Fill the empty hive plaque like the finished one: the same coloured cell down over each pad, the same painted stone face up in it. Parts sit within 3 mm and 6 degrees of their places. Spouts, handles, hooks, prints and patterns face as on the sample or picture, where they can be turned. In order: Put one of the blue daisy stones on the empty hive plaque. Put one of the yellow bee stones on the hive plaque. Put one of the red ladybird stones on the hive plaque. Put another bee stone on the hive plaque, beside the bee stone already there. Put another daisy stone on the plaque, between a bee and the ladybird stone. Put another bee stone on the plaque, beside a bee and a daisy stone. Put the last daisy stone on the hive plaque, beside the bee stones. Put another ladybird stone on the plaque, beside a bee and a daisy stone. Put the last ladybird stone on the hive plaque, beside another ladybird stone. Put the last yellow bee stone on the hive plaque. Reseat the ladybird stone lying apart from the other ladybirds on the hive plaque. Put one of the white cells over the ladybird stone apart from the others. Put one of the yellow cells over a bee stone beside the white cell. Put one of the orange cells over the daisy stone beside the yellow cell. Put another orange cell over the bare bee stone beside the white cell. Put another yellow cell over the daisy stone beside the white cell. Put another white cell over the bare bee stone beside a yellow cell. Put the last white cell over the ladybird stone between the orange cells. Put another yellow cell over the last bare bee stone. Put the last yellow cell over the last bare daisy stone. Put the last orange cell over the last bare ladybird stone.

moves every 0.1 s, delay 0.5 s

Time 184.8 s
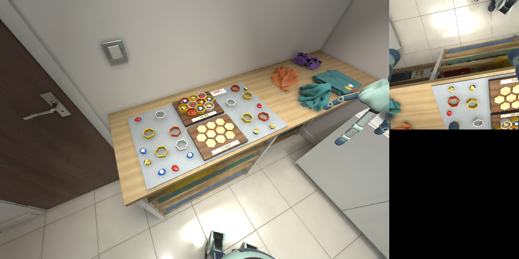C553 R614584316500600500403500526142t500418647i571541647m429541647e566508246

hold
B501501503
B504504512
B508508525
B513512537
B516515547
B519518557
B521521565
B523524572
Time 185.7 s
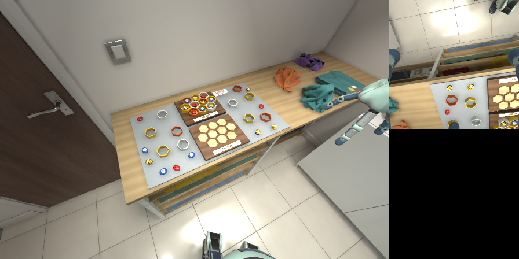C553 R614584317500600500403500526142t500418647i571541647m429541647e566508246

B524525575
B525526578
B525525577
B525525575
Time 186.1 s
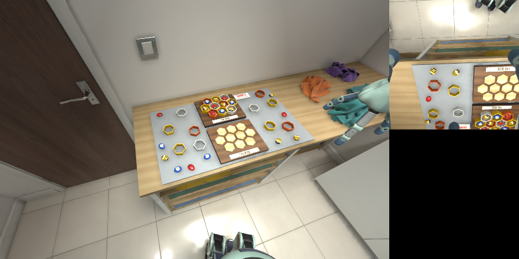C553 R614584317500600500403500526142t500418647i571541647m429541647e567508245

B523523571
B521522566
B519519558
B516515548
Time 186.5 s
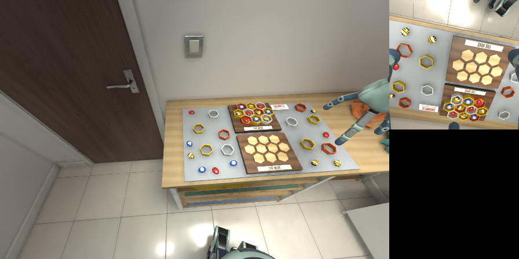C553 R614584316500600500403500526142t500418647i571541647m429541647e568508244

B512511538
B508508526
B505504514
hold
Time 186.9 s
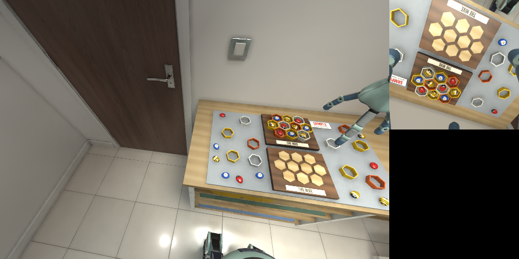C553 R614584316500600499403500526142t500418647i571541647m429541647e567508244

hold
hold
hold
hold
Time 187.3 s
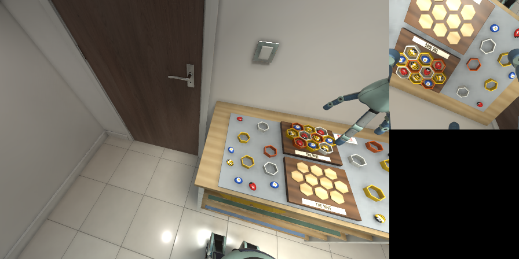C553 R614584316500600500403500526142t500418647i571541647m429541647e566508246

hold
hold
hold
R505507501500504500500t500512500i490494500m510494500
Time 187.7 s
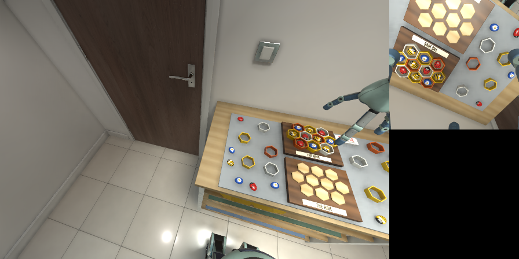C553 R614584317500600500403500526142t500418647i571541647m429541647e566508247

R511516503500508500500
R518528506500513500500t500511499i491495499m509495499
R524537508500517500500t500507499i491495499m509495499
R528543508500518500500t500506500i490495500m510495500
R529543508501518499500t500505500i496498500m504498500
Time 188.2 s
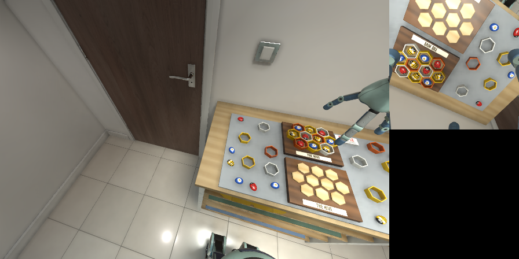C553 R615584317500600500404500526142t500419647i570541647m430541647e566508246

R527542508501518499500t500506500i495497500m505497500
R525538507500517500500t500503500i499499500m501499500
R519529506500514500500t500502501i489493500m511493500
R513520504500510499500t500501500i499499500m502499500
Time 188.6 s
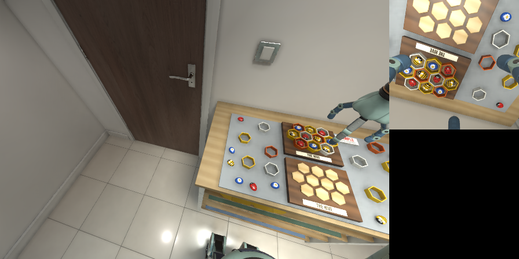C553 R623598319499600499411500546116t500433646i557533646m443533646e572512252

R506509502501505499500t500502500i497498500m503498500
Rt500503500i503502500m497502500
R500500499t500502500
R500500500
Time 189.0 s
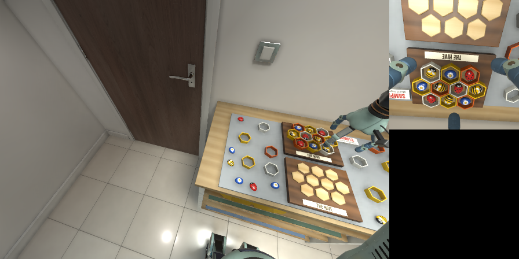C553 R635616323499600499428500569102t500439647i550529647m450529647e583522262

R499500500t500506500i495497500m505497500
R493502497500501500500t500512500i490494500m510494500
R486505492500503500500t500512500i490494500m510494500
R475508486500506500500i490494500m510494500
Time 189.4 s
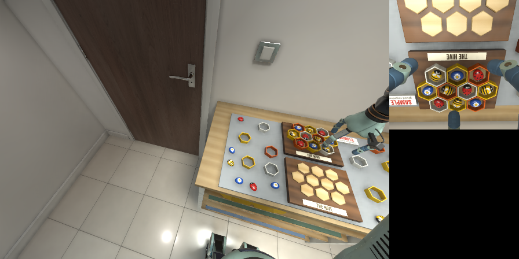C553 R637618323500600500431500572098t500441647i549528647m452528647e585523263

R466512481500507500500t500511500i490494500m510494500
R460514478500508500500t500511500i489494500m511494500
R458515476500508500500t500512500i489494500m511494500
R457515476499507500500t500503499i498499499m502499499
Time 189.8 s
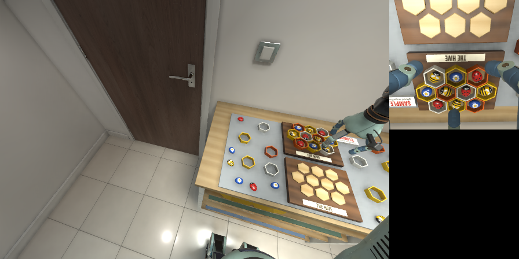C553 R634620322500600500432500574080t500452647i542524647m458524647e583521262

R457515476499508501500t500508498i490494497m510494497
R457515477500508501500t500505500i496498500m504498500
R457515476500507501500t500504501
R458517476500507501500t500501500i499499500m501499500
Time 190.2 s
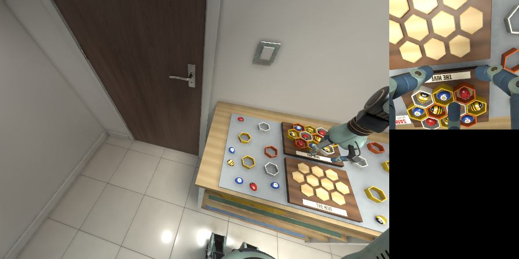C553 R621625314501600501440500580057t500463647i532518647m469518647e577516258

R460519478500508500500t500511496i486492494m514492494
R465523481500508500500t500501500i500500501m500500501
R471526484499507501500i503502502m497502502
R482524490499506501500i507504503m493504503
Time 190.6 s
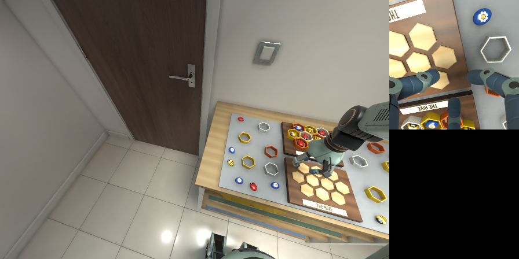C553 R602632304501600500450500587040t500471646i524514646m476514646e568510251

R492518495500504501500
R498509499
R500503500
hold
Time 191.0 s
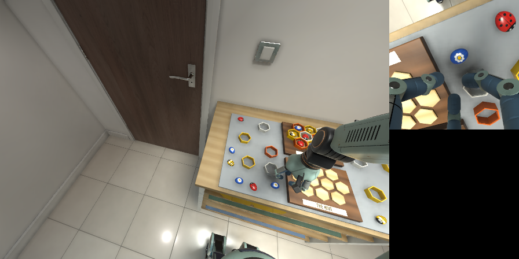C553 R586641295501600500460500592029t500475645i519511645m481511645e563508248

hold
R500506501
R499512502
R499515501
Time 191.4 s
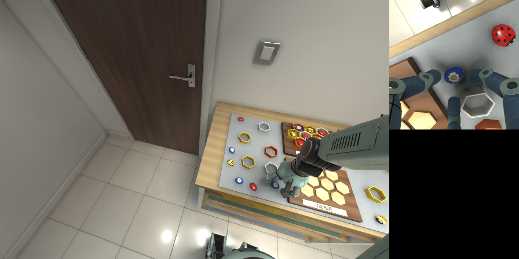C553 R582647293500600500465500594039t500472647i524514647m476514647e563510253

R500515500
R500511500
R500506500
hold
hold
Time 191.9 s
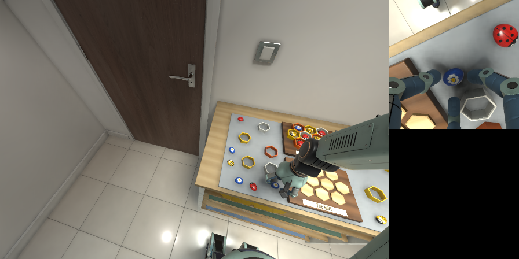C553 R582650293500600500465500594039t500472647i524514647m476514647e565511255

Rt500505500i495497500m505497500
hold
Rt500505500
Rt500505500i495497500m505497500
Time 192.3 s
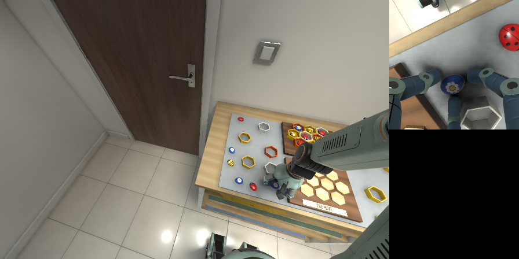C553 R582655293500600500465500594039t500472647i524514647m476514647e566514259

Rt500505500i495497500m505497500
Rt500501500i499499500m501499500
Rt500503498i495497497m505497497
Rt500507497i491495495m509495495
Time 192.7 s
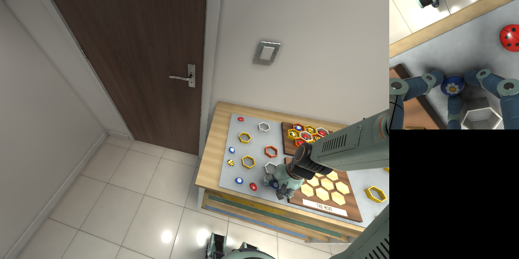C553 R582655293500600500465500594031t500476647i520512647m480512647e566514259

Rt500509496i488494494m512493494
Ri489494495
hold
hold
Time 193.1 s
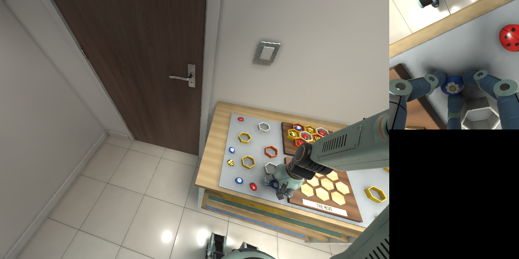C553 R582655293500600500465500593027t500478647i518511647m481511647e566514259

R501493501
R504485502
R512478505500502500500
R521475510500505500500
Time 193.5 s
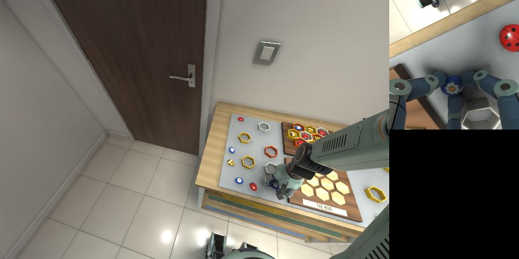C553 R582655293500600500465500593025t500479646i517510646m482510646e566514259

R532479516500507500500
R539488520500508500500
R542495521499509500500
R543499521500509499500
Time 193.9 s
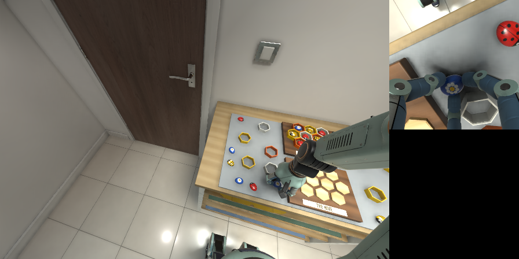C553 R584649294500600500466500594025t500479646i517510646m482510646e565512255

R540500520500509499500
R535501517500509500500
R527501513500507500500
R517501508500504499500
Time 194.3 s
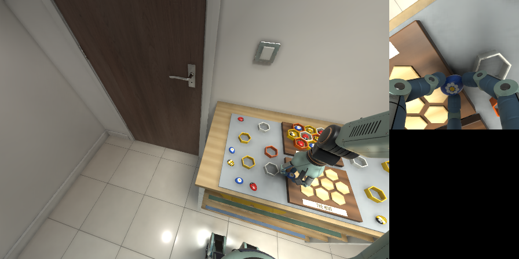C553 R597643301500600500475500597025t500479646i517510646m482510646e568512255

R508500504501502499500i490495495m510492494
R502500502
hold
R500500500
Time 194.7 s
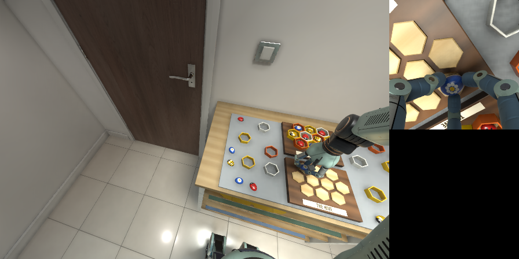C553 R614643309499600500488500599025t500479646i517510646m482510646e577518261

R500501500
R500505500500499500500
R500509501500498500500
R501511501
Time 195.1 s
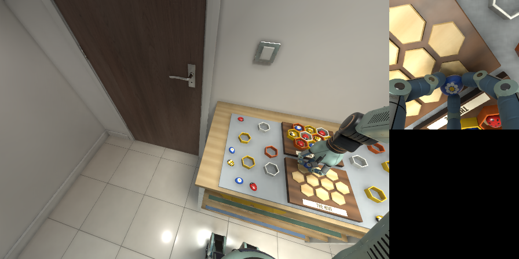C553 R617643311500600500491500600025t500479646i517510646m482510646e579519262

R501510500
R500506500
R499503500t500507497i493496497m508495496
Rt500502499i498499499m503498499
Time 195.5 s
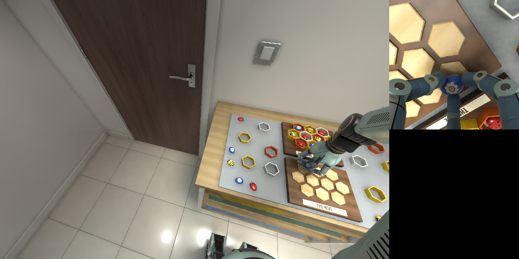C553 R617645311500600500489500599025t500479646i517510646m482510646e580520263

R500501500t500499500i501501500m499500500
Rt500497500i503502500m497501500
Rt500496500i503502500m497502500
hold
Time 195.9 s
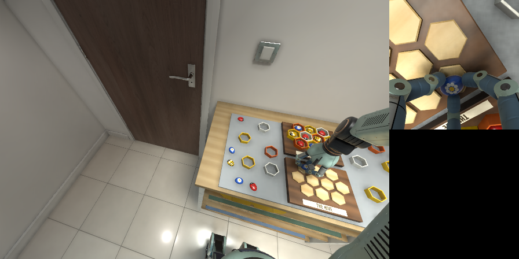C553 R617648311500600500489500599025t500479646i517510646m482510646e581522265

Ri502501500m498501500
Ri502501500m499501500
Rm499501500
hold
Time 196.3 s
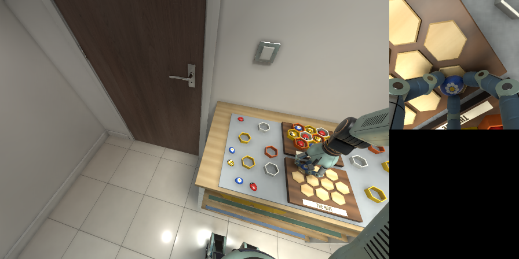C553 R617648311500600500489500599030t500476647i519511646m480511646e581522265

hold
R502492498
R505485496t500498500i502501500m498501500
R514481487
R524480478
R532486471
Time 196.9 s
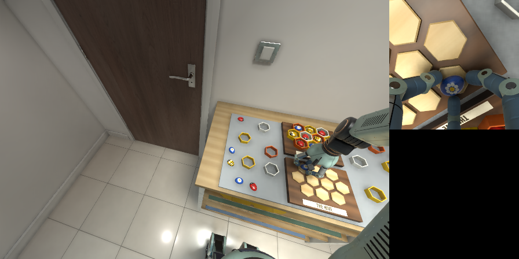C553 R617648311500600500489500599036t500474647i522513646m477513646e581522265

R536493468
R538498467
R538500467499499499500
R538501466
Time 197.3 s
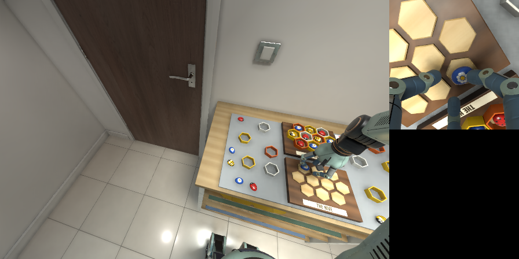C553 R621642307500600501489499599039t500472647i524514646m476514646e580519261

R538500466
R538500466
R537501466
R538501466
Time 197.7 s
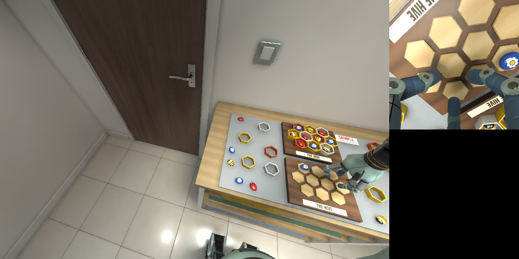C553 R639639292500600501488499599040t500472647i524514646m476514647e587518254

R537504466
R533511470
R528517475
R517518485
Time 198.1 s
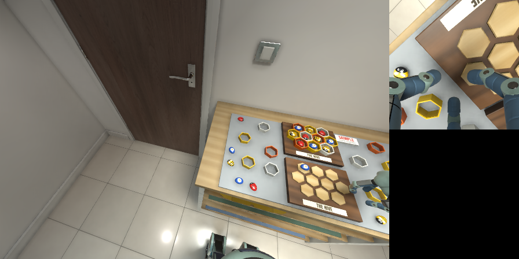C553 R653639279500600501488499599040t500472647i524514646m476514647e593520250

R508516493
R502509498
R500503500
hold
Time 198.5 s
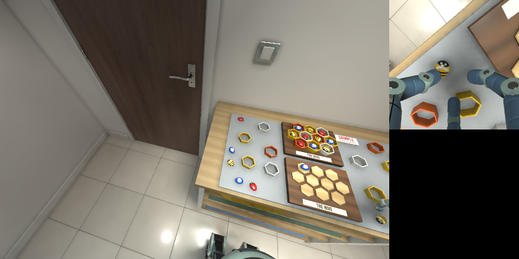C553 R668642265500600500488499599040t500472647i524514646m476514647e603524245

hold
R499506502
R498512504
R498515503
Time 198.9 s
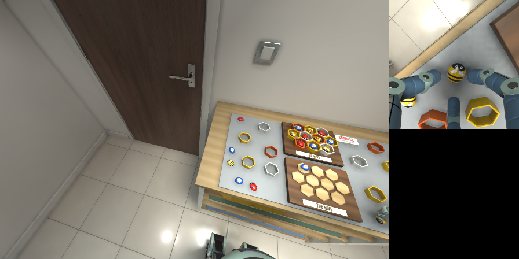C553 R672648262500600500488500599040t500472647i524514646m476514647e609529244

R499514501
R500510500
R500506500
R500503500
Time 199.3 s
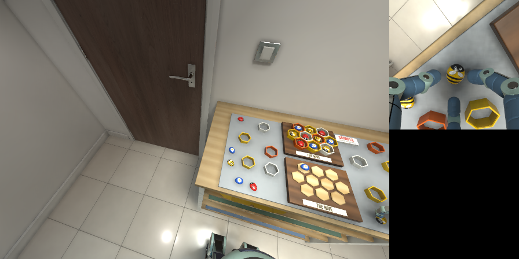C553 R672650263501600500488500599040t500472647i524514646m476514647e609530245

hold
Rt500505500i496498500m504498500
hold
Rt500505500m504498500
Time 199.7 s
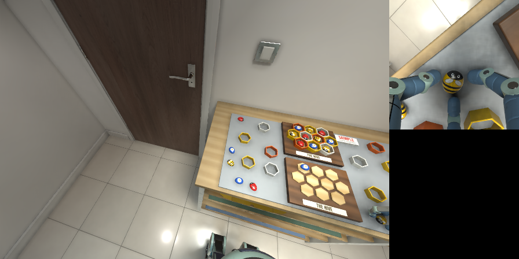C553 R671654263500600500488500599040t500472647i524514646m476514647e611532246

R500501500t500506500i496498500m504498500
Ri497498500m504498500
Rt500506499i496498500m504498500
Rt500507499i496498500m504498500
Rt500504499i498499499m503498499
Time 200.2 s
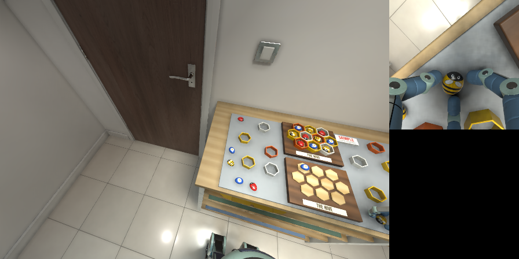C553 R671655263500600500488500599035t500474647i522513646m478513647e611532246

Rt500507497i494496497m507496497
Rt500510495i490494494m511494494
hold
Ri490494495
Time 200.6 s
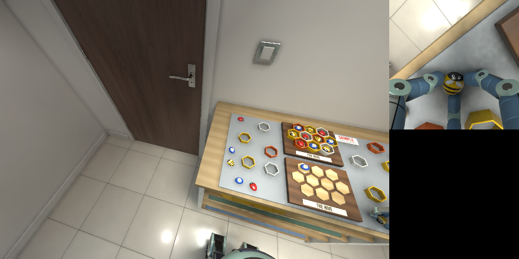C553 R672655263501600500488500599028t500477647i519511647m481511647e611532246

Rm510494495
hold
hold
R499494501
R497486502500499500500
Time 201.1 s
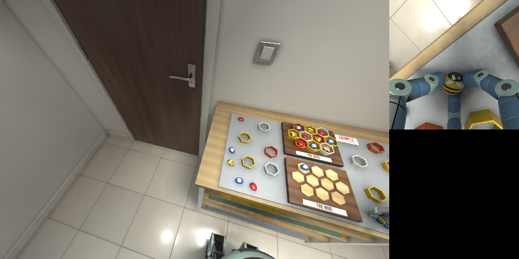C553 R671655263501600500488500599025t500479647i517511646m483510646e611532246

R489478506500496500500
R480474510500493500500
R470478516500489500500
R462486520500485501500
R459494522500484501500
R460498522500484500500
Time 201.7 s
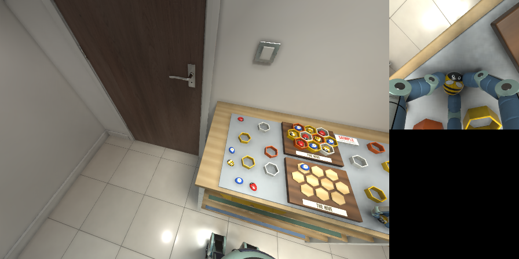C553 R671652263501600500488500599025t500479647i517511646m483510646e610530246

R462500520500484500500
R466500517500485501500
R475500513500489501500
R484500509500493501500
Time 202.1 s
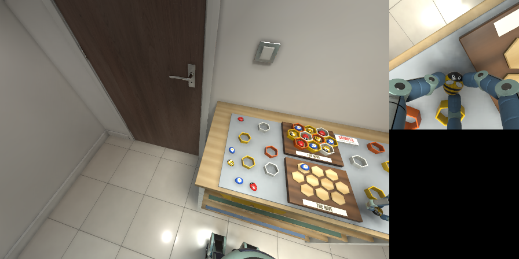C553 R659643270501600500472500596025t500479647i517511646m483510646e599522247

R492501504500496501500m509493495
hold
hold
hold
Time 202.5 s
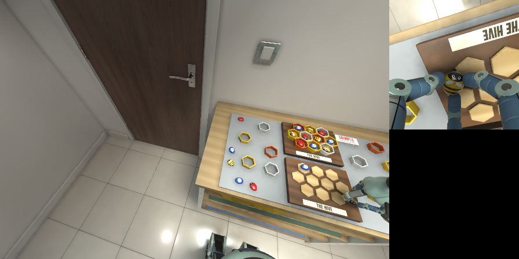C553 R642643278501600500451500587025t500479647i517511646m483510646e590518250

R500500500t500508497i493494497m508494496
R500501500t500507498i495495498m506495497
R499505500500499500500
R499509500i494495497
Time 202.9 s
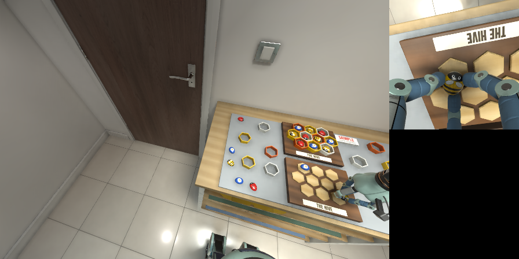C553 R638643281500600500444500583025t500479647i517511646m483510646e588517250

R500510500500499500500
R500509500
R500506500
R500504500t500505498i495497498m505496498
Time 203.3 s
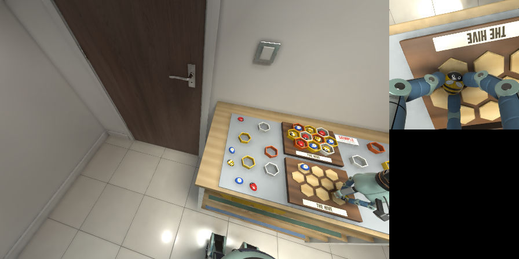C553 R638643281500600500444500583025t500479647i518510646m483510646e588517250

Rt500502499i498499499m502499499
Rt500499500i501501500m499501500
Rt500497500i503501500m497502500
Rt500495500i504502500m496502500
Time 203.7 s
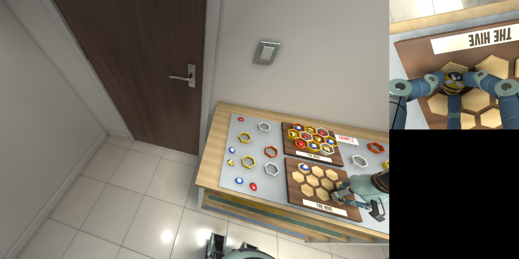C553 R638648281500600500443500582025t500478647i518510646m483510646e590519252

hold
Ri502501500
Rm498501500
Rt500501499
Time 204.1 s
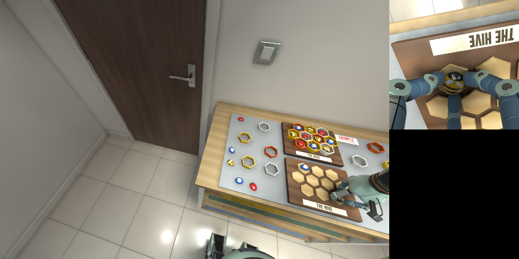C553 R638648281500600500443500582027t500478647i519511646m482511646e590519252

hold
hold
hold
R497492500
R493484501t500498500i502501500m498501500
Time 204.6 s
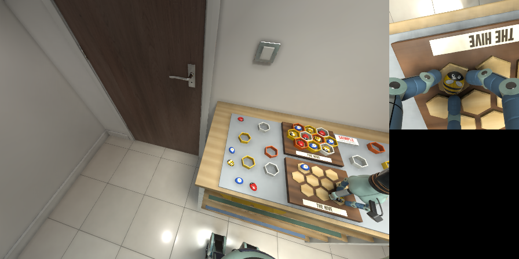C553 R638648281500600500443500582036t500473647i522513646m478513647e590519252

R479480503500499500500
R464481505
R454487508500498500500
R449494509500498500500
R447498508500498500500
R448499508500498501500
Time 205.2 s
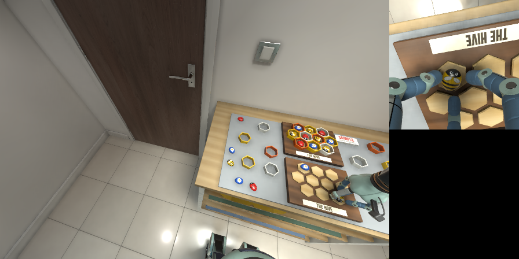C553 R636645281500600500443500582037t500474646i523513646m477513647e587517251

R447500508500498501500
R447500509500498501500
R447500508500498501500
R447500508500498501500
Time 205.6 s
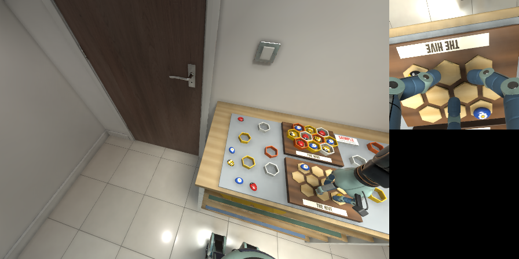C553 R615639284501600500441501581040t500472646i524514646m476514647e572510247

R448501509501498501500
R448504509
R452510508500498502500
R459516506
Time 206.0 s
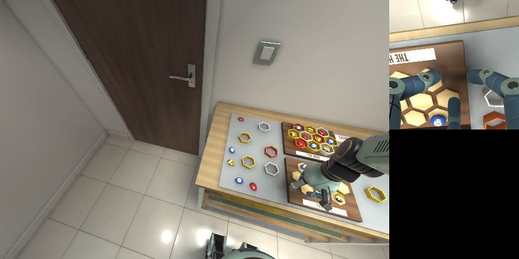C553 R595639287501600500439501579040t500472646i524514646m476514647e564507245

R474519504500499501500
R487518502
R496511501500499501500
hold
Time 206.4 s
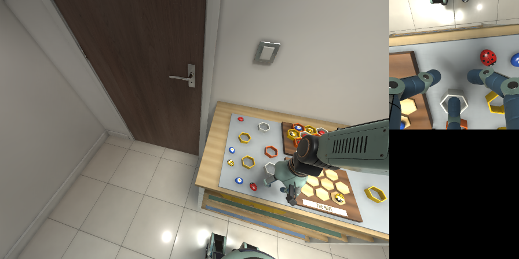C553 R572640291501600500437501578040t500472646i524514646m476514647e557506244

hold
hold
R500505499
R500511498
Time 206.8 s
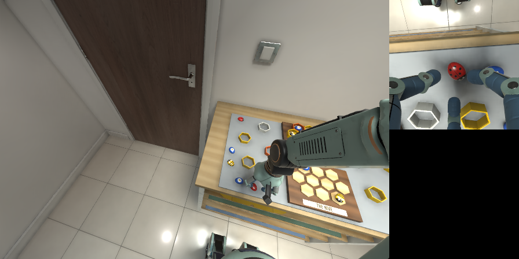C553 R560647292501600500435501576040t500472646i524514646m476514647e556508251

R500514499
R499514500
R499510500
R500506500
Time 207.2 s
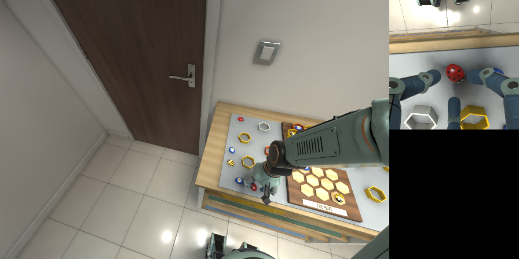C553 R560648292500600500435500576040t500472646i524514646m476514647e556509252

hold
R500501500
Rt500504500i496498500m504497500
hold
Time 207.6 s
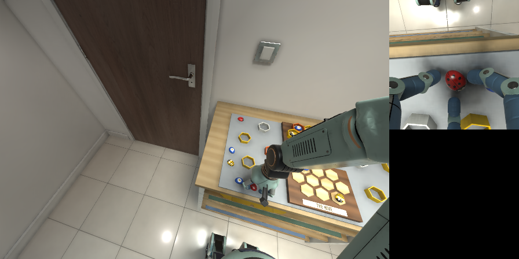C553 R560653292500600500435500576040t500472646i524514646m476514647e556511257

Rt500504500m504498500
Rt500504500i496498500m505498500
Rt500504500i496498500m504498500
Rt500504500m504497500
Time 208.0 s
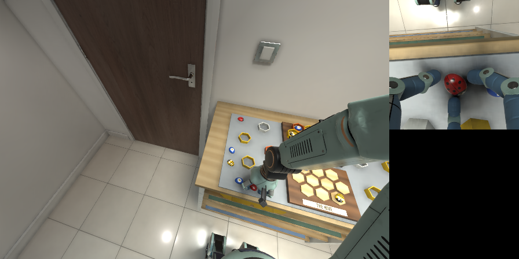C553 R560655292500600500435500576039t500473646i524513646m476514647e557512259

Rt500501500i499500500m502499499
Rt500503498i495497497m506497497
Rt500507497i491495496m510495495
Rt500508497i489494495m511494495
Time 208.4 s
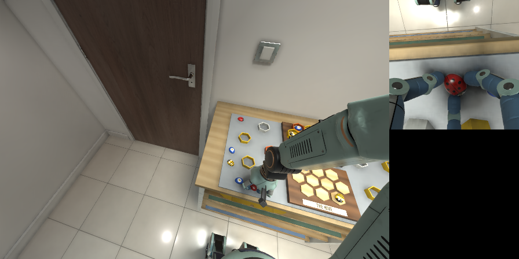C553 R560655292500600500435500576029t500477646i520511646m481511647e557512259

Rt500508497
hold
hold
R501492500i490494495
R504484500
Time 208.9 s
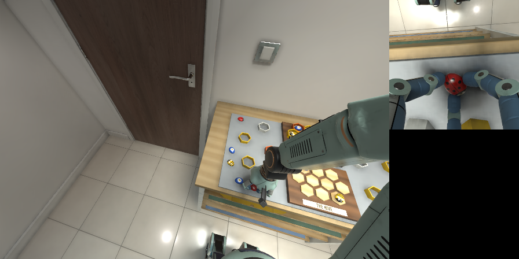C553 R560655292500600500435500576026t500479646i518511646m482510646e557512259

R515477499500502500500
R526475498500503500500
R538480497500504500500
R545489496500505499500
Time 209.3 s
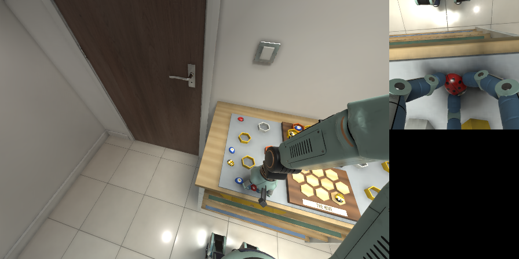C553 R560655292500600500435500576025t500479646i518511646m483510646e557512259

R549495496500506499500
R549499495500506500500
R550501496500506499500
R550501496499506499500
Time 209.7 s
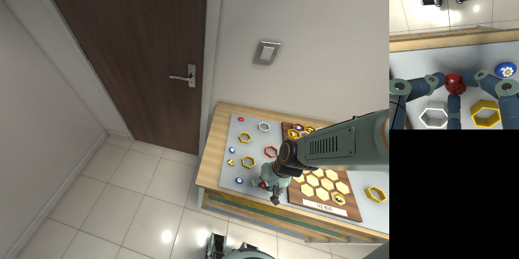C553 R568645291500600500437500578025t500479646i518510646m483510646e557508250

R546501496499505499500
R541501496500505499500
R531501497500504499500
R520501498500503499500
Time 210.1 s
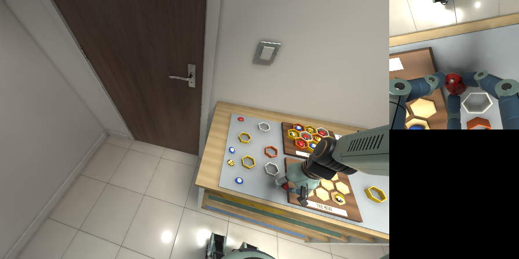C553 R591643289499600501445499584025t500479646i518510646m483510646e565509248

R510501499
hold
hold
hold
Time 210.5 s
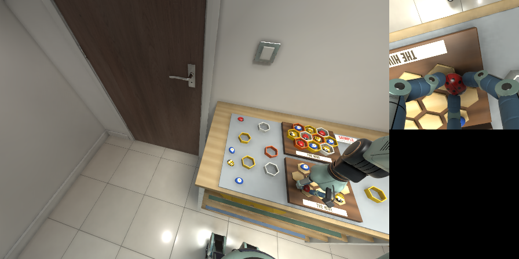C553 R608643288499600500451499587025t500479646i518510646m483510646e571511250

R500505500
R500510500
R499511500
R499509500
R500506500
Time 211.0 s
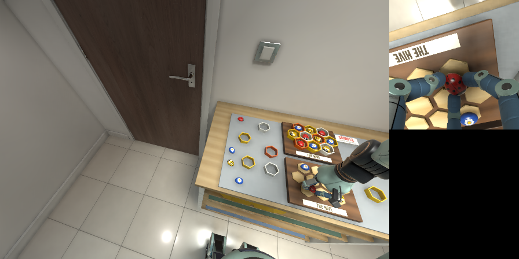C553 R611643287500600500452500588025t500479646i518510646m483510646e574512251

R500504500t500506498i493495497m508497497
Rt500502499i497498499m503499499
Rt500499500i501501500m499500500
Rt500497500i503502500m497501500
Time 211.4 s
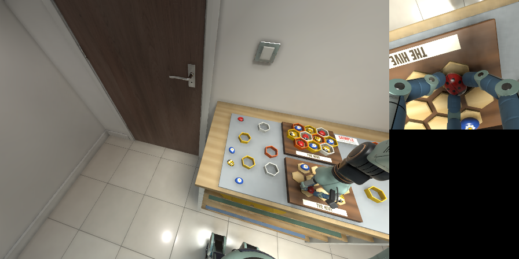C553 R611647287500600500452500588025t500479646i518510646m483510646e576513252

R500500500t500496500i503502500m497502500
hold
Rm498502500
Rt500499500m498501500
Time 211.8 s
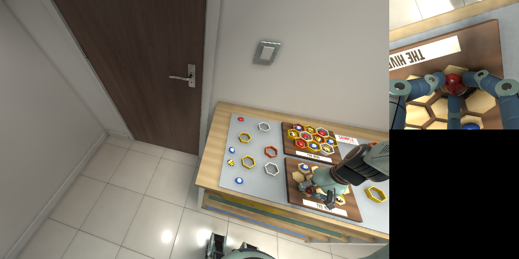C553 R611648287500600500452500588025t500479646i518510646m482510646e577514254

Ri501500500
hold
hold
R502492499
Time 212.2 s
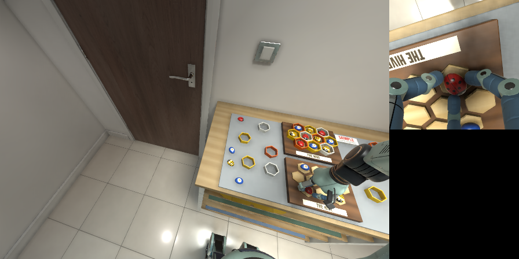C553 R611648287500600500452500588033t500475646i522513646m479512646e577514254

R507484497t500498500i502501500m498501500
R519480492500497500500
R532481487499493500500
R543486483499490500500
R547494481500489500500
R550498480500489500500
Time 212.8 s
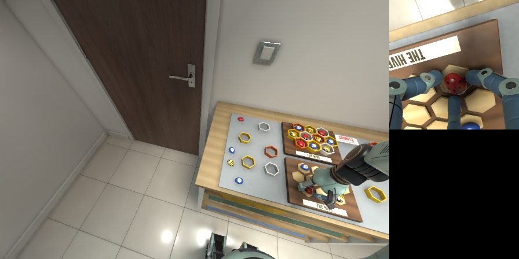C553 R611647287500600500452500588035t500474646i523513646m478513646e576513253

R549500481500489499500
R549501481500489499500
R549501480499489499500
R548500480499489499500
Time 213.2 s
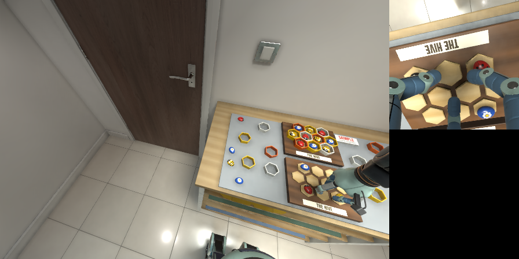C553 R624639282500600500445500583039t500472646i524514646m476514647e578512248

R548500480500488499500
R549500480500488499500
R549501480500489499500
R548502480500489500500
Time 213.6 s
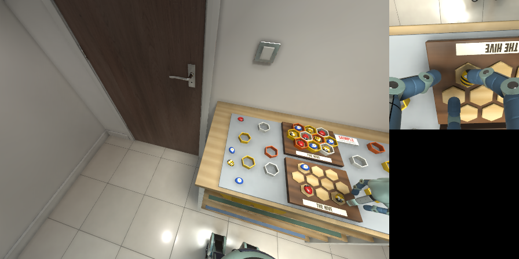C553 R645639274500600501431499573039t500472646i524514646m476514647e590516247

R548504480499489500500
R544510482499489499500
R538516485500489499500
R524519491500491499500
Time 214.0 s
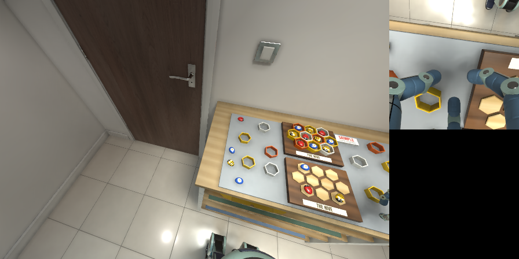C553 R667639265500600501420499559040t500472646i524514646m476514647e602523244

R511518496500494499500
R503510499
hold
hold
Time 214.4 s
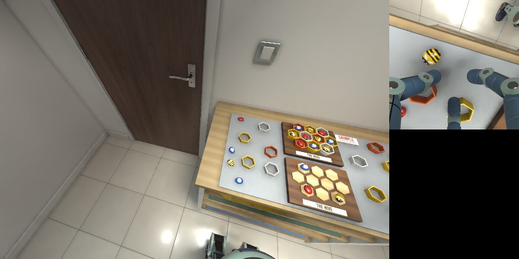C553 R687641257499600500411499545040t500472646i524514646m476514647e615533241

hold
R501505497
R502511495
R502514496
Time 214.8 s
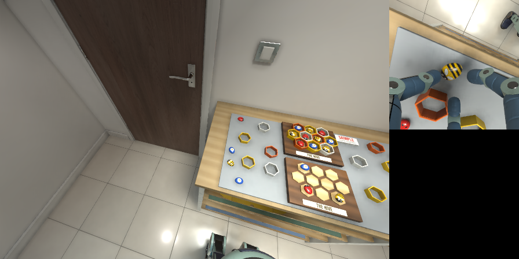C553 R694648254500600500407500536040t500472646i524514646m476514647e621540240

R501513498
R500510500
R500506500
R500503500
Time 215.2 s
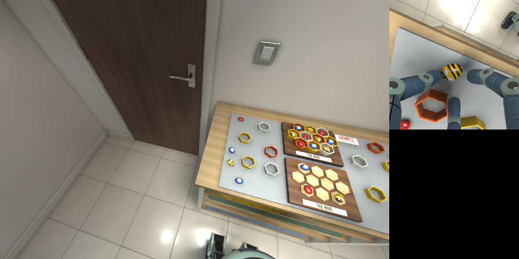C553 R694648254500600500407500537040t500472646i524514646m476514647e622541240

hold
hold
Rt500504500i496498500m504498500
hold
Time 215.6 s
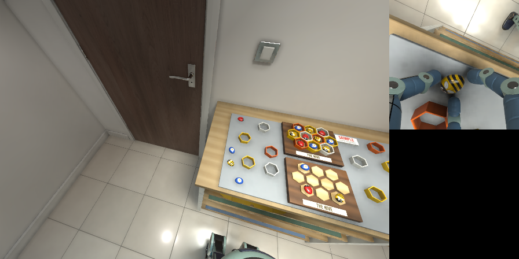C553 R694654253500600500407500537040t500472646i524514646m476514647e624543240

Rt500504500i496498500m504498500
Rt500504500i496498500m504498500
Rt500504500i496498500m504498500
Rt500504500i496498500m505497500
Rt500499500i499500500m505497500
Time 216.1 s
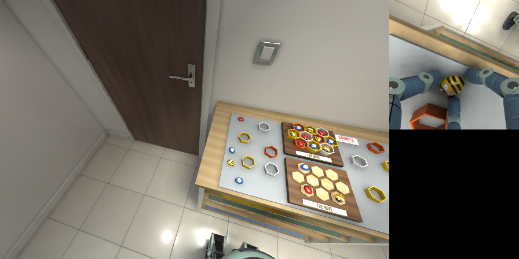C553 R694655253500600500407500537038t500473646i524513646m476514646e624544240

Rt500502499i497498498m504498498
Rt500506498i493496497m508496496
Rt500510496i489494495m511494494
Rm511494495
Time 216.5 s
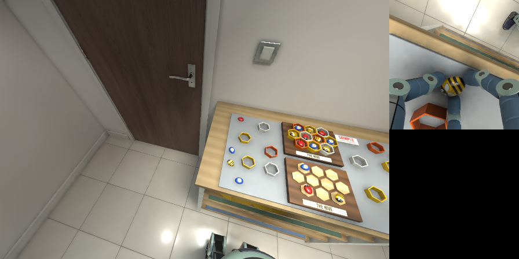C553 R694655253500600500407500537029t500478646i519511647m479512647e624544240

Ri490494495
hold
hold
R500492501m510493495
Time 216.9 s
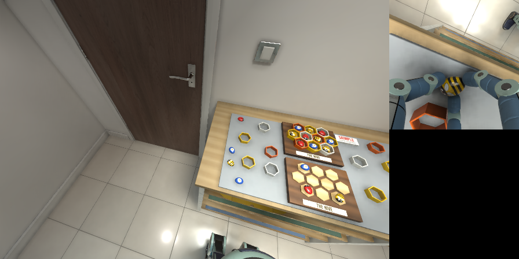C553 R694655253500600500407500537027t500479646i518510646m481511647e624544240

R498482502500502500500
R490472506500508500500
R481467512500514500500
R471472520500520500500
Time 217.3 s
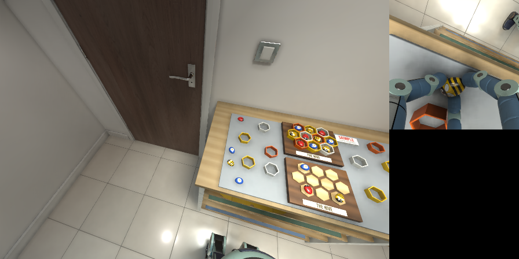C553 R694655253500600500407500537025t500480646i517510646m481511646e624544240

R463482526500523500500
R459491528500524501500
R457496529500524501500i491493496
R457499529500524501500
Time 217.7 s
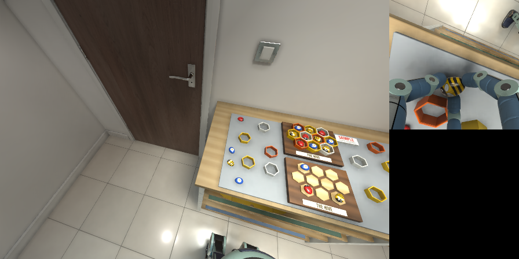C553 R692648254500600500409500541025t500480646i517510646m481511646e620539240

R457500529500524500500
R458500529501523500500
R457500529501524501500
R457500529501524501500
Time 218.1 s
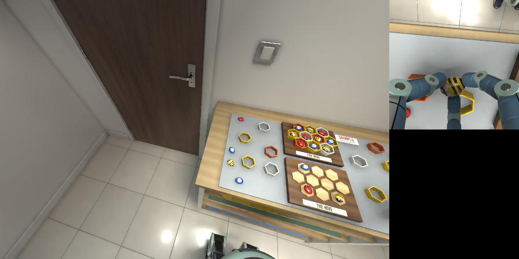C553 R678639264501600500427500568025t500480646i517510646m481511646e609528244

R457501529500524501500
R460503527500524501500
R465506524500523501500
R475508517501519500500
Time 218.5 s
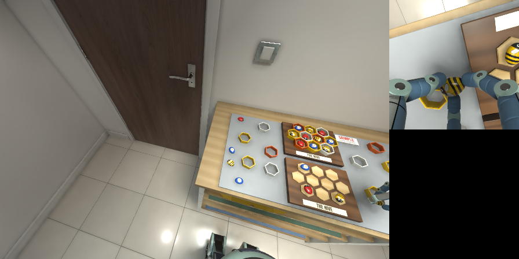C553 R659639276501600500455501589025t500480646i517510646m481511646e597522249

R486509510501513500500
R494506504
R498503501
R500500500500500501500
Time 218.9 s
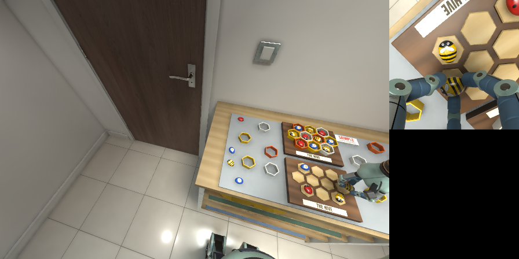C553 R639640290501600499494501600025t500480646i517510646m481511646e587518254

hold
hold
R500505499
R501510499
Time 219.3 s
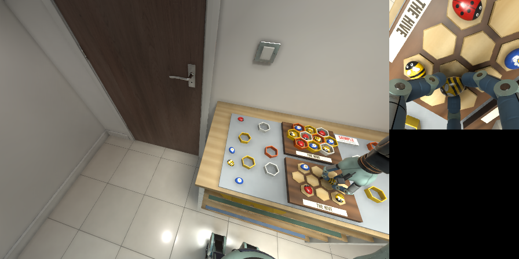C553 R633643294501600500509500600025t500480646i517510646m481511646e586519256

R501511500
R500510500
R500506500
R500503500t500506498i494494497m507495497
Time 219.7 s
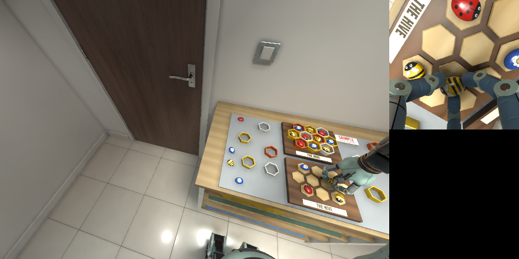C553 R633643294500600500510500600025t500480646i517510646m481511646e586519256

Rt500502499i498498499m503498499
R500501500t500499500i501501500m499501500
Rt500497500i503502500m497502500
Rt500497500i503502500m497502500
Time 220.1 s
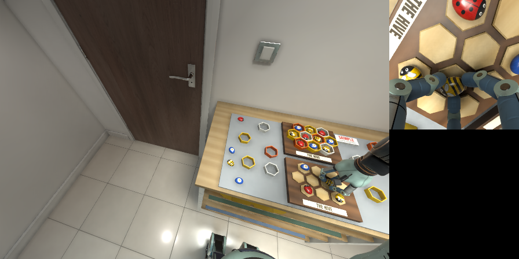C553 R633648293500600500509500600025t500480646i517510646m481511646e588521258

hold
Rt500498500i502502500
Ri502501500
hold
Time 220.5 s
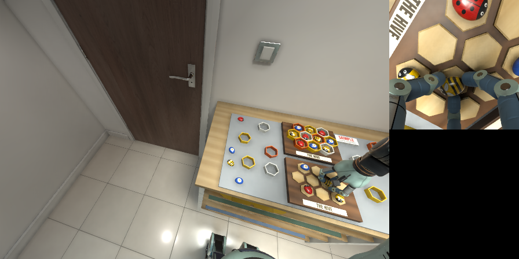C553 R634648294500600500509500600027t500478647i518510646m481511647e588521258

hold
R497492500
R492484501t500498500i502501500m498501500
R479480501500498500500
R465481502500495500500t500498500
R455487503500494500500
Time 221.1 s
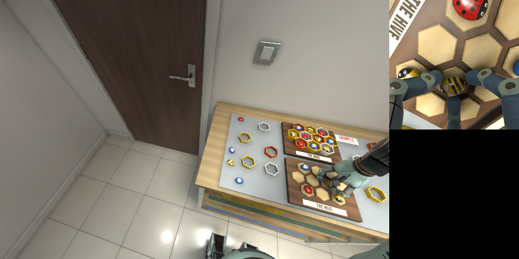C553 R634648294500600500509500600035t500475647i522513646m478513647e588521258

R449494503500493500500
R448498503500493500500
R448499502500492501500
R448500502500492501500
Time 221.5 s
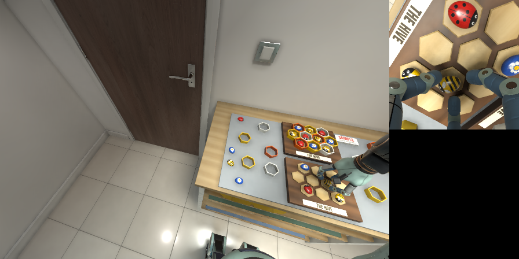C553 R627642294500600500507500600038t500473647i524513646m476514647e580516254

R447500503500493501500
R447500503500493501500
R448500503500493501500
R448500503500492501500
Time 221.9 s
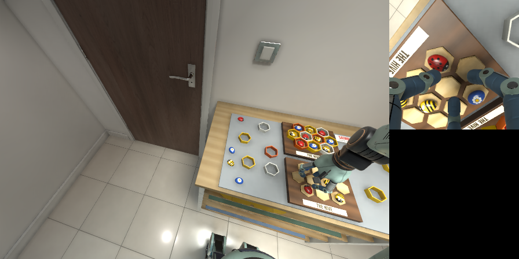C553 R608639295501600500498500600039t500472647i524514646m476514647e571511251

R447500503500492501500
R447501503500493501500
R448504503500493501500
R453510503500493501500
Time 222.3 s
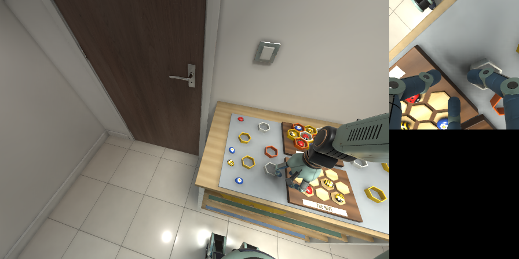C553 R586639296501600500487500599039t500472647i524514646m476514647e562508248

R459516503500493501500
R475519502500494502500
R488517501500496501500
R497510500500498501500
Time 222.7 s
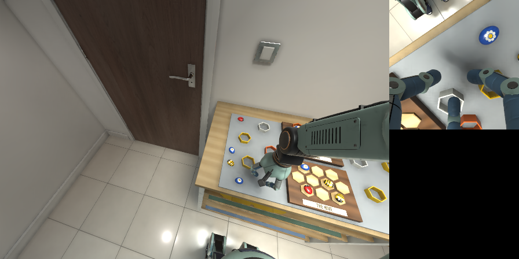C553 R563639297501600500476500597039t500472647i524514646m476514647e555507247

R499504500
hold
hold
R500505500
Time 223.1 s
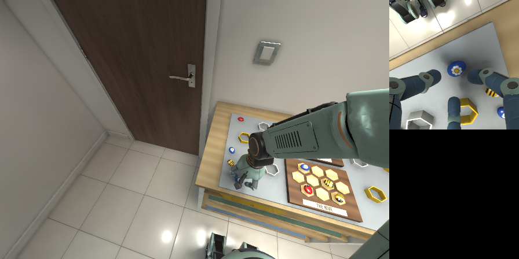C553 R547645298501600500466500594039t500472647i524514646m476514647e551509253

R499511500
R499514501
R500514501
R500510500
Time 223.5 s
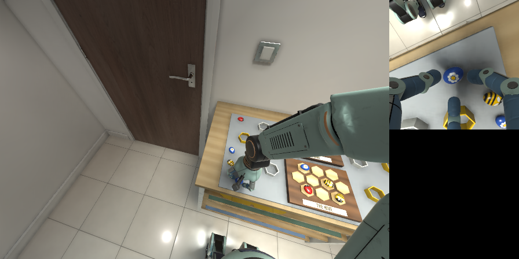C553 R545648298500600500465500594039t500472647i524514646m476514647e551510256

R500506499
hold
R500501500
Rt500505500i496498500m505497500
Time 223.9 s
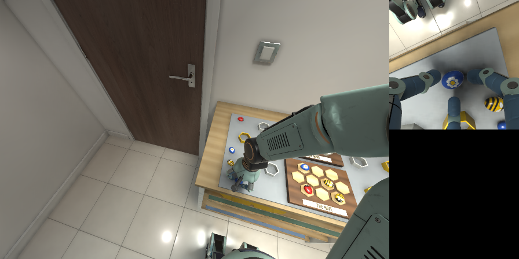C553 R545652298500600500465500594039t500472647i524514646m476514647e550512259

hold
Rt500505500i496498500
R500500500t500505500i496498500m505497500
Rt500505500i496498500m505497500
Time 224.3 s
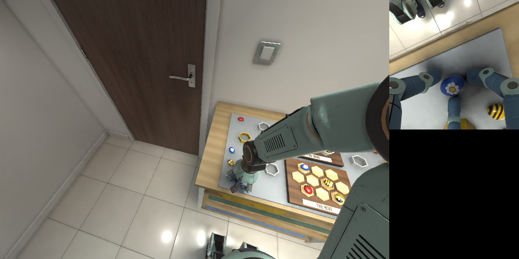C553 R545655298500600500465500594039t500472647i524514646m476514647e550514262

Rt500501500i496498500m503499500
Rt500502499i497498499m504498498
Rt500506497i493496496m508495495
Rt500510496i490494495m512493494
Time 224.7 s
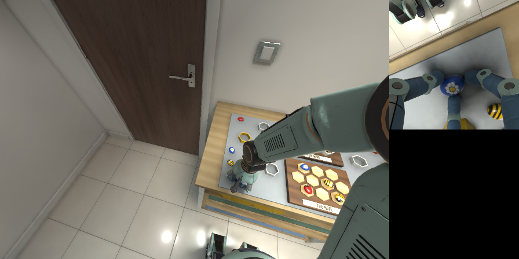C553 R545655298500600500465500594031t500477647i521512646m480512647e550514262

Ri489494495
Ri490495495
hold
Rm510492495
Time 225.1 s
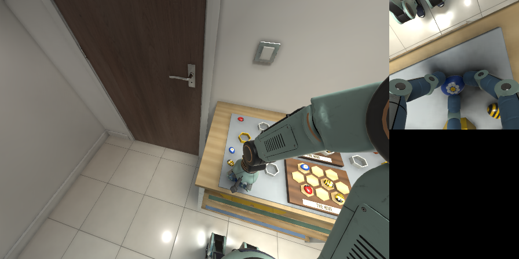C553 R545655298500600500465500594027t500479647i519511647m481511647e550514262

hold
hold
R501491500
R504480499
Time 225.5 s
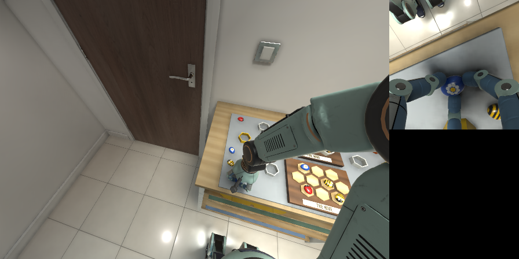C553 R545655298500600500465500594025t500480647i518510646m482511646e550514262

R514470497500502500500
R525466495500504500500
R539473493500505500500
R548485492500505499500
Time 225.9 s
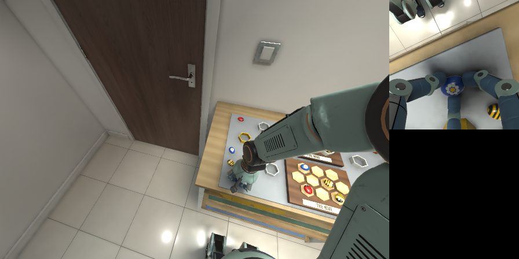C553 R545655298500600500465500594025t500480647i518510646m482511646e550514262

R554493491499505499500
R554498490499505499500
R555500490500505499500
R555501490500505499500
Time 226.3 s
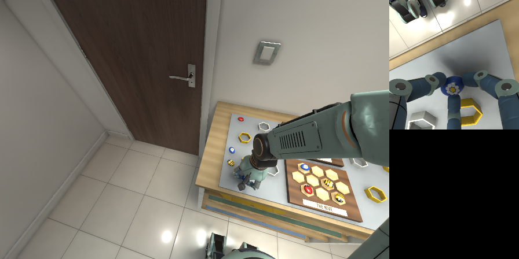C553 R551643297500600500468500595025t500480647i518510646m482510646e553508250

R555501490500505499500
R556501490500505499500
R556501490499505499500
R555502490499505499500
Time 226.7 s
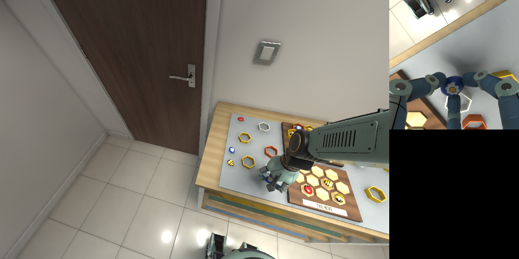C553 R573639293499600500475500597025t500480647i518510646m482510646e558506245

R552504490499506499500
R548506491500505499500
R535510494500504499500
R520511496500503499500
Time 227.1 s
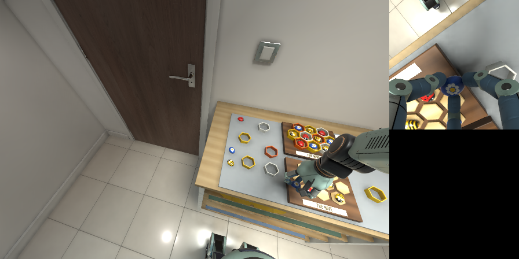C553 R596639289499600501482499598025t500480647i518510646m482510646e565508246

R509507498
R503503500
hold
R500500500499500499500
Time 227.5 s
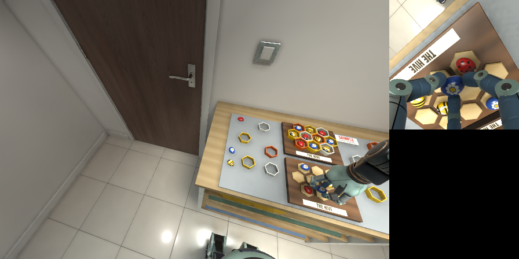C553 R618640285499600500490499599025t500480647i518510646m482510646e576511249

hold
hold
R499505501500499500500
R500510501
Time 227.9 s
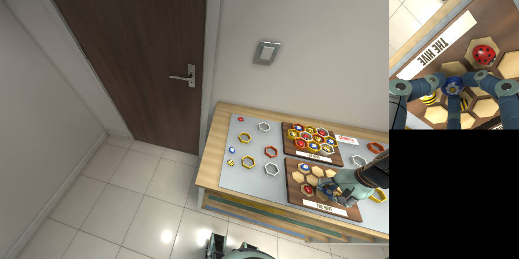C553 R624643284499600500492499600025t500480647i518510646m482510646e580514250

R500511500500499500500
R500509500
R500506500
R500504500t500507497i493496497m507494496
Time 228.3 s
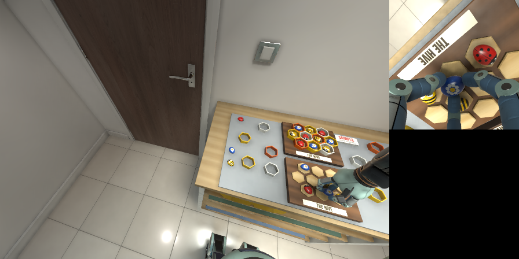C553 R624643284500600500492500600025t500480647i518510646m482510646e580514251

Rt500502499i498499499m503498499
Rt500499500i501501500m499501500
Rt500497500i503502500m497502500
Rt500496500i503502500m496502500
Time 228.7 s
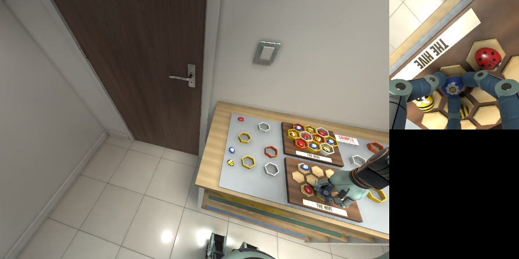C553 R624647284500600500491500600025t500480647i518510646m482510646e582516253

hold
Rt500497500
hold
Ri501500500
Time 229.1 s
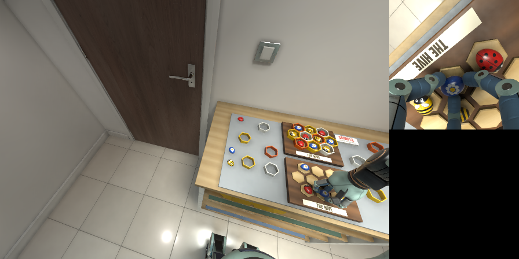C553 R624648284500600500491500600027t500479647i519511646m481511647e583516253

hold
hold
R497492501
R493484503500498500500t500498500i502501501m499501500
R480479508500493500500
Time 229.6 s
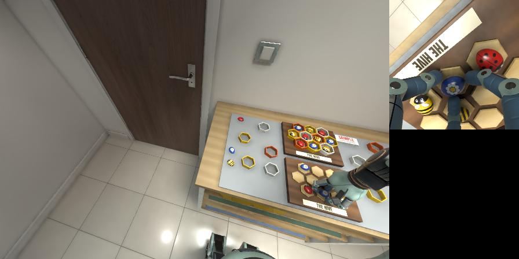C553 R624648284500600500491500600036t500474647i522513646m477513647e583516253

R466480514500488500500t500499500m499501500
R456487519500484500500i501501500
R453495520500483501500
R451499521500482501500
R450499521500481501500
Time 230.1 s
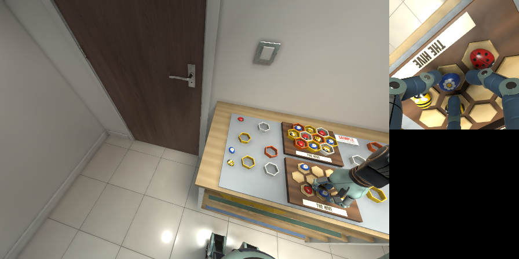C553 R622644285500600500488500599038t500473647i523513647m477513647e580514252

R450500521500481501500
R450500521501481501500
R450500521501481501500
R450500521500481501500
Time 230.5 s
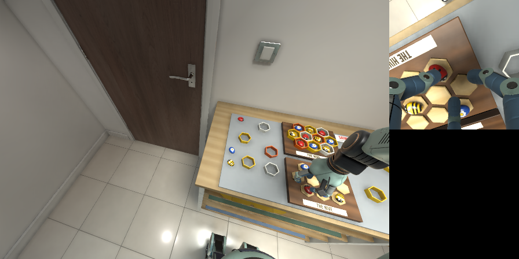C553 R600639294501600500462501593040t500472647i524514647m476514647e568510250

R450501521500481501500
R450501521500481501500
R450502521500481501500
R451504521500481501500
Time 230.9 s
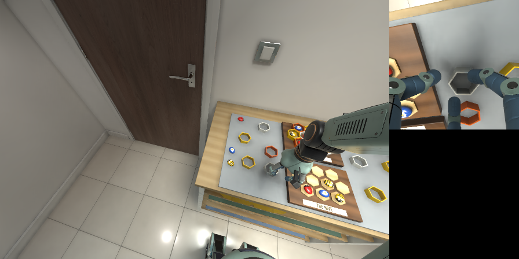C553 R581639302501600500440500580040t500472647i524514647m476514647e562509251

R455510519500481501500
R461516516500481501500
R475519511501485501500
R489517505501491501500
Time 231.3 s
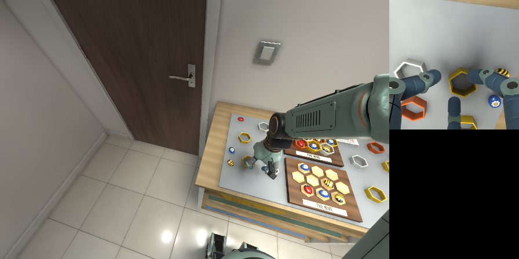C553 R560639311501600500420501560040t500472647i524514647m476514647e556510255

R497510501500496501500
hold
R500501500
hold
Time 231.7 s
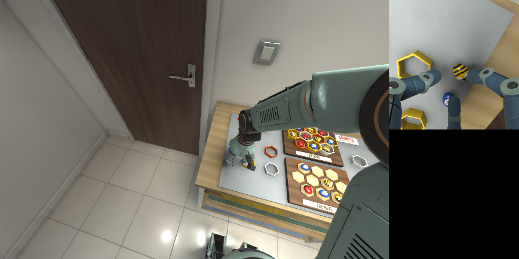C553 R542644318501600499407501536040t500472647i524514647m476514647e549514263

R501501500
R501506500
R500511500
R500513500
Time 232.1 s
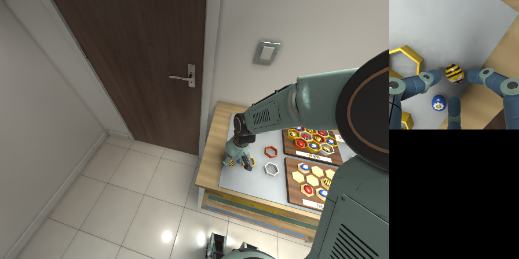C553 R540648319500600500405500530040t500472647i524514647m476514647e548517267

R500513500
R500510500
R500506500
hold
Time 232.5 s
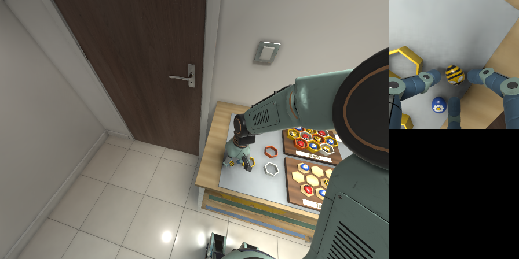C553 R540650319500600500405500530040t500472647i524514647m476514647e548517268

R500501500
Rt500505500i495497500m504497500
hold
Rt500505500m505497500
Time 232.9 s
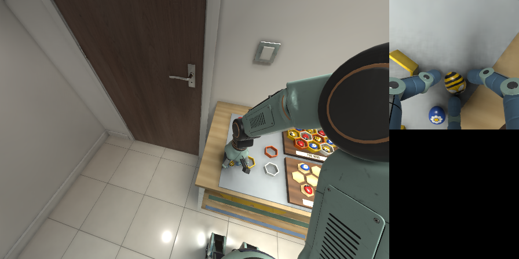C553 R540654319500600500405500530040t500472647i524514647m476514647e548520271

Rt500505500i495497500m505497500
Rt500505500i495497500m505497500
Rt500505500i495497500m505497500
Rt500501499i497498499m502499499
Rt500504498i493496497m506497497
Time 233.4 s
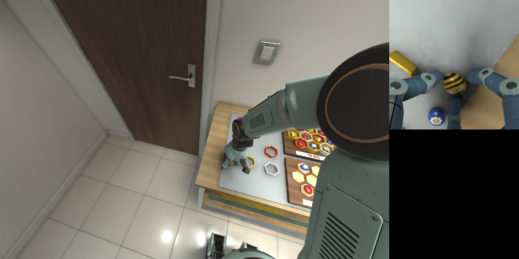C553 R540655319500600500405500530034t500476647i523513647m478512647e548520272

Rt500508496i489494494m510494494
Rt500510496i487492494m512493494
Ri487493494
hold
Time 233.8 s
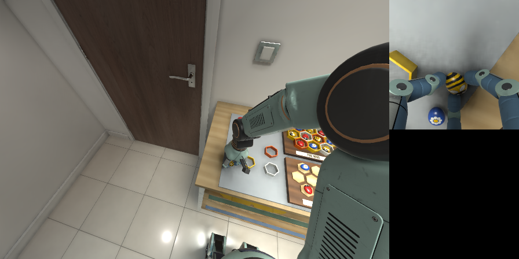C553 R540655319500600500405500530027t500480647i520512648m482510648e548520272

hold
R501491500
R504480500500502500500
R514470498501508500500
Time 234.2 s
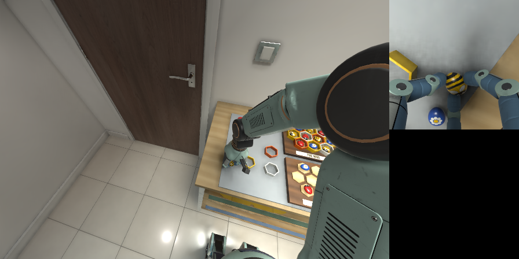C553 R540655319500600500405500530024t500481646i519511647m483509646e548520272

R526466496500515500500
R539472495500519500500
R549484494500521500500
R554494493499522499500
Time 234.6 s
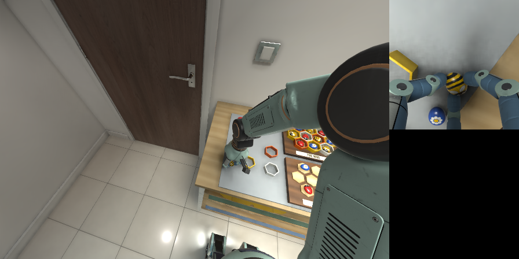C553 R540653319500600500405500530024t500481646i519511647m483509646e548519271

R554498492499522499500
R555500492500522499500
R555500492500522499500
R555501493500522500500
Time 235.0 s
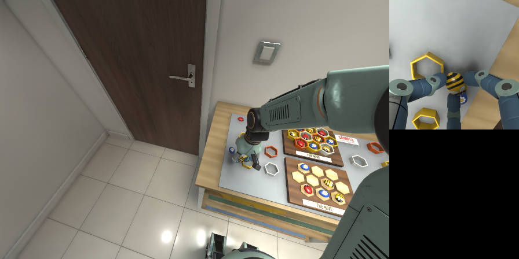C553 R551641318500600501412499548024t500481646i519511647m483509646e553513261

R555501493500522500500
R555500492500522499500
R554500492499522499500
R554501493499522499500i488492494m512495494
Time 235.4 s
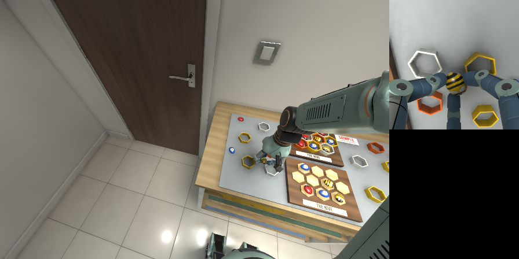C553 R574639314500600500433500574024t500481646i519511647m483509646e560512258

R555501493500522499500
R552503493500521499500
R546506493500521499500
R533509495500517499500
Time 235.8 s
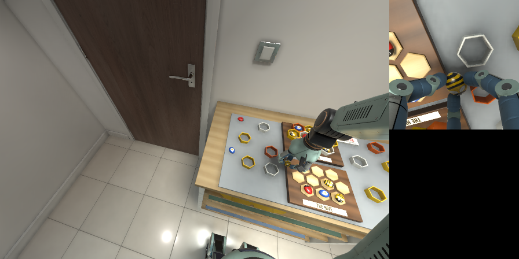C553 R598639311499600501461499592024t500481646i519511647m483509646e569514258

R520510497500511499500
R508506499500506499500
R502502500
hold
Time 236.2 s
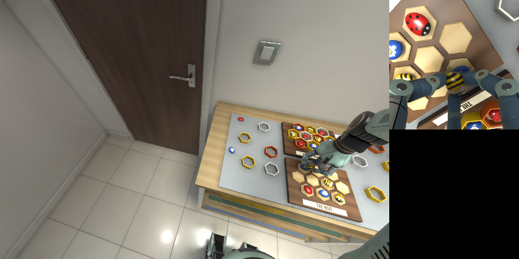C553 R621640308499600500493500600024t500481646i519511647m484510646e580518260

hold
R500505500m511495495
R500509500500501500500
R500511500
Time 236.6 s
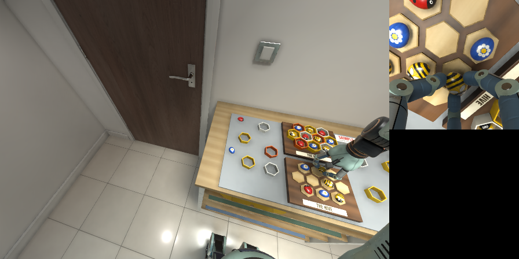C553 R631643306500600500512500599024t500481646i519511647m484510646e586522261

R500510500500501500500
R499507500
Rt500507497i491494496m508496497
R500501500t500502499i497498499m503499499
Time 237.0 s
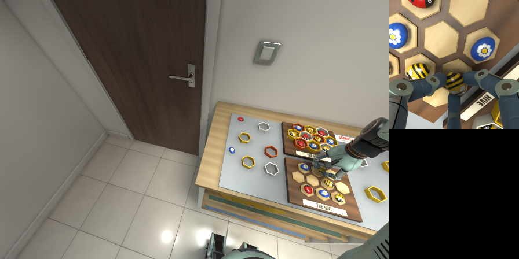C553 R632644306500600500512500599024t500481646i519511647m484510646e586522262

Rt500499500i501501500m499500500
Rt500497500i503502500m497501500
Rt500495500i504503500m496502500
Rt500494500i504503500m495503500
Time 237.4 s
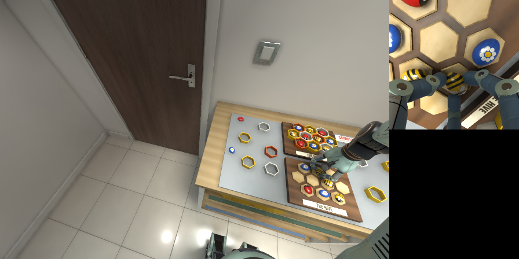C553 R631648306500600500513500599024t500481646i519511647m484510646e588524263

Rt500496500i503502500m497502500
hold
hold
Ri499500500
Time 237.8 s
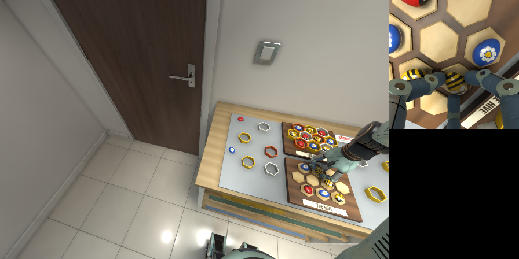C553 R632648306500600500513500599029t500478647i521512647m481510647e588524263

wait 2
R497492501
R492483503500498500500t500498500i502501500m498501500
R479480507500494500500i501500500
R464482511500490500500
R454488515500487500500
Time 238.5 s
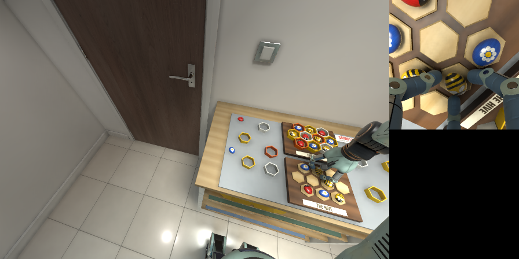C553 R632648306500600500513500599037t500474647i524514647m478513647e588524263

R449494517500485500500
R448498518500484501500
R449499517500484501500
R448500516500484501500
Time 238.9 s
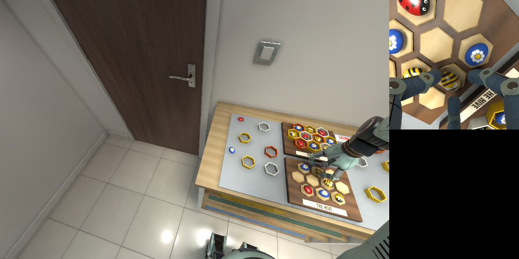C553 R627643308500600500510500600039t500472647i525514647m477513647e583521262

R448500517500485501500
R449500517500485501500
R449500517500484500500
R449500517500484500500
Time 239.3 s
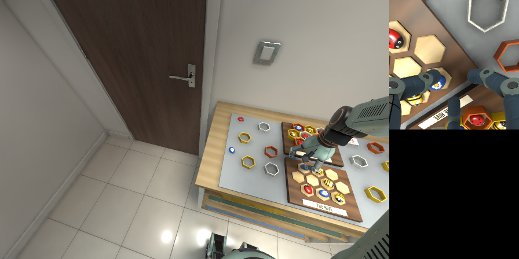C553 R606639315501600500488500599040t500472647i525514647m476514647e573517261

R449501517500484501500
R448502517500485501500
R450503517500485501500
R453509515500484501500
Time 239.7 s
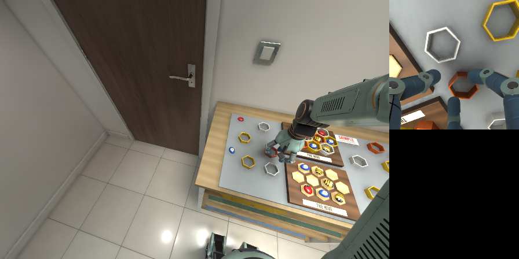C553 R584639322501600500465500594040t500472647i525514647m476514647e564516263

R460516513501485501500
R474519508500488501500
R488517504500492501500
R496511501
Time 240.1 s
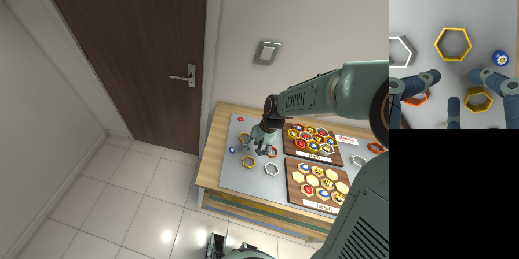C553 R558639330501600500442501581040t500472647i525514647m476514647e554518269

R499504500501499500500
hold
hold
R502505500
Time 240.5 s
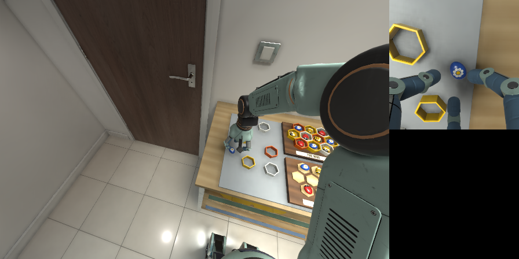C553 R545645335501600500428501569040t500472647i525514647m476514647e550522274

R503511501
R502514501
R500514500
R500510500
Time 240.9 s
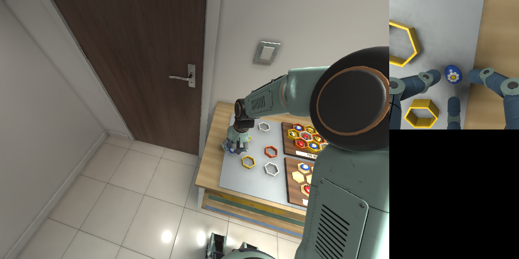C553 R543648335500600500425500566040t500472647i525514647m476514647e549523275

R500506500
hold
hold
Rt500505500i495497500m505498500
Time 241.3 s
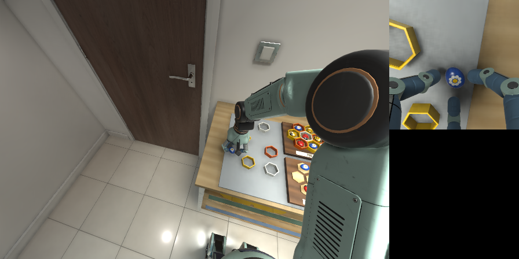C553 R544652335500600500425500566040t500472647i525514647m476514647e549525278

hold
Rt500505500m505497500
Rt500505500i495497500m505497500
Rt500505500i495497500m505497500
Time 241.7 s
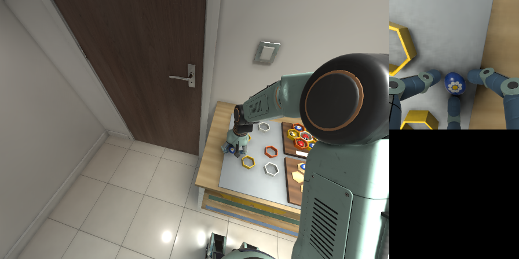C553 R544655336500600500425500566040t500472647i525514647m476514647e549526279

Rt500505500i495497500m505497500
Rt500502499i496498498m503498498
Rt500505497i492495496m507496496
Rt500508496i488493494m511494494
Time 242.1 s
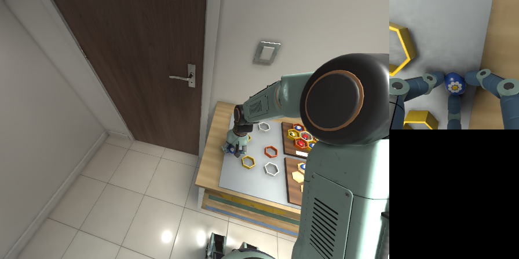C553 R544655335500600500425500566029t500478647i521512647m481511647e549526279

Rt500509496i487493494
Rt500508497
Ri488493494
Rm511495495
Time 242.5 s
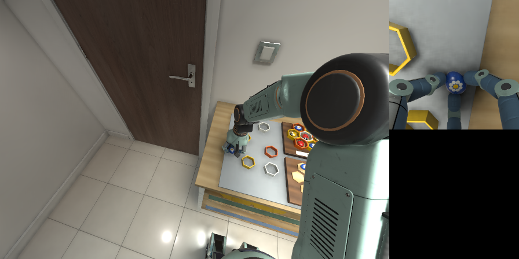C553 R544654336500600500425500566026t500479647i520511647m483510647e549526279

hold
hold
R501491499
R503481498500501500500
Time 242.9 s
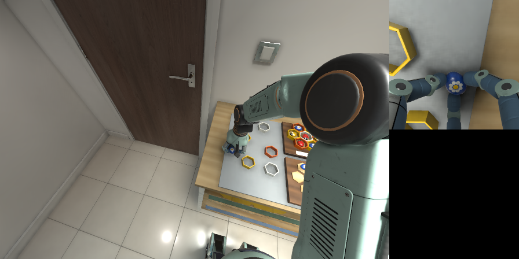C553 R544655335500600500425500566024t500481646i519511647m483509646e549526279

R512471495500506500500
R523466491500511500500
R536472484499514500500
R545483480499516500500
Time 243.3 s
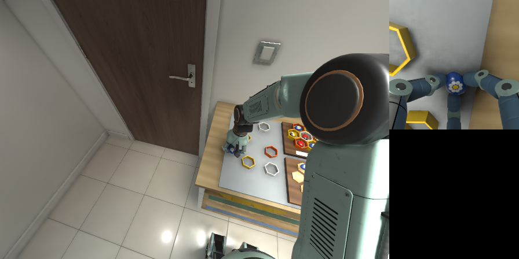C553 R544653335500600501425500566024t500480646i519511647m483509646e549526278

R549493479500517500500
R549498478500517500500
R550500478500516500500
R550500478499516499500
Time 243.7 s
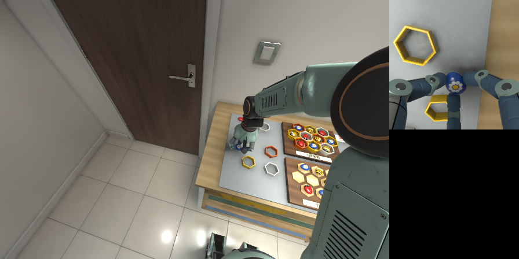C553 R551642332500600501433500574024t500480646i519511647m483509646e552520272

R549500478499517499500
R550500478500517499500
R550500478500516499500
R549500478499516500500
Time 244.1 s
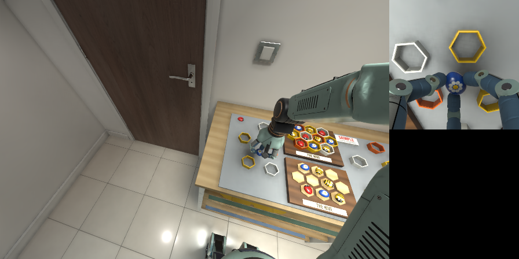C553 R575639322499600501456499590024t500480646i519511647m483509646e561515262

R550500478499516500500
R550500478500516499500
R550500478500517499500
R550500478500517499500m512496495
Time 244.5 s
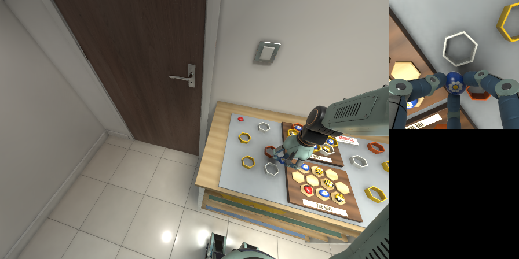C553 R594639313500600501477499597024t500480646i519511647m483509646e567514259

R550500479499516499500
R550501478499516499500
R546503479500516499500
R542506481500516499500
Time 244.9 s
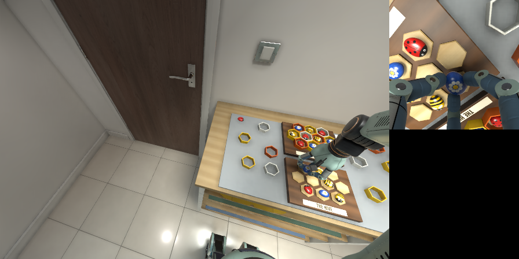C553 R615639304499600501501499600024t500480646i519511647m483509646e575515257

R531508487500513499500
R518510492500509500500
R507507497
hold
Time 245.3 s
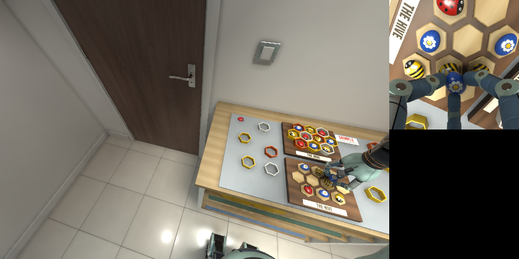C553 R639640293500600500529500596024t500481646i519511647m484510646e588519255

R500500500500500499500
hold
hold
R499505500500501500500
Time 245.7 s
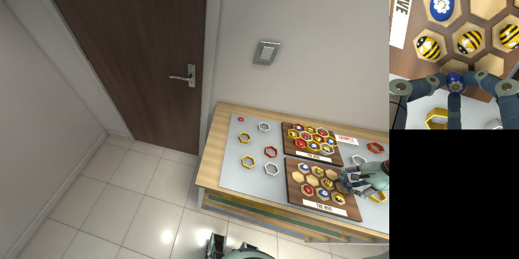C553 R648643289499600500542500591024t500481646i519511647m484510646e593522255

R500510500
R500511500
R500509500
R500506500
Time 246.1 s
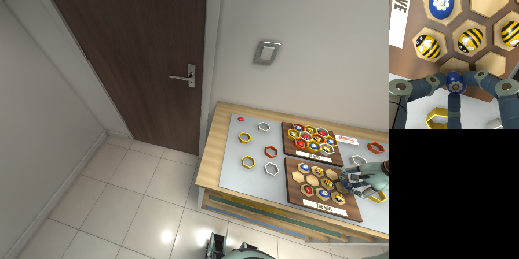C553 R648643289500600500542500591024t500481646i519511647m484510646e594523255

R500503500t500506497i491495496m509497496
Rt500502499i497498499m503499499
Rt500499500i501500500m499500500
Rt500497500i502501500m497502500
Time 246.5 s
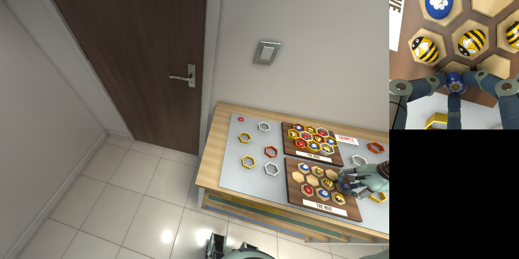C553 R648647289500600500543500590024t500481646i519511647m484510646e595524256

Rt500495500i504502500m496502500
hold
Ri501501500m497502500
Rm497501500
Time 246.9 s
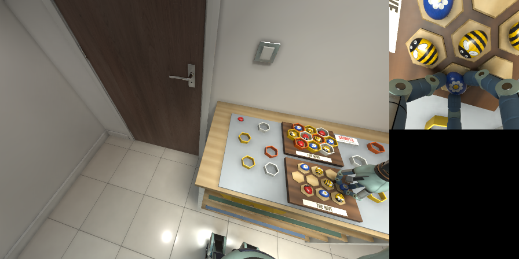C553 R648648289500600500543500590025t500480646i520511647m483510647e596525256

Rt500499500m498501500
hold
hold
R498492502
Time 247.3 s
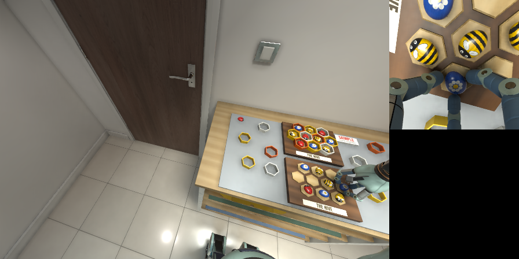C553 R648648289500600500543500590034t500475646i523513647m479512647e596525256

R495484506t500498500i501501500m498501500
R485480517500497500500
R475480528500494500500
R468487536499492500500
R466494540500491500500
R464499542500490501500
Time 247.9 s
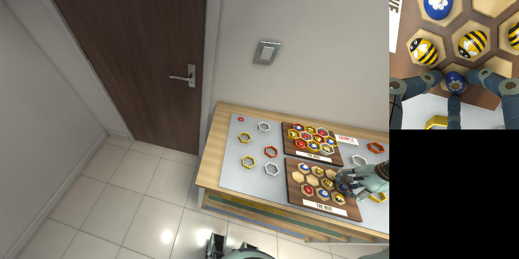C553 R648647289500600500543500590036t500474646i523513647m477513647e595524256

R463500541500490501500
R464500540500491500500
R464500541501491500500
R464500541501490501500
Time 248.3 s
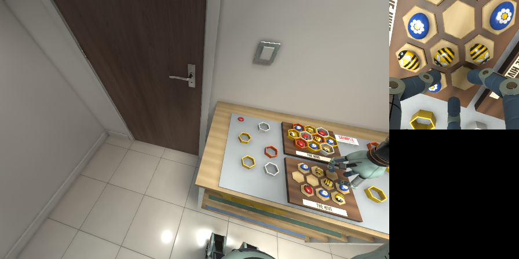C553 R639639300501600500536500593039t500472646i524514647m476514647e588521258

R464500541500490501500
R464501541500491500500
R463501541501491500500
R464500541501490501500
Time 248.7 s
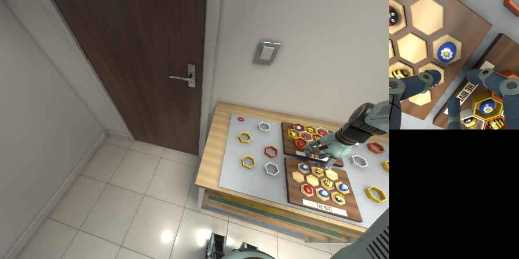C553 R623639318501600499522501598040t500472646i524514647m476514647e581522265

R464500541501490501500
R464501540500491500500
R464501540500491500500
R464500541501491501500
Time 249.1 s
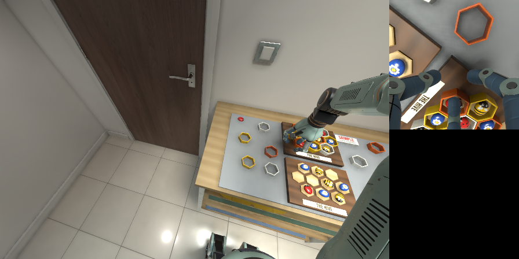C553 R607639336501600499508501600040t500472646i524514647m476514647e575526273

R464500541501490501500
R464502541501490500500
R464504541501490500500
R467510538500491500500
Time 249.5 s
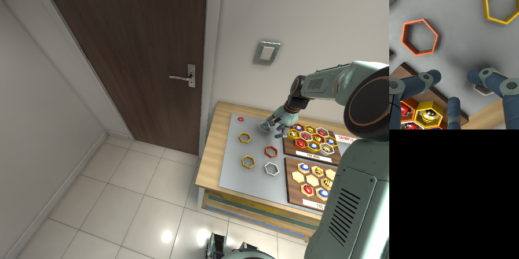C553 R591639353501600499493501600040t500472646i524514647m476514647e569533282

R472516531500491500500
R482519520501493500500
R491517510501495501500
R497510503
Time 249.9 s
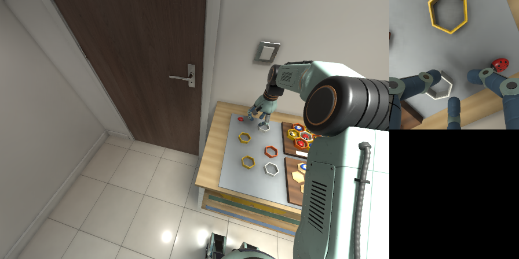C553 R576639371500600500479500598040t500472646i524514647m476514647e563543292

hold
hold
hold
hold
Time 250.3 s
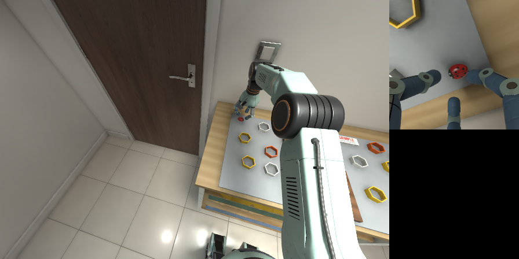C553 R564646384501600499466501594040t500472646i524514647m476514647e557561302

R501501501500508500500
R501502501500516500500
R500502500500518500500
R500502500500518500500
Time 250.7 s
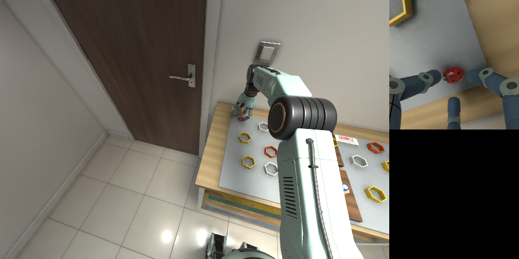C553 R563647385500600500465500594040t500472646i524514647m476514647e557561302

R500502500500518500500
R501502500500519500500
R501502500500519500500
R500502500500518500500
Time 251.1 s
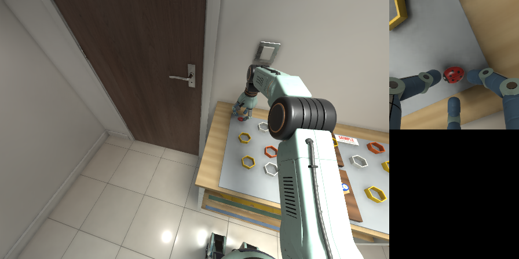C553 R563648385500600500476500597040t500472646i524514647m476514647e557562302

R500502500500518500500
R500502500500518500500
R501502500500519500500
R501502500500518500500
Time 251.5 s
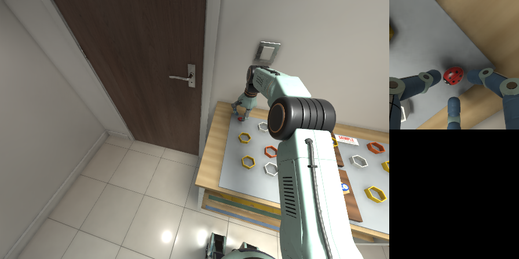C553 R564649385500600500503500600040t500472646i524514647m476514647e558562302

R501502500500518500500
R500503500500517500500
R500507500500511500500
R500511500
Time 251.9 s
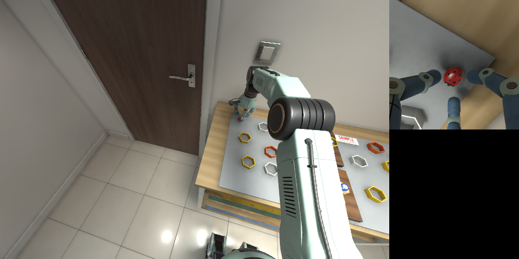C553 R564649385500600500531500595040t500472646i524514647m476514647e558562303

R500510500
R500506500
hold
hold
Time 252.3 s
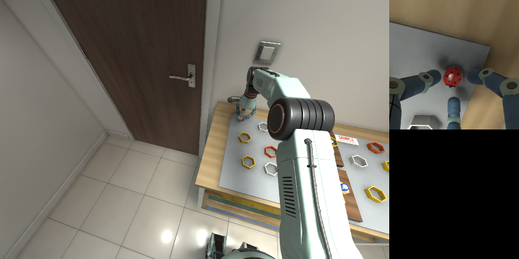C553 R564650385500600500555500583040t500472646i524514647m476514647e558563303

hold
Rt500504500i495497500m505498500
hold
Rt500504501m505498500
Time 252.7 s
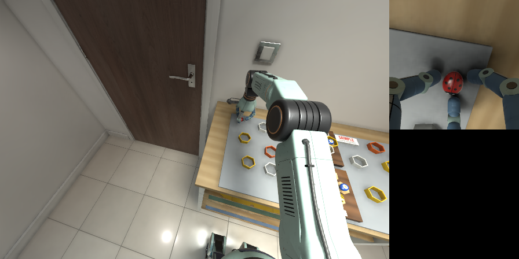C553 R564654385500600500558500581040t500472646i524514647m476514647e558565303

Rt500504500i494497499m504497500
Rt500505500i495497499m504497500
Rt500506500i495497500m504497500
Rt500501499i499499499m502498499
Rt500504498i494496497m506496497
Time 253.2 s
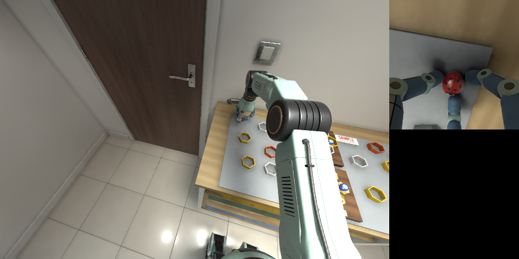C553 R564654385500600500558500582032t500476646i521512647m479512647e558565303

Rt500507496i490494494m510493494
Rt500509496i489494494m511493494
Ri490494495
hold
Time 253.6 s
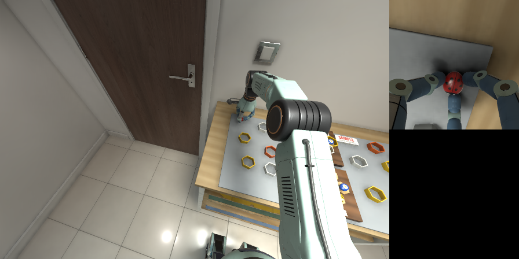C553 R564654385500600500558500582026t500479647i518511647m482511647e558565303

hold
R501491499
R503481497500498500500
R509471491500489500500
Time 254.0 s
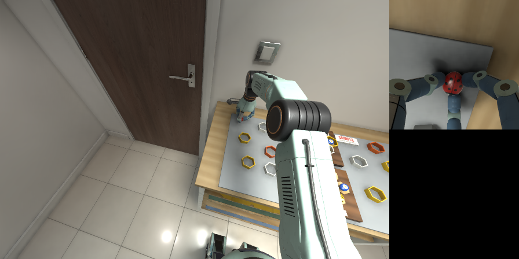C553 R564654385500600500558500582024t500479646i517510646m483510646e558565303

R518467482500481500500
R528472472500474500500
R534483465500470500500
R537493461500469499500
R538498461499469499500
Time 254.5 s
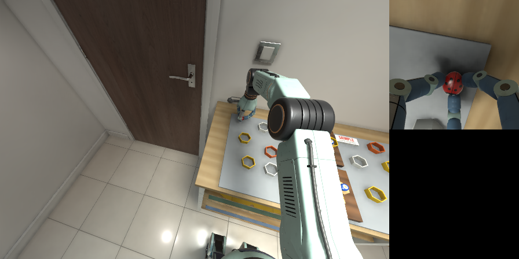C553 R565650385500600500557500582024t500479646i517510646m483510646e558562302

R538499461499469500500
R538500461499468500500
R538500461499468499500
R537499462499469499500
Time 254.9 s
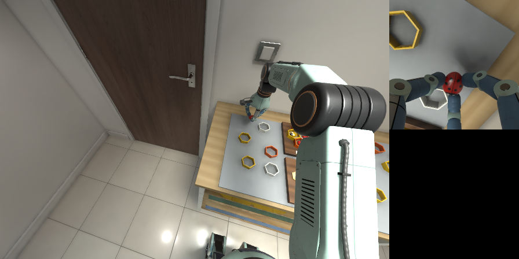C553 R575639374500600501524500597024t500479646i517510646m483510646e563546294

R537499462499469500500
R538500461500468500500
R538500461500469500500
R538499461499468499500
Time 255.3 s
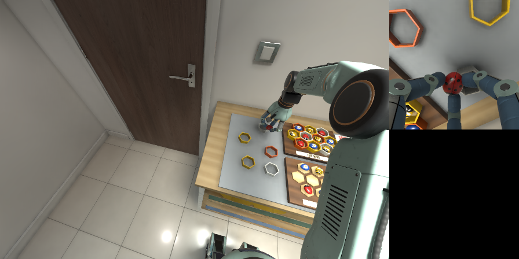C553 R592639357500600501477499597024t500479646i517510646m483510646e570535284

R538500461499468499500
R538500461500468499500
R538500461499468499500
R538500461499468499500
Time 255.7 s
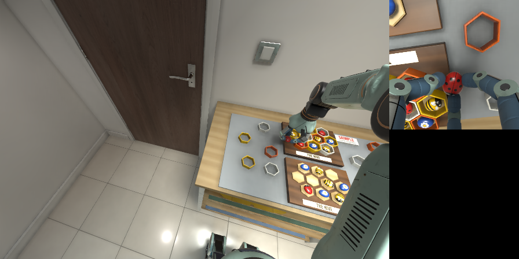C553 R608639340500600501436499576024t500479646i517510646m483510646e576528275

R536503464499469500500
R532505466500470500500
R522508476500476499500i492492496m507495497
R513510486499483499500
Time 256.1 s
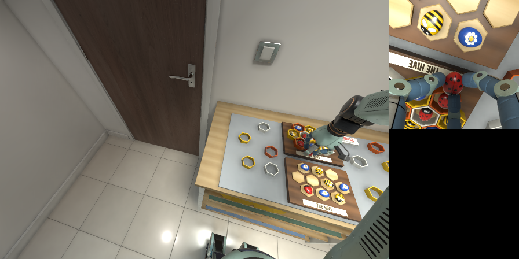C553 R625639323500600501408499539024t500479646i517510646m483510646e583525267

R506507494499491499500
Rt500507497i496493497m504497498
hold
hold
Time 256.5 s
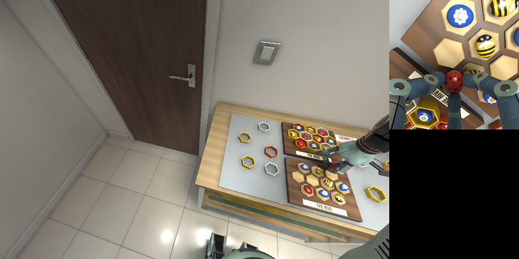C553 R640640307499600501400499493023t500479646i516511646m484510645e590524261

R500505501500504500500i495493497
R499510501500507500500
R499511501
R500509501
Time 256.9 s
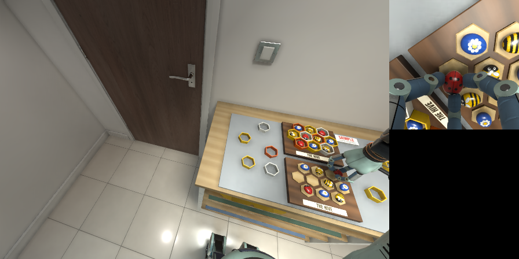C553 R644643303500600500403500478024t500479646i516511646m484510646e592525261

R500506500t500508497i494492497m503495499
R500504500t500506498i495494498m503497499
Rt500502499i498498499m501499499
Rt500499500i501501500m499501500
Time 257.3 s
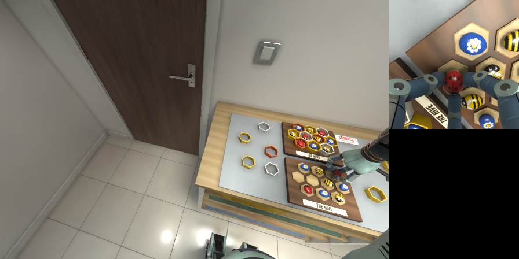C553 R643646303500600500401500484024t500478646i517510646m484510646e593527262

Rt500497500i503502500m497502500
Rt500497500i504502500m497502500
hold
Rm497501500
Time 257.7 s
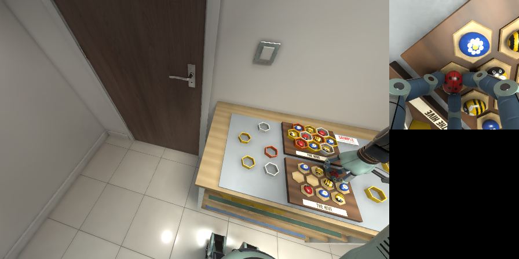C553 R643648304500600500401500484024t500478647i517510646m484510646e594528263

Ri502501500m497501501
Rm497501501
hold
hold
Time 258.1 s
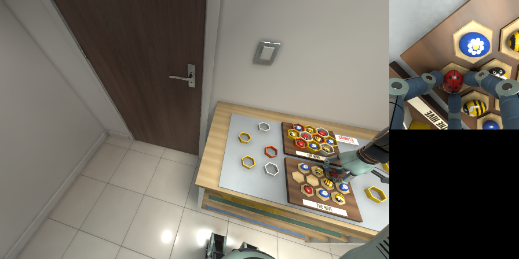C553 R643648304500600500401500484031t500475647i520512647m482512646e594528263

R500495500m499500500
R500488500t500498500i502501500m497501500
R500481500
R500478500m498501500
R500481500
R500487500
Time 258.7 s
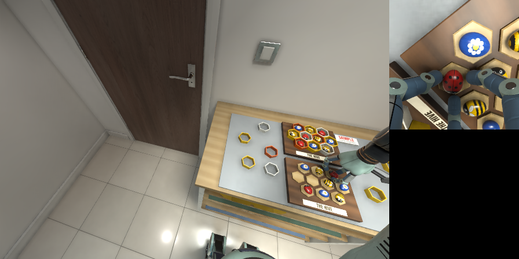C553 R643648304500600500401500484035t500474647i522513647m478513647e594528263

R500493500
hold
hold
hold
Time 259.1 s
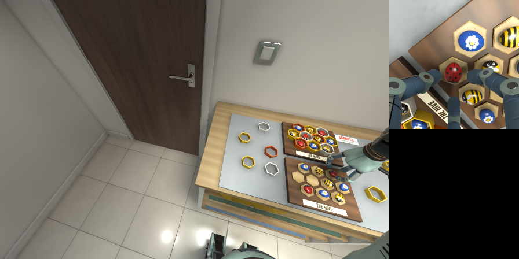C553 R643641304500600500401500484039t500472647i524514647m476514647e591524260

B500499500
B500496500
B500492500
R501500500 B500488500
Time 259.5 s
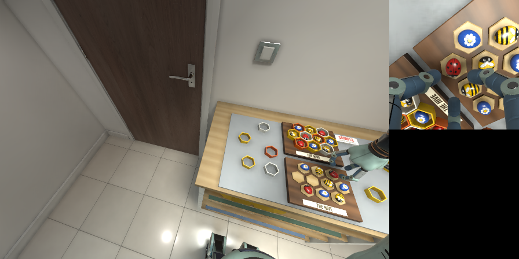C553 R643637303500600500401500484040t500472647i524514647m476514647e590523259

B500483500
B500479500
B500476499
B500473499
B500470500
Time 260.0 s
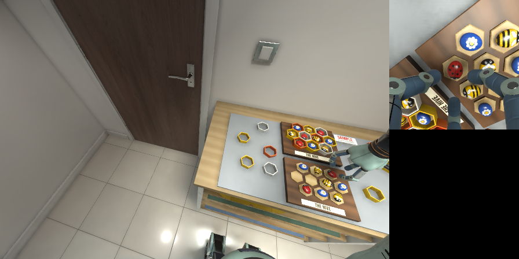C553 R643637303500600500401500484040t500472647i524514647m476514647e590523259

B500468500
B500466500
B499464500
B499463499
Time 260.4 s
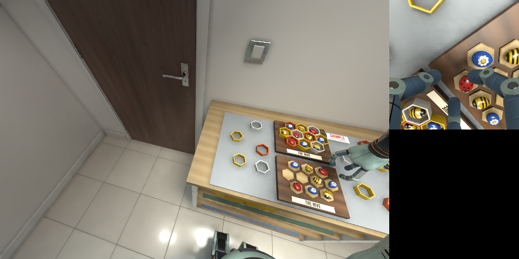C553 R643637304500600500401500484040t500472647i524514647m476514647e590523259

B500462499
B500462500
B500462500
B500463500
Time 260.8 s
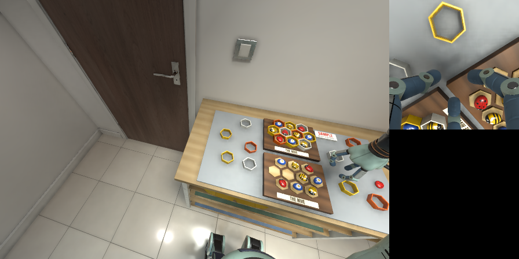C553 R643637303500600500401500484040t500472647i524514647m476514647e590523259

B500464499
B500465499
B500467500
B500470500
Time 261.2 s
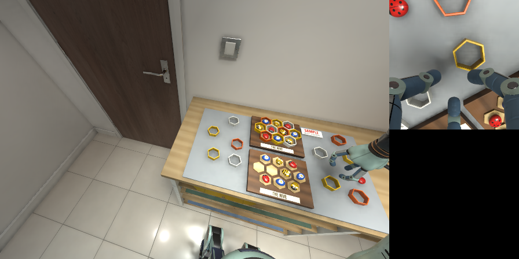C553 R643637304500600500401500484040t500472647i524514647m476514647e588523260

B500473500
B500477500
B500480500
B500484500
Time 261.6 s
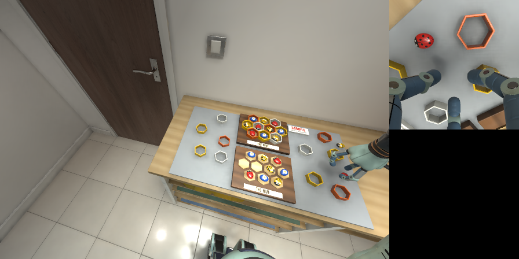C553 R643637304500600500401500484040t500472647i524514647m476514647e588523260

B500488500
B500492500
hold
hold
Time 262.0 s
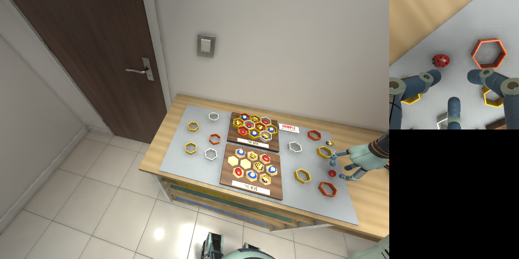C553 R643637304500600500401500484040t500472647i524514647m476514647e589523259

hold
hold
hold
R500502501500506500500
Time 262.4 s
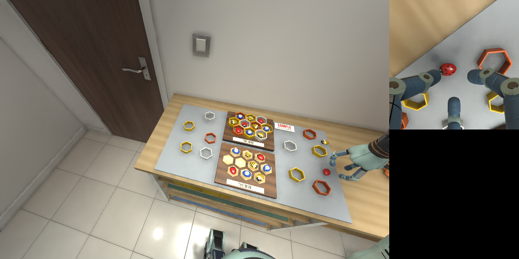C553 R643637304500600500401500484040t500472647i524514647m476514647e590523259

R500504503500514500500
R500508505500522500500
R501510506500529500500
R501512507500532500500
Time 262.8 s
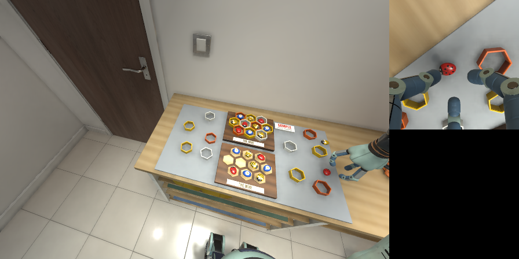C553 R643637304500600500401500484040t500472647i524514647m476514647e590523259

R501514507501533500500
R500514505501532500500
R500512503500531500500
R500509502500525500500
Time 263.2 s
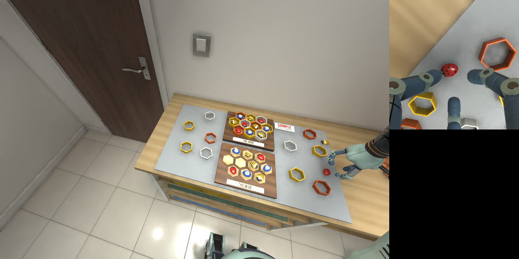C553 R643640305500600500400500508040t500472647i524514647m476514647e591524260

R500506501501517500500
hold
R500501499500502500500
hold
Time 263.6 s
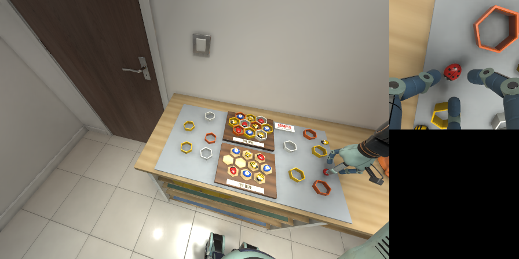C553 R644645307500600500416500554040t500472647i524514647m476514647e593527263

hold
R501506501
R501512502
R501515501
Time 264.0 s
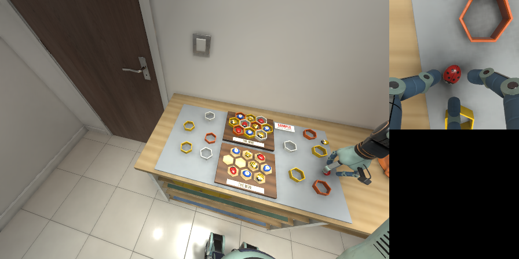C553 R644648308500600500429500571040t500472647i524514647m476514647e594529264

R501513500
R500510500
R500506500
hold
hold
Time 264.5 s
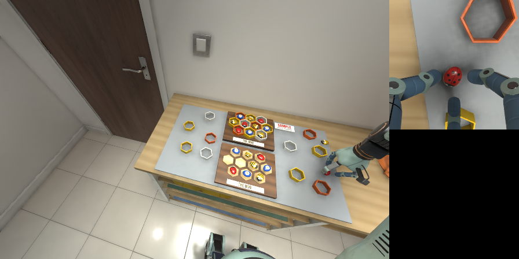C553 R644650308500600500429500571040t500472647i524514647m476514647e595530265

Rt500505500i496497500m505497500
hold
Rt500505500i496497500
Rt500505500i495498500m505497500
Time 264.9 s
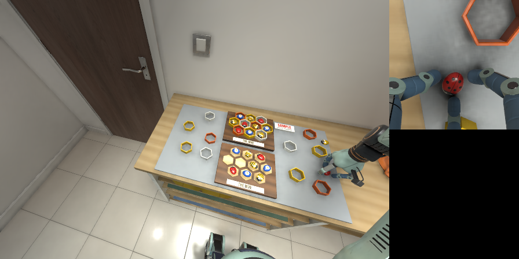C553 R644655308500600500429500571040t500472647i524514647m476514647e597533267

Rt500505500i495498500m505497500
Rt500503500i495498500m502499500
Rt500503499i497498499m504498498
R500501500t500506497i493495496m508495496
Rt500509496i489493494m512493494
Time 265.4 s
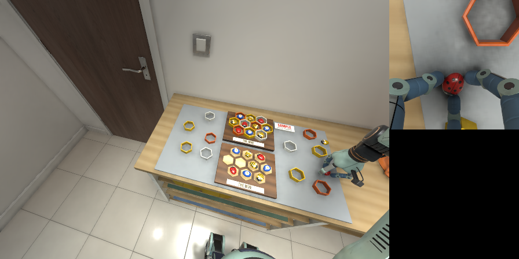C553 R644655308500600500429500571031t500477647i521512647m480512647e597533267

Rt500509496m512493494
hold
hold
R499492500500501500500
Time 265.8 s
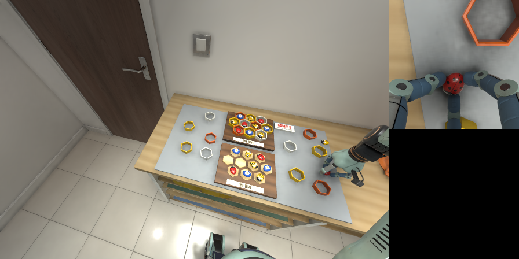C553 R644654308500600500429500571027t500479647i519511647m481511648e597533267

R497483501500504500500
R491474501500512500500
R482470502500521500500
R471472503500529500500
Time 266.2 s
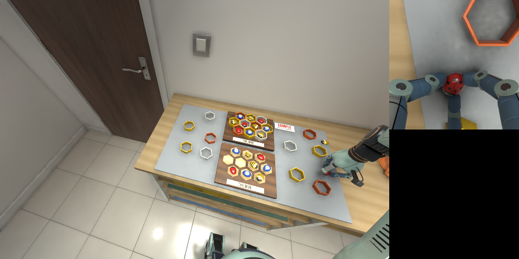C553 R644655308500600500429500571025t500480647i518511646m482510647e597533267

R461480503500534501500
R456489504500536501500
R454496504500536501500
R454499505500535501500
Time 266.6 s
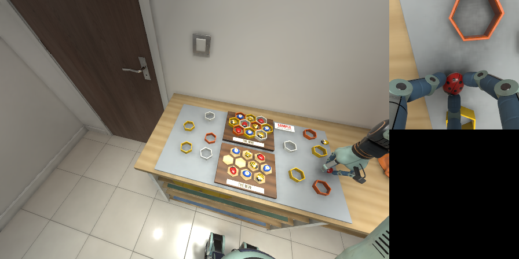C553 R641647308500600500438500579025t500480647i518511646m482510647e593529265

R454500505500535501500
R454500504500536500500
R454500504500536500500
R453500504500536501500
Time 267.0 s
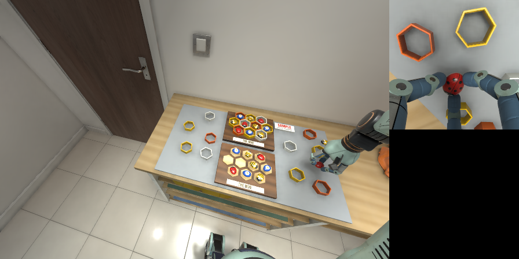C553 R624639310501600500484500599025t500480647i518511646m482510647e583520261

R454500504501536501500
R454500504501535501500
R454500504500535501500
R454500504500536501500
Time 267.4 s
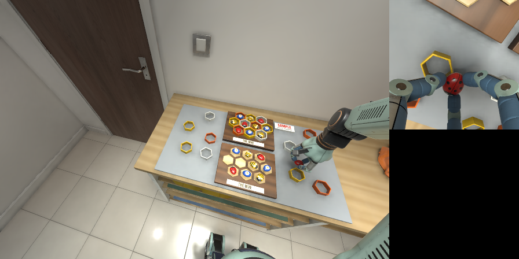C553 R604639312501600500536500593025t500480647i518511646m482510647e573516260

R454500504500536501500
R453500504500536501500
R455501504501535501500
R458504504501536501500
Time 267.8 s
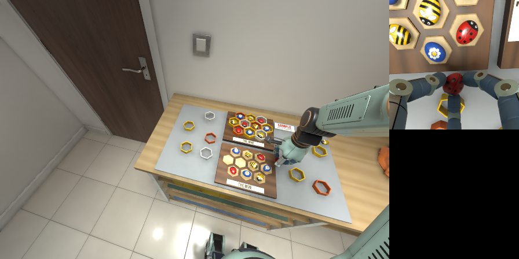C553 R584639314501600500579499562025t500480647i518511646m482510647e565513259

R464506503500534501500
R475508502500527501500
R486509501500519501500
R494506501500509501500t500509496i490493495m510493495
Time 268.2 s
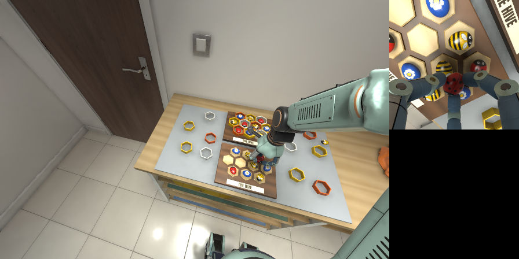C553 R564639315501600500599499513025t500480647i518511646m482510647e558512259

hold
hold
hold
R501505499500501500500
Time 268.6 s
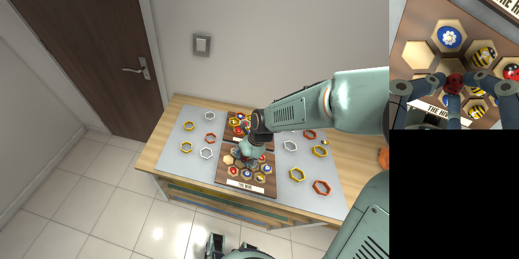C553 R551642316500600500595499470025t500480647i518511646m482510647e553513261

R501509499
R500510500500501500500
R500509500
R500507500
R500504500t500507497i493494496m508494496
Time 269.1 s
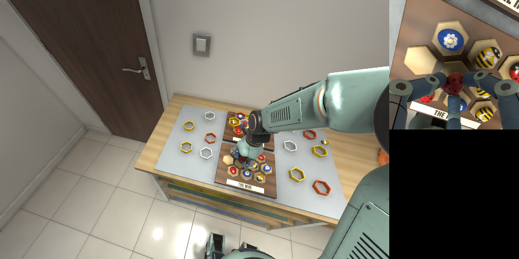C553 R550643317500600500594500465025t500480647i518510646m482510647e552514262

Rt500502499i497498499m503498499
Rt500499500i501501500m499501500
Rt500497500i503502500m497502500
Rt500495500i504503500m496503500
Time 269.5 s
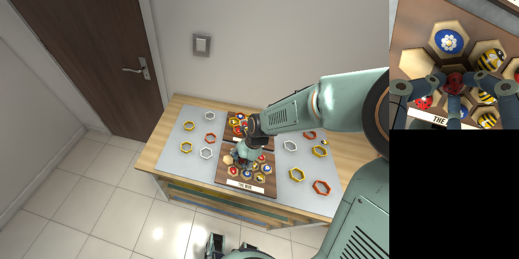C553 R550647317500600500593500464025t500480647i518510646m482510647e552515265

Rt500496500
Ri502501500
hold
hold
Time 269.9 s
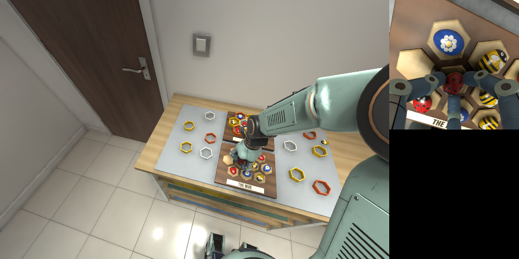C553 R550648317500600500593500464027t500479647i519511647m482511647e552516266

hold
R503491501500499500500
R508483502500497500500t500498500i502501500m498501500
R522480505500490500500
R536481510500481500500
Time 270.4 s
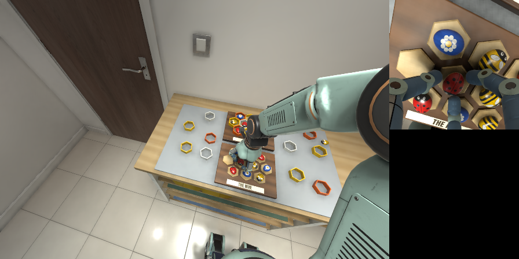C553 R550648317500600500593500464036t500474647i522513647m478513647e552516266

R547487513500475499500
R552494514500472499500
R553499514500470499500
R554500514500469499500
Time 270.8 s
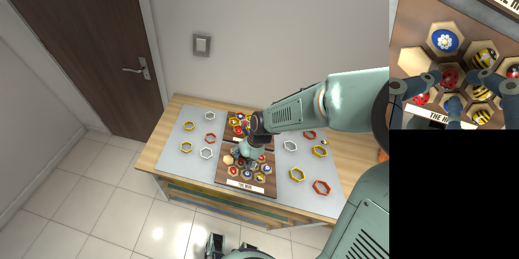C553 R554642318500600500595500470039t500472647i524514647m476514647e554514262

R554501515500469499500
R553500515500470499500
R553500514500470499500
R552501514500470499500
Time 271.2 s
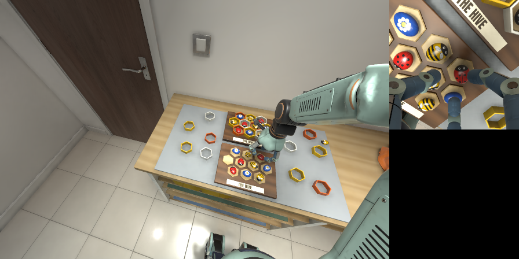C553 R573639323500600500600500504040t500472647i524514647m476514647e559514262

R553501514500469499500
R553500514500470500500
R554500514500470500500
R554501515500470499500
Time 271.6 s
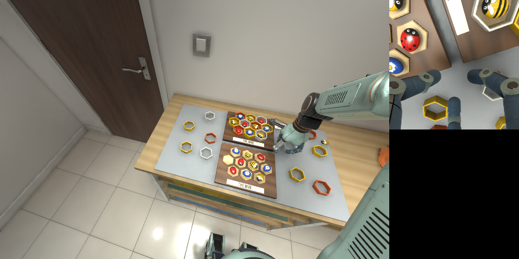C553 R596639329500600500588500548040t500472647i524514647m476514647e569520268

R553501515500469499500
R553501514500469499500
R553501514501470499500
R553503514501470499500
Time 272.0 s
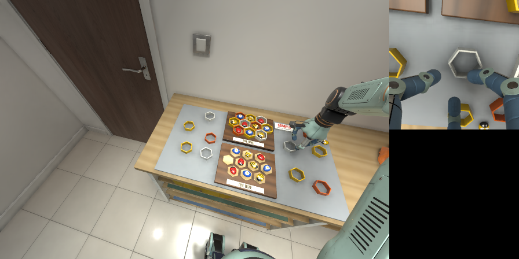C553 R619639335499600500559501581040t500472647i524514647m476514647e580528273

R548510513501470499500
R542516512500471499500
R528519509500477499500
R513518505501484499500
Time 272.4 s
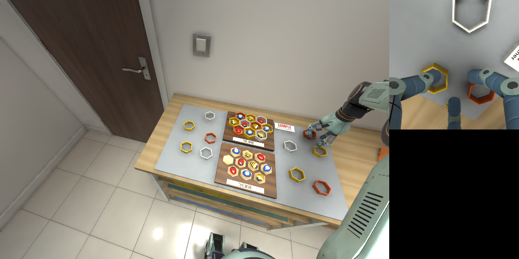C553 R642639341500600499517501599040t500472647i524514647m476514647e592540278

R504510502501492499500
hold
R500500500
hold
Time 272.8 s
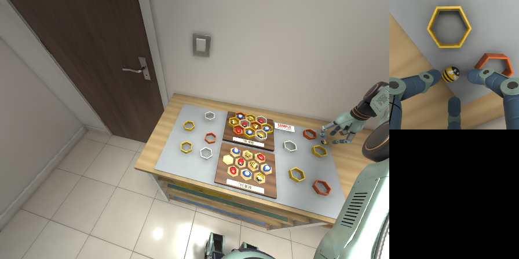C553 R661644346500600499474501597040t500472647i524514647m476514647e604561282

R499501500
R498506499
R497510498
R498513499
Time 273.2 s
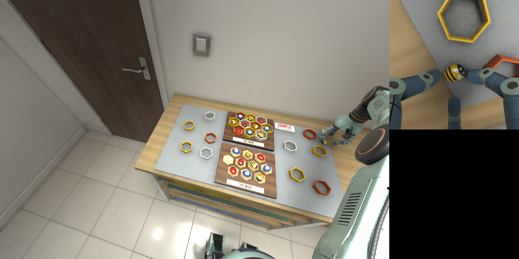C553 R663647347500600500464500593040t500472647i524514647m476514647e607567283

R499513500
R500510500
R500506500
hold
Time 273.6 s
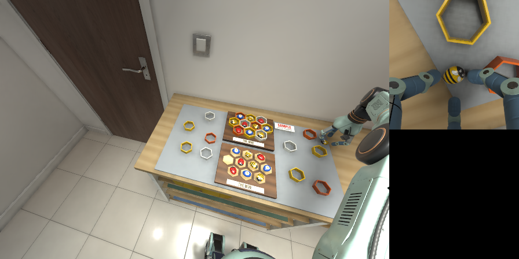C553 R663649347500600500464500593040t500472647i524514647m476514647e607567283

hold
Rt500506500i496498500m505497500
hold
Rt500506500i496497500m505497500
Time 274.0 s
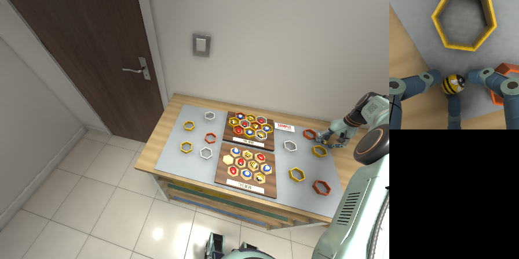C553 R662654347500600500464500593040t500472647i524514647m476514647e607568284

Rt500506500i496497500m505497500
Rt500506500i496497500m505497500
Rt500501500i498499500m503498500
R500501500t500504498i495498498m505497497
Rt500507496i491495495m509494495
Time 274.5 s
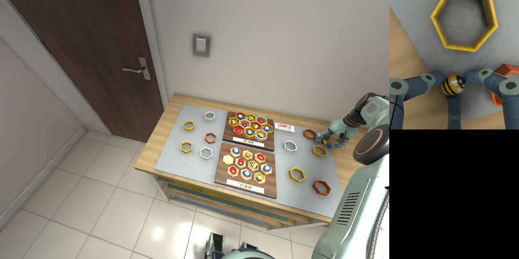C553 R662654347500600500464500593033t500476647i522513647m479513647e607568284

Rt500510495i488493494m512493493
hold
Ri489494495
hold
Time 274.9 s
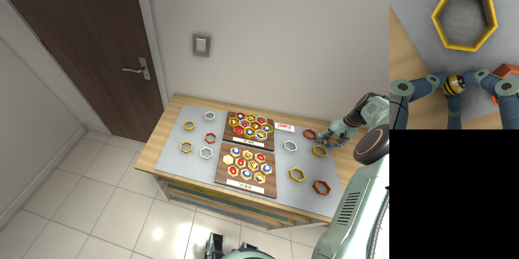C553 R662654347501600500464500593027t500480648i520511647m482511648e607568284

hold
R499490500
R496480500
R485470497500499500500
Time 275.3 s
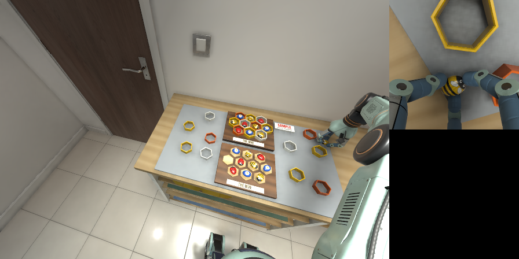C553 R662654347500600500464500593024t500481646i519510646m483511646e607568284

R473466494500498500500
R460473492500498500500
R451485490499498501500
R447493489499497501500
R447498489500497500500i489495495m510492495
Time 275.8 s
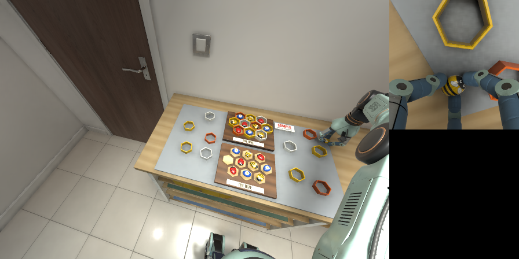C553 R662650347501600500464500593024t500481646i519510646m483511646e606565283

R445500488500498500500
R446499488499498501500
R446499488499497501500
R445500489500497501500
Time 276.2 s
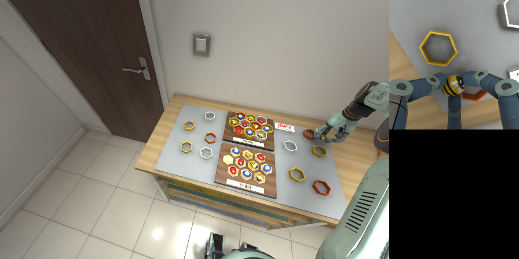C553 R646640343500600500461500592024t500481646i519510646m483511646e596545280

R445500489500497501500
R446500489
R446500489499498501500
R446499489500497501500
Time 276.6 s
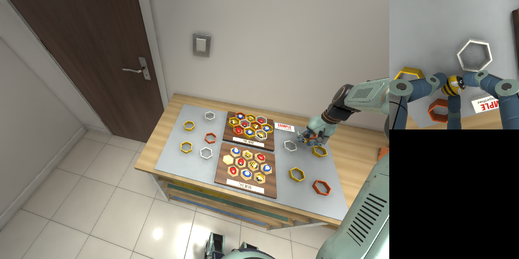C553 R622639338501600500458500591024t500481646i518511646m482510646e583531275

R447499489500497501500
R446500488500497500500
R446500488499497500500
R445500489499497501500
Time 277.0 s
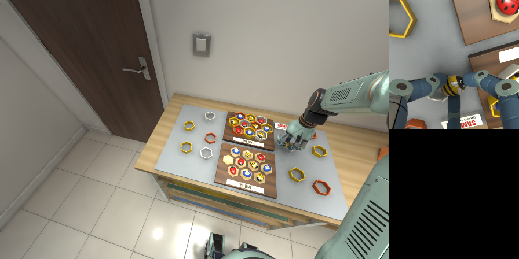C553 R598639333501600501455500589024t500481646i518511646m482510646e571523271

R446500489500498501500
R447500489500498501500
R448502489500497501500
R454505491500497501500
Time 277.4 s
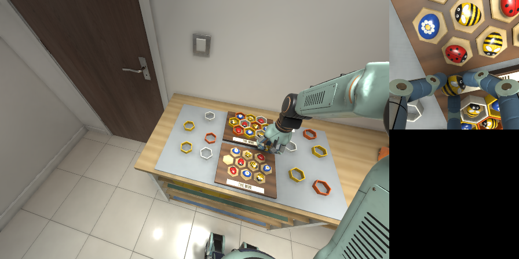C553 R575639328501600501451500587024t500481646i518511646m482510646e561517266

R467509494
R480511496499499501500
R491507498i490494495m511494494
hold
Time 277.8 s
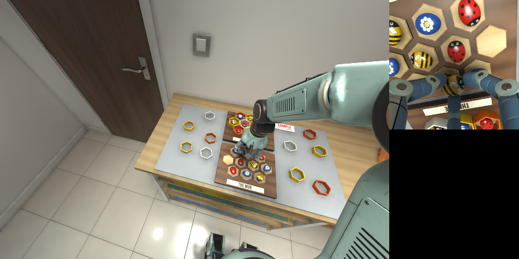C553 R551639323501600500448500585024t500481646i518511646m482510646e552514263

hold
hold
R500505501
R500510500500499500500t500506498i493496497m507495497
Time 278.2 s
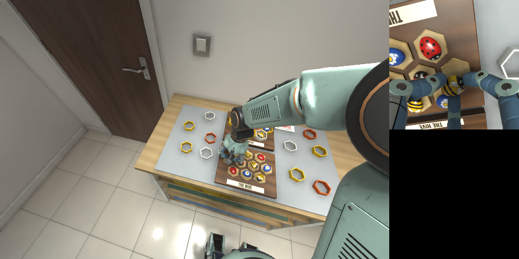C553 R536643320501600500445501583024t500481646i518511646m482510646e547515265

R500511500
R500509500
R500506500
R500503500t500505498i494497498m506496498
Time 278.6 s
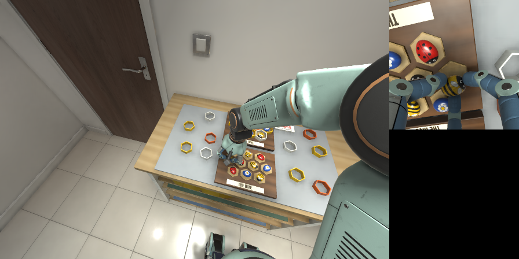C553 R536643320500600500445500583024t500481646i519510646m483511646e547515265

Rt500502499i498499499m502499499
Rt500499500i501501500m499500500
Rt500497500i503501500m497502500
Rt500495500i504502500m496502500
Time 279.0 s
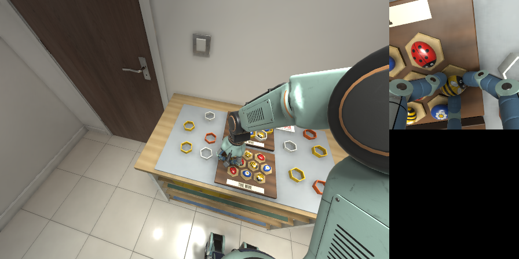C553 R536647320500600500444500583025t500480647i519510646m482511646e546517267

hold
Rt500496500i501501500
Rt500498500
hold
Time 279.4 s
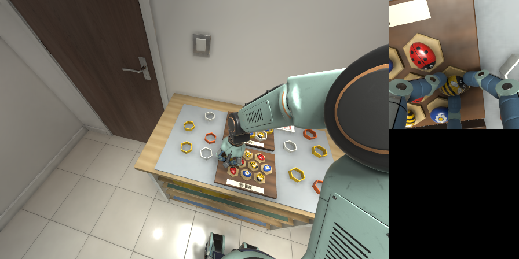C553 R536648320500600500444500583027t500480647i520511646m481511647e546517268

hold
R503492500
R509483501500499500500t500498500i502501500m498501500
R524479501500497500500
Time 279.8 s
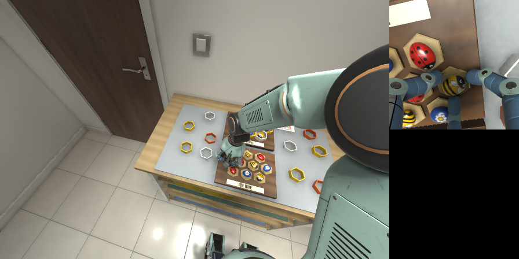C553 R536648320500600500444500583036t500474647i523513646m478513647e546517268

R539482502500495500500
R550488503500494500500
R553495504500493500500
R552500503500492499500
R548503503500493499500
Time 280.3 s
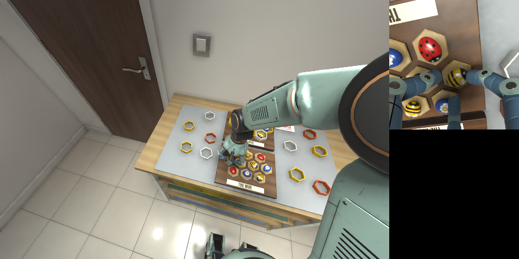C553 R539643320500600500443500582038t500473647i523513646m477514647e547516266

R536505502500494499500
R524506501500496499500
R511504501500498499500
hold
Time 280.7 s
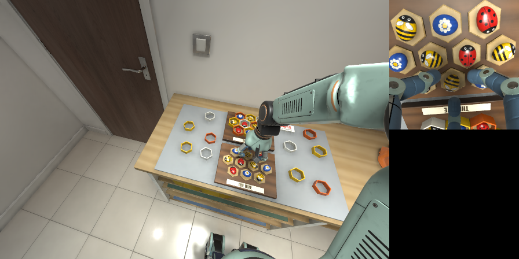C553 R560639322499600500435499576040t500472647i524514646m476514647e555514262

hold
hold
R500506500
R499511500
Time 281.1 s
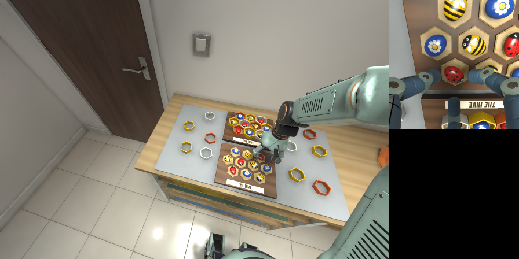C553 R574641322500600500430500571040t500472647i524514646m476514647e561516264

R499514500
R500513499
R500510500
R500506500
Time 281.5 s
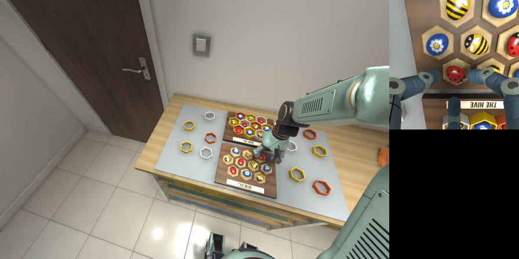C553 R574642323500600500429500571040t500472647i524514646m476514647e561516265

hold
hold
Rt500506500i496498500m504497500
hold
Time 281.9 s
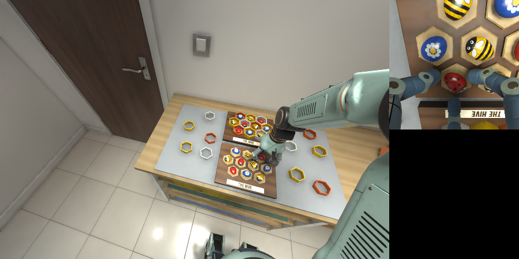C553 R574647322500600500429500571040t500472647i524514646m476514647e562518268

Rt500506500i496498500m505497500
Rt500506500i496498500m505497500
Rt500506500i496498500m505497500
Rt500506500i496498500m505497500
Rt500503498i497498498m504498498
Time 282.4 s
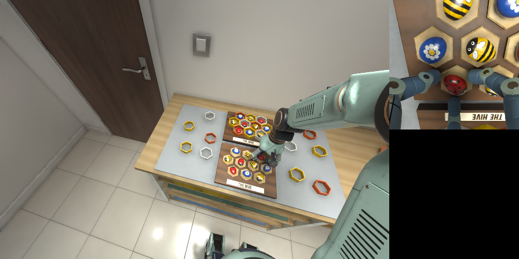C553 R574648322500600500429500571039t500473647i524514646m476514647e562519269

Rt500506496i493496496m508496495
Rt500509495i489493494m512493493
hold
Ri489494495
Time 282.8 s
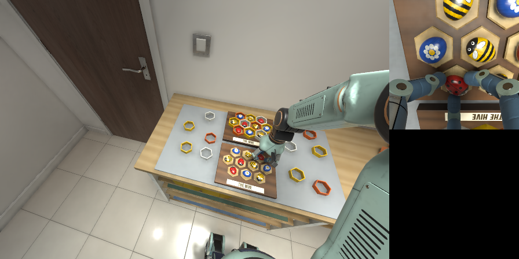C553 R574648322500600500429500571027t500480647i520511647m481511647e562519268

hold
hold
R500494500
R500487500
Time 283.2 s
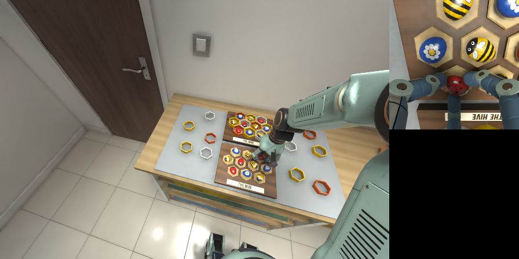C553 R574648322500600500429500571025t500481646i519511646m482510646e562519268

R500481500500503500500
R500481499500506500500
R500493499500506500500
R501506500500505500500
R501508501
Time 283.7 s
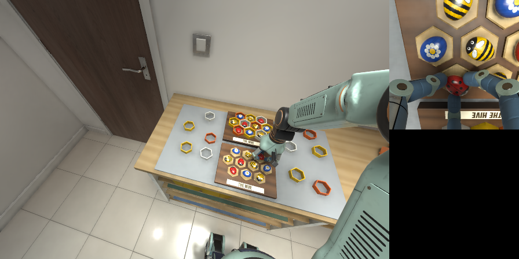C553 R574646322500600500429500571024t500481646i519511646m482510646e562518268

hold
hold
hold
R499505500500499500500
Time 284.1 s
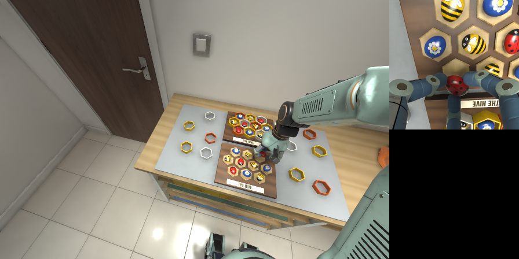C553 R574641322500600500435500576024t500481646i519511646m482510646e561516264

R499509500500498500500
R500511500
R500510499
R500506499
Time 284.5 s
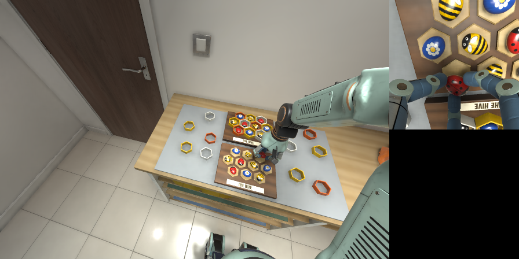C553 R574643322500600500436500577024t500481646i519511646m482510646e561516265

R500503500t500506498i491496497m508495497
Rt500502499i497499499m503498499
Rt500499500i501500500m499501500
Rt500497500i503501500m498502500
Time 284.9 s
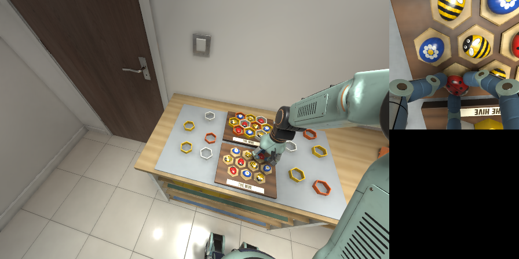C553 R574647322500600500435500576024t500481646i519511646m482510646e561518267

Rt500496500i504502500m496502500
hold
Rt500496500i501501500m498501500
hold
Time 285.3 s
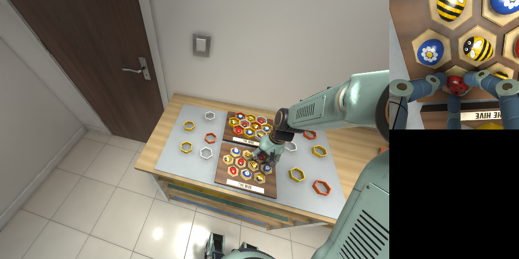C553 R574648322500600500435500576026t500481647i519511646m482510647e562519268

hold
Rt500499500
Rm499500500
hold
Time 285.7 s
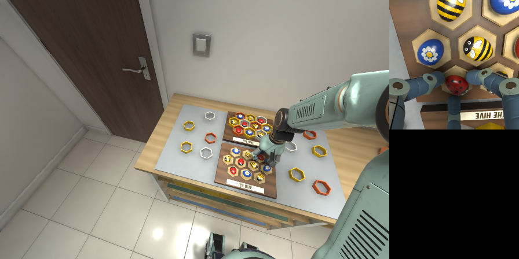C553 R574648322500600500435500576034t500476647i523513646m478513647e562519268

hold
R498493500
R494486501t500494500i505503500m495503500
R481481503t500489500i509505500m491506500
R468481504500501500500
R458487506500502500500
R453494507500503501500
R452498507500503501500i501501500
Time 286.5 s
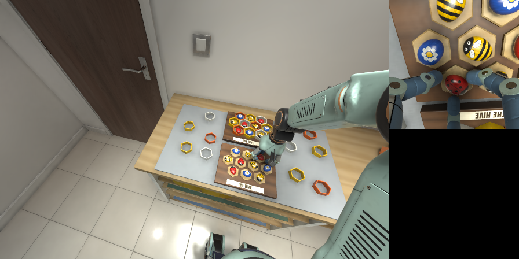C553 R573647322500600500435500576036t500474647i523513646m477513647e561518267

R450499507500503501500
R450500506500502501500
R450501506500502501500
R451501507500502501500
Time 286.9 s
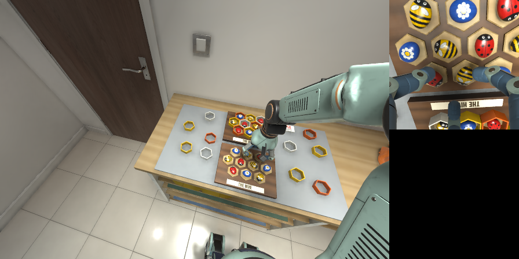C553 R561640324501600500436500577056t500464647i531518647m469518647e556515264

R452503507500503500500
R456508506500503500500
R462512505500502501500
R475514503500502501500
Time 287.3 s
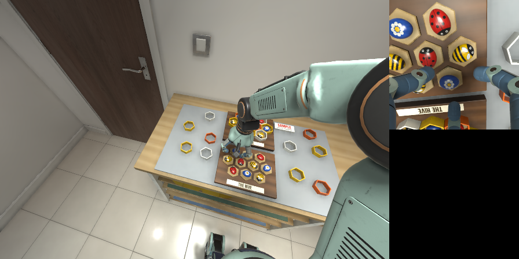C553 R540639327501600500439500579057t500463647i532518647m468519647e548516266

R488514502
R496509501
hold
hold
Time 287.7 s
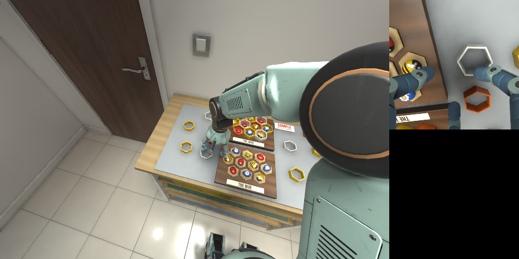C553 R519641330501600500442501582058t500463647i532519647m468519647e539519270

hold
R500504499
R500508498
R500510498
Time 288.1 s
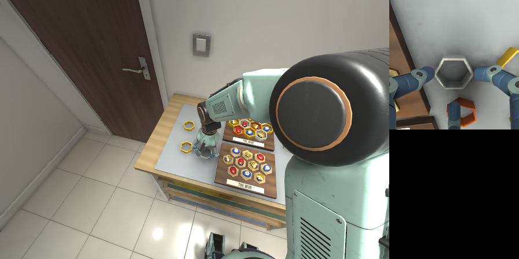C553 R512646331501600500444500583058t500463647i532519647m468519647e535523274

R500509499
R500507500
R500505500
hold
hold
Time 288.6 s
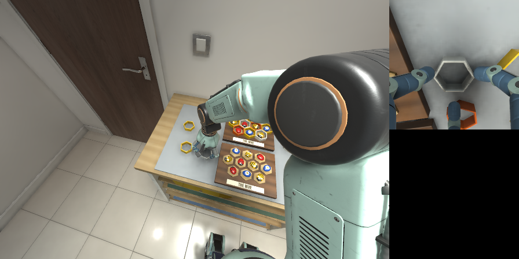C553 R512648330500600500444500583058t500463647i532519647m468519647e535523274

Rt500505500i496497500m505497500
hold
Rt500505500i496497500
Rt500505500i496498500m505497500
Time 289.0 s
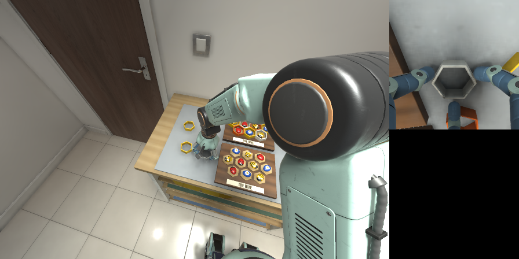C553 R512651330500600500444500583058t500463647i532519647m468519647e535525276

Rt500501500i496498500m501499500
Rt500503499i496498499m504497498
Rt500505498i493496497m508495497
hold
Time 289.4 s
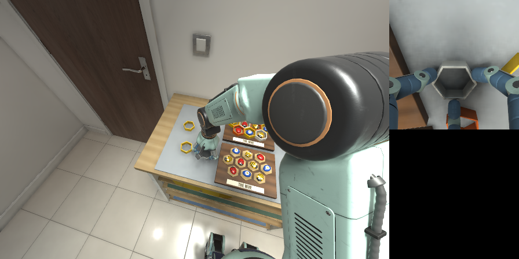C553 R512651330500600500444500583049t500467647i529516647m472516647e535525276

Rt500505499i494496498
Rt500504499i494497498m507496498
Rt500504499i492496498m508496498
Rt500504499i491496497m509495497
Rt500505499i490495497m510495497
R500500500
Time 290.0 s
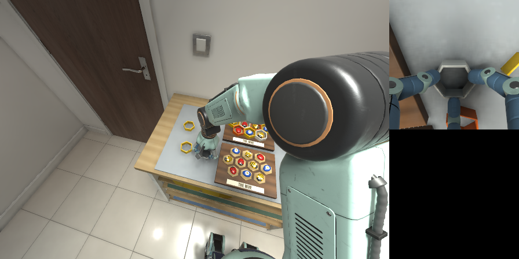C553 R512651330500600500444500583040t500472645i525514645m476514646e535525276

R501493500
R503484500500501500500i491495497m509495496
R511473499500503500500
R521467497500504500500
R533472496500505500500
R543481496500507500500
R549490495500508500500
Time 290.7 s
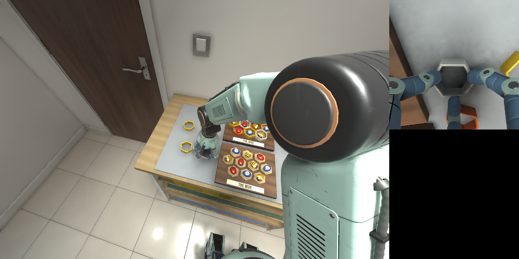C553 R512648330500600500444500583038t500473646i524514646m477513646e535524275

R551497495500507500500
R551500494500507499500
R551500494499507499500
R551500494500507499500
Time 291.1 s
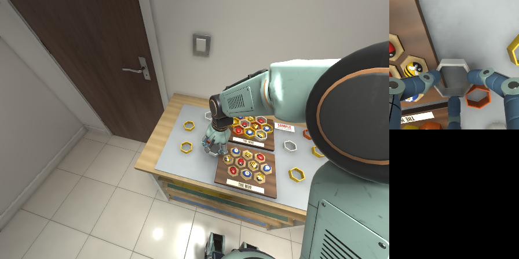C553 R523636329500600500450500586038t500473646i524514646m477513646e541517267

R550501495500507499500
R547503495500507499500
R542506495500507500500
R530509496500505500500
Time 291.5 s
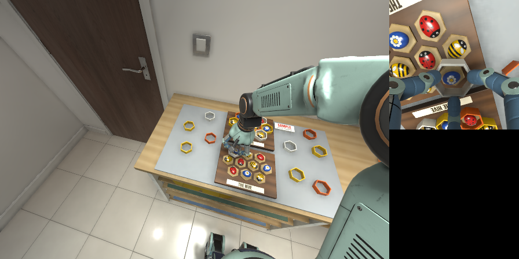C553 R545635326500600500460500592038t500473646i524514646m477513646e549514263

R517509498500503499500
R507506499500502499500
hold
hold
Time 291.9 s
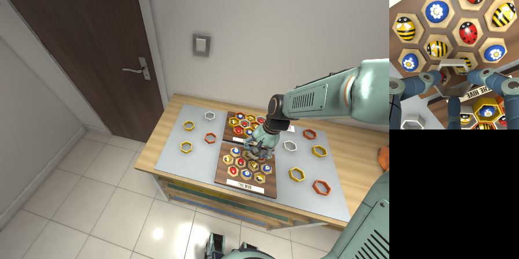C553 R566636324500600500470499595038t500473646i524514646m477513646e557514261

hold
R500502501
R500504502
R500507501
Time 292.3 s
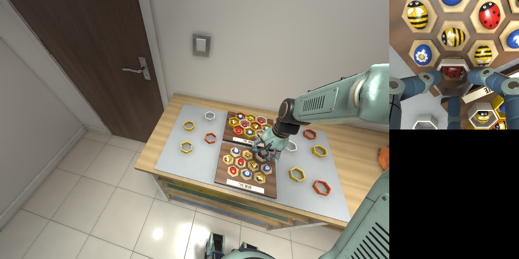C553 R573639323500600500474500597038t500473646i524514646m477513646e560515263

R500510500
R500511500
R500510500
R500508500
R500506500
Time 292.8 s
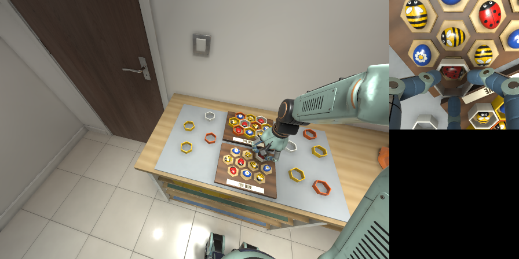C553 R573640323500600500474500597038t500473646i524514646m477513646e560515264

R500503500
hold
hold
Rt500505498i493496497m507496497
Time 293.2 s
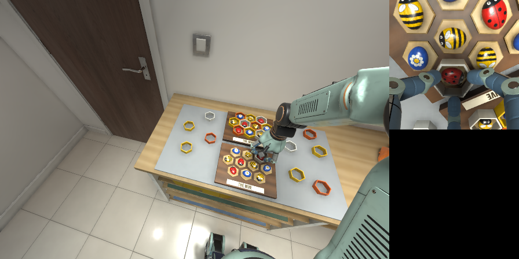C553 R573644323500600500474500597038t500473646i524514646m477513646e561517266

Rt500500499i498499499m502499499
Rt500494500i504502500m495503500
Rt500492501i506504501m493504501
Rt500492501i507504501m492504501
Rt500494501i504502501m496502501
Rt500498500
Rt500501500
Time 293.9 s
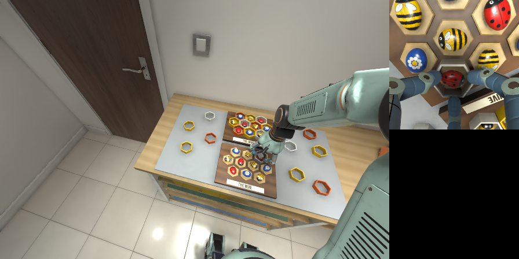C553 R573645323500600500474500597039t500473646i524514646m477514646e561518267

R501496500t500501500
R504490498
R513487494t500498500i502501500m498501500
R525487487500499500500
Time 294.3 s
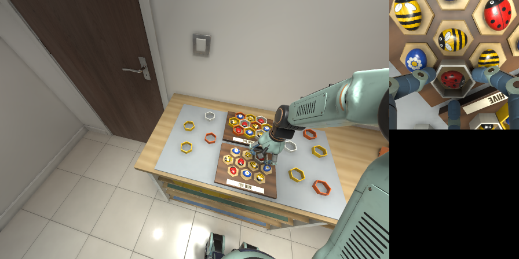C553 R573646323500600500474500597054t500464646i530517647m470517647e561518267

R534489482499497500500
R540493479499496500500
R543498479500496499500
R543502478500496499500
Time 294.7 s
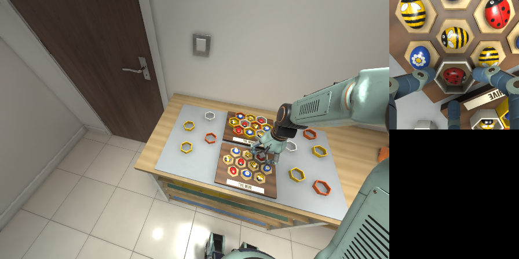C553 R576642322500600501474499597055t500464646i531517647m469518647e562516265

R541506479500496500500
R537510482500496500500
R528513486499497499500
R515515492499498499500
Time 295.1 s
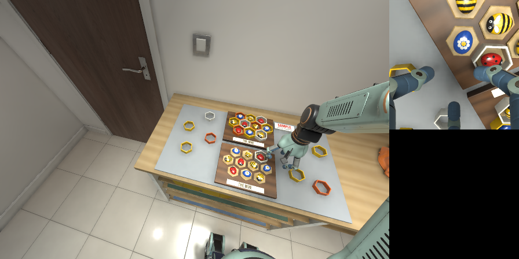C553 R589639315500600500470500595058t500463646i532518647m468518647e565514260

R506511497
R501505499500499499500
hold
hold
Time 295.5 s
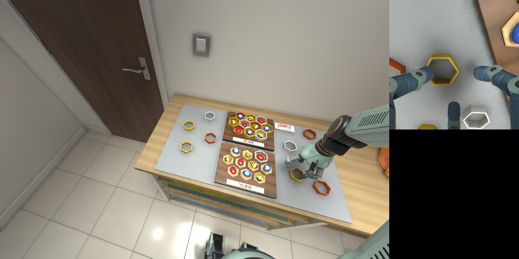C553 R606642307499600501464499593058t500463646i532518647m468518647e573515258

hold
R501504499
R501508497
R501510498
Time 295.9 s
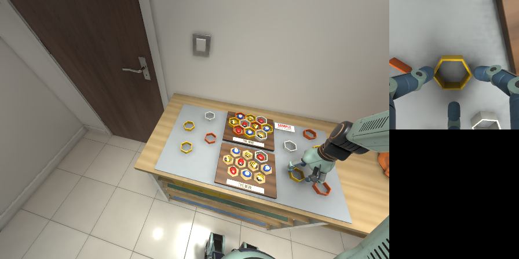C553 R609646305500600500462500593058t500463646i532518647m468518647e576517260

R500510499
R500508500
R500505500
hold
hold
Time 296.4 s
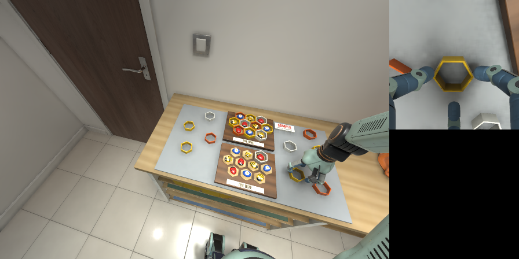C553 R609648305500600500462500593058t500463646i532518647m468518647e576518261

Rt500505500i495498500m505497500
hold
Rt500505500i495497500m505497500
Rt500505500i496497500m505497500
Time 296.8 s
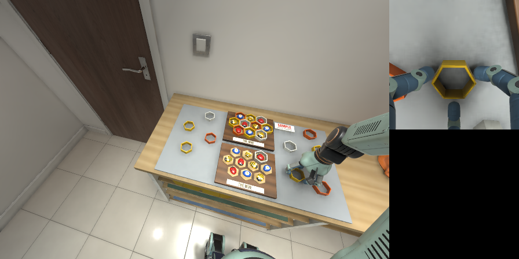C553 R609651304500600500462500593058t500463646i532518647m468518647e578519263

Rt500502500i499499500m505497500
Rt500502499i496498498m504498498
Rt500505498i492496497m507496497
hold
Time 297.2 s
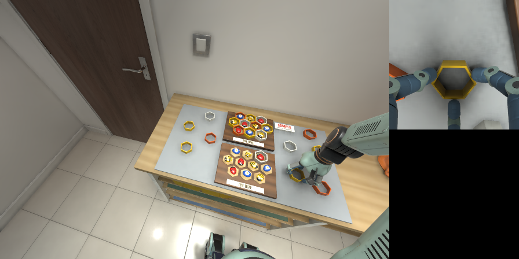C553 R609651304500600500462500593050t500467646i528517647m472516647e578519263

Rt500505499i493496498m507496498
Rt500503499i494496498m507496498
Rt500503500i493496498m508496498
Rt500504499i491495497m509495497
Rm510495497
R500500499
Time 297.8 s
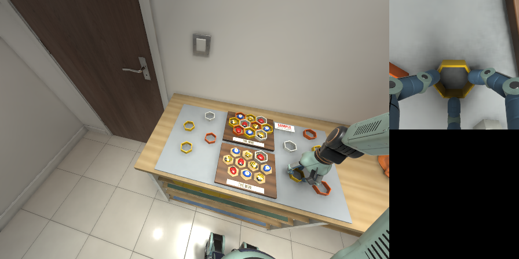C553 R609651305500600500462500593040t500472645i524514645m476514646e578519263

R499493500
R497482501
R488471505500501500500t500505498
R478465510500502500500
R466472516500503501500
R456482521500504501500
R452493522500503500500
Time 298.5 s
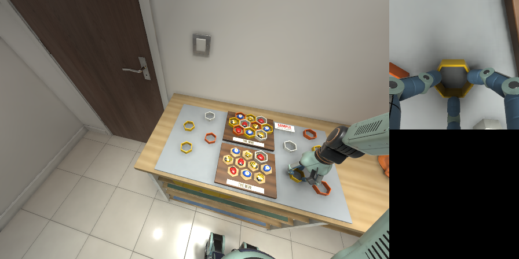C553 R609649304500600500462500593038t500472646i524514646m477513646e577518262

R451498522500503500500
R451500522500503501500
R451501523500503501500
R454503521500504501500
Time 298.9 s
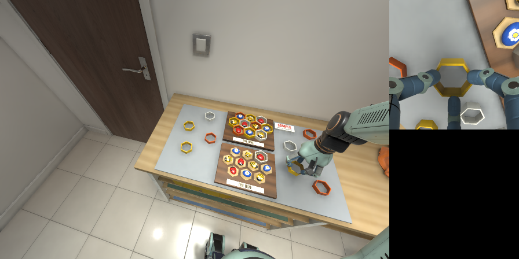C553 R597636310500600500466500594038t500471646i524514646m478513646e567512256

R458506519
R469509514501502501500
R482510508501502501500
R493506503
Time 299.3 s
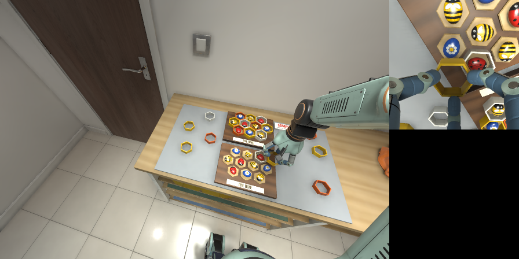C553 R579635318501600500470500595038t500471646i524514646m478513646e561512258

hold
R500501500
hold
hold
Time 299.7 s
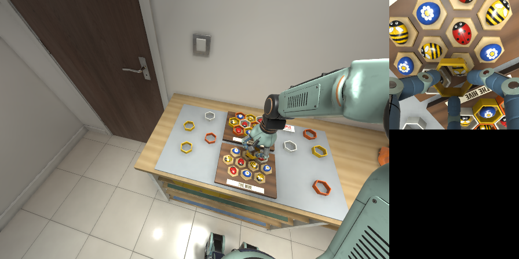C553 R561637326501600500474501597038t500471646i524514646m478513646e556515264

hold
R500501501
R500503502500499500500
R500507502
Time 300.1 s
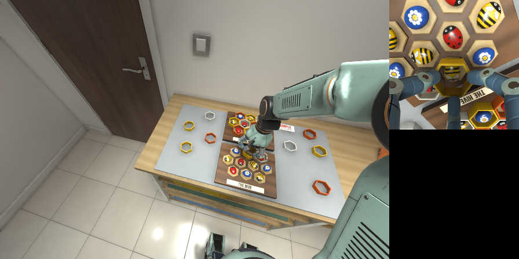C553 R559639327500600500475500597038t500471646i524514646m478513646e555516265

R500510501
R500511500
R500511499
R500509500
R500506500
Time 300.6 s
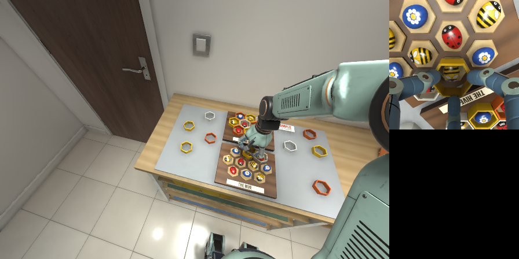C553 R559639327500600500474500597038t500471646i524514646m478513646e555516266

R500503500
hold
hold
Rt500505499i493496498m507496497
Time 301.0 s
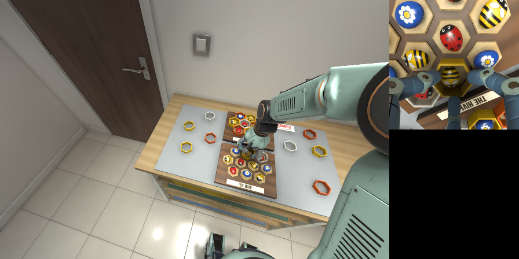C553 R559645327500600500474500597038t500471646i524514646m477513646e556518269

Rt500501500i498499499m501499499
Rt500495501i504502501m494503501
Rt500494501i507504501m492504501
Rt500493501m492504501
Rt500493501i505503501
Rt500495501i502501500m498501500
Rt500496501
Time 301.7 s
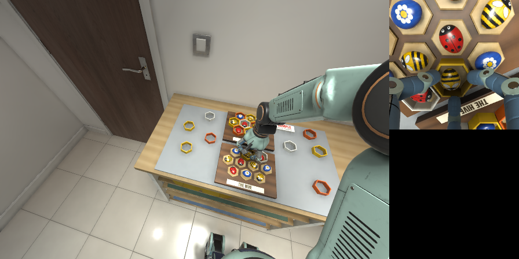C553 R559645328500600500474500597039t500471646i524514646m477513646e556519269

R498496501
R495489503
R485485510t500499500i501501500m498501500
R471486518t500501499
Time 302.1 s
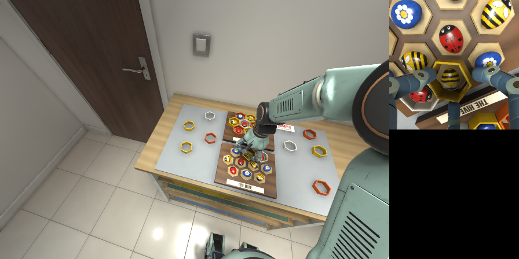C553 R559645328500600500474500597054t500465646i530518647m470517647e556519270

R461490524i501501500m499501500
R456495527
R454499528500501500500
R454501529
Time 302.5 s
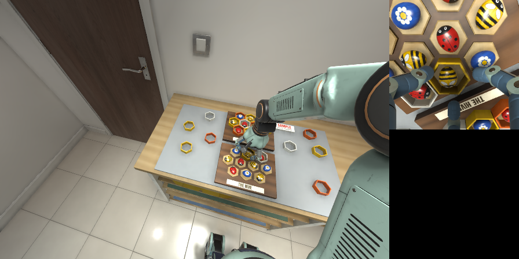C553 R556642330500600500474500597057t500462647i531518647m469518647e554518268

R455505528
R458510526
R468514520500501501500
R481516511
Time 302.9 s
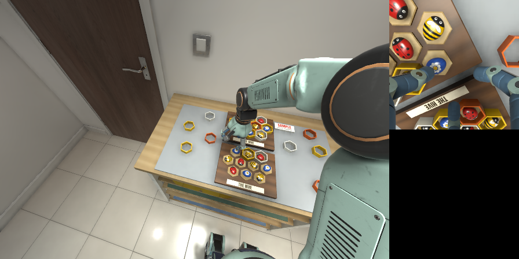C553 R541639339501600500474500597058t500463646i532519647m468518647e549520272

R493513505
R498506501
hold
hold
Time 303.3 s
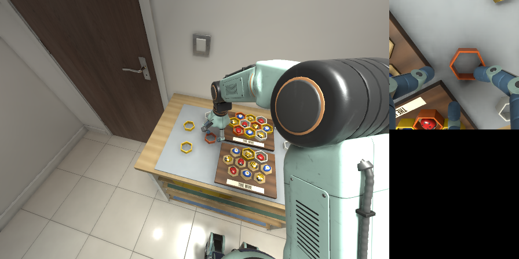C553 R522642351501600500475501597058t500463646i532519647m468518647e540528281

hold
R500504500
R500508499
R500510499
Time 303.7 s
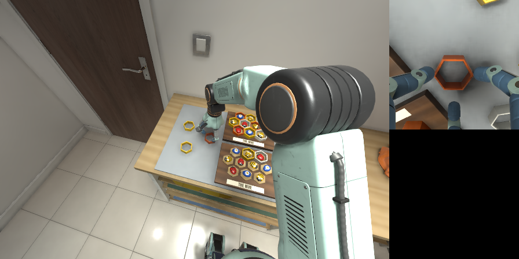C553 R519646352500600500476500597058t500463646i532519647m468518647e537533285

R500509499
R500507500
R500504500
hold
hold
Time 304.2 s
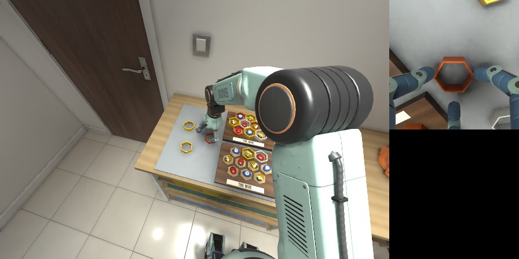C553 R519648352500600500476500597058t500463646i532519647m468518647e537534285

Rt500504500i496497500m505497500
hold
Rt500504500i496497500
Rt500504500i496498500m505497500
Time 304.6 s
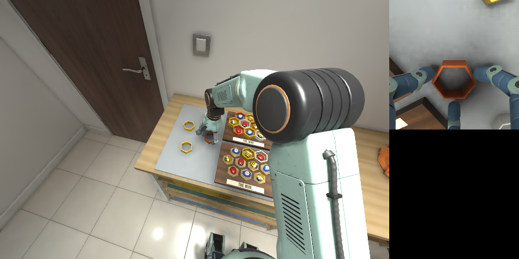C553 R519651352500600500476500597058t500463646i532519647m468518647e537535286

Rt500504500i496498500m505497500
Rt500504500i499500500m501500500
Rt500502499i496498498m504498498
Rt500504499i493496498m507496497
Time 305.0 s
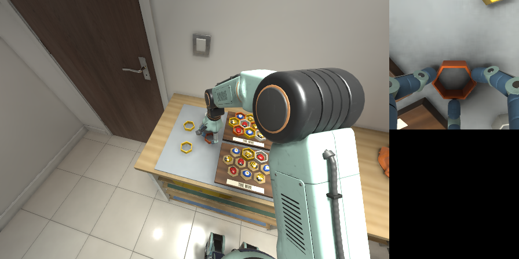C553 R519651352500600500476500597050t500466646i529516647m472516647e537535286

Ri493496498
Rt500504499i493496498m507496498
Rt500504499i492496498m508496498
Rt500504499i491495497m509495497
Rt500505498i490495496m510494496
R500500500
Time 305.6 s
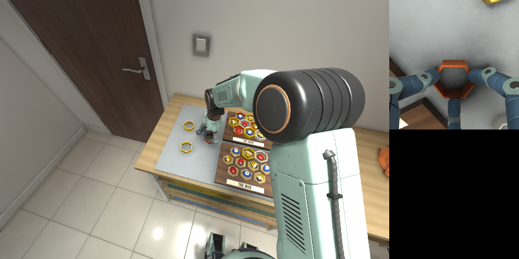C553 R519650352500600500476500597042t500471646i525514646m476514646e537535286

R501494499
R502486499
R506475495
R513468490
R523470482
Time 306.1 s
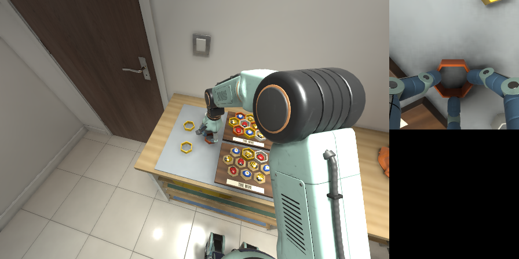C553 R518650352500600500476500597038t500472646i524514646m477513646e537535286

R531478475
R536489472
R537497472
R535503473
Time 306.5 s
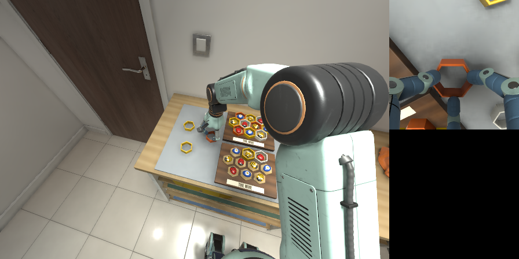C553 R520642351500600500476500597038t500472646i524514646m477513646e538531283

R530506476
R520508483500499500500
R512509490
R505507496
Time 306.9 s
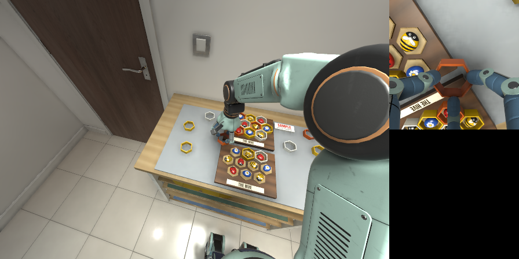C553 R534635340500600500476500597038t500472646i524514646m477513646e545521273

hold
hold
hold
R500502501
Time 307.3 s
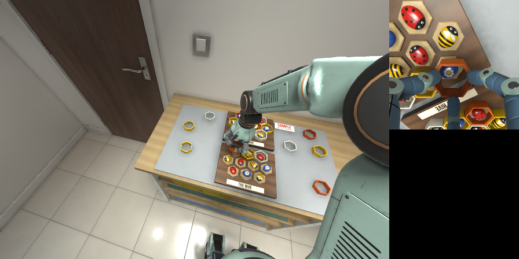C553 R545637331499600501475499597038t500472646i524514646m477513646e550517267

R500504501500499499500
R500507501
R500510500500500500500
R500511500
R500510500
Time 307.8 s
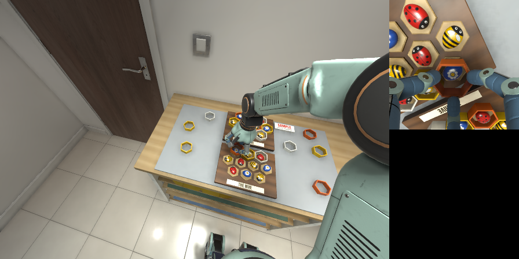C553 R546639331500600500475500597038t500472646i524514646m477513646e550517267

R500508500
R500506500
R500504500
hold
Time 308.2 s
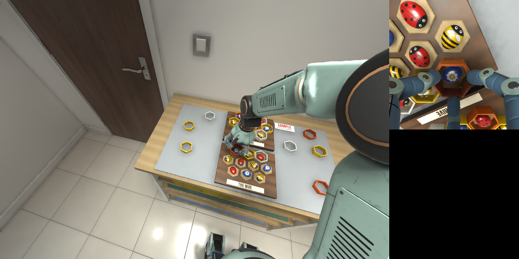C553 R546642331500600500474500597038t500472646i524514646m477513646e550518269

hold
Rt500505499i492496497m509496497
Rt500501500i498499499m502499499
R500500500t500495501i504503501m496503501
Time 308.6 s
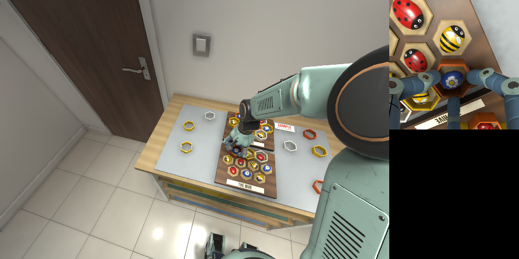C553 R546645331500600500474500597038t500472646i524514646m477513646e550520271

Rt500493501i507504501m493505501
Rt500492501m492505501
Rt500494500m495503500
Rt500496500m498501500
hold
R502497499t500501500
R506490497
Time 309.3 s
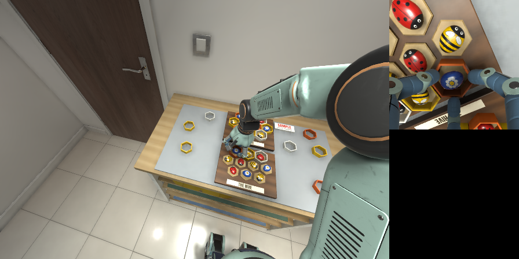C553 R546645331500600500474500597045t500469646i526515646m474515646e550520272

R516485493500498500500t500500501i502501500m499501500
R530486486500496500500t500499500
R541490481500494500500
R546495478500492500500
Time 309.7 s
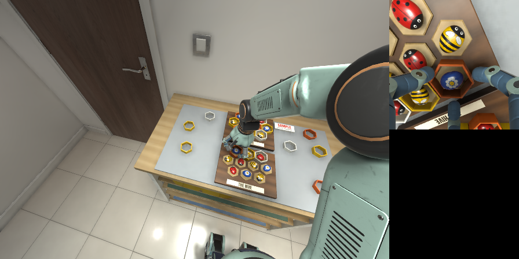C553 R546645331500600500474500597055t500463646i530517647m469518647e550520272

R548498477499492500500m499500500
R548499478499492499500
R548500478500491499500
R548500477500491499500
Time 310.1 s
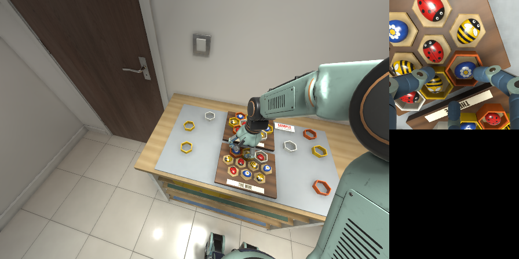C553 R553640328500600500471500596057t500463647i531518647m469518647e553516266

R549500477500492499500
R548500477499492499500
R548500477499491499500
R548500477499491499500
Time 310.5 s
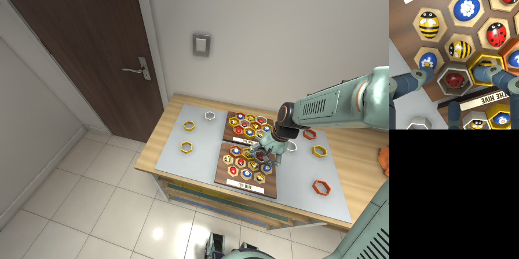C553 R573639318500600500460500592058t500463646i532518647m468518647e560513260

R548501477500492499500
R549502478500492499500
R547505479499492499500
R542510480499491499500
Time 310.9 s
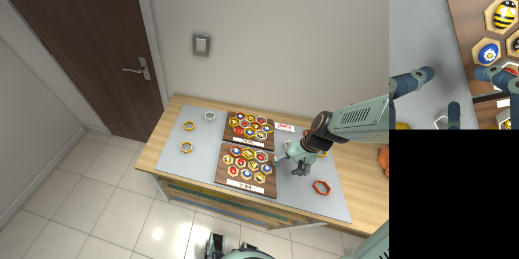C553 R597639307500600500447499585058t500463646i532518647m468518647e569513255

R533513484500492499500
R519515491500495499500
R508512497500497499500
R502506499
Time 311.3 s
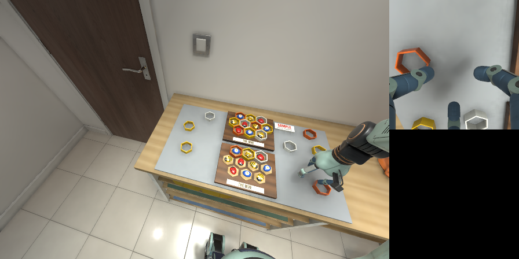C553 R615639298500600501438499579058t500463646i532518647m468518647e576514254

hold
hold
hold
R499504500
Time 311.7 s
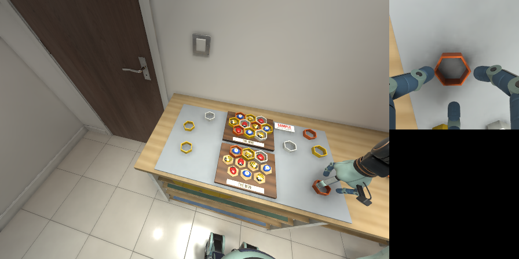C553 R629644292500600501430499571058t500463646i532518647m468518647e584518255

R498508499
R499510499
R500510499
R500508500
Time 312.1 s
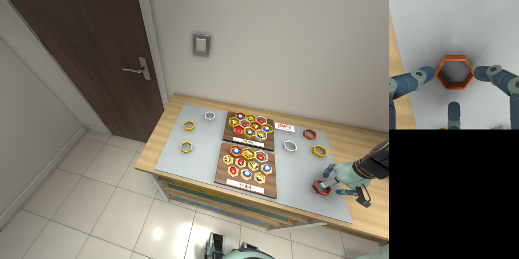C553 R630646291500600501429500571058t500463646i532518647m468518647e585518255

R500505500
hold
hold
Rt500504500i496498500m504498500
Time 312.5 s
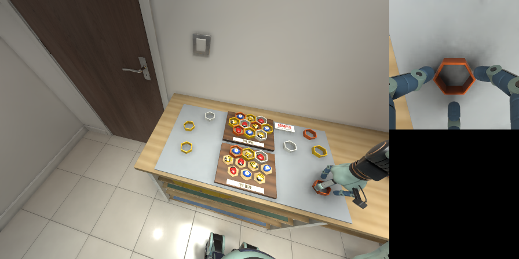C553 R630649291500600501429500571058t500463646i532518647m468518647e586519256

hold
Rt500504500i496498500m504498500
Rt500504500i496498500m504498500
Rt500504500i496497500m504498500
Rt500504500i499499500m501499500
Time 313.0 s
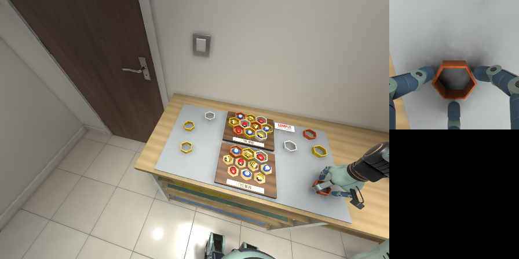C553 R630651291500600501429500571058t500463646i532518647m468518647e587520257

Rt500502500i496498499m504498499
Rt500504498i492496497m508496497
hold
Rt500506498i493496498m507496498
Ri494496498m507496498
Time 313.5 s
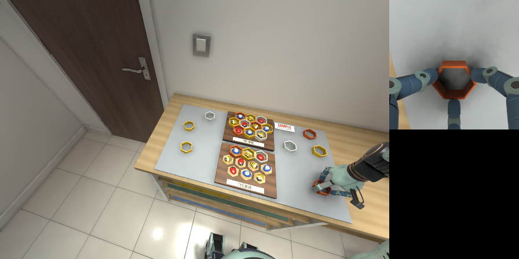C553 R630651291500600501429500571047t500468647i527516647m473516647e587520257

Rt500504500i493496498m508496498
Rt500504499i492495497m509495497
R500500500t500505499i490495497m510495497
R499494500
R498485501500501500500
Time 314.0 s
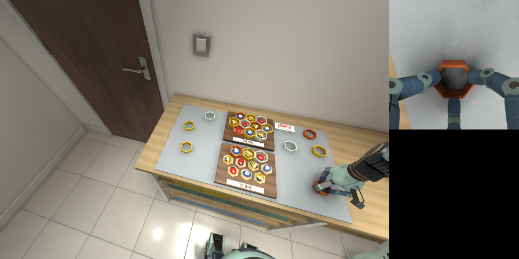C553 R630651291500600501429500571039t500473645i524514646m476514646e587520257

R491473503500503500500m509495496
R482466506500505501500
R469471510499508501500
R460480514499509500500
R455489516500509500500
R453496516501510501500
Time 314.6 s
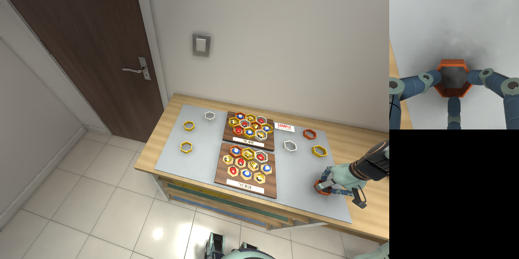C553 R629648291501600501430500571038t500472646i523514646m477514646e585519256

R452500516500510501500
R451500516500510501500
R452500516500510501500
R452500516501510501500
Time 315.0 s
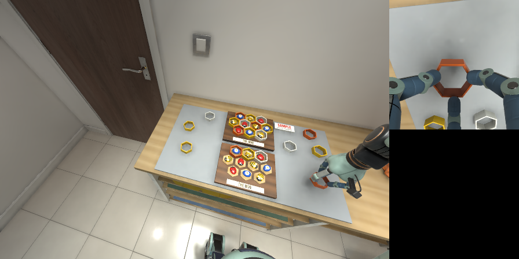C553 R617636295501600500438501578038t500472646i523514646m477514646e574512251

R452501516501509501500
R452501516500509501500
R455504516500510501500
R461506514500509501500
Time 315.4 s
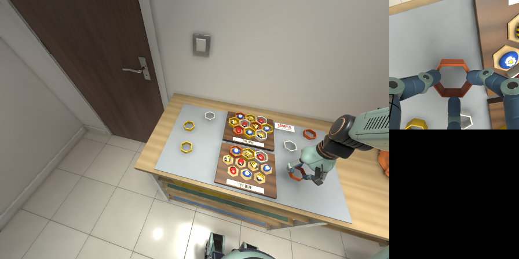C553 R596635302501600500450501586038t500472646i523514646m477514646e566509250

R473509509500507501500
R485510505501505501500
R494507502
hold
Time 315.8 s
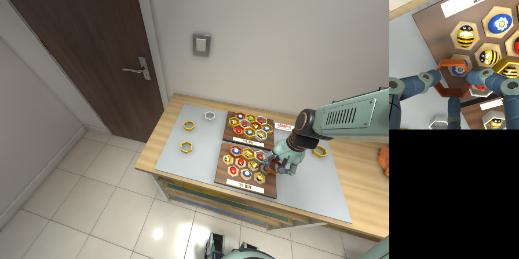C553 R573635309501600500464501593038t500472646i523514646m477514646e558509253

R500500500
hold
hold
R500502501
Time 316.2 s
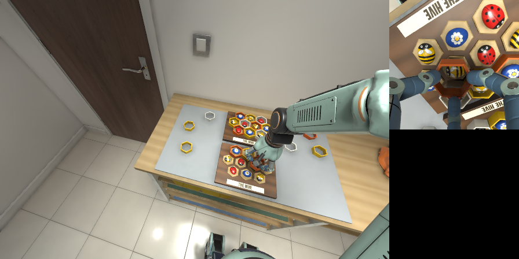C553 R563638313501600500473500596038t500472646i523514646m477514646e556511256

R500504502500501500500
R500507501
R500510500
R500511500
R500510500
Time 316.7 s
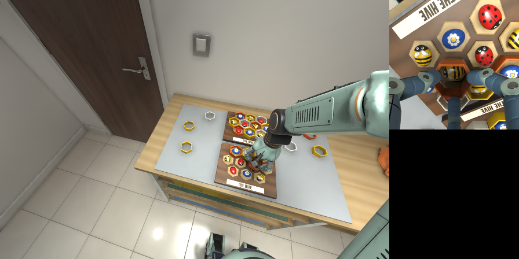C553 R563639313500600500474500596038t500472646i523514646m477514646e556511256

R500508500
R500506500
hold
R500501500
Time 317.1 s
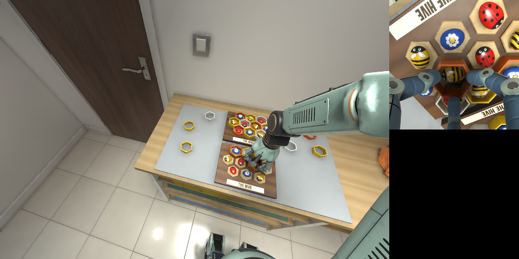C553 R563642314500600500474500597038t500472646i523514646m477514646e557512259

hold
hold
Rt500505498i493495497m508495497
Rt500500499i499499499m502499499
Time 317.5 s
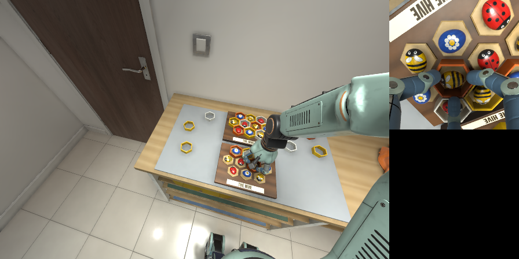C553 R563645314500600500474500597038t500472646i523514646m477514646e557514261

Rt500495500i505502500m495503500
Rt500493501i507504501m493504501
Rt500492501i507504501m492504501
Rt500494501m492504501
Rt500499500m492504501
Rm492505502
R499497501m491505502
R496490502
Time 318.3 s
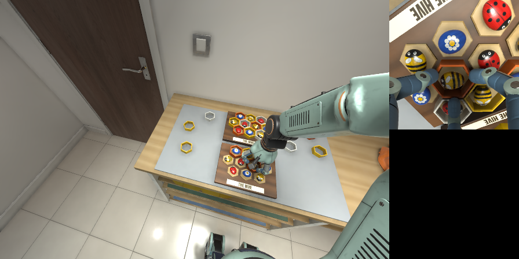C553 R563645313500600500474500597046t500467646i528516646m475515645e557514262

R485486506499499500500t500498500i502501500
R470486510500498500500m501500500
R458490513500496500500m502499500
R453494515500496500500
R451498516500496501500m502499500
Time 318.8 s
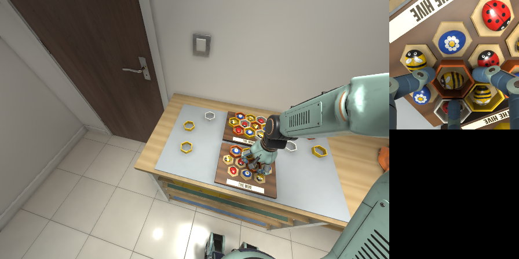C553 R562645314500600501474500597054t500465646i530517646m469518646e557513261

R450500517500495501500
R451501517500495501500
R450500516500495501500
R450500516500495501500
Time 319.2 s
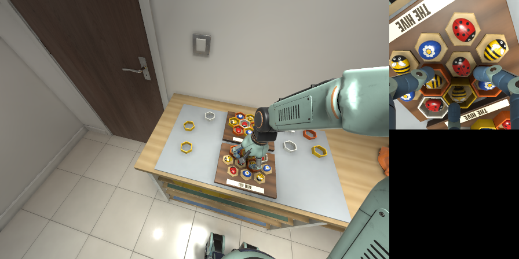C553 R551639317501600500471500596059t500463646i532518646m466520647e552512260

R450501516500495500500
R451501516500495500500
R451502516500496501500
R453505516501496501500
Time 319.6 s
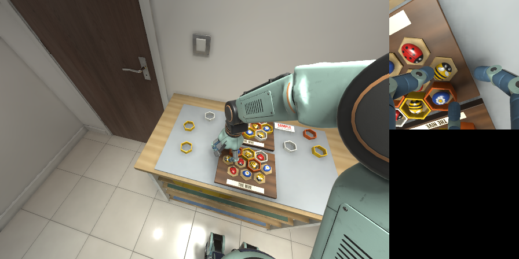C553 R530639324501600500465500594058t500463646i532519646m468519647e544515265

R456510514501495501500
R467513511500496501500
R482515506500497501500
R493512502
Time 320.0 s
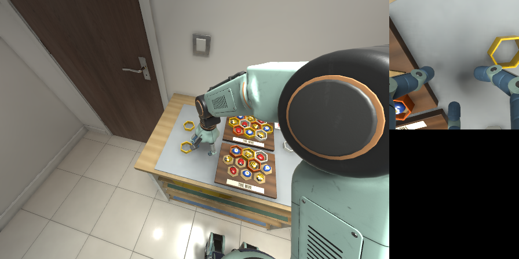C553 R508639331501600500458501591058t500463646i532519646m468519647e535521271

R498506501
hold
hold
R501504501
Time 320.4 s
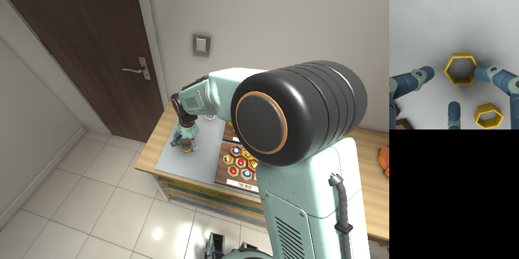C553 R490643337501600500452501588058t500463646i532519646m468519647e525529277

R501508502
R501510502
R500509501
R500507499
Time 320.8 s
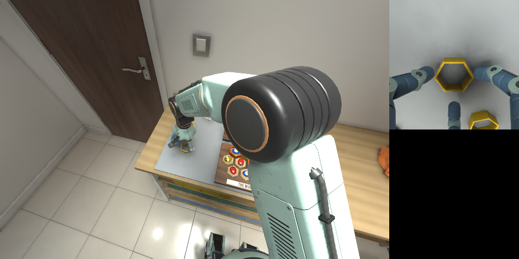C553 R488646338500600500451500587058t500463646i532519646m468519647e523531279

R500505499
R500502500
hold
Rt500505500i496498500m505497500
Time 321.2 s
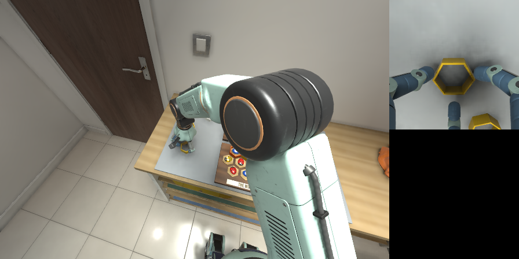C553 R488649339500600500451500587058t500463646i532519646m468519647e523533280

hold
Rt500505500i496498500m505497499
Rt500505500i496498500m505497499
Rt500505500i496498500m505497500
Rt500501500i499499500m501499500
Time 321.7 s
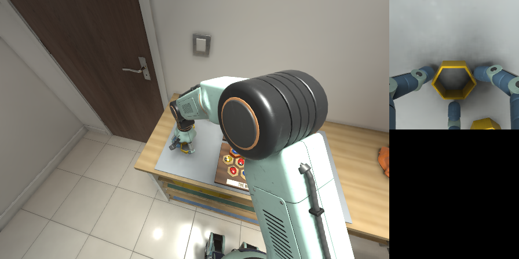C553 R488651339500600500451500587058t500463646i532519646m468519647e522534281

Rt500503499i495497499m504497499
Rt500505498i493496497m507496497
hold
Rt500505499i493496498m507496498
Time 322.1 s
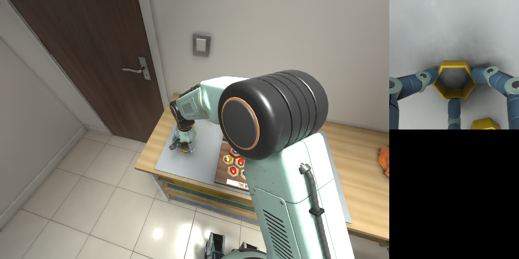C553 R488651339500600500451500587047t500469647i528516647m473516646e522534281

Rt500504499i493496498m507496498
Rt500504499i492496498m508495497
Rt500505499i491495497m509495497
R501500500t500505498m510495496
R501492499
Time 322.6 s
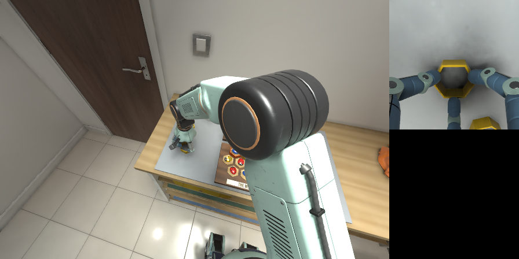C553 R488650339500600500451500587039t500473645i525514646m476514646e522533281

R504482499
R513470495500501500500
R525465492500502500500
R538472488500504500500
R547484485500504500500
R551493483499504499500
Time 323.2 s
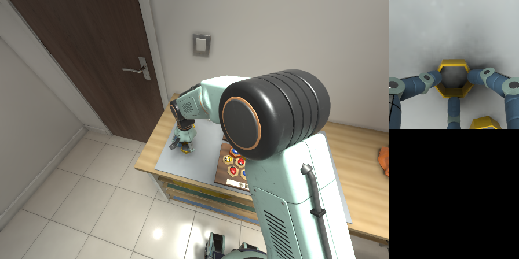C553 R488648338500600500451500587039t500473645i524514646m477513646e524531279

R553498482499504499500
R553500482500504499500
R552500483500504499500
R552500483499505500500
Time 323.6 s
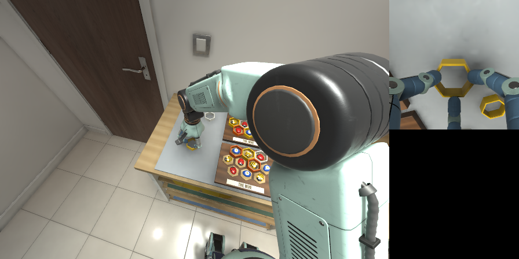C553 R499636335500600501454499589039t500473645i524514646m477514646e531523273

R553500483499505500500
R554499483500504499500
R553499482500504499500
R553500482500504499500
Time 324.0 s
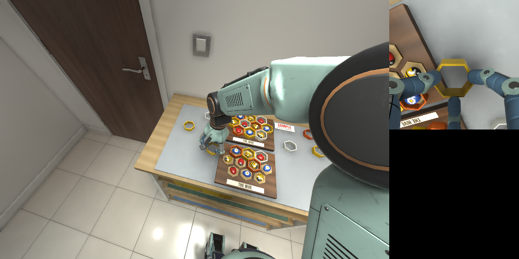C553 R521635328500600501459499591039t500473645i524514646m477514646e541516265

R553501483500504499500
R550503484499504499500
R545505485499504499500
R533509490500503499500
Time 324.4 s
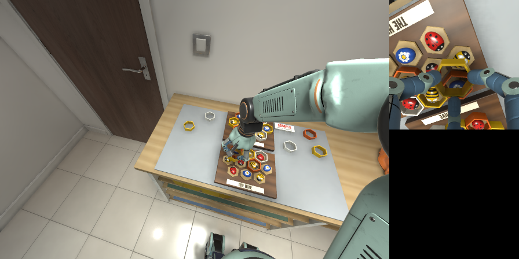C553 R544635320499600500466499594039t500473645i524514646m477514646e550512258

R519511494500502499500
R508507497
hold
R500500500
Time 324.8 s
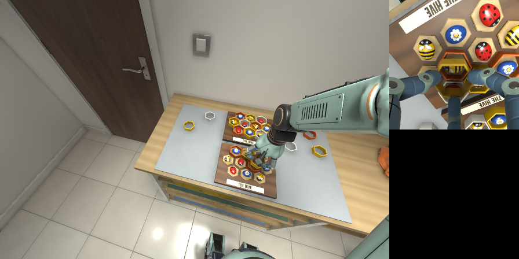C553 R567635313499600500471499596039t500473645i524514646m477514646e557510254

hold
hold
R500502501
R500504502500499500500
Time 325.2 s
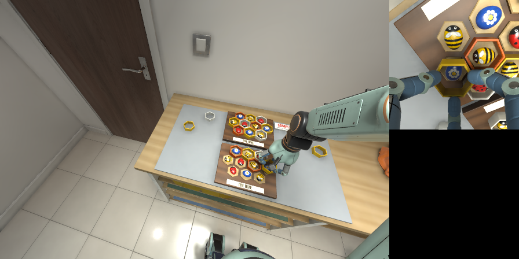C553 R576639309500600500475500597039t500473645i524514646m477514646e561511255

R500507501
R500510500
R500511500
R500511500
R500509500
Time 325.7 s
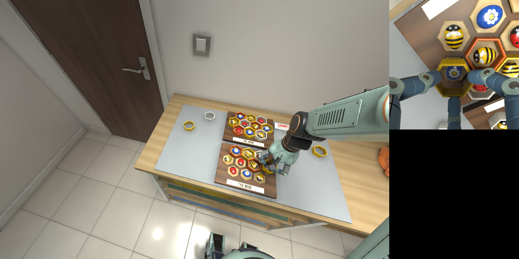C553 R576639310500600500475500597039t500473645i524514646m477514646e561511255

R500506500
hold
R500501500
hold
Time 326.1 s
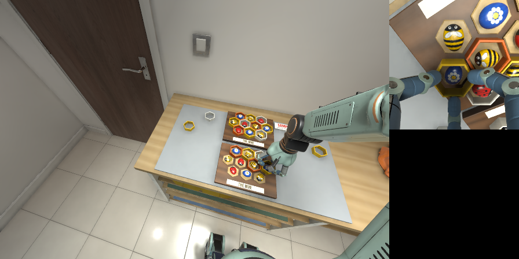C553 R576643310500600500474500596039t500473645i524514646m477514646e562512258

hold
Rt500505498i492496497m507495497
Rt500500499i498499499m502499499
Rt500495501i504502501m495503501
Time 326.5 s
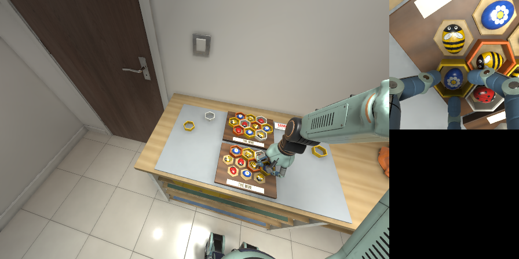C553 R577646310500600500474500597039t500473645i524514646m477514646e562514260

Rt500493501i506504501m493504501
Rt500492501i507504501m492504501
Rt500494501i508504501m495502500
Rt500498501i508504502m498501500
Ri509505502
R501496501t500501500
R504489504i510506502
R514486512t500499499m498501500
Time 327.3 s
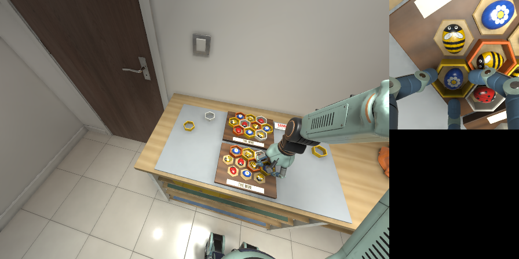C553 R577646310500600500474500596048t500466646i525515645m472517646e562514260

R527486521t500498500i499500500
R537490529i497498500
R542495533
R543499534
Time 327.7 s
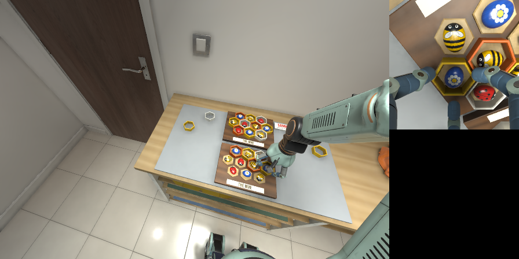C553 R577644310500600500474500597055t500464647i532518647m470517646e562513260

R543501533
R541505532
R539510531
R530514524
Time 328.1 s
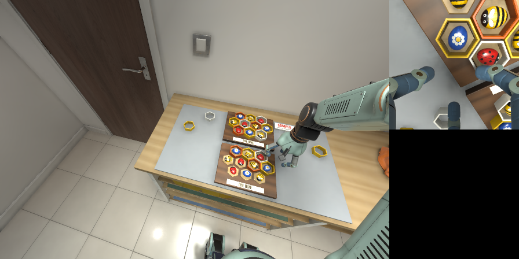C553 R589639320500600500474500596059t500463647i533519647m468518646e566515262

R518516514
R507513506
hold
R500501500
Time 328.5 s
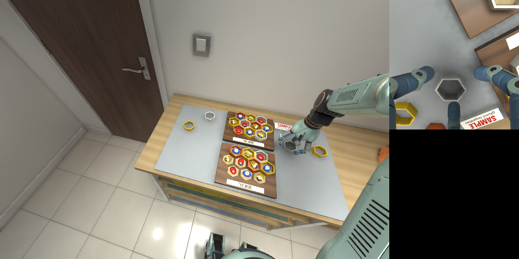C553 R608640334499600500474500597058t500463647i532519647m468518646e575525272

hold
hold
R500504500
R501508500
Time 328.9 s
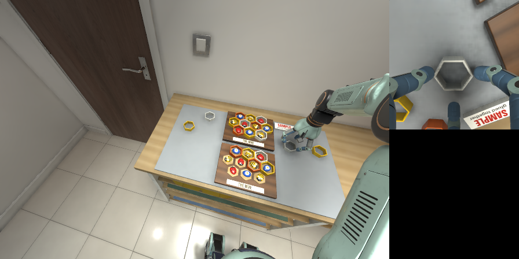C553 R615646340500600500474500597058t500463647i532519647m468518646e581533278

R501510500
R500509500
R500507499
R500505500
hold
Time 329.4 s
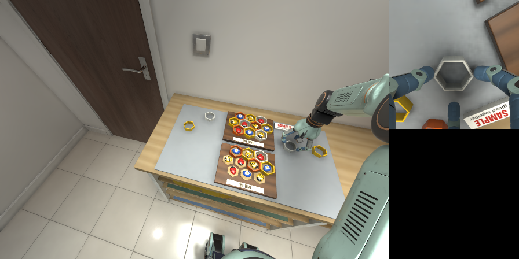C553 R615646340500600500474500596058t500463647i532519647m468518646e581533278

hold
Rt500505500i495497500m504498500
hold
Rt500505500i495497500m504498500
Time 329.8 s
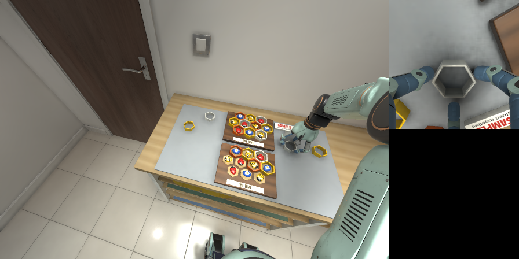C553 R615650340500600500474500596058t500463647i532519647m468518646e582535279

Rt500505500i495497500m504498500
Rt500505500i495497500m504498501
Rt500500499i499500499m501500500
Rt500504499i495497498m504498499
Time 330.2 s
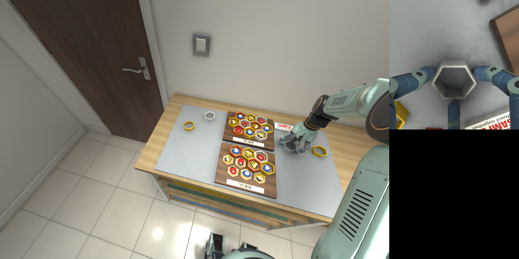C553 R615651340500600500474500596057t500464647i531518647m468518646e582535280

Rt500506498i492495497m507496497
hold
Rt500506499i492495498m506496498
Rt500504499i492496497m507496498
Rt500505499i491495497m508496498
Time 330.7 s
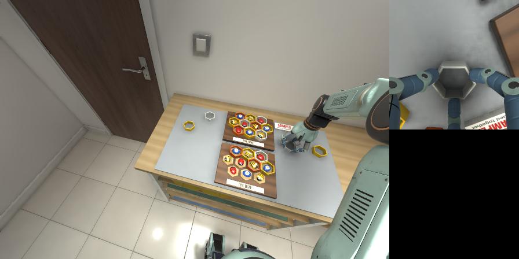C553 R615651340500600500474500596046t500469647i527516647m472516647e582535280

Rt500505498i490494496m509495497
R500500499t500506498i489494496m510495497
R500493499
R498484498
R491473493
R482466486
R472471477
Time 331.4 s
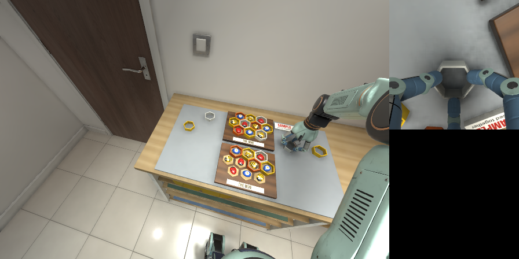C553 R615650340500600500474500596038t500474646i524513646m475514646e582535280

R465482471
R461491468
R460497467
R460499467
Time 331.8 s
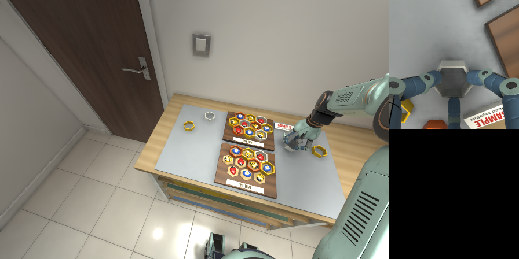C553 R613644338500600500474500596038t500473646i523513646m475515646e579531276

R460500467
R459500466
R460501467
R462503469
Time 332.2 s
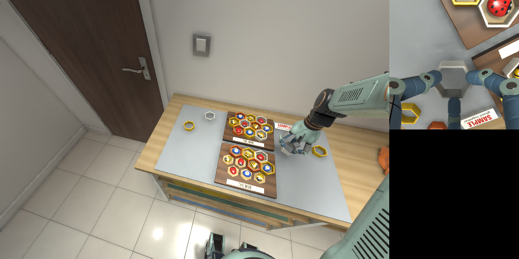C553 R597635325501600501474499596038t500473646i523513646m475515646e568516263

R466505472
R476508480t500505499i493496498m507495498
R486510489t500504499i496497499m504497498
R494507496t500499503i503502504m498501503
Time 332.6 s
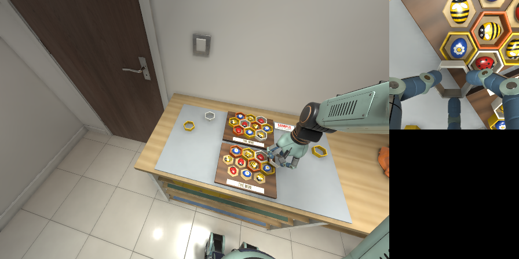C553 R582635312501600501474499597038t500473646i523513646m475515646e562511254

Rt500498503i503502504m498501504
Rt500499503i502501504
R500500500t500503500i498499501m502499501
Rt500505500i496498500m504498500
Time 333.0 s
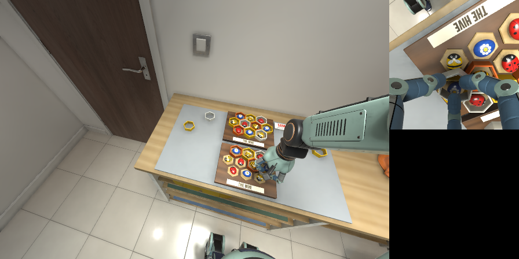C553 R568637301501600501474500596019t500480644i513508642m484509643e557507247

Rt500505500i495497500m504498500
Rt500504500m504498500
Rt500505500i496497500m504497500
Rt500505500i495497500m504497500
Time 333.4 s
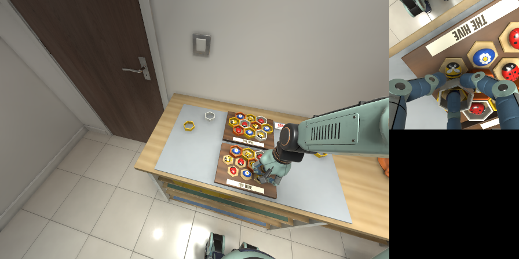C553 R566639300500600500474500597022t500480647i515509646m483509646e557507248

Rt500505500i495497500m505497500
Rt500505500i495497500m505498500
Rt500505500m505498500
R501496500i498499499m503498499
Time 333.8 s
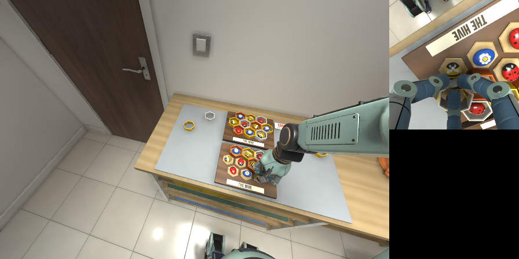C553 R566639300500600500474500597011t500485647i510506647m487507647e557507248

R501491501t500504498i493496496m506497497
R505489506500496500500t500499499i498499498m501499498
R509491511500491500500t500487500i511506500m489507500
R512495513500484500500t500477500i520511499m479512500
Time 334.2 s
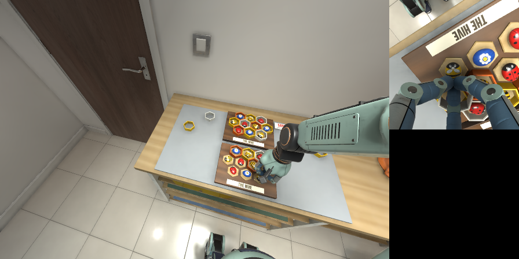C553 R566639300500600500474500597001t500491647i506503648m492504647e557507248

R512500513500477500500t500474500i525514500m477514500
R509503510500479500500i518511499
R505505506500485499500
R502504503500491499500
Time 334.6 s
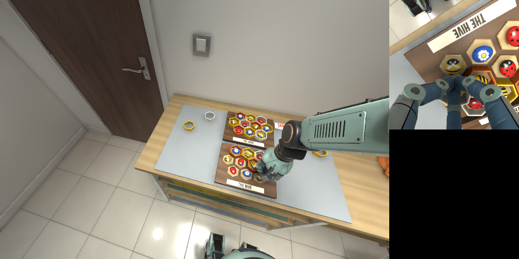C553 R568635301500600500470500595001t500491647i506504648m492504647e557507247

Ri502501500
hold
hold
R500504500
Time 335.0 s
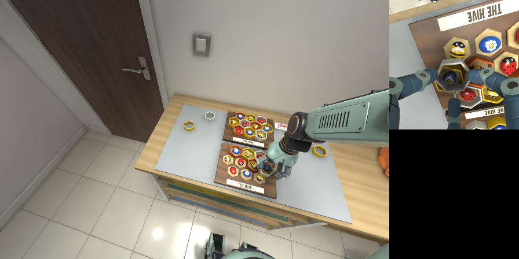C553 R572635306500600500446500584050t500466647i528516647m472517647e558508250

R500508500500501500500
R500509500
R500509500
R500507500
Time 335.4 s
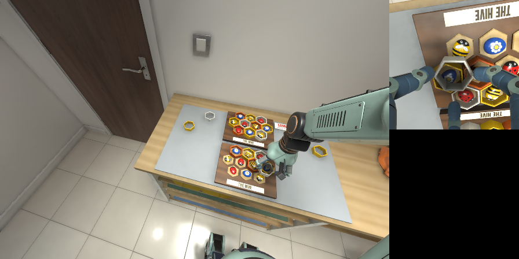C553 R572636306500600500440500580057t500463647i532518646m468519647e558509251

R500504499
hold
hold
Rt500506500i496498500m505497500
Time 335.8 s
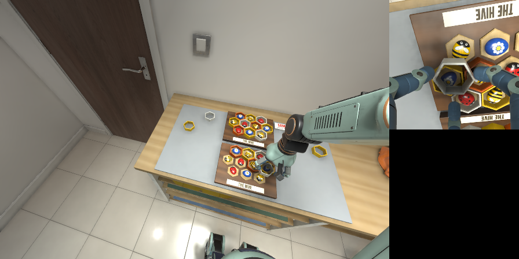C553 R572639307500600500440500580058t500463647i532518646m468519647e559510253

hold
Rt500506500i496497500m505497500
Rt500506500i496497500m505497500
Rt500501499i496498500m501499499
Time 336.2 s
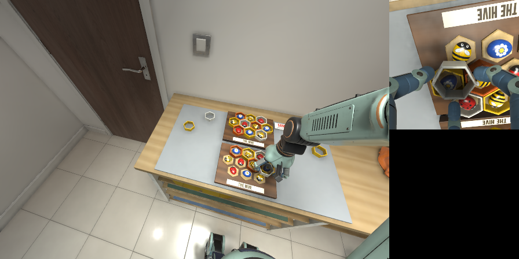C553 R572641306500600500440500580058t500463647i532518646m468519647e559510254

Ri496498500
Rt500505498i497498499m505497498
Rt500508498i494496497m508495497
hold
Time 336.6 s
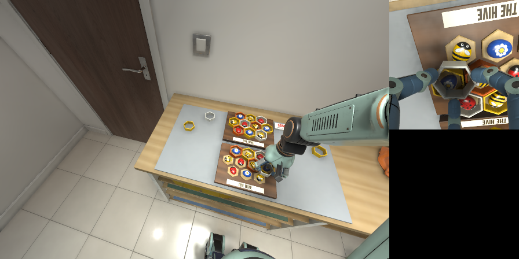C553 R572641306500600500440500580047t500469647i528516646m472516647e559510254

Rt500505499i494497498m507496498
Rt500505499i493497498m508495498
Rt500506498i492496497m509495497
Rt500507498i491495497m510494497
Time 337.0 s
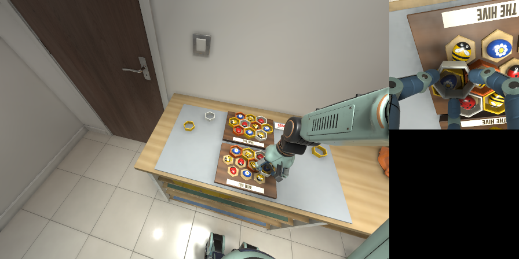C553 R572641306500600500440500580042t500472646i525515646m475515646e559510254

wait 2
R500502500
R500500500
R500495499
R498490497500502500500
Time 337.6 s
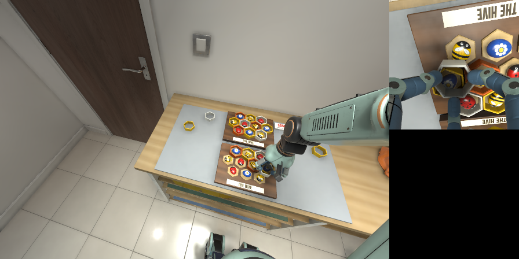C553 R572640306500600500440500580038t500474646i524514646m476514646e559510254

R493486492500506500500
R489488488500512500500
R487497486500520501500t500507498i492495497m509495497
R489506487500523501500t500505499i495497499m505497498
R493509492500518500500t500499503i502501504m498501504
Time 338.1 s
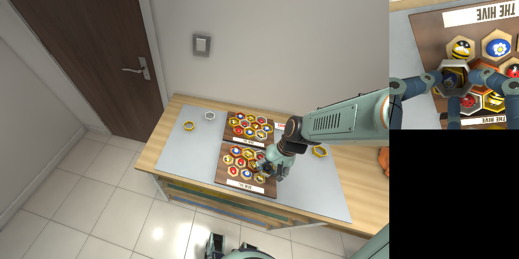C553 R572639306500600500441500581038t500474646i524514646m476513646e559510253

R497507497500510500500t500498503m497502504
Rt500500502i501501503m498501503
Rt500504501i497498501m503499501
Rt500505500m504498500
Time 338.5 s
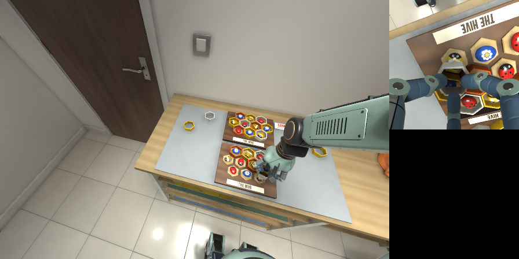C553 R568636301500600500460500592019t500482644i515509643m486508643e557507247

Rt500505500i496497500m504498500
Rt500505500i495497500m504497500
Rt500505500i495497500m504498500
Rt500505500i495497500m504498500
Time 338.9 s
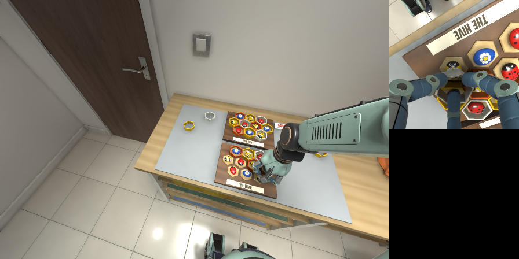C553 R566638300500600500472500596020t500483646i516510647m484509646e557507248

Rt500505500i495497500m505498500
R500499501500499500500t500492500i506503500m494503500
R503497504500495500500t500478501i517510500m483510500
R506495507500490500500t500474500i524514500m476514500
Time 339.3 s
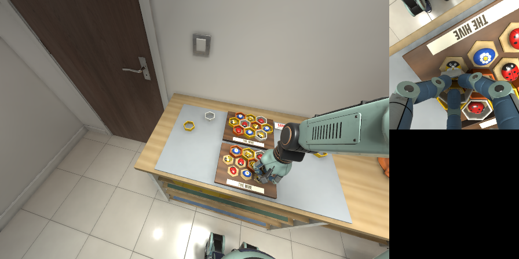C553 R566638300500600500472500596010t500488647i512507647m489506647e557507248

R508496510500488500500t500479500i519511500
R508498510500489500500t500489499
R505500506
R502500502500498500500
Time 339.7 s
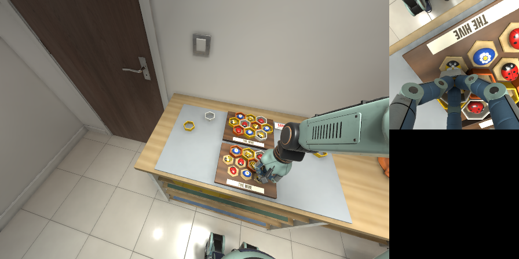C553 R567638300500600500469500595016t500483647i514508647m486508647e557507248

Rt500499500
hold
R500501500
R500504499500499500500
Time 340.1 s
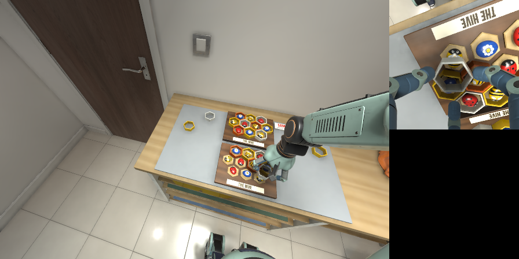C553 R570637304500600500456500590058t500463647i532518647m468519647e558508249

R500508498500498500500
R500510498
R499509499
R500507500
R500504500
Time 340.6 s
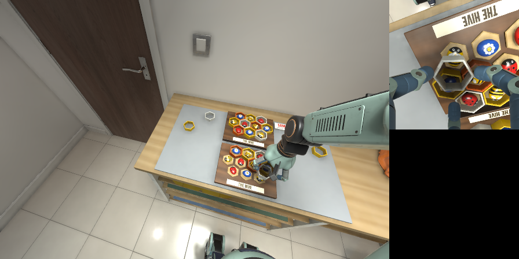C553 R570637304500600500455500589059t500462647i533519647m467519647e558508250

hold
hold
Rt500505500i495497500m505497500
hold
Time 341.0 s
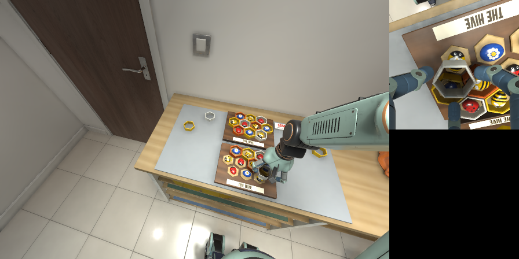C553 R570640303500600500454500589059t500462647i533519647m467519647e558509252

Rt500505500i495497500m505497500
Rt500505500i495497500m505497500
Rt500502500i496498499m503498499
Rt500505498i492496497m507495497
Rt500508497i488493495m511493495
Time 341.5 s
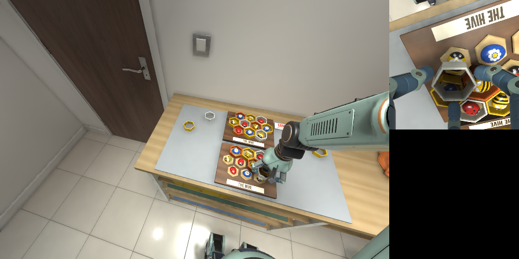C553 R570642303500600500454500589058t500463647i532518647m468519647e558509253

Ri489494496m510494496
R500501500t500505499i494497498m506497499
Ri496498499m504498499
Rt500501500i495498499m505498499
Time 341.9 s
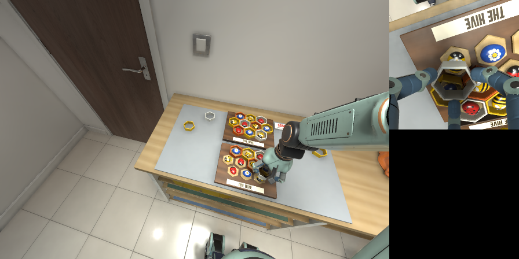C553 R570641303500600500454500589050t500467647i528516647m472517647e558509253

Rt500502499i494497498m506497498
Rt500503499i493496498m508497498
R500502500i492496497m508496497
R500498500
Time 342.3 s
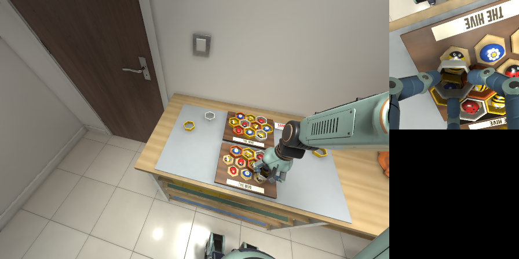C553 R570641303500600500454500589039t500473645i524513645m475513645e558509253

R500495499
R498494498500503500500
R496496496500507500500
R494499494500510500500
R494500493500512500500i493496498
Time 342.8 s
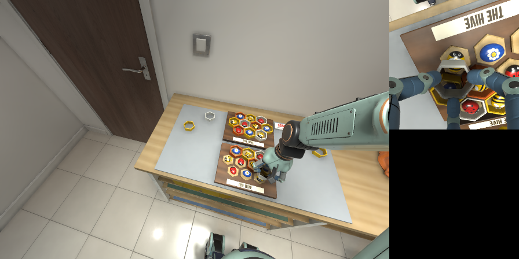C553 R570641303500600500454500589039t500473645i524513645m475513645e558509252

R494500494500511500500
R495500496500508500500
hold
R500500499
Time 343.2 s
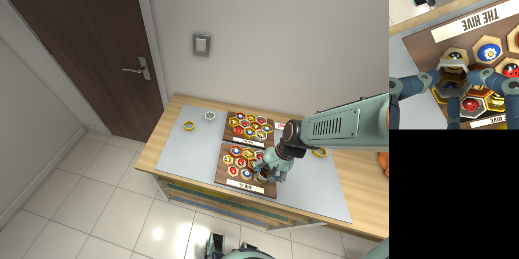C553 R569639302500600500458500591039t500471645i523513645m476513645e558508250

hold
hold
R499502501500501500500
R499504502
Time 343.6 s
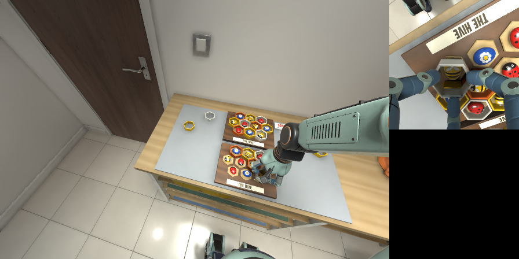C553 R566639300500600500473500596039t500471645i523513645m476513645e557507248

R500507501
R500510500
R500511500
R500511500
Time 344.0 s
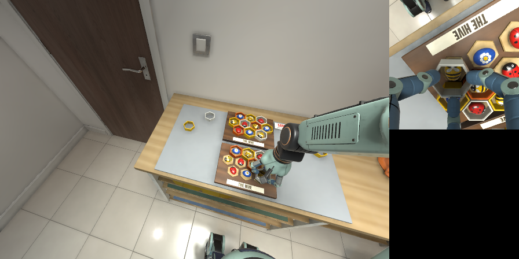C553 R566639300500600500473500596039t500471645i523513645m476513645e557507248

R500509500
R500506500
R500503500
hold
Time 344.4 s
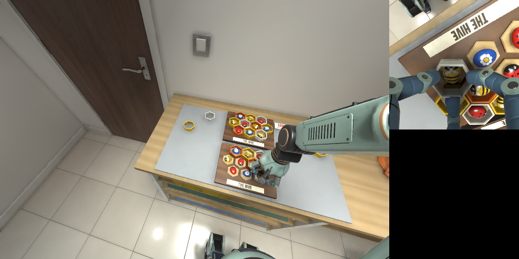C553 R566642300500600500474500597039t500471645i523513645m476513645e557508251

hold
Ri495497498m506497498
Rt500499500i500500499m501500500
Rt500495501i505503501m496503501
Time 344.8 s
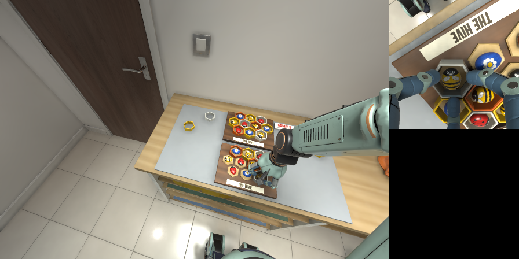C553 R566646300500600500474500597039t500471645i523513645m476513645e558510254

Rt500494501i507504501m493504501
Rt500493502m492505502
Rt500494502m492505502
Rt500498501m491505503
Rm490505503
R500497503m489506503
R499490506m488506503
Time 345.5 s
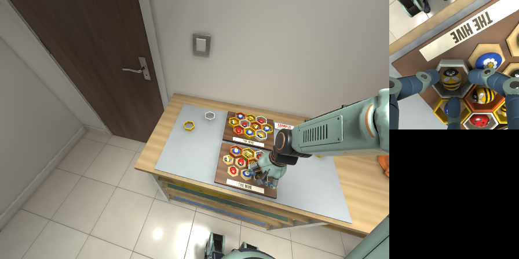C553 R566646300500600500474500597044t500469646i526515646m475514645e558510254

R494486515t500499500i502501501m488507502
R486485526500499500500t500499499m499501499
R479488538500498500500i502501500m504498498
R477494543500498500500m505497499
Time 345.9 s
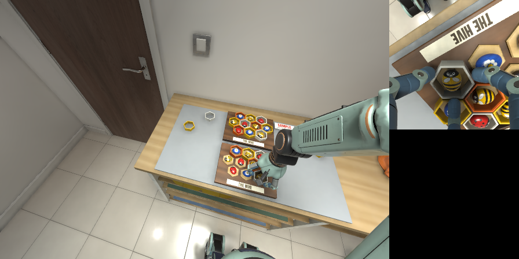C553 R566646300500600500474500597051t500464647i530517646m474515645e558510254

R476498546500497500500
R476500546500497501500
R475500546500498501500
R476501546501498500500
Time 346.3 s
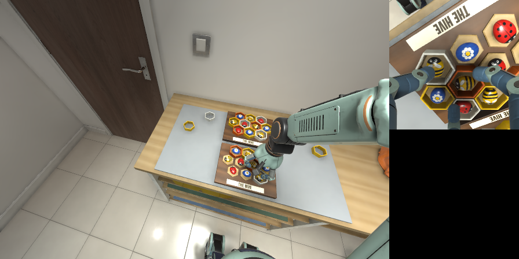C553 R561639311500600500473500596060t500463647i531518647m465520647e555510256

R476501546501497500500
R475501546501497500500
R476500546501497501500
R476500545
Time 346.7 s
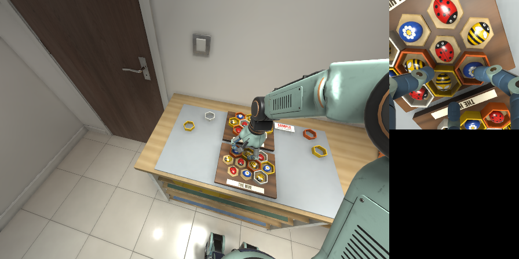C553 R552639328500600499470501595058t500463646i532518646m468519647e553515265

R476501546501498500500
R476501546501497500500
R476501545501497500500
R476502546501498500500
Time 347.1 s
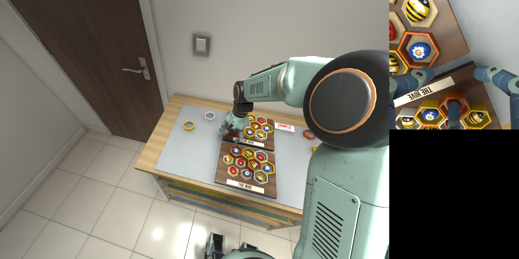C553 R541639348501600499466501594058t500463646i532518646m468518647e548524277

R477505544501498500500
R479510541501497501500
R484514531
R491516518501498500500
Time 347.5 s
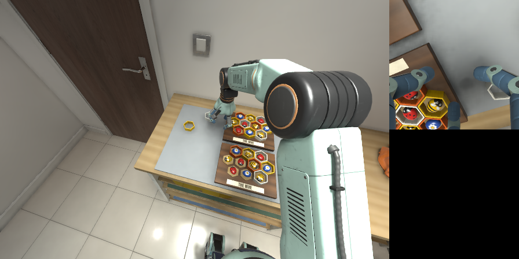C553 R530639368500600499462501593058t500463646i532518646m468518647e543538289

R496512508
R499506503
hold
hold
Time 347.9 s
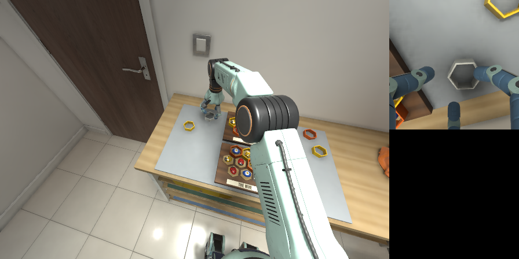C553 R521642385500600499459501591058t500463646i532518646m468518647e537560301

hold
R501504501500498500500
R501508501500496500500
R501510501500497500500
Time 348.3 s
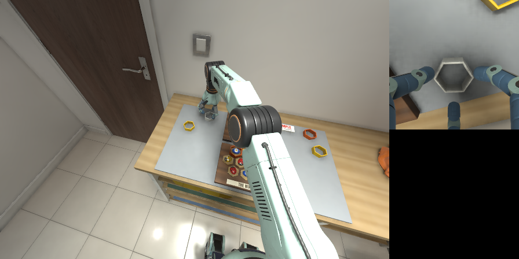C553 R519646389500600500458500591058t500463646i532518646m468518647e535571305

R500509500
R500507500
R500505500
hold
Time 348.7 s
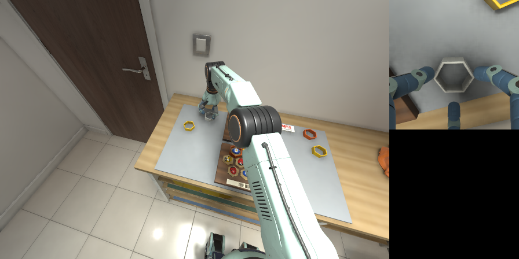C553 R520648389500600500455500589058t500463646i532518646m468518647e535572305

hold
Rt500504500i496498500m505498500
hold
Rt500504500i496498500m505497500
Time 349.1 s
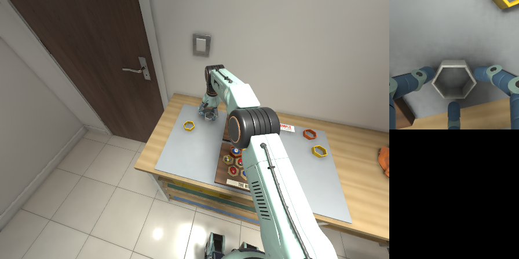C553 R520650389500600500454500589058t500463646i532518646m468518647e535573305

Rt500504500i496498500m505497500
Rt500501500i499500500m501499500
Rt500503499i495497499m505497498
Rt500505498i493496497m507496497
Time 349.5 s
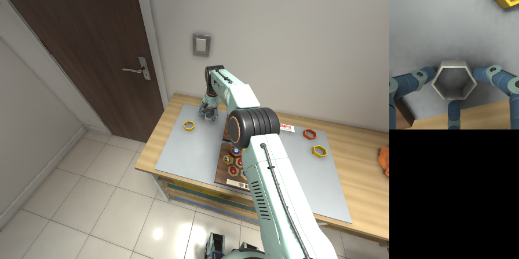C553 R520651389500600500454500589052t500466646i530517646m471517647e535573305

hold
Rt500505499i493496498m507496498
Ri495497499m505497499
Rt500503500i495497499m505497499
R500501499t500503499i494496498m506496498
R500494498t500504499i493496498m508496498
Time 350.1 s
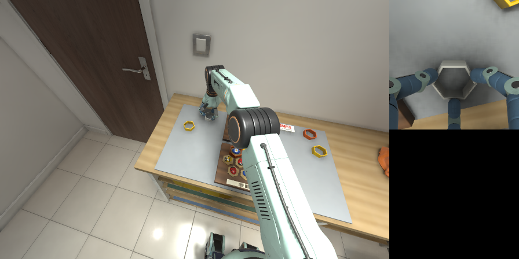C553 R520651389500600500454500589046t500468646i527516646m474515646e535573305

R501484496i492496498m508495497
R505471488500501500500m508496497
R510464478500503500500
R515471466500504500500
R518482456500504500500
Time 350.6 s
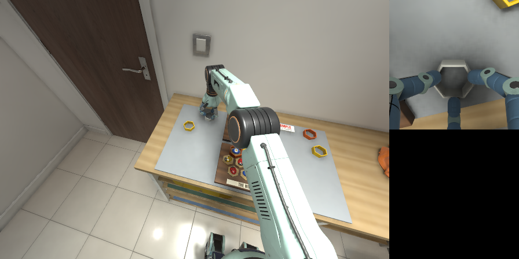C553 R520650389500600500454500589039t500473645i525514645m476513645e535573305

R520492450499504500500
R521497448499504500500
R521500449499504500500
R521500449499504500500
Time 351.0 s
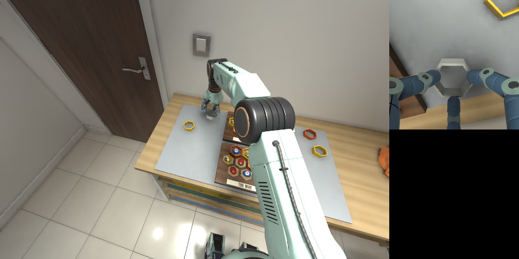C553 R522640384500600500456500590039t500472645i524513646m477513645e537558300

R521500449499504500500
R521500449499504500500
R520500449498504500500
R520501450499504500500
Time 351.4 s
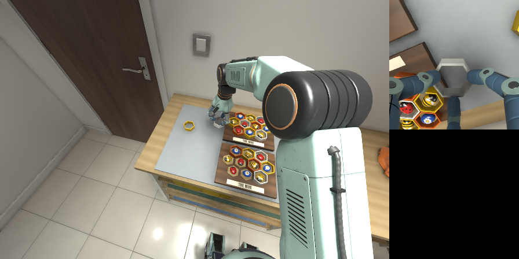C553 R530635364500600501462499592039t500472645i524513646m477513645e543534287

R519502453499504500500
R518505457499504499500
R513508469499503499500
R507509482499502500500
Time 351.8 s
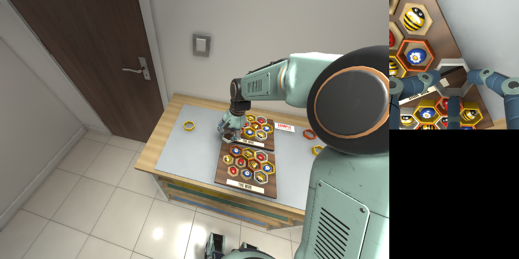C553 R539635342500600501467499594039t500472645i524513646m477513645e548521273

R503506493
hold
hold
R500502501
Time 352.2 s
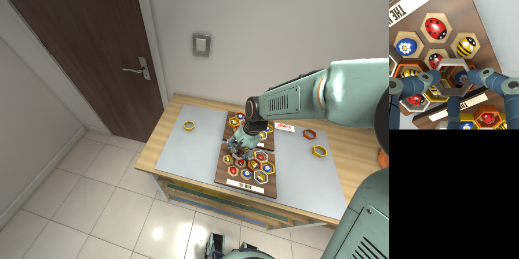C553 R547636322500600501473499596039t500472645i524513646m477513645e551513260

R500504502500499500500
R500508502
R500511500
R500511500
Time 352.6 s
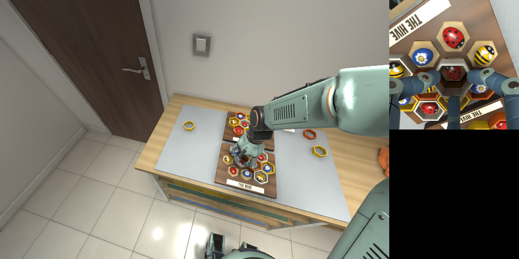C553 R549639317500600500475500597039t500472645i524513646m477513645e552512259

R500510500
R500508500
R500506500
R500503500
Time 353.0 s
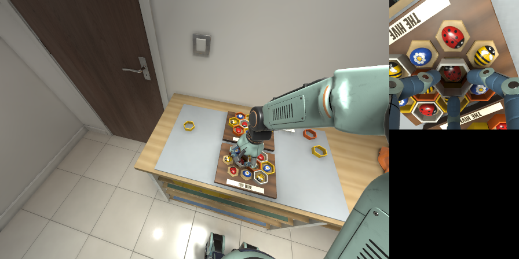C553 R549641317500600500474500597039t500472645i524513646m477513645e552513261

hold
hold
Rt500504499i494497498m506497498
Rt500499500i499500499m501500499
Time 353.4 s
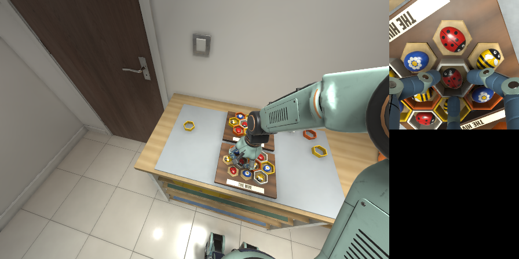C553 R549645317500600500474500597039t500472645i524513646m477513645e552515264

Rt500495501i504503501m495503501
Rt500493501i506504501m493505501
Rt500493501i506504501m492505501
Rt500494501m492505501
Rt500498500m491505502
Rt500500501m491506502
R499497502t500501500m491506503
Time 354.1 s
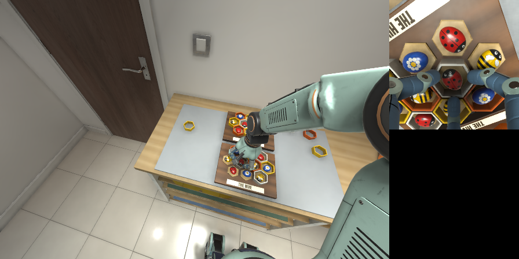C553 R549645317500600500474500597044t500469646i527515646m476514645e552515264

R496490504m490506503
R488486512500498500500t500499499i502501500
R477485522500495500500t500498500m500500499
R468489530500492500500m503498499
R463494535500491500500
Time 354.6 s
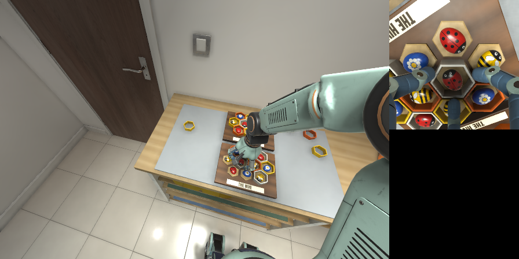C553 R549645317500600500474500597052t500464647i530518646m473515645e552515264

R461499536500490500500
R461501536500489500500
R461501536500489501500
R461500536500490501500
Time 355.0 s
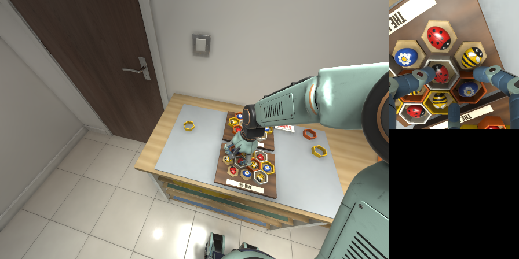C553 R544640323500600500471500596059t500464646i531518646m465520647e550515264

R461500537501490501500
R461501536501490500500
R462501536501490500500
R461502537501489501500
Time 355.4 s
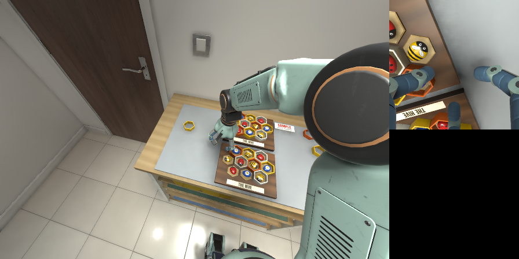C553 R525639340501600500455501589058t500463647i532519646m468519647e541524276

R462505535501489501500
R466511532501490500500
R474515525501491500500
R485517515500493500500
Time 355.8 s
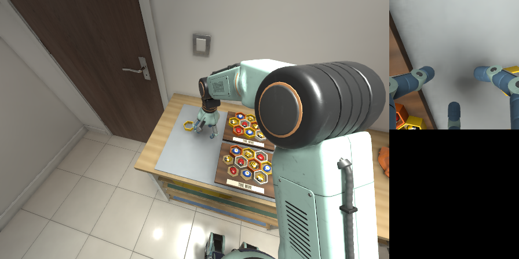C553 R511639353501600499443501582058t500463647i532519646m468519647e534532283

R494512506501496501500
R498505502
hold
R500500500500500500500
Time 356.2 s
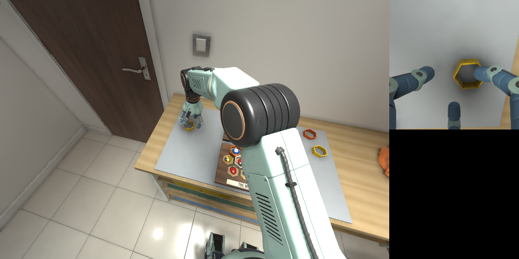C553 R495641368501600500431501572058t500463647i532519646m468519647e525549293

hold
hold
R500504499
R500508499
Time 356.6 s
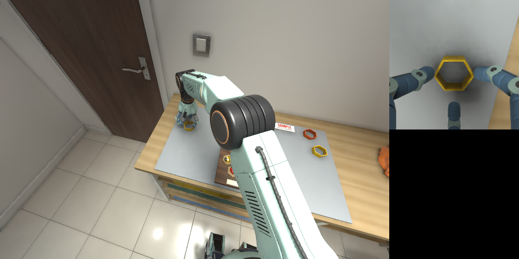C553 R490646372500600500426500568058t500463647i532519646m468519647e522556296

R500510499
R500510500
R500508500
hold
R500502499
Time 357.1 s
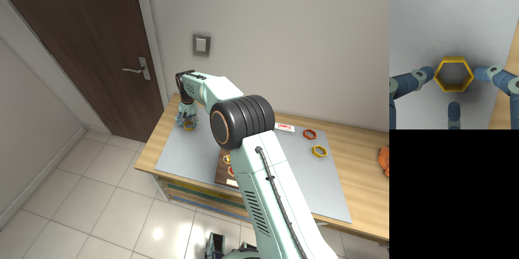C553 R490647372500600500426500567058t500463647i532519646m468519647e522556296

Rt500505500i496498500m504497500
hold
Rt500505500i496498500m505497500
Rt500505500i496497500m505498500
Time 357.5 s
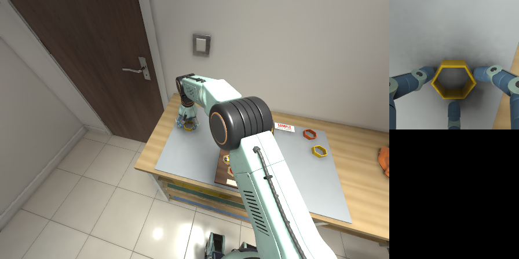C553 R490651372500600500426500568058t500463647i532519646m468519647e521558297

Rt500502499i499499499m502499499
Rt500505498i494496498m506496498
Rt500506498i493496497m507495497
Ri493496498m507495498
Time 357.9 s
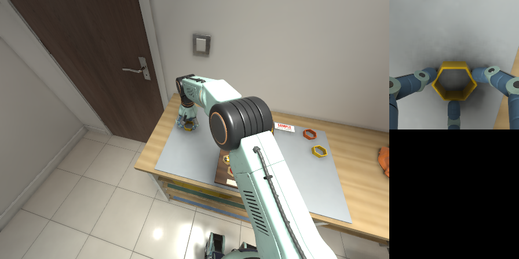C553 R490651372500600500426500568051t500467647i529517647m471517647e521558297

Rm506496498
Rt500504499m505497499
Rt500504499i495497499m506497499
R500501500t500504499i493496498m507497498
R501493499t500504499i492496498m508496498
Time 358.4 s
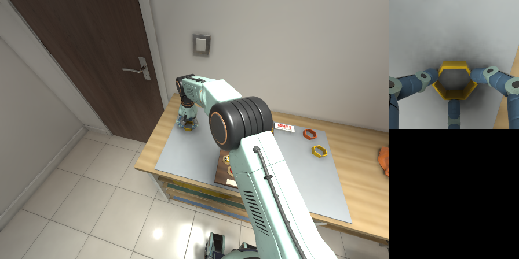C553 R490651372500600500426500568047t500469646i528516646m473516646e521558297

R503483497500499500500t500504499i491495497m509496497
R510470490500496500500
R517464481500493500500
R526472470500491500500
R533484463499491500500
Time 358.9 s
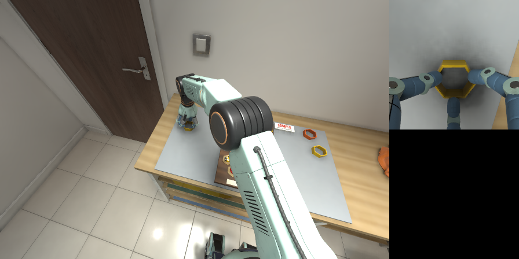C553 R490650372500600500426500568039t500474645i525514645m476513646e521558297

R536492460499490499500
R536497459499490499500
R537499458499490500500
R537500458499490500500
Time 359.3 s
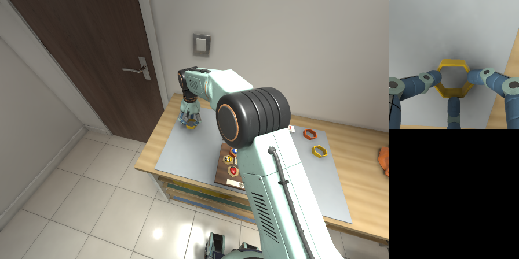C553 R495639367500600501423499563039t500473646i524514645m476513646e525547292

R538500458500490499500
R536500459500490499500
R535502460499490500500
R532505464499491500500
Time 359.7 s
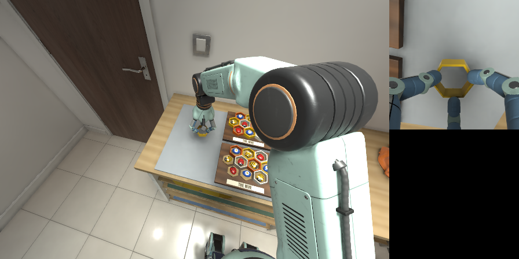C553 R511635348500600501413500550039t500473646i524514645m476513646e537525277

R523508474499493499500
R513509485499495499500
R506507493
hold
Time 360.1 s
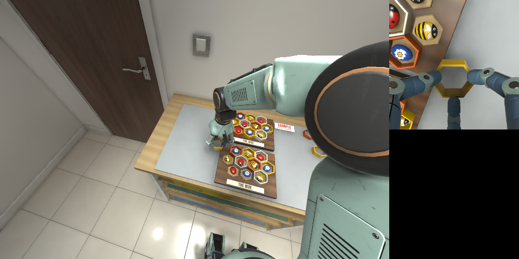C553 R525635332500600501407499537039t500473646i524514645m476513646e543517267

hold
hold
R499502501
R498504501
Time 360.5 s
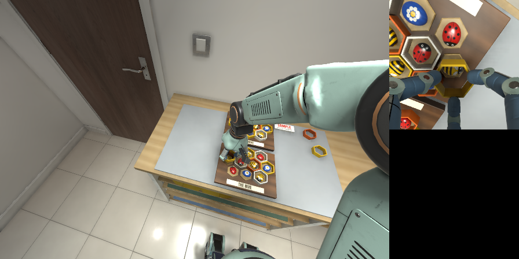C553 R536638321500600501404500527039t500473646i524514645m476513646e547513262

R499507501
R500510500
R500511500
R500510500
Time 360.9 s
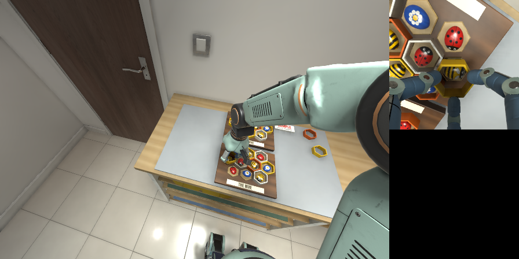C553 R536639320500600500404500527039t500473646i524514645m476513646e547514262

R500508500
R500506500
hold
hold
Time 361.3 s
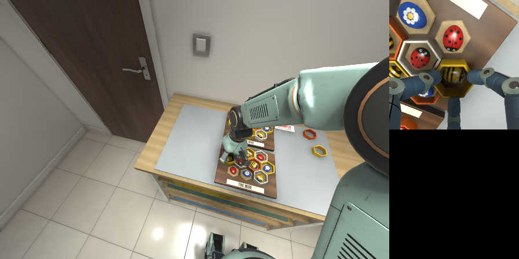C553 R536642320500600500404500527039t500473646i524514645m476513646e547515264

hold
Rt500502499i495498498m504497498
Rt500497500i501501500m498501500
Rt500493501i506503501m494503501
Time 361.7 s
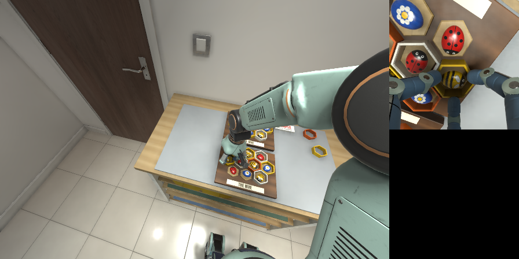C553 R536645321500600500404500527039t500473646i524514645m476514646e546516266

Rt500492501i507504501m493504501
Rt500492501
Rt500491502
Rt500491502
R502499499t500491502
R505494500t500490502
R511488501t500488502i501501500m498501500
R524485503t500499500
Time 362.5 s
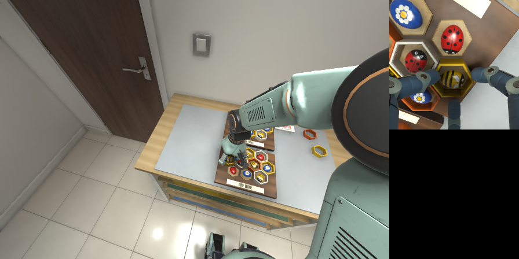C553 R536645321500600500404500527049t500470645i530517646m471517646e546516266

R538487504t500503499
R547492505
R551496506
R552499506t500501500
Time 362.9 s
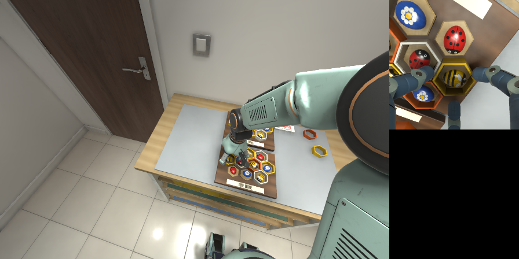C553 R537644321500600500404500527057t500461647i531518646m470518646e547516265

R553500506t500501500
R553500506500501499500
R553501506
R552501506
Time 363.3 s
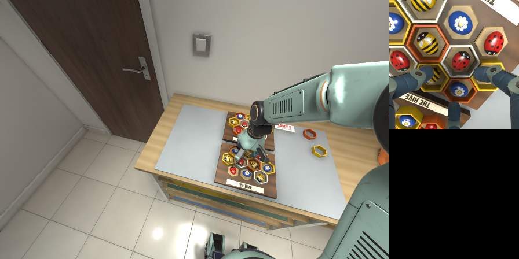C553 R554639323499600500404499527058t500462646i531518646m468518646e552514262

R552500506
R552500506
R552500505
R552500505500501499500
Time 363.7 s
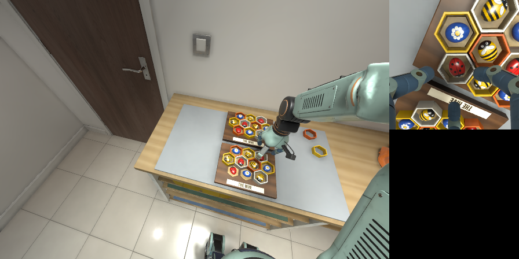C553 R579639326499600500404499527058t500463646i531518646m468519646e563517265

R553500506
R552501506
R551501506
R551501506
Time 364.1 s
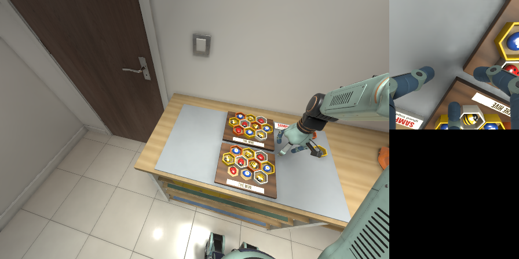C553 R599639328499600500404499527057t500463646i531518646m468519646e570520267

R551503506500501499500
R549508505
R541513504
R527516503
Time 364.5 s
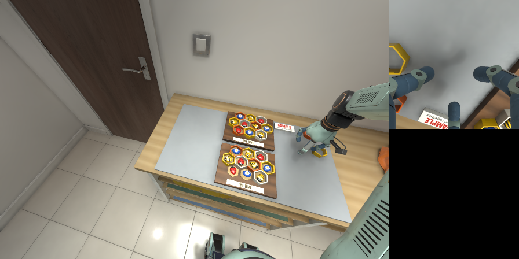C553 R622639330499600500404500528057t500463646i531518646m468519646e581526271

R513516502
R505509501
R501503500
hold
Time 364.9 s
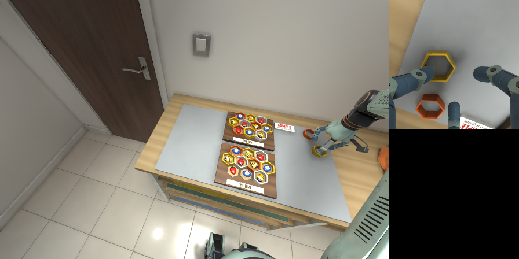C553 R643641332500600500404500529058t500463646i531518646m468519646e592536274

hold
R498504500
R496508500
R497510500
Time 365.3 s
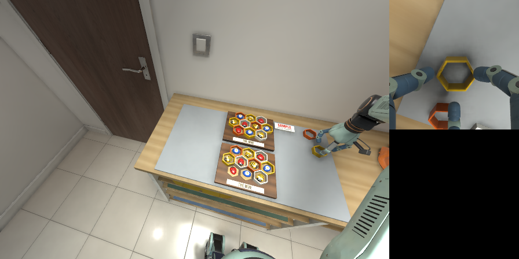C553 R649646333500600500404500529058t500463646i531518646m468519646e598543276

R499509500
R500507499
R500504500
R501502500
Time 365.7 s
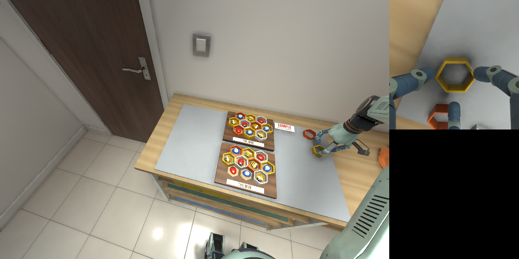C553 R648647333500600500404500529058t500463646i531518646m468519646e598543276

hold
R500500500
Rt500505500i497498500m504498500
hold
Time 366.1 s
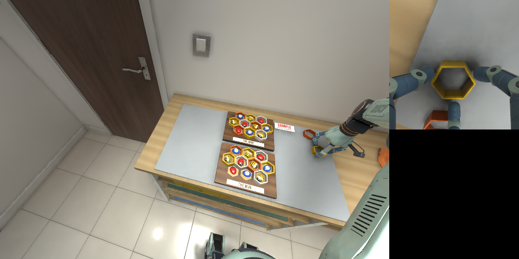C553 R648651333500600500404500529058t500463646i531518646m468519646e598545277

Rt500505500i497498500m504498500
Rt500505500i497498500m504498500
Rt500501500i501500500m500499500
Rt500503499i496498499m504497499
Rt500505498i493496498m507495497
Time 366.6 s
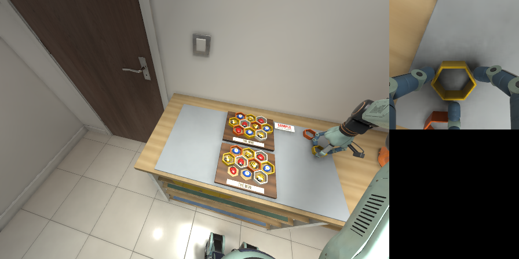C553 R648651333500600500404500529056t500464646i531518646m469518646e598545277

Rm507496498
Ri493496498m507496498
Rt500504499
Rt500504500
R501501500t500504500i494497499m506497499
R500494499t500504499i493496498m507496498
R497484499500501500500t500503499i492495498m508495498
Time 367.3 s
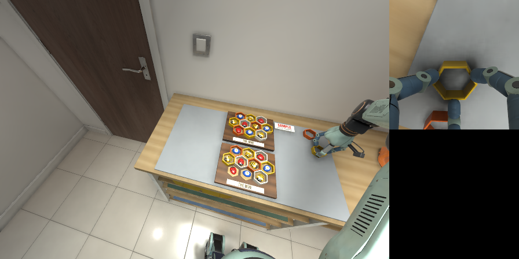C553 R648651333500600500404500529045t500470646i527516646m474515646e598545277

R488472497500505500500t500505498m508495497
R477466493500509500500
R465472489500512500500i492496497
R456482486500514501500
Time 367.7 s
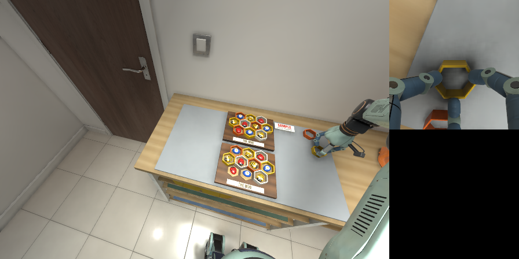C553 R648650333500600500404500529039t500474645i525515645m476514645e598544277

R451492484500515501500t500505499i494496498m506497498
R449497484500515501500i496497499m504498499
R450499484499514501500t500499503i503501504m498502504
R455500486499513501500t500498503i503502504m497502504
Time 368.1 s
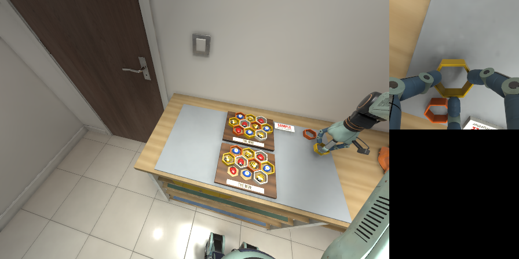C553 R643640331501600500407501535039t500473646i524514646m476513646e593536273

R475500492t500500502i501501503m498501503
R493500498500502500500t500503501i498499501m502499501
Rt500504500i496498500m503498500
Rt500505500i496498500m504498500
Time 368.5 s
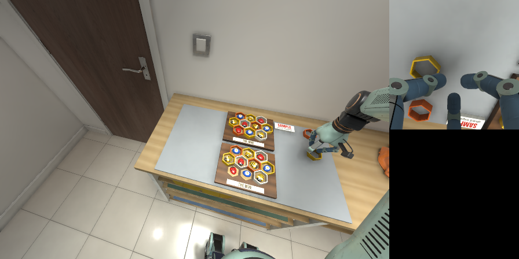C553 R623635325501600501416500555020t500481644i515508642m485508642e581523267

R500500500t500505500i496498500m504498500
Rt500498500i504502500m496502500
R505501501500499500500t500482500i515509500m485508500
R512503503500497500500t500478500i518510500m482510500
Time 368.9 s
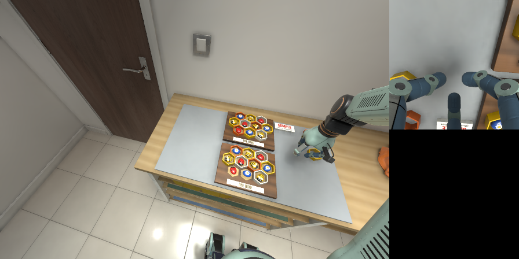C553 R611635321501600500423500564024t500480646i517510646m483510646e575519264

R521507506500494500500i514508500
R531510508500491500500
R538512510500490500500
R541513511500490500500
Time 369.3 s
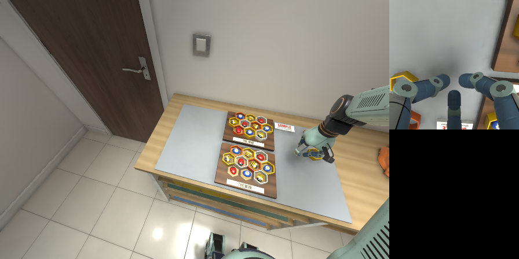C553 R610635321500600500423500564016t500485647i514508646m486508646e575519264

R540513510500490500500
R535513509500491499500
R525512507500493499500
R516510504500495500500
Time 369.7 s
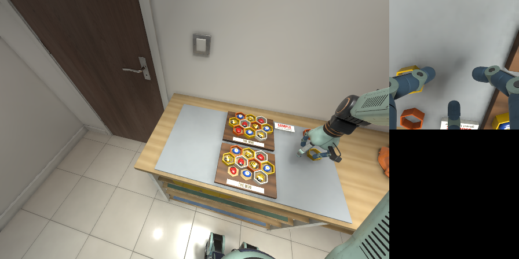C553 R619638324500600500418500558056t500463647i531518647m469518647e580523267

R508506502501497500500
hold
hold
hold
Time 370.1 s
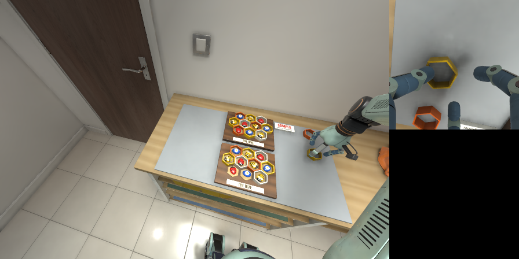C553 R636643328500600500411500545058t500463647i532518647m468518647e590533272

R499504500
R499508500
R500510500
R500509500
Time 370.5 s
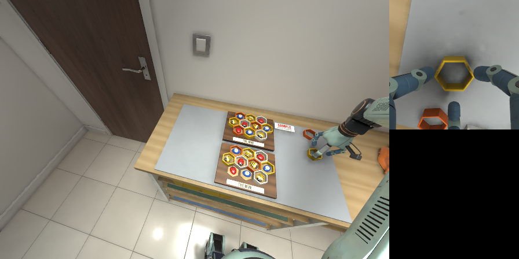C553 R640646329500600500409500540058t500463647i532518647m468518647e593537274

R500507500
R500505500
hold
hold
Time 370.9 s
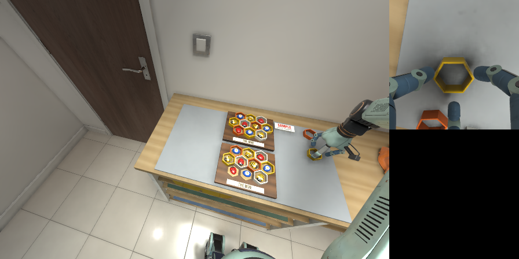C553 R640648329500600500409500540058t500463647i532518647m468518647e593537274

Rt500505500i496498500m504498500
hold
Rt500505500i496498500m504498500
Rt500505500i496498500m504498500
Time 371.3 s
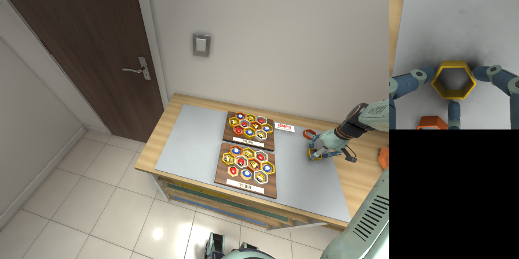C553 R640651329500600500409500540058t500463647i532518647m468518647e594539275

Rt500502499i498499499m502499499
Rt500505498i494496498m506496498
Ri493495497m507495497
Rt500505499i493496498m507496498
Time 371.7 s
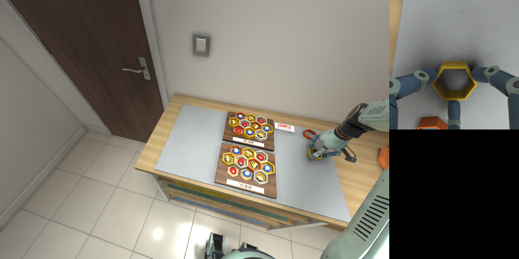C553 R640651329500600500409500540050t500468647i529517647m471517647e594539275

hold
Rt500504499i495497499m505497499
Rt500503499i494497499m506497499
R500501500t500504499i493496498m507496498
R499493499i492496497m508496497
R497483499500501500500t500504499i491496497m509496497
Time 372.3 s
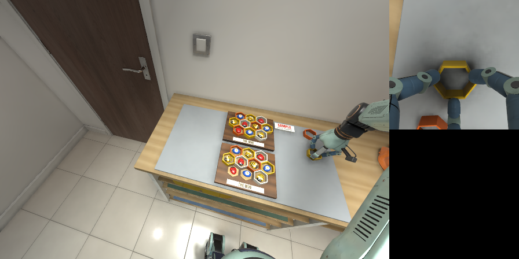C553 R640651329500600501409500540041t500472645i525514645m475514645e594539275

R488471496500505500500m508496497
R476465493500510500500
R463471489500513500500
R454483486499513500500
R449493486499514500500
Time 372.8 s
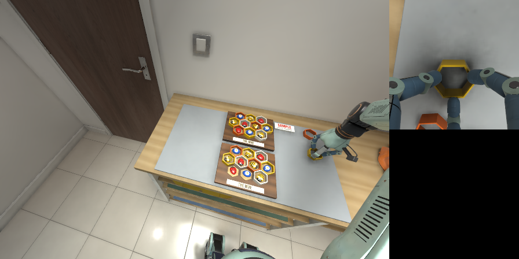C553 R640648329500600500409500541039t500473645i524514645m476513645e593538275

R447497485500514501500
R447499484500514501500
R448500484500514501500
R448500485499514501500
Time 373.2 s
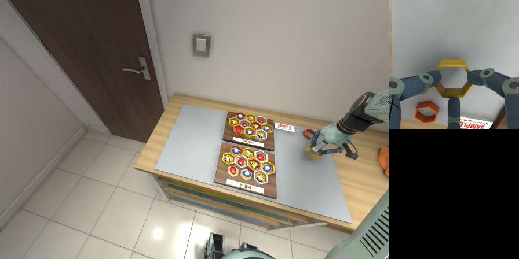C553 R628636325500600501416500554039t500473646i524514645m476514645e585527269

R448500485499514501500
R448500485500514501500
R447500484500515501500
R448500484500515501500
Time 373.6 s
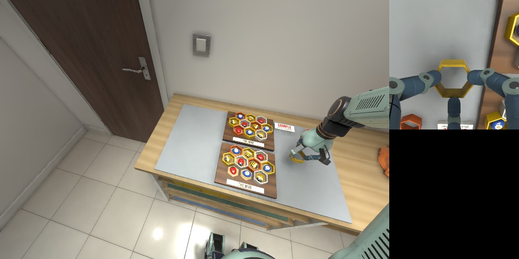C553 R605635319501600501429500570039t500473646i524514645m476514645e573517262

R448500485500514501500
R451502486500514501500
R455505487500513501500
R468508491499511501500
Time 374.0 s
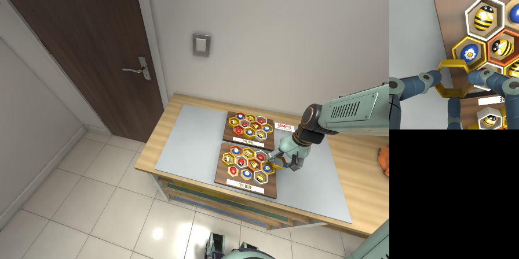C553 R582635312501600500446500584039t500473646i524514645m476514645e563511255

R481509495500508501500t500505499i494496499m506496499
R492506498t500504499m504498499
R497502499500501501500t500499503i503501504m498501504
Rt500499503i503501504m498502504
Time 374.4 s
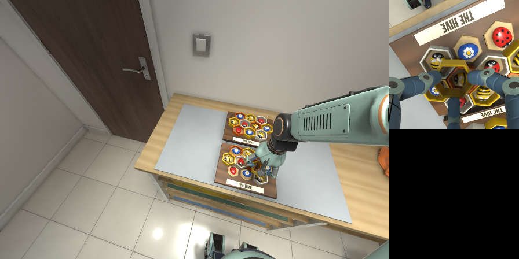C553 R560636305501600501465500594037t500473645i523514645m477513645e555508249

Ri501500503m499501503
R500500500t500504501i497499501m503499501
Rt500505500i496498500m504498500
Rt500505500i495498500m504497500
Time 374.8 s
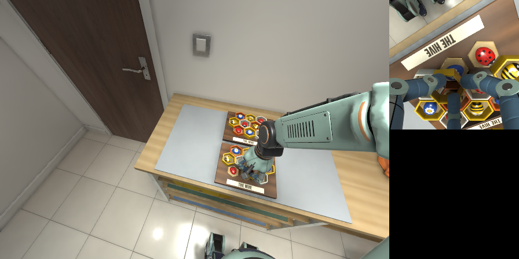C553 R553639303501600500474500597020t500480643i515509643m485508643e553508250

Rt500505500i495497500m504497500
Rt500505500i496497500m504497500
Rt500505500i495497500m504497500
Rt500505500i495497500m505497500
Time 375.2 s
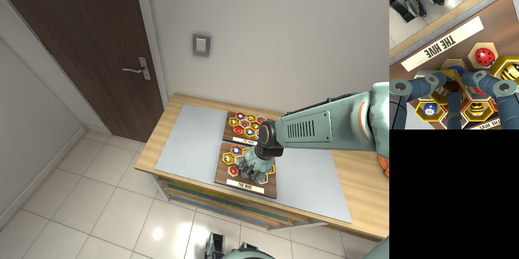C553 R553639303500600500474500597022t500481647i516509647m484510647e553508250

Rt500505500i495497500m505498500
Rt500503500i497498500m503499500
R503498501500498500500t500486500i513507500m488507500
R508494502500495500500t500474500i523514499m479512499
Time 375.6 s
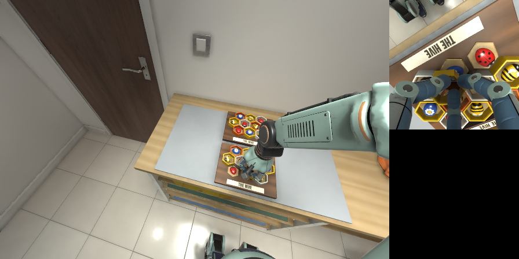C553 R553639303500600500474500597010t500487647i511506647m489506647e553508250

R512494503500494500500t500477499i524514499m476514499
R514497503500493500500t500483500m483510500
R511500502500495500500t500492500m491505500
R505500501t500496500
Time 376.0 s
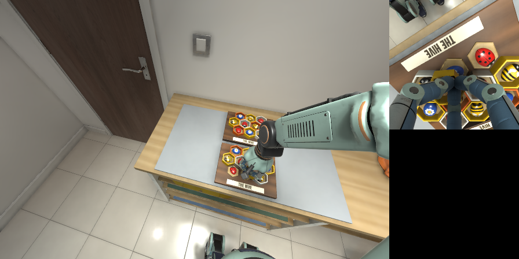C553 R553639303500600500474500596002t500491647i508504647m492505647e553508250

R501500500
R500500500500500499500
hold
hold
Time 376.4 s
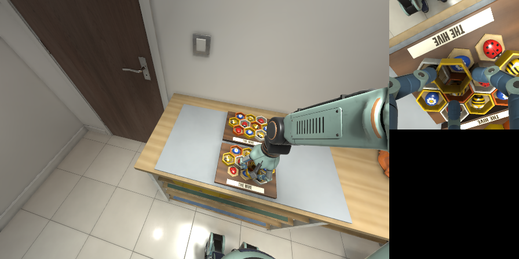C553 R558637304500600500465500594055t500464647i531518646m469518646e554507249

R500501500
R499504499
R499507499
R499509500
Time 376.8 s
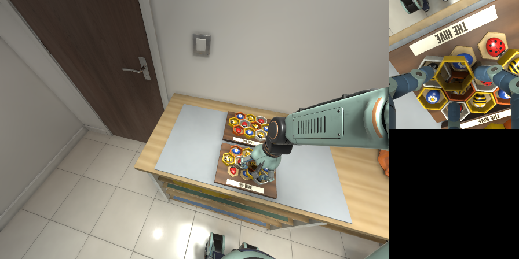C553 R559637304500600500464500593059t500462647i533519646m467519646e555507249

R500509500
R500507500
R500504500
R500502500
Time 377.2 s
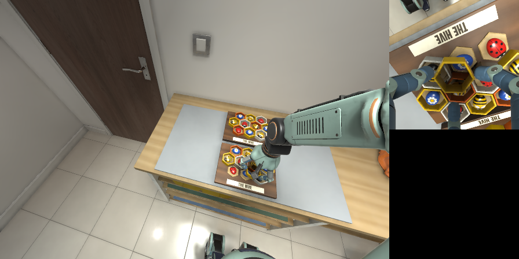C553 R558638304500600500464500593059t500462647i533519646m467519646e554508250

hold
hold
Rt500505500i496498500m504498500
hold
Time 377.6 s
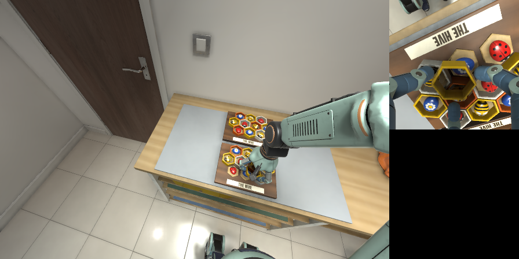C553 R558641304500600500464500593059t500462647i533519646m467519646e555509253

Rt500505500i496498500m504498500
Rt500505500i496498500m504498500
Rt500501500i499499500m501499500
Rt500503499i496497499m504497499
Rt500506498i492495497m508495497
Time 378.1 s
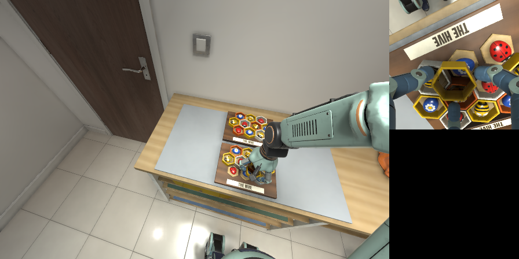C553 R558642304500600500464500593058t500463647i532519646m468519646e555509253

Rt500509497i489493496m512493496
hold
Rt500505499i494497499m505497499
Rt500504499
Rt500503499i496498499m504498499
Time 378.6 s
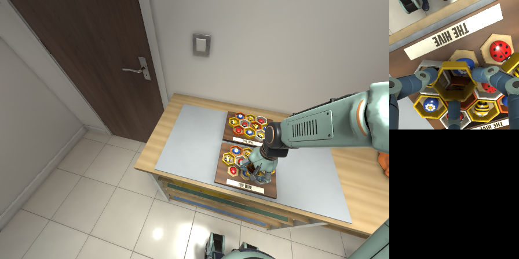C553 R558642304500600500464500593050t500468647i529517647m471517647e555509253

Rt500504499i495497499m506497499
Rt500505499i493496498m507496498
R500502499t500504499i492496498m508496498
R500499499t500504499m508496497
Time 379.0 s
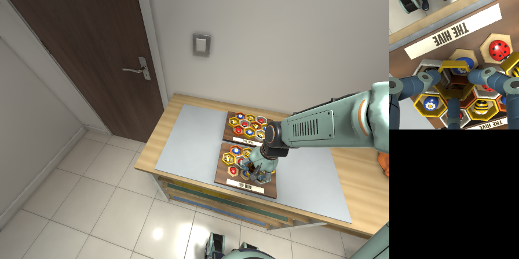C553 R558641304500600500464500593041t500472645i525514645m475514645e555509253

R500495499
R498494500500502500500
R494496499500503500500
R491499498500504500500
R489500498500506500500
R490500499500505501500
R493499499500504501500
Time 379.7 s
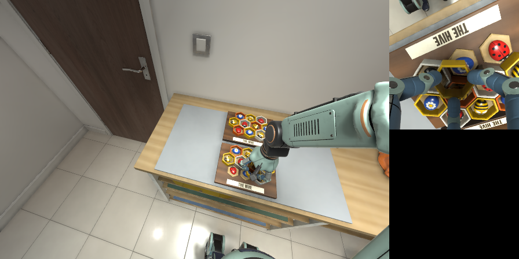C553 R558640304500600500464500593039t500473645i524514645m476514645e555508251

hold
R499500500
hold
hold
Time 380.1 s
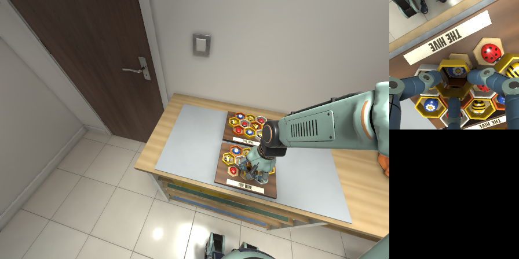C553 R555639303501600500471500596039t500473645i524514645m476514645e553508250

R500502501
R500504501
R500507501
R500510500
R500512500
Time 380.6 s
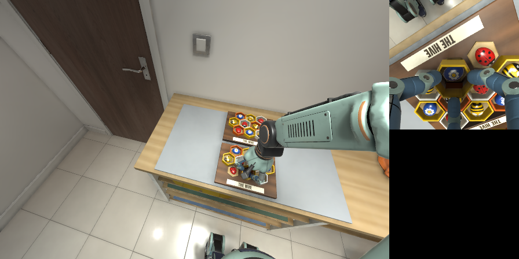C553 R553639303500600500474500597039t500473645i524514645m476514645e553508250

R500511500
R500508500
R500506500
hold
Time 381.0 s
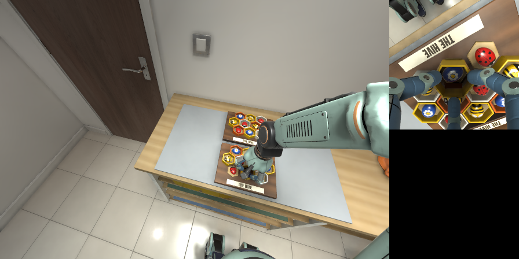C553 R553641303500600500474500597039t500473645i524514645m476514645e553509253

hold
hold
Rt500502500i496497499m504497499
Rt500496500i502501500m498501500
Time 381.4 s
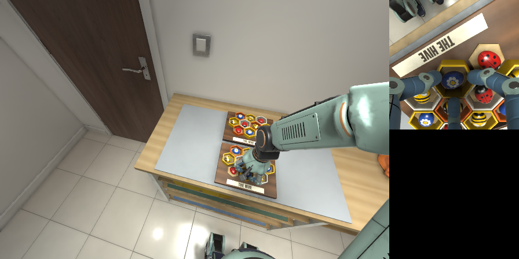C553 R553645303500600500474500597039t500473645i524514645m476514645e553510255

Rt500492501i506503501m494503501
Rt500491501i507504501m493504501
Rt500492502m493504502
R501499501t500497501m492505502
R504493503t500500501i501500500m492505502
R510486506t500499500i502501500m489506502
R523484513m495502500
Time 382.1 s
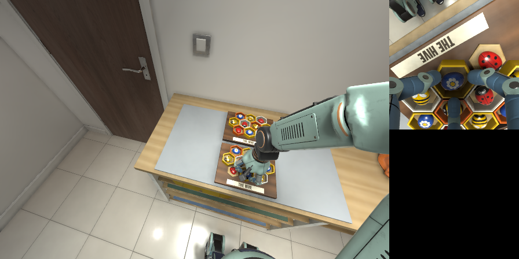C553 R553646303500600500474500597042t500471645i525515646m475514645e553511256

R537486521m500500499
R545492526499501499500
R548498528499502499500m502499500
R549500529
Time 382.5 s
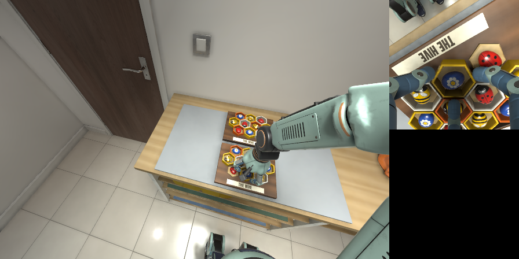C553 R553644304500600500474500597055t500464647i531518646m470517646e554510255

R548500528501501499500
R548500528501502499500
R549501528
R548501528500501499500
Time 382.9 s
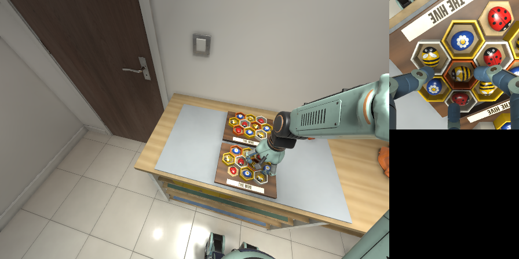C553 R570639313500600500475500597059t500463647i532518646m466519646e560512258

R549501528500502499500
R548500528
R548500528501501500500
R548501528501501500500
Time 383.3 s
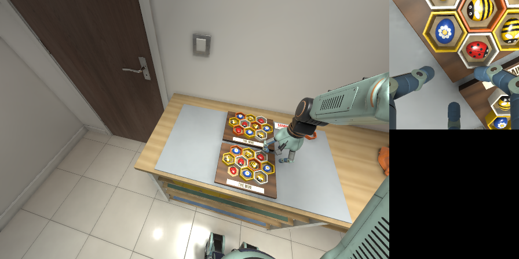C553 R588638324500600500477500597059t500463647i532518646m467519647e567517265

R549501528501502499500
R548501528
R548503529500501499500
R545508527500501499500
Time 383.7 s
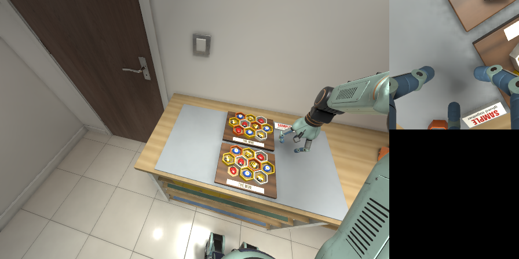C553 R612638338500600499479501598059t500463647i532518646m467519647e579530275

R541513524501502499500
R526516516
R513516508
R505510503
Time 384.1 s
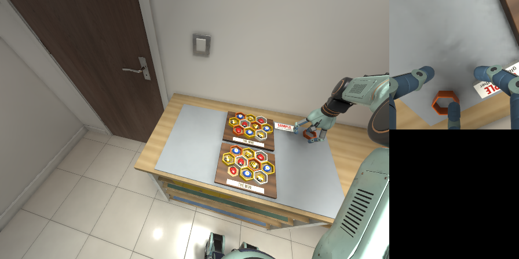C553 R631639348500600500481500598059t500463647i532518646m467519647e588542282

hold
hold
hold
R500504500
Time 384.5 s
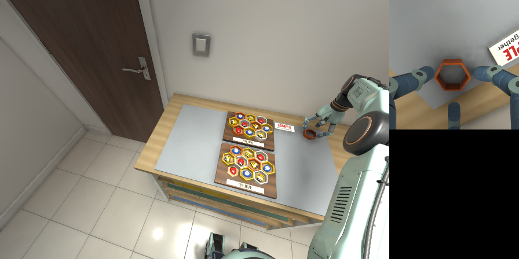C553 R647644358500600499483501599059t500463647i532519646m467519647e598564288

R500508499500499500500
R500510499
R500509500
R500508500
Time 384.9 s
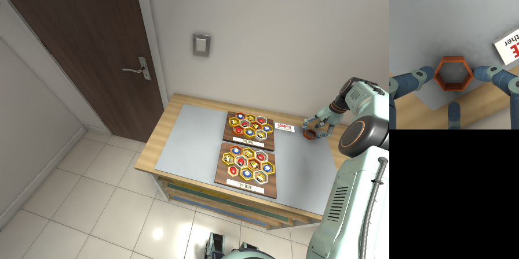C553 R648646359500600500483500599059t500463647i532518646m467519647e599567289

R500505500
hold
hold
Rt500506500i496498500m504498500
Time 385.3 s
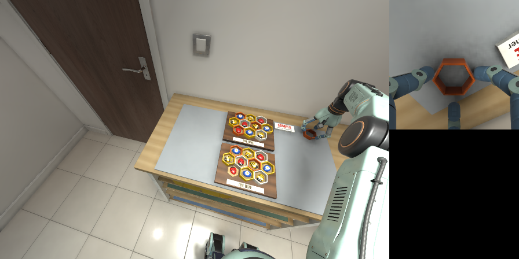C553 R648649358500600500482500598059t500463647i532518646m467519647e599567289

hold
Rt500506500i496498500m504498500
Rt500506500i496498500m504498500
Rt500503499i497498499m503498499
Rt500506498i492495498m508495498
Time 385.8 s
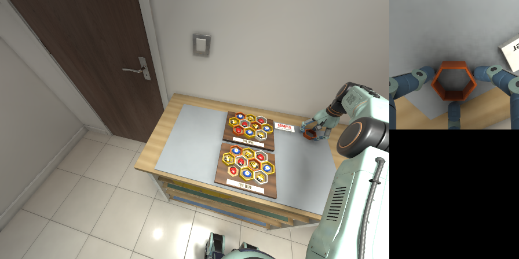C553 R648651358500600500482500598058t500463647i532518646m468519647e600568289

Rt500509497i488492496m512492496
Rt500509497i489493496m511493496
hold
Rt500505498i494497498m506497498
Rt500504499i495497499m505497499
Rt500502500i494497499m506497499
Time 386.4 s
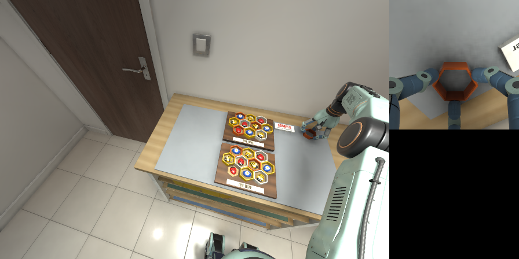C553 R648651358500600500482500598049t500469647i529517647m471517647e600568289

Rt500503499i493496498m507496498
R500501500t500504499i492496498m508496498
R500497500i491495497m509495497
R499490499
R497481498t500505498
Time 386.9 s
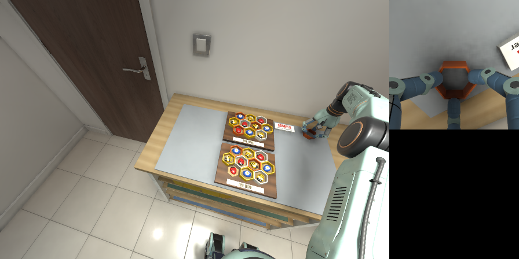C553 R648650359500600500482500598039t500475645i525514645m475514645e600568289

R491476496
R484474493500499500500
R476476489
R468481484
R461488481499499500500
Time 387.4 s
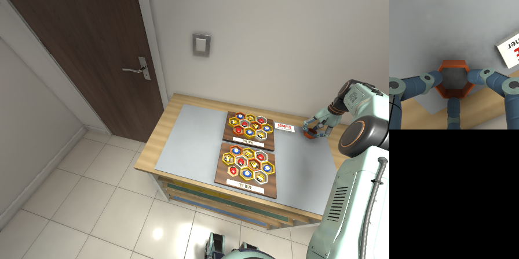C553 R648647358500600500482500598039t500474645i525514645m475514646e599567289

R458495480
R459499481500499501500
R459499481500499501500
R458499480
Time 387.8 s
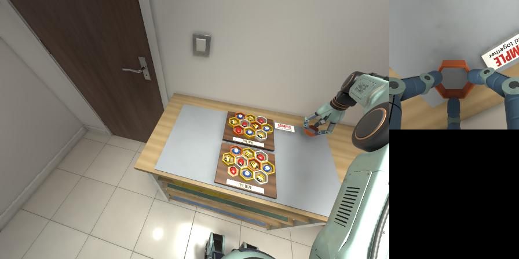C553 R640637354501600500481500598039t500474645i525514645m475514646e594553286

R457500479
R457500480499499501500
R458499480
R459500480
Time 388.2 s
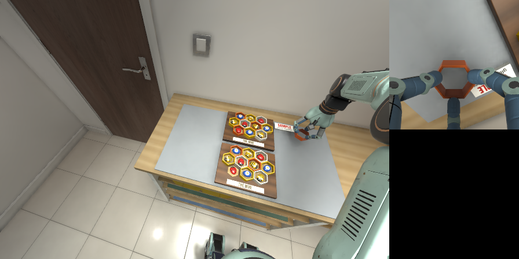C553 R622635346501600501480500598039t500474645i525514645m475514646e584536279

R459500480500499500500
R458500480
R458499480499499501500
R458499481499499501500
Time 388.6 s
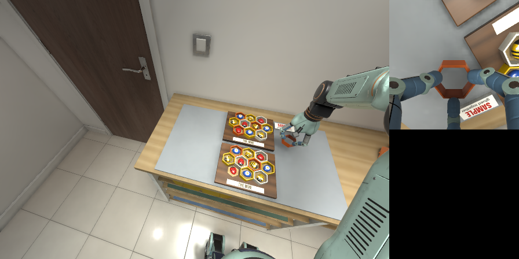C553 R604635337500600500479500598039t500474645i525514645m475514646e574525273

R458500481
R458500480500499501500
R459500480
R459500480
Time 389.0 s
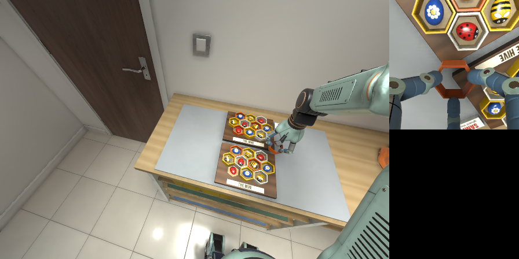C553 R586635328501600500478500598039t500474645i525514645m475514646e566518266

R458500480500499500500
R461501481
R464501483499499501500
R470503486
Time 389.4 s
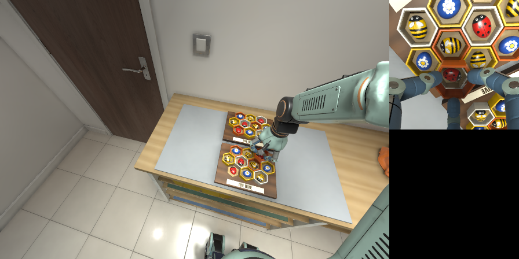C553 R567635320501600500476500597039t500474645i525514645m475514646e558513259

R476505489500499501500
R482506492
R489507494
R494506497
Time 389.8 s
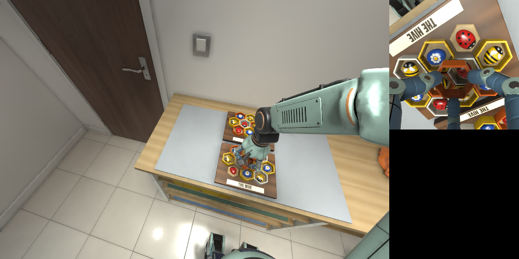C553 R548636311501600500475500597039t500474645i525514645m475514646e552509253

hold
hold
hold
R500502501
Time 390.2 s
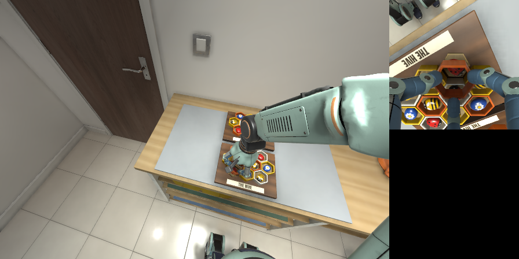C553 R541638307501600500474500597039t500474645i525514645m475514646e550509252

R500504501
R500507500
R500510500
R500511500
R500510500
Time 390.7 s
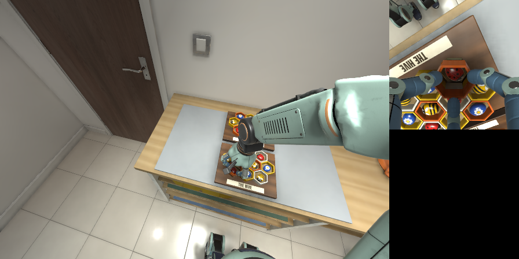C553 R539639307500600500474500597039t500474645i525514645m475514646e549509253

R500509500
R500506500
R500503500
hold
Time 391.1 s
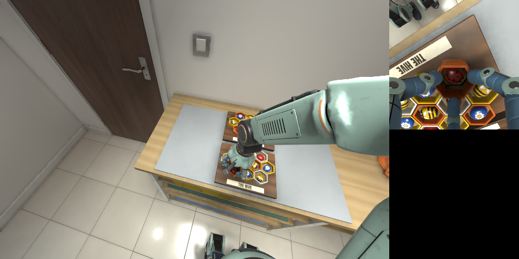C553 R539642307500600500474500597039t500474645i525514645m475514646e549510255

hold
Rt500504499i493497498m507496498
Rt500499500i498500499m502499499
Rt500493501i504503501m497502501
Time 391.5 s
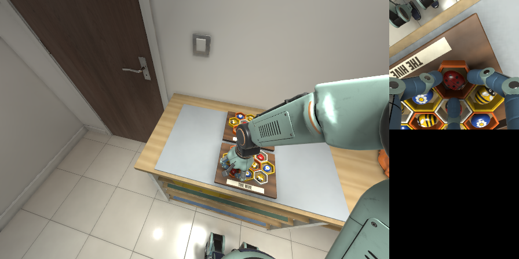C553 R539645307500600500474500597039t500474645i524513645m475514646e548512258

Rt500491501i506504501m495504501
Rt500490501m494504501
Rt500495501m493505501
R500500500t500499500
Rm493505501
R501497500t500501500m493504502
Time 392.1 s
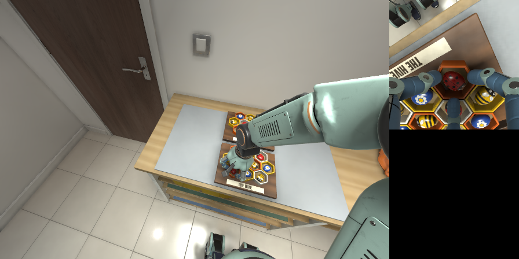C553 R539646307500600500474500597042t500471646i525515646m475514646e548512259

R501491500m493504502
R504481498500496500500t500488500i511506500m486508500
R508471494500491500500t500476500i521512500m481511499
R513465490500486500500t500466500i530517500m474515499
R517462487499481500500t500464500i529517501m474515501
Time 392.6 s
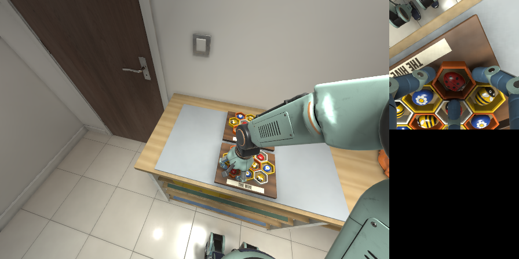C553 R539645307500600500474500597052t500465646i530517646m472516646e548511258

R518463486499478500500t500478500m482510500
R517466487500477500500i512507499m488506499
R514473489500480499500t500495499
R511481492499485499500
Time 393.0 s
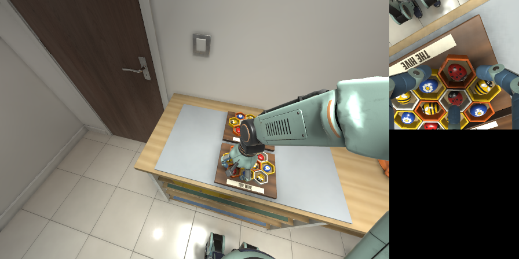C553 R541637305500600501468500595077t500454647i539522647m458525647e550508251

R506490496499491499500t500498500
R503496499t500501500
hold
hold
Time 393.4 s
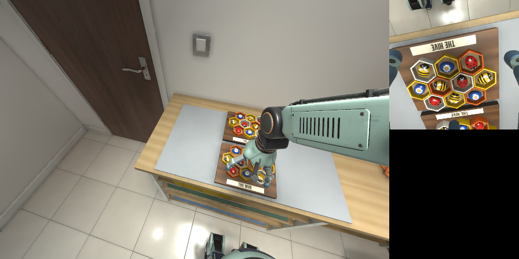C553 R548622300499600501441499580142t500420647i568539648m432539647e552503234

hold
hold
hold
hold
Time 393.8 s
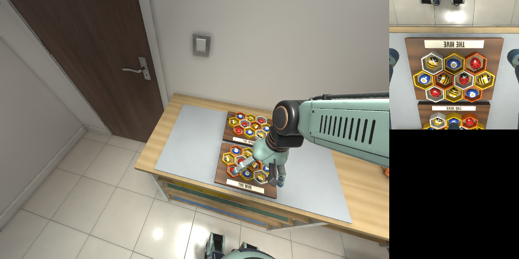C553 R552616297500600500429500571142t500417647i570540647m429541647e552502228

hold
hold
hold
hold
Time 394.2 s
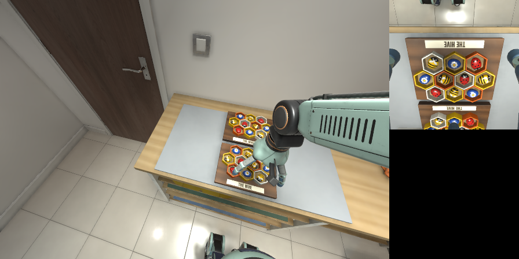C553 R552616297500600500429500571142t500418647i570541647m429541647e552502228

hold
hold
hold
hold
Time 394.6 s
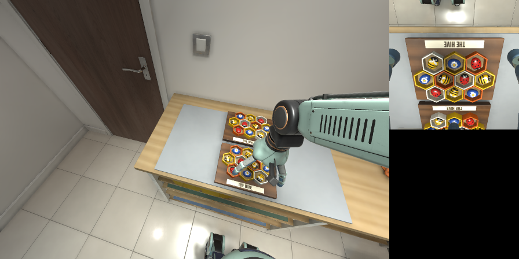C553 R552616297501600500429500571142t500418647i570541647m429541647e552502228

done
